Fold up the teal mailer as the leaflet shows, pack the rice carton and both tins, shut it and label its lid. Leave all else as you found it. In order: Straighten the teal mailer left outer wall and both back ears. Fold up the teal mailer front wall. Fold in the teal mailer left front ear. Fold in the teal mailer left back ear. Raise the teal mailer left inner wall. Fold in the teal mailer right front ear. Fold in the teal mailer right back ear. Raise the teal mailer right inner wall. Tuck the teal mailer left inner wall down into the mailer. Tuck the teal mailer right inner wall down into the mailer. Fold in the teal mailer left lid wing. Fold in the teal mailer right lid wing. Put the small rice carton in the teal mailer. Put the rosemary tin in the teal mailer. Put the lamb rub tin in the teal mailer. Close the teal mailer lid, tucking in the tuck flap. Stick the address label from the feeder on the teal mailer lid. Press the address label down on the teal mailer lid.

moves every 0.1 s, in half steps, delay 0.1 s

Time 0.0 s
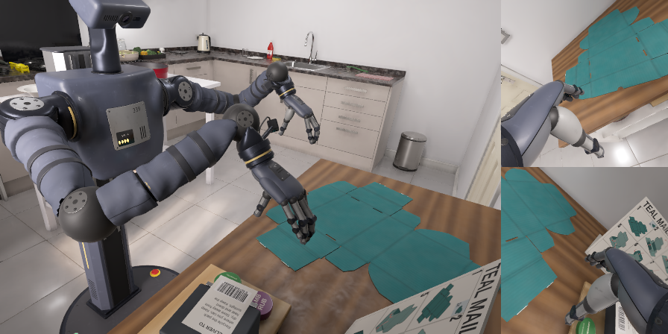C526 R523596384500600500584500446096t515488623i521606624m504606625r487607622l472604602e437581362 L547591501500600500416500554096t515512623i521394624m504394625r487393622l472396602e494586573

hold
R500496500 L500496500
R500486500e500486500 L500486500e500486500
R500472500e500472500 L500472500e500472500
R498460500e500460500 L498458500e500460500
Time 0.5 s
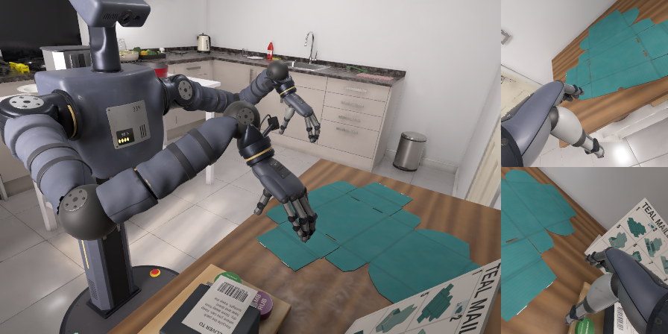C526 R523594384500600500584500446096t515488623i521606624m504606625r487607622l472604602e438580362 L547589501500600500416500554096t515512623i521394624m504394625r487393622l472396602e494585573

R498450500e502454500 L498450500e502452500
R500446500e502452500 L500448500e504450500
R500456500e502460500 L500456500e502458500
R500466500e500466500 L500464500e500464500
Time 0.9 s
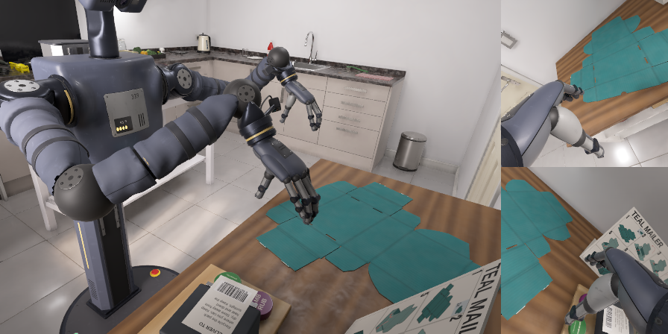C526 R523583384500600500584500446096t515488623i521606624m504606625r487607622l472604602e438570362 L546578501500600500416500554096t515512623i521394624m504394625r487393622l472396602e494575573

R500468500e498466500 L500466500e498466500
R500460500e500460500 L500460500e500460500
R498460500e500460500 L500460500e500460500
R498460500e500462500 L500462500e500462500
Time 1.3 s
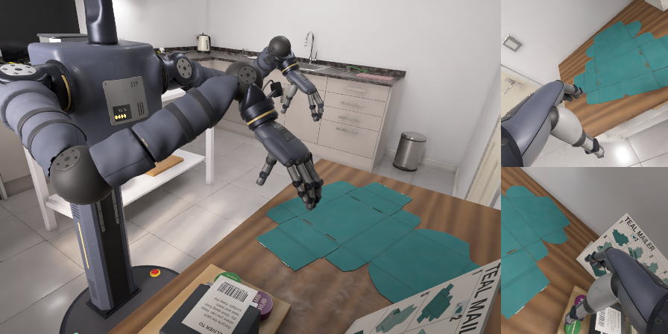C526 R523575384500600500584500446096t515488623i521606624m504606625r487607622l472604602e438562362 L547570501500600500416500554096t515512623i521394624m504394625r487393622l472396602e494567573

R500462498e500462500 L500462498e500462500
R500462498e500462500 L500462498e500462500
R500462500e500460500 L498460500e500462500
R500462500e500462500 L498462500e500464500
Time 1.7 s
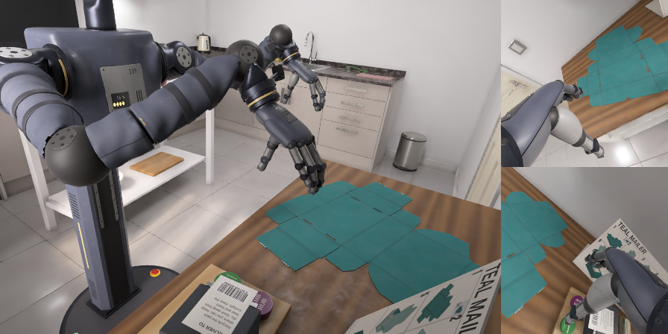C526 R523567384500600500584500446096t515488623i521606624m504606625r487607622l472604602e438554362 L547562501500600500416500554096t515512623i521394624m504394625r487393622l472396602e494558573

R500464500e500464500 L500464500e498466500
R500470500e496466500 L500472500e496470500
R500482500e496476500 L500482500e496480500
hold
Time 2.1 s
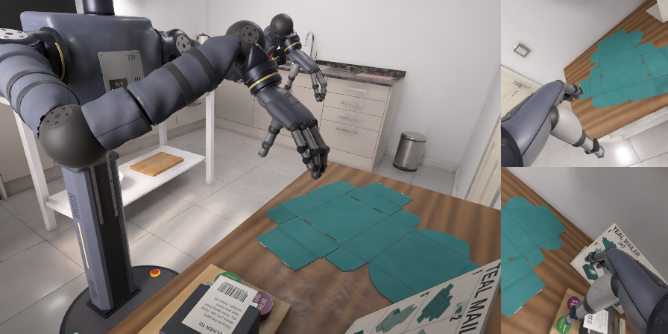C526 R523560384500600500584500446096t515488623i521606624m504606625r487607622l472604602e438546362 L547555501500600500416500554096t515512623i521394624m504394625r487393622l472396602e494551573

hold
hold
hold
hold
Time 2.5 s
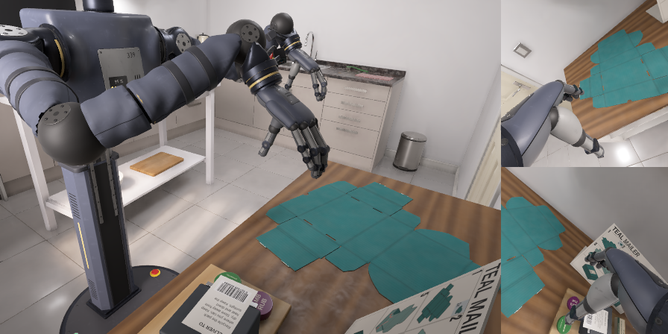C526 R524560384500600500584500446096t515488623i521606624m504606625r487607622l472604602e437545362 L547555501500600500416500554096t515512623i521394624m504394625r487393622l472396602e494550573

Le502510494
Le509532479
Le514548465
R500500500 Le514552459
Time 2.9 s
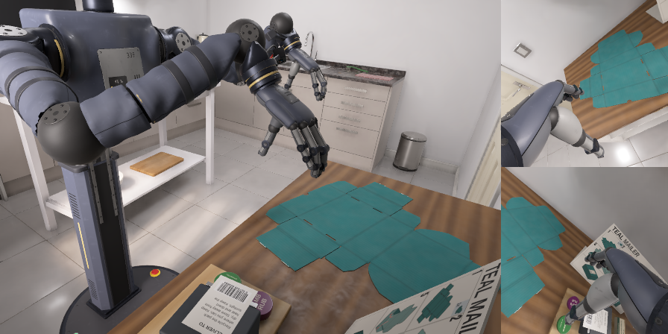C526 R523560384500600500584500446096t515488623i521606624m504606625r487607622l472604602e438545362 L546555501500600500416500554096t515512623i521394624m504394625r487393622l472396602e495553571

L500500500e515548455
Le510532469
hold
hold
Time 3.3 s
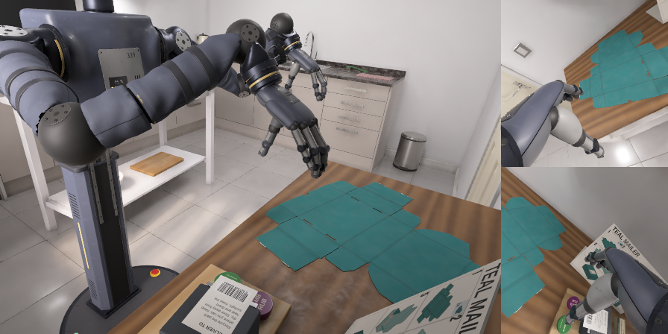C526 R523560384500600500584500446096t515488623i521606624m504606625r487607622l472604602e438545362 L547555501500600500416500554096t515512623i521394624m504394625r487393622l472396602e497563563

hold
Re504514508
Re511534523
Re516550537
Re515554543
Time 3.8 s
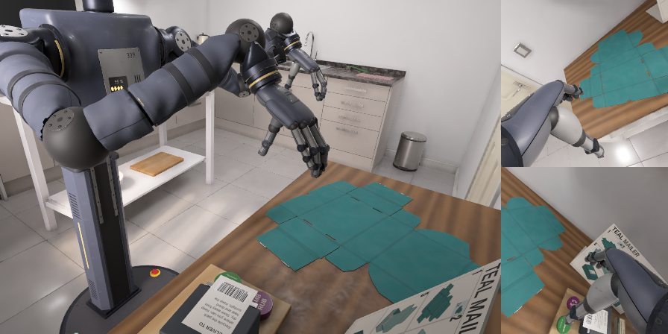C526 R523560384500600500584500446096t515488623i521606624m504606625r487607622l472604602e438548364 L546555501500600500416500554096t515512623i521394624m504394625r487393622l472396602e498563563

Re515552547
Re517544549
Re515538547
hold
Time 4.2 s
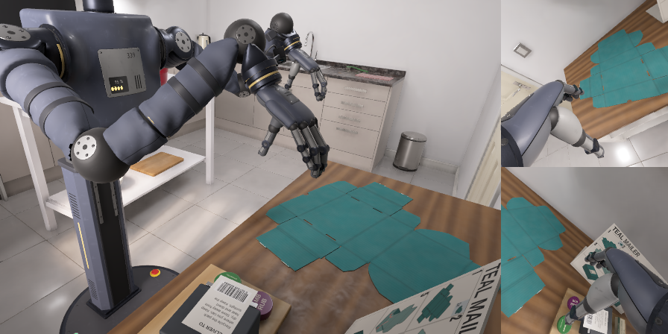C526 R523560384500600500584500446096t515488623i521606624m504606625r487607622l472604602e442559374 L547555501500600500416500554096t515512623i521394624m504394625r487393622l472396602e498563563

hold
hold
hold
B500500502
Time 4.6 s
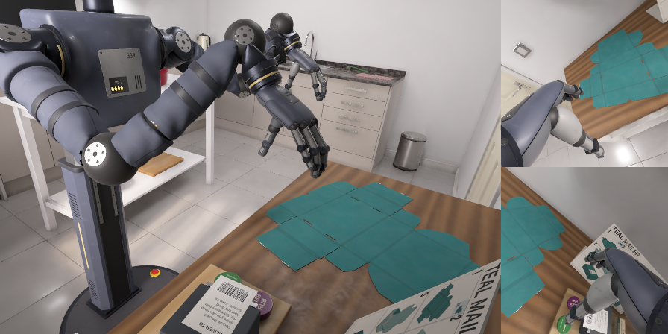C526 R523560384500600500584500446096t515488623i521606624m504606625r487607622l472604602e443562377 L547555501500600500416500554096t515512623i521394624m504394625r487393622l472396602e498563563

B500500508
B500500517
B500500525
L500500504 B500500532
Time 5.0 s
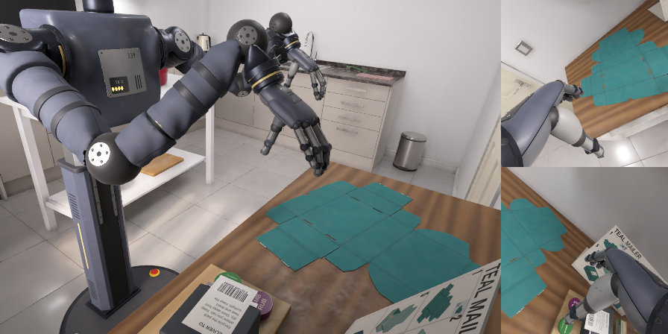C526 R525560386500600500585500448096t515488623i521606624m504606625r487607622l472604602e445562378 L546555504500600500415500552096t515512623i521394624m504394625r487393622l472396602e496563565

R500500504 B500500538
B500500545
R500500502 B500500552
L498500502 B500500558
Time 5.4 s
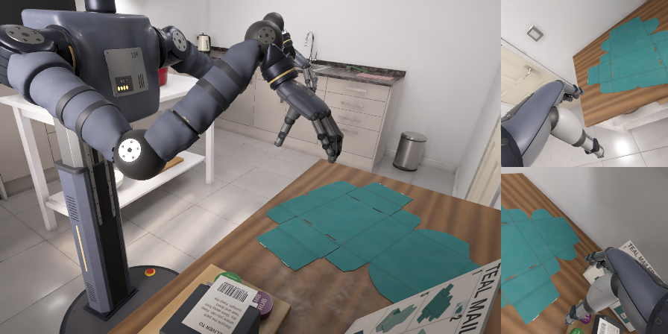C526 R535560402500600500591500458096t515488623i521606624m504606625r487607622l472604602e456562384 L542555521500600500409500542096t515512623i521394624m504394625r487393622l472396602e485563575

B500500563
R500498502 B500500567
R500498502 B500500572
B500500576
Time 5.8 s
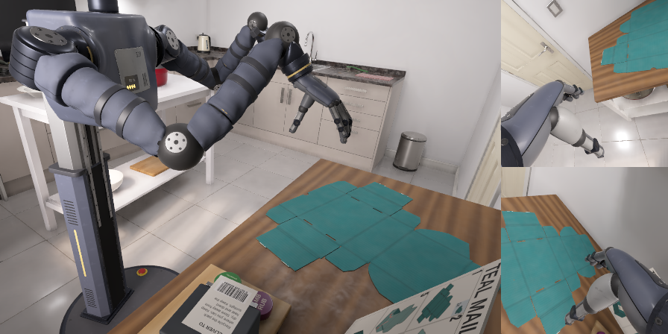C526 R546560429500600500597500475096t515488623i521606624m504606625r487607622l472604602e472562397 L531555547500600500403500525096t515512623i521394624m504394625r487393622l472396602e465563590

B500500579
B500500581
L498498502 B500500583
B500500585
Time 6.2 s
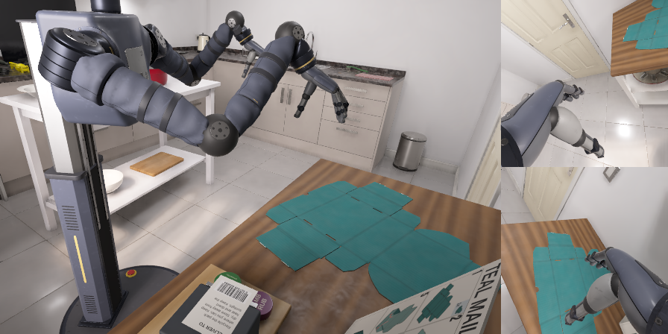C526 R553560465500600500600500499096t515488623i521606624m504606625r487607622l472604602e488561417 L510555577500600500400500501096t515512623i521394624m504394625r487393622l472396602e436563603

B500500585
B500500584
B500500583
L500500498 B500500582
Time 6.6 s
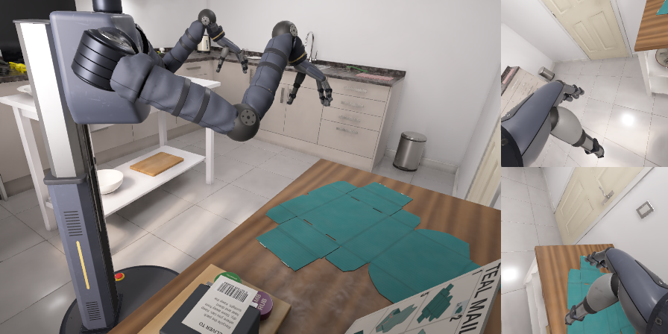C526 R551560505500600500597500524096t515488623i521606624m504606625r487607622l472604602e500561442 L481555602500600500403500476096t515512623i521394624m504394625r487393622l472396602e403563609

B500500579
B500500575
B500500571
B500500567
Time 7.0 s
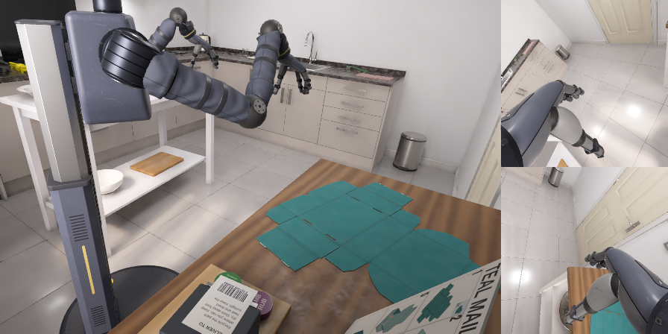C526 R539560540500600500589500546096t515488623i521606624m504606625r487607622l472604602e505561467 L449555619500600500411500454096t515512623i521394624m504394625r487393622l472396602e371563607

B500500562
B500500557
L502498498 B500500550
B500500544
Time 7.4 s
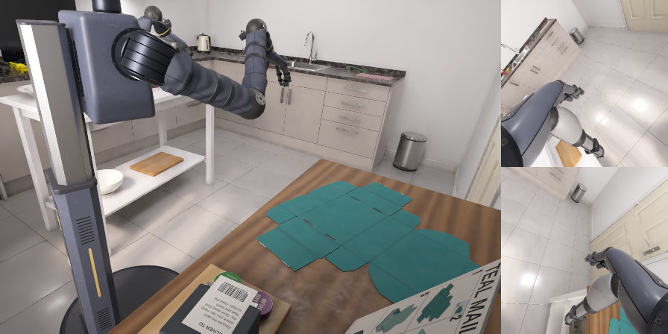C526 R524560566500600500578500562096t515488623i521606624m504606625r487607622l472604602e505561488 L421555626500600500422500438096t515512623i521394624m504394625r487393622l472396602e347563600

R502500498 B500500537
L502500498 B500500530
R502500496 B500500522
B500500515
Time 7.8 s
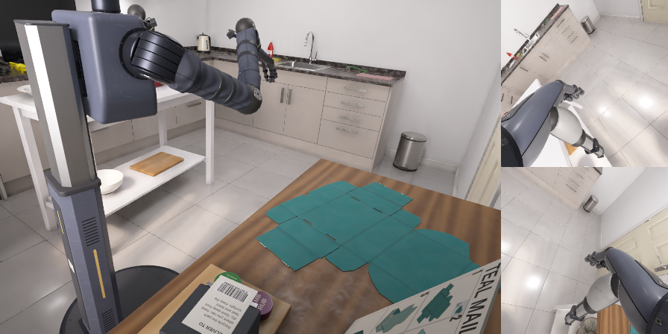C526 R513560580500600500571500571096t515488623i521606624m504606625r487607622l472604602e503561500 L403555628500600500429500429096t515512623i521394624m504394625r487393622l472396602e333563593

L504500498 B500500507
R502500498
hold
hold
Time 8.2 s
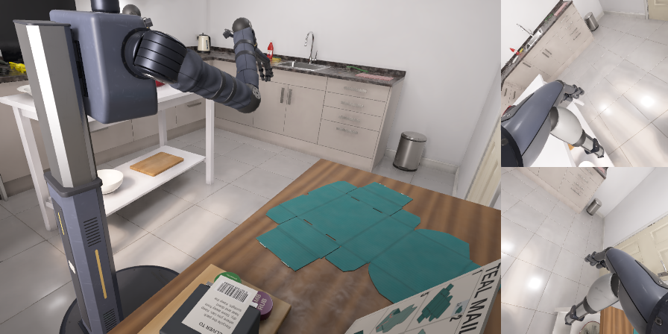C526 R510560583500600500569500573096t515488623i521606624m504606625r487607622l472604602e502562503 L400555628500600500431500427096t515512623i521394624m504394625r487393622l472396602e330563592

hold
hold
B502500500
B509500499
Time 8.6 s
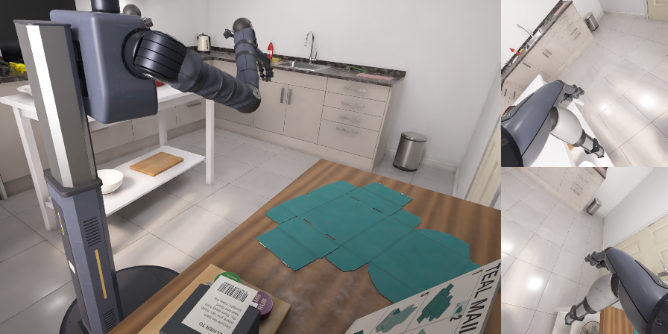C526 R511560583500600500569500573096t515488623i521606624m504606625r487607622l472604602e502562503 L400555628500600500431500427096t515512623i521394624m504394625r487393622l472396602e330563592

B522500497
B535500495
B547500494
B555500493
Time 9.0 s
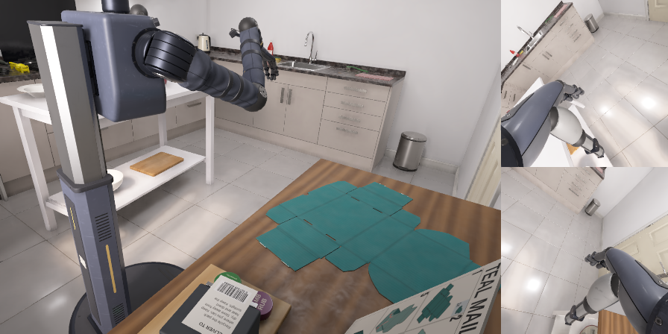C526 R518559589500600500569500572096t515488623i521606624m504606625r487607622l472604602e508562508 L408554635500600500431500428096t515512623i521394624m504394625r487393622l472396602e337563598

B560500492
B562499491
B560499491
B555500494
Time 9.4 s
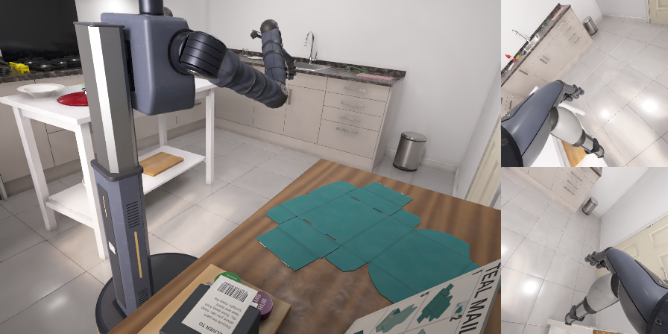C526 R540560605500600500571500570096t515488623i521606624m504606625r487607622l472604602e526562524 L431555654500600500429500430096t515512623i521394624m504394625r487393622l472396602e357563618

B547500496
B537500495
B524500496
hold
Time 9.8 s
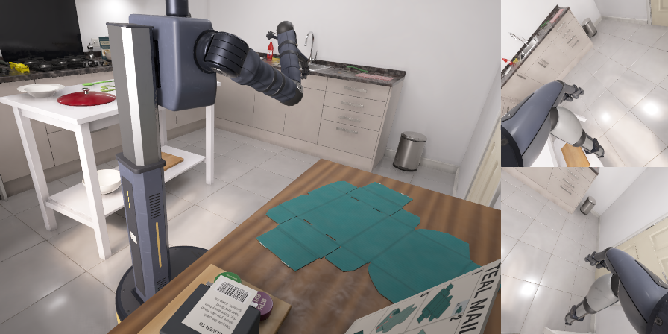C526 R556561618500600500572501569096t515488623i521606624m504606625r487607622l472604602e542562536 L447555668500600500428499431096t515512623i521394624m504394625r487393622l472396602e374563633

B501500496
B499500490
B500500481
B500500474
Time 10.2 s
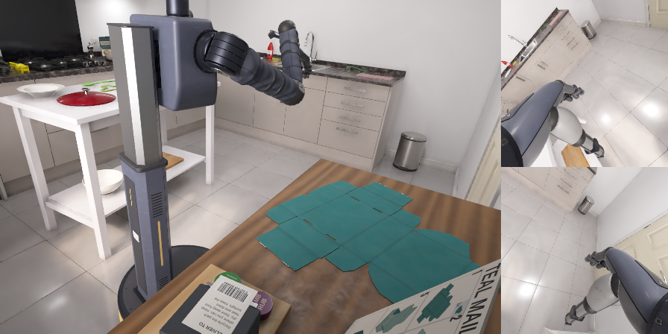C526 R557559615500600500574500568096t515488623i521606624m504606625r487607622l472604602e544562536 L450554667500600500426500432096t515512623i521394624m504394625r487393622l472396602e377563636

R508504500 L510502503 B500500466
B500500459
B500500452
R498498496 L498498496 B500500447
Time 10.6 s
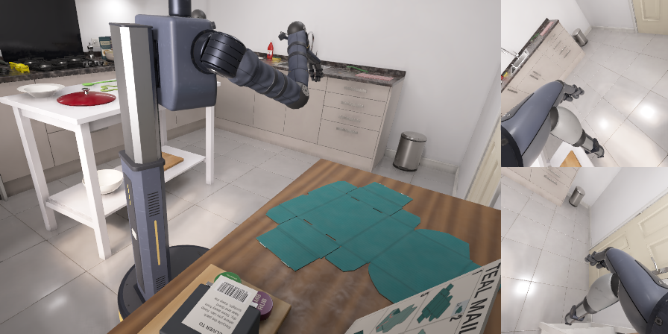C526 R568560601500600500581500559096t515488623i521606624m504606625r487607622l472604602e545562526 L467555665500600500419500441096t515512623i521394624m504394625r487393622l472396602e390563641

B500500441
B500500435
R502500498 B500500430
B500500426
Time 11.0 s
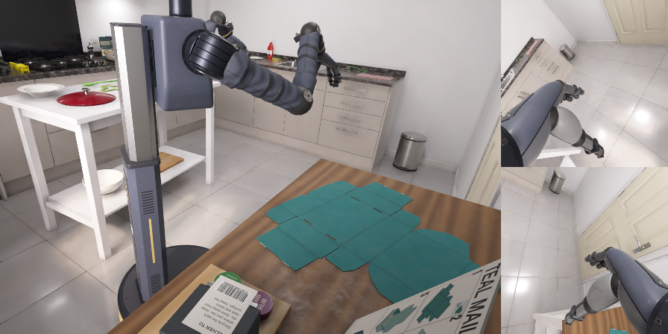C526 R581560576500600500590500544096t515488623i521606624m504606625r487607622l472604602e545562506 L494555657500600500410500456096t515512623i521394624m504394625r487393622l472396602e412563647

L500498496 B500500423
R500500498 B500500420
B500500418
B500500416
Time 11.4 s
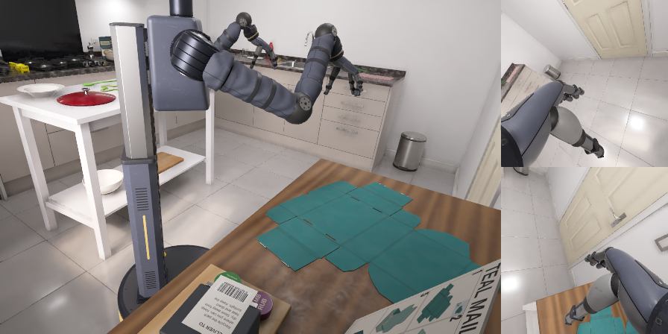C526 R591560540500600500598500521096t515488623i521606624m504606625r487607622l472604602e540562482 L525555639500600500402500479096t515512623i521394624m504394625r487393622l472396602e443563649

B500500416
B500500416
B500500416
B500500417
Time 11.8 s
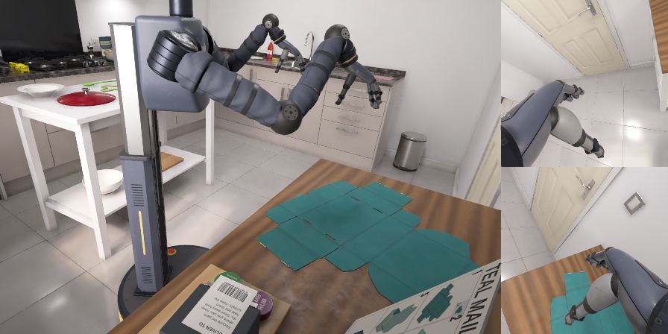C526 R593560500500600500600500496096t515488623i521606624m504606625r487607622l472604602e528562457 L553555613500600500400500504096t515512623i521394624m504394625r487393622l472396602e476563644

B500500419
B500500423
B500500426
B500500430
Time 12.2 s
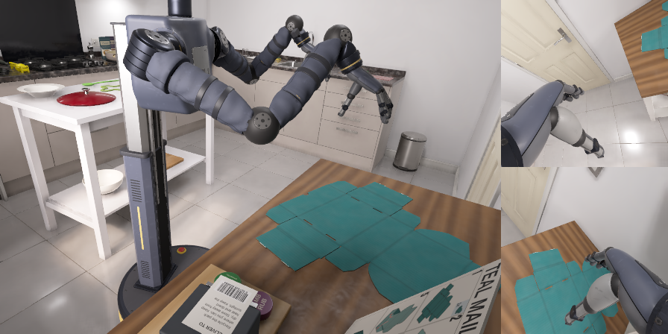C526 R584560464500600500596500473096t515488623i521606624m504606625r487607622l472604602e511562436 L573555583500600500404500527096t515512623i521394624m504394625r487393622l472396602e505563630

B500500435
B500500441
B500500447
R500498502 L500500502 B500500453
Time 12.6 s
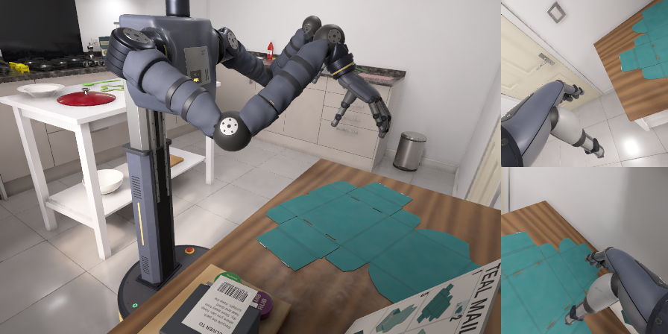C526 R572560437500600500589500455096t515488623i521606624m504606625r487607622l472604602e494562423 L583555556500600500411500545096t515512623i521394624m504394625r487393622l472396602e527563614

B500500459
B500500466
R500500502 L500500502 B500500474
B500500481
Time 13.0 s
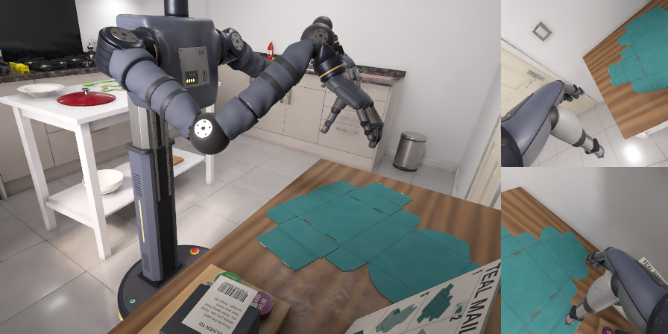C526 R562560421500600500583500445096t515488623i521606624m504606625r487607622l472604602e482562417 L587555538500600500417500555096t515512623i521394624m504394625r487393622l472396602e538563602

R502500504 L500500504 B500500489
hold
hold
hold
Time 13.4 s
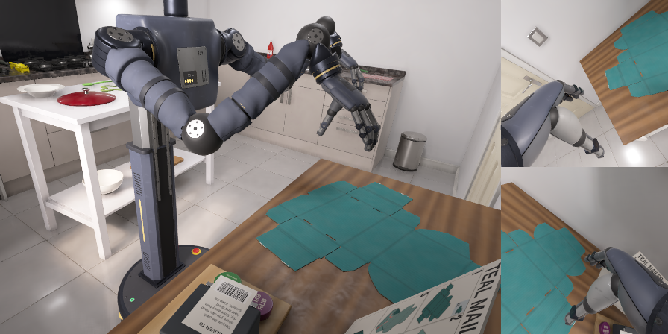C526 R559560418500600500582500443096t515488623i521606624m504606625r487607622l472604602e478562415 L587555534500600500418500557096t515512623i521394624m504394625r487393622l472396602e541563598

hold
L498498500
hold
hold
R492522494498504504500e487500483 L514522471504504498500e506482508
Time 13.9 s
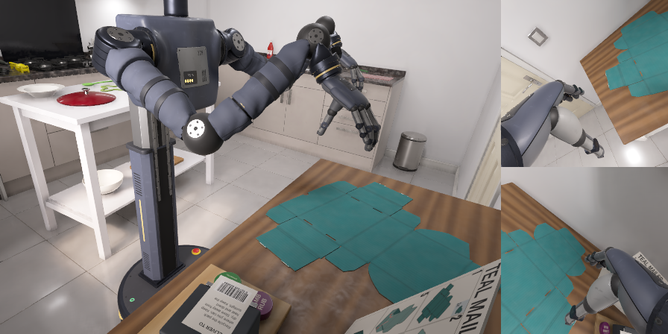C526 R559560418500600500582500443096t515488623i521606624m504606625r487607622l472604602e479562415 L587555535500600500418500557096t515512623i521394624m504394625r487393622l472396602e541563599

R485546487498508508500e474500466 L530548440506508498500e514484493
R479566479497510510500e466502462 L543566418508510498500e527508458
R477574477497512510500e464502462 L550574403508512496500
R477578477497512512500e466500466 L552578399510512495500
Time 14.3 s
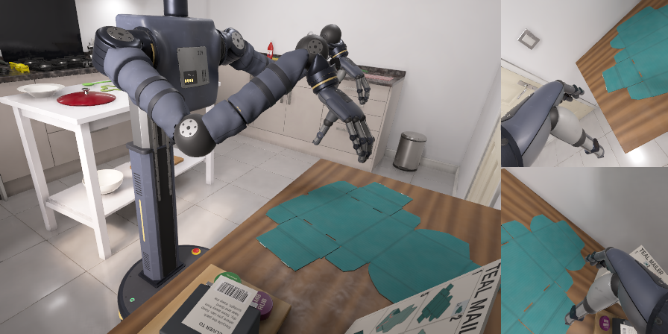C526 R556568416495600498579503439096t515488623i521606624m504606625r487607622l472604602e474562410 L593563525500600504421498561096t515512623i521394624m504394625r487393622l472396602e544561595

R475576476495512512500e471506476 L550580399510512495500
R473576478495512512500e475520490 L550580401510514495500
R475578478497512512500e478528499 L550580401510514495500e514534401
R475578478497512512500e482528503 L550578399510512495500
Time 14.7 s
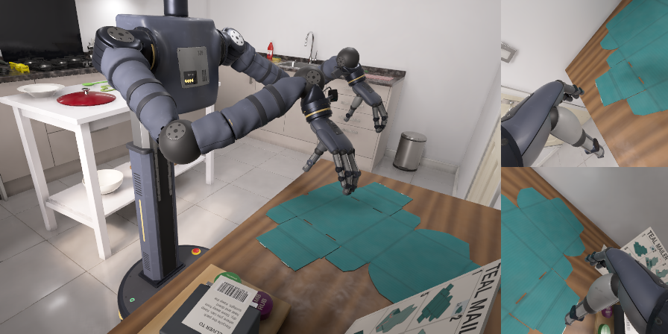C526 R551585411487599496573507432096t515488623i521606624m504606625r487607622l472604602e468564405 L604580504503599512427494568096t515512623i521394624m504394625r487393622l472396602e551568576

R475578476495514512500e482526503 L550580399510512495500
R477578477495512510500 L550580399508514494500
R479578479495510510500 L550580401508514494500
R487578483498508508500 L547586409508512494500
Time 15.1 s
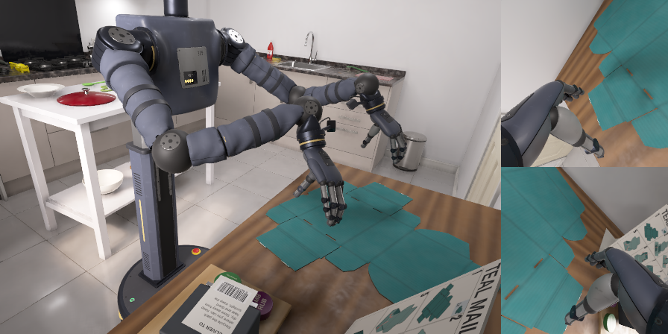C526 R545602406478597495565511425096t515488623i521606624m504606625r487607622l472604602e464570405 L615597483507598520434490574096t515512623i521394624m504394625r487393622l472396602e553571554

R495578486498506506500 L541592420508510494500
R501570488 L527590446
R505554490 L516578471500502496500
R502536496 L507554490
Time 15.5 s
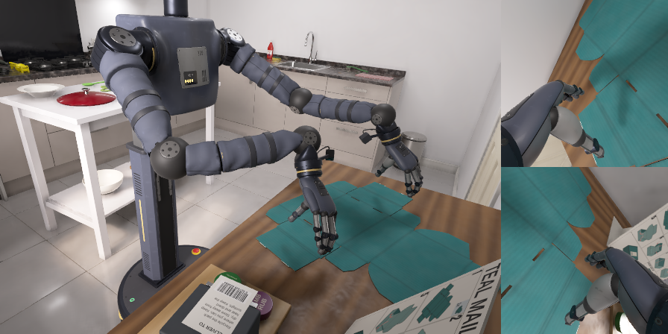C526 R544619403473596494561513422096t515488623i521606624m504606625r487607622l472604602e462575408 L623616467510596525439486578096t515512623i521394624m504394625r487393622l472396602e552569534

R502522502 L502530498
R500516502 L500518502
R500516502 L500516500
L500512500
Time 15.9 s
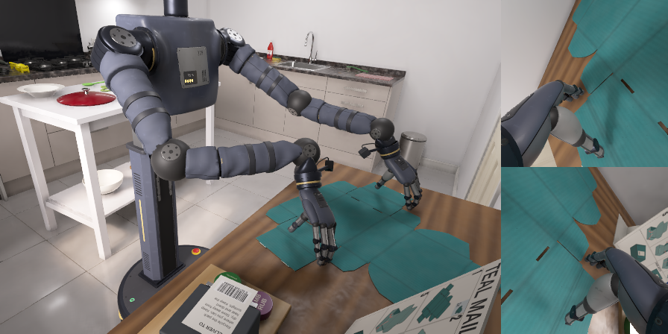C526 R544625402473596494561512422096t515488623i521606624m504606625r487607622l472604602e462576410 L624625466511596524439487578096t515512623i521394624m504394625r487393622l472396602e550570530

hold
L500504500
R500504498
R498504500 L498504502
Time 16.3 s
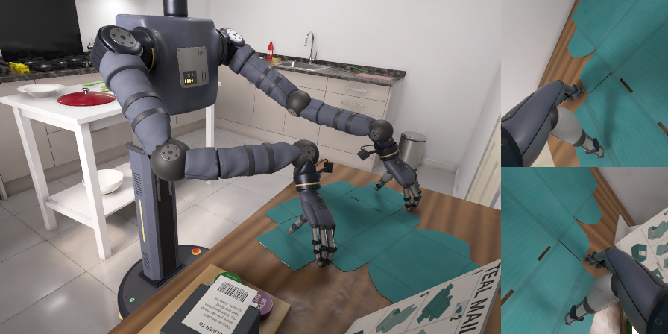C526 R544626402474596494561512422096t515488623i521606624m504607625r487607622l472604602e462577410 L624626466512596524439488578096t515512623i521394624m504394625r487393622l472396602e550570530

R496504506 L488504507
R491502514502496500500 L475502515502496500500
R485502513502492502500 L463502524502492500500
R480502507502490502500m501498501 L456502531500490502500i501501500
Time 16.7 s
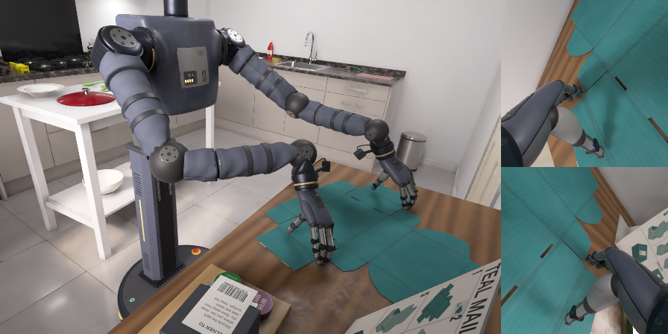C526 R543626404475596493563511423096t515488623i521607624m504608625r487607622l472604602e461578410 L621626467512596524437489577096t515512623i521393624m504393625r487393622l472396602e549573534

R478502501502488502500i501498501 L454502533500488502500
R478502501502488502500m501497501 L452502531502488502500
R480502501500488502500 L452502531502488502500i501502501
R480502501502488500500m500497500 L452502531502488502500i501503501
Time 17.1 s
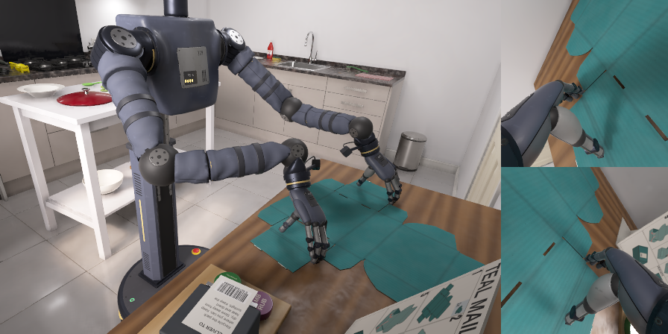C526 R539625404475596491569512429096t515488623i521606624m505607625r487607622l472604602e456579407 L611626474510596525431489571096t515512623i521393623m504393625r487393622l472396602e546580545

R480502503502488500500 L452502531502488502500
R480502503502488502500 L450502529502488502500i500503501
R482502503500488502500 L450502531502488502500i500503501
R482502503500488502500 L450502529502488502500i500504501e484512537
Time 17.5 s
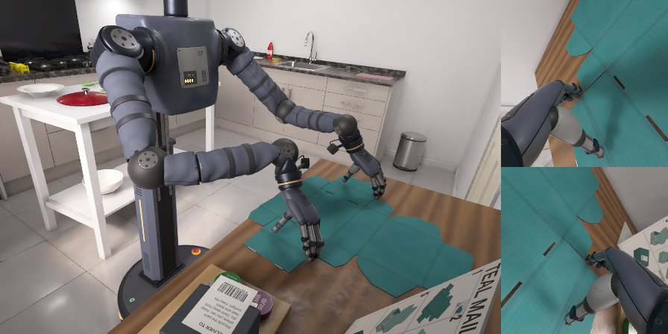C526 R535625405476596489575512435096t515488623i521606624m504605625r487607622l472604602e451579404 L601626480508596525425489565096t515512623i521393624m504393625r487393622l472396602e542585553

R482502503502490502500i500498501m499500500 L450502529502488502500
R482502503502490502500 L450502527502488502500i501504501
R486502503502490500500m500501500 L459502524502490502500i500505502
R490500503502492500500 L471500516502494502500i500507503
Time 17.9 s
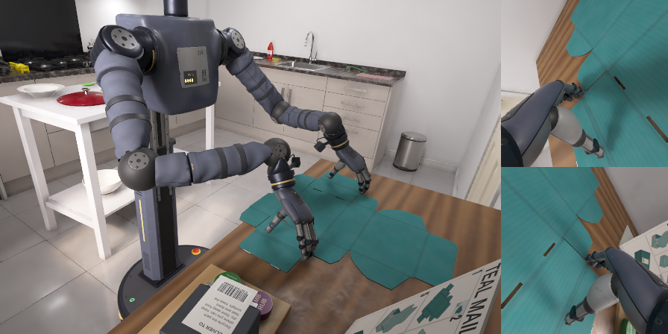C526 R532626405476596487580512441096t515488623i521607624m504605625r487607622l472604602e446579402 L591626486505597526419489558096t515512623i521395624m504393625r487393622l472396602e538587561

R496484500 L487484509i500508502
R500464496 L500466504i501505501
R504452494 L506454500i500498499
R502456496i500501500 L504456500i500493498
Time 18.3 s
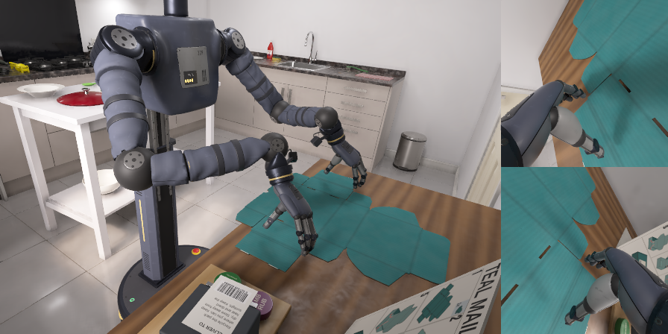C526 R531621405477596487582512444096t515488623i521604625m504606625r487607622l472604602e445578401 L588621488504596526419488557096t515512623i521402626m504393625r487393622l472396602e538588563

R502472496 L502472498i500493499
R500490498
R500498500 L500500500
hold
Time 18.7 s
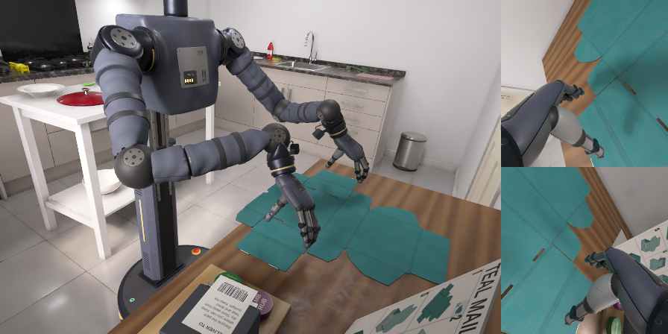C526 R531616405477596487582512444096t515488623i521604625m504606625r487607622l472604602e446576400 L589616488504596527419488557096t515512623i521395625m504393625r487393622l472396602e540586562

hold
Li499498499m500507500r500502500
Li497498499m500533494r500520501l501508504
Li495498499m501555473r501552487l503537506
Li495497499m502549457r502561457l507561486
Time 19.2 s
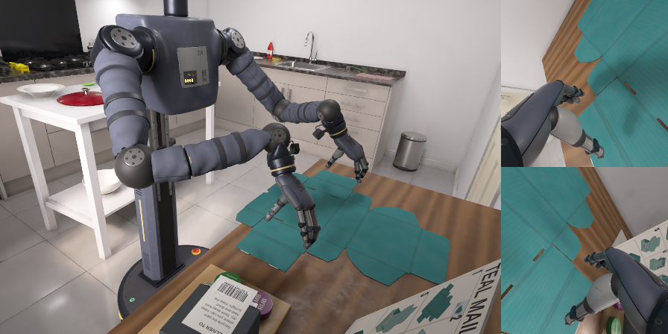C526 R531616405477596487582512444096t515488623i521604625m504606625r487607622l472604602e446576400 L589616488504596527419488557090t515512623i519397625m504418622r488408623l472402605e540586562

Lm502526462r502539448l506552460
Lr502512463l504524457
Lm500502493r501501489l500503472
Lm500500495r500500498l500500492
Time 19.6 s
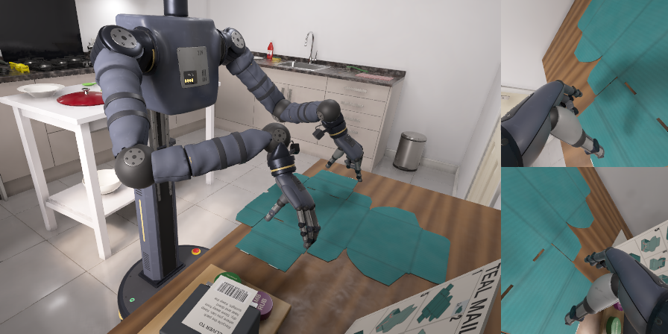C526 R531616405477596487582512444096t515488623i521604625m504606625r487607622l472604602e446576400 L589616488504596527419488557071t515512623i515396624m506456579r490460569l479462567e540586562

R502500504500496500500 L496500500t500496501i500504501m500500496r500500497l500499496
R511494519504476498500 L478500499494500498500t500489501i500512501
R522488535508452496500 L456500497486502495500t500486501i500512500
R529482546512436497500 L440500496482504493500t500488498i500508498
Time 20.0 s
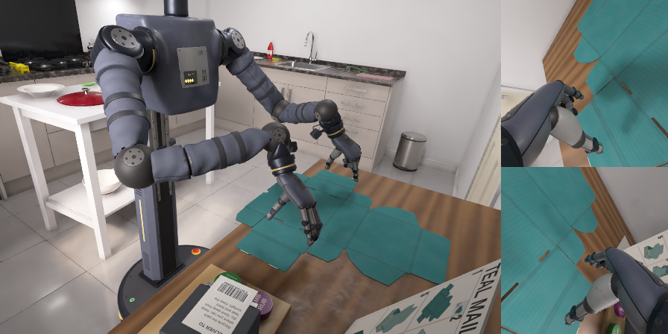C526 R533615407479597486588513454096t515488623i521604625m504606625r487607622l472604602e446576399 L586616487505597524419490557058t515504624i515406626m506456575r490460567l478461560e539587563

R533480552514428497500 L430500496480504493500t500490492i500509487
R535480554514424495500 L426500494478504493500t500488485i501512483
R535480554516424495500 L426502494478506493500t500490485i501509485
R535480552516426495500i500502499 L426502496480506493500t500495491i500503493
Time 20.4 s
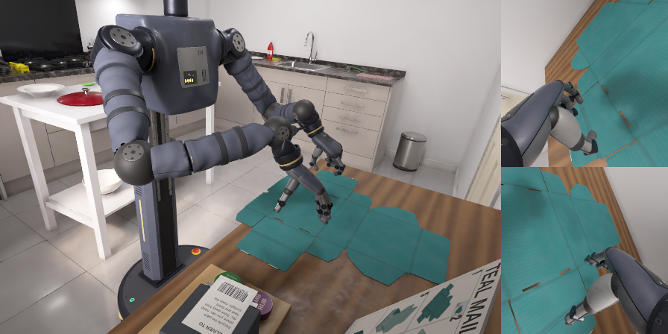C526 R541611419488598487599513507096t515488623i521604625m504606625r487607622l472604602e447573398 L571616486512599508420504560033t516487613i516421611m506456575r490460566l478461560e531591571

R535480552516426495500 L426502496480504493500t500497498i500500501
R535484552514424495500 L426502494478504493500t501492498i501506499m500500497r500500497l501500498e456514537
R535494550514426495500 L426504494478506493500t500498500i500503499m500500499r500500499l500500499
R531530544514438495500 L426508498479504491500t501494498i501507497m500500498r500500498l500500498
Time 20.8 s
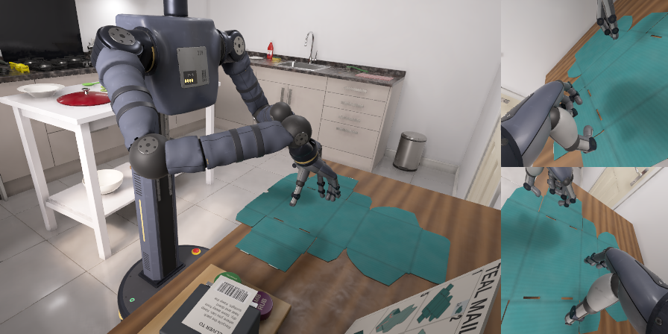C526 R548608430497600494580506560096t515488623i521602625m504606625r487607622l472604602e455570399 L555616484517598493423518562024t516480607i516426608m506456573r490460565l479460559e521595579

R524564533510452497500 L428514504479502487500t500503499i500496500m500500502r500500501l500500501
R511578519506472498500 L429524510479502481500
R502570506 L435534516479502479500i499495501
R498554500 L451550515485502481500t500502500
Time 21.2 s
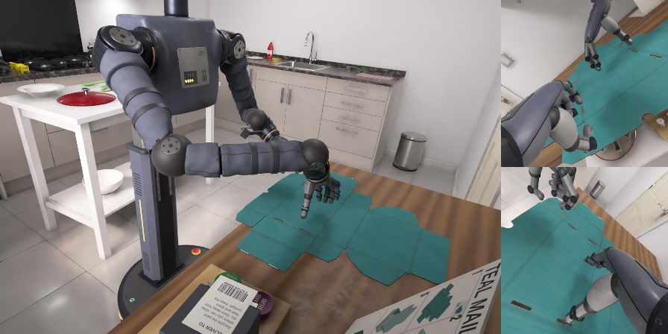C526 R553621436499600500559500581096t515488623i521602625m504606625r487607622l472604602e463572407 L541620484528593477428536559027t516482606i517424607m506456574r490460566l479461559e506598588

R498538500 L469560508491500487500e446498525
R502530500 L486556503
R500532498 L496544502
R498532498m499502501 L502524500500500500500
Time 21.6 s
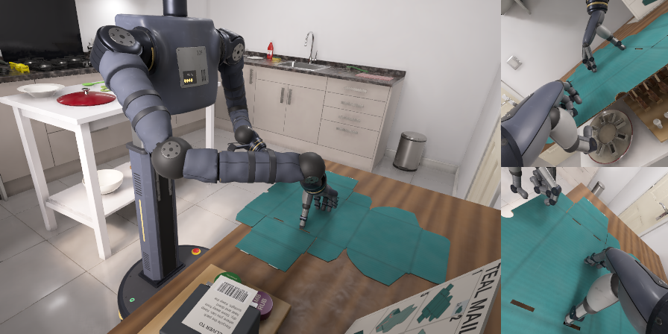C526 R553627437502600501559498581096t515487623i521602625m505604624r487607622l472604602e463575409 L534631486535589471431545556028t516483606i516423607m506456575r490460566l479461559e494597595

hold
Ri500505498m498503501
Ri500506498m498504502 L506502498
Rt500502501i500507498 L506502498
Ri500505498m497505502
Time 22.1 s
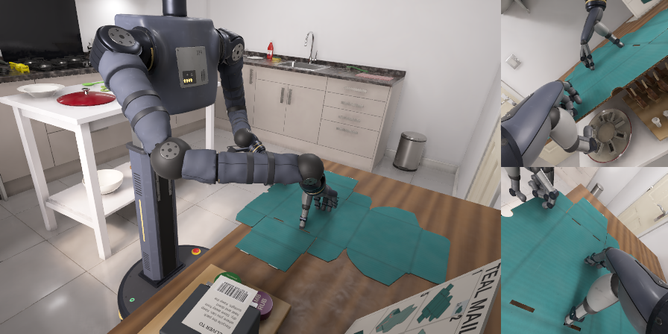C526 R553627437503600502559497581096t515487623i521603625m505604624r487607622l472604602e463576410 L534633486535589471431546556028t516483606i516423607m506456575r490460566l479461559e493597594

Ri500501500 L508502498
Ri500499500m497506501 L510504497
L510504497
Rm497506501
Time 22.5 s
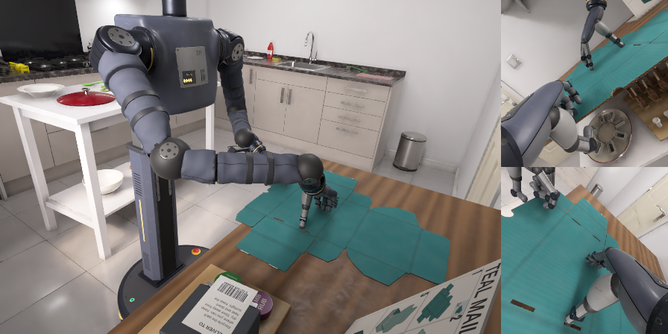C526 R553627437503600502559496581096t515487623i521606624m505604625r487607622l472604602e462576410 L535633486535589471431546556028t516483606i516423607m506456575r490460566l479461559e493597594

Rt501502501i500501500m496507501
hold
Rm496508500 L506502498
L515502491
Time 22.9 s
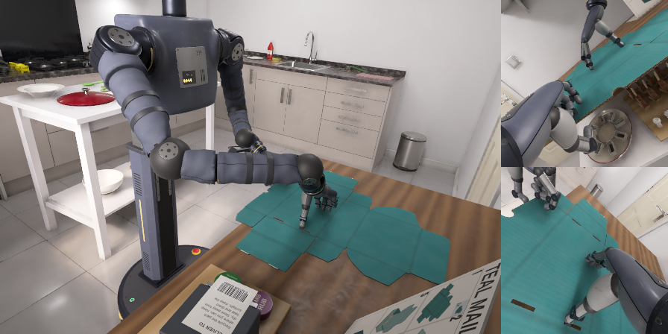C526 R553626437503600502559496581096t515488623i521606624m505605626r487607622l472604602e462576409 L535633486535589471431546556028t516483606i516423607m506456575r490460566l479461559e493597594

L525502483
L531502480
Rm496508499 L531500480
L523490485502500502500
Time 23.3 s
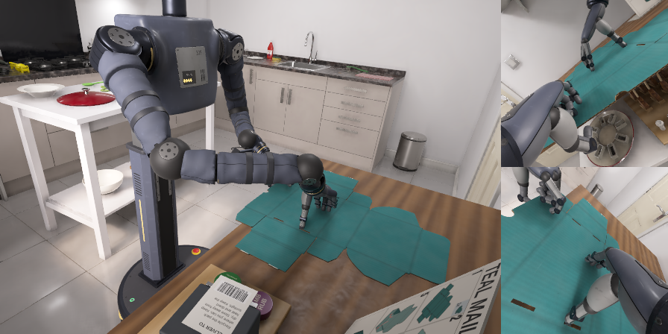C526 R553627436503600502559496581096t515488623i521606624m504606625r487607622l472604602e462576409 L539633483535589471431546556028t516483606i516423607m506456575r490460566l479461559e496599592

L512474493502500504500
L512454493506500508500e537496490
Rm498503501 L521438487509500511500e554498475
Rm499502501 L533436476509500511500e560500462
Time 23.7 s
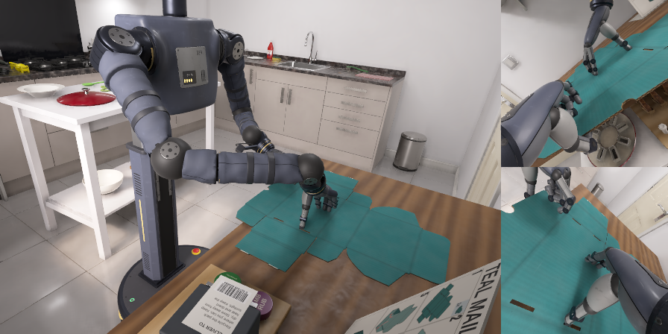C526 R553627437503600501559497581096t515487623i521606624m502610624r487607622l472604602e463576410 L542627481533591473430542557029t517484607i516423607m506456575r490460566l479461559e501599589

Rm500501501 L546444467507500510500
Rt501503501m500500501 L557456459t500498499
Rm501500501 L563472456502500504500
Rm501499502 L567490456
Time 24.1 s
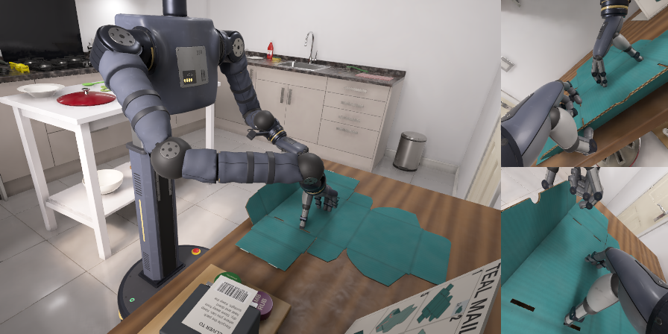C526 R553627437503600501559497581096t515487623i521606624m502610625r487607622l472604602e463575410 L549616476527594478428535559030t516485607i516423607m506456575r490460566l479461559e512599580

Rm502498502 L567506456t500497498
Rm502497502 L556516463
Rt500503501m503496502 L542520472500500500500
Rm503495502 L525518485t500498499
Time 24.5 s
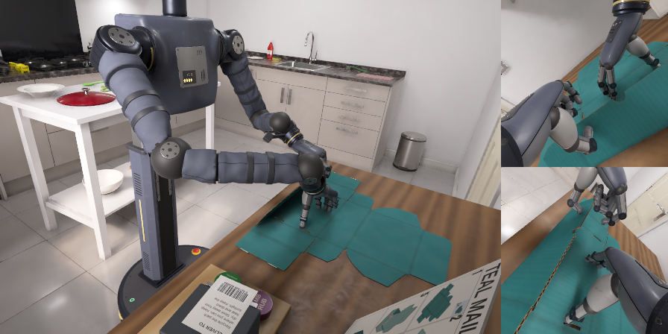C526 R553627436503600501560497580096t516487623i521606624m502611625r487607622l472604602e463575410 L561616468526594478427534559028t516483606i516423607m506456575r490460566l479461559e519599571

Rm503494502
Rm503493502 Lt500500499
Rm503493502 Lt499500500
Rt500504501m503492502 L504504500t498503502i499497503
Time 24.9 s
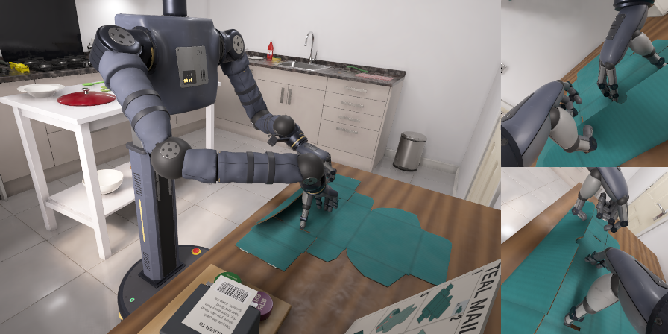C526 R554627437503600501560497580096t516487623i521606624m503610625r487607622l472604602e463575410 L563617466526594478427534560027t516482606i516423607m506456575r490460566l479461559e520599569

Rm504492502 L495494522500502500500t498510512i499489515
Rm504491502 L485484551500504500500t497519518i499483517e503482558
Rt499505501m503490502 L474486567t497526512i500480510e495478576
L468496566500502500500t499519503i501487502
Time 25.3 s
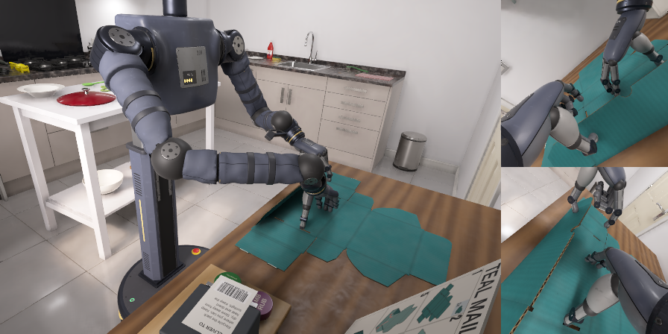C526 R554627437503600502560497580096t516486622i521606624m503610624r487607622l472604602e463576410 L561615473526594477429535561051t514498622i514406624m506456575r490460566l479461559e520597575

Rt498506502m503489503 L479498551502510502500t501508500i501493500
Rt498508502 L500494534504518502500t502501501
Rm504488503 L510492527504522504500t501500501
Rt499509502 L513492525504524504500
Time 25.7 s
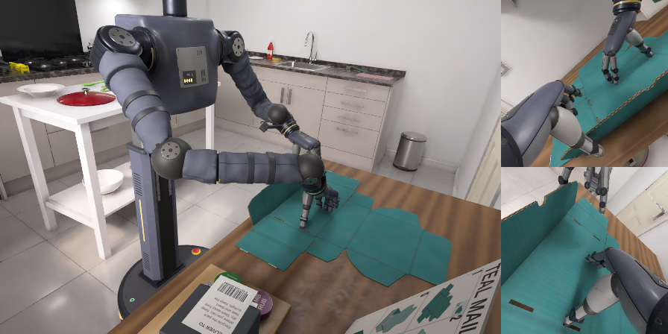C526 R554627437503600502560497580096t516486622i521606624m503610624r487607622l472604602e463576410 L557613484524594477434533567069t515511623i515396624m506456575r490460566l479461559e520591589

Rm504487503 L513492525504524504500
Rt498510503m503486503 L511492525504524504500
Rt498511503 L511494523504524504500
Rm503485503 L513496521504522504500
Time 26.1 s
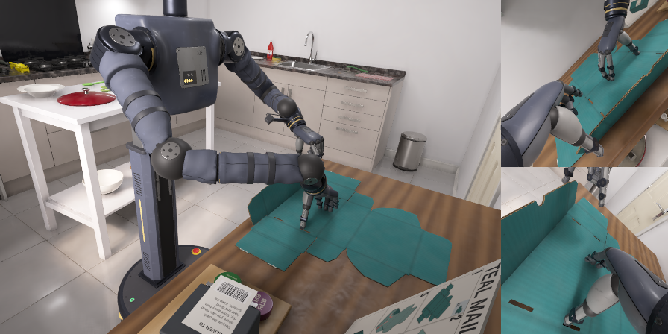C526 R554627437503600502560497580096t516487623i521606624m504610625r487607622l472604602e463576410 L559611489517595476446530579069t515511623i516396624m506456575r490460566l479461559e528578599

Rt498512503m503484503 L526520504504514502500
L541546482
Rt498511502m504483503 L552538465500498502500
Rm504482503 L561510460500494500500
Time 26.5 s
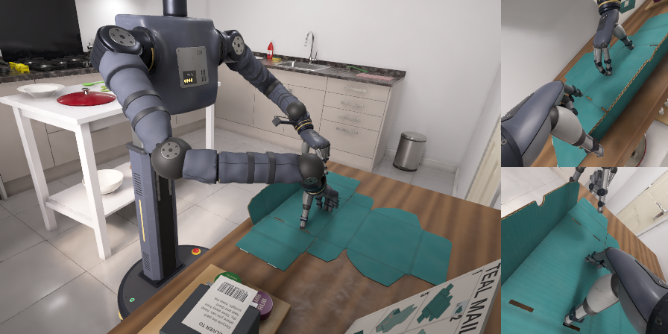C526 R554627437503600501560497580096t516487623i521606624m504609625r487607622l472604602e463576410 L565617489513596476453527584070t515511623i516396624m506456575r490460566l479461560e532572601

Rt498510502 L557496451504490502500
Rm503481503 L547498443512488507500t500499500
Rt497508502 L526498431517486513500
Rt497507501m503481503 L506498426523484515500
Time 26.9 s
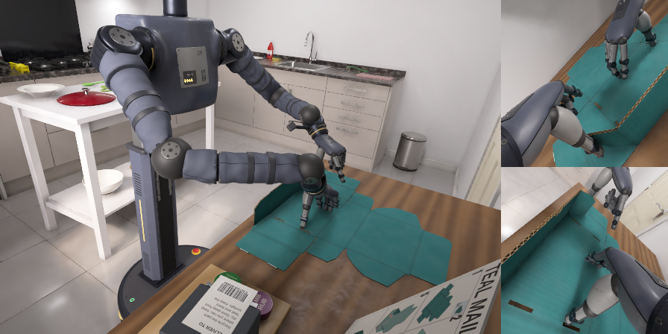C526 R554627437503600502560497580096t515487622i521606624m504609625r487607622l472604602e463576410 L575616479512598482446521581070t515511623i516396624m506456575r490460566l479461560e537578587

Rt497506501m503481503 L480502431523484515500
Rt497506501m503481503 L461504442519486515500t501498501
Rm503480503 L446510459513486511500
L437514476508486504500t502498501
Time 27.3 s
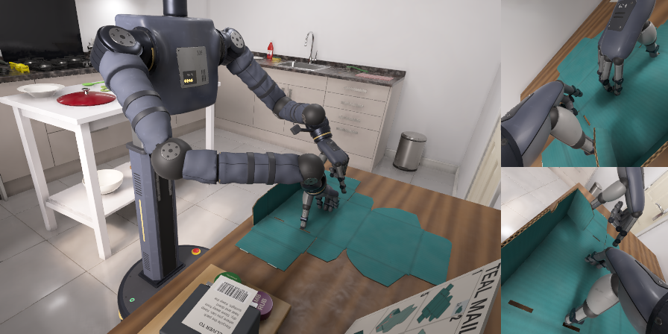C526 R554627437503600502560497580096t515487622i521606624m504608625r487607622l472604602e463576410 L569617466501600497436503577069t514511623i516396624m506456575r490460566l479461560e541584566

Rm503479502 L444516493504488502500
L462514502502492500500t503500500e486512501
Rm503479502 L482510503500496500500e494504506
hold
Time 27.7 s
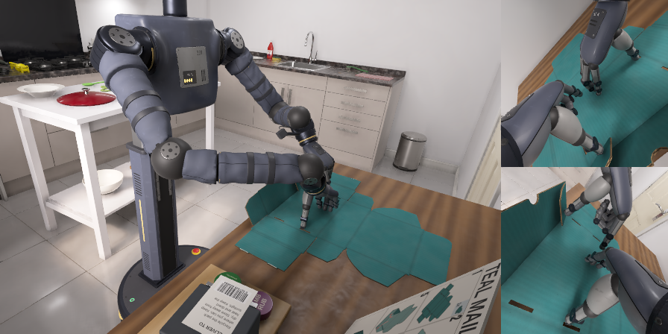C526 R554627437503600502560497580096t515488622i521606624m505607625r487607622l472604602e463576410 L559619465501600500430500572067t515508624i516396624m506456575r490460566l479461560e538588561

Lt501502499
Rt498505501 L502502498
Lt501501500i500503501
Rm502481503 L520494501500502500500t500489501i500512501
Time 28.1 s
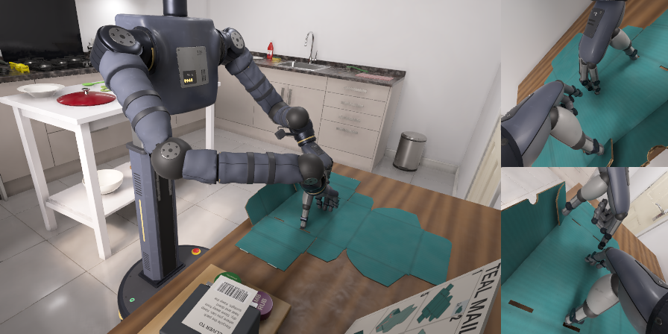C526 R554627437503600502560497580096t515487622i521606624m505606625r487607622l472604602e463576410 L558619465500600500430500572068t516509624i516396624m506456575r490460566l479461560e537588562

Rm501481503 L546480505500508500500t499486498i499514499
L559458518496514498500t499487496i500511495
L558438534492516494500t500491491i500511485
L545422545488512491500t501489484i501511484
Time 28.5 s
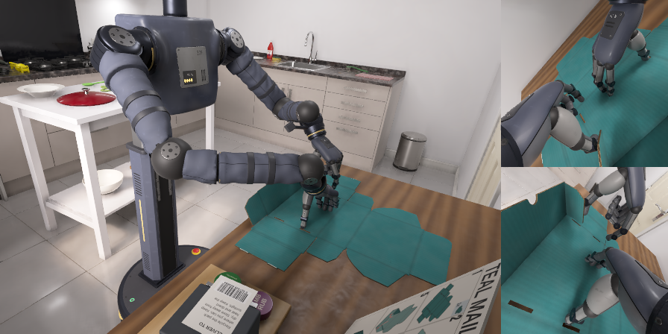C526 R554627437503600502560496580096t515487622i521606624m505605625r487607622l472604602e463576410 L567613468502600498436503576044t515494621i515413622m506456575r490460566l479461560e541584564

Rm501482503 L529412548486510491500t500495491i500503493
Rt499505501m501483503 L538442530490526493500t499496492i500503496
L564492504494554498500t499498499i500502499m500500499
L587524489496566500500t500498497i500502497e532452506
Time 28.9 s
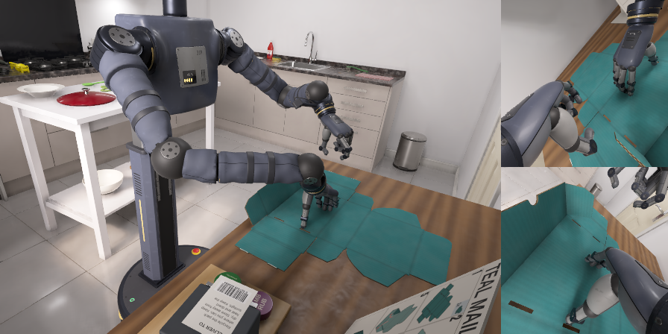C526 R554626437504600502560496580096t514488623i521606624m504605626r487607622l472604602e463576410 L575598476507599489450513586031t516485608i516422609m506456575r490460566l479461560e545575577

Rm502484502 L593530485494564498500t501494499i501504499m500500499r500500499l500500499
L591532485496560494500t501487496i502512496m500500497r500500497l500500497
Rt500504500 L590548475501548484500t500500499i500499500m500500501r500500501l500501500
Rm501485501 L590564467508534474500l500500501
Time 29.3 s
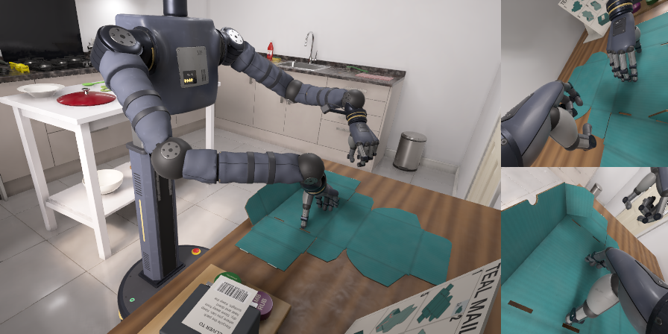C526 R554626437503600502560496580096t514488623i521606624m504605626r487607622l472604602e463576410 L594604473504599485494516599018t516476606i517430606m506456572r490460564l478461558e551568573

L576584468510520471500m500500502r500500502
Rt500504501m501486502 L558596475510510475500
Rm501486502 L531590486505504484500t500501500
L510570493
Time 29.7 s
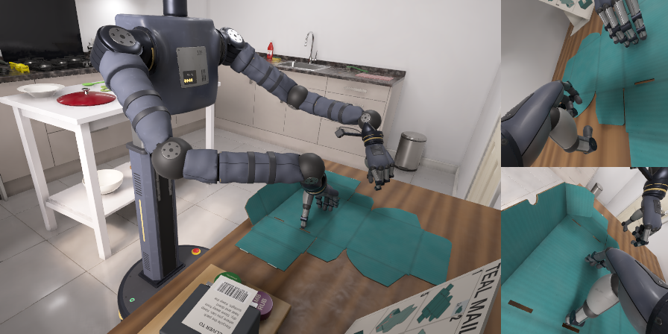C526 R554627437503600502559497580096t514488622i521606624m504605625r487607622l472604602e463575410 L609621468520597489509510599028t516483606i516423607m506456574r490460566l478461559e553571556

Rm501487502 L502542498
Rt501505501
Rm501488502 L502506498
hold
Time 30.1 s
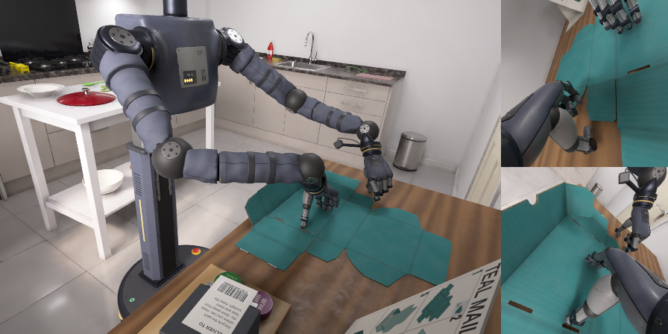C526 R554627437503600502559497580096t514488622i521606624m504605625r487607622l472604602e463575410 L609628467521597489510509599028t516483606i516423607m506456574r490460566l478461559e551573553

L502504498
Rm501488503
hold
L500504498
Rt502504501
Rm501488502
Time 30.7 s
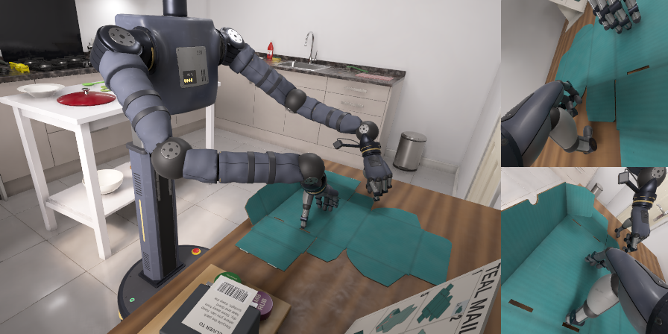C526 R554627437503600502559497580096t515489622i521606624m504606626r487607622l472604602e463575410 L609628467521597489510509599028t516483606i516423607m506456574r490460566l478461559e551574553

L502502496
Rm501489502
hold
Rt502504501 L502506498
L500516496
Rm500490502 L498526494
L497520490
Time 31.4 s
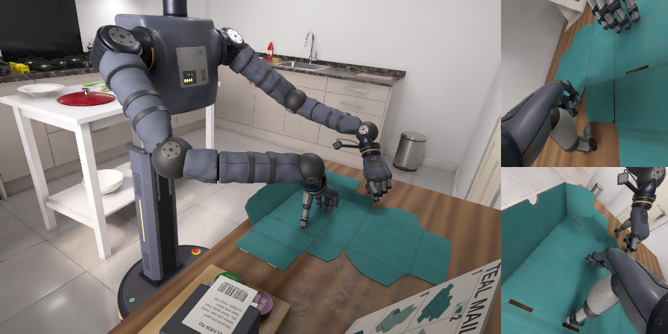C526 R554627437503600502559497581096t515488622i521606624m504605625r487607622l472604602e463575410 L608629467521597489510509599028t516483606i516423607m506456574r490460566l478461559e551574553

L495510486
Rt503503501m501490502 L493510484
L493510484
L495510488500500500500t502500500
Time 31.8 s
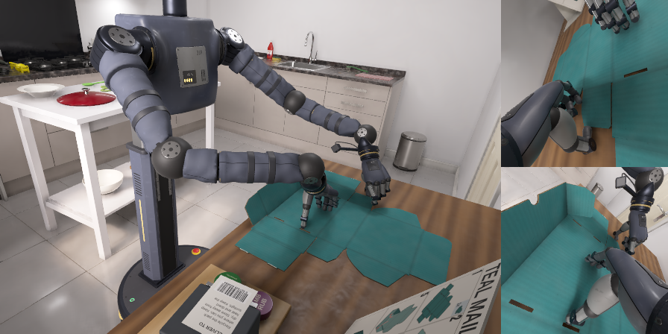C526 R554627437503600502559497581096t514488622i521606624m504605625r487607622l472604602e463575410 L607631465521597489510509599028t515483607i516423607m506456574r490460566l478461559e550575551

Rm501491502 L497508490498500502500
Rt504504501 L498498494481500515500t503499500
Rm501492502 L500486494466500526500
L500474494471500522500t504498499
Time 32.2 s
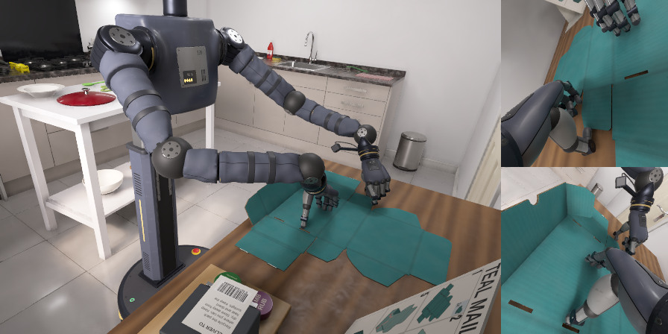C526 R554627437503600502559497581096t515488622i521606624m504605625r487607622l472604602e463575410 L607630465518597484509514599030t514484607i516423607m506456574r490460566l478461559e550575552

Rm501492503 L497466490483500511500t504498499
Rm501493503 L491462483492500506500t504497498
L489466479498500502500t504497498
L497484490506500496500t505497498
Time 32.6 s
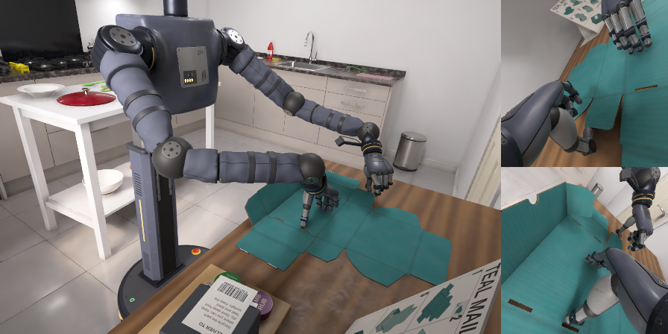C526 R554627437503600502559497581096t515488622i521606624m504605625r487607622l472604602e463575410 L606623464508595470507529595030t514484607i516423607m506456574r490460566l478461559e549576553

Rm500493502 L512508509512500493500e508488508
L517538517517498489500e506492504
Rt502503501m500493502 L517554515519498485500t500501500
L508546506515500491500
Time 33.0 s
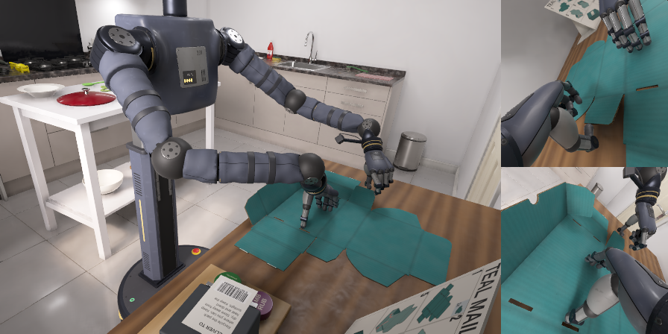C526 R554626437503600502559497581096t516489622i521606624m504606626r487607622l472604602e463575410 L607624465513597478508521597026t519481606i516423607m506456574r490460566l478461559e551574554

L500528494504500498500t498502501
R492532496 L495510486492500506500t497502501
L493502486481500513500
Rm500494501 L497498490471500520500
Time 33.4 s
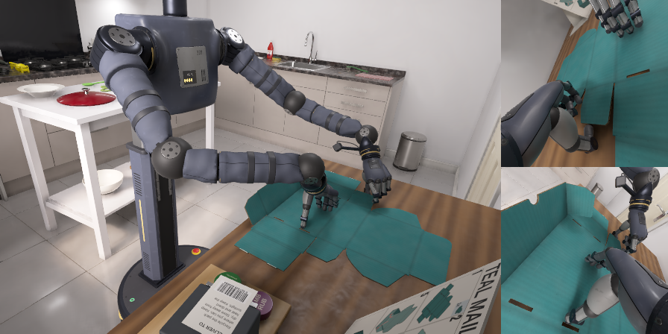C526 R554626437503600502559497581096t515489622i521606624m504606626r487607622l472604602e463575410 L607630465516597481509518598028t517483607i516423607m506456574r490460566l478461559e550575552

L500494494466500526500
L502490496475500521500
L500486494487500509500
Rm500495502 L493472486t501499499
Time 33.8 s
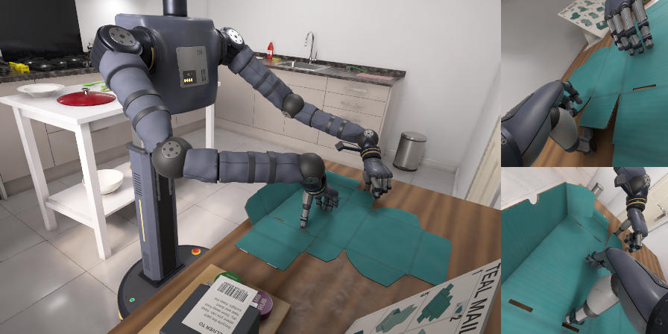C526 R554627437503600501559497581096t515489622i521606624m504605625r487607622l472604602e463575410 L606628464502592462505538592029t515484607i516423607m506456574r490460566l478461559e548578550

L487460477504500498500
L480460467515500491500
L475468456525500483500
Rm500496503 L469478450533500478500
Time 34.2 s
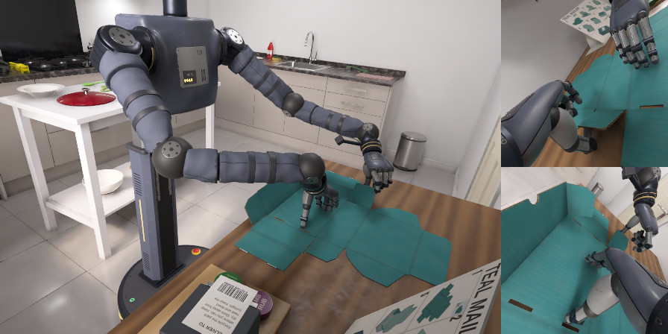C526 R554627437503600501559497581096t515489623i521606624m504606625r487607622l472604602e463575410 L603620460504593465505535593028t516483606i516423607m506456574r490460566l478461559e549577552

L471488450533500476500
L482496467521500483500e515480485
Lt500501500
hold
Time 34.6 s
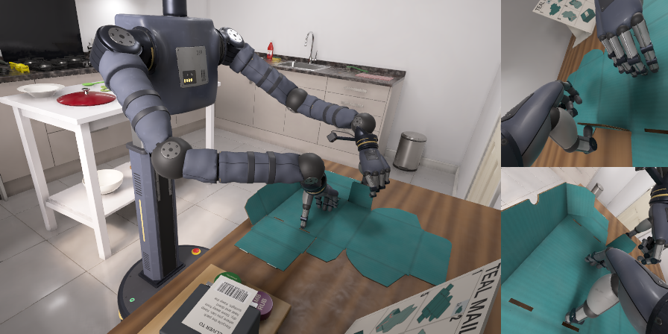C526 R554626437503600502559497581096t515490623i521606624m504606626r487607622l472604602e463575410 L597617451519597485509514599028t516483606i516423607m506456574r490460566l478461559e552572549

hold
hold
hold
Rm500496501
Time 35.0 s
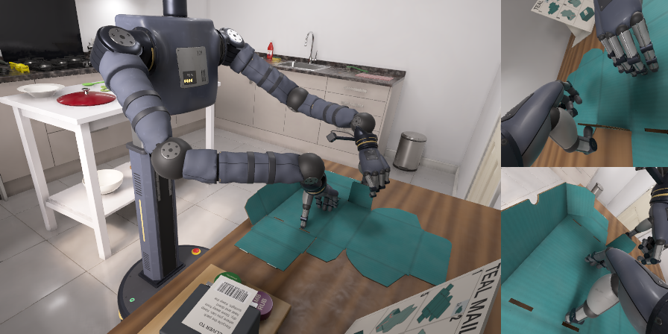C526 R554626437503600502559497581096t515489623i521606624m504606626r487607622l472604602e463576410 L597616452519597485509513599029t516483607i516423607m506456574r490460566l478461559e553571549

L504506498
hold
hold
Lt499500500
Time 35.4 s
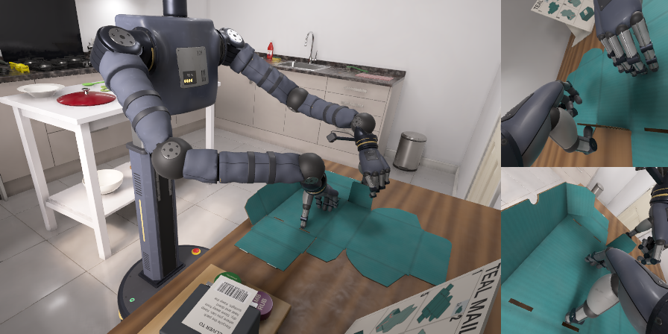C526 R554627437503600501559497581096t515489623i521606624m504606625r487607622l472604602e463576410 L597617452519597485509513599029t516483607i516423607m506456574r490460566l478461559e553571549

hold
L495506488502500500500
L482510467506500496500
L471516452508500494500t501500500
L469524448
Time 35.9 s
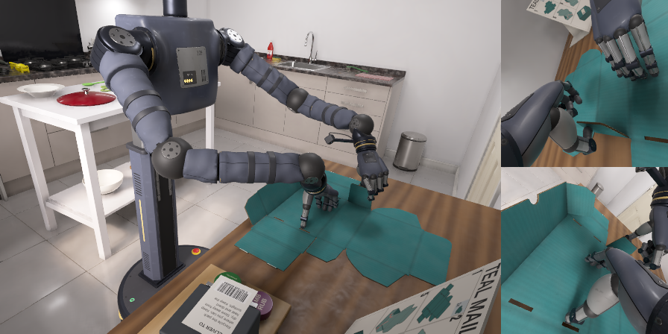C526 R554627437503600501559497581096t515489623i521606624m504606625r487607622l472604602e463576410 L594618448521597488510511599029t515484607i516423607m506456574r490460566l478461559e552572547

Rm500497502 L473534454
L478544463t501499500
Rt502503501 L484548471
L491542481
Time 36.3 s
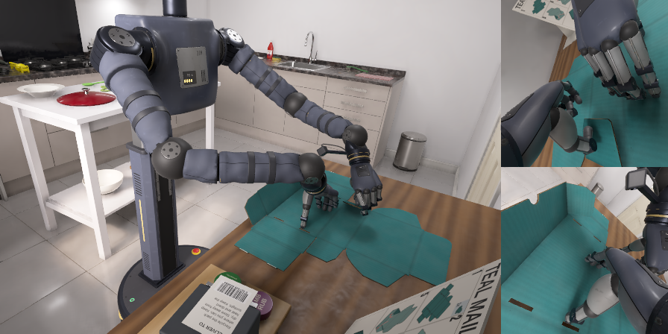C526 R554627437503600501559497581096t515489623i521606624m504606625r487607622l472604602e463575410 L588625439521597489510509599028t516483607i516423607m506456574r490460566l478461559e550574539

L497530490
L502518496
hold
Rm501497502 L502518496t501501500
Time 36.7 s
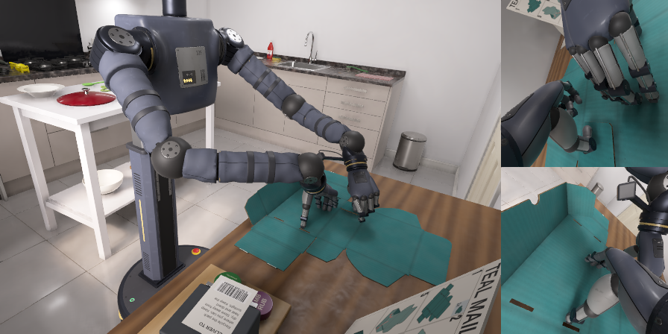C526 R553627437503600501559497581096t514489623i521606624m503606625r487607622l472604602e463576410 L587628438522597489510509599027t515482606i516423607m506456574r490460566l478461559e548575537

L506508500
L512486509t502501500
Rm501497502 L521464521
L534450538t501501500
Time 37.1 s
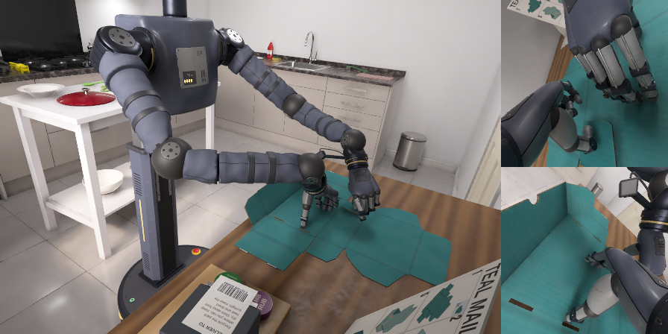C526 R554627437503600502559497581096t516490623i521606624m504606625r487607622l472604602e463576410 L588625439522597489510509599028t517483606i516423607m506456574r490460566l478461559e549575538

Rt502502500 L541454551500500500500t500501500
L547464559
L542464563502504502500t499500500
L530450566502512506500
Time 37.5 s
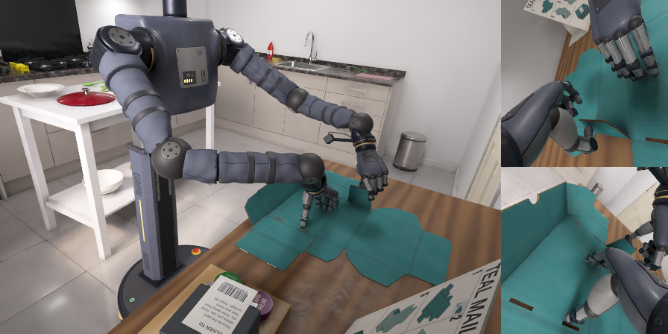C526 R554626437503600501559497581096t515490623i521606624m504607625r487607622l472604602e463576410 L596616450522597489510509599029t517483607i516423607m506456574r490460566l478461559e553571547

Rt502503501 L518452575503522510500
L508480595505534514500
L504504608507542518500
L501514612507546520500
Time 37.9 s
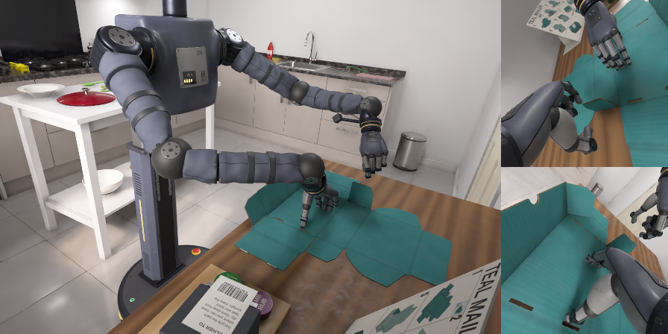C526 R554626437503600501559497581096t515490623i521606624m504606625r487607622l472604602e463576410 L598608469513599488528508596028t516483607i516423607m506456574r490460566l478461559e555567557

L499520610505544520500e506482526
L496532606505540518500
L490550594507530512500
Rm500497501 L481576577508516506500
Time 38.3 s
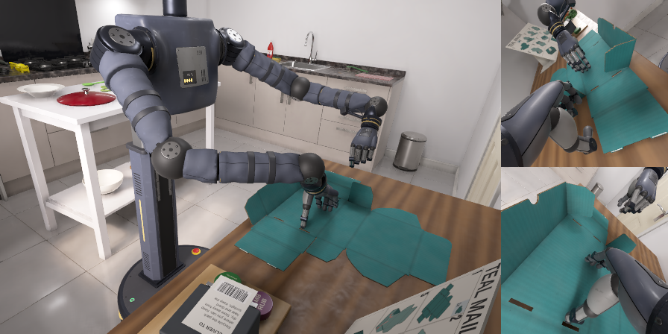C526 R554626437503600501559497581096t516489623i521606624m504606625r487607622l472604602e463575410 L596613492497599490554510583028t516483607i516423607m506456574r490460566l478461559e556564565

L478584561
Rt502503500 L481570543504502500500
L490546525504500498500
Rm500497502 L497522510
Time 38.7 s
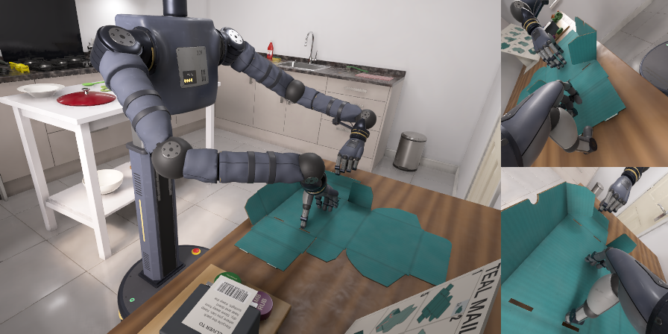C526 R554627437503600501559498581096t515489622i521606624m504606625r487607622l472604602e463575410 L592627505496600494558508581028t516483607i516423607m506456574r490460566l478461559e552568572

Rt502502501 L502508500
Rt502502501
hold
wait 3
Rm499497502 L504516496
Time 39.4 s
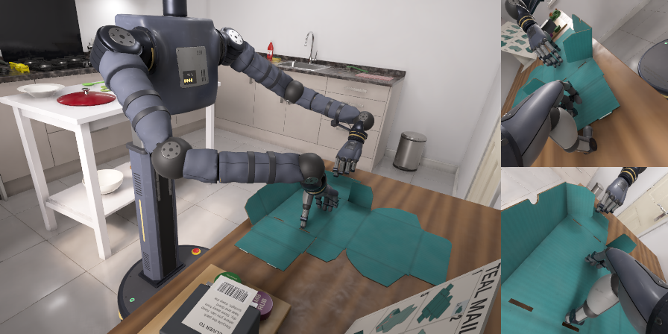C526 R554627437503600501559497581096t515489622i521606624m504606625r487607622l472604602e463575410 L591629506496600494558507581028t516483607i516423607m506456574r490460566l478461559e551569573

L502528494
L500524494
Rm500497502 L500514494
L497514490500502502500
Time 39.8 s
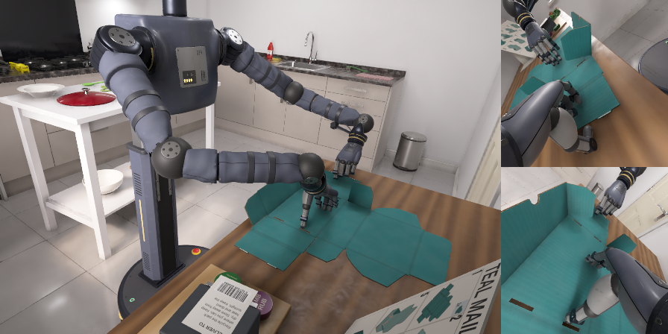C526 R553627437503600501559497581096t515490623i521606624m503606625r487607622l472604602e463575410 L592631505497600494558507581028t516483606i516423607m506456574r490460566l478461559e551570572

L495514486
L493514486
L493512486498500504500
Rm501497502 L494506492485500513500
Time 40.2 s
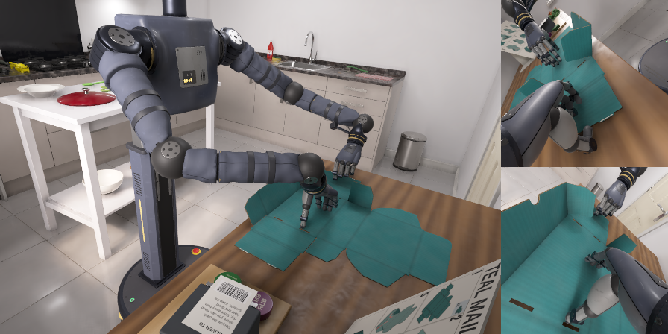C526 R553627437503600501559497581096t515489623i521606624m503606625r487607622l472604602e463575410 L591631503497600494558506581028t516483607i516423607m506456574r490460566l478461559e551570571

Rt503502500 L496502494473502522500
L498500494466502526500
L498496494464500526500
L498484494469500524500t500497499
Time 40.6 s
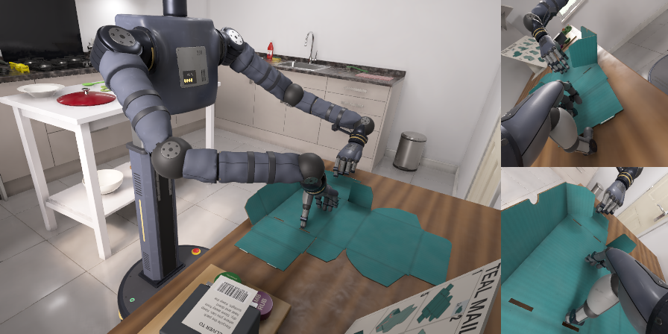C526 R554627437503600501559497581096t515489622i521606624m504606625r487607622l472604602e463575410 L590629503486597479556526578030t516485607i516423607m506456574r490460566l478461559e550572569

L496470492475502521500
L493460484485502513500
L485458475t501496498e501494516
Rm499498501 L480458469t500496499
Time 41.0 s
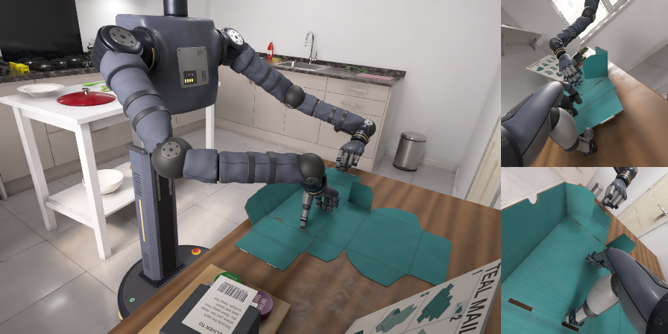C526 R554627437503600502559497581096t516489622i521606624m505606625r487607622l472604602e463575410 L590623502474589463552546572030t516485607i516423607m506456574r490460566l478461559e550572567

L478462465
L476472463t500497499
Rt502503501 L480482467
Rm500498502 L498496494
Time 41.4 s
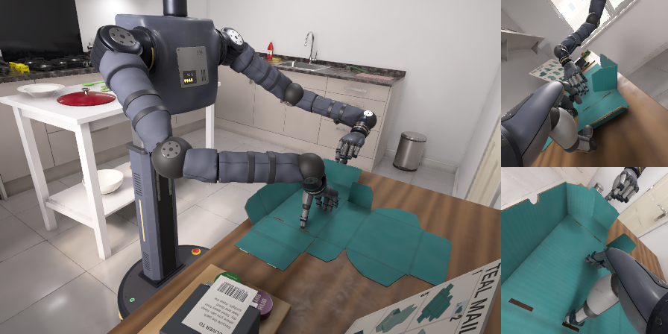C526 R554627437503600501559497581096t515489622i521606624m504606625r487607622l472604602e463575410 L586613497474589462552546572027t516482606i516423607m506456574r490460566l478461559e550571571

L521512523
L536536542500500500500t501501500
L536558542504500498500
L524570527508500496500t500501501
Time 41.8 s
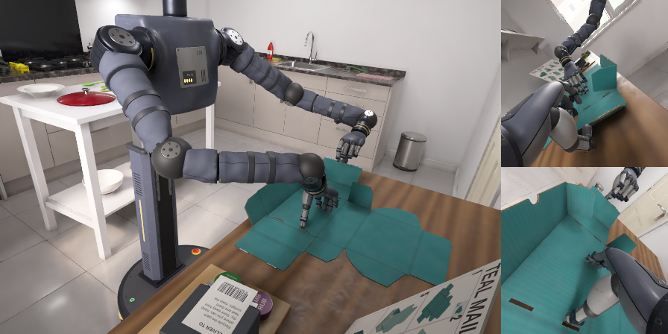C526 R554627437503600501559497581096t515489622i521606624m504607625r487607622l472604602e463575410 L588615501473589462552546572026t516481606i516423607m506456574r490460566l478461559e551571570

L512568509508500494500t500502501
L497544490
L487518475t500501500
L482508469
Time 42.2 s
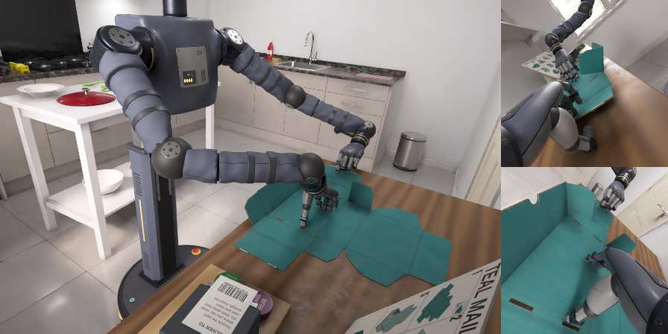C526 R554627437503600501559497581096t515490622i521606624m504607625r487607622l472604602e463575410 L591627504476591466553542574028t517483607i516423607m506456574r490460566l478461559e551572565

L482502469
L485478475498500502500t499500500e497498520
L489448479494500506500
L487428475492500508500
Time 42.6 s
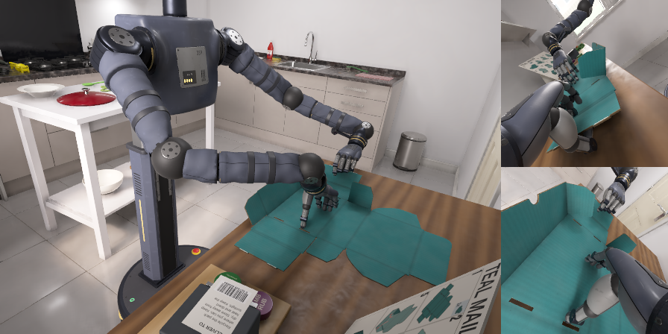C526 R554627437503600501559497581096t515489622i521606624m504607625r487607622l472604602e463575410 L587626498476591467553541574028t516483607i516423607m506456574r490460566l478461559e549574567

L478426465492500506500
L471430452496500504500
L465436444500500502500t500499500
L462442438504500498500
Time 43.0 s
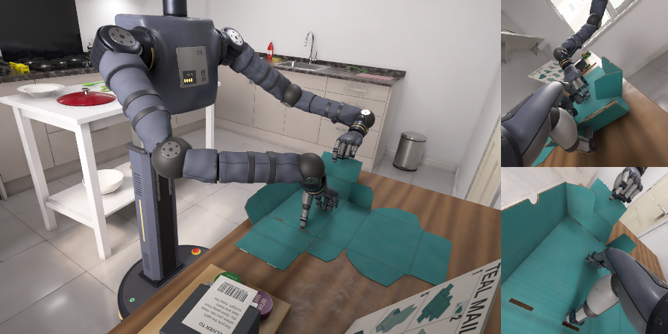C526 R554627437503600501559497581096t515489622i521606624m504607625r487607622l472604602e463575410 L581610491473589462552546572029t516484607i516423607m506456574r490460566l478461559e549572572

Rm499497502 L458450433506500496500e510488495
L454464429508500494500t501499499
L454478429508500494500
L462488438504500496500
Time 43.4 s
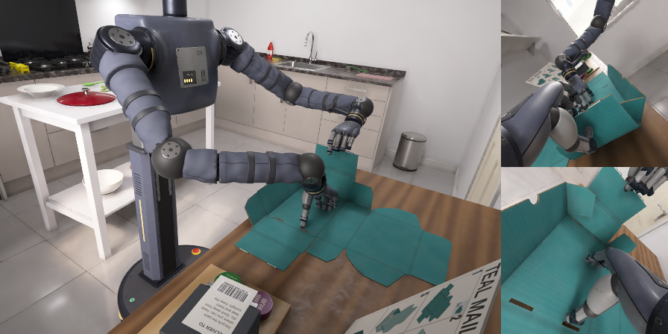C526 R554627437503600501559497581096t515489622i521606624m504606625r487607622l472604602e463575410 L572599478476591467553541574028t516483607i516423607m506456574r490460566l478461559e551570570

L474496458504500498500
L504502498504500498500
L534506538504500498500
Rt502502500 L554506567504500498500t499501500
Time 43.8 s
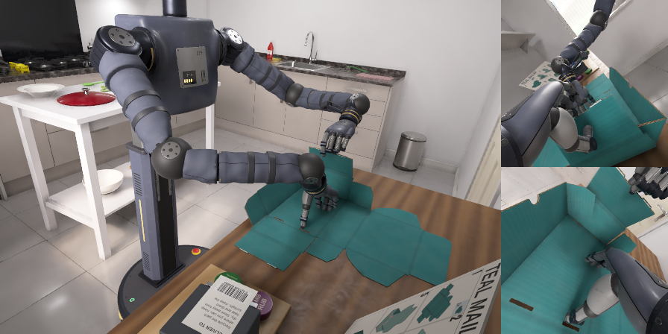C526 R554626437503600502559497581096t515490622i521606624m504607625r487607622l472604602e463575410 L566597470479593470555537575028t517482606i516423607m506456575r490460566l478461559e552570566

Rm500497501 L560504578504500498500
L563498580504500496500
L562494576504500496500e506472530
L550494561504500498500e507474522
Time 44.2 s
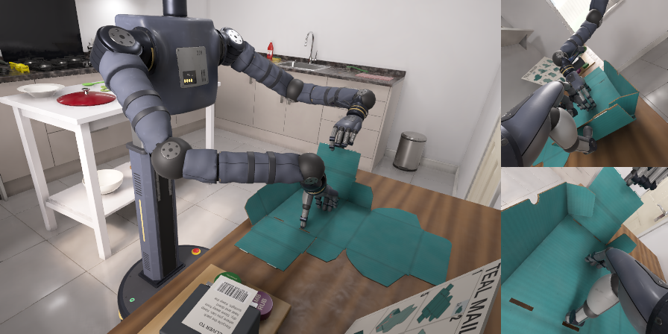C526 R554627437503600501559497581096t515489622i521606624m504607625r487607622l472604602e463575410 L578597486481594473555533576028t516483607i516423607m506456574r490460566l478461559e552567573

L537496544
L521500521
Rm500497502 L510502505
Rt503502500
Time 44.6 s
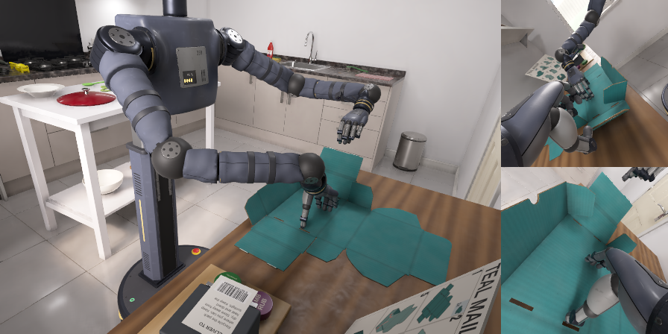C526 R554627437502600501559498581096t515489622i521606624m504607625r487607622l472604602e463575410 L585595497482595474555532577028t516483607i516423607m506456574r490460566l478461559e553563577

hold
Rm500496502
Rt503502501
hold
hold
hold
Rm499497502
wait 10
Rm500496502
hold
Rm500496503
hold
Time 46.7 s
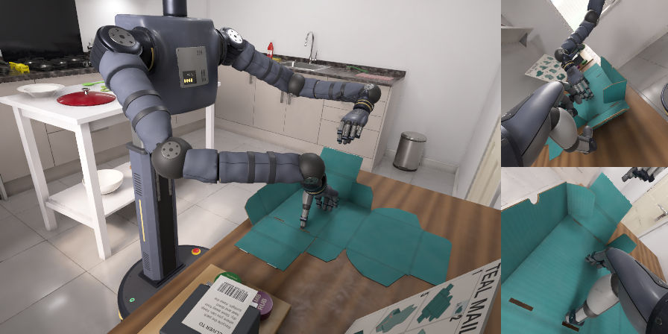C526 R554627437503600501559497581096t516489622i521606624m504606625r487607622l472604602e463575410 L585595497482595474556531577028t516483607i516423607m506456574r490460566l478461559e553563577

hold
hold
Lt501502504i500497506m500500504r500500501
Lt504509512i500488514m499497520r500502511l501502505
Rm499496501 Lt500518517i502478516m498475542r498488540l501500526
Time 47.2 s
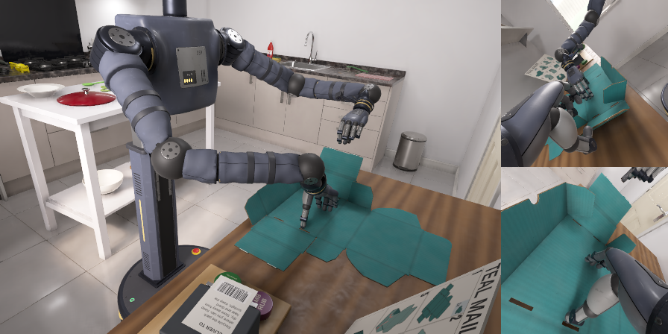C526 R554626437503600502559497581096t516489622i521606624m504606626r487607622l472604602e463575410 L585595497482595474556531577029t516484607i516422609m506457576r490460566l478461559e553563577

Lt498523512i504477509m498452543r496454553l497477546
Lt498518504i505487502m499444526r497438539l492441538
Lt499510499i503495499r500453513l492439514
Lt499504499m500482500r501476500l496465496
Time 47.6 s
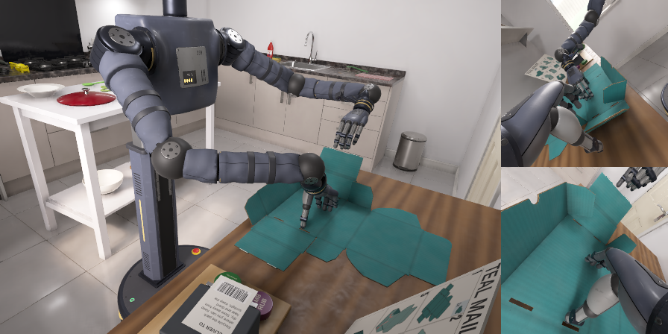C526 R554627437503600501559497581096t516489622i521606624m504606625r487607622l472604602e463575410 L585595497482595474556531577090t516508624i520395624m504412625r487420623l475436609e553563577

Lr500489498l500487494
hold
R492520496 L502502494502500500500r500497499l500494497
R490488495 L499498488504498496500
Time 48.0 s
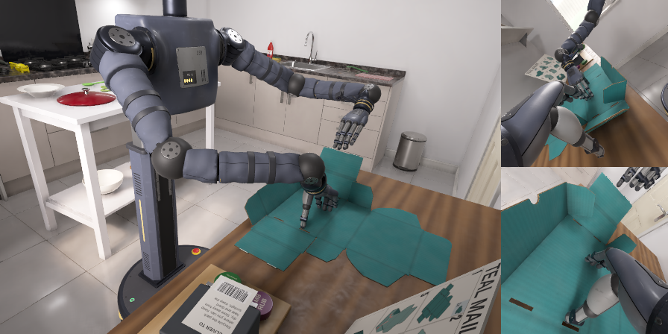C526 R554627437503600501559497581096t516489622i521606624m504606625r487607622l472604602e463575410 L585595497482595474556531577096t515512623i521398625m504394625r487394622l472399604e553563577

R490450493498504506500 L491494479506498494500l500498499
R492408492t499498501m501498500e496462466 L484488473508498494500
R477396489498510500500t497497501m501502499 L478484473510498493500
R453408481502528496500m501503499 L480486471510498493500
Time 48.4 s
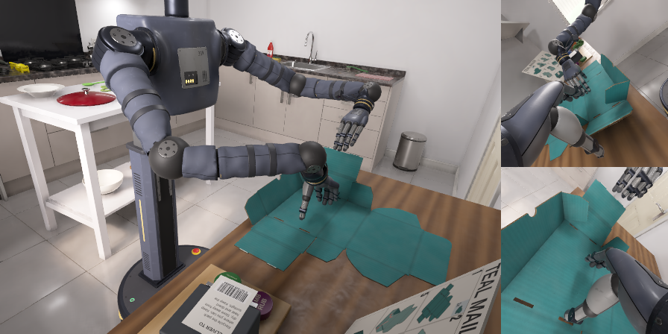C526 R552617435500600501560499580096t518490623i521606624m503603627r487607622l472604602e462572405 L584594493485597479556526579096t515512623i521398625m504394625r488393621l472396602e554562576

R428434472506546492500 L480488471510498493500
R406468462507560488500t499499500 L480488469510496493500
R394492462509566486500 L476494463510496493500
R392502468509570486500 L467514450508498494500
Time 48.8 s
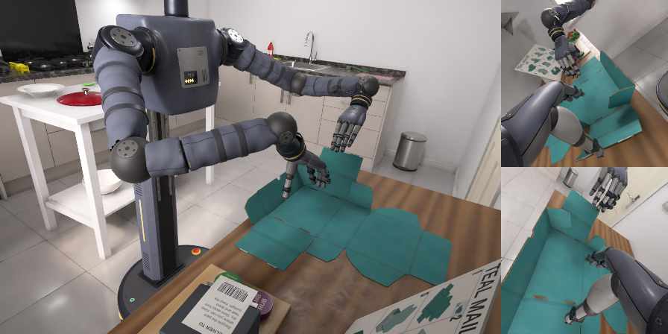C526 R538602430507600502582494558096t515488623i521606624m504606626r487607622l472604602e442571394 L580591487491599487555516582096t515512623i521398625m504394625r488393621l472396602e555561573

R405512484507570486500 L458532435508500494500
R431530514505568484500 L454542425508502494500
R454542537503562482500 L453546419508500492500e502516440
R473542542501552484500 L453554419508500492500e498516438
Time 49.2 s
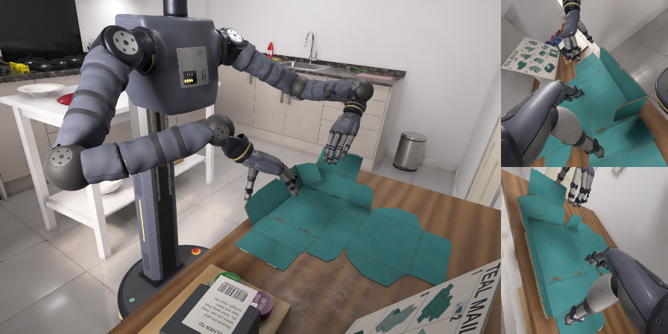C526 R519604427519598501598481510096t515488623i521606624m504606626r487607622l472604602e413577394 L572597474495600493555508583096t515512623i521398625m504394625r488393621l472396602e556564564

R486534537501538490500 L456562427508500494500
R495520520500520496500 L469582450504500496500
R500508506 L482594471502500496500
L493588490
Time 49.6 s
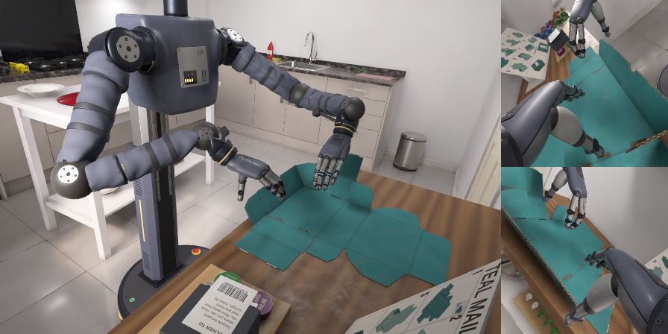C526 R515611434527596495594473482096t515488623i521606624m504606626r487607622l472604602e407589407 L563610459499600500556501583096t515512623i521398625m504394625r488393621l472396602e554569551

L500568498
L500548502
R500500502 L500534502
L500530500
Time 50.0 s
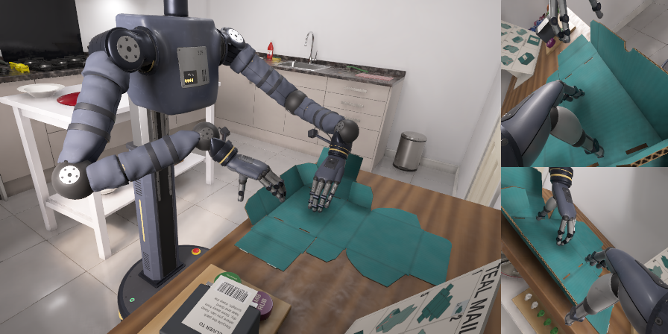C526 R515611434527596495594473482096t515488623i521606624m504606626r487607622l472604602e408589407 L562626458500600500556500583096t515512623i521398625m504394625r488393621l472396602e551574549

L500534502
L500534502
Li501495498
Lm499498502
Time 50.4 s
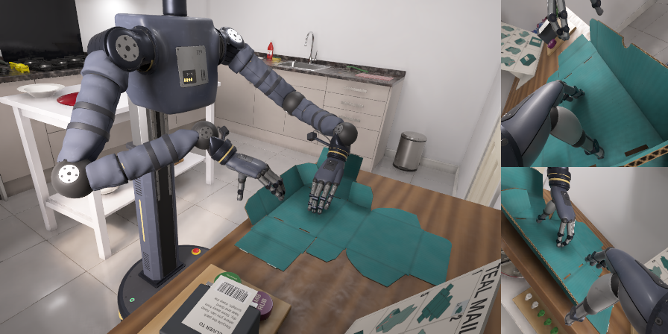C526 R515611434527596495594473482096t515488623i521606624m504606626r487607622l472604602e408589407 L562627457500600497556503583096t515513623i521398625m505395624r488393621l472396602e550575549

Li501494498
Lt500498501i500493498m498497503
hold
R506504494 L500534504t500497501i499500500m497497502
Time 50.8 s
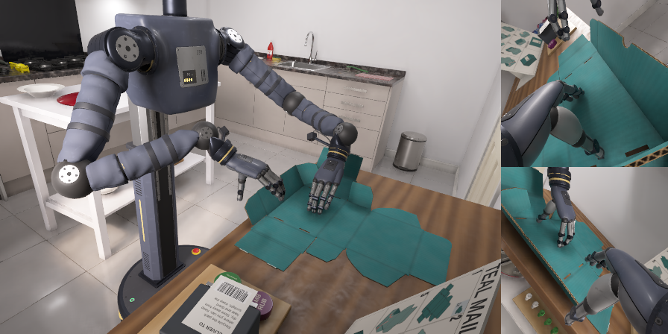C526 R515611434527596495594473482096t515488623i521606624m504606626r487607622l472604602e408589407 L562627457500600496556503583096t515514623i521393624m505395625r488393621l472396602e550575549

R508504492 Li500502501m497496502
Lm497496501
Lt500497501
hold
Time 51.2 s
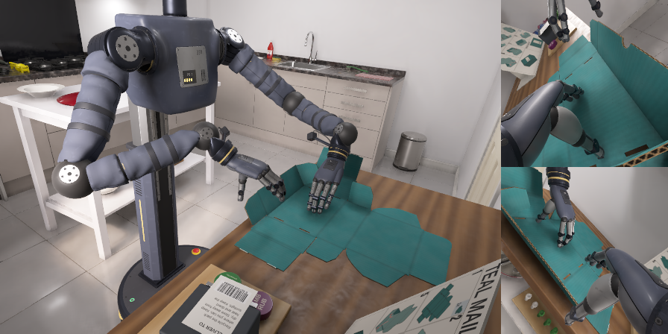C526 R515611434527596495594473482096t515488623i521606624m504606626r487607622l472604602e408589407 L562627457500600496556504583096t515513623i521394624m505395625r488393621l472396602e550575549

Lm497495501
hold
Ri499500500m500490500r500497501 Lt500497501
Ri497500500m500467492r500476499l501488505
Ri495500500m501447471r501442481l504457504 Lm497494501
Rm502453457r502441455l507438480 Lt500496501
Rm504475463r503465451l505452456 Lm496494500
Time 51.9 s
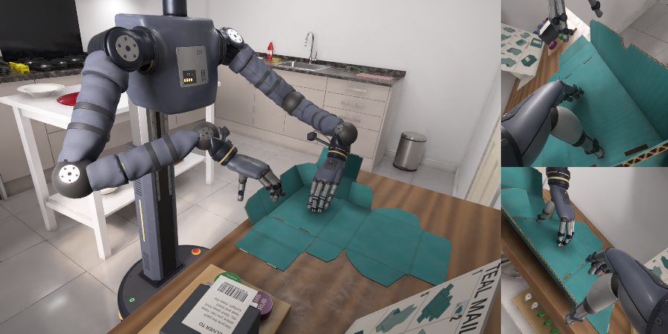C526 R515611434527596495594473482085t515488623i518606624m502568615r487575619l473585609e408589407 L562627457500600496556504583096t515513623i521394624m505395626r488393621l472396602e550575549

Rm501493479l502480458 Lt501497501m496494500
Rm500499491l501499479
Rm500500496r500500494l501500494
R511514491t500502501i499500500l501501497 Lm496494500
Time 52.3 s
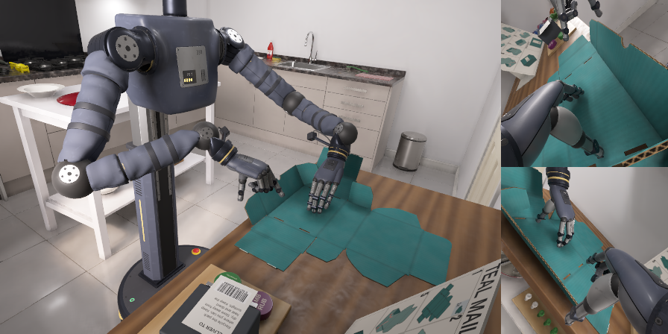C526 R515611434527596495594473482071t515488623i516604624m506544576r490540570l478538563e408589407 L562627457500600496556503583096t515512623i521394624m504394625r488393621l472396602e550575549

R525542477 Lt501497501
R540554466
R547528459
R551496457500502500500 Lm497493500
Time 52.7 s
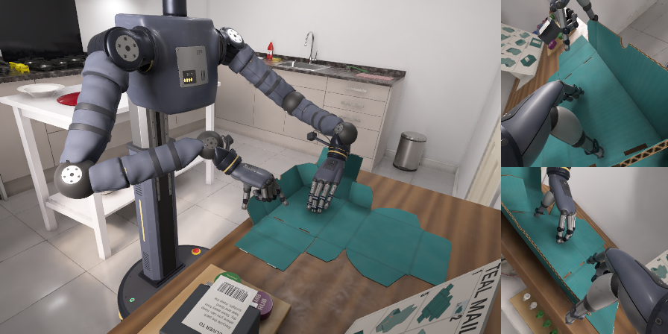C526 R519617431527596495595473482070t515489623i515604624m506544575r490540566l479539560e409590408 L562627458500600496556503583096t515512623i521394624m504394625r488393621l472396602e550575549

R557488459500506502500
R562494468502510506500
R567498480505512512500 Lt502497501
R570500494507514520500
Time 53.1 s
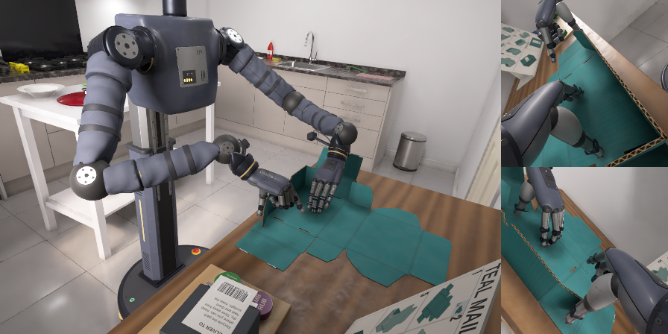C526 R530616423525597494594475478070t515489623i515604624m506544575r490540566l479539560e420590407 L562627458500600496556503583096t515512623i521394624m504394625r488393621l472396602e550575549

R567502514507514524500t500502501
R558504532507514524500
R541506547507514522500
R525510554507512516500
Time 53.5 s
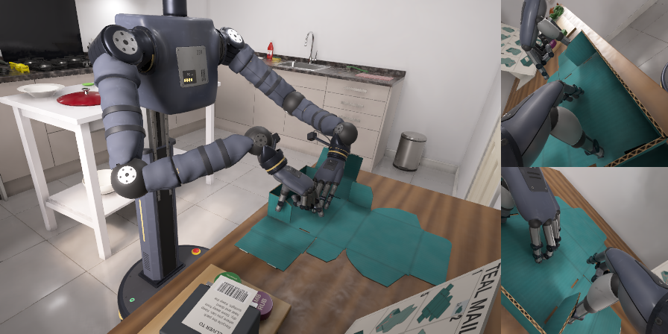C526 R542616426509600497594491468069t514490624i515604624m506544575r490540566l479539560e441590412 L562627457500600496556503583096t515512623i521394624m504394625r488393621l472396602e550575549

R509514557503512510500 Lt501496501
R497516552502512504500
R490516541502510502500t502500500
R488516525 Lm497495501
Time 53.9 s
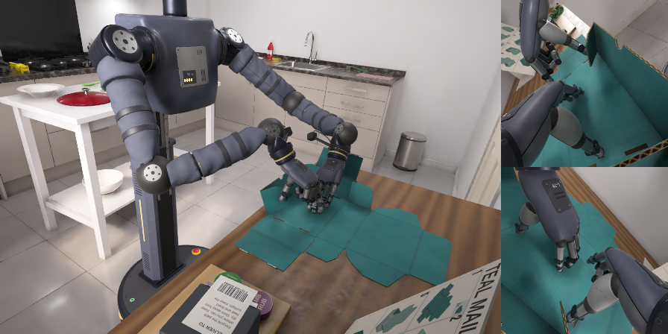C526 R544617439500600500591500459068t514491624i515604624m506544575r490540566l479539560e449592420 L562627457500600496556503583096t515513623i521394624m504392625r488393621l472396602e550575549

R495510510500502500500t503499500 Lm497496501
Lt501495501
Rt502498500 Lm498498501
Lt501494501
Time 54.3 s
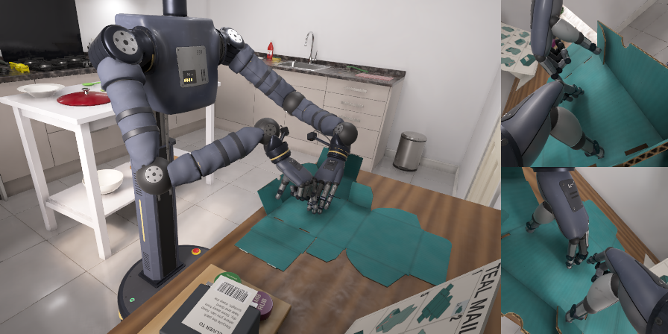C526 R542619443500600500590500457068t516491624i515604624m506544575r490540566l479539560e448594422 L562627457500600496556503583096t515513623i521394624m503391625r488393621l472396602e550575549

Lt501493502m498499501
Lt501493502m498500502
Rt500498499
Lt501494501m499501502
Lt501495501m499502502
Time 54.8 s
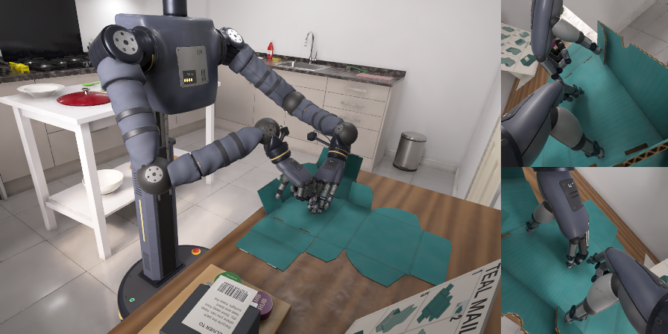C526 R542619443500600500590500457069t516490623i515604624m506544575r490540566l479539560e448594422 L562627457500600496556503583096t515513622i521394624m503391625r488393621l472396602e550575549

hold
R502506496 Lm499503501
Lt500495501m499504501
R505500486t499511502i500494501
R510486461500494500500t499516500i500488501 Lm499505502
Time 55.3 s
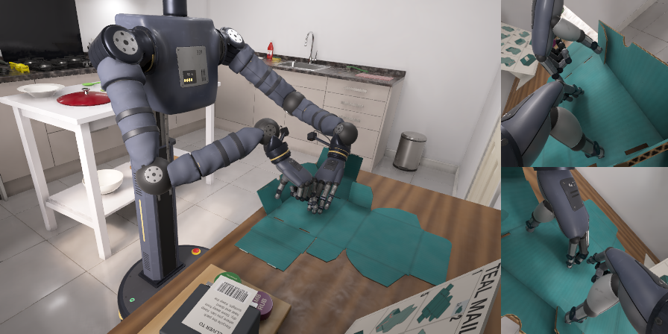C526 R542619443500600500590500457070t516489623i515604624m506544575r490540566l479539560e448594422 L562627457500600497556503583096t516513622i521394624m504390625r488393621l472396602e550575549

R510466438498486496500t499515496i500487499 Lm499506502
R494444432498484492500t500511490i500489492e475472440
R478426439497486488500t501511484i501487483 Lm499507503
R467414452495490486500t500505491i501489485 Lt499495501m499507503
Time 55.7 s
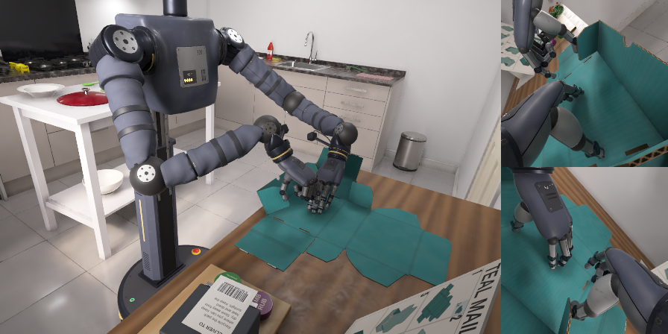C526 R542612432503600499593496464043t515508620i515587623m506544575r490540566l479539560e446590414 L562627457500600497556503583096t516513622i521394624m504391624r488393621l472396602e550575549

R477430455497480488500t500506492i500497492 Lm499507503
R508478438498454492500t499502499i499501501 Lm499508503
R535520420500432496500t500508498i500495500m500500498r500501498l500500498
R545534411500428496500t500499500i500499499m500500499r500501500l500500499 Lm500509503
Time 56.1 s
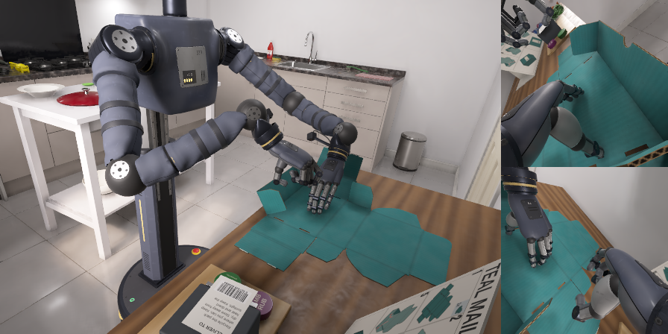C526 R538598422513599497598487483031t516516608i516579609m506544575r490540566l479539560e437584403 L562627457500600496556503583096t515513622i521394624m503391625r488393621l472396602e550575549

R551538409496434494500t501506499i501493497m500500498r500500499l500500499e516450463
R557552413484450495500t501513495i502488494m500500497r500500497l500500498e541462482 Lm500509503
R561568419474466498500t500499499i500502500m500500501r500500501l500500501 Lm500510503
R554588437470480500500t500493500i499507501
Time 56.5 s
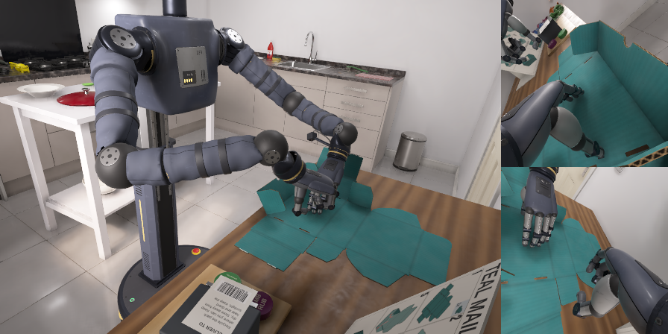C526 R548606404516599498594485530018t516524607i517570606m506544572r490540564l479539558e440574395 L562627457500600496556503583096t515513622i521394624m504392625r488393621l472396602e550575549

R543600452474490500500r500500502
R524592473 Lm499511503
R511572491494500500500
R504542498 Lt498495501
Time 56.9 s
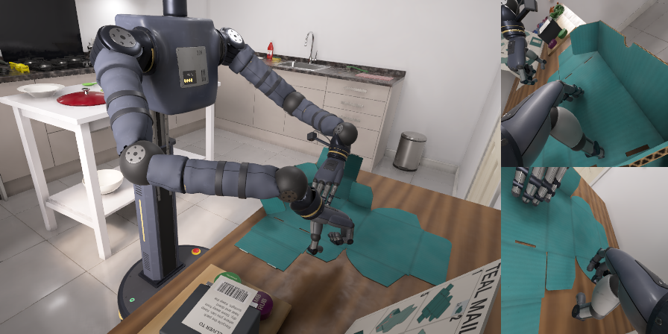C526 R556623393517597484591491541028t516517607i516577607m506544574r490540566l479539560e450575400 L562627457500600496556503583096t516513622i521394624m504392625r488393621l472396602e550575549

R502518498 Lm499512503
Lm500512503
hold
Lm500512503
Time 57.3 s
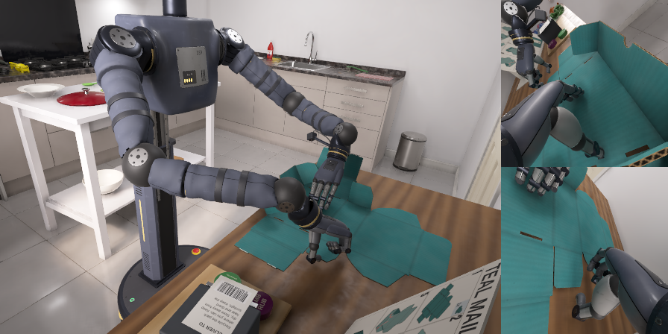C526 R556628393517597482591491541029t516517607i516577607m506544574r490540566l479539560e450577402 L562627457500600496555503583096t515514622i521394624m504392625r488393621l472396602e550575549

Lt498494501m500513503
R504506498
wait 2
Lm500514503
hold
R506506498
R506516500
R508526502 Lm500514503
R510524507 Lm500515503
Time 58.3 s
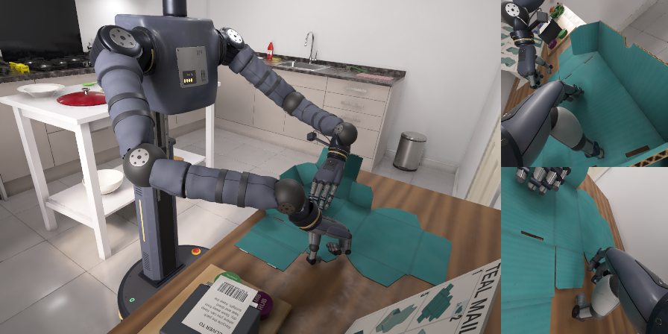C526 R556630394517597482591491541029t516517607i516577607m506544574r490540566l479539560e450577402 L562627457500600496555503583096t515513622i521394624m504392625r488393621l472396602e550575549

R512512509
R513512511
R513512511
R510512509
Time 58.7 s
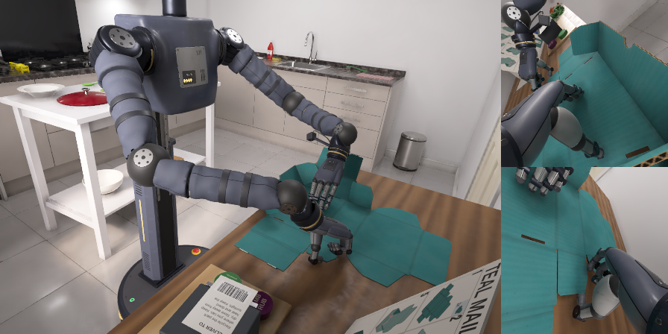C526 R558631396517597482591492541029t515517607i516577607m506544574r490540566l479539560e452578404 L562627457500600496555503583096t515513622i521394624m503393625r488393621l472396602e550576549

R508510504504500498500 Lm501515503
R506502502519500489500t503501500
R504490498535500476500
R504478500531500478500t504502499 Lm501514503
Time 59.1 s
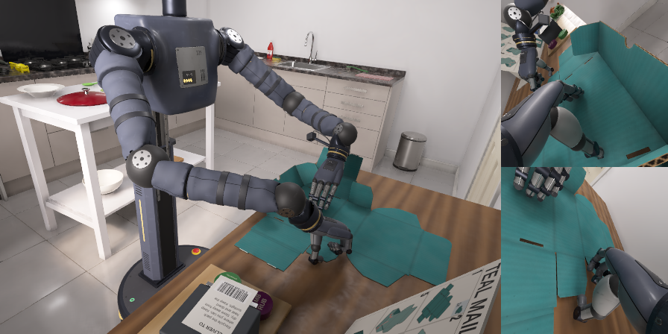C526 R558630396522597490590483540030t514516607i516577607m506544574r490540566l479539560e451578404 L562627457500600496555503583096t515513622i521394624m504394625r488393621l472396602e550576549

R508468504519500487500t504502499
R513462513t504502499
R517464517t504502499 Lt499495501m500513503
R510482507496500504500
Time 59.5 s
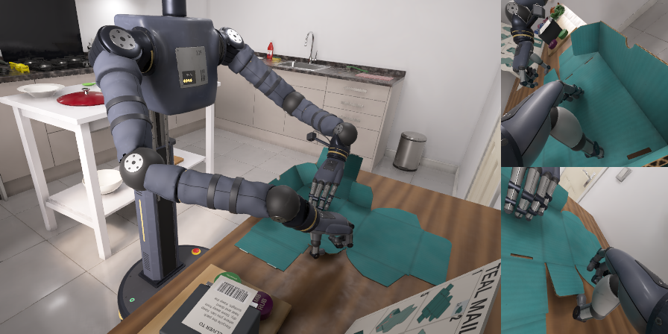C526 R558622397530595502588471538029t515516607i516577607m506544574r490540566l479539560e448580403 L562627456500600496555503583096t515513622i521394624m504395625r488393621l472396602e550576549

R497506488489502509500t503502499 Lm500512503
R491536479483502513500
R491554477479500515500t501500499
R499550490t499499500
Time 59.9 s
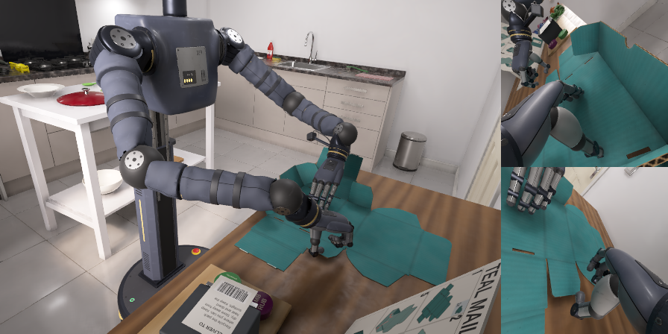C526 R557625395524597493590481540027t519519606i516577607m506544574r490540566l479539560e448578402 L562627457500600496555503583096t515512623i521394624m504394626r488393621l472396602e550576549

R506530500t498498500
R512514509506500494500t497498500
R513504511517500489500t498499500
R510500507529500482500
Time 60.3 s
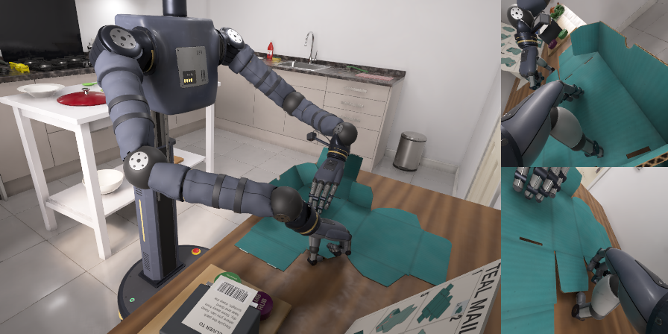C526 R558630396524597492590481540028t516517606i516577607m506544574r490540566l479539560e449579404 L562627457500600496555503583096t515512623i521394624m504394626r488393621l472396602e550575549

R508496502535500476500t500499500 Lt500496500
R506492498527500480500 Lm501512502
R506488502515500489500
R512476509t501500500 Lt500496501
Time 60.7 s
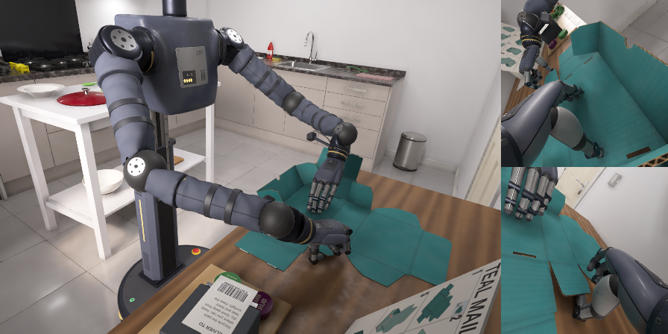C526 R559627397537592511586461534029t515517607i516577607m506544574r490540566l479539560e448583406 L562627457500600496555503583096t515512622i521394624m504394625r488393621l472396602e550576549

R519462517498500502500e501484484
R528458530487500511500
R534466538477500519500 Lm500511503
R537478546469500524500
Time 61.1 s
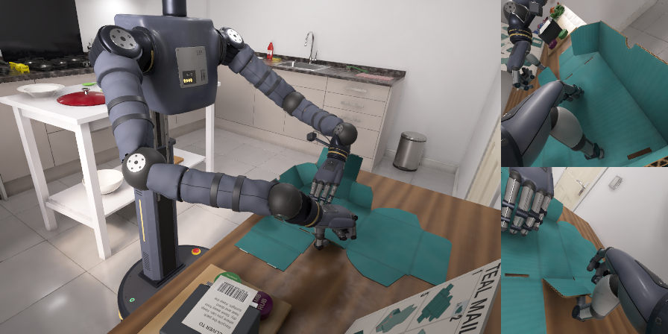C526 R562619402533594506587467536029t516516607i516577607m506544574r490540566l479539560e449580404 L562627456500600496555503583096t515513622i521394624m504395625r488393621l472396602e550575549

R539488546467500524500
R528496530477500517500 Lt500495501m500510503
R514502509
hold
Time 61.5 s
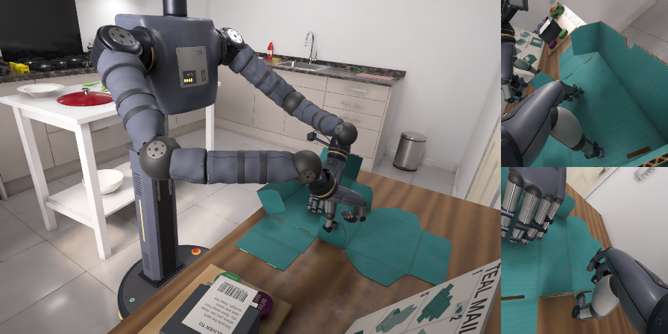C526 R567617409520597487590487541029t516516607i516577607m506544574r490540566l479539560e458574404 L562627457500600496555503583096t515512622i521394624m504394625r488393621l472396602e550575549

Rt501501500
R504504498 Lm500511502
R515508513496500504500
R530514534492502508500
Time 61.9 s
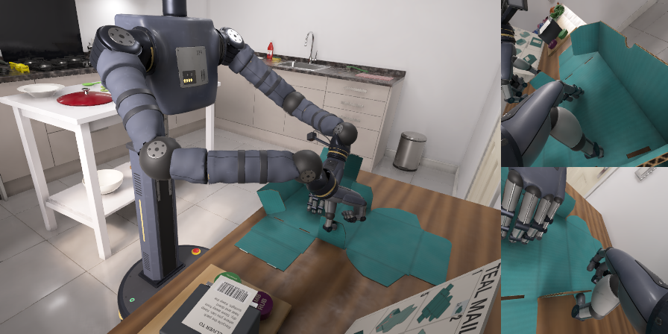C526 R567617409520597487590487541028t517517607i516577607m506544574r490540566l479539560e458573404 L562627457500600496555503583096t515512622i521394624m504394625r488393621l472396602e550575549

R539520548494500506500
R539528546t500500499
R534538538
R528548532 Lt501496501
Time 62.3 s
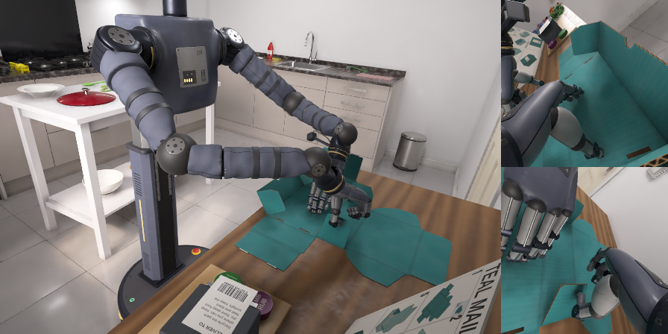C526 R574621419517597483591491541028t517517607i516577607m506544574r490540566l479539560e466573410 L562627456500600496556503583096t515512622i521394624m504394625r488393621l472396602e550575549

R523546521
R515540511t499499500
R508526504
Lm500510503
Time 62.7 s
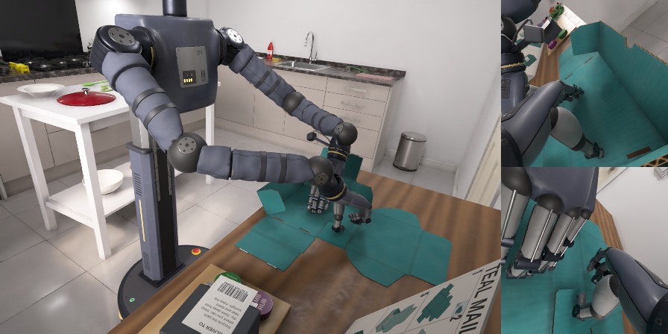C526 R577628423517597483591491541028t515518606i516577607m506544574r490540566l479539560e470575417 L562627456500600496556503583096t515512622i521394624m504394625r488393621l472396602e550575549

R504518498
Rt502499500
R500502492
R493480484t503498500
R484460467 Lt502496501m500509503
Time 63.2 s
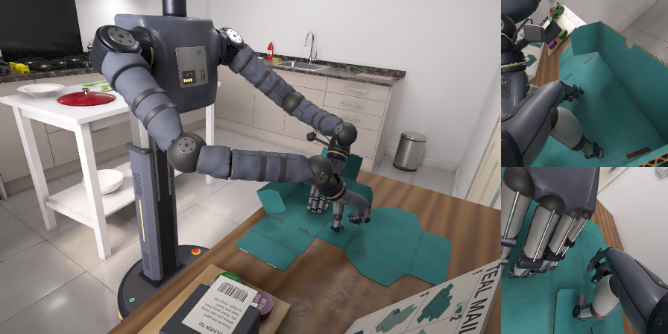C526 R577627423517597483591491541028t516517606i516577607m506544574r490540566l479539560e470575417 L562627456500600496556503583096t515512622i521394624m504394625r488393621l472396602e550575549

R473450452t501499500
R463456442t500499500
R460466437t499500500 Lm500510502
R455462443502494502500
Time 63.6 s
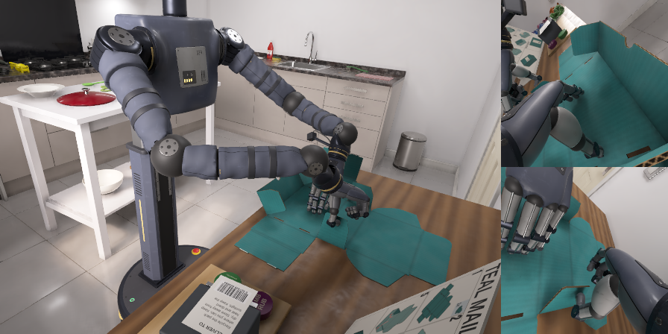C526 R570617413518597483591491541029t517516607i516577607m506544574r490540566l479539560e463573408 L562627457500600496556503583096t515512622i521394624m504394626r488393621l472396602e550575549

R447448453506486504500e455474449
R428460460510474509500
R408488462513462513500
R398510464517456513500
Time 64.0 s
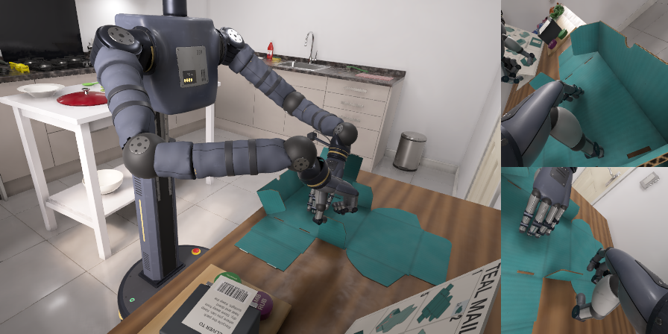C526 R555608404516598489584492553029t516516607i516577607m506544574r490540566l479539560e452569398 L562627456500600496556503583096t515512622i521394624m504394625r488393621l472396602e550575549

R396514466517454511500 Lm499509502
R398524470515458511500
R401536474513462513500
R413558485509474511500
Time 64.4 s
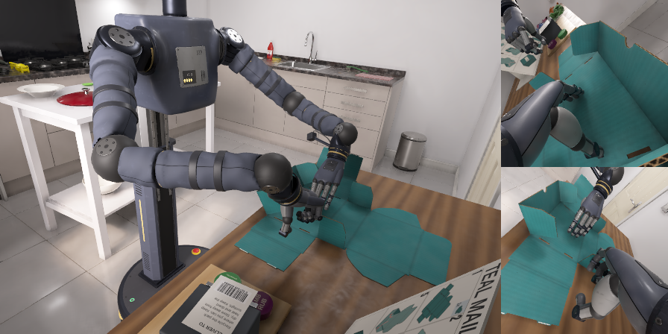C526 R532611398510599504565491576029t516516607i516577607m506544574r490540566l479539560e440569392 L562627456500600496556503583096t515512622i521394624m504394625r488393621l472396602e550575549

R426580496504488508500 Lm500509503
R444582503500496506500
R462564502498500504500
R480540499498500502500
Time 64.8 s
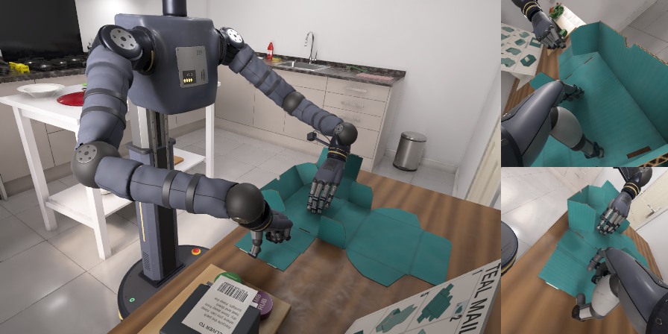C526 R516626397505600506558492581029t516516607i516577607m506544574r490540566l479539560e429573392 L562627456500600496556503583096t515512622i521394624m504394625r488393621l472396602e550575549

R494518500
hold
Lm500508503
hold
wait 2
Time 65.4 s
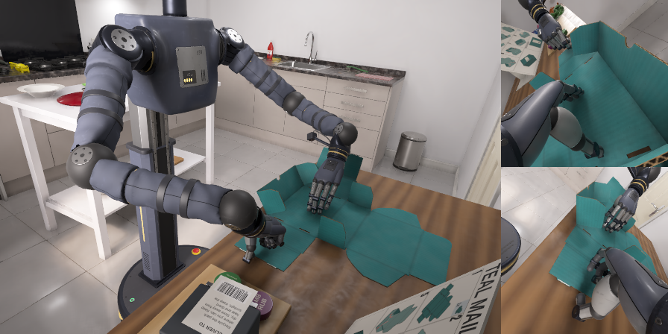C526 R514629398504600505558493581029t516516607i516577607m506544574r490540566l479539560e426574393 L562627457500600496556503583096t515512622i521394624m504394626r488393621l472396602e550575549

R506502496
hold
R504502498 Lm499508502
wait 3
R506516498
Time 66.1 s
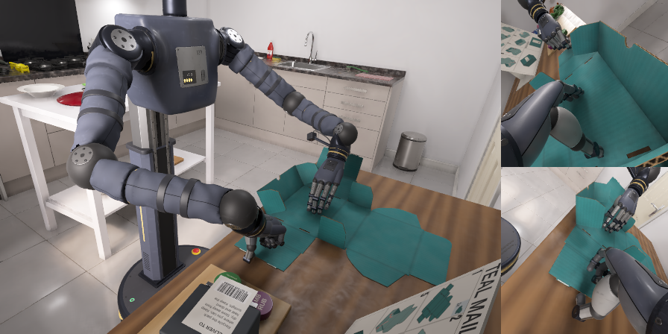C526 R514628398504600505558493581029t516516607i516577607m506544574r490540566l479539560e426574393 L562627457500600496556503583096t515512622i521394624m504394625r488393621l472396602e550575549

R506528500
R506524502
R508512502
R510512507
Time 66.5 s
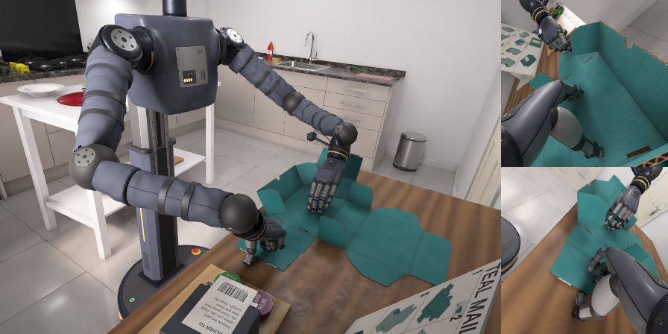C526 R515631398505600505558493581029t516517607i516577607m506544574r490540566l479539560e427575393 L562627457500600496556503583096t515512622i521394624m504394625r488393621l472396602e550575549

R511512511
R513512513
R511510511504500500500 Lm500508502
R508506506517500491500 Lt502496501
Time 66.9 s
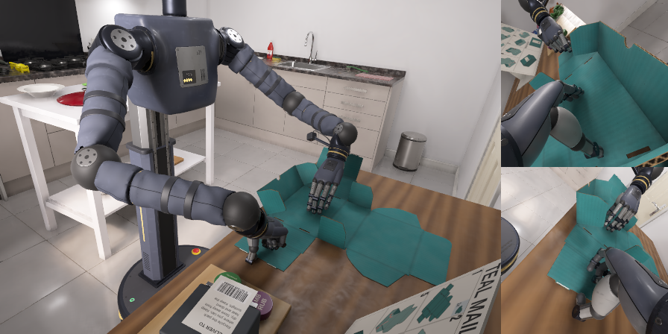C526 R516631399504600505558494581029t516516607i516577607m506544574r490540566l479539560e428576394 L562627457500600496556503583096t515512622i521394624m503394625r488393621l472396602e550575549

R506500504529498482500t500501500
R504498502535498476500t500502499e491518512
R506496502536500474500t500503499 Lm500507503
R506484502533500478500
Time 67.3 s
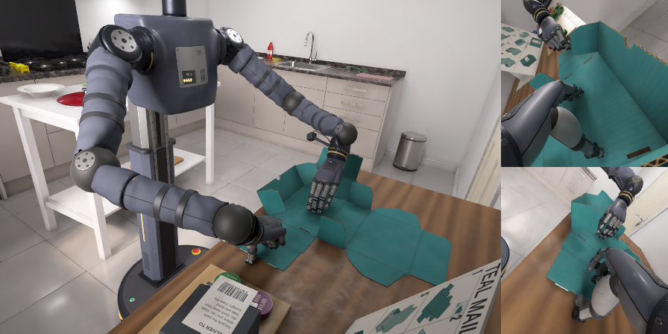C526 R516629400515597520556474579030t516515607i516577607m506544574r490540566l479539560e426578395 L562627456500600496556503583096t515512622i521394624m504394625r488393621l472396602e550575549

R508468506527498484500 Lt502496501
R513460515517498489500t500504499 Lm500507503
R519458523
R524458527t500504499
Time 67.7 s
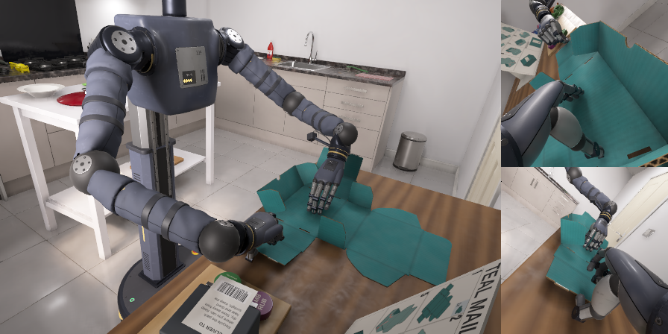C526 R516623400527589537552454572030t516516607i516577607m506544574r490540566l479539560e425580396 L562627456500600496556503583096t515512622i521394624m504394625r488393621l472396602e550575549

R528460534
R530470536
R526482532
R508496504 Lm500507502
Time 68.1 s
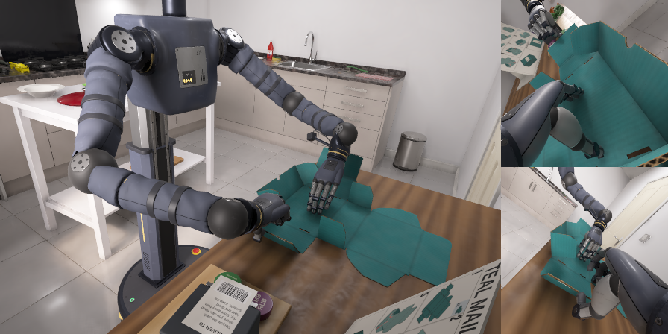C526 R520613406528589537551454572027t516519606i516577607m506544574r490540566l479539560e425578395 L562627457500600496556503583096t515512622i521394624m504394626r488393621l472396602e550575549

R486510473
R473536452500500502500t500499500e486492493
R471558452496500504500 Lm499507502
R482570467494500506500 Lt502496501
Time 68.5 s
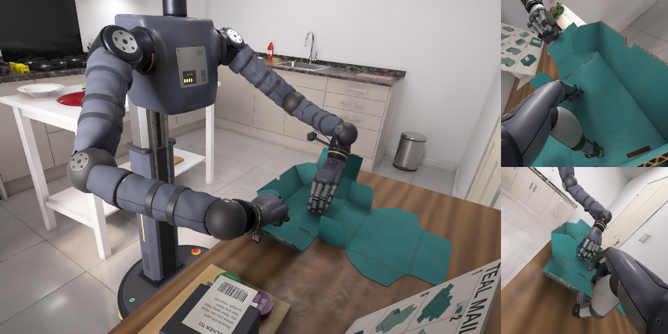C526 R518615402527589537551454572027t516519606i516577607m506544574r490540566l479539560e424578395 L562627457500600496556503583096t515512622i521394624m504393625r488393621l472396602e550575549

R497570488492500508500t500499500
R512546509
R521518521
R524504527t500499500
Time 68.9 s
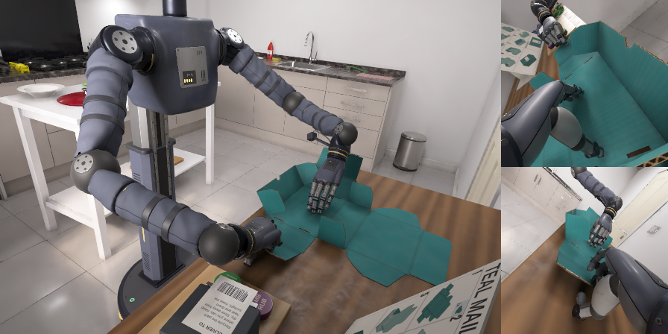C526 R515627399524591533553459574028t516518606i516577607m506544574r490540566l479539560e426579396 L562627457500600496556503583096t515512622i521394624m504393625r488393621l472396602e550575549

R524500527
R521476521504500498500
R519446515508500496500t500499500
R523428519508500494500
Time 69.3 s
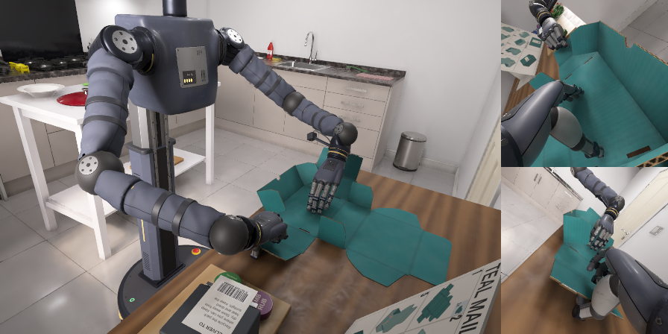C526 R519625405524591533553459574028t516517606i516577607m506544574r490540566l479539560e427580397 L562627457500600496556503583096t515512622i521394624m504394625r488393621l472396602e550575549

R530426532506500494500e501488490
R537430544e509488490
R543436551e520488495
R549444557498500504500t500501500
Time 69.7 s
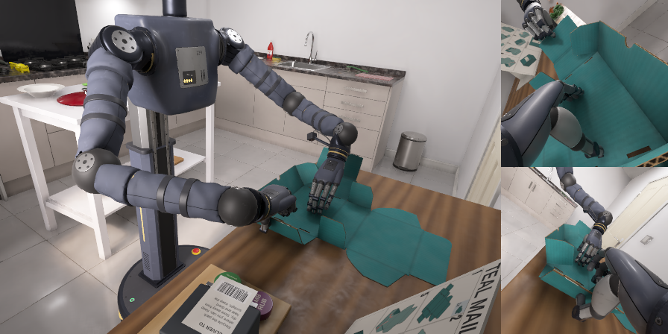C526 R524609412527589537551454572029t516516607i516577607m506544574r490540566l479539560e427578395 L562627457500600496556503583096t515512622i521394624m504394625r488393621l472396602e550575549

R550452561494500506500
R554464567494500506500
R556476567494500506500
R547488557494500506500
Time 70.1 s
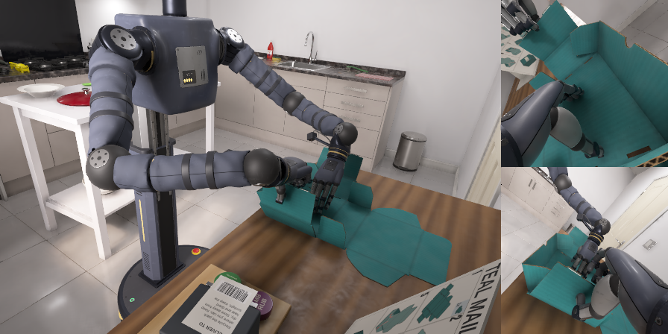C526 R534598425525591534553458574029t516517607i516577607m506544574r490540566l479539560e436576395 L562627457500600496556503583096t515512622i521394624m504394625r488393621l472396602e550575549

R532494538494500504500
R504502496496500504500
R477506457
R456508429498502504500t499500499
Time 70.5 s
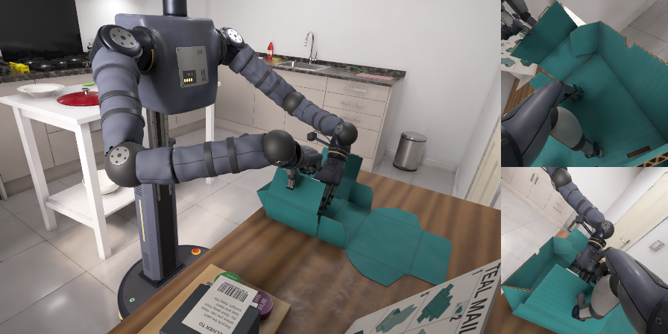C526 R540596433521593530554464576028t516517607i516577607m506544574r490540566l479539560e442574397 L562627457500600496556503583096t515512622i521394624m504393625r488393621l472396602e550575549

R447506419496500504500e448480471
R445498415496500504500
R449494419496500504500
R460494434t501499500
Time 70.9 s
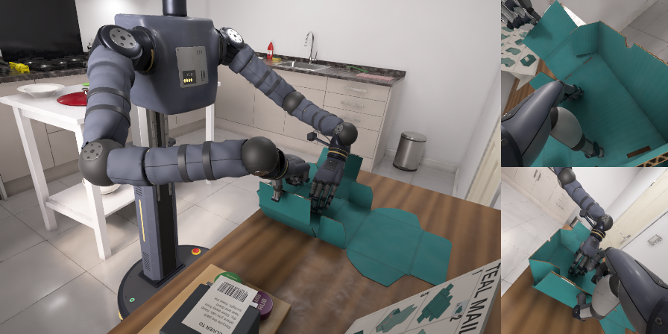C526 R528596417520594527555467577028t515517606i516577607m506544574r490540566l479539560e432571391 L562627457500600496556503583096t515512622i521394624m504393625r488393621l472396602e550575549

R473496450498500504500
R488500473
Lt501496501
hold
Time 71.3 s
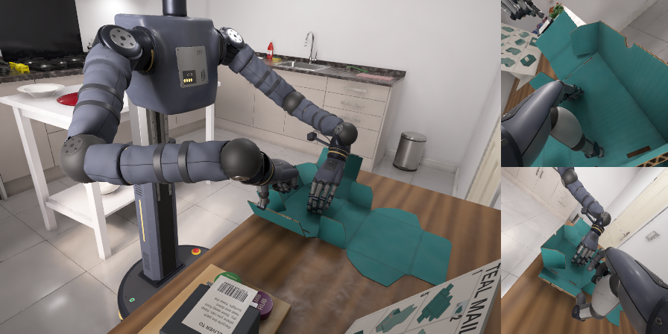C526 R521595406518595525556469577028t516517607i516577607m506544574r490540566l479539560e426568389 L562627457500600496556503583096t515512622i521394624m504394625r488393621l472396602e550575549

hold
hold
hold
hold
Lm499507503
hold
hold
hold
Lt502496501
hold
Lm500507502
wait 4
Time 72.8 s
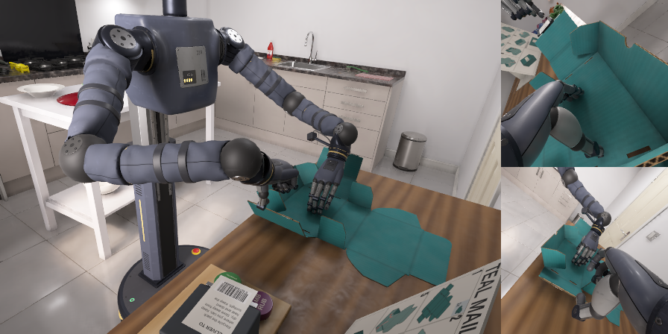C526 R521595406518595525556469577029t516517607i516577607m506544574r490540566l479539560e426568389 L562627457500600496556503583096t515512622i521394624m504393625r488393621l472396602e550575549

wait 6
Lm499507502
hold
Ri500501501
Rt501497506i500505508m500500507r500499502
Rt502490514i501514516m499508528r499499519l501497507
Rt498480516i502523515m498534546r498514543l500503530
Rt497477510i504521507m498558540r497551551l496531546
Rt500483502i502510500m499551519r498564533l493565532
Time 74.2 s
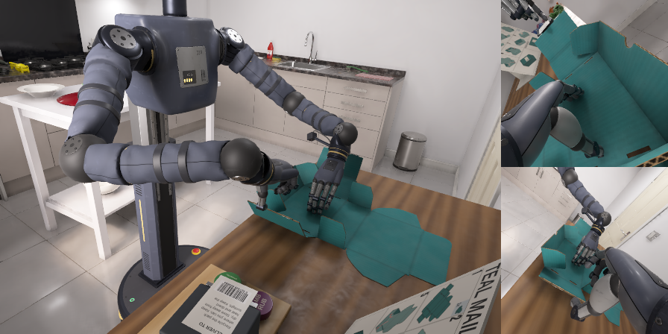C526 R521595406518595525556469577053t517506621i517595624m505553606r489540589l478535572e426568389 L562627457500600496556503583096t515512622i521394624m504393625r488393621l472396602e550575549

Rt500493499i503503499r500543511l494555512
Rt500496499m500510499r500518499l496530496
Rm500504500r500509498l499511495
hold
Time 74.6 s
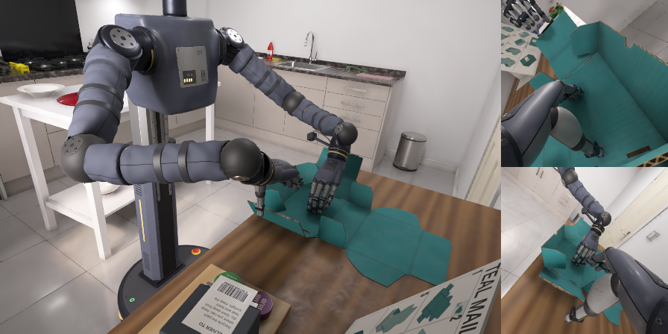C526 R521595406518595525556469577096t516489623i520602625m504604625r488600623l473599605e426568389 L562627457500600496556503583096t515512622i521394624m504393625r488393621l472396602e550575549

R510504497t499510501i500498500m500495500r500497499l500496502 L502528508
R520504497496500504500i500498500m500495500r500495500l500496502 L502514508
R532504500494500506500t500508501m500495500r500495500l500496502 L496502506m500508503
R538502502492500506500t500506500m500495500r500495500l500495502 L490488499
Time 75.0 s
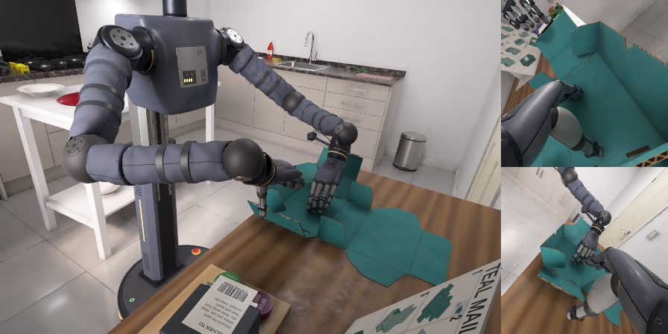C526 R522595406517596524556471577089t515496624i521597627m504602625r488601622l472598606e428568389 L562627457500600497556502583096t515510623i521394624m503393625r488393621l472396602e550575549

R538500504492500506500t500506500m500495500r500495500l500495502 L478482493t500501500
R536500504490500505500t500506500i500506498m500495500r500495500l500495502 L467486486t499503500m501501500
R536500504490500505500t500506500i500509498m500495500r500495500l500495501 L463494484t499504500m501495498
R538502504492500506500t500506500m500495500r500495500 L471500486t499502500m500494498
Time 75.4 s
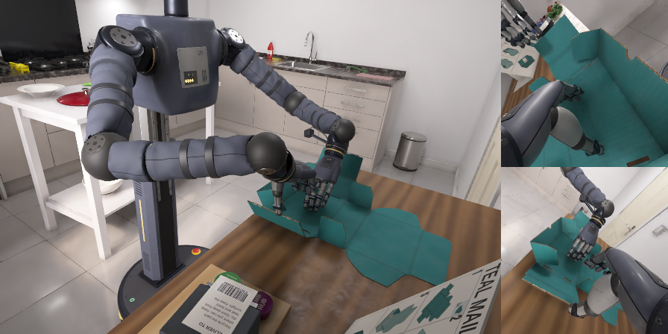C526 R530596406513598518557478579078t515503624i521596627m504596625r488596622l473590609e437566389 L558624456500600500556500583096t516510623i521394624m504400628r488393621l472396602e550575549

R538504502492500508500t500505500m500495500r500495500l500496500 L483506491m500495498
R538502504492500508500t500505500m500495500r500495500l500496500 L494516496e500500498
R538500504492500506500t500505500m500495500r500495500 L498524500
R538502504490500505500t500504500m500495500r500495500l500497500 L500528502
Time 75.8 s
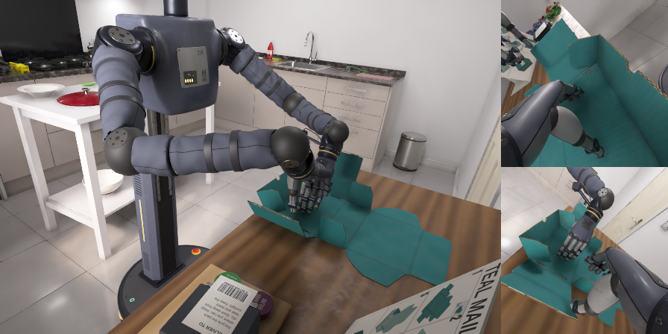C526 R538596407508599512558486580071t515509624i521602625m504589625r488589622l473584610e447564391 L553625453500600500556500583096t515512623i521394624m504394625r488393621l472396602e550576548

R538504504490500505500t500504500m500495500r500495500l500497500 L500530502
R538506502492500506500t500503500m500495500r500495500l500497500 L500536502
R538512500492500506500t500503500m500495500r500495500l500497500 L500536502
R538518502494500506500t500503500m500495500r500495500l500497500 L500536504m499498502
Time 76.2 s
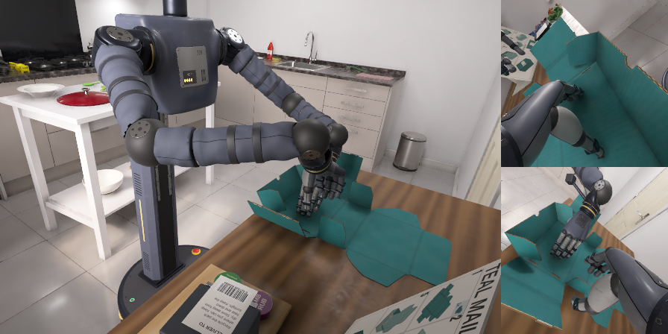C526 R546596408503600505558494581063t515514624i521602625m504583625r488583622l473580610e457560395 L553627453500600497555503583096t515513623i521394624m505395624r488393621l472396602e549576548

R534524504494500504500t500503500m500495500r500495500l500497500
R528530506496500502500t500503500m500495500r500495500l500497500
R520534505t500503500m500495500r500495500l500497500 Lt500497501m498496502
R516536505m500495500r500495500l500497500 Lm498496502
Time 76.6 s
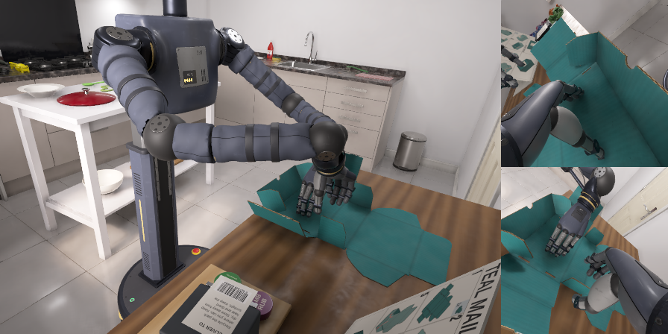C526 R552600409500600500558499581057t515518624i521602625m504577625r488576622l473576610e464559399 L553627453500600496555503583096t515514622i521394624m505395624r488393621l472396602e549577548

R512538505500500502500t500503500m500495500r500495500l500496500
R512540505m500495500r500495500 Lt500497501m498495502
R512540505t500503500m500495500r500495500l500496500 Lt500496501m498495502
R512538505t500503500m500495500r500495500l500495500e503508510
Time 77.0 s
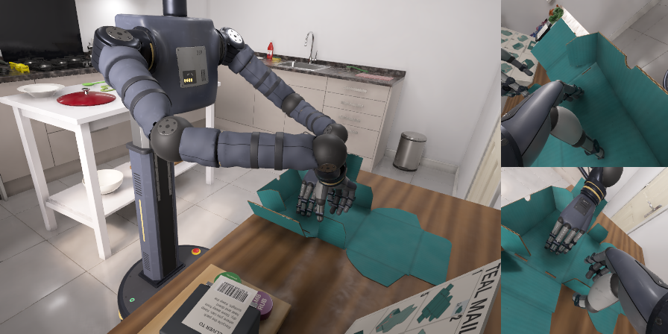C526 R554608411500600500558500581050t515521624i521602625m504570625r488570622l473572610e466561402 L553627453500600496555504583096t515514623i521394624m504395625r488393621l472396602e549577548

R510534505t500503500m500495500r500495500l500495500e504506506 Lm498495502
R508528502t500503500m500495500r500495500l500494500 L500538502m498495501
R508520500t500503500m500495500r500495500l500494500 Lm498494501
Rt500503500m500495500r500495500l500494500 Lt500496501
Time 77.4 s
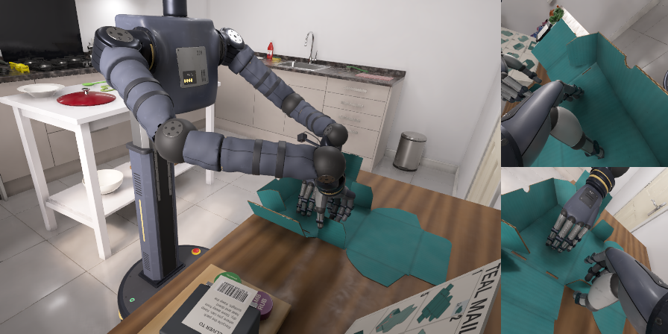C526 R555614413500600500558500581044t515524624i521602625m504564625r488563622l473565610e467563404 L554627453500600496555504583096t515513623i521394624m505395626r488393621l472396602e549577548

R506506498500500500500t500503500m500495500r500495500l500494500
R506504498t500503500m500495500r500495500l500494500 Lm497494500
R508504498t500504500m500495500r500495500l500494500 Lt499495501
R508504498t500504500m500495500r500495500 Lm497493500
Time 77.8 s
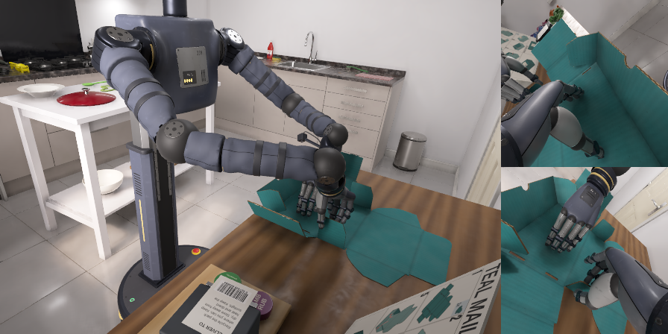C526 R556615414500600500558500581037t515528624i521602625m504557625r488557622l472557610e468563404 L554627453500600496555504583096t515513622i521394624m504395626r488393621l472396602e549577548

R508504500t500504500m500495500r500496500
Rt500504500m500496500r500497500 Lt500495501
Rt500504500 Lt500495501
Rt500504500 Lt500494501
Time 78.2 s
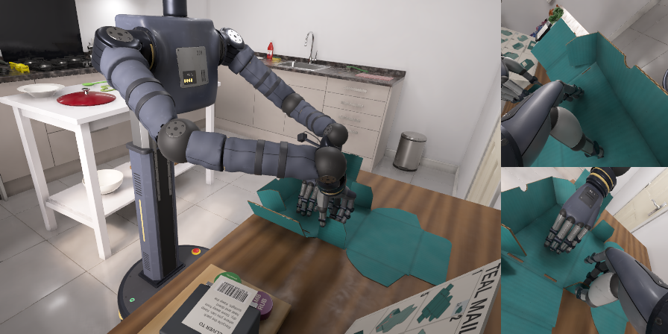C526 R556615415500600500558500581030t515532624i521602625m504551626r488552622l472553610e468563405 L554627453500600496555503583096t515512623i521394624m504394625r488393621l472396602e549577548

Rt500504500 Lt500495501m497494500
Rt500506498i500498501m500498499r500518500l499514500 Lt500496500
R504506494t502517493i500491502m500494497r500521500l500520500
R502506496500500500500t503527487i500484503m501490495
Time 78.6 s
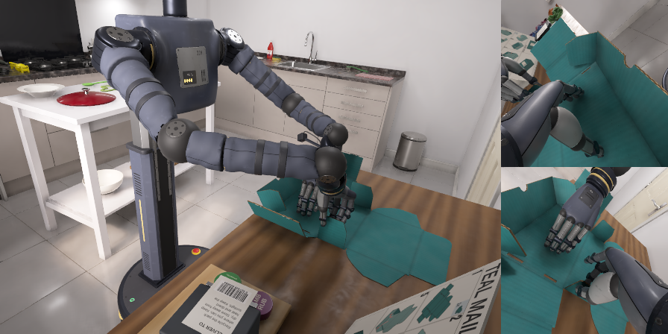C526 R556615415500600500558500581026t515536625i521602625m504551626r487555622l472557610e468563405 L554627453500600497556503583096t515512623i521394624m504393625r488393621l472396602e549577548

R496504502498500498500t503528486i500485502m501488493l501508499 Lt500495501
R485502509498500496500t503525488i500490501m501485492r500501500l501501499
R475502515496502494500t504522489m502483491r500499500
R467506520494502494500i500498501 Lt499495502m496495501
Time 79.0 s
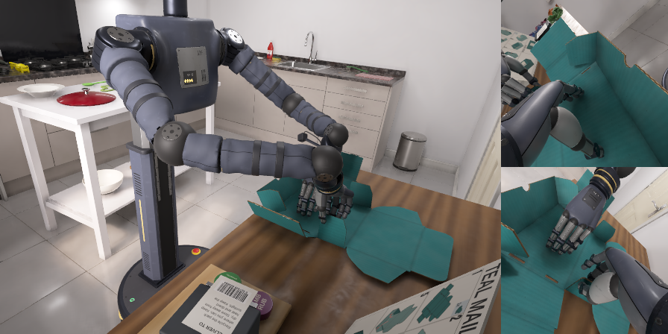C526 R555615416502600498558500582012t514542622i520584628m503554627r488572622l472573609e465565403 L554627453500600497556503583096t516512622i521394624m505393625r488393621l472396602e549577548

R463514524494500494500t504521490m502482490
R463522524496500494500i500498500
R467530522496500494500 Lm496498500
R469538520496500494500 Lt499495500
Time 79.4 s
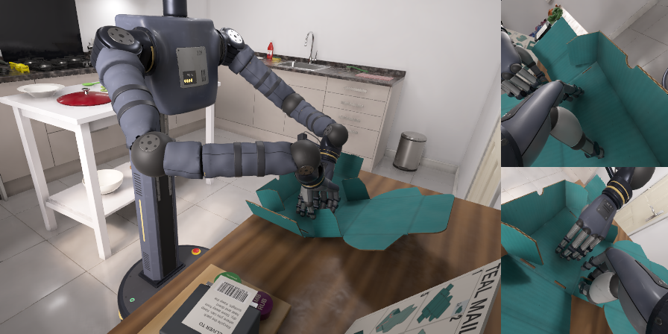C526 R548615421509599493558500581009t513543622i520582629m502554627r488571622l473572609e455570399 L553627453500600497556503583096t515513622i521394624m504391625r488393621l472396602e549577548

R471544516494500494500 Lm496499500
R475546511494500496500t504518492m504481490 Lt500495501m497500501
R484544505496502498500 Lt500494502
R490540501498502498500 Lm497502502
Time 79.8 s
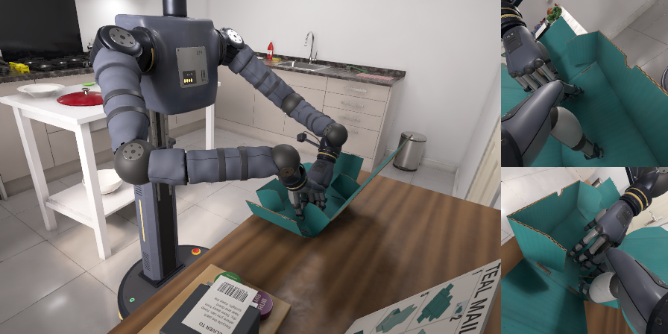C526 R543621425516598489558500582008t515545621i520581629m502553626r488571622l473572609e447574398 L553627453500600497556502583096t514512622i521394624m503390624r488393621l472396602e549577548

R494534496t502518491m504479488r500499500 Lm497502502
R496530494 Lm497503502
R498526492 Lt501495501m498503502
R499526490
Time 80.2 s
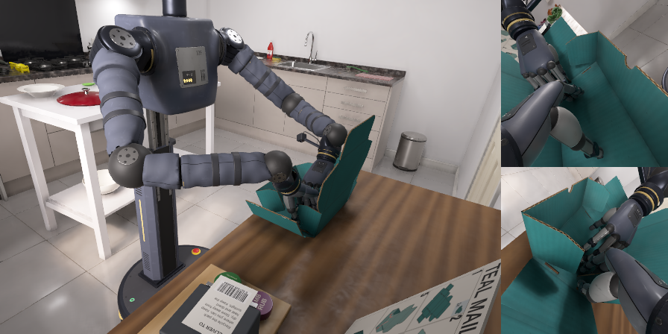C526 R541625426519597487558499582007t517545622i520579629m503553626r488570622l473572609e444576398 L553627453500600497556503583096t514513622i521394624m503391625r488393621l472396602e549577548

Rt500518491 Lm498504502
Lt502496501m498505502
Lm499506502
Rt499517492m503479488
Lm499507503
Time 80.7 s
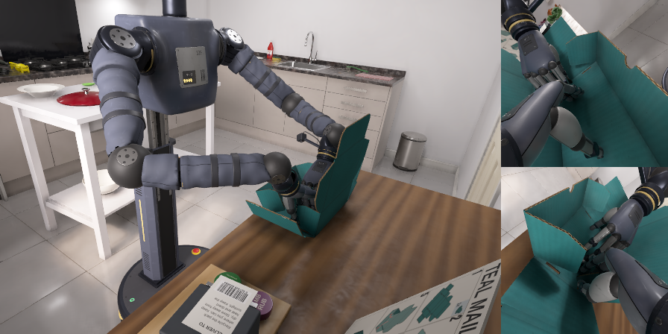C526 R541625426519597488558499582007t517545622i520579629m503553626r488570622l473572609e444577398 L553627453500600497556503583096t514513622i521394624m503391625r488393621l472396602e549577548

hold
Rt499518491m503478488 L504516504m499507503
L508482508t502495501m499508502
L510438509506500500500
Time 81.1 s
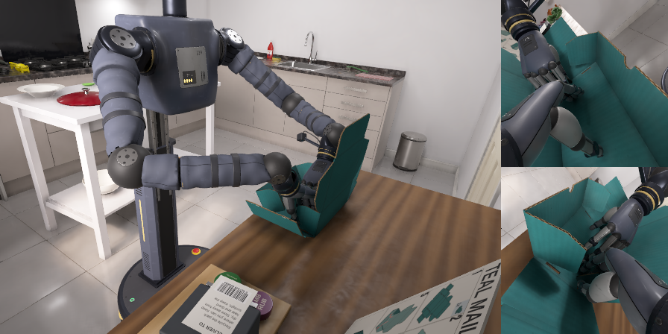C526 R541625426519597489558498582007t517544622i520579629m503553626r488570622l473572609e444577398 L553626454500600498556502583096t515510623i521394624m502391626r488393621l472396602e549577548

Rt502524486i500502500m502486494 L512396509t500502500m501502499
L493394520t499504500m501496499
L468416534502498500500m501495499
Rt502520489i500501500m504482491 L439452548502494500500m501497499
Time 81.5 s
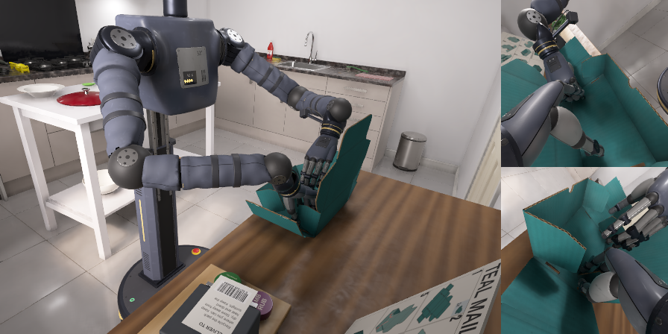C526 R542625426519598489557498582005t517547620i520579629m501555627r487570622l473572609e443577398 L552606458500600499556501583096t515512623i521394624m503396626r488393621l472396602e553570551

L416486559502490500500
L404506564502490502500e486506575
L400510564500490502500e482504573
Rt502518490m503480490 L408524559500490502500
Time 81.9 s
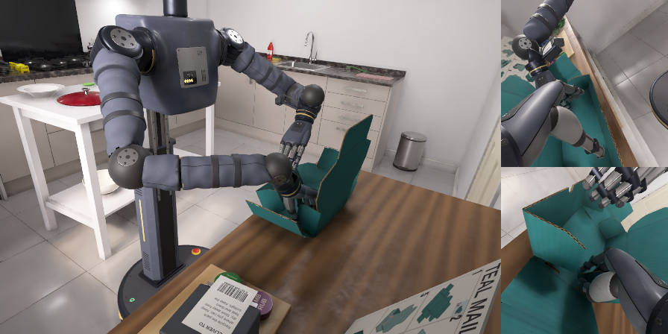C526 R542625426519598489557498582004t517548620i520579629m502555627r487570622l473572609e444577398 L534603471501600500550500587096t515512623i521394624m504394625r488393621l472396602e552570566

L419546551502492502500
L446558533502494502500
L477562513
L504546494
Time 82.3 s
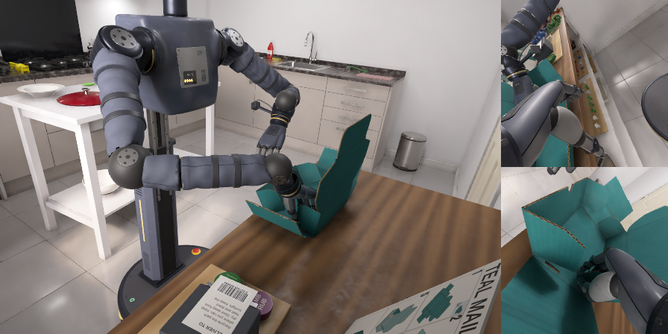C526 R542625425519597489557498582005t519547621i520580629m505555628r487570622l473572609e444576398 L519612481500600500545500589096t515512623i521394624m504394625r488393621l472396602e547573578

L519518485
L527500480
Rt499518490i500499500m500480489 L532494474
R494522496494504500500 L536492472
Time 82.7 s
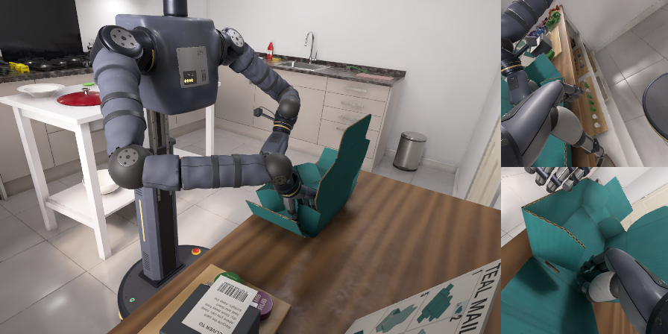C526 R542625425519597489557498582005t519547621i521580629m505555628r487570622l473572609e444576398 L523616478500600500545500589096t515512623i521394624m504394625r488393621l472396602e546575577

R490522495486504491500 L536492472
R486524497483504485500 L533494476
R486524497481504483500e462508494 L525498481
R486524497481504483500t501517491m501479488 L515500487r499500501
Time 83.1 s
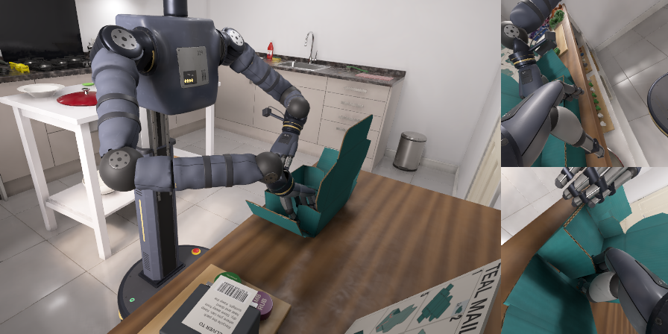C526 R541625425530594481558498581006t517547621i521581629m505556628r487570622l473572609e439578398 L529614473500600500545500589096t515512623i521394624m504394625r488393621l472396602e548574572

R488524499481504483500
R490524499479504481500 L504502498r498500500
R490522499475502476500
R490522499475502478500
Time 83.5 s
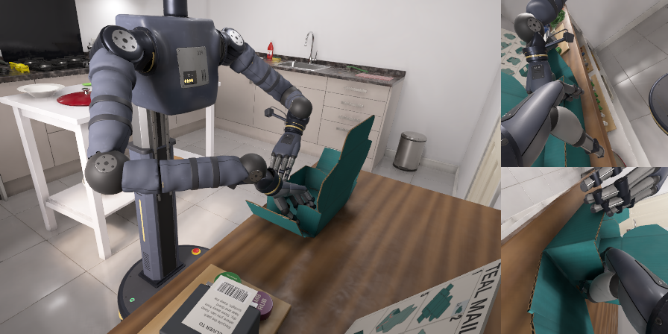C526 R541625426545584470559497581007t515548620i520582629m502557629r487570622l473572609e432580397 L530613472500600500545500589096t515512623i521394624m504394625r488393622l472396602e548574570

R492520500481504485500t504516492i501496500m504477486 Lr499501500
R494518500486504491500
hold
Rt504514493m504476486l500499500
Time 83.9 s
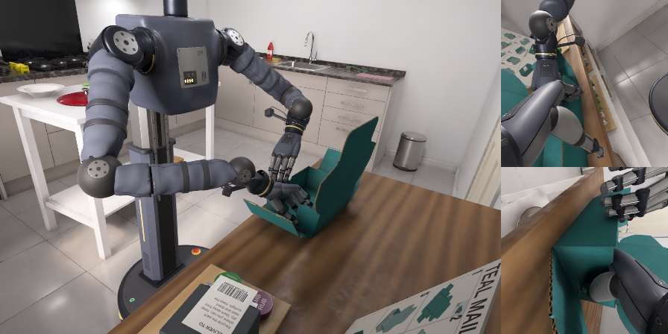C526 R540625426555575462559498581004t515549620i519580629m502556629r487570622l473572609e426583400 L531614472500600500545500589096t515512623i521394624m504394625r487393621l472396602e548574571

R494518498
hold
Rt504513494i501499500m503475485
L500500500
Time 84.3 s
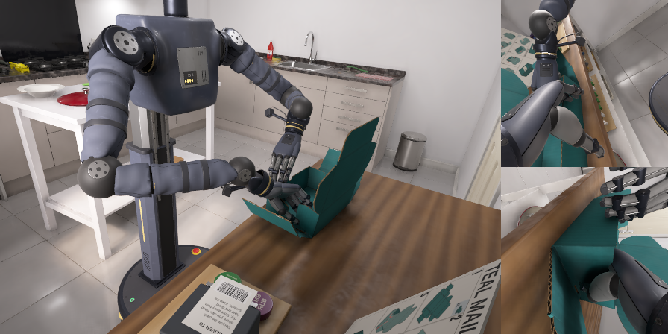C526 R540625426554575462559498581004t516549620i519580629m503556629r487570622l473571609e426583400 L531614472500600500545500589096t515512623i521394624m504394625r487394621l472396602e548574570

L498498500r501500501
hold
Lr501500500
hold
Rm502475484
L500496506t500496501i500505501m500505500r500505500l500503502
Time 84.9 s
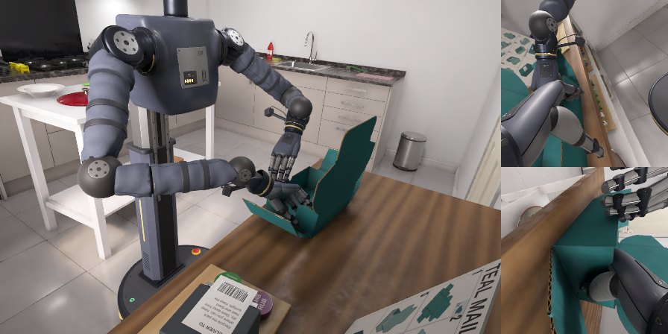C526 R540625426554575462559498581004t517549620i519580629m504556629r487570622l473571609e426583400 L530613472500600500545500589096t515512623i521394624m504394625r488394622l472396602e548574571

L498482528498500500500t500489501i500512501m500512500r500512500l500509505
L509468555496502502500t500487501i500513501m500512500r500511500
L540460576494504504500t500487500i500512500m500512500r500511500l501509504
Rt503512494i502499500m503474483 L571456584492504506500t499488500i500511500m500512500r500511500l501510503
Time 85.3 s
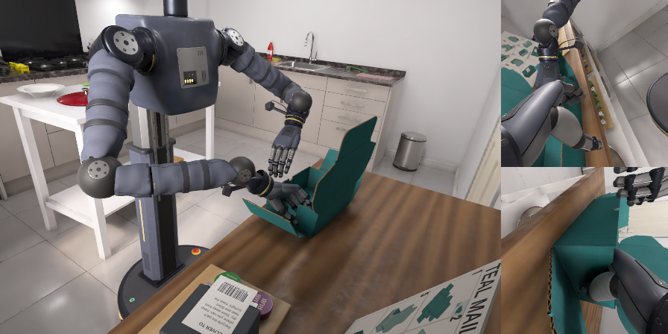C526 R540625426554575462559498581004t516549620i519579628m503556628r487570622l473571609e426583400 L532608480499600498546502589078t516500625i521407626m504406625r488405622l472404607e548571577

L589458583490504507500t500495500i500503500m500502500r500507500l500507502
R496518498 L598462578487506509500t501483499i500509500m500505500r500505500l500505501
L606466568483508511500t500495500i500503500m500502500
L615472559481510513500t500484498i500510499m500507499
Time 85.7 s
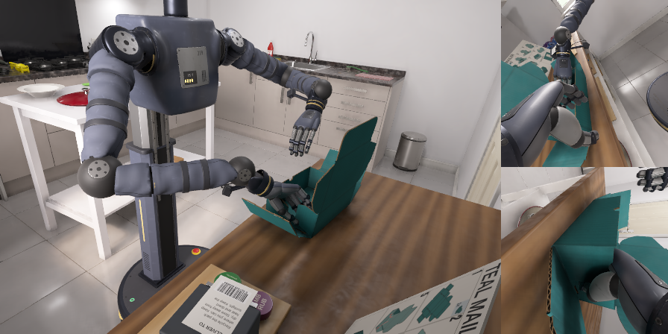C526 R540625426554575462559498581004t516549620i519579628m503556628r487570622l473571609e426584400 L551599497494599489549513586054t516485624i521418626m504414625r488415622l473413609e546558596

L621476551479512515500t499506500i500498500m500502500
L622482545479512515500
L622498533483510511500
L617514519488508507500m500499500
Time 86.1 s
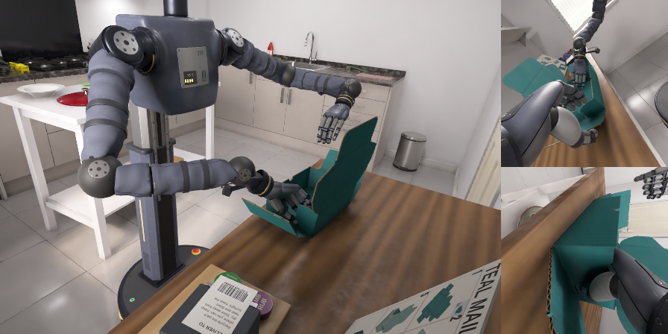C526 R540625426554575461559498581004t516548620i519579628m503556628r487570622l473571609e426584400 L576594508482595474553532579055t515487624i521418626m504417625r488416622l473414609e546557596

L596522506494508506500
Rt503511495m503474483 L568522498498506504500
L536514496
hold
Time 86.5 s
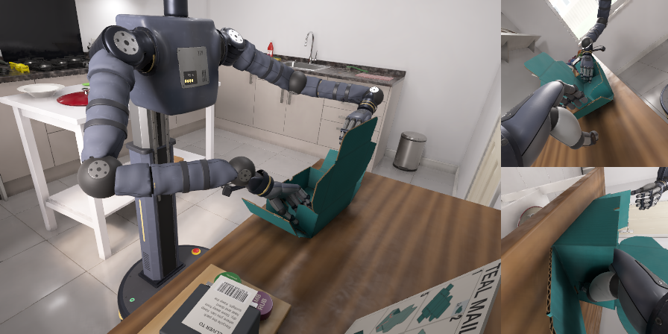C526 R540625426554575462559498581004t516548620i519579628m503555628r487570622l473571609e426584400 L594598510477592469555539574058t515489624i521417626m504417625r488416622l473414609e553561579

hold
L500502496
L502506494500500500500
L513526483496494504500
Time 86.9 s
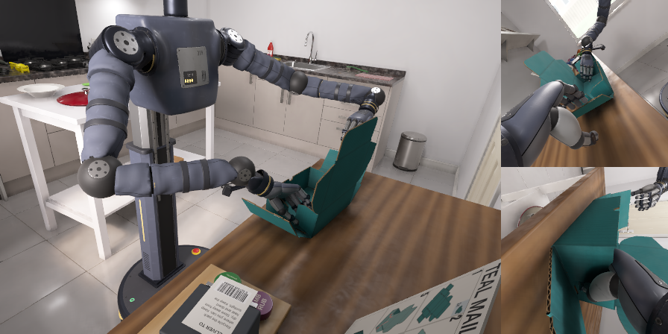C526 R540625426554575461559498581004t516548620i519579628m503555628r487570622l473571609e426584400 L595598510478593470555538574058t515489624i521417626m504417625r488416622l473414609e554560577

L522550473492490508500
L517570479487492509500
L505570486485498509500
L481538475490500507500e495518482
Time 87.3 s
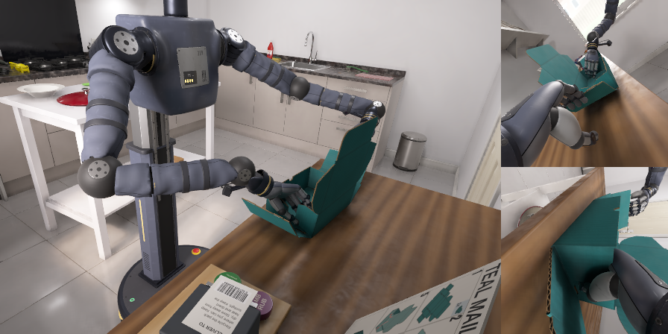C526 R540625426554575462559498581004t517548620i519579628m503555628r487570622l473571609e426584400 L597609506474589461549546574058t515489624i521417626m504417625r488416622l473414609e555564570

L465498456494502504500e489512513
L459472451496502502500
Ri503501500 L461464452496504504500
L463462452496504504500
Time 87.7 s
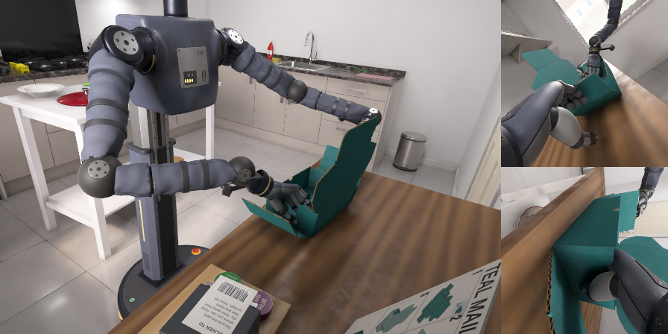C526 R540625426554575462559498581004t517548620i519579628m503555628r487570622l473571609e426584400 L590608497471586457549552571058t515489624i521417626m504417625r488416622l473414609e553568569

L461466450494506504500
L459474447494508504500
Rt502522494i502491497m503473483r500492500l500493500 L457484441494510506500
Rr500490500l500490500 L457490441494510506500
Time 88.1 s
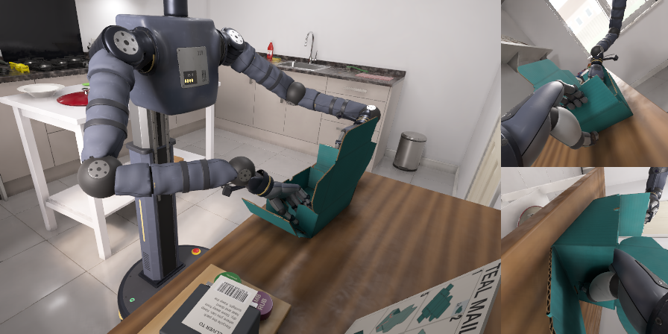C526 R540625426555574461559498580004t517548621i519579628m503555628r487570622l473571609e426584400 L581601486466583456551556566057t515489624i521417626m504417625r488416622l473414609e552570569

L457496441496510502500
Rt503519491i502498500m504470481r500496499 L461506450506506494500e501502484
L466516458517502485500
L474526466525500477500i500499500
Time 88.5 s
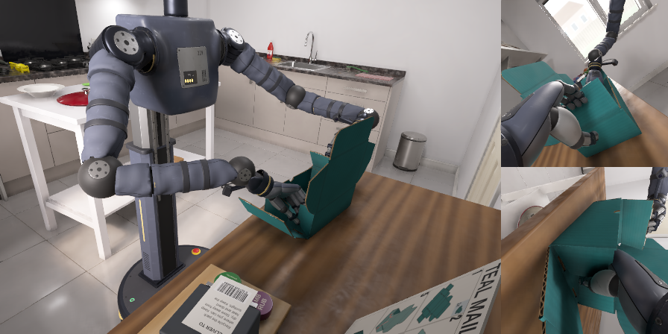C526 R540625426554574461559498580000t517554622i520574626m502557630r487560622l473562609e426584400 L573601475465584459555554564057t515489624i521417626m504417625r488416622l473414609e551572563

L478534471529500476500
Rt503518491i502500500 L481536477527498476500
L487532481523498479500
L493520490515500487500
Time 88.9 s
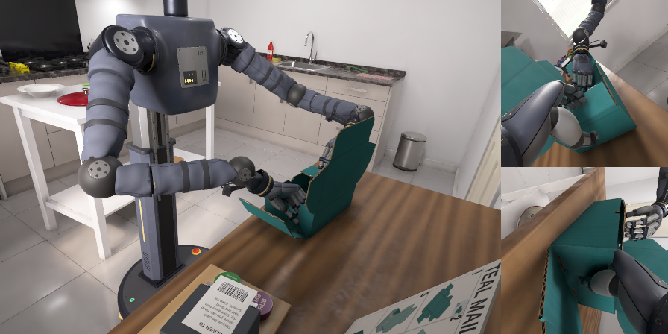C526 R540625426554574461559499580000t517554622i520574626m502557630r487559621l473561609e426584400 L568608470481595477562530572057t515489624i521416626m504417625r488416622l473414609e553570562

hold
Rt503519490m504471480
Lm500499501
L500504496502500500500t500495500i500504500m500503501r500504500l500503500
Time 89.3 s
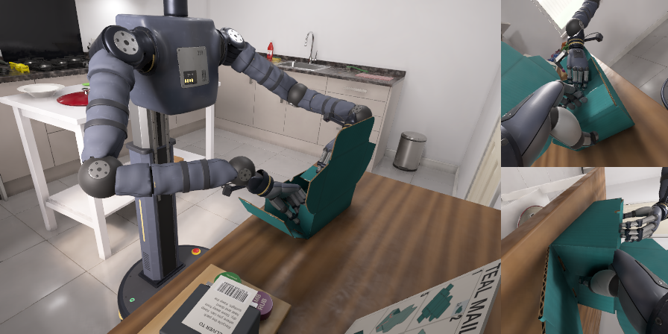C526 R540625426554574461560499580000t517554622i520574625m503557630r487559621l473561609e426584400 L568610470484597481563525573058t515489624i521416626m504417625r488416622l473414609e553569561

L499512488508502494500t500488500i500512500m500512500r500512500l500511500
L497522480515504487500t500488500i500512500m500512500r500512500
Ri501501500 L499526484519502485500t501500500i500501500m500501500r500506500
L502526492517500485500t501495499i500499499
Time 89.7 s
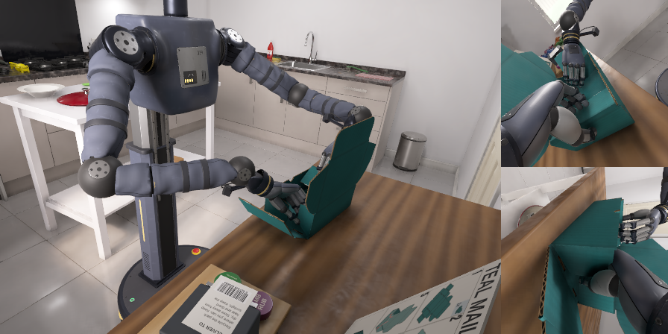C526 R540625426554574461560499580000t517554622i520574625m503557630r487559621l473561609e426584400 L568612468490599488566515574041t515483625i521427626m504426625r488427622l473424610e554569558

L502528498515500487500t500494499i500498500
L504528502513500489500t500492499i500503500m500503500r500502499l500503500
L504528502508500492500
L504530502504500496500i500504500
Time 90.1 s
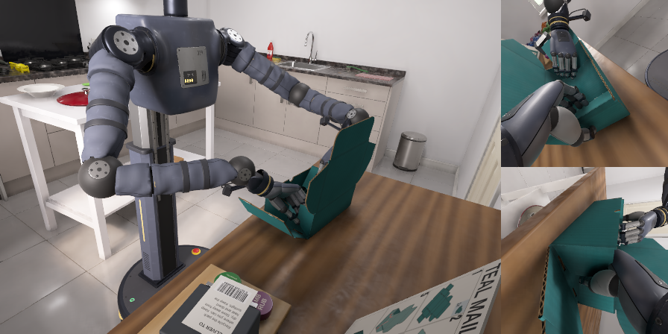C526 R540625426554574461560499580000t517554622i520574625m503557630r487559621l473561609e426584400 L569618468499600498567502575039t515479624i521426625m504424625r488428621l473426609e555568555

L502530502502500498500t500495499i500505499m500503499l500502500
L502528502t500494499i500505499m500503499r500501500l500502500e500502498
L502524500t500493499i500505499l500502500
L504520498t500492499m500502500
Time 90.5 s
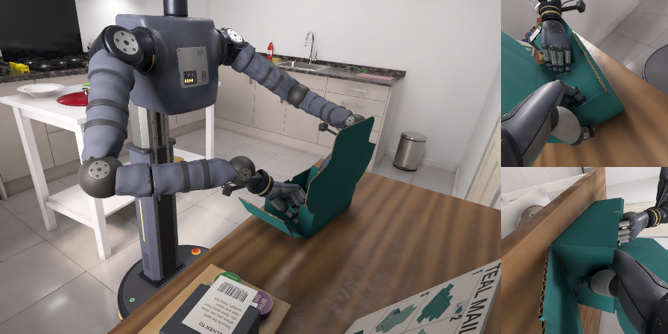C526 R540625426554574461560499580000t517554622i520574625m503557630r487559621l473561609e426584400 L569623469500600500567500575031t515475623i521430625m504428624r488429621l472429609e554569555

L500514498t500492499i500504500m500502500l500502500
Lt500491499i500505500m500503500
Lt501490498i499506499m500503500l500502500
Lt501488498i499506499m500504500r500501500l500502500
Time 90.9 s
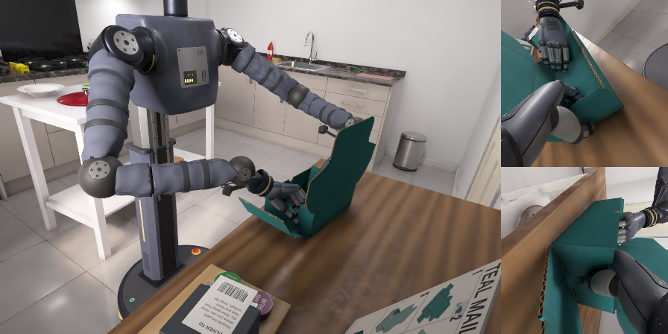C526 R540625426554574461560499580000t517554622i520574625m503557630r487559621l473561609e426584400 L570625469500600500566500575026t515473623i521433625m504430624r488429621l472431610e554569555

Lt501486496i500507498l500503500
L500504498498502502500t501485496i500508498m500503499
L500502498496502504500t501484496i500509498m500504499r500501500l500502500
L500502500496502506500t501484496
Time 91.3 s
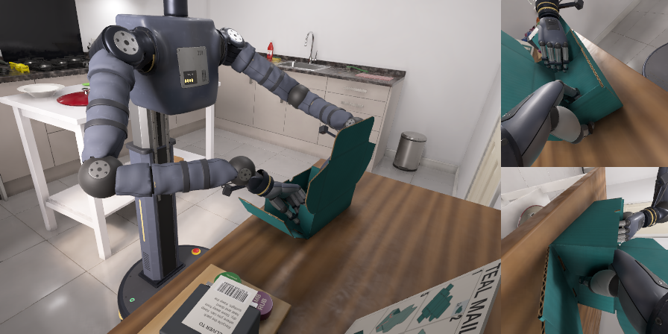C526 R540625426554574461560499580000t517554622i520574625m503557630r487559621l473561609e426584400 L570625470500600499567501574022t515471623i521434625m504433624r488430621l472434610e554569555

L502500500496502506500t501483495i500510498m500504499r500501500
L502500500494506508500t502482495i499511497m500505499r500501500l500501500
L502500500492508508500t502482494i499513496m500507498r500502500l500502500
L504498502494510508500t502481494i499514496
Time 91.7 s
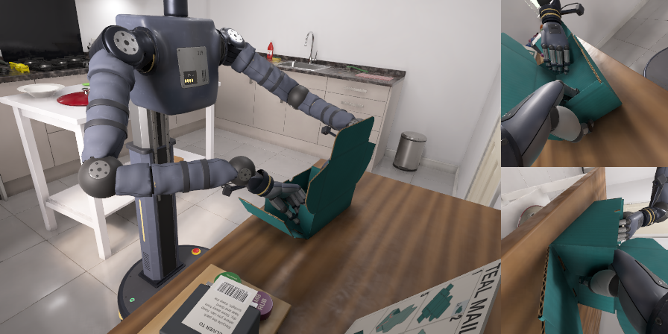C526 R540625426554574461560499580000t517554622i520574625m503557630r487559621l473561609e426584400 L570625470496600495569507572018t515468623i521434625m504434625r488432621l472435610e554570555

L504498502494510508500t501481493i500515495m500507497r500502500
L504496500494506506500t501481493i500517495m500508497r500502500l500501500
Lt501480493i500518494r500502500
Lt501480493i499518494m500509497r500502500l500501500
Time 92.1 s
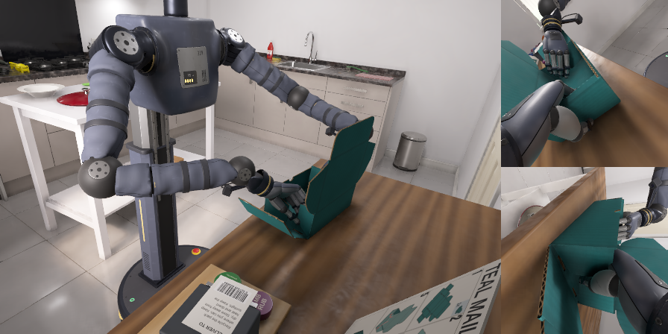C526 R540625426554574461560499580000t517554622i520574625m503557630r487559621l473561609e426584400 L571625471491599491572513568015t516465622i521435626m504435625r488434621l472437610e553570554

Lt501479492i499519493r500502500l500502500
Lt501478491i499520493m501509496r500502500
hold
Lt501476490i499520492m501509496r500503499
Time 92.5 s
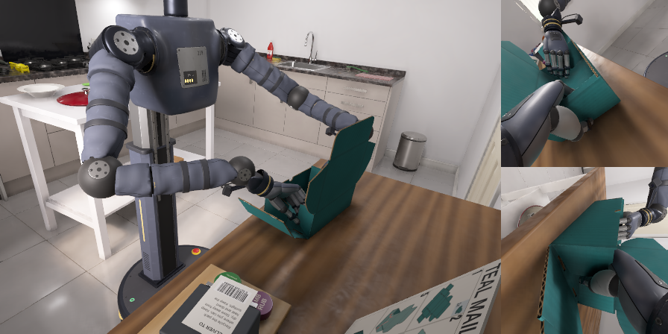C526 R540625426554574461560499580000t517554622i520574625m503557630r487559621l473561609e426584400 L571625471491599491572512568013t516464622i521436625m504437625r488436621l472438610e553570554

hold
Lt501475489i499520492m500509496
hold
hold
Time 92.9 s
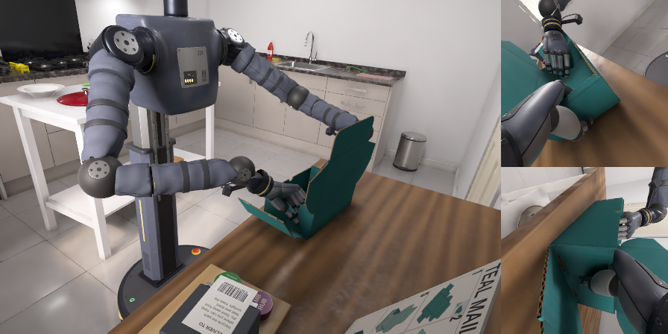C526 R540625426554574461560499580000t517554622i520574625m503557630r487559621l473561609e426584400 L571625471491599491572512568012t516464622i521437625m505437624r488437621l472439610e553570554

L500498498496502504500
L500496498494500508500
L500496498494500508500
Rt503520490i501501501 L500498498t500477490m500509496l501501499
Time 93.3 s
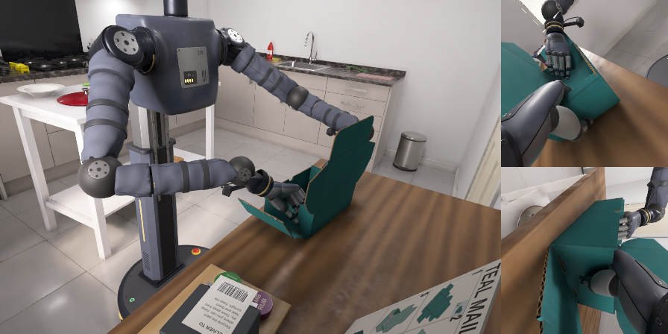C526 R540625426554574461559499580000t517554622i520574625m503557630r487559621l473561609e426584400 L571625471488599489572516568011t515463622i521437625m504437624r488437621l472438610e553571554

hold
hold
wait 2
L498496496
hold
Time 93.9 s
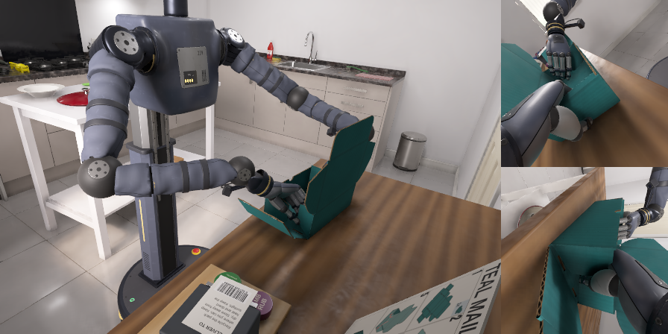C526 R540625426554574461559499580000t517554622i520574625m503557630r487559621l473561609e426584400 L571625471488599488572517567011t515463622i521437625m504438624r488438621l472438609e553571553

hold
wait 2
L500496498
Lt500478491r500502500l500502500
hold
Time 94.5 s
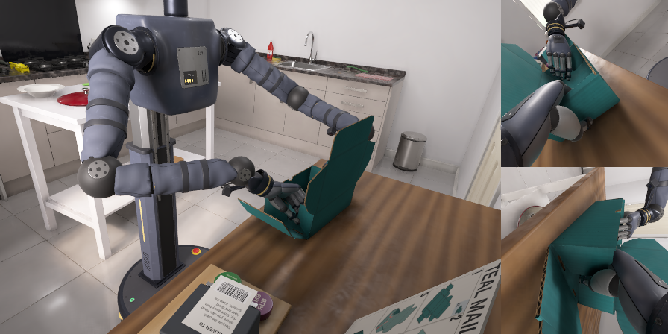C526 R540625426555574461559498580000t517554622i520574625m503557630r487559621l473561609e426584400 L571624471488599488572517567011t515463622i521437625m504438624r488438621l472439609e553571554

hold
Lr500503499
L500496498
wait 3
R490518495498506504500t502510495i500501500m502485493
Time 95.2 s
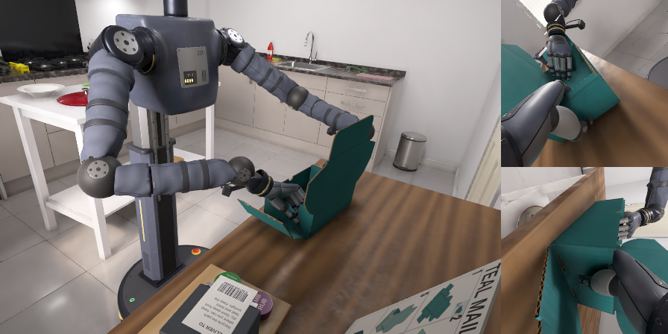C526 R540625426555574461559498581000t517554622i520574625m503557630r487559621l473561609e426584400 L571624471488599488572517567011t515464622i521438625m504438624r488438621l472439609e553571554

R483518491498512504500t501500500i500500501m500499500
R479518491500516504500t500498500i500501500m500501499r500502500l500502500
R479516489502516508500t500497500i501501500m500501499r500503500l500503500 Lt500479492m501509496r500504499l500501500
R487508487515510523500t500496499i501501499m501501498r500504500l500505500 L500500498
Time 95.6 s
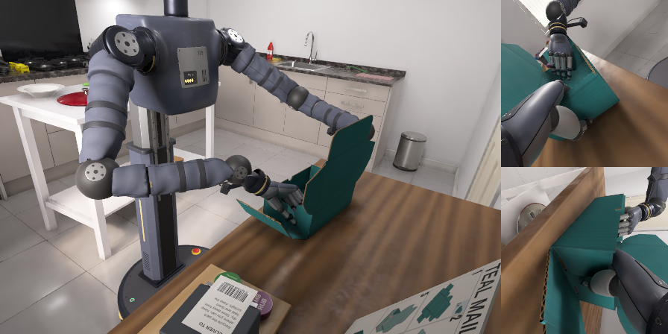C526 R537625425551575458566498576003t517553623i518579626m503561631r487560621l473563609e423586402 L571624471488598488572517567008t515462622i521438625m504438624r488439621l472439609e553571554

R497496488530504540500t499486500i502503500m501506498r500508500l500508500 Lt499481492
R505470488543502551500t498471501i502512500m501510496r500510500l500513500
R506440494551504553500t498465501i503522499m501519496r500516501l499521500
R498402508544508537500t499472501i502517499m500513497r500520500l500517500
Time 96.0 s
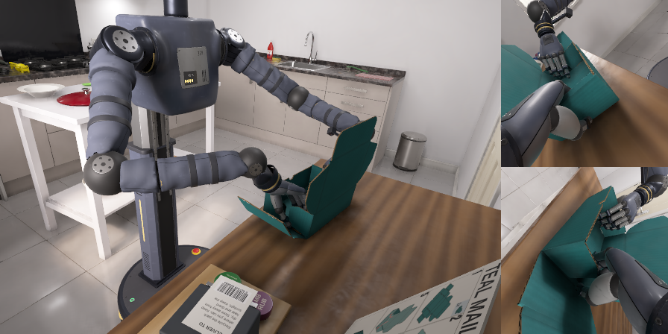C526 R536622423524594478569499573033t516532623i520590626m504570627r487571621l472575609e431580397 L571624470488598488572517567008t515462622i521439625m505439624r487439621l472439609e553571554

R490384527533516520500i501506500m500511499r500513500l501508500e525472487 L498498502500500500500
R498408560521540511500t500494501i500497501r500504500l501500500e525502510 L498498502
R517442593513564511500i500494500m500503500r500498500l500498500e546522533 Lt499482493r501504498
R531470612509578513500i500493500e571532554
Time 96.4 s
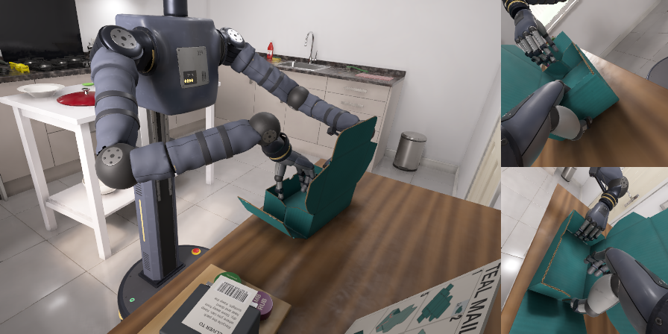C526 R535603433507600497583496556066t515510624i521600626m504584625r487585622l473587609e439574395 L571623470488599488572517567008t515462622i521439625m505439624r487439621l472439609e553571553

R539480621507582512500i500494500e592534576
R545488623505580510500i500494500
R549494623504578508500i500494500
R551502621501576510500i500494500
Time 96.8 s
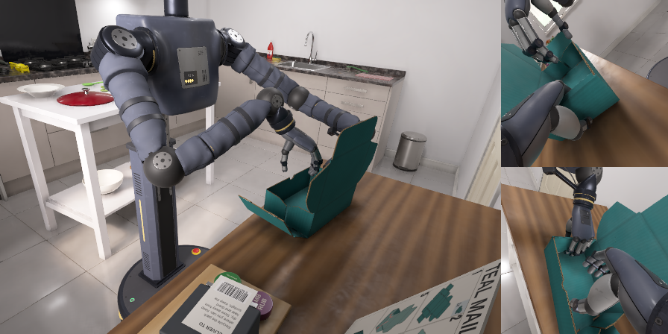C526 R543599458498600501600502500062t515510625i521591626m504584625r487584622l472586609e457581411 L571624470488599488572517567008t515462622i521439625m505439624r488440620l472439609e553571553

R551506619499570510500i500494500e605480622
R539520590500552508500i500495500e575466579
R523534551500530504500e540474538
R507528518500514502500e515490515
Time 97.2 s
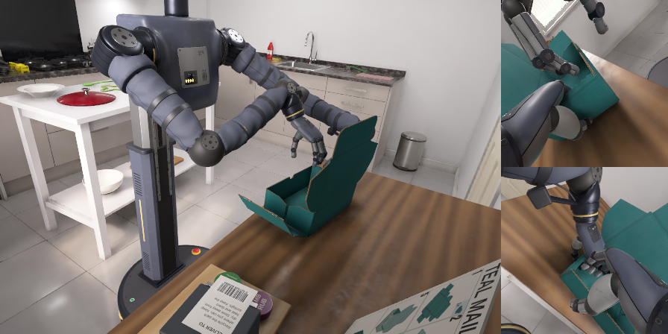C526 R552602480492600504590509457059t515510625i521584626m504584625r487584622l472586609e478579434 L571624471488599488572517567008t515462622i521439625m505439624r488440620l472439609e553571553

hold
R498502500i500501500 Lt500478491i499519492m500510495r500503499l500504499
hold
L500498502
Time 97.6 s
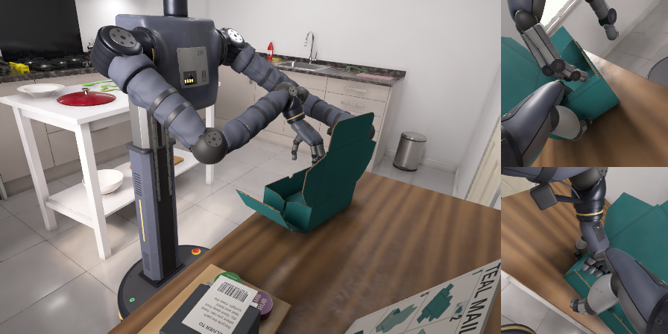C526 R553604481492600504588509454058t515510625i521583625m504584625r487584622l472586609e480577436 L571624470488599488572517567007t514463622i520441624m505441624r488440620l472441609e553571553

hold
hold
Ri500502500 L498498500504500496500
L498498500506500494500
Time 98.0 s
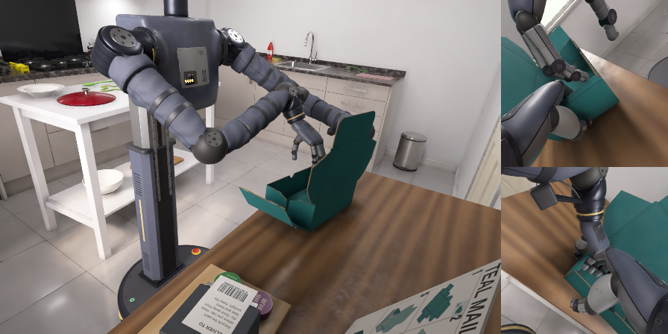C526 R553604481492600504588509454058t515510625i521583625m504584625r487584622l472586609e480577436 L571624470488599488572517567007t514463623i519441624m504441623r488441620l471442609e553571554

L498498498506500492500
L498498498506500492500
L498498500504500496500t502477491
hold
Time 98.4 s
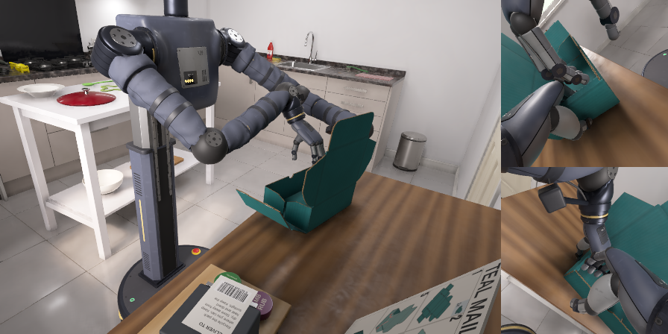C526 R553604481492600504588509454058t515510625i521583625m504584625r487584622l472586609e480577436 L571624470494600494573509568007t513463623i519441624m505441623r488441620l471442609e554570553

L500498500
L500498500500500500500
hold
R504504504500504500500e504494500
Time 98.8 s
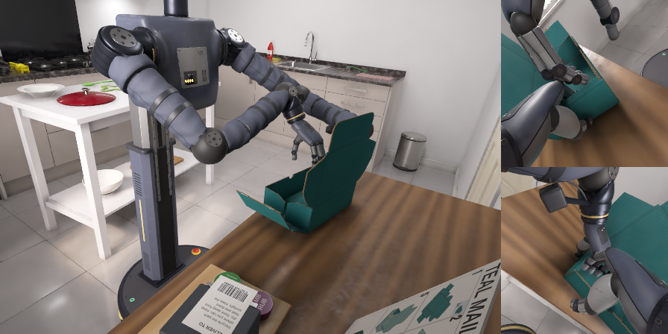C526 R553604481492600504588509454058t515510625i521583625m504584625r487584622l472586609e480577436 L571624470494600494573509568006t514463623i519441624m505441623r488441620l471442609e554570553

R506508506500506500500e508490502
R506514504i501503500e506490496
R502518500e502494492 Lt502475490i501518493m500509497l500502500
R498524498e499496490
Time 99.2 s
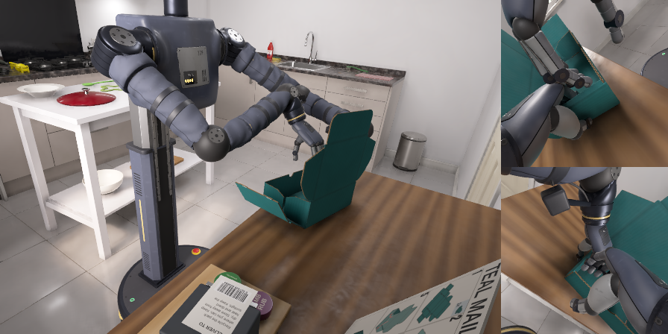C526 R554605483493600504587508452057t515510625i521581625m504584625r487584622l472586609e481576436 L571624471494600494573509568005t513463623i519443624m505442623r488442620l472443609e554570553

R496530498i500505500e499498490 L498498500
R496536496i500506500m500499500e498500492 L500500500t503474489m500509496l500503500
R496542496e496502494
Re496504498
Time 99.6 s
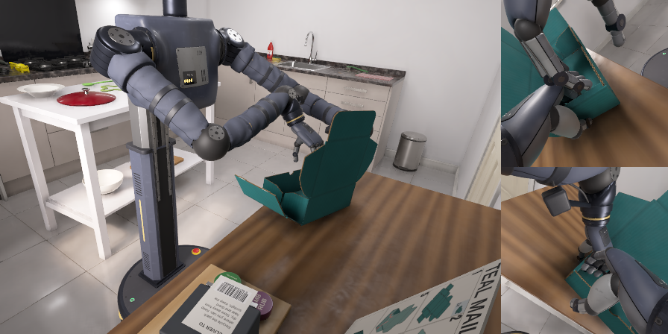C526 R554606483496600504587505452058t515510625i522582624m504583625r487584622l472586609e481574434 L571624470494600494573509568004t513463624i522444624m504443624r488442620l471444609e554570553

R494538496i499505502 Lt504473488i498515494l501503499
L500496500
Ri498503503
hold
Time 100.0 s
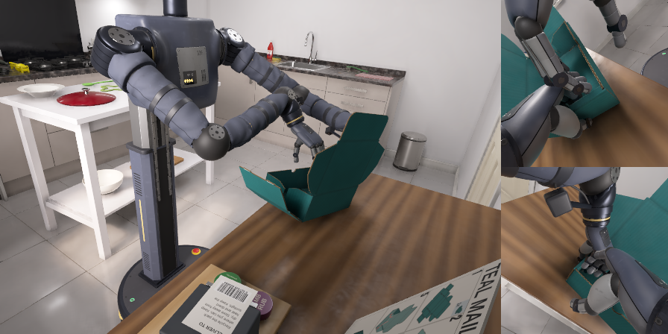C526 R555606483498600504588504452059t515510625i522586624m504583625r487584622l472586609e481573433 L571625470494600494573509568004t513463624i523445625m503444624r488442620l471445609e554570553

R491536489i497501502
R489538487e498498492 Lt505472487r500500501l502502499
R487538483i497500500e499492486
R487538481i497499500e499492486
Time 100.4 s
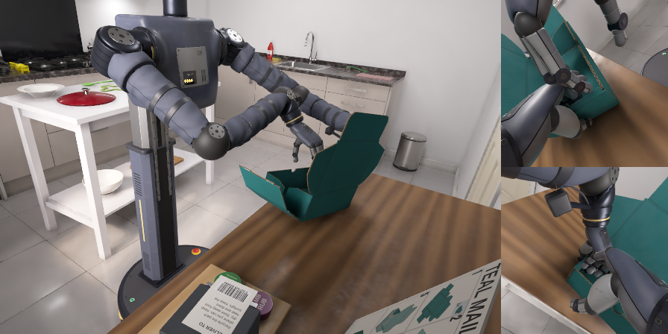C526 R554606483499600504588503453059t515510625i522586626m504583625r487584622l472586609e481573432 L571625470494600494573509568004t513463624i523445625m503443624r488442620l471444609e554570553

R487538483i497499500e499496490 Li497515493r500502500
R489538487e498496492
R490538491e498500496
R492536496501502514500m500501500 Lt506473488i499516492r500503499l502504499
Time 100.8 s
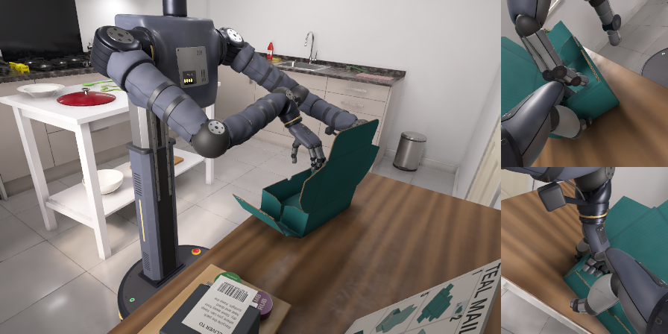C526 R553606481498600504588503452057t515510625i519582625m504583625r487584622l472586609e482570429 L571625470494600495573508568004t513462623i521444625m503443624r488442621l471443609e554570553

Ri500503501
hold
Ri501503501 Lt505477491i499514494m501508496
R494538496i501504501 L502492500t502490497i500506498m501503499r500501500l501501500
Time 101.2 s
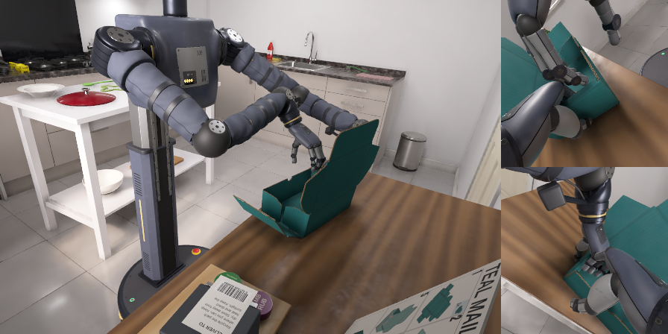C526 R553606481498600504587503452058t515510625i519582625m504583625r487584622l472586609e482569428 L571625470494600495573508568004t513462624i521444625m503444624r487443621l471444609e554570553

R496540498i501504501e500500502 L502490500t500501500i500499500m500499500r500499500l500499500
R496542498i501504501e502498500 Lt500501500i500498500m500498500r500498500l500498500
Lt500502499i500497500m499496500r500496500l500498500
Ri502503501m500502501 Lt500502499i500496500m499496500r500495500l500495500
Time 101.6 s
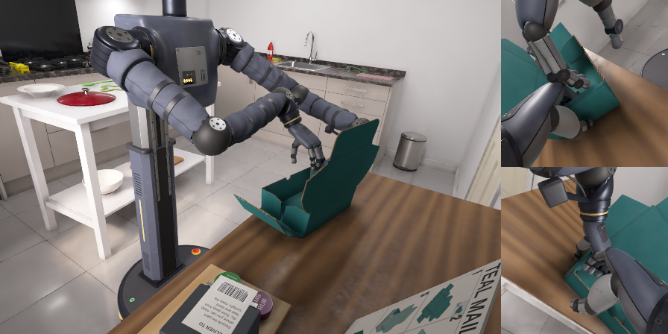C526 R553606481499600503587503451058t515510625i520583625m504582625r487584622l472586609e483568428 L570624470494600494573508568009t512466624i521442625m504442624r487442621l471442609e554570553

Lt500502499m500498500r500497500
hold
Rm500502500 Lt501502500i500499500m500499500r500499500l500496500
Ri502502501 Lt502502501i500499500m500499501l501496500
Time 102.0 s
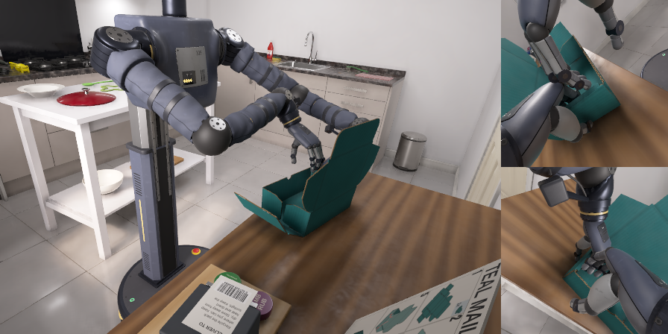C526 R552607481499600503587502451058t515510625i521584625m504583626r487584622l472586609e483568428 L570623470493600494573509568014t512468623i521439625m503439624r487438621l471438609e554570553

Li500499500m501498501
Li500499501r500499501
hold
Lt501500500i500499500
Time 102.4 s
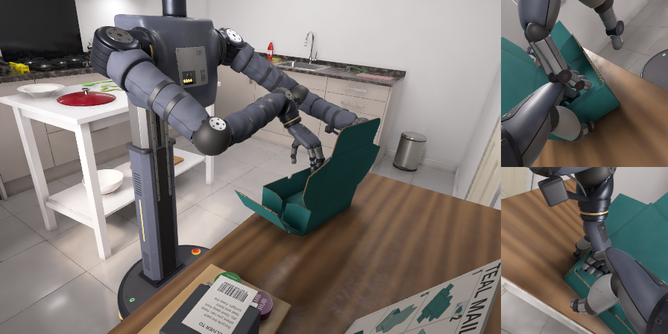C526 R553607481499600503587502451058t515510625i522584625m504583626r487584622l472586609e483568428 L570623470493600494573509568018t514470624i521437626m504437625r487436622l472434609e554570553

Rm499503499
R498544496i500501501e500500502
R498546496e502494498
R498548494m500503500e502496498
Re498504500
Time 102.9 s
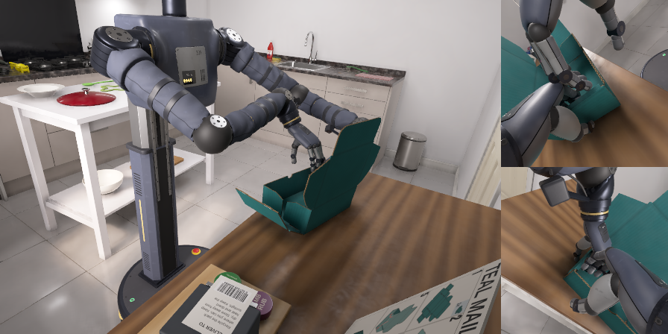C526 R553607481500600503587502451059t515510625i521584625m503583625r487584622l472586609e483566427 L570623470493600494572509568018t515470624i521437625m504437625r487436622l472434609e554569553

hold
Ri500500501
hold
Rm500503501 Lt500498500i500502500m500502500r500503500l500503500
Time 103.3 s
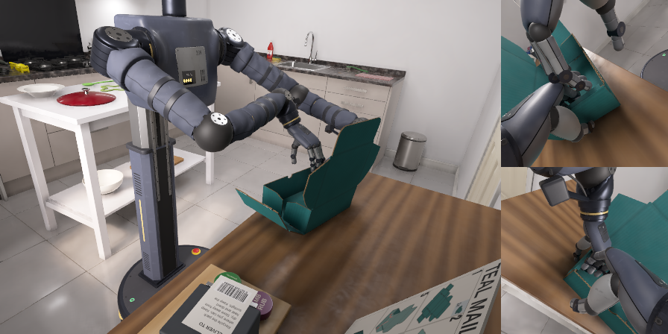C526 R553607481500600503587501451058t515510625i521584625m504583625r487584622l472586609e484565426 L570623470493600494572509568018t515470624i521437625m504437625r487436622l472434609e554570553

R496546492 Lt500496500i500504500m500505500r500506500l500506500
L504504500i500504500r500506500l501506500
R496546492i500500501m500503500 L504506500t500496500i500505500m500505500r500506500l501506500
L506508500t500501500i500505500m500505500r500506500l500506500
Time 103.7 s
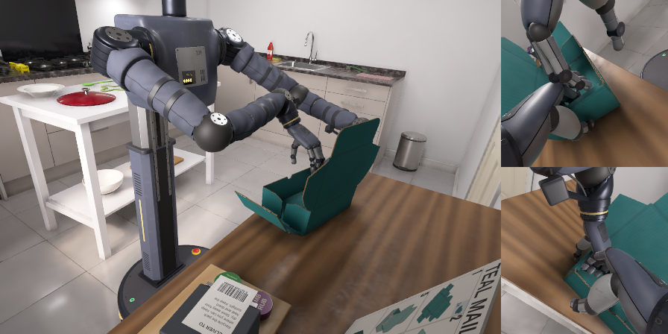C526 R553607481500600503587501451059t515510625i521584625m504583626r487584622l472586609e484565426 L570623470493600494572509568011t515467624i521440625m504441625r487441622l472439610e554570553

Rm500503500 Li500505500m500505500r500506500l500506500
L506508500i500505500m500501500r500501499
Li500505500m500499500l500501499
Ri501500502 Lt501489497i500505498m500503498r501503499l500502499
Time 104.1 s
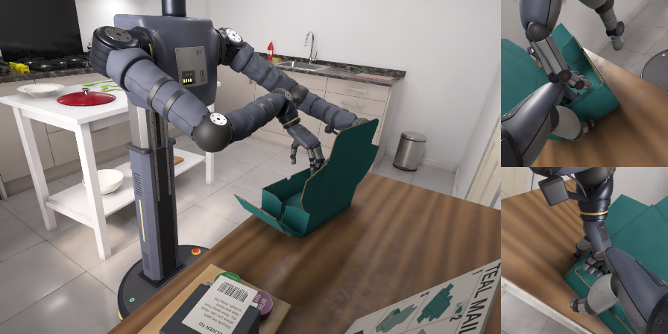C526 R552607481500600503587501451058t515510625i520584625m504583626r487584622l472586609e484565426 L570624470493600494573509568008t515468624i521445626m504445626r487446622l472445610e554570552

Lt502476492i499511495m500507497r501503499l501502499
Lt504467485i499517491m500510496r501505498
Ri501500501 Li499518491m501509496r501506497l501503499
Lt504468485i497519491m501511495
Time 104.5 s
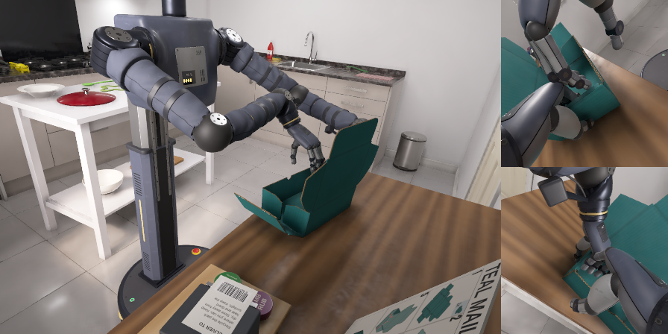C526 R552607481500600503587502451058t515510625i521583626m504583626r487584622l472586609e484565426 L570624470493600494573509568004t515465624i522446625m504446625r488446622l472446609e554570552

Lt501483494i498509496m500505498r500503499l500501500
L506504500t500501500i502500500m499500500r500499500l500499500
Lt500502500i501498500m500498500r500498500l500498500
Ri501500500m499504499 L506504500t500502500i501497500m500497500r500497500l500498500
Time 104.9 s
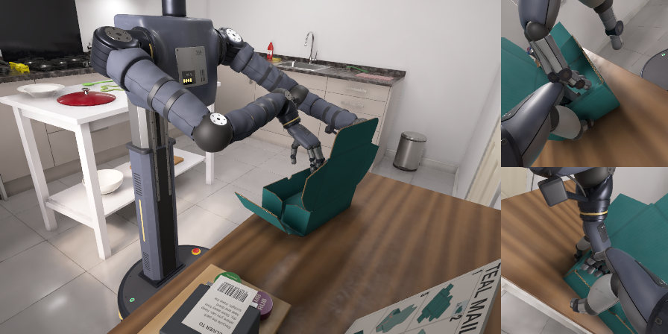C526 R552607481500600503587502451058t515510625i521583626m504583626r487584622l472586609e484565426 L570624470493600494573509568005t515466624i522446625m503446626r487446622l472445609e554570552

R498540496 Lt500503500i501497500m500496500r500496500l500496500
R502528498e506494504 Lt500505500i500493500m500493500r500492500l500494500
R504516498e510482501 Lt500504500m500494500l500493500
R504506498e510478499 Lt500500501i499496500l500493500
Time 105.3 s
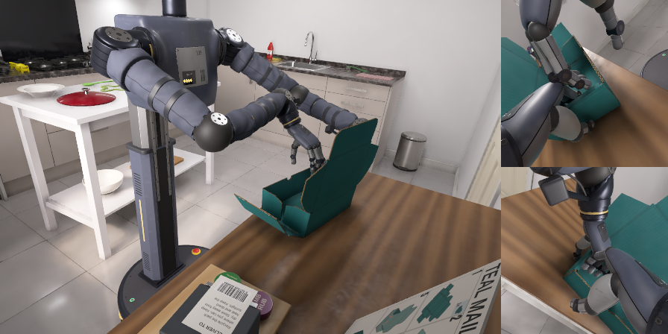C526 R552607481498600503587503451058t515510625i521584625m504583625r487584622l472586609e484564426 L570624470493600495572509568014t515470624i523441625m503441625r488440622l472441609e554570553

R502496498e510476499 L502502502t500498500i499498500
R502488500m499503501e510474497 Lt500498500i499499500
R502484500e508480498
Ri499500500e504488498
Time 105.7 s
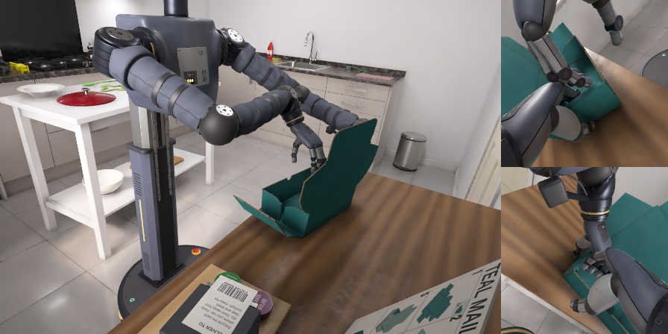C526 R553606481493600504587508451059t515510625i522583626m504585625r487584622l472586609e486559425 L571624470493600495572509568018t515470624i522437625m503437625r488436622l472434609e554570553

hold
Rm500501500
Rm500501500
Rm501500500
R500500500
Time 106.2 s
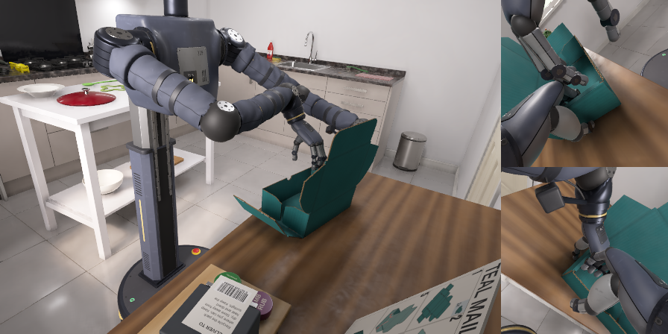C526 R553604481492600504587509451059t515510625i521583626m504585626r487584622l472586609e487557425 L571624470493600494573509568018t515470624i521437625m503437625r488436622l472434609e554570553

R498498502 L498502502
R496498502m500499500
hold
L500502500
hold
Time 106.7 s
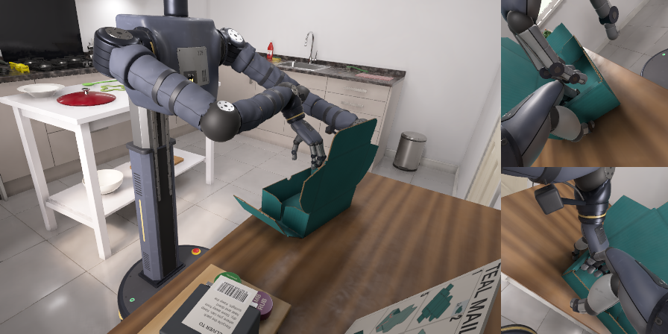C526 R552604481492600504587509451058t515510625i521583626m504584626r487584622l472586609e487557425 L571624471493600494573509568018t515470624i521437625m503437625r488436622l472434609e554570553

Lt500502500i500499500m501498500r500498500l500499500
R495484488500492498500 L500500500502500498500t500510500i500490500m501490500r500490500l500490500
R486464469500482496500 L498500498504500496500t500518500i500482500m500483500r500483500l499483500
R470466436498462494500 L496500496504500494500t500517500i500483500m500483500r500487500l500486500
R450484401498440492500 L496500494504498494500r500490500l501493500
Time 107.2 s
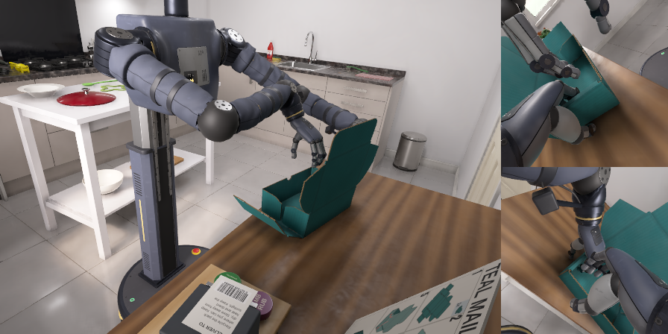C526 R551600478493600504590507457058t515510625i521583626m504584626r487584622l472586609e485556420 L571625471495600495573507568037t515479624i521427626m504427626r487426622l472424610e554570553

R435494380499430488500e372480358 L498500494506498492500l501496500
R429496378501432486500e350470367 L498500496506500492500
R423494383505438482500 L496500498504500494500
R419490387507446480500 L498502500504500496500
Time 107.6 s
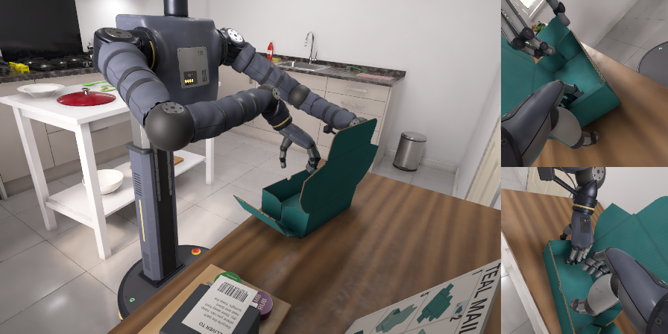C526 R539598455501600501600499502058t515510625i521583626m504584626r487584622l472586609e461551393 L571625470500600500573501569058t515490624i521417625m504417626r487417622l473415610e554569553

R426490399509456481500
R437492414509464483500e370456464 L498504500500500498500
R444494423509468485500e395454480 L500508500
R450494427507472486500e408468491 L502510502
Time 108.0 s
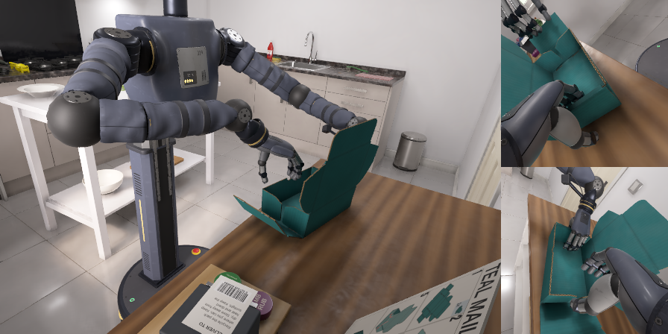C526 R524596434514599509592484536058t515510625i521583626m504584626r487584622l472586609e427544379 L570625470502600501572498569058t515490624i521417625m504417626r487416622l473414610e554569552

R454494431507474486500e420488499 L502508500
R454494433507474486500e427514508 L500510500
R452496429507474486500e435526512 L500512500502500500500
R437508416507470486500e433526516 L500516502i499499500
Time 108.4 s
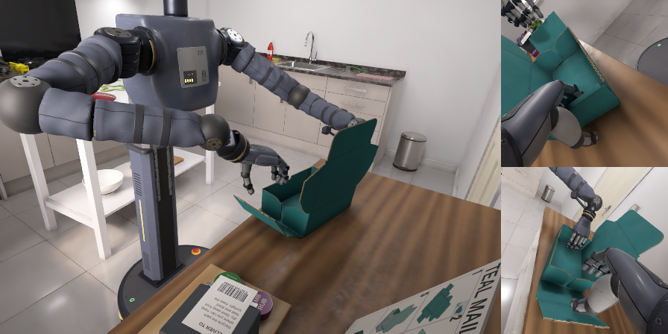C526 R514594419522596517581473552058t515510625i521583626m504584626r487584622l472586609e409541379 L570626470502600501572498569058t515490624i521417625m504417625r487416622l473414610e554569552

R427518408507472486500e441514515 L500518502
R436526424507482490500e457504511
R457530451
R481522479500498500500
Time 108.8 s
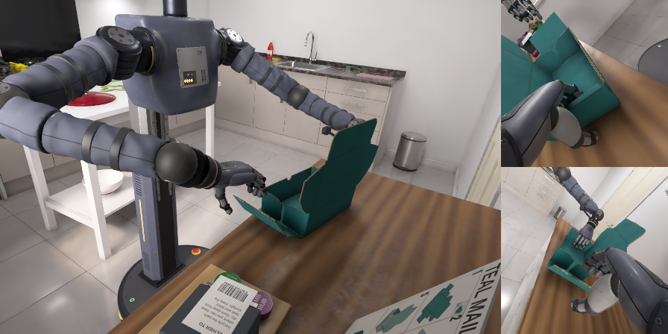C526 R499596402527593526568463563058t515510625i521583626m504584626r487584622l472586609e397544382 L570626469501600500572499569057t515490624i521418625m504418625r487416622l473414610e554569552

R496510494 Lm500498501
Li499497501
Lm500498501
hold
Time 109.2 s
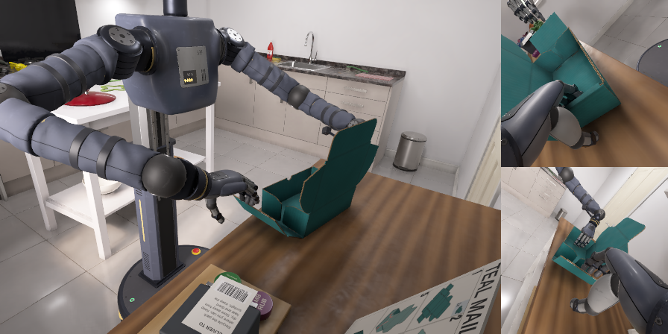C526 R497599399528593526567462564058t515510625i521583626m504584626r487584622l472586609e395544382 L570626470501600500573499569057t515490624i521418625m504417625r487416622l473414610e554569552

Lm500497501
R504502498 Li500497500
hold
R504502498 Li500496500
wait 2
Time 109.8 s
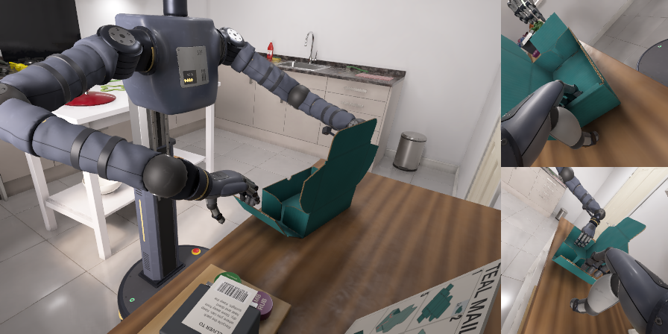C526 R497599399527593526567463564058t515510625i521583626m504584626r487584622l472586609e395544382 L570626470501600500573499569058t515490624i521417625m504417625r487416622l473414610e554569552

Li499496500
hold
Re500518504
Re493532510 Lm500497501
Re493536512
Re495534512
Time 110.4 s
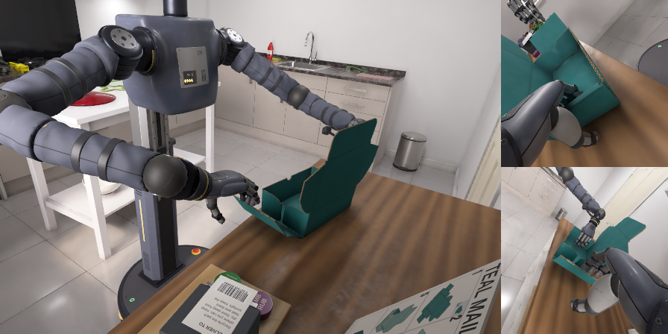C526 R497599399527593526567463564058t515510625i521583626m504584626r487584622l472586609e395548383 L570626470501600500573499569058t515490624i521417625m504417625r487416622l473414610e554569552

Re499536512
Re501540514
Re501540516
Re503542516
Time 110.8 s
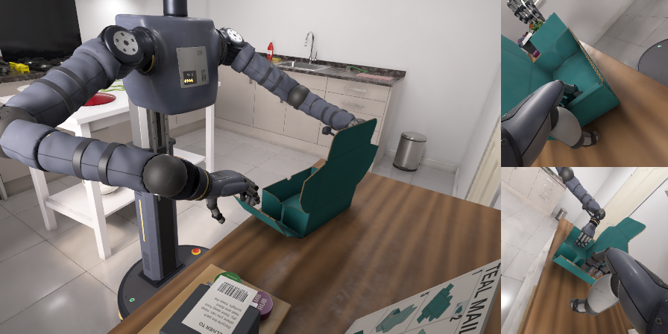C526 R497599399527593526567462564058t515510625i521583626m504584626r487584622l472586609e394556386 L570626470501600500573499569058t515490624i521417625m504417625r487416622l473414610e554569552

Re505544518 Lm500497501
Re509550523
Re512552527 Li500496500
Re514552527
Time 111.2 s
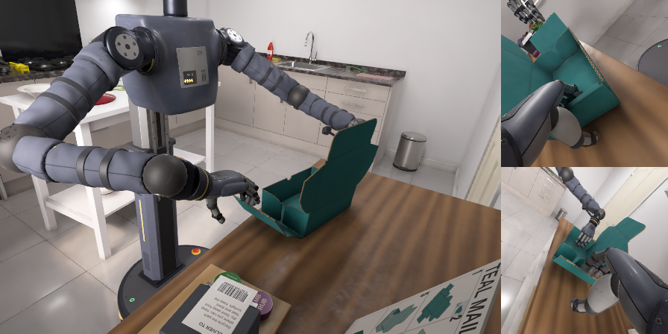C526 R497599399527593526567462564058t515510625i521583626m504584626r487584622l472586609e395565390 L570626470501600500573499569058t515490624i521417625m504417625r487416622l473414610e554569552

Re511536519
hold
hold
R504528500513500489500
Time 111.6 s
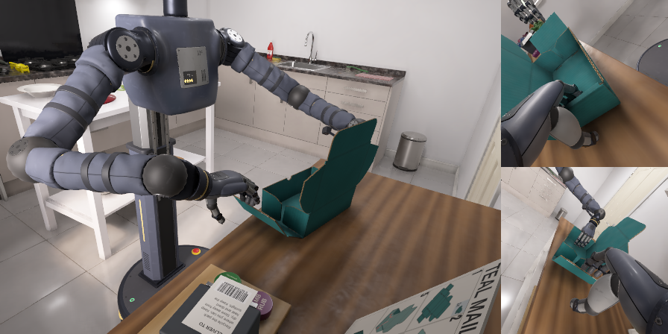C526 R497599399527593526567463564058t515510625i521583626m504584626r487584622l472586609e397573394 L570626470501600500573499569058t515490624i521417625m504417625r487416622l473414610e554569552

R506556502524500475500
R506574504523500477500 Li499496501
R510572505515500485500
R527538520509500490500
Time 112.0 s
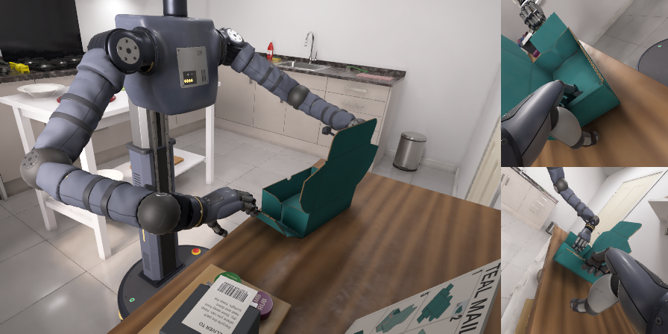C526 R498610401539584538561445557058t515510625i521583626m504584626r487584622l472586609e397581401 L570626470501600500572499569058t515490624i521417626m504417625r487416622l473414610e554569552

R544498537504500494500 Lm500497501
R550470543
R548462543
R546460541 Lm500498501
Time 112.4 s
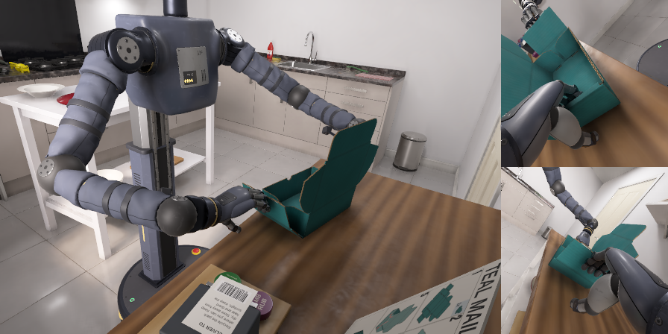C526 R507609409543581540559441556058t515510625i521583626m504583626r487584622l472586609e402586404 L570626470501600500573499569059t515490624i521417626m504416625r487416622l473414610e554569552

R546462541 Li500496500
R552470543e532502496
R555482547e538504498 Li500495499
R555488549
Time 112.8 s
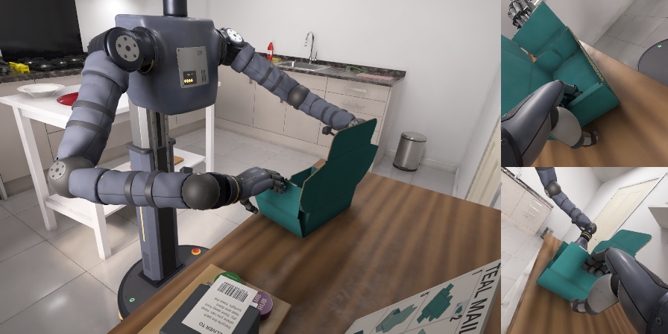C526 R517602418542581540559442556058t515510625i521583626m504583626r487584622l472586609e409586403 L570626470501600500573499569058t515490624i521417626m504416625r487416622l473414610e554569552

R553494549500500502500 Lm500498501
R548504543491500510500
R540516534483500517500i500501499 Li500498500
R534528528477500523500i500502499
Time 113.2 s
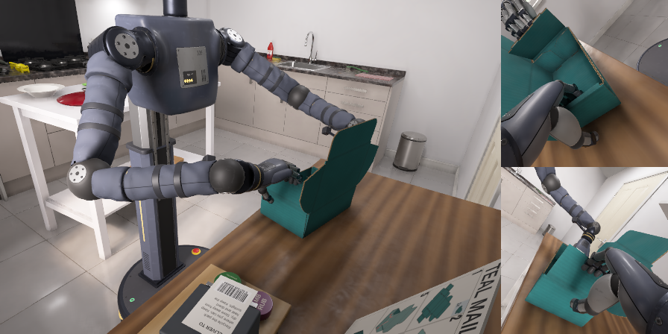C526 R527601428538585537561447559058t515510625i521582626m504583626r487584622l472586609e418587403 L570626469501600500573499569059t515490624i521414625m504417625r487416622l473414610e554569552

R529534524474500527500 Li500499501
R523536519474500527500i500501500
R519532515479500523500 Li500500501
R512520507487500515500
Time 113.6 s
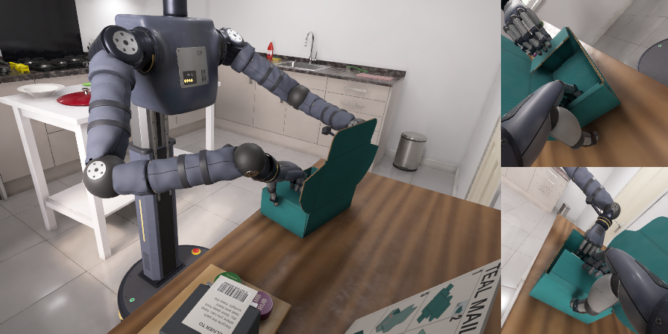C526 R532608433522595520569470566058t515510625i521584625m504582625r487584622l472586609e429584401 L570626469501600500572499569059t515490624i521415626m504417625r487416622l473414610e554569552

Ri500499500m500502500
Li500501500m499497501
R500504498
R502504498i500499501r500499500l500499500 Li500502499
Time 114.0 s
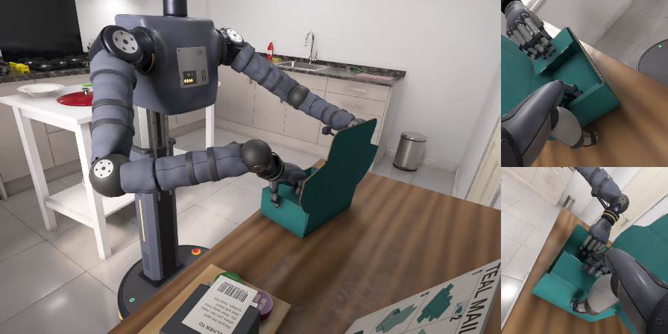C526 R532610433517597517570476567059t515510625i521583625m504584625r487584622l472586609e432583400 L570626469501600500572499569059t515490624i521415626m504417625r487416622l473414610e554569552

R504510498496500506500t500509500i500490501m500491501r500491500l500491500
R506518500489500511500t500512500i500488500m500488500r500488500l500488500 Li500502500
R504524500485500515500t500511500i500488500m500488500r500489500l500489500
R502526498483500517500t500500499i500498499m500500499r500496500l500496500 Li500503501m499495502
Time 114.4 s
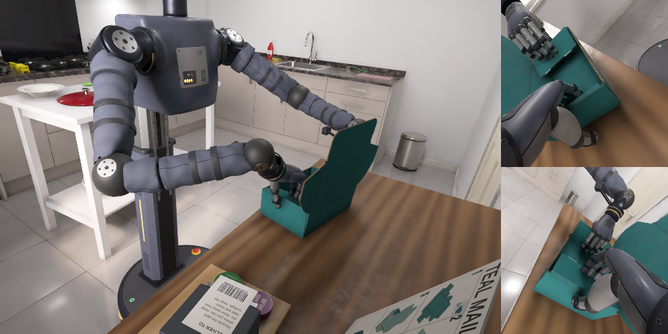C526 R532612433513598512571483568044t515516625i521575626m504577626r487574622l472576609e434582400 L570626469501600500572499569059t515490624i521415625m504418625r487416622l473414610e554569552

R502528498485500515500t501505499i500498499m500502500r500499500
R502526498487500513500t501508499i500496499m500499500r500499500l500499500
R498528496491500510500i500494500r500496500l500496500
R498530496496500506500t500505499 Li501504500
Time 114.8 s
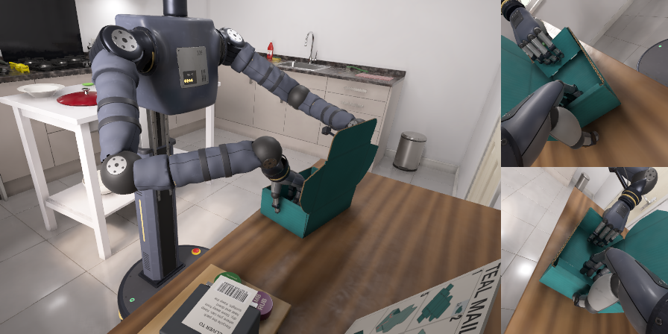C526 R531617432502600501572498569036t516521624i521570625m504575625r487571622l472573609e438581400 L570626469501600500572499569059t515490624i521415626m504417625r487416622l473414610e554569552

R498530496498500504500t500506499i500495499m500496499r500496500l500496500
R500528496t500507499i500495499m500496499r500497500l500497500 Lm500494502
R500526496t500507499i500495499
R500524498t500508499i500495500m500497500r500498500l500498500 Li501504500
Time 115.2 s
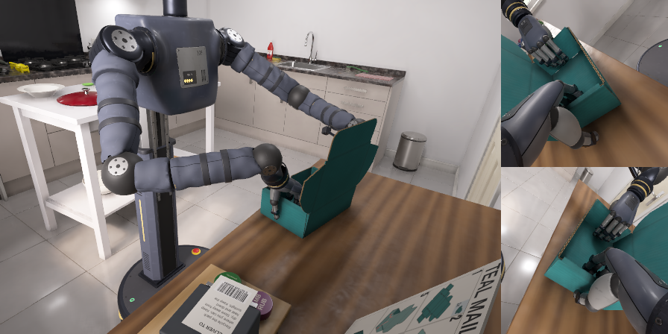C526 R531623431500600500572500569027t516526623i521565624m504570624r487566622l472568609e438582401 L570626469501600500572499569058t515490624i521416626m504418625r487416622l473414610e554569552

R502518498t500509498i500495499m500497500r500498500l500498500 Lm499493501
Rt500510498i500494499m500497500r500497500l500497500 Li500505500
Rt501511498i500493499m500497500r500497500
Rt500507499i500496500m500499500
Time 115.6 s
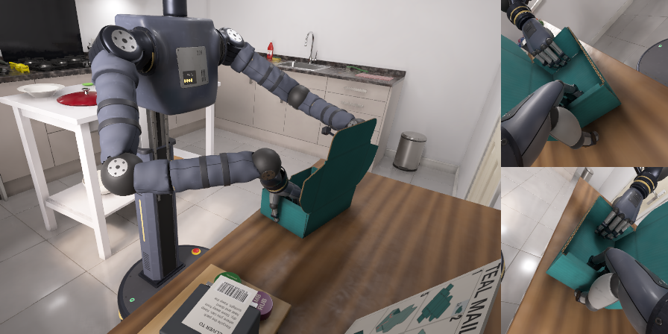C526 R530625431500600500572500569021t515528623i521563624m504567624r487563622l472565609e438583402 L570626469501600500572499569058t515490624i521416625m504417625r487416622l473414610e554569552

Rt500503500i500498500
R502506500t500510498i499495499m500499500r500497499l500499500
R502506498502500496500t501516495i499492497m500497499 Lm500493502
R500504496504498494500t502519494i499489497m500495499
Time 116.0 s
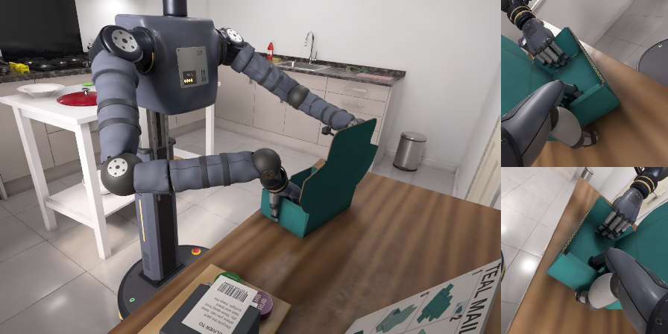C526 R530625431500600500572500569020t515529624i521562625m504565624r487562622l472564609e438583402 L570626469501600500572499569059t515490624i521416625m504417625r487416622l473414610e554569552

R500504496506498494500t502520494r501497499l500497500
R500502496506496494500i500489496m500497499
R500500496506494494500t502519494i500487496m500496499r500497499l500497500
R500500496508492494500t502519493i500486495m500495499
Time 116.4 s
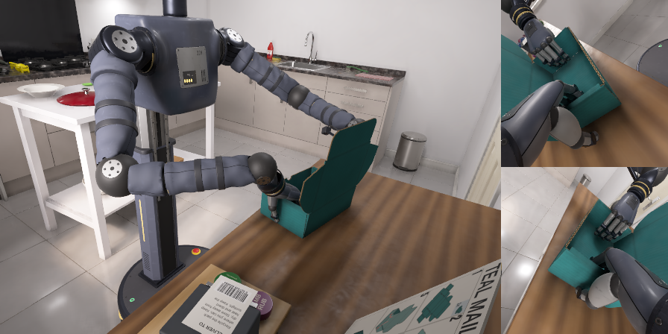C526 R529625430504600504570494571013t515534623i521561625m504562624r488561621l472561609e435583401 L570626469501600500572499569058t515490624i521416625m504417625r487416622l473414610e554569552

R498498496508490492500t502520493i499485495r500496499l501498500
R498498496506492494500t501520492i499483494m500495498
Rt501521492i499482493m500494498l500498500 Li499505499m499492501
Rt501520492i499482493m501494498r500497499
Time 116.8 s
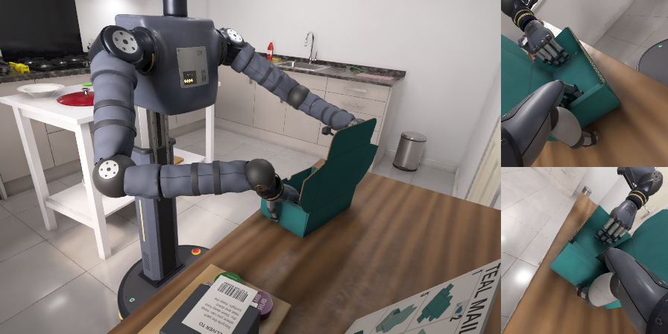C526 R529625430508599509566488574007t516537622i522559625m504559624r488558621l473558609e433584401 L570626469501600500572499569058t515490624i521417625m504417625r487416622l473414610e554569552

Rt501521492i498481493l500498500 Li499504500
Rt501523491i497481492m500494498r500497499
Rt501525489i497480491m500494497 Lm499493502
Li500501500
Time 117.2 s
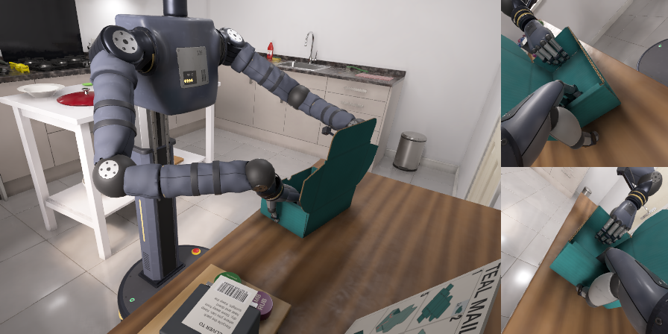C526 R529625430508599509566488574005t515538622i518558625m504557624r487557621l472557609e433584401 L570626469501600500572499569057t515490624i520419625m504416625r487416622l473414610e554569552

Rt503526488i503480491m500494497r501497499l500499500
Li501500501
L500506502m500494502
L502482502i500499501
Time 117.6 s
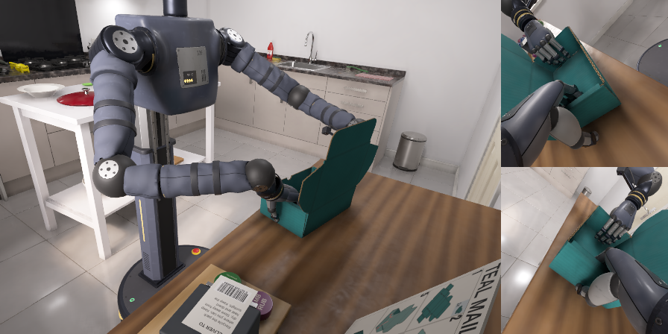C526 R529625430508599509566488574003t518538623i526556625m504556623r488555620l472556609e433584401 L570626469501600500572499569058t515490624i521419625m504415625r487416622l473414610e554569552

L500454500i500499500
L500426500i500498500m500502500e517468511
Rt498527487m501495498l501498499 L496416500500496500500m500506498e517464513
L492414498500492500500
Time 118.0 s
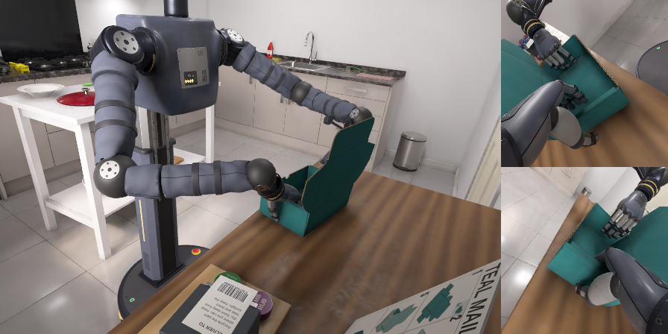C526 R529625430508599509566488574003t519537623i527555625m504556623r488556620l472556610e433584401 L570615470502600501572498569060t515490624i521418626m504412627r487416622l473414610e556566554

R502502498500498500500 L482428493500480500500m500503499
R504502496500494500500t497526488i493481491r500498500l502498499 L463452488500462500500i500500499
R508500496500492500500 L447474483500450502500
R510498497502490500500 L441484480498446502500
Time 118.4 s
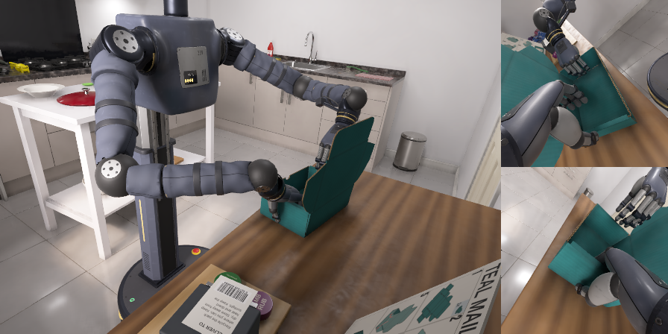C526 R530625429507599509564488576003t516538622i519556625m504556623r488556621l473556609e434583401 L565602468502600502557497582058t515490624i521417625m504416625r487416622l473414610e558561558

R510498495502488500500 L439490480498444502500
R510500493500488498500t503525489m500494497r500497499l500501500 L439492482498444502500
R512500495500488500500 L439492478498444502500
R512500495500488500500 L437492474500444502500
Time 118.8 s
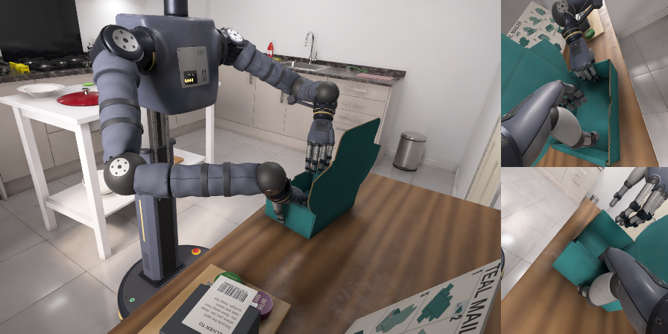C526 R532625428507599510557488581003t514538622i516557625m504556623r488555621l474555608e439582402 L552599463501600501519499598058t515490624i521417625m504416625r487416622l473414610e556563564

R510500497500488500500 L434496466502446502500
R508500496500490500500 L430498458504446502500
R504500496t502524489i504478490r500499500l499501500 L431500452506446502500
L431502450506446502500
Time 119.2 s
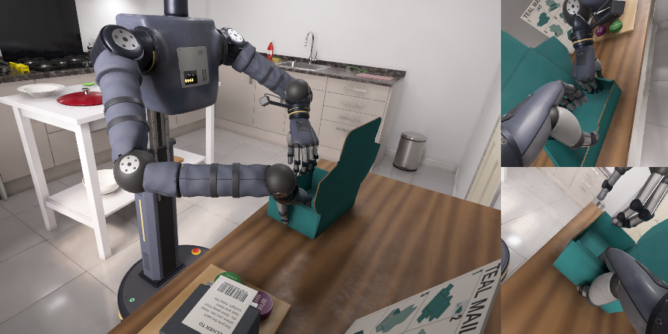C526 R534625427506599511550488586003t514539622i516557625m504556623r488554621l474556609e444581403 L537598456498600503479497598058t515490624i521417625m504416625r487416622l473414610e554568556

R500500500 L429502450506446502500
L429504450506446502500e463522386
L440510458506456500500
L465522476504474500500
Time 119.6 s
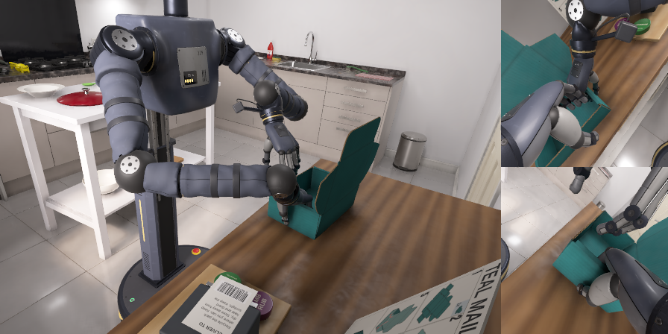C526 R534625427506599511550488586003t514539622i517557625m504556623r488554621l473557609e444581403 L522599445495600505443493582058t515490624i521417625m504416625r487416622l473414610e548575533

L485526491502488500500
L496516500
hold
Rt501523490i503477489
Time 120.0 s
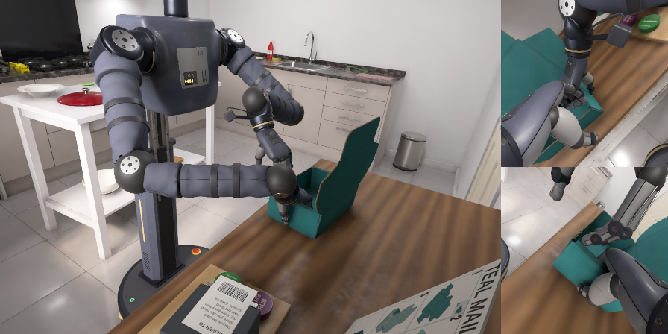C526 R534625427506599511550488586003t514539622i517557625m504556623r488554621l473557609e444581403 L519603443495600506436492576058t515490624i521417625m504416625r487416622l473414610e543578526

hold
hold
hold
R498498502t500524489i500479490r500498499
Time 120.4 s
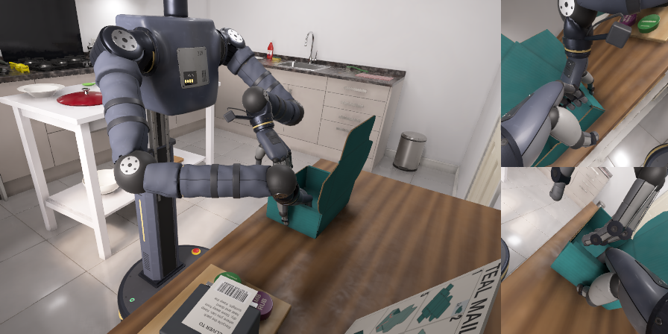C526 R534625427506599511550488585003t515538623i520557625m504556623r487555621l473557609e444581403 L519603443494600507436491576058t515490624i521417625m504416625r487416622l473414610e543578527

hold
L500498500
hold
hold
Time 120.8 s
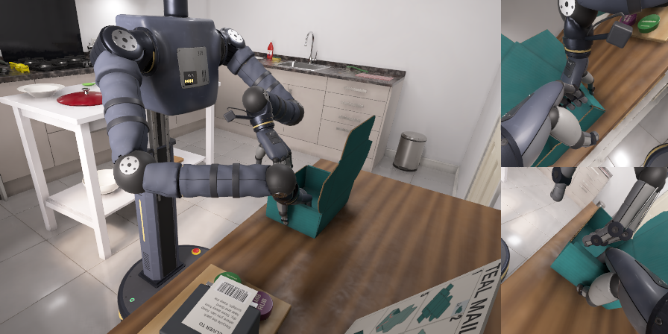C526 R534625427506599511550488585003t515538623i520557625m504556623r487555621l473557609e444581402 L519603443494600507436491576058t515490624i521417625m504416625r487416622l473414610e543578527

L502506504500502500500
L502512508500506500500
L500516506
L500516504
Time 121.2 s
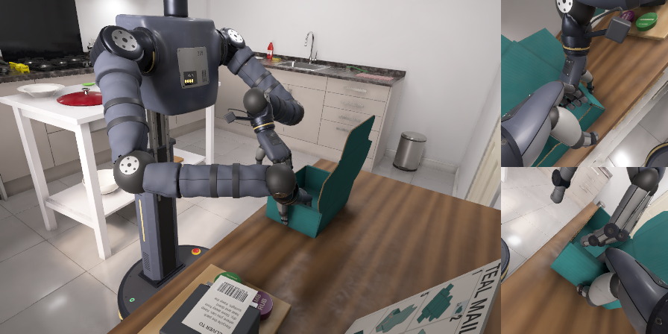C526 R534625427506599511550488585003t515538623i520557625m504556623r487555621l473557609e444581402 L519604444495600507438491578058t515490624i521417625m504416625r487416622l473414610e544578528

L502520502
R500500500 L504528506i500499501
R500502500 L504532508i500498501
R500504500 L502538508i500497501
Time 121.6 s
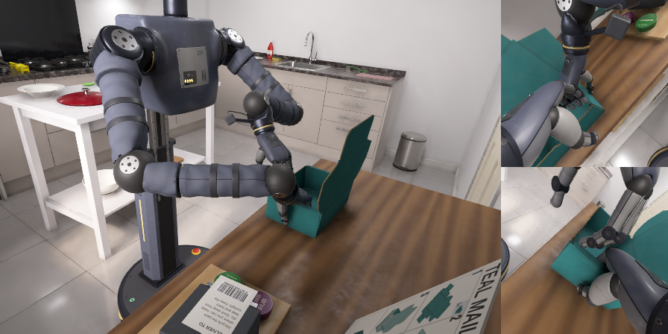C526 R534625427506599510550488586003t514538623i520557625m504556623r487555621l473557609e444581403 L520606444496600504438495578057t515490624i521419624m504416625r487416622l473414610e543579530

L502542508i500496501
R500504500t501523490 L504546508i500495502
hold
Li500493502
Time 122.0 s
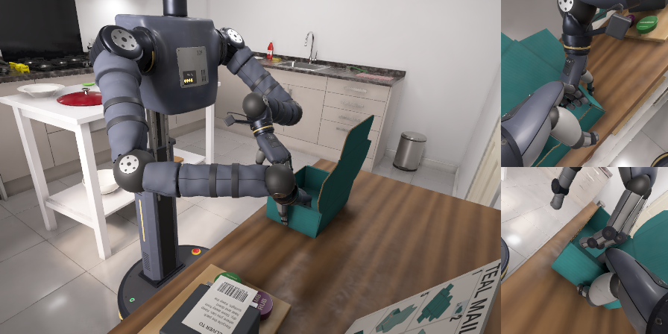C526 R534625427506599510551488585003t514538622i520557625m504557624r487556621l473557609e444581403 L520606444497600501438498579057t515490624i521421624m504416625r487416622l473414610e543580531

Ri499478489m501493496r501497499 Li500492502
L502542508i500491502
Li500490502
Rt501522491i497479490
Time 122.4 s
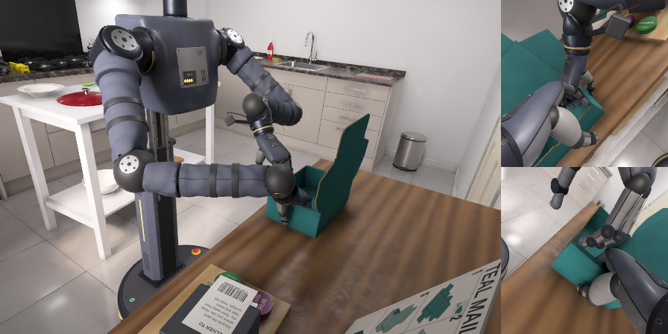C526 R534625427506599510551488585003t515538623i523557625m505557624r488556622l473557609e444581403 L520606444497600500438498579057t515490624i520420625m504416625r487416622l473414610e543580532

Li501489501
R500504500 Li501489501
R500506500 L504546506i501488500
R500508500 Li501488500
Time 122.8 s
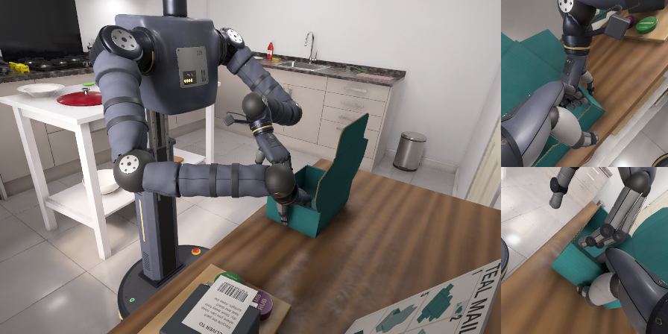C526 R534625427507599510551488585004t515538623i523557625m505556624r488555622l473557609e444581403 L520606444497600500438498579057t515490624i521420626m504416625r487416622l473414610e543580532

R500510500 Li501487500
L506546504
L506546504
Li501487501
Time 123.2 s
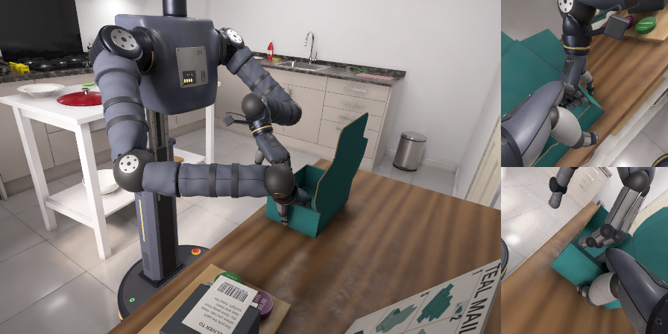C526 R534625427507599510551488585004t515538623i523557625m505556624r488555622l473557609e444581403 L519606444497600500438498579058t515490624i521418625m504416625r487416622l473414610e543580532

hold
Rt501518493i497483492m500494497r500497499 Li502486501
R500506500t500507498i499493498m500498499r500499500
R500504500t500499500i501501500m500501500r500501500l500501500
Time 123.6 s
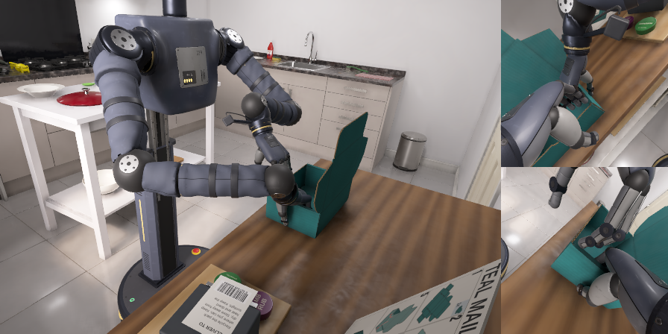C526 R534625427507599510551488585004t514538623i520557625m505557624r487555622l473557609e444581403 L519606444497600500439499579058t515490624i521418626m504416625r487416622l473414610e543580532

R502502500t501498500i502502500m500502500r500502500l500502500 Li501486499
R504502500t501498500i501503500m500503500r500504500l500504500 L508544504i500487499
R504502498t501497500i501504500m500504500r500505500l500505500 L510534503i499487499
Rm500502500 L510520501i498488499
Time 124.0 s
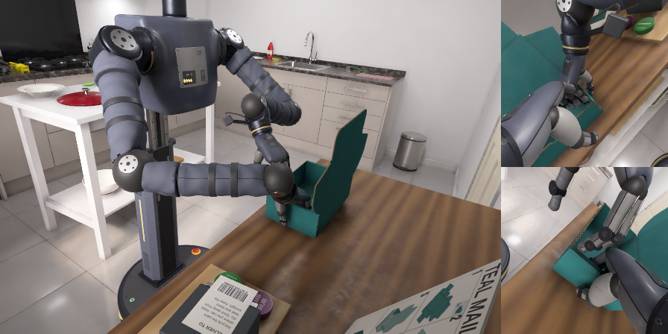C526 R533625428506599510550488586011t514534623i523560626m505559624r488559622l473560609e444581403 L519607444497600500439498579059t515490624i523415626m504416625r487416622l473414610e543580532

L510510499i498489499
Ri499503500m500501501r500504500l500504500 L508500496i498490499
Rt501498501m500502501 L504488496i498493500
L500480498i499499500
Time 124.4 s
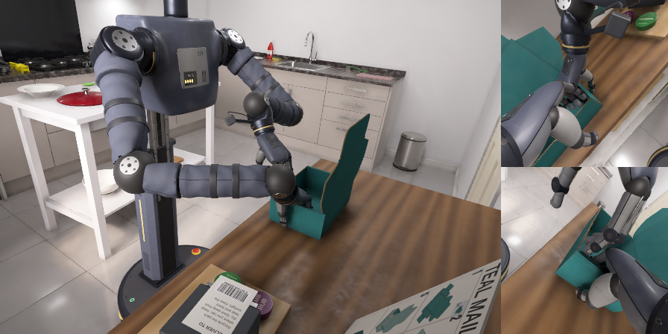C526 R534625427506599511550488586016t514532623i523564626m505561624r488563622l473564609e444581403 L520606444495600505438493578064t515490624i521406625m504416625r487416622l473414610e543580530

Ri499500500m500502501 L498482500i500508501
Rl500501501 Li501510500
Rt500499500 Li501509500
hold
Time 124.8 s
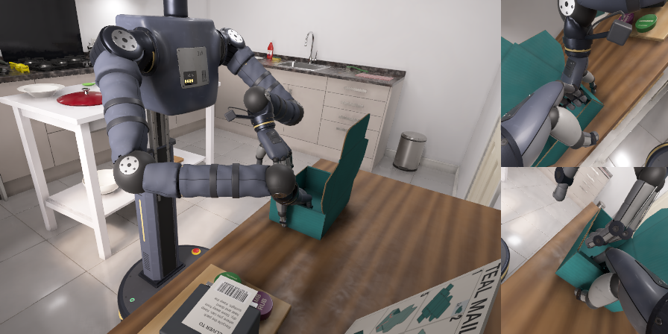C526 R534625428506599511550488586019t515530624i522564626m505563625r488565622l472567609e444581402 L520603444495600507438492578060t515490624i521414625m504416625r487416622l473414610e543578528

hold
Rm499501500
R502500500498498500500t500493500i500507500m499508500r500507500l500507500 L513490511t500497500i500502500m500501500r500501500l500501500
R506498496494498502500t500484501i500516500m500514500r500511500l500514500 L542468533500498498500t500492500i500504500m500502500e528478534
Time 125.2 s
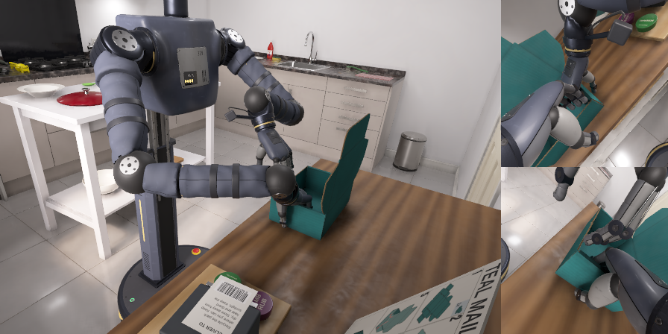C526 R534625427506599511550488586020t515529624i521564626m504564625r488565622l472567610e444581403 L520603444495600507438491578058t515490624i521417625m504416625r487416622l473414610e543578528

R512496495492498506500t500483500i500516500m500515500r500516500l501514500 L567460558500500494500t500497500i500502500m500501500e542470565
R514496497490498507500t500489500m500511500l500509499 L577474581500508492500t500502500i500499500e542472597
R514496499488496507500l500505499 L581490593500514494500e535476622
R510494497490498505500 L581496595498512496500e524472636
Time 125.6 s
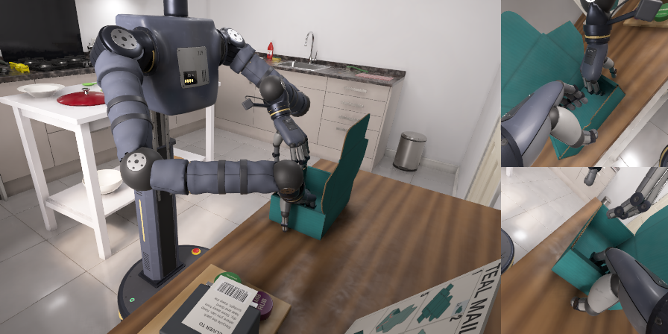C526 R536625426502600504549495587054t515512624i521581626m504581626r487581622l473582609e448579403 L534597457499600507440494580054t515487624i521418625m504418625r488417622l473415610e551573541

R506478496494502504500r500501500l500502500 L579498595496508498500
R502442498498508502500 L579500593494506500500
R500414500500514500500 L583500591490504505500
R498402500500516500500 L589500589485500511500
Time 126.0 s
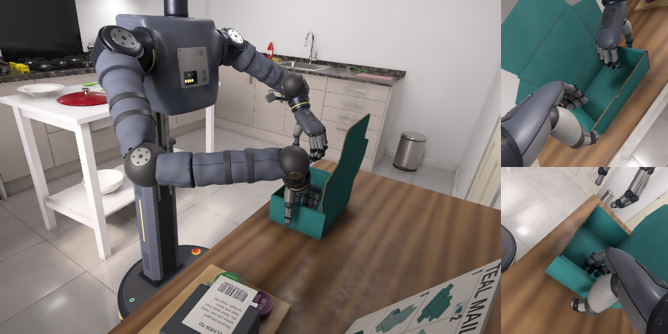C526 R538616425500600500552500586056t515511624i521582626m504582626r487583622l472585609e450576401 L552596477501600503446498584056t515489624i521418625m504418625r488417622l473415610e553566571

R509422523500514500500 L597502582481494523500
R532464570e537490514 L606504570472488538500
R545518593 L615502555463482548500
R538566574 L620500539455474553500
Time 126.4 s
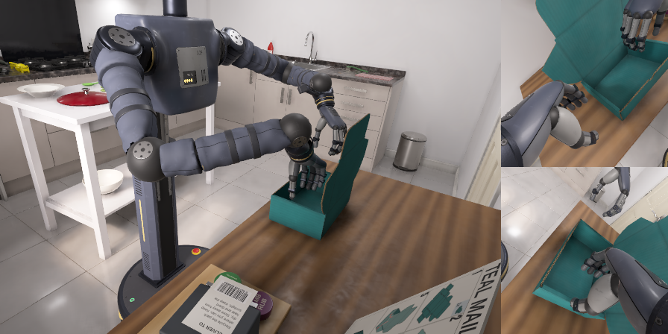C526 R541604435500600500558500581056t515511624i521582626m504582626r487583622l472585609e453572400 L572596493480597485441500581056t515489624i521418625m504418625r487417622l473415610e547554596

R521594543500500500500 L615502521449470555500
R507592516 L608502500447470553500
R498574502 L596504474451474547500
R496550496 L586510441458478538500
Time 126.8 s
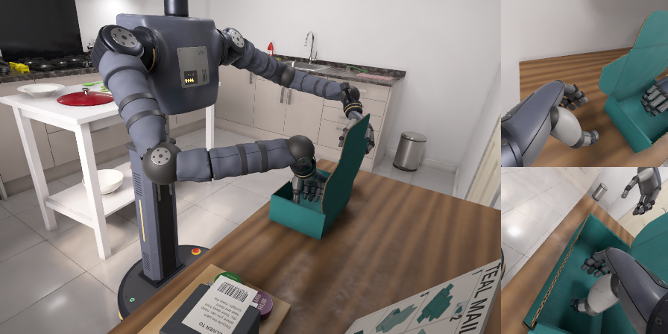C526 R546621443499600500558500581056t515511624i521582626m504582626r487583622l472585609e457578408 L596595495453570446425501566056t515489624i521418625m504418625r487417622l473415610e545558597

R500532498 L567512412464482528500
R500526500 L540512392473486520500e518544397
R498528498i499502500 L508510392483490515500e513528419
L480506407e503518452
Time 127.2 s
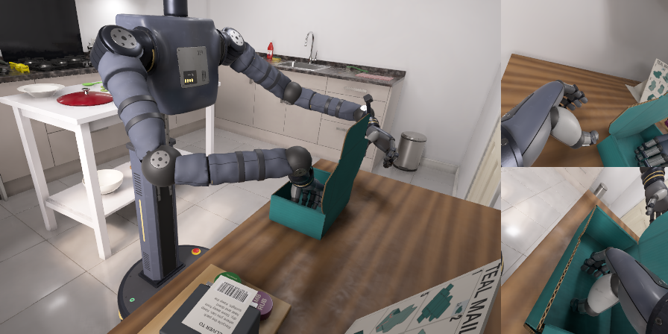C526 R546626443501600500558499581055t515510624i522580625m504581625r487583622l472585609e457580410 L608597476449544426418501557056t515489624i521418625m504418625r487417622l473415610e549571575

Ri499503500 L462504438498498502500e495512490
Ri499504500m500502500 L461502486
L459506518
Rt500502500 L457506521
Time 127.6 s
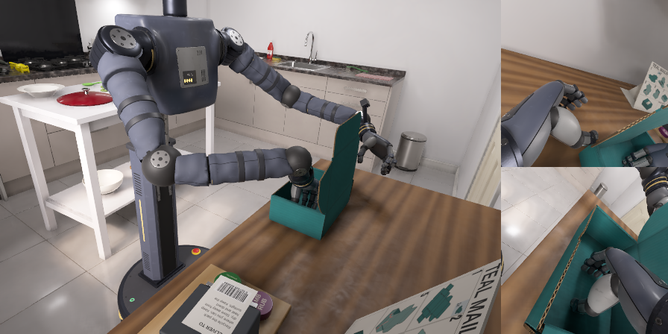C526 R546626443500600500558500581056t515510624i521581625m504581625r487583622l472585609e457580410 L600597467450542424417500556055t515488624i521418625m504418625r487417622l473415610e548574572

Ri499504500 L451506509
L450504495t501504500
Ri499505501m500502501 L451504481t501506500
L456502469t502508500
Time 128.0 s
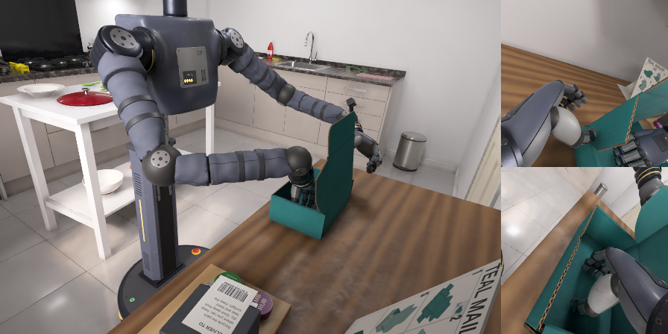C526 R546626443500600500558500581056t515510624i521581625m504582625r487583622l472585609e457580410 L589597469450542424417501555051t514484624i521418625m504418625r487417622l473415610e545574581

Ri498506501m500503501 L462500460
Rt499503501 L473500450t502507501
R498528498 L485500449t502504501e516494473
Ri499506500m501502501 L497500458e516494475
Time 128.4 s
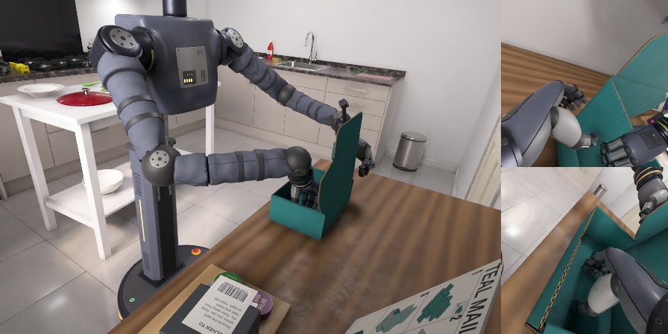C526 R546626443501600500558499581056t515511624i520581626m504583625r487583622l472585609e457580410 L582597461450542424417501556060t514492624i521418625m504418625r487417622l473415610e545574580

L502502472t502500500
Ri500506500 Lt502498500
Rt500503500m500501501 L504504494t502497500
Lt502497500
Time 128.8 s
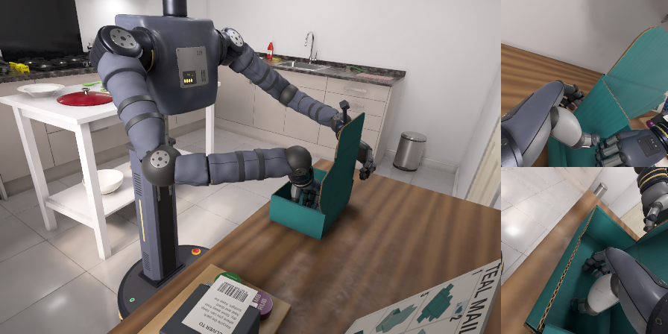C526 R546626443501600500558500581057t515511625i520583626m505583625r487583622l472585609e457580410 L581597457449542425417500556060t515492625i521418625m504418625r487417622l473415610e547573576

Lt502497500
Ri500504500 Lt501500500i500503500m500503500r500503500l500502500
L504502496t499501500i500505500m500505500r500505500l500504500
Rt499503500 L504502494i500505500m500505500r500505500
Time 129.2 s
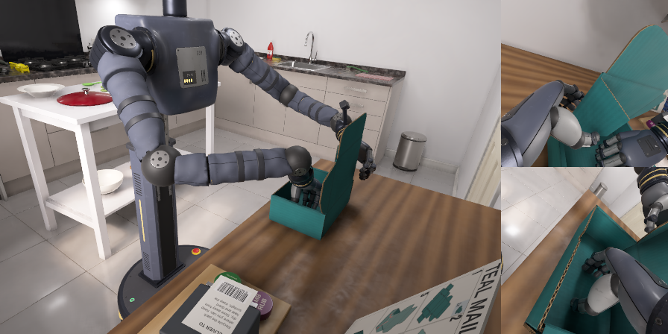C526 R546626443501600500558500581057t515511625i520583626m505583625r487583622l472585609e457580410 L581597456449542425417500556057t516491624i521419625m504419625r488419622l473417610e547574576

Ri501503499m499501500 Li500505500m500505500r500505500l500503500
L502504492i500505500m500505500r500506500l500503500
Ri501502500m499501501 L502504492i500505500m500505500r500506500l500503500
Ri500499500 L503504490i500505500m500505500r500506500l499503500
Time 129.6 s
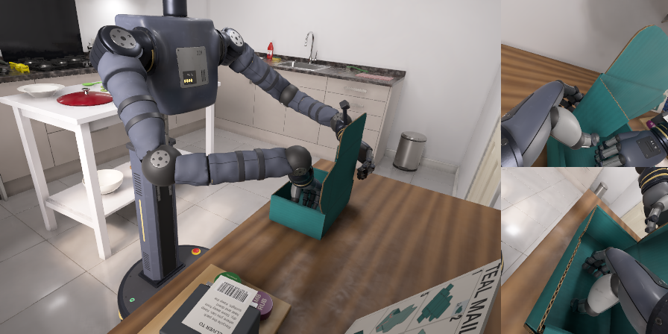C526 R546626443500600499558500581059t515510624i521585625m504582625r487583622l472585609e457580410 L581597456449542425417500556051t515492624i521426625m504426625r488426622l473421610e547573575

Rt500505500i500498501m499500501 L503502490i500505500m500505500r500506500l499503500
Rt500509499i500495500m500499500 L503502490i500505500m500505500r500506500l500503500
Rt501513499i500493500m500497500 Li500505500m500505500r500506500l500504500
Ri500493500 L504504492i500505500m500505500r500506500l500504500
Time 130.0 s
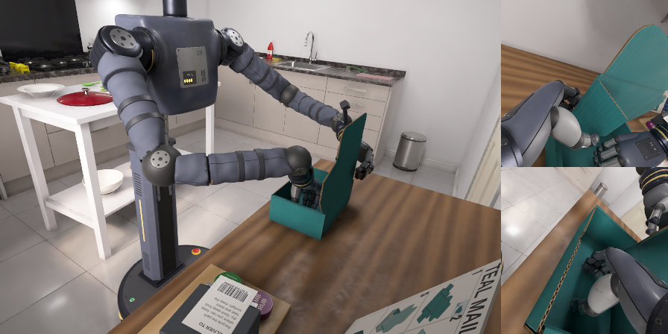C526 R546626443501600500558500581059t515510624i521585625m504582625r487583622l472585609e457581410 L581596455449542425417500556045t514493624i521432625m504432625r488434622l472425610e548573575

Li500505500m500505500r500506500l500504500
Rt500511500i500494500m500498500 L502504494i500505500m500505500r500506500l500504500
Rt500508500i500495500m500499500 Li500505500m500505500r500506499l500505500
Rt500505500m500501500 Li500505500m500505500r500506499l500505500
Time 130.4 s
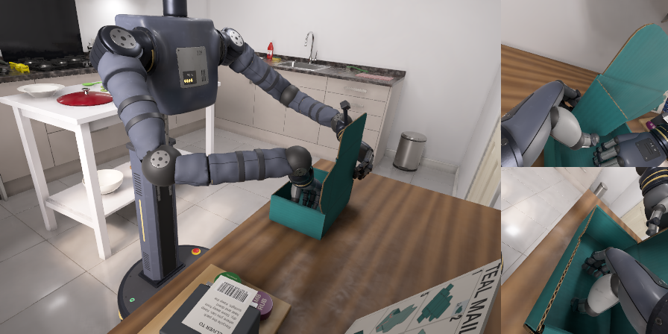C526 R546626443501600500558500581055t515512624i521584625m504580625r487583622l472585609e457580410 L581596454449542425417500556039t514493624i521439625m504439625r488442622l472430610e548574574

Rt500504500i500496500 Li500505500m500505500r500501500l500506500
Rt500503500i500497500 Li500505500m500505500l500506500
Rt500502500 Li500506500m500506500l500506500
Ri500498500 Lt501488500i500503499m500502499r500502499l500510500
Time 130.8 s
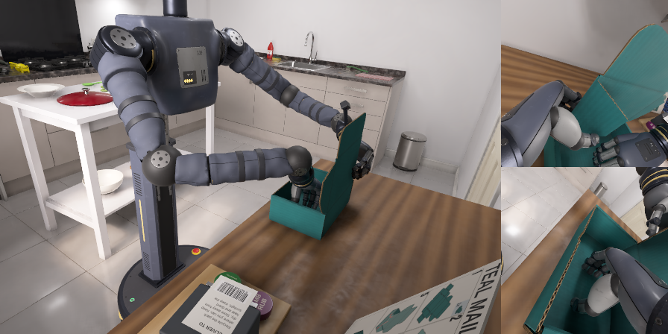C526 R546626443500600500558500581056t515511624i521584625m504580625r487583622l472585609e457580410 L581596454450542424417501556035t514494624i521444626m504444626r487443622l472438610e548574574

Lt502473497i499508496m500504497r500503499
Rt500502501m500502501 Lt504461492i499514492m501507495r501504498
Lt503467491i499517491m501510494r501506498l501504499
L504502498t502475491i499516493m501512495l501504498
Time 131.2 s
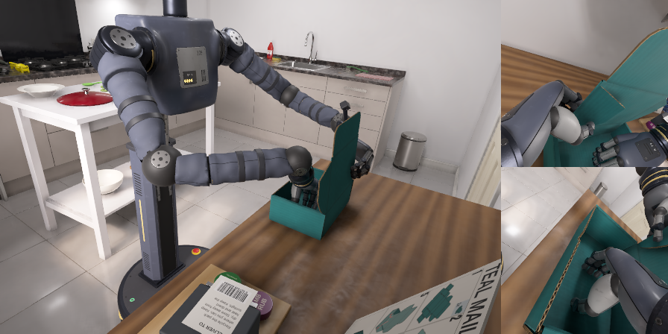C526 R546626443500600500558500581056t515511624i521584625m504581625r487583622l472585609e457580410 L581597454449542425417500556004t516468622i521450623m504448623r488446621l472446610e548574574

Rt500501500 Li499519493m501513496
Lt502478492i501520493m501513496r500504498
Lt502481494i501514495m499509497r500503499l501502500
L502502502t500491498i499506497m499503498r500501500l500500501
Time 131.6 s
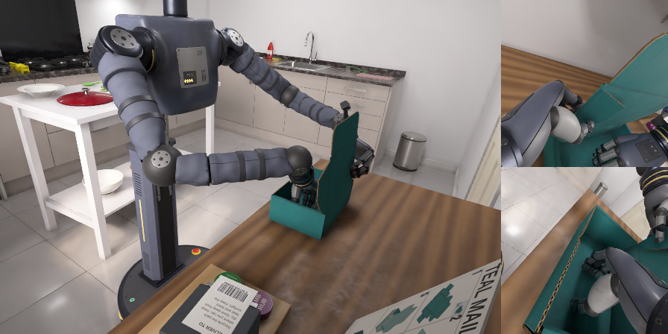C526 R546626443500600500558500581056t515511624i522583625m504580625r487583622l472585609e457580410 L581596454450542424417501556003t515470623i521453624m503451625r488449620l472449608e548574574

L503504510t500499499i497497499m502498499r500498501l499499500
L510504527t500500499i497493501m501496500r500497500l500498500
L519502545t500502499i498495499m501496499r500496500l499497500
L527502554t500503499i499496499m501496499r500496500l499495500
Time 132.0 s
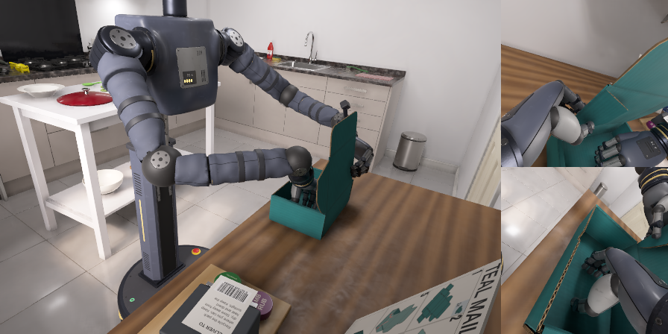C526 R546626443501600500558500581056t515512624i522584625m505581625r487583622l472585609e457580410 L582596457450542424417501556011t515472623i518447625m505446626r488445621l472446609e547574575

L529504554t500510500i499484499m500487499r499484500l500483500
L529504550t500520501i500476499m499476499r501479500l500475500
L527502552504502498500t500524502i501474501m499476500r501476500l499475501
L502498568521514483500t500516501i502478501r501485501l499480499
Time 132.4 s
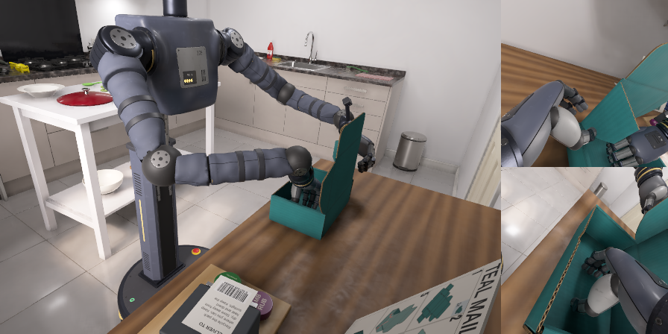C526 R546626443501600500558500581056t515511624i522583625m504580625r487583622l472585609e457580410 L587596469450542425417500556046t515487623i517427624m505425625r488426622l471424610e545573582

L469494588540530466500t500505500i503488501m500490500r500488500l502489498
L435494578549540455500t500499500
R494522496 L409500551549544449500m499496500
R496480496 L389508511547546445500
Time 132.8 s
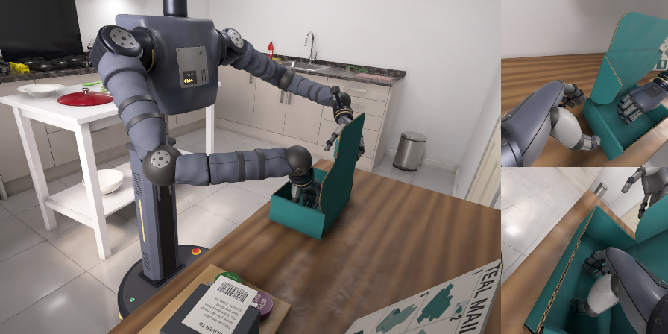C526 R546626443501600500558500581056t515511624i521583625m504580625r487583622l472585609e457580410 L578597486452573452432502573070t514497624i520411625m505412625r488411622l473409609e545561594

R496430496 L381512477541546444500
R497388490502502500500t500499500 L394512438533546446500
R489382481502504502500 L413510407525542449500e541542386
R473412450504510506500 L445518385517536457500
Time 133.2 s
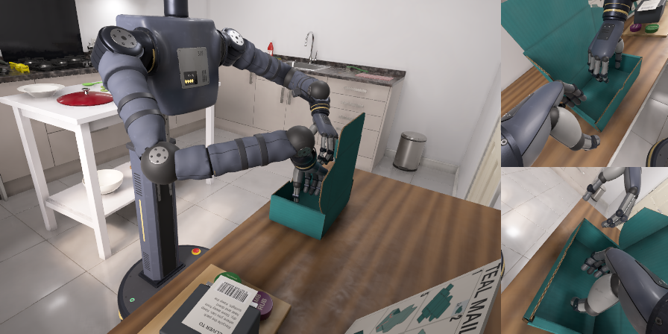C526 R545610442500600500559500581055t515512624i521582625m504582626r487583622l472585609e457577406 L556600480477597489460501592070t515496624i521411625m504411625r488410622l473409609e549558591

R455446417509520511500 L473532380512530465500
R438472398515530515500 L496560398507522476500
R430482398521538517500e421488455 L509584422503512488500
R428486404529546520500 L508592460500504494500
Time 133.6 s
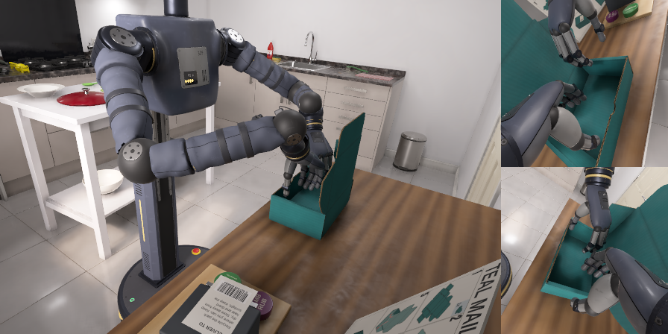C526 R534599424492599509572499569056t515511624i521582625m504582626r487583622l472585609e449572397 L552610457499600500479500598070t515496624i521411625m504411625r488410622l473409609e554567563

R431486408535552522500 L505584490
R455492415541558520500 L502564502498500500500
R483496421545560515500 L502542502
R504500426548562509500 L502530502
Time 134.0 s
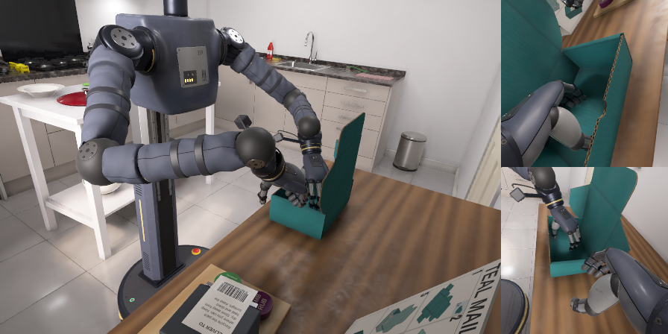C526 R522596407489591540594497534056t515511624i521582625m504582626r487583622l472585609e432570391 L553625454500600500481500598070t515496624i521411625m504411625r488410622l473409609e551574558

R514502431548562507500 L502526502
R526504439548562505500 L500526504
R541508442548562501500 Lt501498501
R569512450544560495500 Li501499500m501498501
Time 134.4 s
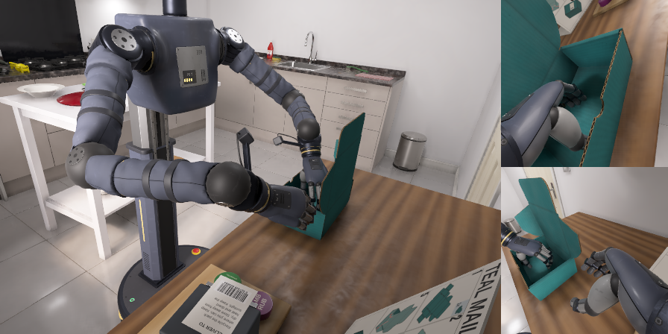C526 R527595393512570570599497487056t515511624i521582625m504582626r487583622l472585609e426574392 L553626454501600499481501598070t514497624i520411625m503412625r488410622l473409609e550575558

R594516464541556490500 Lm501497501
R609514490533546490500e550528531
R609514519525538489500e554526533 Lt501497500
R591508546514524493500e542520531 Li501498500m500496501
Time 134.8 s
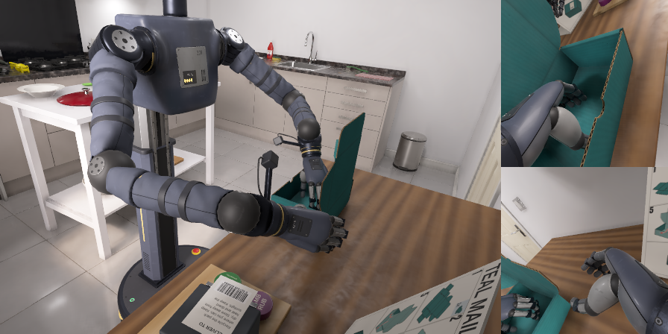C526 R547596388544547577587500451056t515511624i521582625m504582626r487583622l472585609e433580398 L553626454501600500481501598070t515497624i521412625m504413625r488410622l473409609e550575558

R564504562 Lm500495501
R519500551 Lt501496501
R478502533
R462506530 Lt501496501i500499500
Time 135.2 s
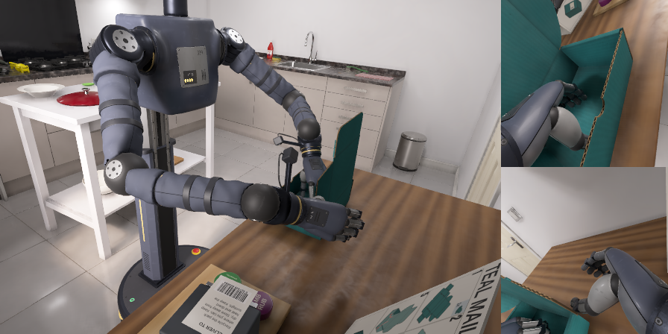C526 R556597399550542575583500445055t515512624i521582625m504582626r487583622l472585609e438583403 L553626454501600499481501598071t515497624i522410625m504412625r488410622l473409609e550575558

R466506538 Lm500494502
R479504547
R493504552t500495501 Lt501495501i499499501
R507502553t501494501 Li499500500
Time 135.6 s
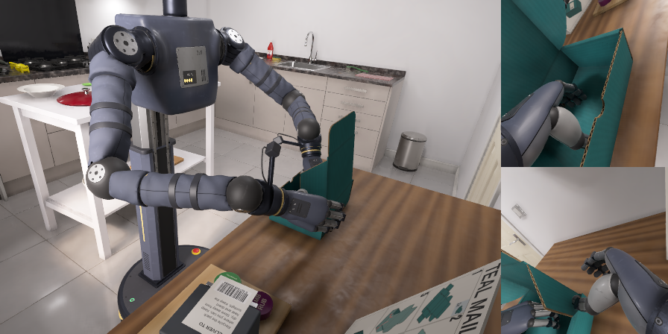C526 R550597407550543575583500444051t514516624i521582625m504582626r487583622l472585609e429586403 L553626454501600499481501598071t515497624i522410625m504412625r488410622l473409609e550575558

R517502553t502493501 Li500501500m500493502
R529500548t502493500 Lm500498500
R540500540t502495500 Lt501488500i500504500m500501500
R541500526t502497500 Lt501481499i499508500m500504499
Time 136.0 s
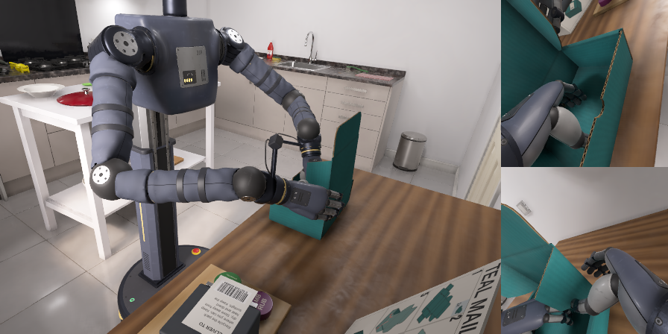C526 R553597418550542575583500445058t514509625i521582625m504582626r487583622l472585609e429588405 L553626454501600500481501598070t515496625i521410626m504412625r488410622l473409609e550575558

R533502516t503499500 Lm500504500
R520502507t503501500 Lt501483499i500506500m500503500
Rt502502500 Lt501488500i500505500m500499500
R506504498t502503500 Lt501492500i500503500
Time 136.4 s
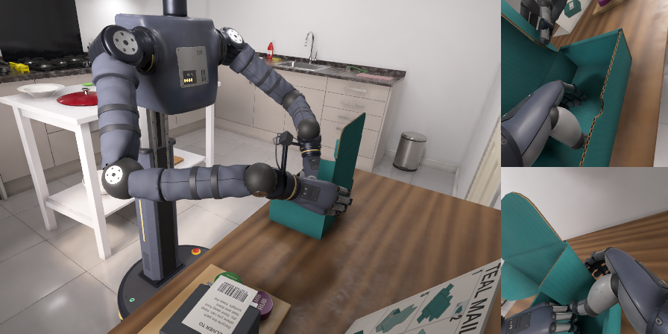C526 R558597421550542576583500445059t515508624i521582625m504582626r487583622l472585609e435589407 L553626454501600500481500598065t514493624i521413625m504415625r488410622l473409609e550575558

Lt501495500i500502500m500498500
Rt501501500i500499500m500499500r500499500l500499500 Lt501497500i500501500
Rt499500500i500495500m500495500r500495500l500495500 Lt501498500i501500500m500498500
R506502498l500495500 Lt501498501i500499501m500498501
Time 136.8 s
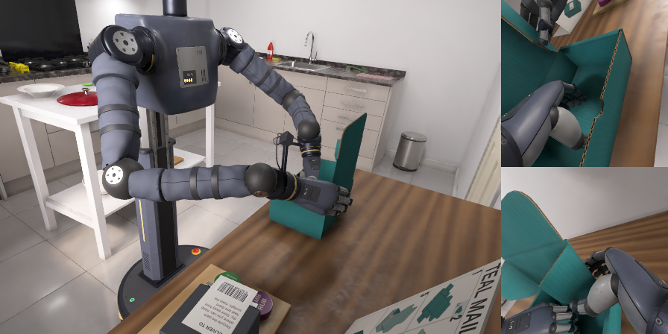C526 R558597421550542576583500445058t516509624i521581625m504582626r487582622l473584609e435589407 L553626454500600500481500598066t514494624i521413625m504414625r488410622l473409609e550575558

Ri500495500m500495500r500495500l500495500 Lt501499501m500498501
R508504500i500495500m500495500r500495500l500495500 Li500498500
R508504500m500495500r500495500l500495500 Lt501500500m500498500
R508502502i500496500m500495500r500495500l500495500
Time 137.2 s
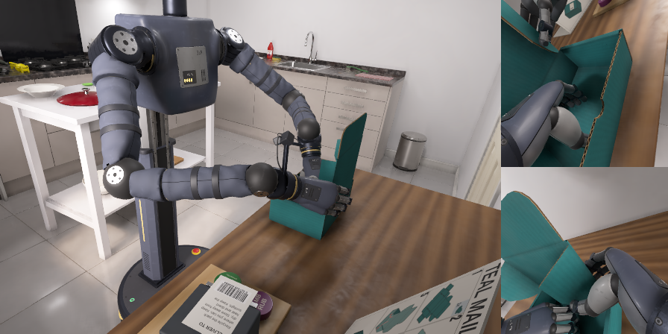C526 R559597421550542576583500445051t515508624i521574625m504574626r487575622l472577609e436589407 L553626454501600499481501598066t514494624i521414626m504413625r488410622l473409609e550575558

R508502502i500496500m500494500r500495500l500495500
R510502503i500496500m500494500r500494500l500495500
R510502503i500496500m500494499r500494500l500495500
R508502502i500496500m500494499r500494500l500495500
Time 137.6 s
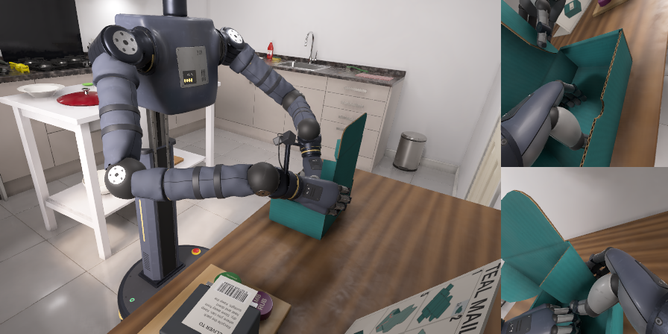C526 R560597422550542576583500445045t514508624i521569625m504567626r488568622l472570609e436589408 L553626454501600500481500598067t514495624i521413625m504413625r488410622l473409609e550575557

R508502500i500496500m500495500r500494500l500495500
R508502500i500496500m500496500r500494500l500495500
Ri500496500m500496500r500494500l500495500
Ri500496500m500495500r500494500l500495500
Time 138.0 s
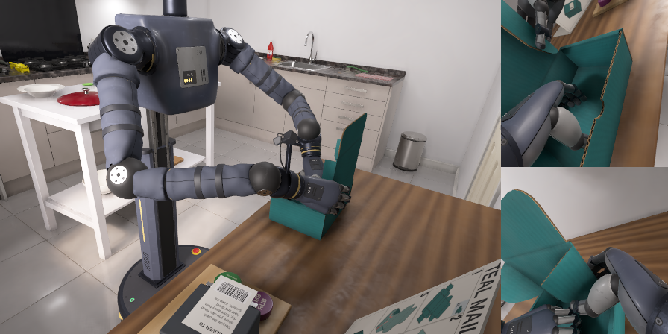C526 R560596422550542576583500445040t514508624i521564625m504561625r487560622l472564609e437589408 L553626454501600500481501598067t514495624i521413625m504413625r488410622l473409609e550575558

Ri500496500r500494500l500495500
Ri500496500m500495500r500494500l500495500
Ri500496500m500495500r500499499l501495500
Ri500496500m500495500l501495500
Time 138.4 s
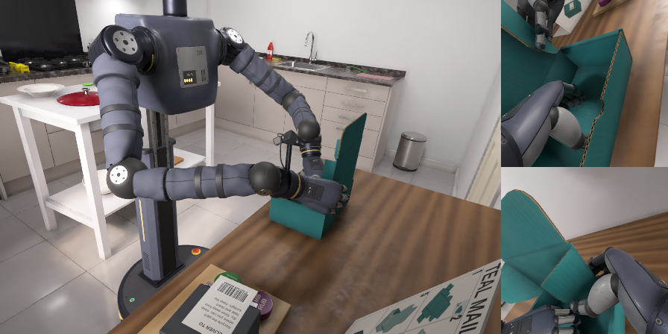C526 R560596422550542575583500445035t514508624i521559625m504556625r487555623l472557609e437589408 L553626454501600500481501598067t514495624i521413625m504413625r488410622l473409609e550575558

Ri500496500m500501500
Ri500496500m500501499
Ri500495500
Rt501507500m500499500
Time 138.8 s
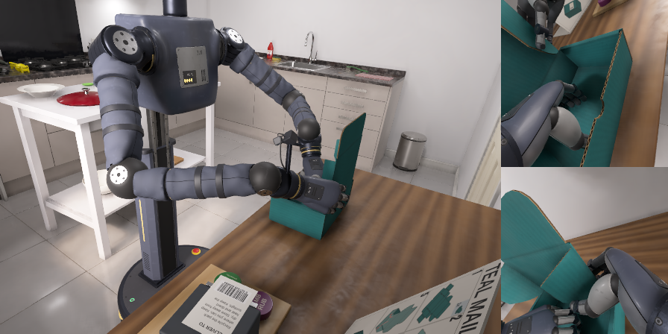C526 R560596422550542575583500445033t514507624i521555626m504556625r487555621l473554609e437589408 L553626454501600500481501598067t514495624i521413625m504413625r488410622l473409609e550575558

Rt502524498i499494497m500496498r500499500
Rt503536494i499488494m500493497r501497499l500498499
Rt504539489i498483491m500490495r501496499l501497499
Rt502525491l501497499
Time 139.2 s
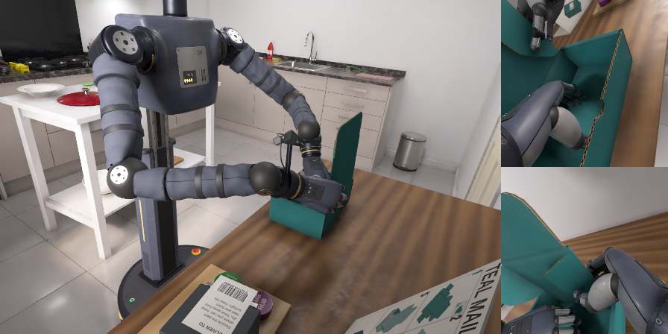C526 R561597423550542576583500445005t515531622i521550624m504552624r488553621l473553609e437589408 L553626454500600500481501598067t514495624i521413625m504413625r488410622l473409609e550575558

Rt502524491i496481492m501487496r499500500l501497499
R504500500l501497499
R506500504t502526491i495481492m501487496r500498499
Rt502527490
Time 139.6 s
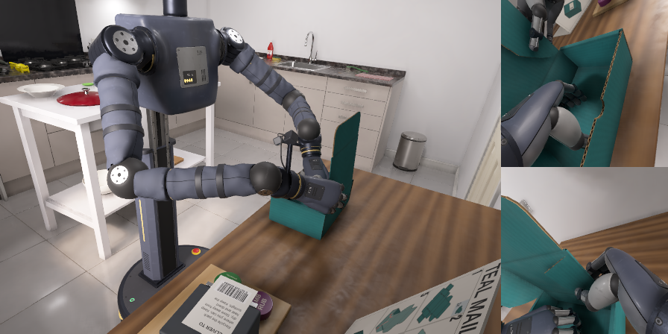C526 R561596422550542575583500445003t515530623i522547624m504549625r487553621l473551608e437589408 L553626454501600500481501598067t514495624i521413625m504413625r488410622l473409609e550575558

Ri497481490m500488494
hold
hold
hold
R498504500t502515496i499491496m500494497l500499500
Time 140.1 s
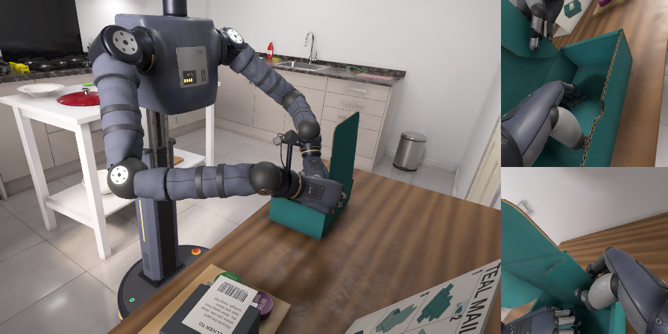C526 R561596422550542575583500444003t514529623i521546624m505548626r488551620l473550608e438589408 L553626453501600500481501598067t514495624i521414625m504413625r488410622l473409609e550575558

R490504493t501500500i499500500m501500500l501500500
R477504479t500499500i499501501m500501500r500502500l500501500
R464502464t499498500i499502501m500502500r500503500l500502500
R459504453t499497499i500505501m500502499r500504500l499503500
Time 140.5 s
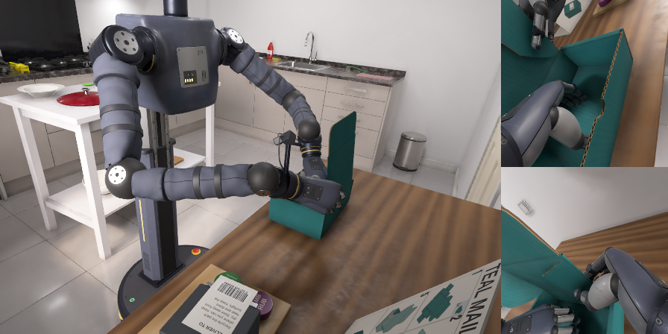C526 R559596421550542575583500445007t515527624i521548625m506550627r488552620l474552609e435589407 L553626454500600499481501598067t515495624i521413625m504412625r488410622l473409609e550575557

R461504452t500495499i500510499m500510498r500508500l499512500
R465504454t501487500i500523498m500521497r500513501l498518501
R465502454500502502500t501481501i498534496m499529499r500522501l499524501
R459500441500512506500t501477501i499530499m498526500r500526501l499526500e455482475
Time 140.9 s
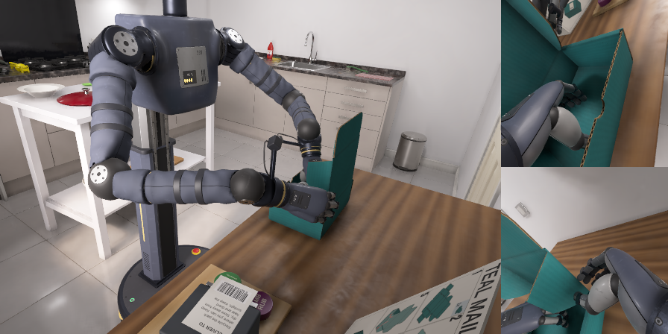C526 R550597412550542575583500445027t514520623i522561625m506563625r488562621l473563609e428587404 L553626454501600500481501598067t514495624i521413625m504412625r488410622l473409609e550575558

R452500429497522514500t500478500i499521501m498523500r500529500l498526496
R439500412495530520500t500487500i500513502m499516500r500519500l501517496
R432498400495536522500r500511500 L502520506
R428498396495538524500t500501500r500504500l501503499 L502490506
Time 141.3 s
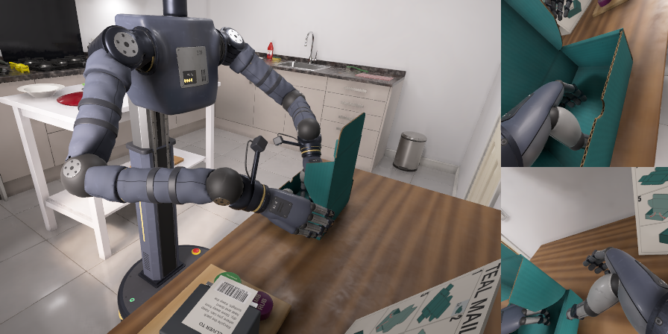C526 R539596397557549566574505433087t515493624i521595625m504595625r488595622l471596607e416582398 L553626454501600500481501598067t514495624i521413625m504412625r488410622l473409609e550575558

R428498396495538524500t500503500 L500452506
R426496395495538524500 L493410512498502500500t500501500i500499500e523462513
R424496397495538522500 L482394527500508500500
R424496399495538522500 L475408555500520500500
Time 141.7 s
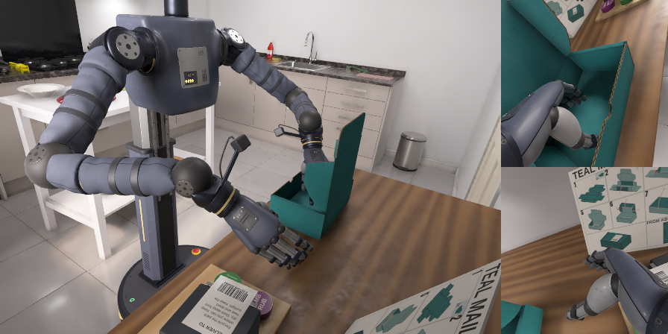C526 R524596373564562547550513414088t515495624i521598625m504598625r488599622l472598606e403574394 L552617455500600500481500598068t515495624i521412625m504411625r488410622l473409609e552571559

R426496399495538524500 L477432581500530500500
R428496398495538524500 L508464599500534502500
R428496398495540524500 L544486605500536502500
R428496398493540524500 L564496604500534502500
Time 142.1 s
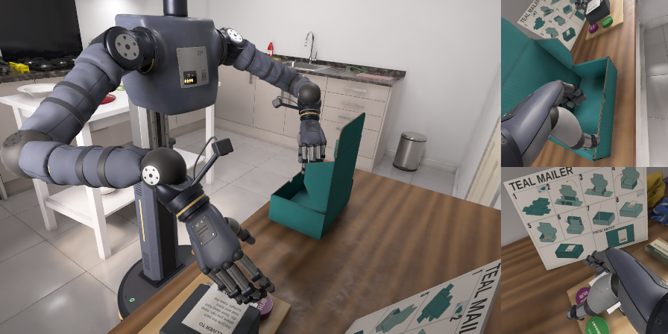C526 R507596350563573526521516404088t515495624i521598625m504598625r488599622l472598606e397568391 L549601470501600499500501600069t515495624i521411625m504411625r488410622l473409608e555561574

R428496396493538524500 L575490595500528502500
R428498396495538524500 L586476575496512502500
R430500396495538524500e523482483 L597460556490496501500
R430500396495538524500e531484484 L602450544488486501500
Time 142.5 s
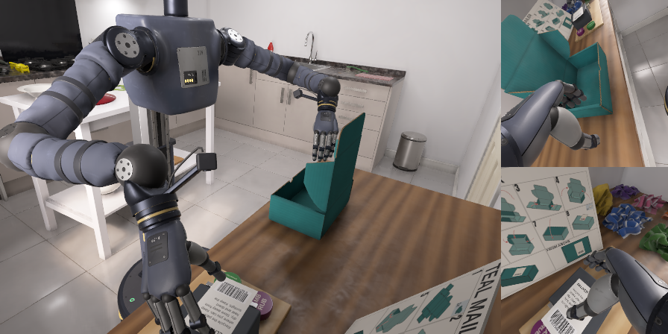C526 R491595327554584505490512401088t515495624i521598625m504598625r488599622l472598606e398563388 L565598490500600498519502598069t515495624i521411625m504411625r488410622l473409608e552552591

R430500396495540524500e543488485 L604446538488482501500
R434510400495538524500e553492487 L604446536488480501500
R439524406495534522500e559496489 L600448534488480501500
R462544440495522516500e544504497 L581458527490484501500
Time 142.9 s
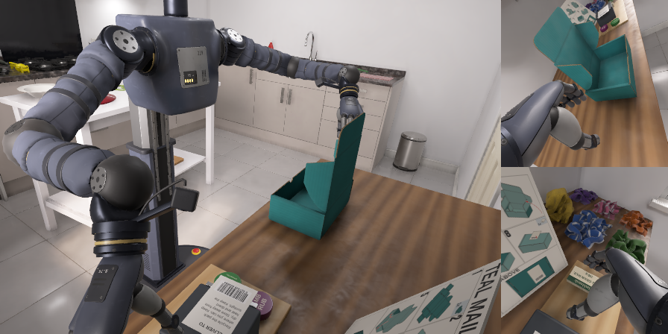C526 R475596303538592489461505408088t515495624i521598625m504598625r488599622l472598606e406560385 L587587498500599488507512599069t515495624i521411625m504411625r488410622l473409608e551547595

R485556477 L557470519494490502500
R498540498498502502500 L529484510496494500500
L508494504
hold
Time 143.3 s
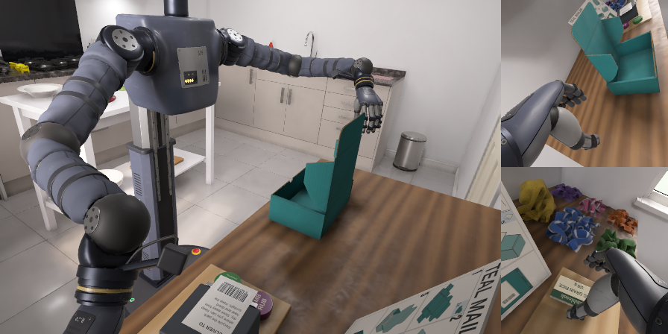C526 R470605295530594484452500412088t515495624i521598625m504598625r488599622l472598606e412562385 L600580503500598482498518598069t515495624i521411625m504411625r488410622l473409608e551546594

hold
R502502500
hold
hold
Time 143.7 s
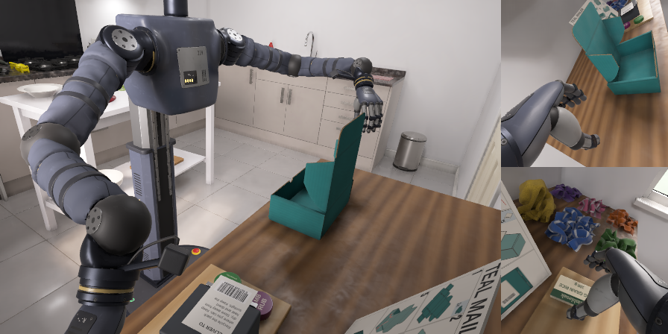C526 R470605295530594483452500412088t515495624i521598625m504598625r488599622l472598606e412562385 L600580503500598482498518598069t515495624i521411625m504411625r488410622l473409608e551546595

L500502498
hold
hold
hold
R508524492t500509500i500492500m500492500r500492500l500493503
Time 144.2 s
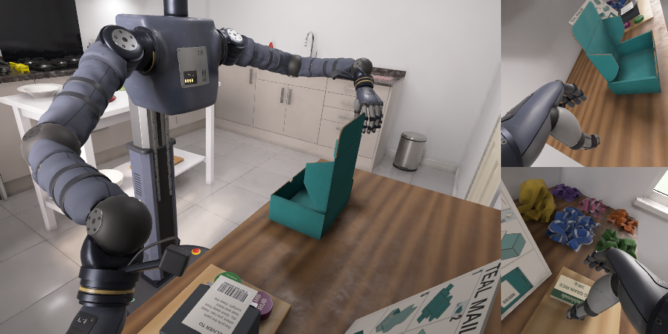C526 R470605295530594483452500412088t515495624i521598625m504598625r488599622l472598606e412562385 L600580502500598482498518598069t515495624i521411625m504411625r488410622l473409608e551546594

R517550487500498500500t500513500i500488500m500488500r500489500l500490504
R519564487t500512500i500489500m500488500r500489500l500489503 L500500500
R511562491500498500500t500512500i500489500m500488500r500489500l500488501
R504552496t500512500i500488500m500488500r500489500l500489500
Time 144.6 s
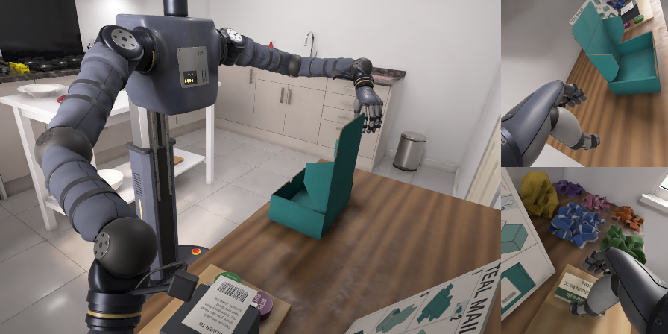C526 R473614293530594484453500412065t515507624i521587625m504587625r488588622l472588609e418564386 L600580503500598482498518598069t515495624i521411625m504411625r488410622l473409608e551546594

R500540500t500511500i500489500m500488500r500488500l500491499
R500522502t500503500i500495500m500495500r500495500l500496500
Rt499502500i500499500m500499500r500499500l500497500
R500520500t499506499i500498499m500498499r500499499l500499500
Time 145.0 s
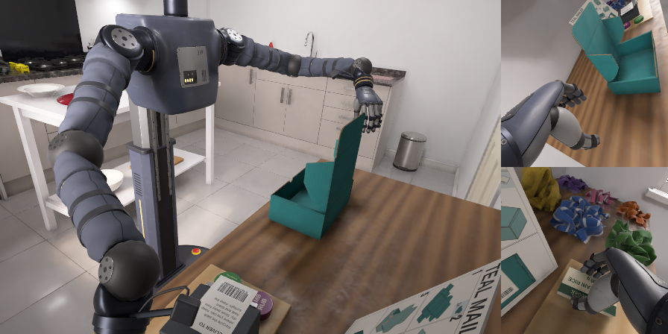C526 R473620293531594483453500412048t516514625i521576626m504578626r488578622l473576609e422566387 L600580503501598482498518598069t515495624i521411625m504411625r488410622l473409608e551546594

Rl500501500
Rr500499500l500501500
Rt498506500
L500500496
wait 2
R500512500
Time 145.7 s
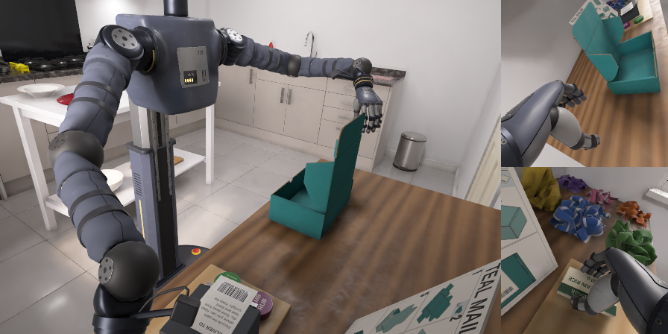C526 R473620293531594484454500411048t517514624i521576625m504578625r488578622l473577609e422566387 L600580503500598482498518598069t515495624i521411625m504411625r488410622l473409608e551546594

R500484500
R500450500
R500414500t500506499i500495500m500496499
R500394502t501506500i500495500m500496500r500498500
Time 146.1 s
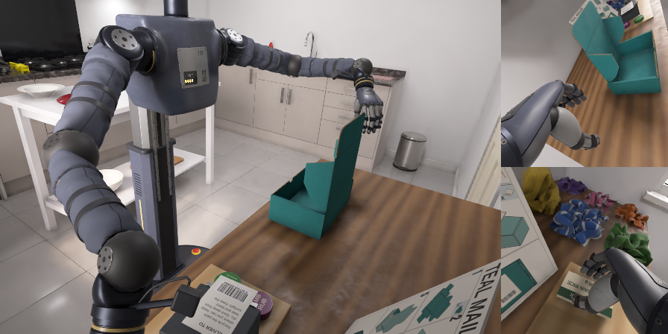C526 R473614293530594484453500412041t515519624i521574625m504576625r488577622l473577609e420565386 L600580502500598482498518598069t515495624i521411625m504411625r488410622l473409608e551546594

R500408502t500501500i500499500m500497500r500496500l500497500e485466485
R500438500t500503500i500499500m500499500r500496500
R500474498t501511498i500494499m500497499
Rt500502500i500499500m500499500
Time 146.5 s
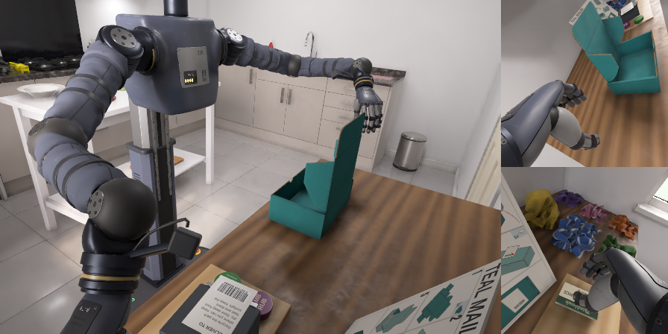C526 R473597293530594484453500412033t515524624i521571625m505573625r488573622l473575609e416559384 L600580503500598482498518598069t515495624i521411625m504411625r488410622l473409608e551546594

Rt499496501i500503501
hold
R500504502t500492501i500506501m499504501r500503500l500504500
R500530500t500486500i500512500m499512500r500512500l500512500
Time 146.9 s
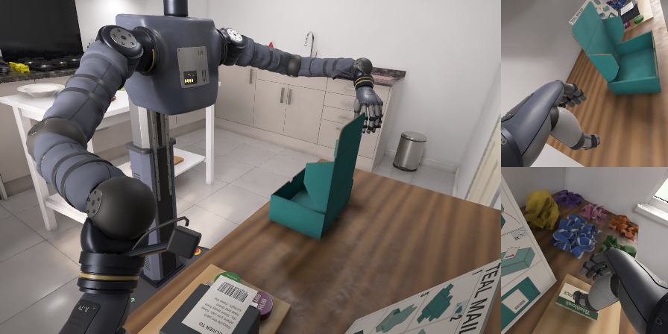C526 R473597293530594484453500412035t515523624i521572626m504572625r488573622l473574609e416559383 L600580503500598482498518598069t515495624i521411625m504411625r488410622l473409608e551546594

R500554498t500480500i500519500m500518501r500515501l500515499
R500544498t500478500i500521500m500520500r500520499l500516497
R498516500m500515500r500515499
hold
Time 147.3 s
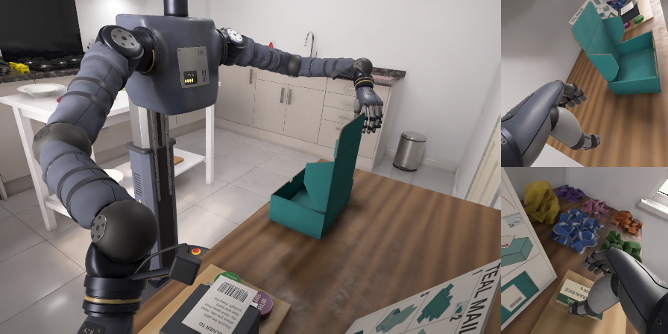C526 R473605292530594484453500412080t515499625i521595626m504593626r488593622l473593607e418561385 L600580502500598482498518598069t515495624i521411625m504411625r488410622l473409608e551546594

Rl500504499
Rr500501500
Rl500502499
hold
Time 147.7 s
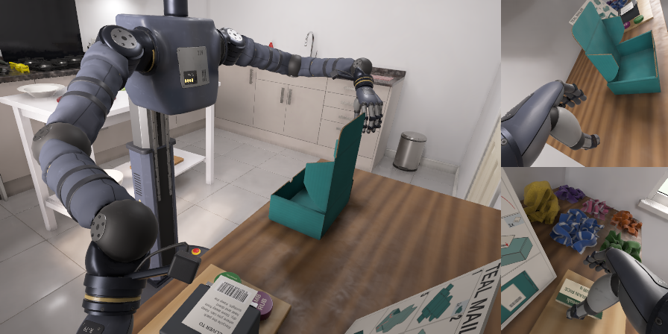C526 R473605293530594484453500412088t515495625i521598626m504598626r488598621l473597606e417561385 L600580503500598482498518598069t515495624i521411625m504411625r488410622l473409608e551546594

hold
hold
hold
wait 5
R490524507t500508500i500493500m500492500r500491500l500492503
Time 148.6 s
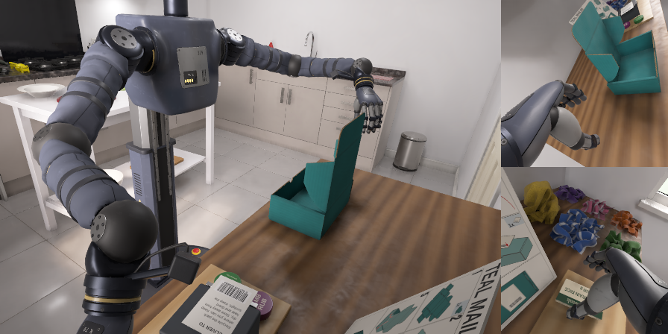C526 R473605293530594484453500412088t515495625i521598626m504598626r488599621l473597606e417561385 L600580503500598482498518598069t515495624i521411625m504411625r488410622l473409608e551546594

R481550513500502500500t500512500i500490500m500489500r500488500l500489503
R479564513t500511500i500491500m500489500r500488500l499488502
R485562509500502500500t500510500i500491500m500488500r500488500l499491500
R494554506t500510500i500491500m500488500r500488500l499494499
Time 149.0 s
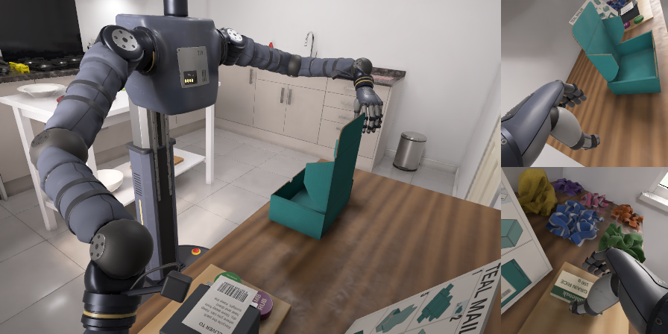C526 R470615295530594484452500412065t515507625i521587626m504587626r488586622l473583610e415565386 L600580503500598482498518598069t515495624i521411625m504411625r488410622l473409608e551546594

R500542502t500510500i500491500m500488500r500489500l500493499
R500524500t500509500i500489500m500494500r500495500l500497500
Rt500505499i500500499m500499499r500499500l500501500
Rt500514498i500499499m500498499r500499500l499500500
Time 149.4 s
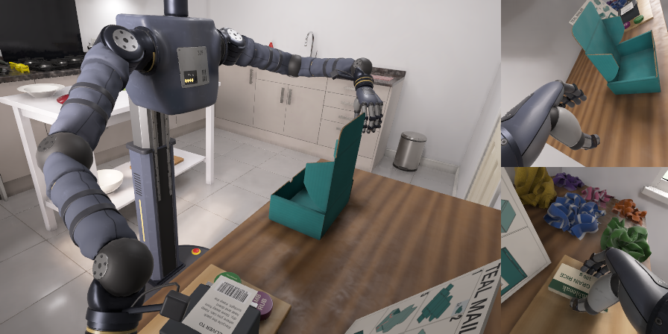C526 R469621295530594483452500412051t516511625i521577626m504577626r488577622l473577609e416567388 L600580503500598482498518598069t515495624i521411625m504411625r488410622l473409608e551546594

Rt500522496i500494498m500496498r500498499
Rt500522497i500492499m500494499l500499500
Rt500524496i500490499m500491499l501498500
R498506500t500523496
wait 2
R498502500
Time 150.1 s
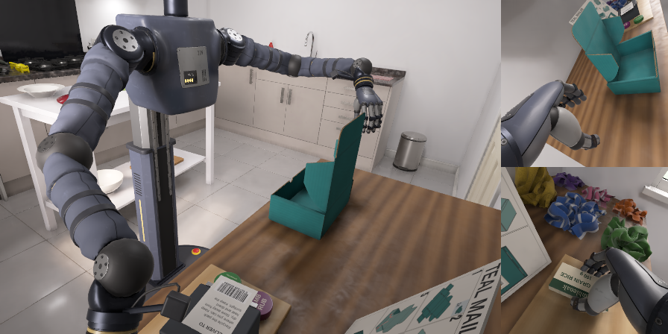C526 R470622295530594483452500412050t516513624i521578625m504578626r488578621l473578609e416568388 L600580503500598482498518598069t515495624i521411625m504411625r488410622l473409608e551546594

R498474500
R498440500
R500406498e479466485
R500394502e481460481
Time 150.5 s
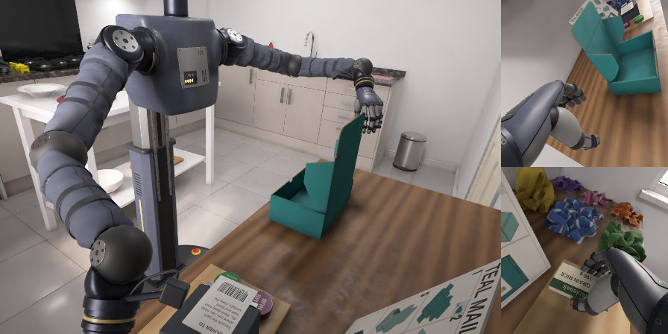C526 R469614295530594483452500412050t516513624i521578625m504578626r487578621l473577609e414566387 L600580502500598482498518598069t515495624i521411625m504411625r488410622l473409608e551546594

R500408502
R500434500
R500466498
hold
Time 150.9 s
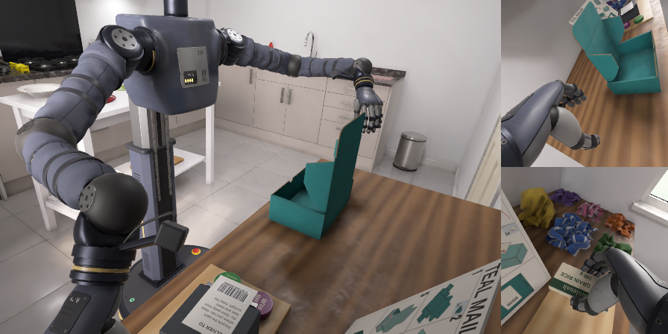C526 R469596295530594483452500412050t516513624i521578625m504578626r487578621l473577609e411559384 L600580503500598482498518598069t515495624i521411625m504411625r488410622l473409608e551546594

hold
R500498502t498523496m501492498
hold
R502498506500498500500
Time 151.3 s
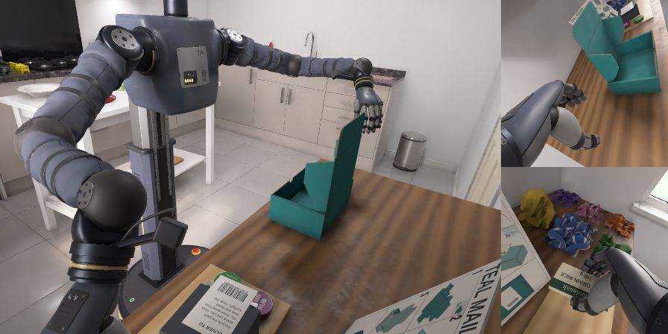C526 R469596295530594484452500412050t516513624i521578625m504578626r487578621l473577609e411559384 L600580503500598482498518598069t515495624i521411625m504411625r488410622l473409608e551546594

R510500531500488504500
R522500561500474506500
R532500594501458510500
R539498617501450512500
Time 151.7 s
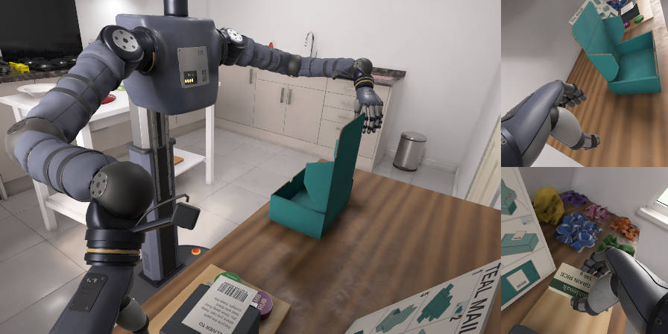C526 R473596304529595487464498407050t515513624i521578625m504578626r487578621l473577609e406560385 L600580502500598482498518598069t515495624i521411625m504411625r488410622l473409608e551546594

R545500627501446514500e446484507
R547500627501444514500
R547502627503444514500
R547502627503446512500
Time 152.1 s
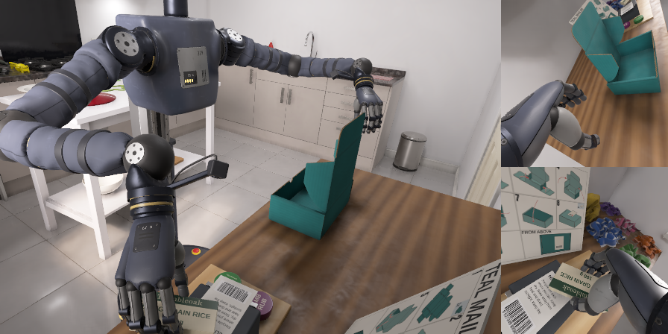C526 R482596331522598497503496400050t515513624i521578625m504578626r487578621l473577609e395557386 L600580503500598482498518598069t515495624i521411625m504411625r488410622l473409608e551546594

R545500627503446512500
R545500627501444514500
R547500627501444514500
R549502627503444512500
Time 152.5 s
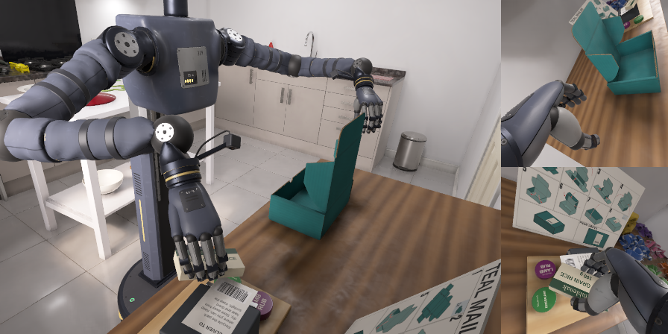C526 R491597359511599505543500410050t515513624i521578625m504578626r487578621l473577609e394557387 L600580503500598482498518598069t515495624i521411625m504411625r488410622l473409608e551546594

R549500627503446512500e540518496
R547500627501446514500
R546500629501446512500
R546502629501446512500
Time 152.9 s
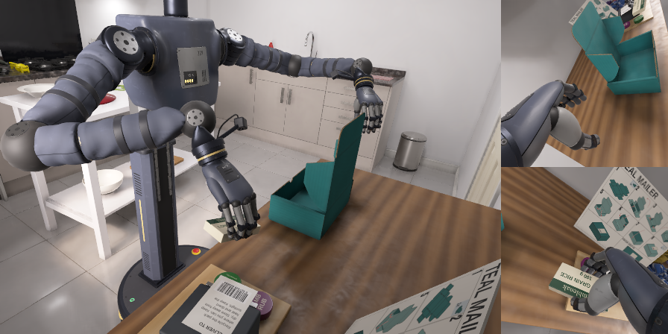C526 R500597387498600508575506434050t515513624i521578625m504578626r487578621l473577609e402562386 L600580503500598482498518598069t515495624i521411625m504411625r488410622l473409608e551546594

R547500627501446514500
R549500627501448512500
R553502625501460510500
R557502622502476506500
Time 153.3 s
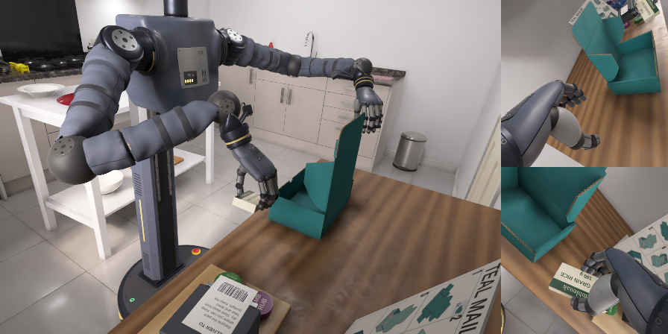C526 R510598414486599505593514467050t515513624i521578625m504578626r487578621l473577609e420569388 L600580503500598482498518598069t515495624i521411625m504411625r488410622l473409608e551546594

R565502616500494502500
R571504614500508498500e613524555
R576504611500514494500
R578506601505518490500
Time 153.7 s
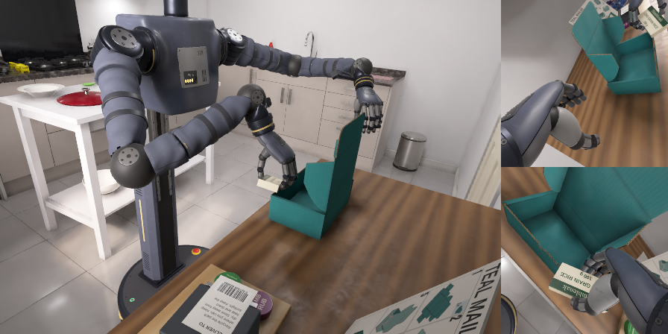C526 R525599439485599505594516469050t515513624i521578625m504578626r487578621l473577609e445575398 L600580503500598482498518598069t515495624i521411625m504411625r488410622l473409608e551546594

R595512562517526477500
R607526520530532464500
R595554490532532462500
R571582478526526467500e466546528
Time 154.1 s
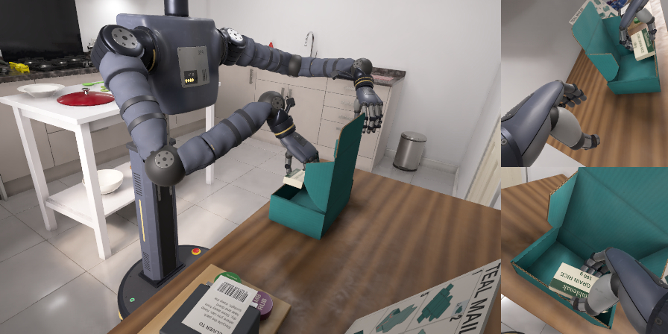C526 R546603451505598520588505453050t515513624i521578625m504578626r487578621l473577609e457581411 L600580503500598482498518598069t515495624i521411625m504411625r488410622l473409608e551546594

R539590482515516479500e467538520
R512582493e471528514
R500562498
R498542496
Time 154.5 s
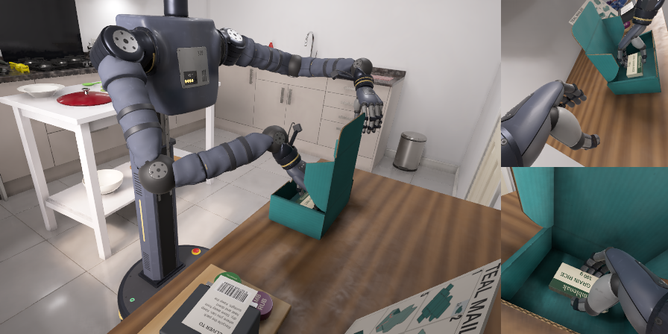C526 R554621449519594528583500445050t515513624i521578625m504578626r487578621l473577609e452589416 L600580503500598482498518598069t515495624i521411625m504411625r488410622l473409608e551546594

R496522496
hold
R498506498
hold
Rt498518497i499493499m500493498r501498500l501499500
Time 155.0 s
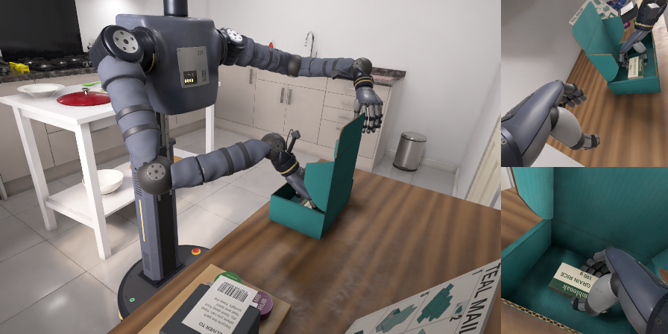C526 R554624449520594528583499445050t515513624i521578625m504578625r488578621l473577609e450591417 L600580503500598482498518598069t515495624i521411625m504411625r488410622l473409608e551546594

R498508498t499506500i500498500m500498500r500499500l500499500
Rt500499500i500501500m500501500r500501500l500501500
Rt500498500i500502500m500502500r500502500l500502500
R498506498t500497500i500503500m500504500r500504500l500503500
R498500498t500496500i500504500m500504500r500505500l500505500
R498492498t500490500i500512500m500512500r500514500l500511499
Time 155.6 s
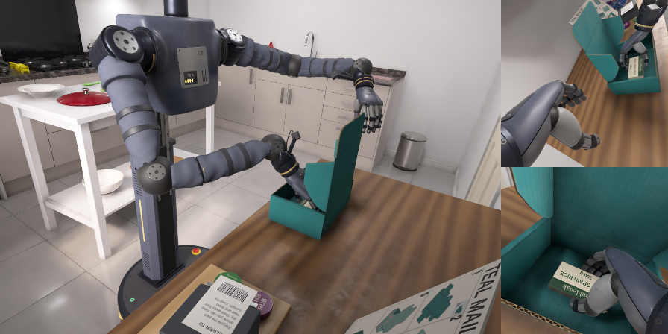C526 R554625449519594528583499445056t516509624i521581625m504581626r488580621l473580609e450591418 L600580503500598482498518598069t515495624i521411625m504411625r488410622l473409608e551546594

R500458500t500486500i500517500m500517500r500517500l500516497
R496420502500498502500r500514500
R473396508491490512500t499495500
R443398513480482525500r500502500l499503499e536450464
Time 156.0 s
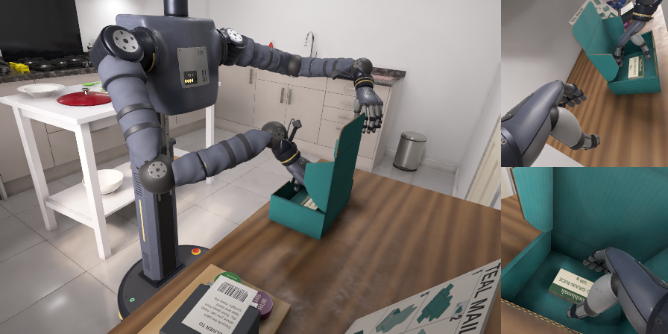C526 R553613449518594528584500445087t516495624i521598625m504598626r488598621l473597606e452589416 L600580503500598482498518598069t515495624i521411625m504411625r488410622l473409608e551546594

R411424507470472534500e527446458
R390458491468464540500e505454454
R393480452476468531500e461466442
R405490410489476517500e420472429
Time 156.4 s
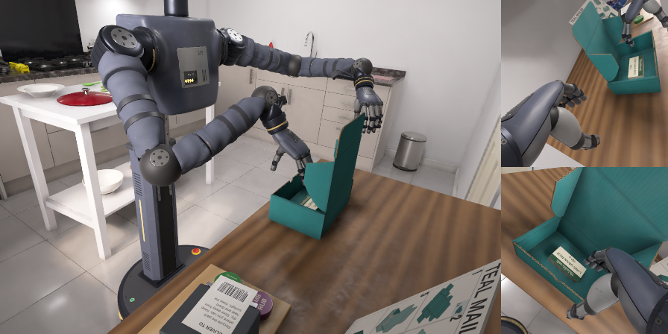C526 R533599448491599509592511463088t515495625i521598625m504599626r488599621l472598606e456579408 L600580503500598482498518598069t515495624i521411625m504411625r488410622l473409608e551546594

R415494387497482510500e392470427
R421494379500482506500
R431494378498474500500
R441496376494466496500
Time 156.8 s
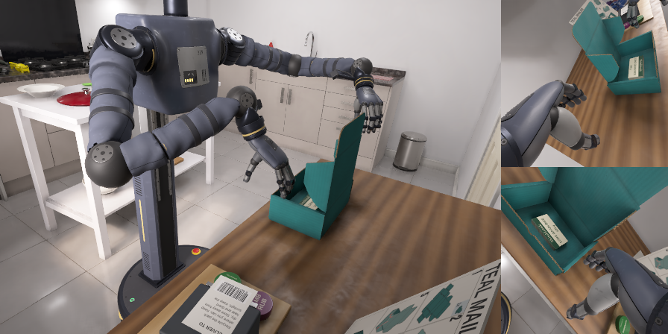C526 R515598424485599503596516477088t515495625i521598625m504599626r488599621l472598606e435572393 L600580502500598482498518598069t515495624i521411625m504411625r488410622l473409608e551546594

R449496373490458491500
R454496369489452487500
R456496369489450485500
R458498369489448485500
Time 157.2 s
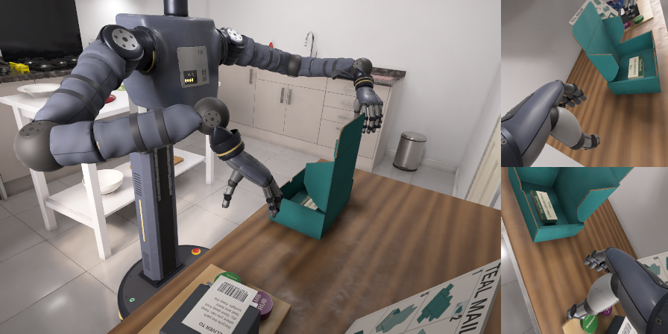C526 R505597396493599493599508508088t515495625i521598625m504599626r488599621l472598606e409561385 L600580503500598482498518598069t515495624i521411625m504411625r488410622l473409608e551546594

R460506369489448487500
R463518378489452487500
R477542422492470492500
R490554469496486496500
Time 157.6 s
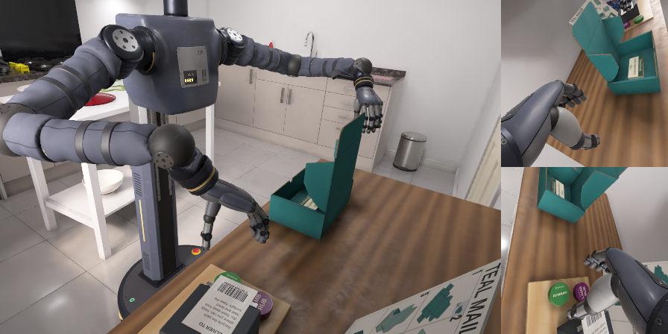C526 R497599369506599485591500541088t515495625i521598625m504599626r488599621l472598606e398554384 L600580503500598482498518598069t515495624i521411625m504411625r488410622l473409608e551546594

R496540496
hold
hold
hold
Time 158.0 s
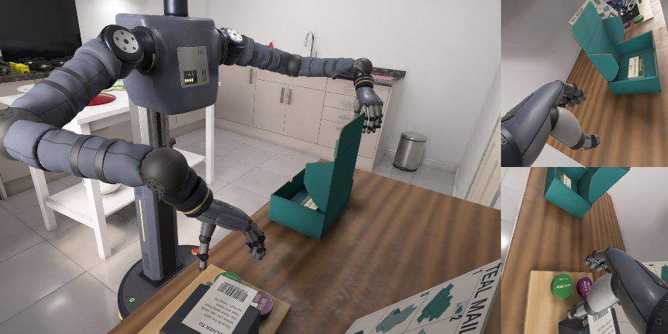C526 R496606367508599485590500544088t515495625i521598625m504599626r488599621l472598606e397556385 L600580503500598482498518598069t515495624i521411625m504411625r488410622l473409608e551546594

R498526502t500504500i500496500m500496500r500495500l500496502
R496552504t500511500i500488500m500489500r500488500l501489503
R496564504t500511500i500488500m500489500r500488500l501489503
R498562502t500510500i500489500m500488500r500488500l500489501
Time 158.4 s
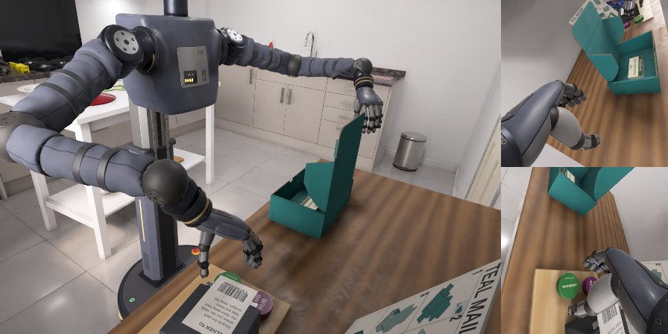C526 R496613368508599485590500544072t515503625i521590626m504591626r488591621l473590609e397558386 L600580503500598482498518598069t515495624i521411625m504411625r488410622l473409608e551546594

R500552502t500510500i500488500m500488500r500488500l500487500
R500540500t500510500i500488500m500488500r500488500
R500522500t500509500i500498500m500494500r500495500l500495500
Rt500499500i500499500m500500499r500495500l500498500
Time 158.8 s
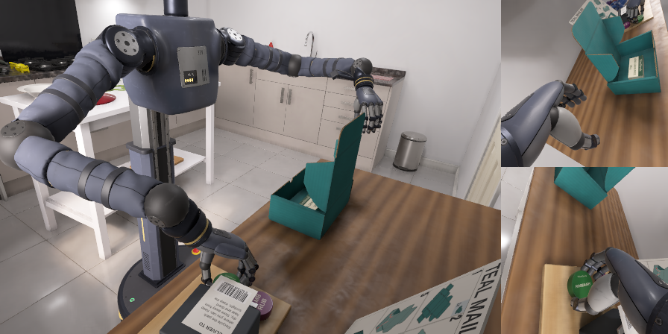C526 R496623368508599485590500544051t515512625i521578626m504578626r488576622l473575609e399562388 L600580503500598482498518598069t515495624i521411625m504411625r488410622l473409608e551546594

Rt501508499i500495499m500498499
Rt501516498i500490499m500495499
Rt502522496i499488498m500494499
Rt501520497i499488498m500493499
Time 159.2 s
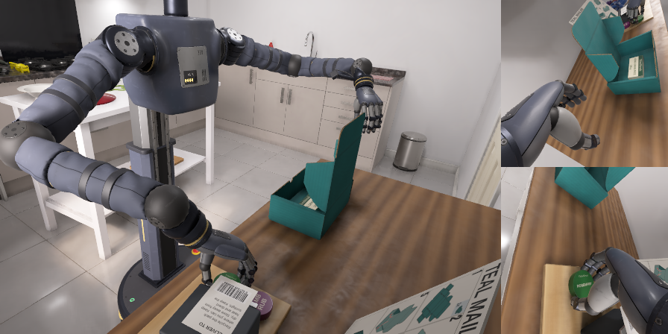C526 R496623368508598485590500544050t515514625i521578625m504578625r488572621l473574609e399563388 L600580503500598482498518598069t515495624i521411625m504411625r488410622l473409608e551546594

Rt501522496i499485497m500490498r500497500l500497500
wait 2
R498496498i500485498r500497499
R498470498
R500436500
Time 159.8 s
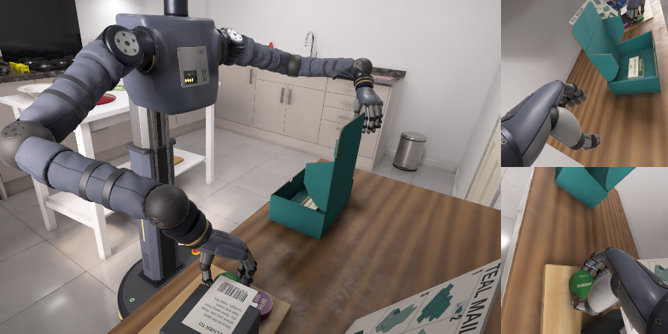C526 R496623368508599485590500544049t515514624i521577625m503578625r488570621l473572609e399563388 L600580503500598482498518598069t515495624i521411625m504411625r488410622l473409608e551546594

R500406500
R500396502
R500412502i499487498r500499500
R500436500
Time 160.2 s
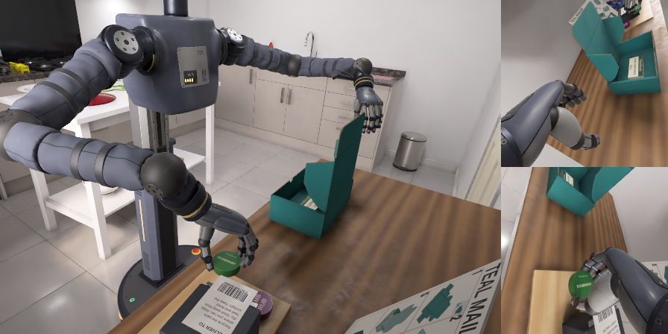C526 R496606368508598484590500544049t515513624i521577626m503577625r488569621l473571609e397556386 L600580503500598482498518598069t515495624i521411625m504411625r488410622l473409608e551546594

R500466500
hold
hold
hold
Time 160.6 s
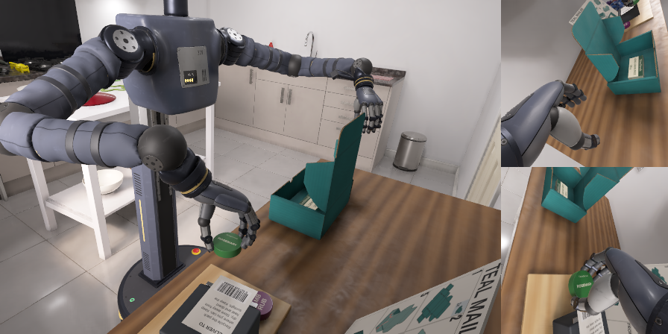C526 R496597368508599485590500544049t515513624i521577626m503577625r488569621l473571609e396553385 L600580503500598482498518598069t515495624i521411625m504411625r488410622l473409608e551546594

R510500531502512502500
R522500563506526506500
R532500596509538511500
R539500615509544513500t500523496m501492499
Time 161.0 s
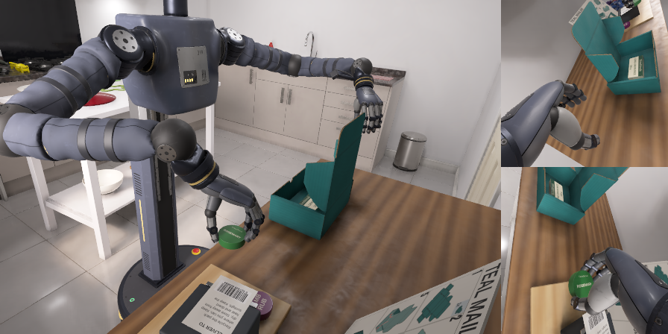C526 R499597377503599487595502533049t515513624i521577626m503577625r488569621l473571609e397554385 L600580502500598482498518598069t515495624i521411625m504411625r488410622l473409608e551546594

R543500625511548515500e562534500
R543500623511550513500
R541500621511550513500
R543502621511548513500
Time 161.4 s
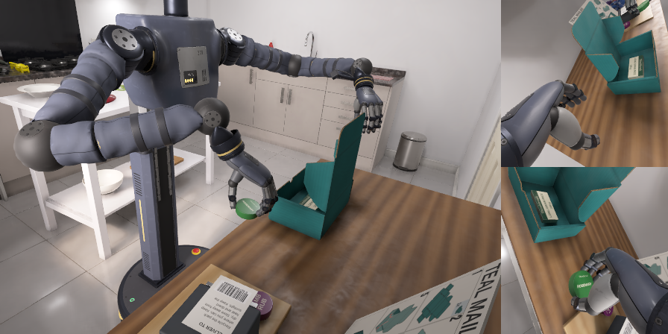C526 R507598404489599496599511498049t515514624i521577626m504578626r488569621l473571609e409561385 L600580503500598482498518598069t515495624i521411625m504411625r488410622l473409608e551546594

R551502619508538508500
R559502616504528504500
R565502614502520500500
R570504610500516498500
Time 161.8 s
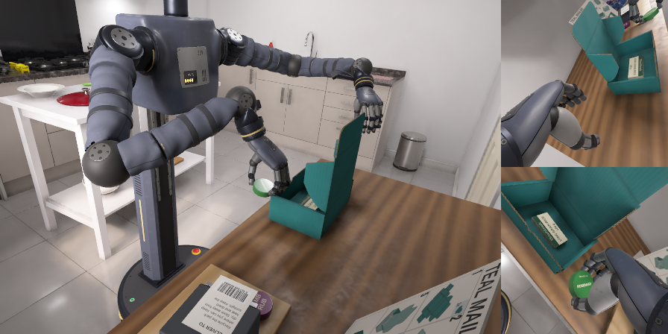C526 R518598429484599504595516473049t515514624i521577626m504578626r488569621l473571609e434572392 L600580503500598482498518598069t515495624i521411625m504411625r488410622l473409608e551546594

R574506607498512496500
R578508599494510496500e604506568
R594514574486504493500
R611522547479498491500
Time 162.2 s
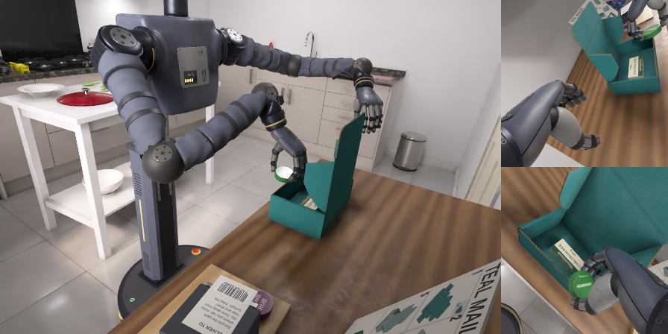C526 R535600451487599502593513465049t515514624i521577626m504578626r488569621l473571609e458576407 L600580503500598482498518598069t515495624i521411625m504411625r488410622l473409608e551546594

R613540527475494490500
R601556516475492490500
R562568506484494493500
R522572499
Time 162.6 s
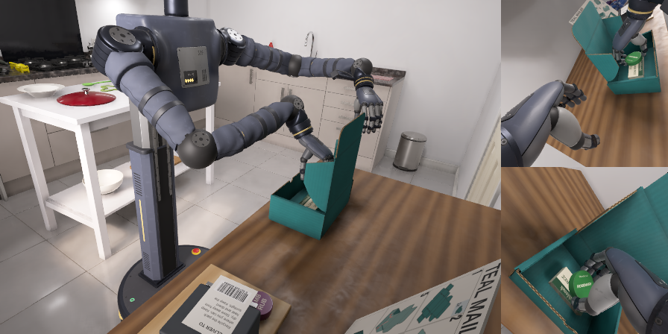C526 R558609457493599484594502467049t515514624i521577626m504578626r488569621l473571609e474573420 L600580503500598482498518598069t515495624i521411625m504411625r488410622l473409608e551546594

R500562496
R496544498e490512499
R498522498500500498500
hold
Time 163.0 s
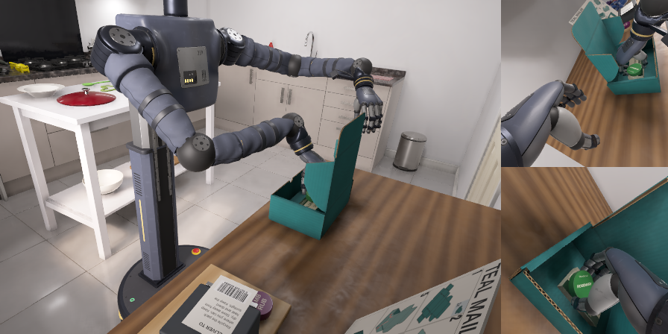C526 R559621456494598484595501468049t515514624i521577626m504578626r488569621l473571609e473577423 L600580503500598482498518598069t515495624i521411625m504411625r488410622l473409608e551546594

hold
hold
R500504498t500517497i500490498m501493498
R500506500t500506500i500496500m500498500r500499500
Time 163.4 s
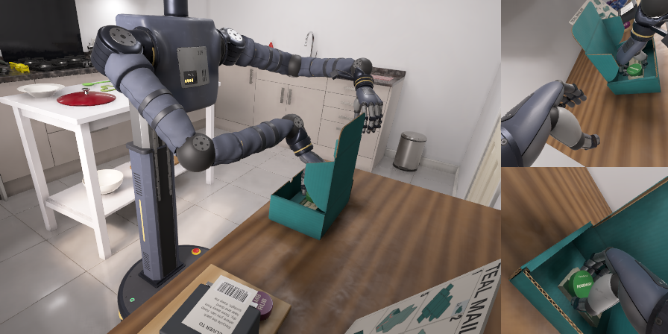C526 R559621456495598484595500468049t515513624i521577626m504578626r488569621l473571609e473577423 L600580503500598482498518598069t515495624i521411625m504411625r488410622l473409608e551546594

R500504500t500499500i500501500m500501500r500501500l500501500
R498502500t500499500i500503500m500503500r500503500l500503500
Rt500498500i500504500m500504500r500504500l500504500
R500492500t500497500i500504500m500504500r500505500l500505500
R498458500t500490500i500511500m500511500r500518500l500518499
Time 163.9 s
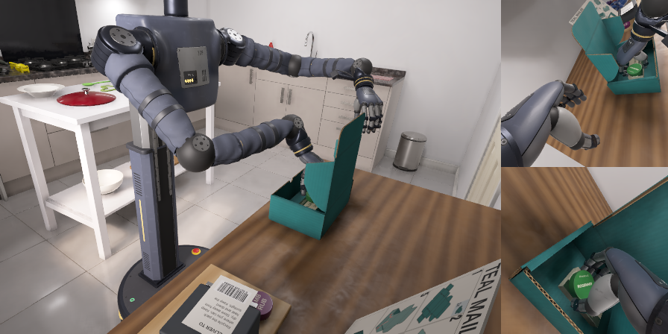C526 R559621456494599484595500468054t514511624i521579626m504580626r487572621l473574609e473577423 L600580503500598482498518598069t515495624i521411625m504411625r488410622l473409608e551546594

R490424499502500500500t501484500i500517500m500517500r500519501l500522497
R456414493510502503500t501488500i500514500r500517500l500515497
R419422485520506507500m500507499r500512500l500506498
R391446474525506510500l500503499e440508438
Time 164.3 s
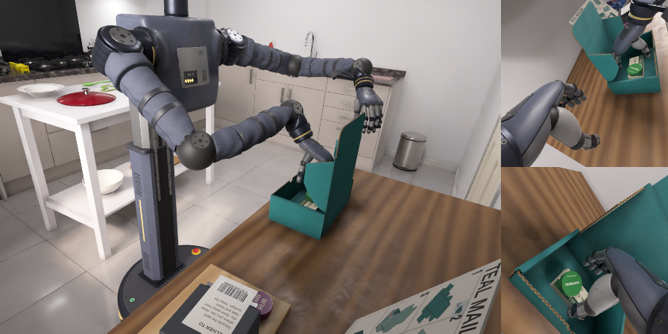C526 R555608456494599487594501467086t515496625i521596626m504597626r487592622l473596607e473574419 L600580503500598482498518598069t515495624i521411625m504411625r488410622l473409608e551546594

R382466457523504511500
R390480431517498509500
R405488410512492509500
R418494397506490506500
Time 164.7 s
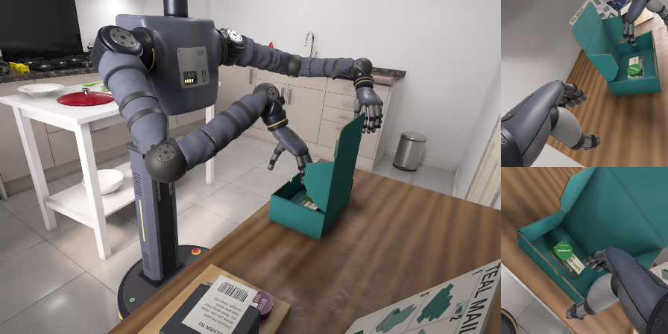C526 R532599447488599503593512466088t515495625i521598626m504598625r487599622l473599605e456576405 L600580503500598482498518598069t515495624i521411625m504411625r488410622l473409608e551546594

R427496387502488506500
R439496382498490504500e391460441
R451496377496494500500
R470496372492498498500
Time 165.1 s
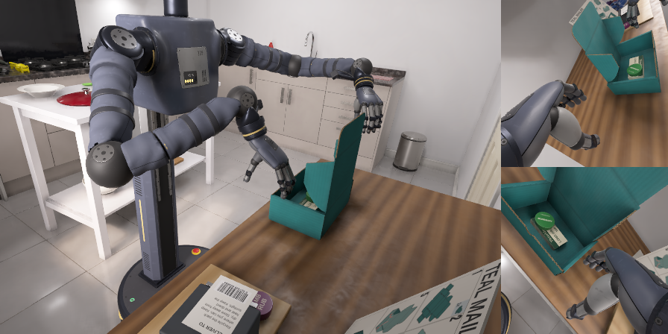C526 R516598424484599503595516474088t515495625i521598626m504598625r487599622l473599605e433571391 L600580503500598482498518598069t515495624i521411625m504411625r488410622l473409608e551546594

R486496369490502495500
R496496370488504493500
R500498368486504493500
R498496368486504493500
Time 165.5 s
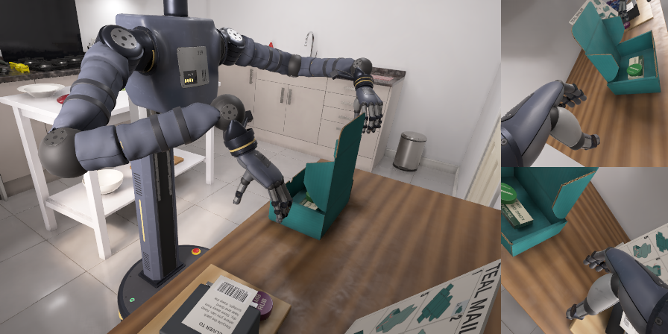C526 R512597396488599497596511473088t515495625i521598626m504598625r487599622l473599605e418564386 L600580503500598482498518598069t515495624i521411625m504411625r488410622l473409608e551546594

R498498370486504493500
R498508372486506493500
R499522382486504493500
R501540424490502493500
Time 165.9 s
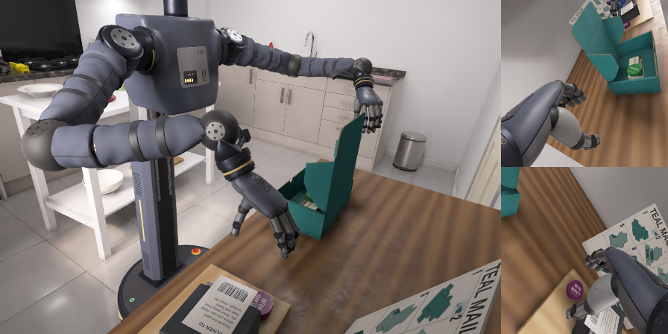C526 R512597367492599488595504469088t515495625i521598626m504598625r487599622l473599605e413560384 L600580503500598482498518598069t515495624i521411625m504411625r488410622l473409608e551546594

R500552470
R500538498
hold
hold
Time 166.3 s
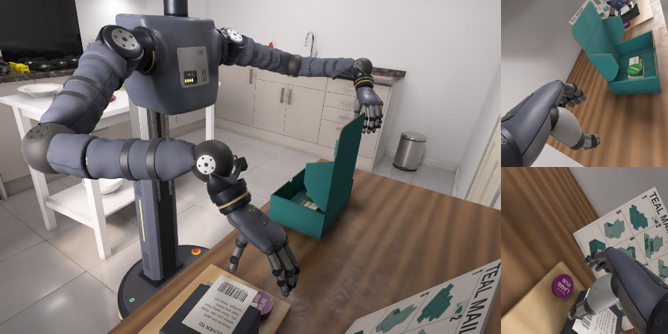C526 R512606356495599484595500468088t515495625i521598626m504598625r487599622l473599605e412562385 L600580503500598482498518598069t515495624i521411625m504411625r488410622l473409608e551546594

R500502502
R500506500t500504500i500497500m500495500r500497500l500499501
R500526500t500512500i500490500m500488500r500489500l500492503
R500550500i500490499m500488500r500489500l500491504
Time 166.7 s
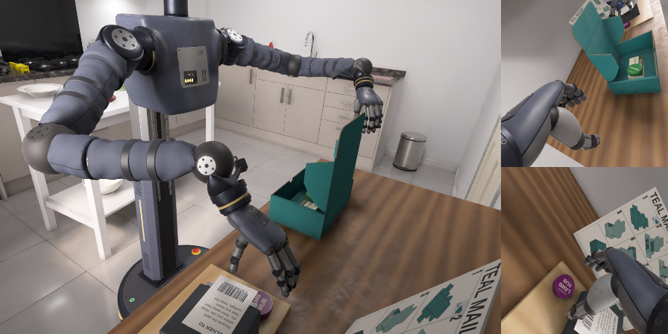C526 R512606357495599484595500468086t515496625i521597626m504597625r487598622l473599605e412562385 L600580503500598482498518598069t515495624i521411625m504411625r488410622l473409608e551546594

R500562498t500510499i500491499m500488500r500489500l500488502
R500562498t500510500i500489500m500488500r500489500l499489500
R500552500t500511500i500487500m500488500r500488500l500490500
R500540500t500511500i500488500m500495500r500489500l500496500e504508504
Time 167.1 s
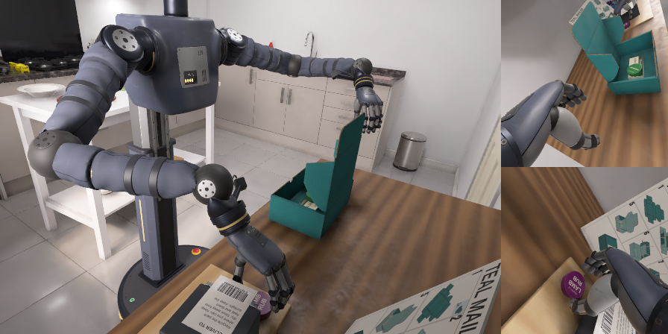C526 R512618356495599484595500468057t515510624i521583625m504581625r487583622l473582609e413567387 L600580503500598482498518598069t515495624i521411625m504411625r488410622l473409608e551546594

R500522500t500499500i500499500m501500500r500494500l500495500
Rt501508499i500498500m500498500r500497500
Rt502510499m500496499
Rt502512499i499495499m500495499r500499500
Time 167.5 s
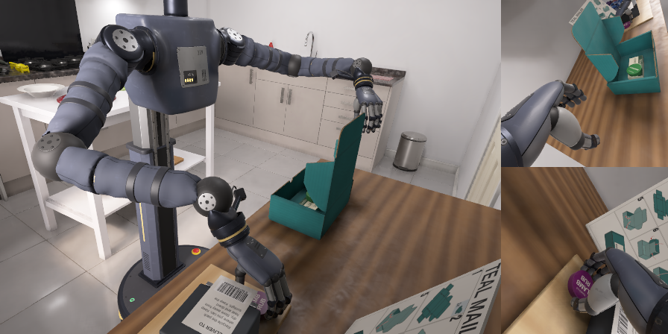C526 R512623356495598483595499468051t515512624i521578626m504578625r487573622l473575609e414568388 L600580503500598482498518598069t515495624i521411625m504411625r488410622l473409608e551546594

Rt502513499i499494499m500494499r500499500l500499500
Rt502514498
Rt501515498i500493499
hold
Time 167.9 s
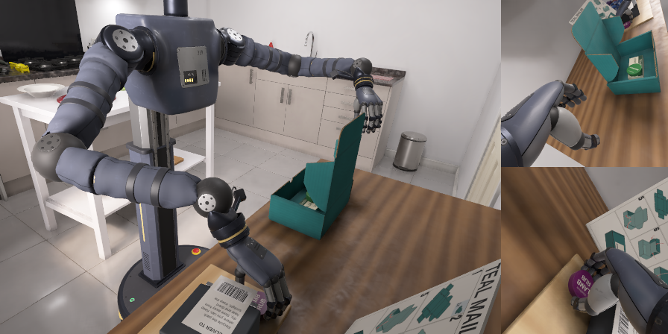C526 R512623356495598483595500468050t515513624i521578625m503578625r487572622l473574609e414568388 L600580503500598482498518598069t515495624i521411625m504411625r488410622l473409608e551546594

Rt502517498i500492499m501493499
R500498500
R500470500t502519498i499490499m501492499
R500436500t502520497m501491498
R500406500
R498396502t500521496i499488498
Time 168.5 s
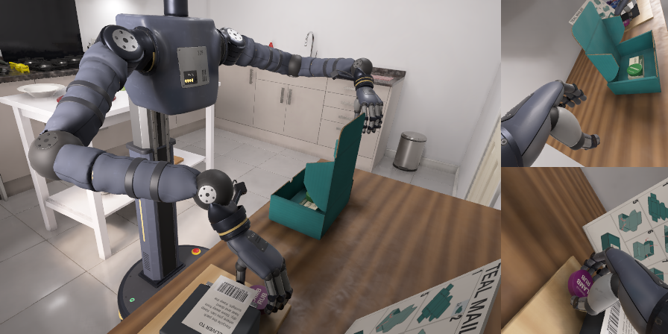C526 R512617356495599484595500468049t516514624i521578626m504578626r487572622l473574609e413565387 L600580502500598482498518598069t515495624i521411625m504411625r488410622l473409608e551546594

R500410500
R500436500
R500468500
R500488498
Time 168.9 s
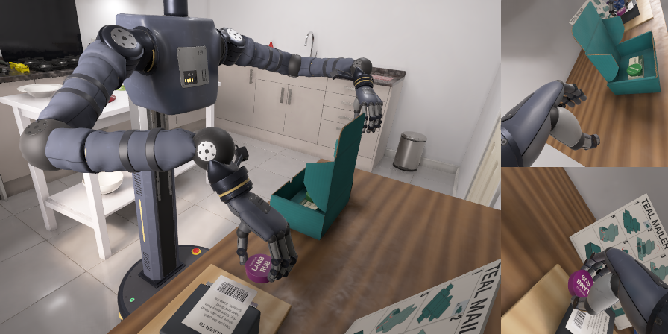C526 R512599357495598483595500468049t516514624i521578625m504578626r487572622l473574609e413559384 L600580503500598482498518598069t515495624i521411625m504411625r488410622l473409608e551546594

hold
hold
R500500534502500502500
R500502570506498504500
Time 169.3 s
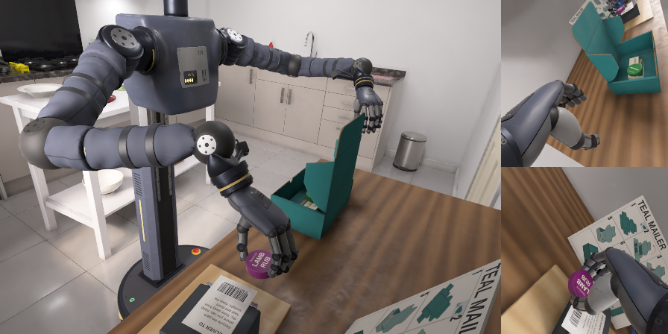C526 R512597356495599484595500468049t516514624i521578625m504578626r487572622l473574609e413559384 L600580503500598482498518598069t515495624i521411625m504411625r488410622l473409608e551546594

R502502602510496507500
R503500620512496507500
R502500628514496507500
R500500630514496507500e526516506
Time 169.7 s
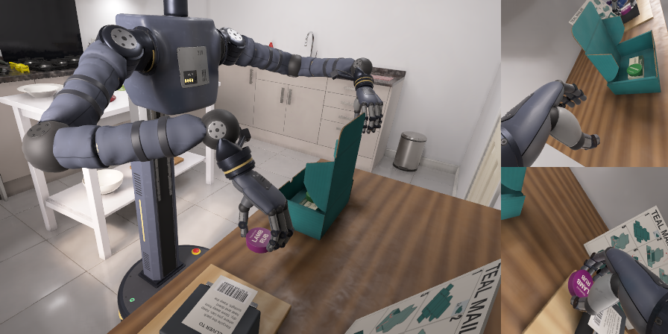C526 R512597376491599489595505470049t516514624i521578625m504578626r487572622l473574609e414561385 L600580503500598482498518598069t515495624i521411625m504411625r488410622l473409608e551546594

R500500630514496509500e534520508
R502500628514496509500e545524513
R508502629514496507500e557528519
R518502627512500505500e571532526
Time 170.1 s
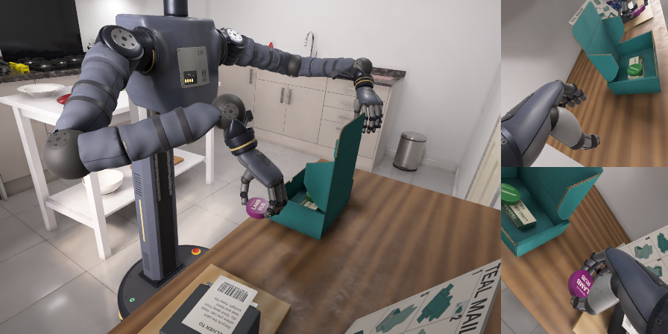C526 R512597405486599499596513474049t516514624i521578625m504578626r487572622l473574609e421566387 L600580503500598482498518598069t515495624i521411625m504411625r488410622l473409608e551546594

R539502623508504502500
R557504616502508500500
R567504612500512498500
R574506607498512496500
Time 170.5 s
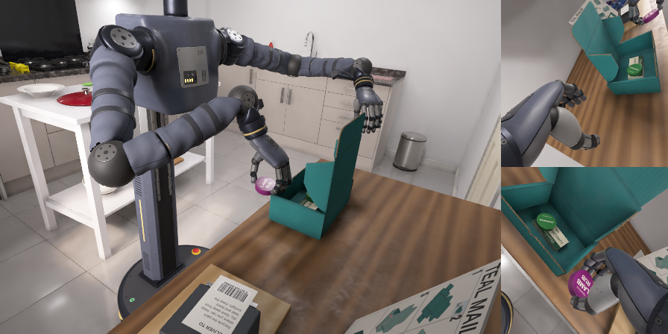C526 R519598431484599504595516472049t516514624i521578625m504578626r487572622l473574609e439573395 L600580503501598482498518598069t515495624i521411625m504411625r488410622l473409608e551546594

R585512581490508493500t499521496i500488498
R595522546481504491500
R596540500473498488500e556486531
R584560465471492488500
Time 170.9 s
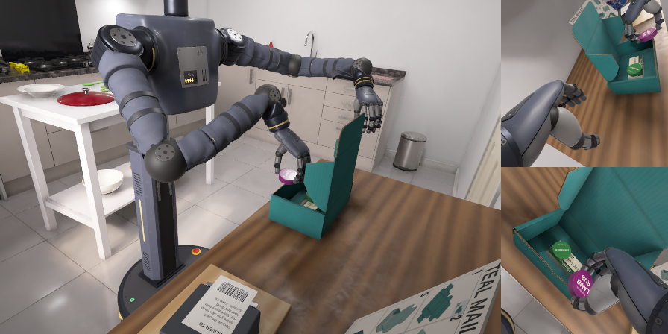C526 R538601449489599498593510465049t515514624i522578625m504578626r487572622l473574609e461576409 L600580503500598482498518598069t515495624i521411625m504411625r488410622l473409608e551546594

R550572463481494491500
R517574481
R500562494498498498500
R498542498
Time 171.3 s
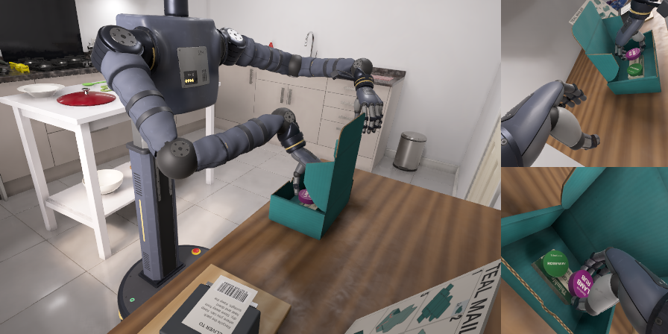C526 R550615443494598484595500468049t514514624i522578625m504578626r487572622l473574609e464577412 L600580502500598482498518598069t515495624i521411625m504411625r488410622l473409608e551546594

R500522500
Rt502522496m500490497
hold
hold
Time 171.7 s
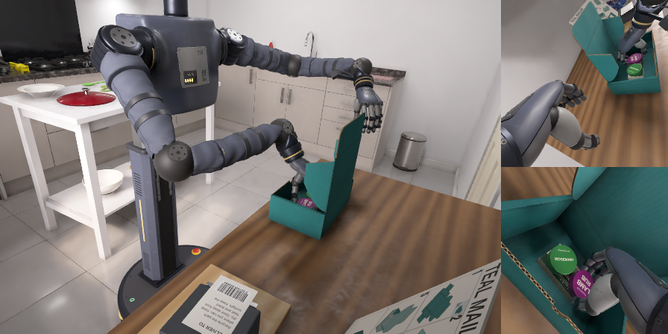C526 R550620443495598483595500468049t514514624i522577625m504578625r487572622l473574609e463579413 L600580503500598482498518598069t515495624i521411625m504411625r488410622l473409608e551546594

R498504498t501511499i499495499m500495499 Lt500491500i500509500m500508500r499508500l500508501
Rt499500500i500499500m501500500 Lt500488500i500513500m500512500r499512500l500512501
Rt500498500i500501500m500501500r500502500l500502500 Lt500488500i500512500m500512500r500512500
Rt500498500i500503500m500503500r500503500l500503500 Lt500490500i500512500m500512500r500512500l499505498
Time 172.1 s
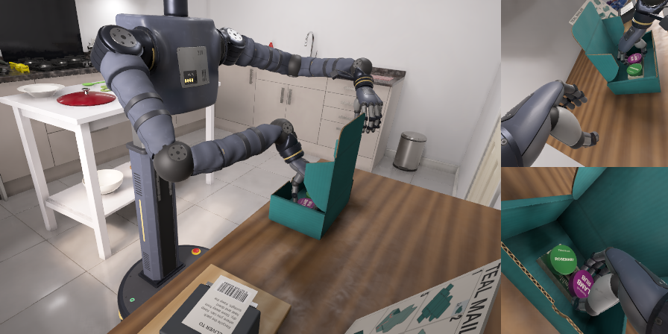C526 R550620443495598483595500468050t514513624i521578625m504578625r487572622l473574609e462579413 L600580503500598482498518598055t515488624i521419625m504418625r487417622l473417611e551546594

R498500498t500497500i500504500m500504500r500505500l500505500 Lt500491500i500505500m500505500r500505500l499507499
R500492498t500493500i500507500m500508500r500512500l500511500 Lt500498500i500505500m500505500r500505500l500503500
R500464500t501487500i500514500m500514500r500517501l500519497 Lt500497500m500503500r500503500l500504500
R496436502502500500500t501481499i500517500m500520500r500521500l500522494e513476487 Lt500497500i500503500m500501500
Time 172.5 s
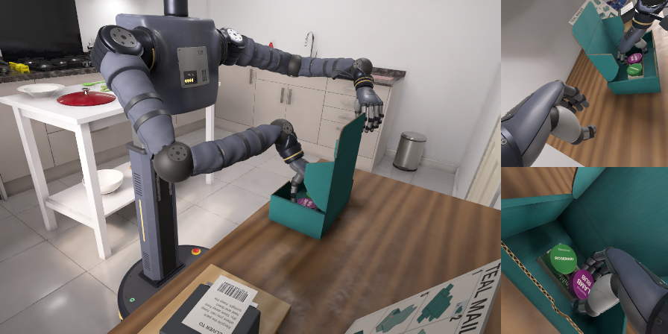C526 R550620443494598483595500468060t514509624i522583625m504584625r487578622l472581610e462579413 L600580503500598482498518598034t515478624i521429625m504428625r487427622l473426609e551546594

R479420513508502502500t501483499i500518499m500518500r500521499l500517493e511474483 Lt501486497i500507498m500503499
R459418524516506505500 Lt500496499i500502500m500501500l500501500
R434438534523508509500r500507499 Lt500503500i500498500
R416460529527506512500 Li500496501
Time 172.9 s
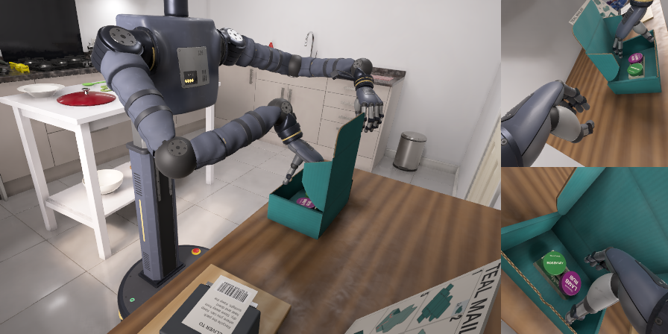C526 R546605446493599489594503466096t515489623i522605624m504605625r487604622l472604602e464575410 L600580503500598482498518598021t515469623i521435624m504431625r487430622l473428609e551546594

R415478489521500509500r500501500 Lt500504501
R423486443512494507500
R431494416506492506500
R435496408504490506500e407476438 L496494496500498500500
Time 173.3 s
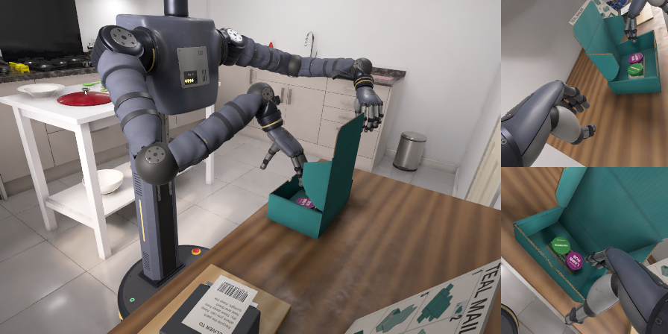C526 R528599445487599504594513467096t515488623i522605625m504606625r487607622l472605602e452577403 L600580503500598482498518598030t515476624i521431625m504431625r487430622l473428609e551546594

R437496406504490504500 L485472491498490506500
R442496404506490500500 L469444484495482512500
R448500399522496493500 L457422477493474518500
R460502395541500484500 L450410469493468520500
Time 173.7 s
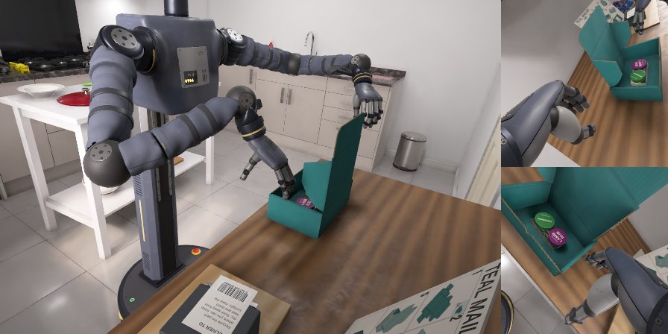C526 R515598424485599506595516475096t515488623i522605625m504606625r487607622l472605602e431571391 L597574501497598480490519598030t515476624i521431625m504431625r487430622l473428609e551544596

R500506404557502477500 L449412453491462517500
R541512418566500474500 L454420437491458512500
R562518428570498472500 L467440422492456506500
R568522434568498474500 L475456408492456502500
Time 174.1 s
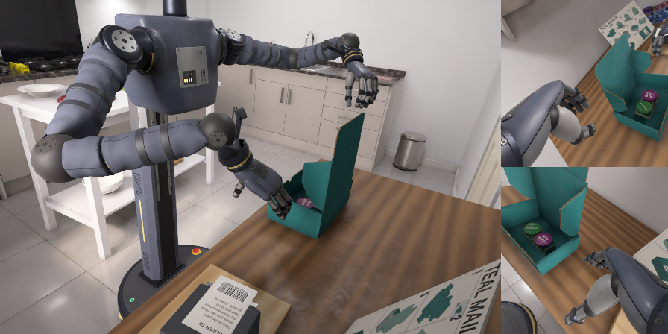C526 R514599406498590543597511481096t515488623i521605625m504606625r487607622l472605602e414569389 L586556491493596473462522590030t515476624i521431625m504431625r487430622l473428609e552539596

R567528452557494479500 L480466407492458500500
R568532474543488483500 L479470413492462496500
R568538498531484488500 L479474415492462494500
R573542524516476495500 L478476407492462494500e531494388
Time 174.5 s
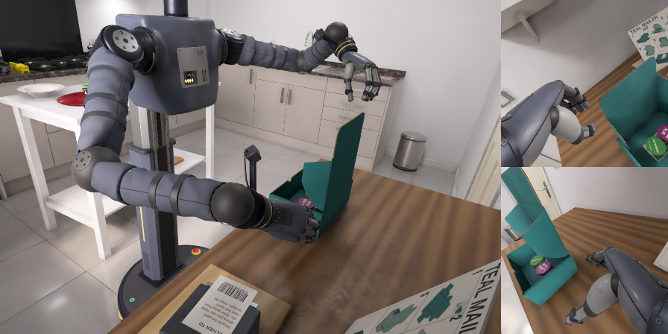C526 R529603396507563577599502489096t515488623i521605625m504606625r487607622l472605602e430577395 L581548471503594467437527573030t515476624i521431625m504431625r487430622l473428609e560540580

R575546551504474498500 L472484396492466496500
R570540566498482500500 L464502394494476496500
R556532571498490502500 L460516403498486498500
R542520569 L464518428
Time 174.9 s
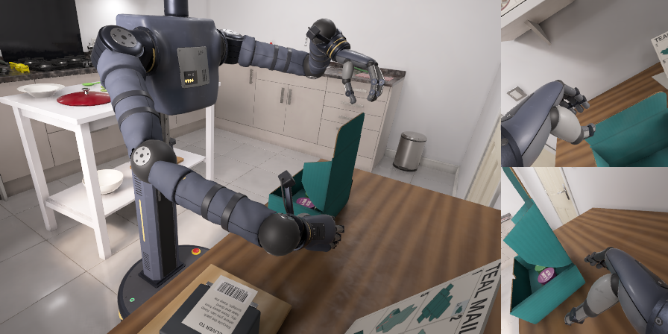C526 R545612406496557582600499505096t515488623i521605625m504606625r487607622l472605602e456574403 L576545450514592464423533555030t515476624i521431625m504431625r487430622l473428609e564540554

R529514558 L475514454
R510506541 L489510481
R499502524 L496504496498500500500
R493500518 L500500500
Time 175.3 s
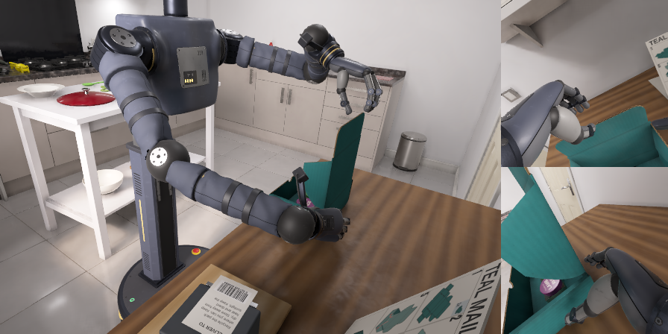C526 R551615418494557582600500508096t515488623i522605625m504606625r487607622l472605602e460577408 L570548438515592465422533553030t515476624i521431625m504431625r487430622l473428609e563542542

R493500516
hold
R498500504
hold
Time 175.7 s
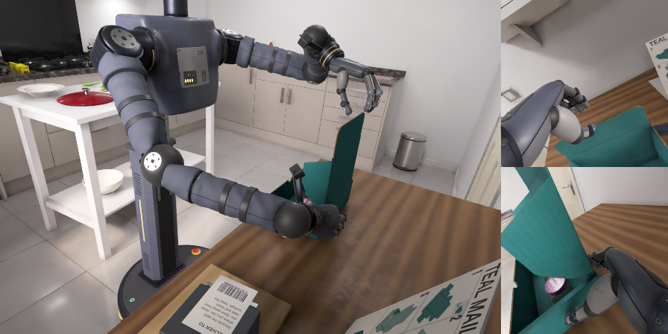C526 R550615421494557582600500507096t515488623i522605625m504606625r487607622l472605602e456579408 L570548438515592464422533552030t515476624i521431625m504431625r487430622l473428609e563542542

hold
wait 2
R500498500
L500498502
hold
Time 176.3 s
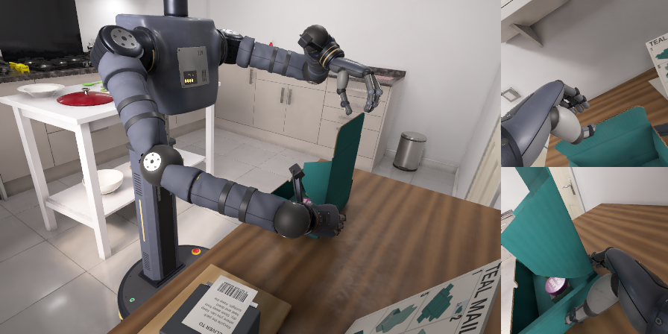C526 R550615421494557582600500507096t515488623i522605625m504606625r487607622l472605602e456579408 L571548438515592464422533552030t515476624i521431625m504431625r487430622l473428609e563542542

hold
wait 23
L498516500500500498500t500496500i500504500m500504500r500505500l500504500
L496532500498502498500t500495500i500505500m500505500l500505500
L496544502498502496500t500495500i500505500m500505500r500505500l500505500
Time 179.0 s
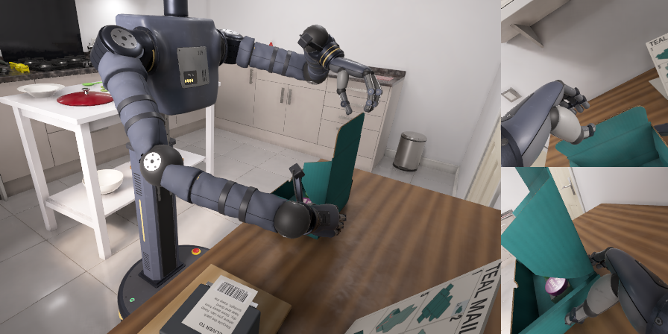C526 R550615421494557582600500507096t515488623i522605625m504606625r487607622l472605602e456579408 L570549439516592464422534552028t515475624i521432625m504432625r487431622l473429609e563543542

R500500500 L496548502496502496500t500496500i500505500m500505500r500505500l500505500e497522518
L496542502t500496500i500505500m500505500r500505500l500505500
L496530502498502498500t500496500i500505500m500505500r500506500l500505500
L496516502496502494500t500496500i500505500m500505500r500506500l500505500
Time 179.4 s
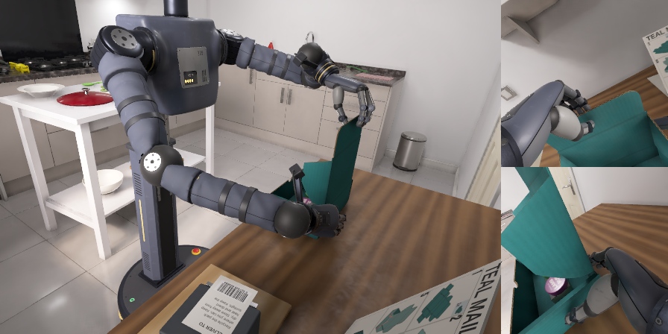C526 R550615421494557582600500507096t515488623i521605625m504606625r487607622l472605602e456580408 L570558439517591462423537553015t515469624i521439625m504439625r487438622l473436609e563548545

L496506502493500490500t500496500i500505500m500505500r500506500l500505500
L496502504493500488500t500496500i500506500m500505500r500506500l500505500
L496502504491500487500t500496500i500506500m500505500r500505500l500505500
L490502507485500481500t500495500i500504500m500505500l500505500
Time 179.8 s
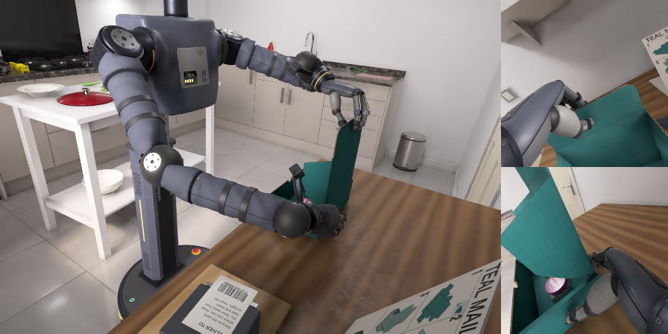C526 R550615421494557582600500507096t515488623i522605625m504606625r487607622l472605602e456579408 L569560439523588459426544552004t515464624i521445626m504445625r487446622l473442609e562551547

L483508511480500473500t500494498i500504498m500501499r500504500l500506500
L479512515476500465500t501487495i499508496m500501498
L479514515474498460500t502481492i499510495m500502497l501502499e482546529
L481518515472498460500i500507497m500502499r501503498l502503499e478548529
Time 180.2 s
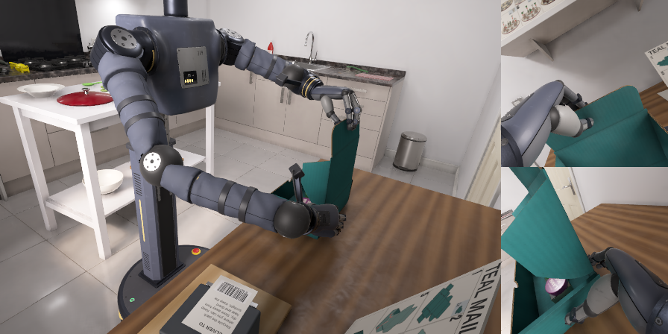C526 R550615421494557582600500507096t515488623i521605625m504606625r487607622l472605602e456579408 L566561441539576447437563545001t515464625i521448625m504448624r487450622l472447610e560557552

Ri500501500 L481520513470500460500t501483494r501502499e474552527
L481526515470500460500l501502499e471554524
L481532513470498460500l501503499e469552518
L485538511468498460500r500503498e467550512
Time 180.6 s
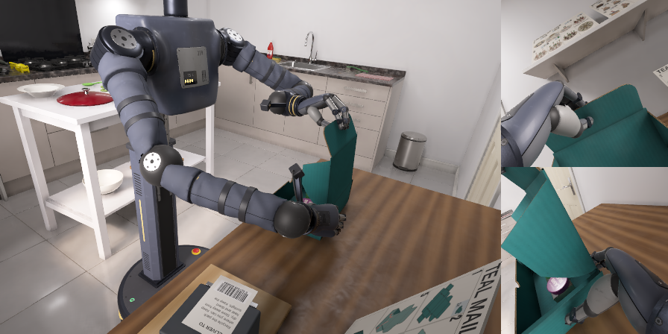C526 R550615421494557582600500507096t515488623i521606624m504606625r487607622l472605602e456580408 L562563444557549435459586529000t516463624i522447625m504449624r488450622l473447610e555567558

L489546509470500460500e470544504
L494558506470500460500e472542492
Ri500498501 L500568502472500462500t501486495m501504498r501505498e473538478
L506566496480500473500i498509497m501505498e478530473
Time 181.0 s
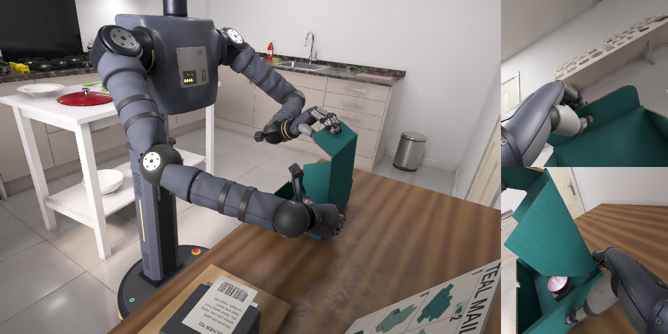C526 R549615421494557582600500507096t515488623i521607624m504606625r487607622l472605602e456579408 L559569446568515428488599509000t516461624i522447625m504447625r487449622l473447610e549576559

L510552493487500483500
L508534494492500494500
L504520498498500500500t502484494i500505498r502507497l499500500
hold
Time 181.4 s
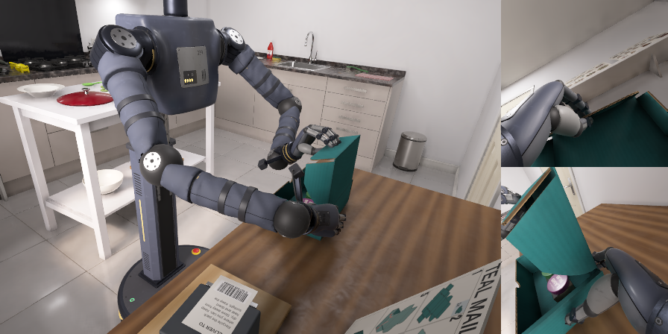C526 R550615421494557582600500507096t515488623i521606624m504606625r487607622l472605602e456579408 L560577445568495427504600497000t515462624i520448625m504447625r486447623l473449609e546580554

L504512498
Ri500498501
Lm500507497r501508496l501501500
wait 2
L502508500t502490497i500504499m500505498r501505498
L498502504t500498500i500501500m500501500r501501500
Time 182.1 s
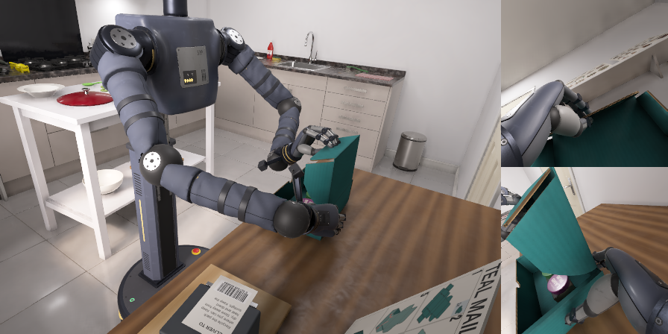C526 R550615421494557582600500507096t515488623i521606624m504606625r487607622l472605602e456579408 L560577445569494427505600497000t515462624i521448625m504446625r486447623l473449609e546581554

L494498506t500501500i500499500m500499500r500499500l500499500
L494492506504500506500t500502500i500497500m500497500r500497500l500498500
L487478509509500515500t500503500i500496500m500496500r500496500l500496500
L481460515517500525500t500505500i500493500m500494500r500494499l500493500
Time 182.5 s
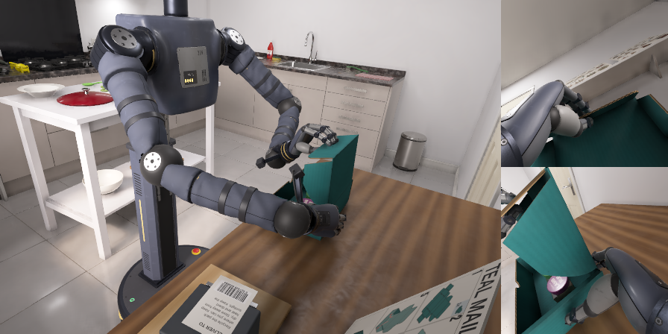C526 R550615421494557582600500507096t515488623i521606624m504606625r487607622l472605602e456579408 L558576446568497427503600498003t515463624i521446626m504445626r487444623l473448610e546580556

L475450519520500529500t500513500i500483500m500487500r500484500l500482500
L475448519518500527500t500518500i500479500m500486500r501481499l501470498e513480523
L477448517515500523500i500485500m500486500l500481499e513480513
L481446513513500519500m500491500r501493499e514480505
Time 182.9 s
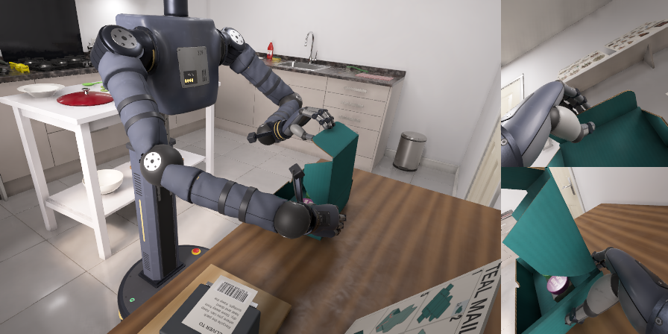C526 R550615421494557582600500507096t515488623i521605624m504606625r487607622l472605602e456579408 L554567450567520428483598511031t515476625i521429626m504432625r487429623l473427610e548577562

L498440502509504515500l499501500e518474499
L517436489504506508500e524466493
L533440478500506504500
Ri500499500 L542450472500506504500
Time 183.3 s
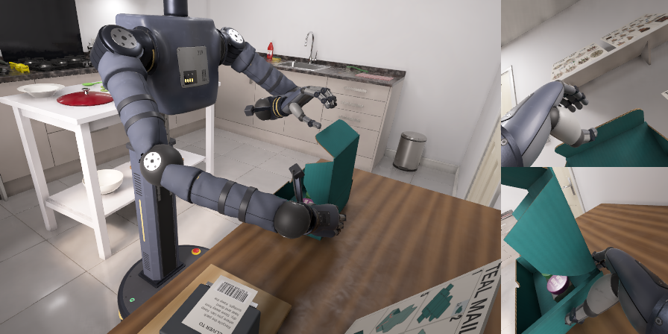C526 R550615421494557582600500507096t515488623i521605624m504606625r487607622l472605602e456579408 L553555450562532428473595519046t514484625i521422626m504423626r488422622l473420609e552571562

L542470472
L537488476
L521498485
hold
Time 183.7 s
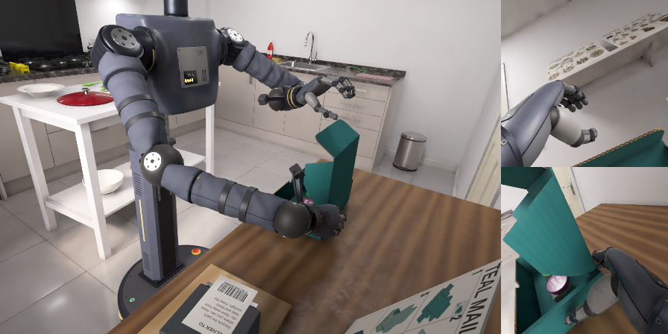C526 R550615421494557582600500507096t515488623i521605624m504606625r487607622l472605602e456579408 L562548444560533427472594520046t514484625i521422626m504423626r488422622l473420609e555567560

Ri500500499 L500500500
Ri500499500
Ri500497501
Ri500494502
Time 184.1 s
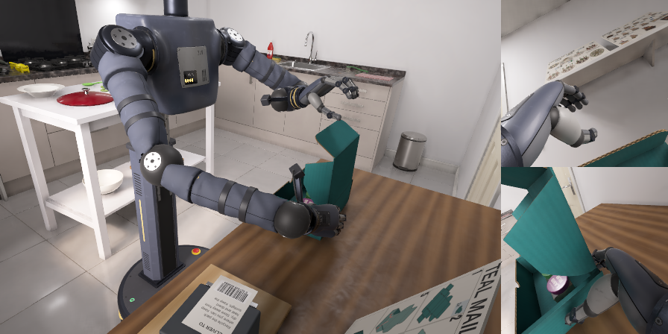C526 R550615421494557582600500507096t515488623i521605624m504606625r487607622l472605602e456579408 L563548444560533427472594519046t514484625i521422626m504423626r488422622l473420609e555567559

Ri500493503 L498514500500498500500e500502498
Ri500493502 L498532500500494500500
Ri500496501 L494546502504494506500
L492556504509498513500
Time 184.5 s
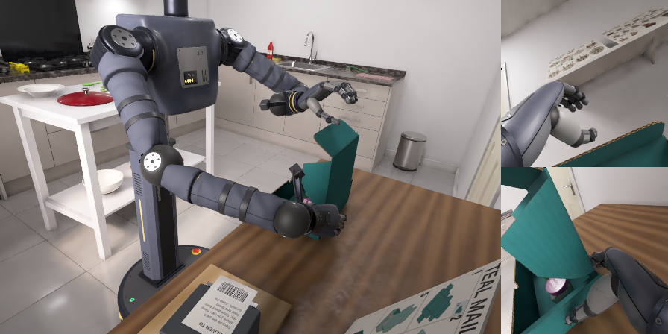C526 R550615421494557582600500507096t515488623i521599626m504606625r487607622l472605602e456579408 L562553444561533428471594519046t514484625i521422626m504423626r488422622l473420609e554568559

Ri500502499 L496552504517500525500
Ri500503499 L504544500524500535500t501500500e506488494
Ri500502500 L508532494528500542500e517472487
Ri500505499 L510526493529500544500e521466481
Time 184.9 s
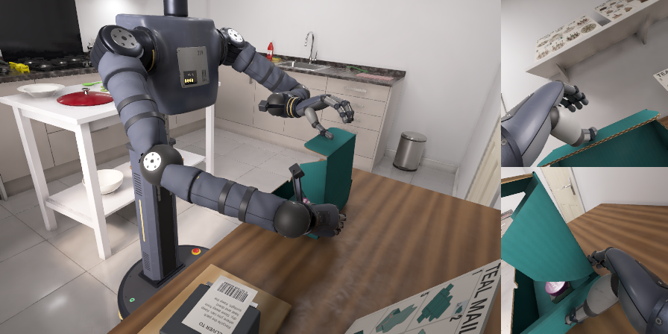C526 R550615421494557582600500507096t515488623i521601625m504606625r487607622l472605602e456579408 L562564444553555435452582531044t515481624i521422626m504423626r488422622l473420609e553569559

Ri500504499 L506524494531500546500t500504500e519468479
Ri500503499 L504526496531500546500e517468477
L502528498529500546500t499508501
L500530498529500546500t499509501
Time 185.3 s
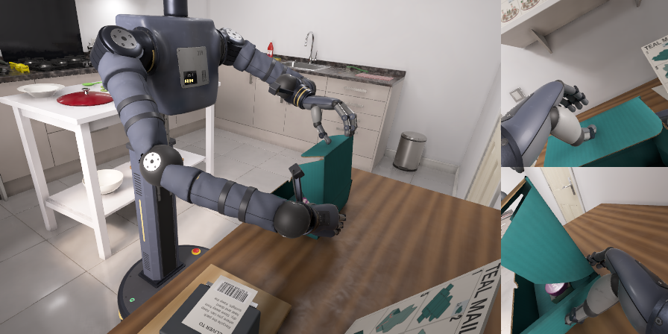C526 R550615421494557582600500507096t515488623i521605624m504606625r487607622l472605602e456579408 L562569444530581450429554546041t516479624i521422626m504423626r488422622l473420609e558562555

L500530498531500546500t499509501
L504530498531500546500t499508501
L506530496529500546500t499505500
L506528496529500544500e506478468
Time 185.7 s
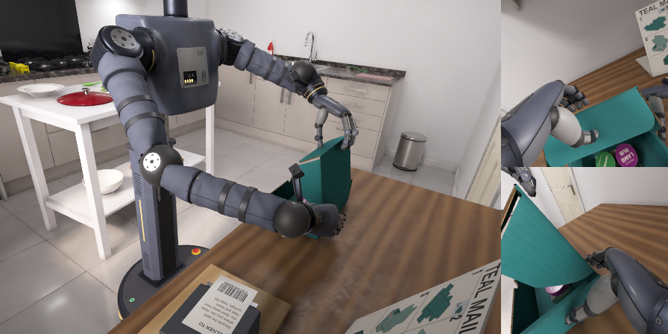C526 R550615421494557582600500507096t515488623i521606624m504606625r487607622l472605602e456580408 L561576445499595470417516554050t515488625i521422626m504423626r488422622l473420609e560557549

L502526498529500544500t499500500
L498526500527500544500t499498500
L486524507513500521500t499497500
L475524517495500490500t499496500
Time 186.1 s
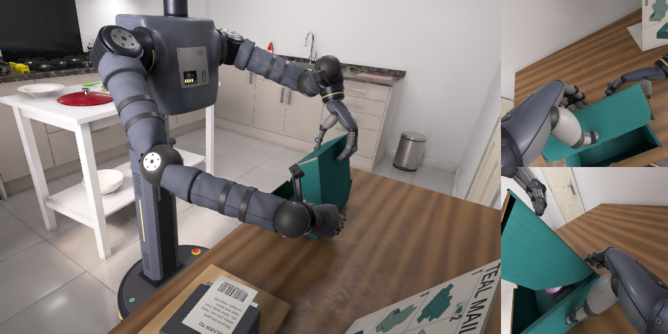C526 R550615421494557582600500507096t515488623i521606624m504606625r487607622l472605602e456579408 L560581445468594489418478553051t515489625i521422626m504423626r488422622l473420609e560554542

L467526524482500471500t500496500i500502500m500502500r500504500l500505500
L465526524478500467500t501491499i500505499m500503499r500507500l500507500
L467530522478500467500r500501500
L469534520478500467500m500503499r500501500
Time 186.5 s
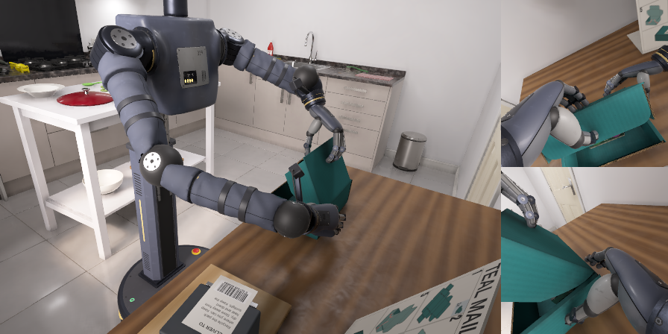C526 R550615421494557582600500507096t515488623i521606624m504606625r487607622l472605602e456579408 L554586449487597478416501555049t515488624i521426625m504423625r488423622l473425609e559559549

L469538518478500467500r500502499
L471540516476500467500e478540539
L475542515476500469500r500501500
L477542513478500469500
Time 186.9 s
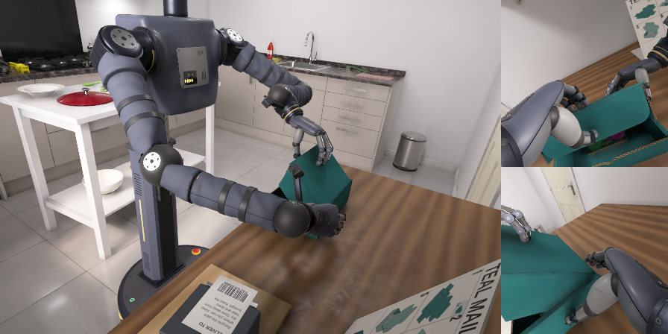C526 R550615421494557582600500507096t515488623i521606624m504606625r487607622l472605602e456579408 L549593453511592463420530552047t515487624i521427625m504424625r488424621l473427609e555567557

L479544511478500469500
L481546509478500469500
L486542507482500473500t500495500m500502500
L490532505485502479500i500500501
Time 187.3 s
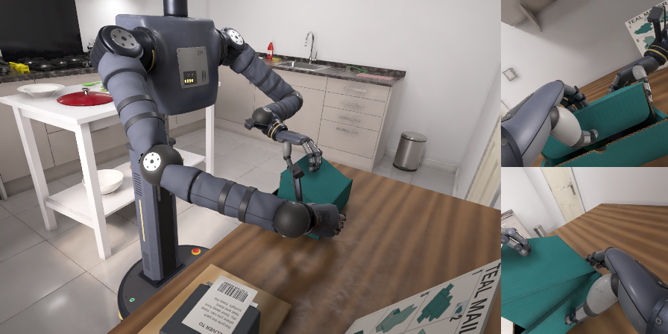C526 R550615421494557582600500507096t515488623i521606624m504606625r487607622l472605602e456579408 L546601455531581450430555545047t515487624i521426625m504423625r488423621l473427609e548577564

L494518502491502489500t500496500e489510509
Lt500496500m500502500e498500502
L498502498498500500500t500497500i500500499
Li500499499m500501500
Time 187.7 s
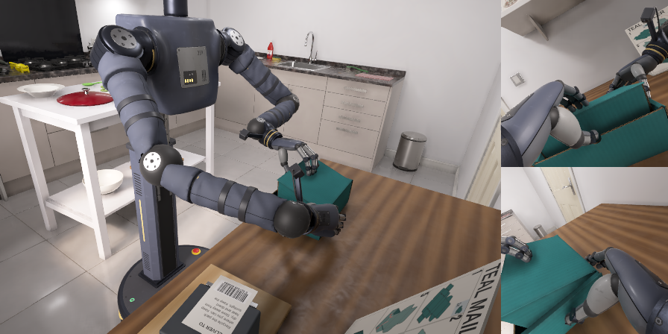C526 R550615421494557582600500507096t515488623i521606624m504606625r487607622l472605602e456579408 L545604455537576446435563543049t515488624i521426626m504423625r488423622l473427609e545580566

Lm500502500r500501500
Lt500492499i500502500m500503500
Lt500491499
Li500503500l500501500
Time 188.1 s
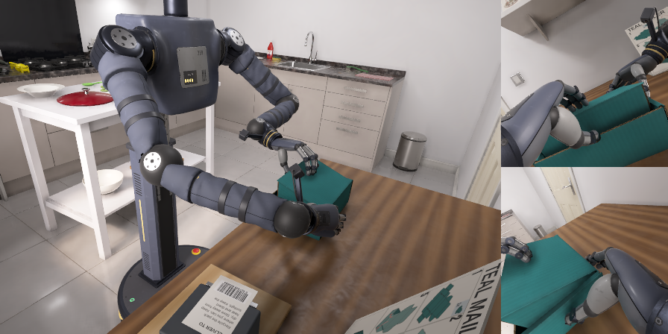C526 R550615421494557582600500507096t515488623i521606624m504606625r487607622l472605602e456579408 L545604455537575446435563542049t515488624i521425625m504422625r488422622l473427609e545580566

Lm500505500
Lm500505499
Lm500504500
Lm500504499
Lt500494500i500501500m500503499
Lt500495500r500501500
Lt500496500
Li500501500
Lt500495500
Lt500494500m500504500
Lt500493500i500502500l500501500
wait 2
Lt500495500i500501500
Lt500496500m501503500
Lt500497500i499500500
hold
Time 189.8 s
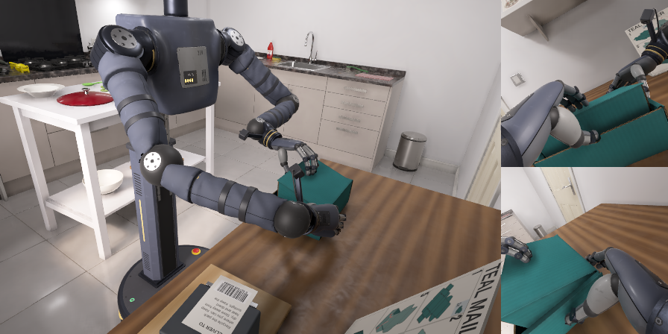C526 R550615421494557582600500507096t515488623i521606624m504606625r487607622l472605602e456579408 L545604455537575445435563542049t514488625i521426625m504423626r488422622l473428609e545580566

Lm500502499
R500500498 Lt500497500i501500500
R493496476 L496492502507500512500t500499500i501500500m500501500r500501500
R481490447 L490482507518502527500t500501500i500499500m500500501r500499500l500499500
R464478426 L485478511524502535500t500501500i499498500m500499500r500498500l500498500e527468490
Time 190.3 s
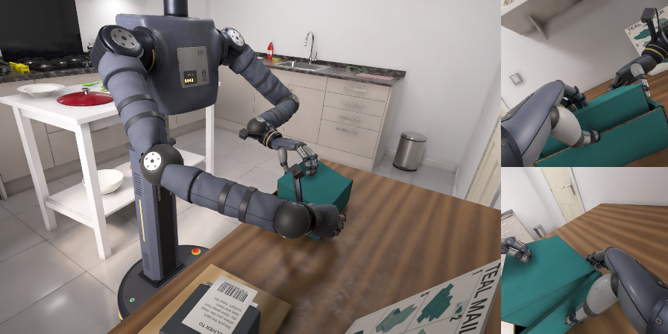C526 R549615420494558582600500507096t515488623i521606624m504606625r487607622l472605602e456579408 L544603455534578447432560543051t514490625i521425625m504422626r488422622l473428609e545579566

R451466417500504500500 L483480513524502535500t500503500i499497500m500497500r500497500l500496500e527466488
R442450422500512500500 L483492511517502525500t500504500i500496500m500497499r500496500l500495500
R436436436500520500500e405500454 L488510507i500492500m500495499r500495500l500489500
R433426448500526500500e390500457 L490524505t501500500l500492500
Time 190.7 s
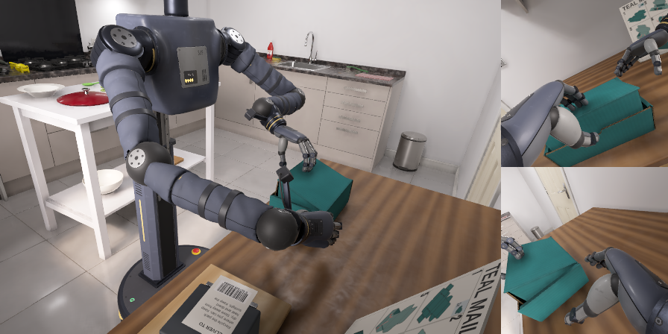C526 R540608403498557582600500503096t515488623i521606624m504606625r487607622l472605602e449575400 L541600458514590459422535552057t514492625i520422625m504417626r488418622l473424609e550574564

R433422454498528500500e390496465 L492532506t501498500
R442434466476526497500e390486469 L494534506i501499500m500500499l500497500
R451448481446522493500 L496536504m500501499
R456456491428518490500 L496530504r500501499l500498500
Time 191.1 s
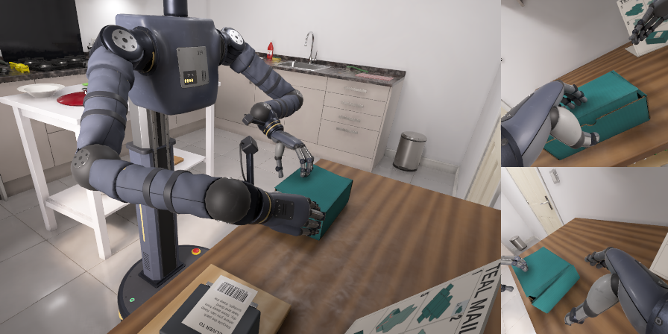C526 R527593392514564576598498483096t515488623i521606624m504606625r487607622l472605602e425574392 L539606459513591460422535552062t515491625i521416625m504414625r488414622l473415609e548576565

R456458493424518490500 L498522502m500501501
R456460495424518490500 L500512502
R458462496426516492500 Lm500502501r500502500
R466470496438514492500 L500508500
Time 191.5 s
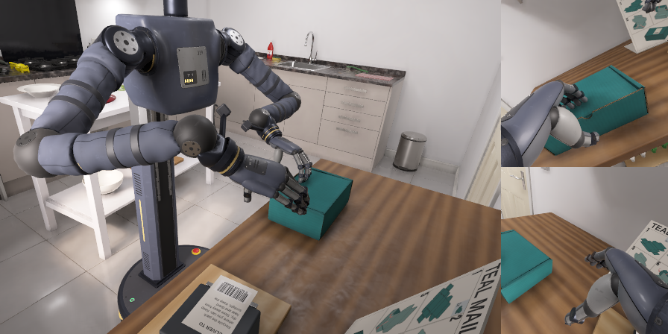C526 R518585389528592528594479475096t515488623i521606624m504606625r487607622l472605602e404565388 L538610460514590459422535552061t515491625i521416626m504414625r488414621l473413609e547578566

R476478495452510493500 Lr500501501
R488488495472506496500
Lm500503501
R502500498 Lm499504500
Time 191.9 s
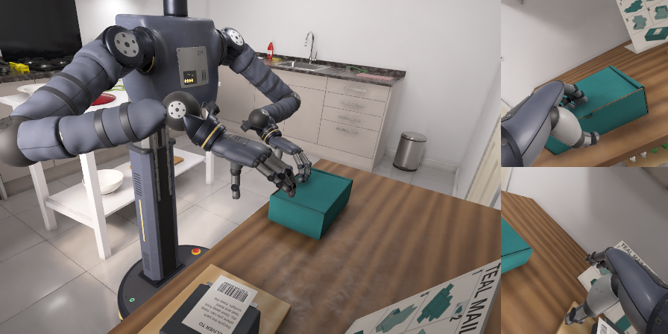C526 R512579387534594492591465477096t515488623i521606624m504606625r487607622l472605602e396561388 L538610460514590459422536552061t515491625i521416626m504414625r488415621l473413609e546578566

hold
Lm499504500
hold
R502502498 Lm500505500
hold
R502502498
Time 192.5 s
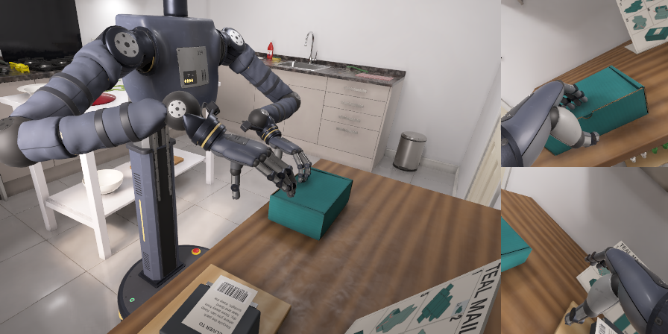C526 R512580386534594492591465477096t515488623i521606624m504606625r487607622l472605602e396561388 L538610460514590459422536552061t515491625i521416626m504414626r488415622l473413609e546578566

hold
Lm500506500
hold
Lm499506499
Lr499501500
hold
L500508500
hold
Lm500506500
Lr500500501
hold
hold
hold
Lm501505500
hold
Lr500499500
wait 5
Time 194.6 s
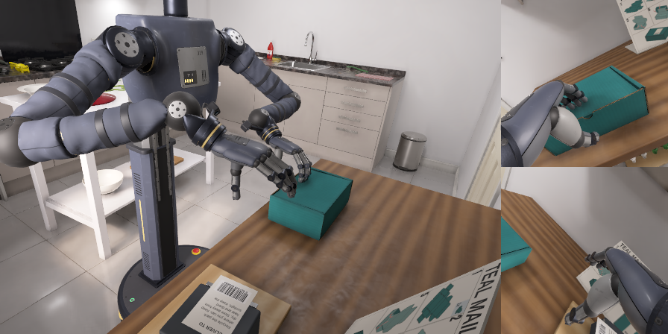C526 R512580386534594492591465477096t515488623i521606624m504606625r487607622l472605602e396561388 L538610460514590459422536552060t515491625i521416626m504416625r488415621l473413609e546578566

hold
Lm499504500r500500499
hold
hold
hold
Lm500504500r500500501
hold
hold
hold
hold
hold
Lr500501500
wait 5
Lm500503501
hold
hold
hold
hold
Lm499503500
hold
Lr500501499
hold
hold
Rr500498500
Ri501500500m501500500r500475500l500490505 Lr500499501
Ri502500500m502500500r501445484l503462506
Ri502500500m502500500r502442459l507439485 Lm500503501
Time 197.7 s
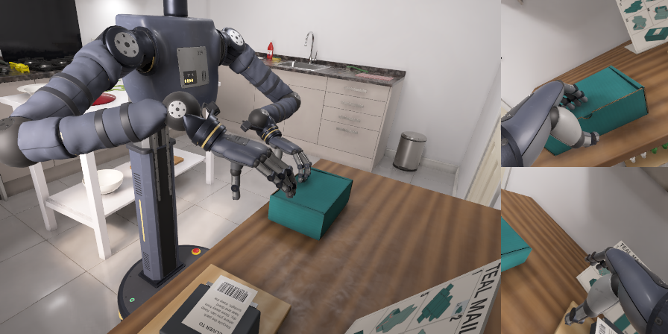C526 R512580386534594492591465477096t515488623i521606624m504606625r487599622l472602603e396561388 L538610460514590459422536552060t515491625i521416626m504415625r488416621l473413609e546578566

Rr502464448l506449459
Rm501500500r502489464l504477458
Ri501500500r501499485l501496476
Rr500500496
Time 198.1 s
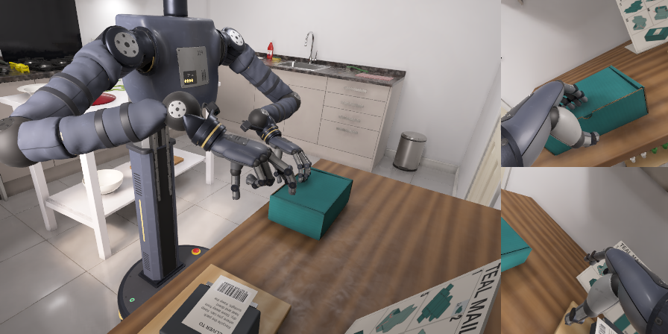C526 R512580386534594492591465477096t515487623i523606624m506606625r490540570l479538571e396561388 L538610460514590459422536552060t515491625i521416626m504415625r488415622l473413609e546578566

Rt500504502i500497501m500498500l500501495 L502508500i500501500m500505501r500501500l500502500
R499504490496490504500t500516502i500487501m500490500r500500499l500501496 L504484500504502502500t500491500i500510500m500511500r500510500l500511500
R495506480490478507500t500517502i500486501m500488500 L506454498504506502500t500489500i500512500m500512500r500512500l500511500e522472495
R492508469485470509500i500489500m500488500 L526438498508526498500t500490500i500505500m500506500r500505500l500505500e539436516
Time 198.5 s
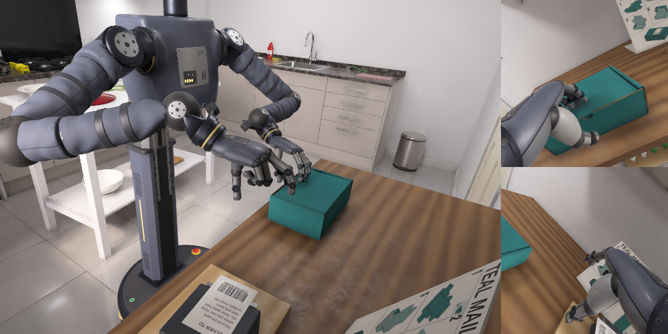C526 R512580386533594491592466480093t515493624i524600626m506603625r490540566l479539561e396560387 L538609460514591460423535553055t515489625i521419626m504420626r488418622l473418609e547577566

R488508463483464511500t500509500i500490500m500488500 L546444503514550495500t500497500i500504500m500503500r500504500l500502500e549400545
R486508461481460513500t500510500i500489500m500488500 L560456508519566491500
R486508461481458511500t500510500i500489500m500488500 L562470508519570491500t500495499i500506499m500503499
R488508465483462511500t500501500i500501500m500499500 L556476505516564493500t500498500i500501500m500500499
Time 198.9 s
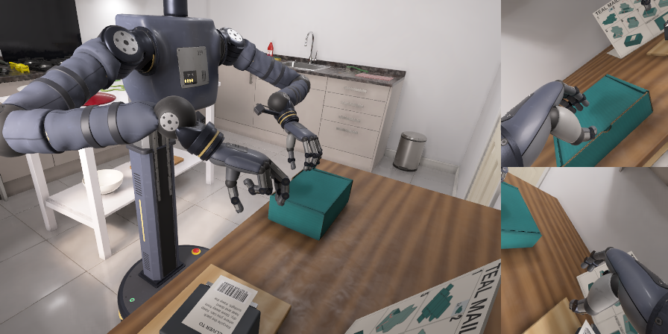C526 R509582378528595487596473508060t515510625i524584626m506586625r490540566l479539560e395554385 L546598460505594467445531577038t515481625i521427626m504427626r488427622l473424609e556559573

R490506469485468509500i500499500m500499500 L548478503514554495500t500499500
R492506473488470507500t500502500i500497500m500496500 L544482503512550495500m500499500
R492506473488472507500t500503500 L544484505510546493500
R491506475485474509500 L542484504510544493500
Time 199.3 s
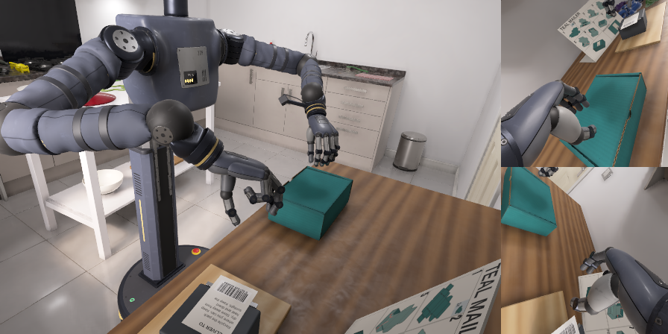C526 R507583371525595484592482535053t515512625i524580626m506581625r490540566l479539560e398553384 L556594462498597477484522596035t515478625i521428626m504428625r488427622l473425609e561540575

R491508477487474509500t500505499i500496499m500497499 L538486502512544495500
R490508471485472509500t500502500i500500499m500499500 L542484502514550495500e508506462
R488508465483466511500t500501500i500501500 L550482503516560493500
R486508461481460513500 L548482503516560493500
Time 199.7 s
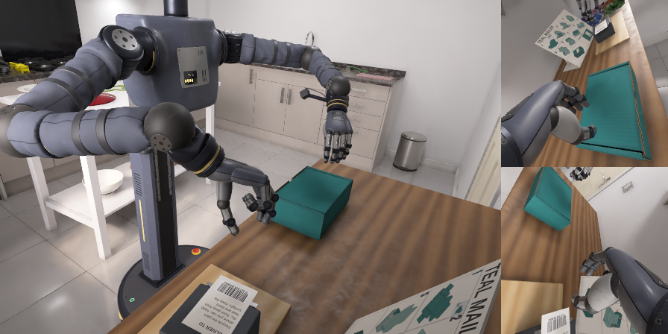C526 R505585365523595479584492554043t515517625i524575625m506576625r490540566l479539560e402554383 L566591463497599487518513598036t515479625i521428626m504427625r488427622l473425609e563535570

R486510459481458513500 L538484502512550493500
R486510461481458513500 L522490501508532496500
R484508463479460513500 L508496500504514498500
R486506467481464511500
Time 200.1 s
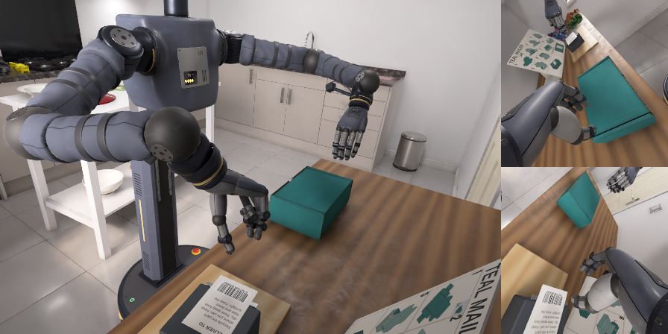C526 R502587356522594473563508577045t515517625i524577625m506576625r490540566l479539560e410553382 L574588464498600497551503586036t515479625i521428626m504427625r488427622l473425609e565536559

R490506473485472509500
R495504484492482506500
hold
R500500498
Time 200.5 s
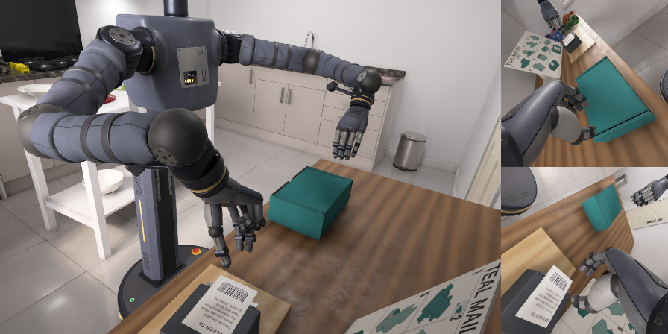C526 R500588350522592467545520587045t515517625i524577625m506576625r490540566l479539560e415552381 L574588464498600498553503585036t515479625i521428626m504427625r488427622l473425609e565536558

L500500502
hold
hold
hold
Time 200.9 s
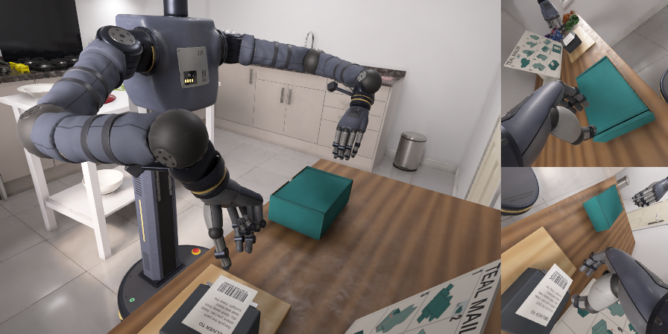C526 R500588350522592467544520587045t515517625i524577625m506576625r490540566l479539560e416552381 L574588464499600498552503585036t515479625i521428626m504427625r488427622l473425609e565536558

R498498502
hold
hold
hold
R504522506488500507500
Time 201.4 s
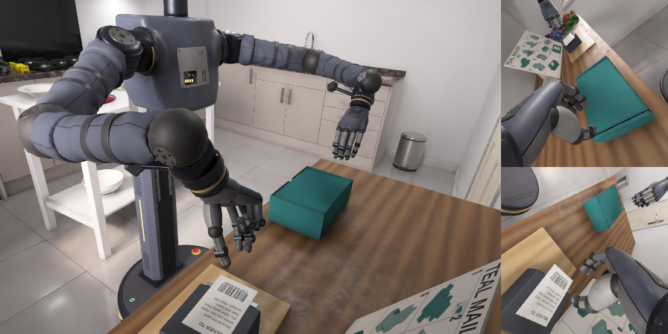C526 R500588350522592467544520587045t515517625i524577625m506576625r490540566l479539560e415552381 L574588464498600498552503585036t515479625i521428626m504427625r488427622l473425609e565536558

R505546510477500513500
R505562512473500514500
R503568510475500513500
R502566506484500507500
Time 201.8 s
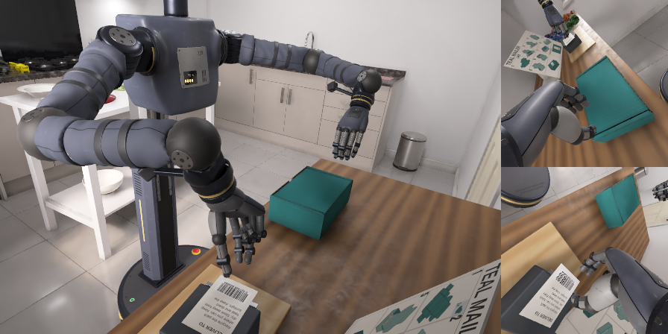C526 R500596351515588455542535584045t515517625i524577625m506576625r490540566l479539560e415554382 L574588464498600498552503585036t515479625i521428626m504427625r488427622l473425609e565536558

R496554498
R493530488
R489510479
R487498475
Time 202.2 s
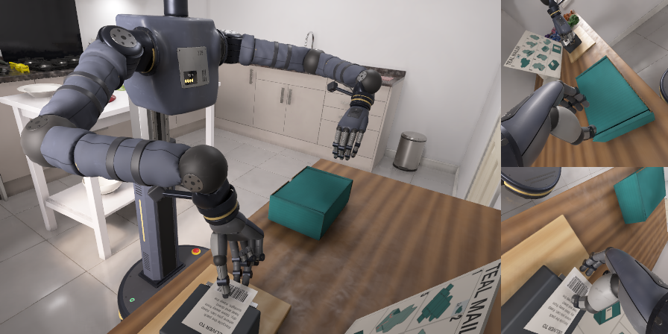C526 R500607351513585449541542581045t515517625i524577625m506576625r490540566l479539560e415557383 L574588464498600498552503585036t515479625i521428626m504427625r488427622l473425609e565536558

R487498475
R491498483
hold
hold
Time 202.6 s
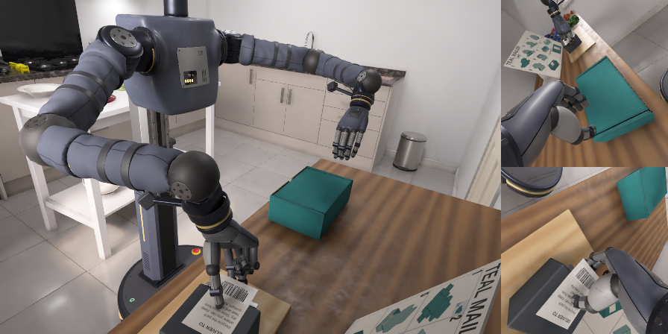C526 R497607346513585449541542581045t515517625i524577625m506576625r490540566l479539560e414557383 L574588464498600498552503585036t515479625i521428626m504427625r488427622l473425609e565536558

hold
R502496504t500506500i500495500m500495500
R504492508
R504490508t500506500i500495500m500495500
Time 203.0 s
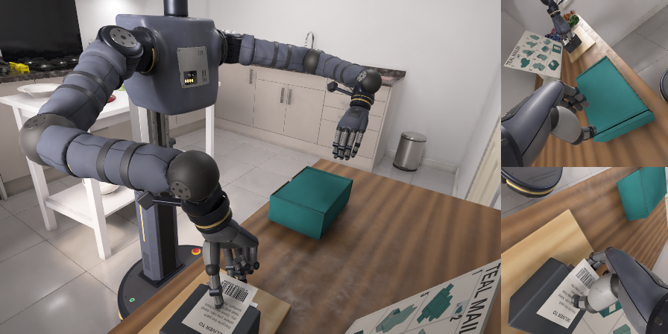C526 R497607346513585449541542581043t515518625i524576625m506575625r490540566l479539560e414557383 L574588464498600498552503585036t515479625i521428626m504427625r488427622l473425609e565536558

R504490508t500505500i500495500m500495500
R504488506t500505500i500495500m500495500
R502488504t500506500i500495500m500495500
R502490502t500506500i500495500m500495500
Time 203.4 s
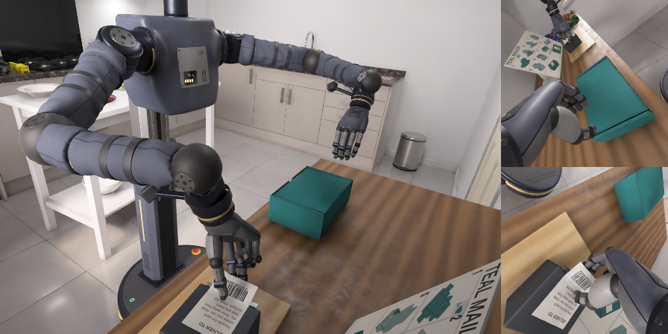C526 R498604348513585449541542581028t515525625i524569626m506568625r490540566l479539560e414556383 L574588464498600498552503585036t515479625i521428626m504427625r488427622l473425609e565536558

R500490502t499506500i500495500m500495500
R500490502t499506500i500494500m500495500
R500492502t500506500i500494500m500494500
R502494502t500506500i500494500m500494500
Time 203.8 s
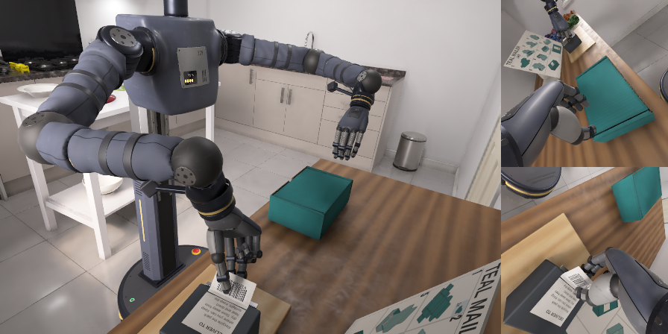C526 R498602348513585449541542581015t515533625i524562626m506562626r490540566l479539560e414556382 L574588464498600498552503585036t515479625i521428626m504427625r488427622l473425609e565536558

R500494500t500506500i500494500m500494500
R500496500t500506500i500494500m500494500
R500498502t500505499i500494499m500494499
Rt500507498i499497499m500497499
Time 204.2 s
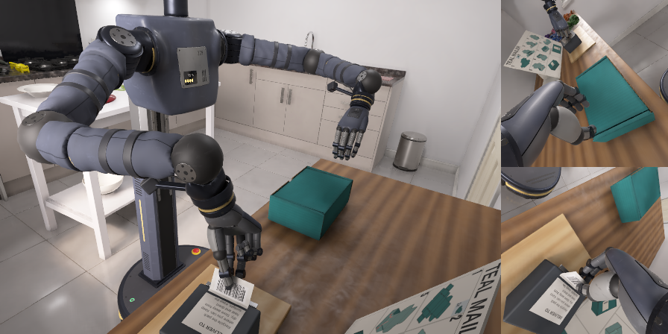C526 R498601348513585449541542581000t515540625i524555626m506554626r490540566l479539560e414555382 L574588464498600498552503585036t515479625i521428626m504427625r488427622l473425609e565536558

R500494498t501513495i499496498m500495497r500501498l500500498
R496476492t502519492i498493496m499493495r500500497l501500497
R495456488i498493497r500500497
R493440488i498492497m499492496r500500497l501501497
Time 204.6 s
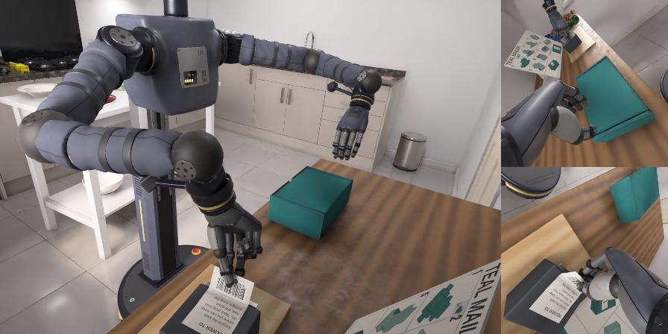C526 R498599348513585449541542581000t515542624i524553625m506553625r490540564l479539558e414555382 L574588464498600498552503585036t515479625i521428626m504427625r488427622l473425609e565536558

R493430488t502516494r500500497
R493424488r500500497l500500498
R493426488r500500497l500500498
R495440490
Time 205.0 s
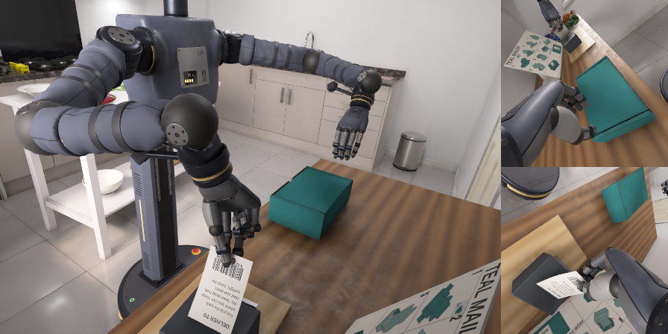C526 R497585345513585449541542581000t515543624i524553625m506553625r490540561l479540555e415550380 L574588464498600498552502585036t515479625i521428626m504427625r488427622l473425609e565536558

R496458494r500501497l500501498
R498478498e502484496
hold
Rr499501499l500501499
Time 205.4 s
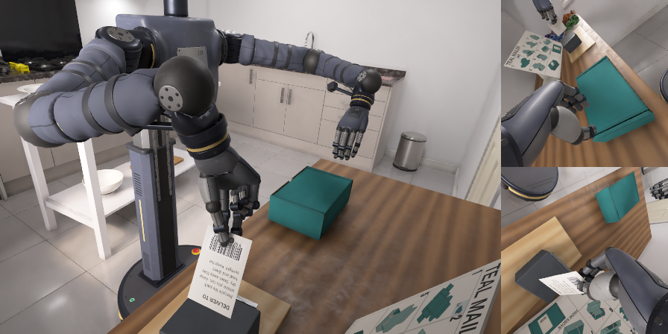C526 R496575344513585449541542581000t515543624i524553625m506554625r490541557l479540552e416546379 L574588464498600498552503585036t515479625i521428626m504427625r488427622l473425609e565536558

R500502500 L500500500
hold
Rr500502499l500501499
R511498519506492506500
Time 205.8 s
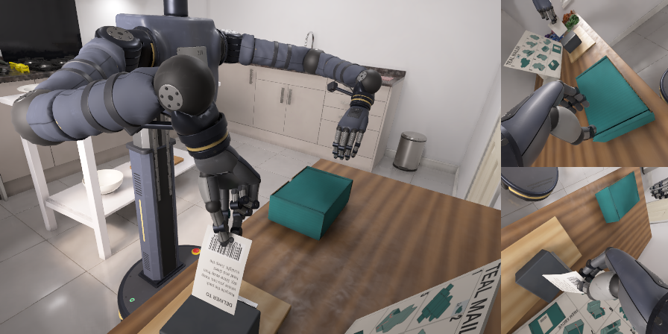C526 R496575343513585449541542581000t515543624i524553625m506554625r490542557l478541552e416545379 L574588464498600498552502585036t515479625i521428626m504427625r488427622l473425609e565536558

R531494552515482517500
R553492585523470525500
R568492606526462532500e608484510
R573492617520458529500e601466512
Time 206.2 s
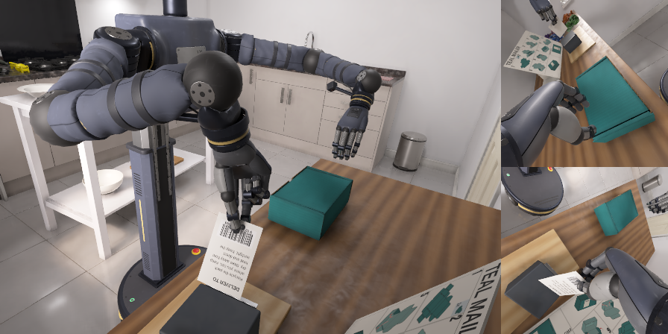C526 R502575354509591459526537589000t515543624i524553625m506554625r490543556l478542551e427545380 L574588464499600498552502585036t515479625i521428626m504427625r488427622l473425609e565536558

R571492620509458521500e579456513
R567498622495456510500e563458514
R565502624486454501500e563470518
R567504624482454497500
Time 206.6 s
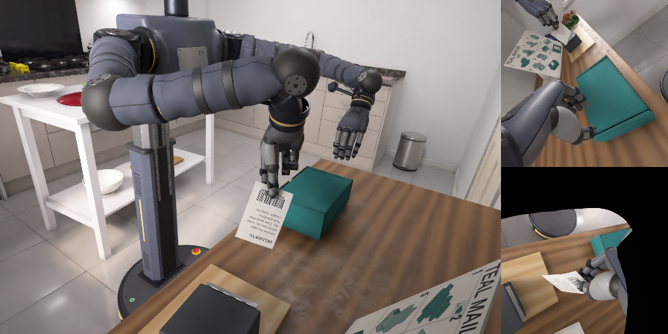C526 R517574380506594467491533594000t515543624i524553625m506554625r490543556l478542551e446537382 L574588464498600498552502585036t515479625i521428626m504427625r488427622l473425609e565536558

R569506624480454495500
R567508624481450487500
R557512626481446479500
R545518625482442467500e531514522
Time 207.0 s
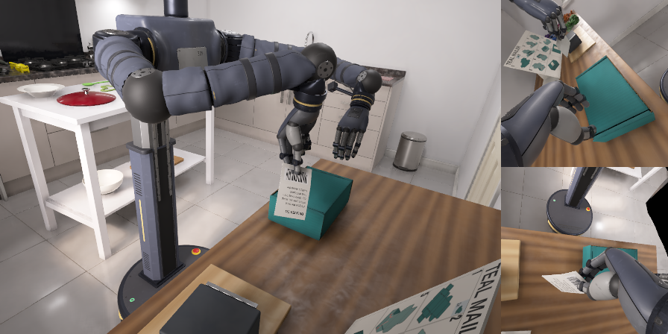C526 R532575406523588459461547579000t515543624i524553625m506553625r490543556l478542551e461536389 L574588464498600498552503585036t515479625i521428626m504427625r488427622l473425609e565536558

R535524622485436457500e511518511
R527532620485434451500e505534510
R525542618487432451500e501554512
R518552595490446459500
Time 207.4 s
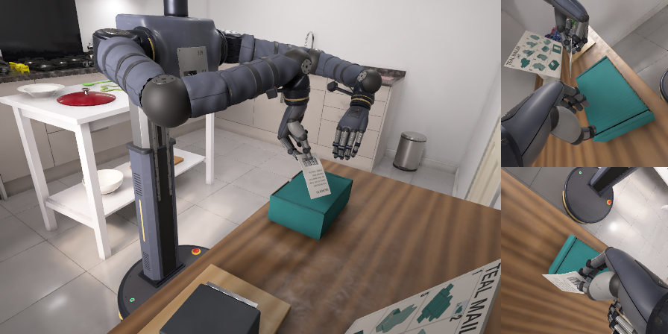C526 R542579433564570468448570549000t515543624i524553625m506553625r490543556l478542551e465540393 L574588464498600498552503585036t515479625i521428626m504427625r488427622l473425609e565536558

R507566556495470476500
R496564526499486490500
R492544508
R492528502
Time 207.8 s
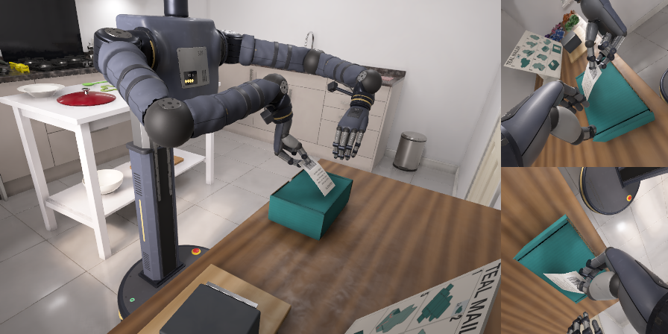C526 R545591449583554485452582532000t515543624i524553625m506553625r490543556l478542551e464551395 L574588464498600498552503585036t515479625i521428626m504427625r488427622l473425609e565536558

R494526502
R494530504
R492532504
R492528504
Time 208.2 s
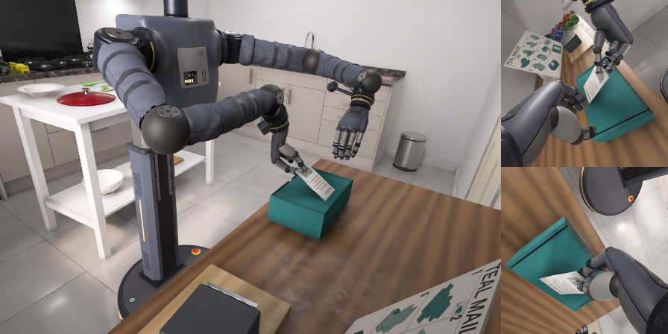C526 R544597449583554486453582532000t515543624i524553625m506553625r490543556l478542551e463554396 L574588464498600498552503585036t515479625i521428626m504427625r488427622l473425609e565536558

R494520502
R496512502
hold
hold
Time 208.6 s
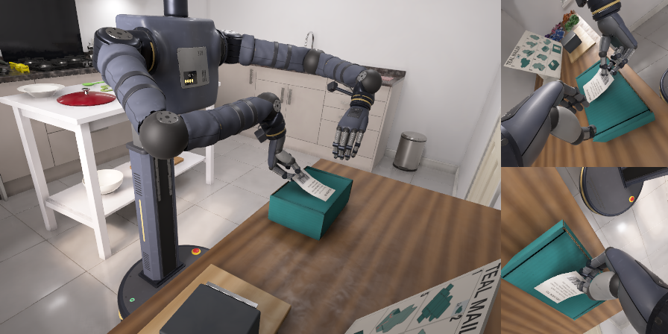C526 R542602450583554485452582532000t515543624i524553625m506553625r490543556l478542551e462557396 L574588464498600498552503585036t515479625i521428626m504427625r488427622l473425609e565536558

hold
R502502498 L485510475
L471520448
R502504496m499491495 L460528426e500508436
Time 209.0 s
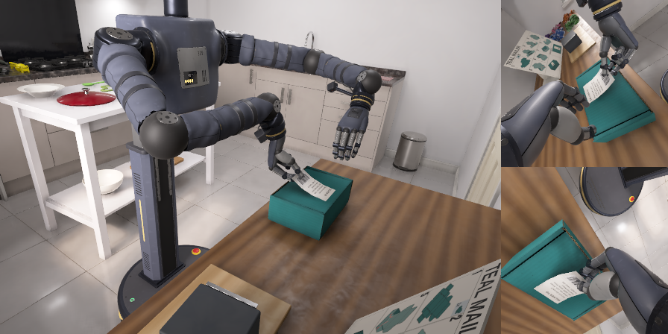C526 R543602450583554485452582532000t515543624i524553625m506553625r490543556l478542551e462557396 L573589462498600498552503585036t515479625i521428626m504427625r488427622l473425609e565537556

R502506494 L457532417
R502504494 L455536415
R502502496500498500500 L456542423
L473544450
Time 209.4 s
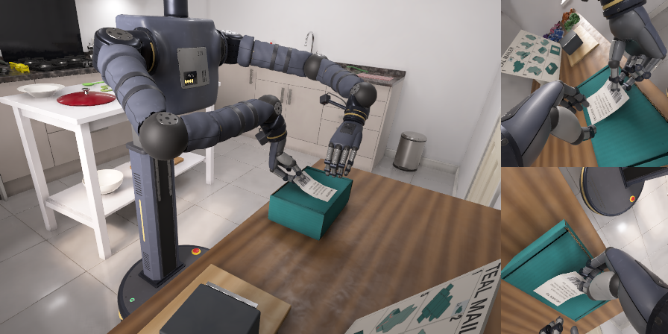C526 R543603449583554486452582532000t515543624i524553625m505553625r490543556l478542551e462557396 L564596445498600498552502585036t515479625i521428626m504427625r488427622l473425609e564540541

L487546479
L498534496e494514494
L500520500e498504498
L500512500
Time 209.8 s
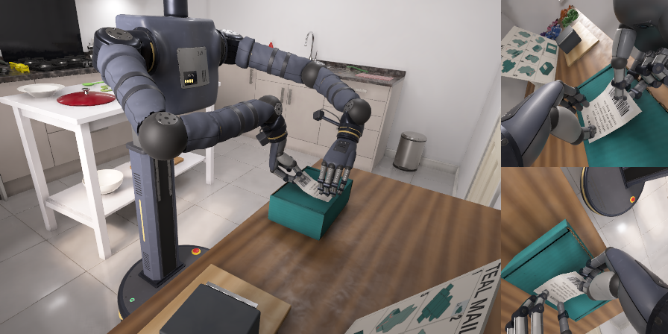C526 R543603449583554486452582531000t515543624i524553625m505553625r490543556l478542551e462557396 L561605438498600498552502585036t515479625i521428626m504427625r488427622l473425609e562544534

L498514500
L500512500
L500514500
hold
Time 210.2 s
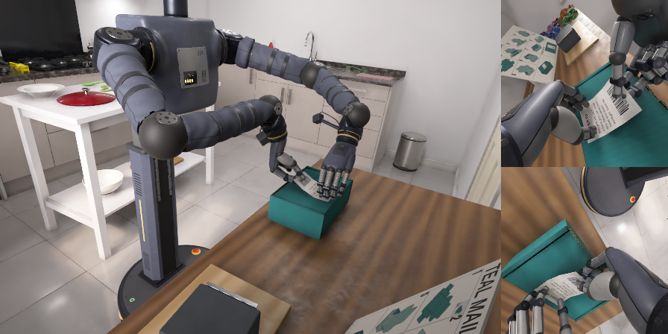C526 R543603449583554486452582531000t514543624i523553625m505553625r490543556l478542551e462557396 L561606438499600498552503585036t516479625i521428626m504427625r488427622l473425609e561545534

hold
Lt499499500
hold
hold
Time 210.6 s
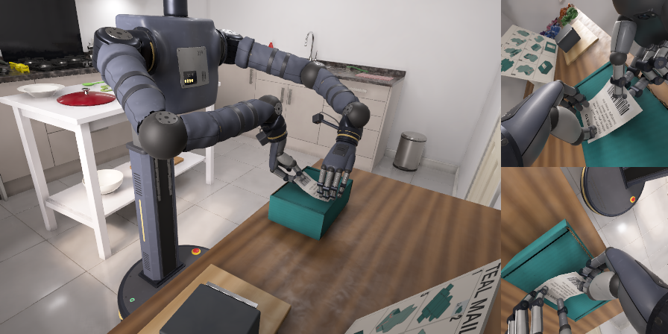C526 R543603449583554486452582531000t514543624i523553625m505553625r490543556l478542551e462557396 L561607438499600498552502585036t516479625i521428626m504427625r488427622l473425609e561545534

R500498498502500498500t501508497i499496498m500495498 L500514502t498499500
R502494496506500496500t499500500i500499500m500499500
R502492494508500494500t500499500i500502500m500502500
R502494494510500493500t500498500i500503500m500503500
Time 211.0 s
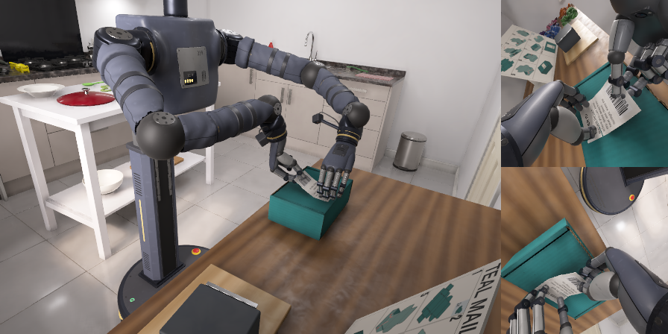C526 R544603449584552488454582533000t514541625i524553625m505554626r490543556l478542551e461557395 L560607438499600498552502585036t515479624i521428626m504427625r488427622l473425609e561545534

R500498494515500491500t500497500i500504500m500504500
R498500496517500489500t500491500i500508500m500508500r500499502l500499501
R496500496519500489500t501491500i500507500m501509499r500496504l501498505
R496500498519500489500m501508498r500499505l500499503 Lt498498500
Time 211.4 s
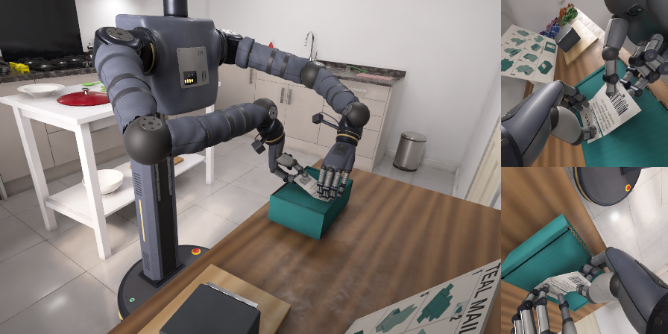C526 R544602448588547493460581542011t514535625i524560625m505562626r490542557l478542552e455559393 L560607438499600498552502585036t515479624i521428626m504427625r488427622l473425609e561545534

R488500503512500493500m501504498r500499503l501499505 L502514502
R479500511r500501504l500500503
R477498517t500499500m501499498
R475498519r500500503l500500502 Lt495501500
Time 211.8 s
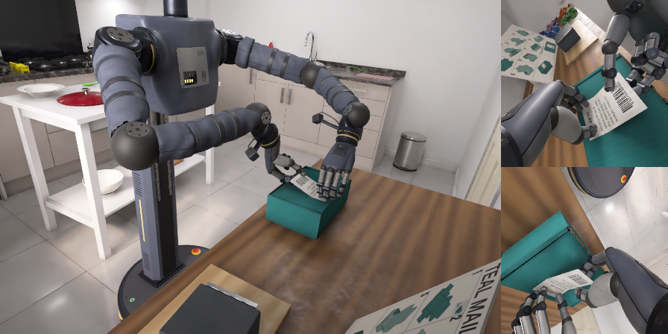C526 R541602449590544495464580548020t515531624i524563625m507569625r490541562l478540557e450561391 L560607438499600499552502585033t518476624i521428626m504427625r488427622l473425609e561545534

R471494516m500498499r500500502 Lt495502500
R469490512m499496501 Lt494503500
R482494505r500499501l501499501 Lt495504500
R496498502r500499501 Lt495505500
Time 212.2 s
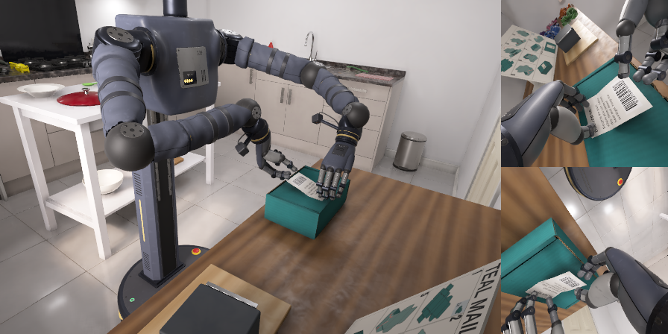C526 R535600452590544496463580548019t515530624i524563625m507565625r490541565l478540559e447561390 L560607438499600498552502585032t516475624i521428626m504427625r488427622l473425609e561545534

Lt495505501
Lt495506501
Li500499500
Lt495507501
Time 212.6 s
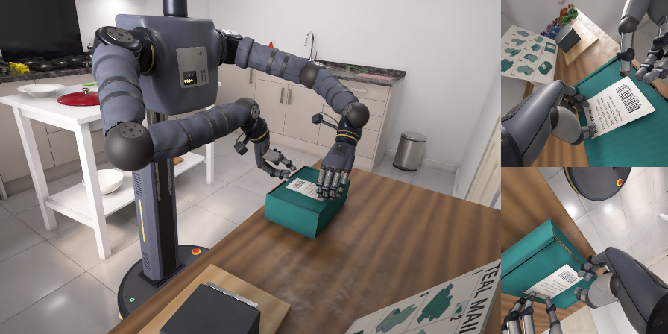C526 R535600452590544496463580548018t515530624i524563625m506564625r490540566l479539559e447561390 L560607438499600498552502585033t515476624i521428626m504427625r488427622l473425609e561545534

R504502498
Lt495508501
R504502498
R504502498 Lt495508501
hold
Lt495509501
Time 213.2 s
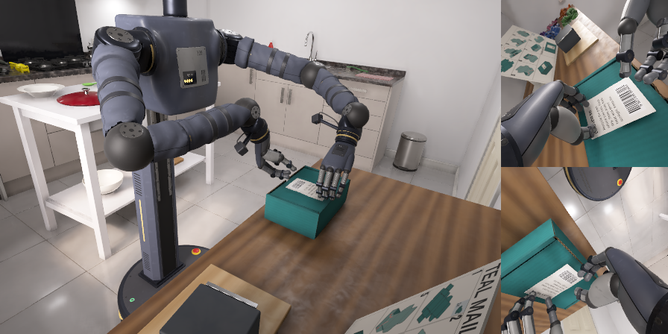C526 R535600452590544496463580548018t515530624i524563625m506564625r490540566l479539559e447561390 L560607438499600498552502585034t515477624i521427626m504427625r488427622l473425609e561545534

R495494484 L506506504
R483478455 L506492504t495509501
R468466426500506500500 L505484514502502498500
R460462405500516500500 L502484534508504492500t501500500
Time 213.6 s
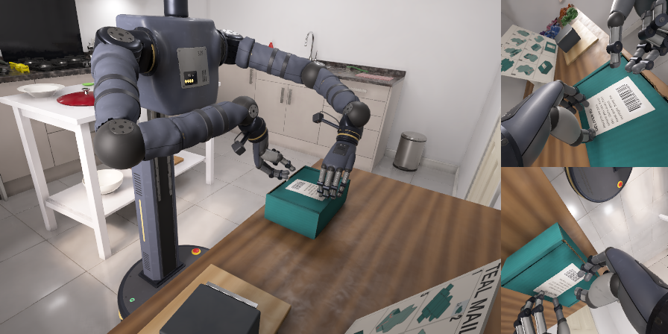C526 R533597446590544495463579548018t515530624i524563625m506564625r490540566l479539559e443559388 L561606439499600499552502585042t511484625i521427626m504427625r488427622l473425609e562545534

R454468395500530500500 L500498538512504493500t504495500
R458478393500544500500 L499516522t504494500
R462486392500552500500 L500520506
R466490390500554500500 L502512500500500500500
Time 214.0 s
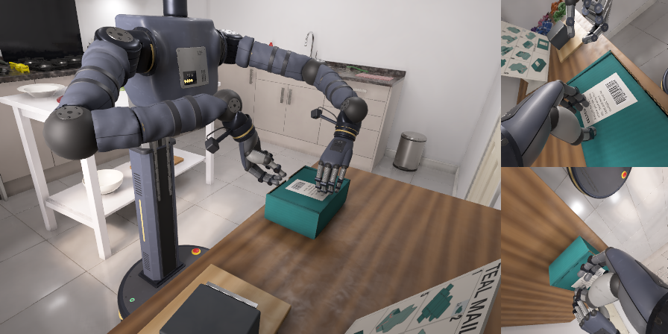C526 R523591422586544473477579556018t515530624i524563625m506564625r490540566l479539559e427552381 L561606445502600504554495584038t514480625i521427626m504427625r488427622l473425609e563543537

R470490400500550500500 L502500500t501499499
R475492422498540500500 L502486500i499500500
R485496451498524500500 L485482511e505484516
R493498480500510500500 L456490531e508482537
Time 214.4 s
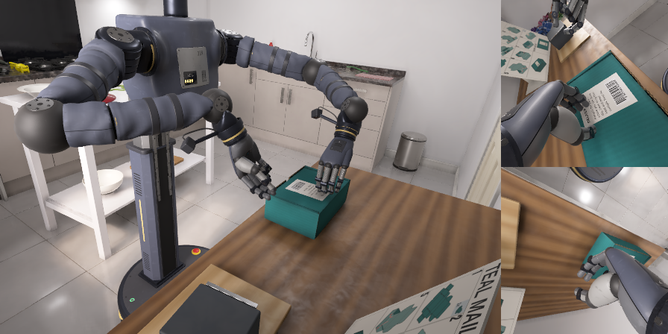C526 R517589402573544447496580560018t515530624i524563625m506564625r490540566l479539559e416549380 L561605444502600504554495584036t515479624i521428625m504428625r488427622l473425609e563543538

L452506537e508488539
L473518522e503502520
L494520506e498514504
L500512498e498508498
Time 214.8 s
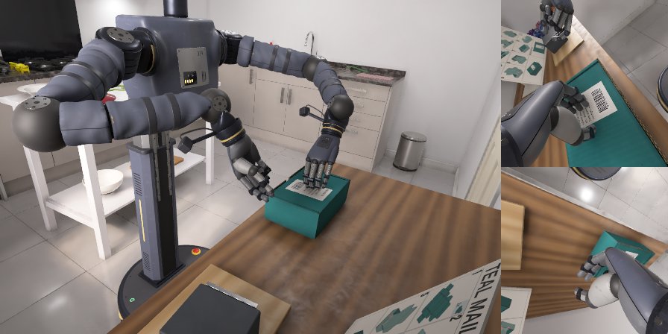C526 R516589401571544445498580561018t515530624i524563625m506564625r490540566l479539559e415549380 L553606450503600504554495584036t515479624i521428625m504428625r488427622l473425609e564540544

L500498498
L502486500m500499501
L485482511
L456490533
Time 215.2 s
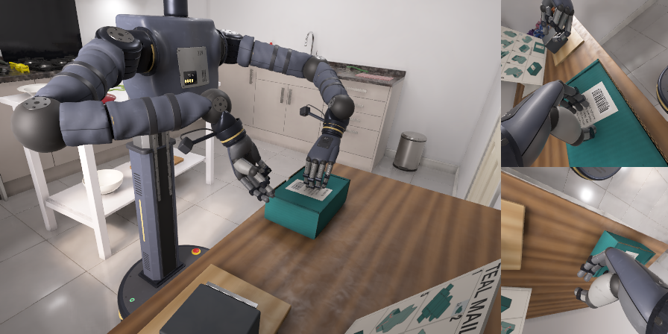C526 R516589401571544445498579561018t515530624i524563625m506564625r490540566l479539559e415549380 L553605450503600504554495584036t515479624i521428625m504427625r488427622l473425609e564541544

L450506537
L473518520
L494520506
R502502498 L500512500
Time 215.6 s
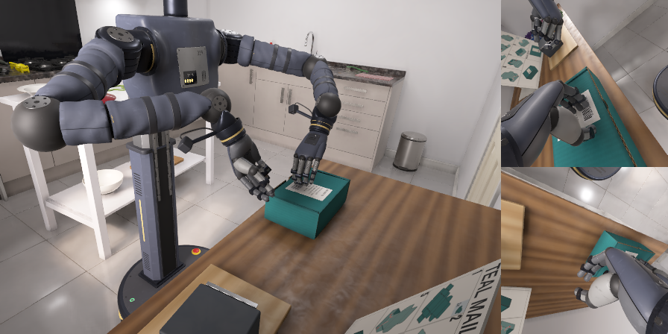C526 R516589401571544445498580561018t515530624i524563625m506564625r490540566l479539559e415549380 L546607456503600504554495584036t515479624i521428625m504427626r488427622l473425609e564540549

L500498498
L502486500
L495482490496500502500e502488498
L481492475490500507500
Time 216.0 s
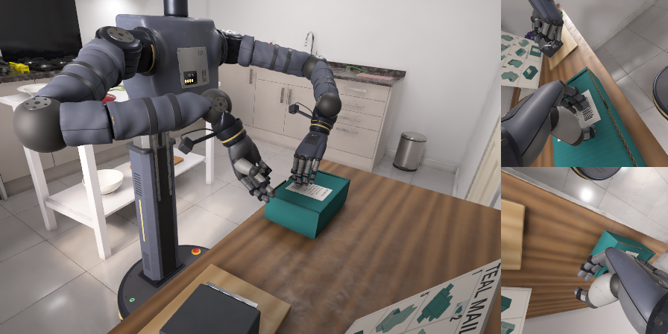C526 R516589401571544445497579561018t515530624i524563625m506564625r490540566l479539559e415549380 L546605455502600504554496584036t515479624i521428625m504428626r488427622l473425609e564540550

L478510471490500507500
L489524483494500504500
L498524496
hold
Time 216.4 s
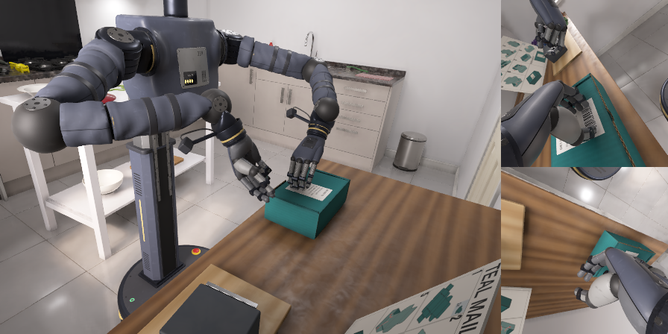C526 R516589401571544445498579561018t515530624i524563625m506564625r490540566l479539559e415549380 L542607450499600498554503584036t516479624i521428625m504428626r488427622l473425609e564543547

L500504502
L500490502
L517482489t500500501
L544486469
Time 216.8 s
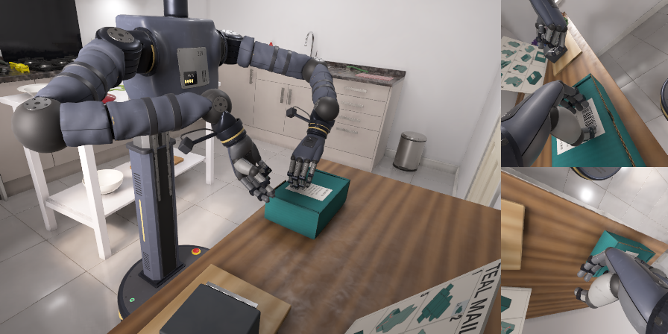C526 R516589401571544445497579561018t515530624i524563625m506564625r490540566l479539559e415549380 L543606451499600498554502584036t515479624i521428625m504427626r488427622l473425609e564543548

L548502465
L527522480
L506524494
Le500498498
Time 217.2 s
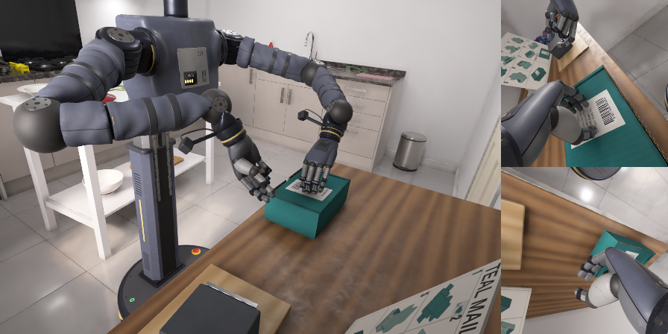C526 R516589401571544445498579561018t515530624i524563625m506564625r490540566l479539559e415549380 L550607445498600498554503584037t516479625i521428625m504427626r488427622l473425609e563545542

L500506504
L500492502
L507464514498498502500
L520432537498494502500
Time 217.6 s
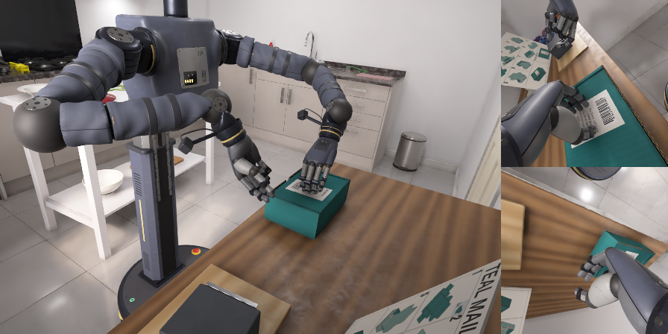C526 R516589401571544445497579561018t515530624i524563625m506564625r490540566l479539559e415549380 L550606445499600498554502584036t515478625i521428625m504427626r488427622l473425609e563543542

L534426570498488502500
L546446597496482502500e502470608
L555466611496480502500e491478624
L557474614496480502500e481484621
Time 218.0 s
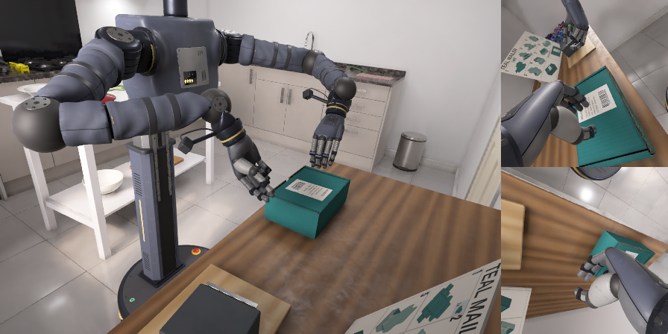C526 R516589401572544446498579561018t515530624i524563625m506564625r490540566l479539559e415549380 L558592462498600495545505589036t515478625i521428625m504427626r488427622l473425609e565537559

L557476612498480502500e473484613
L558472610498478502500e466484606
L550474599498482502500e465486588
L537482578498486502500
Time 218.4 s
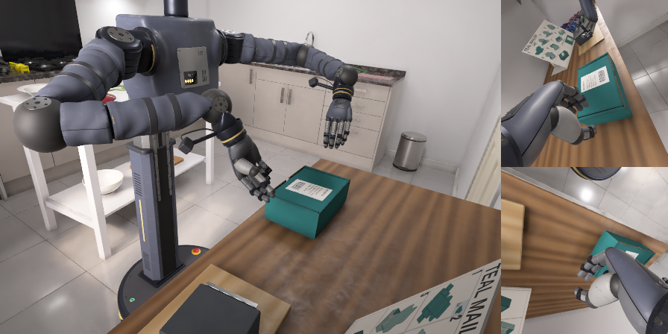C526 R516589401572544446498579561018t515530624i524563625m506564625r490540566l479539559e415549380 L571587485498600492530508595036t515478625i521428625m504427626r488427622l473425609e559534584

L523490547500492502500
L511496519
hold
L500500498
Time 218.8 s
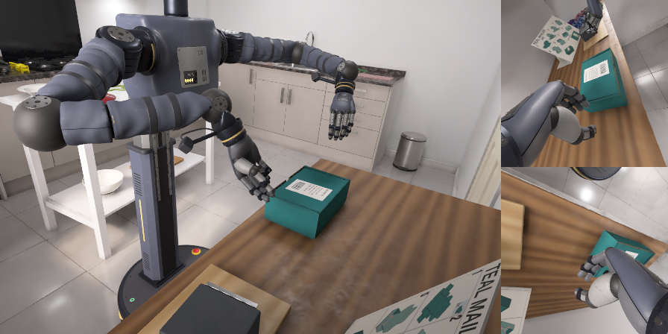C526 R516589401571544445498580561018t515530624i524563625m506564625r490540566l479539559e415548380 L575585494498600491526509596036t515479625i521428625m504427626r488427622l473425609e554532593

hold
hold
hold
R498498502
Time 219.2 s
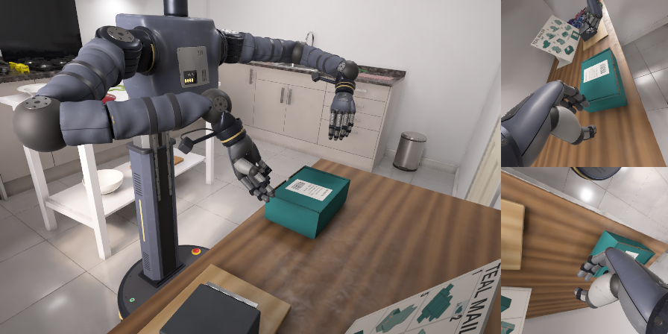C526 R516589401571544445498580561018t515530624i524563625m506564625r490540566l479539559e415549380 L575585494498600492526509596036t515479625i521428625m504427626r488427622l473425609e554532593

hold
hold
hold
hold
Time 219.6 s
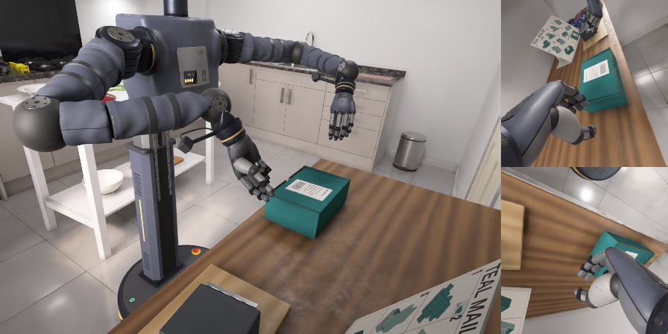C526 R516589401571544446497579561018t515530624i524563625m506564625r490540566l479539559e415548380 L575585494498600492526509596036t515479625i521428625m504427626r488427622l473425609e554532593

hold
hold
hold
hold
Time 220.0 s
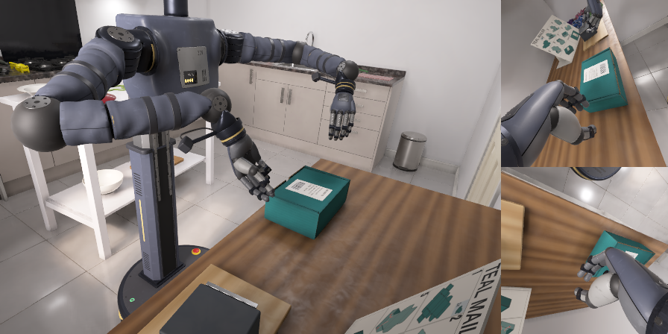C526 R516589401571544445498579561018t515530624i524563625m506564625r490540566l479539559e415548380 L575585494498600492526509596036t515479625i521428625m504427626r488427622l473425609e554532593

hold
hold
hold
hold
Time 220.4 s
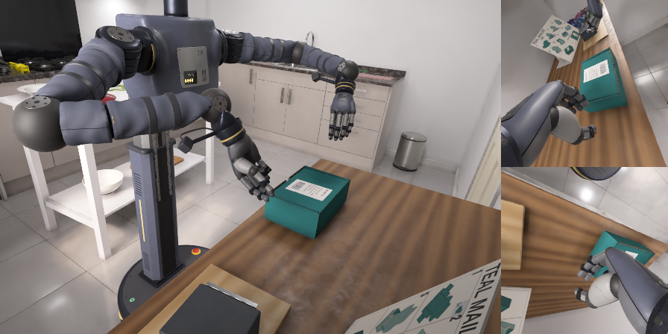C526 R516589401571544445498579561018t515530624i524563625m506564625r490540566l479539559e415548380 L575585494498600492526509596036t515479625i521428625m504427626r488427622l473425609e554532593

done
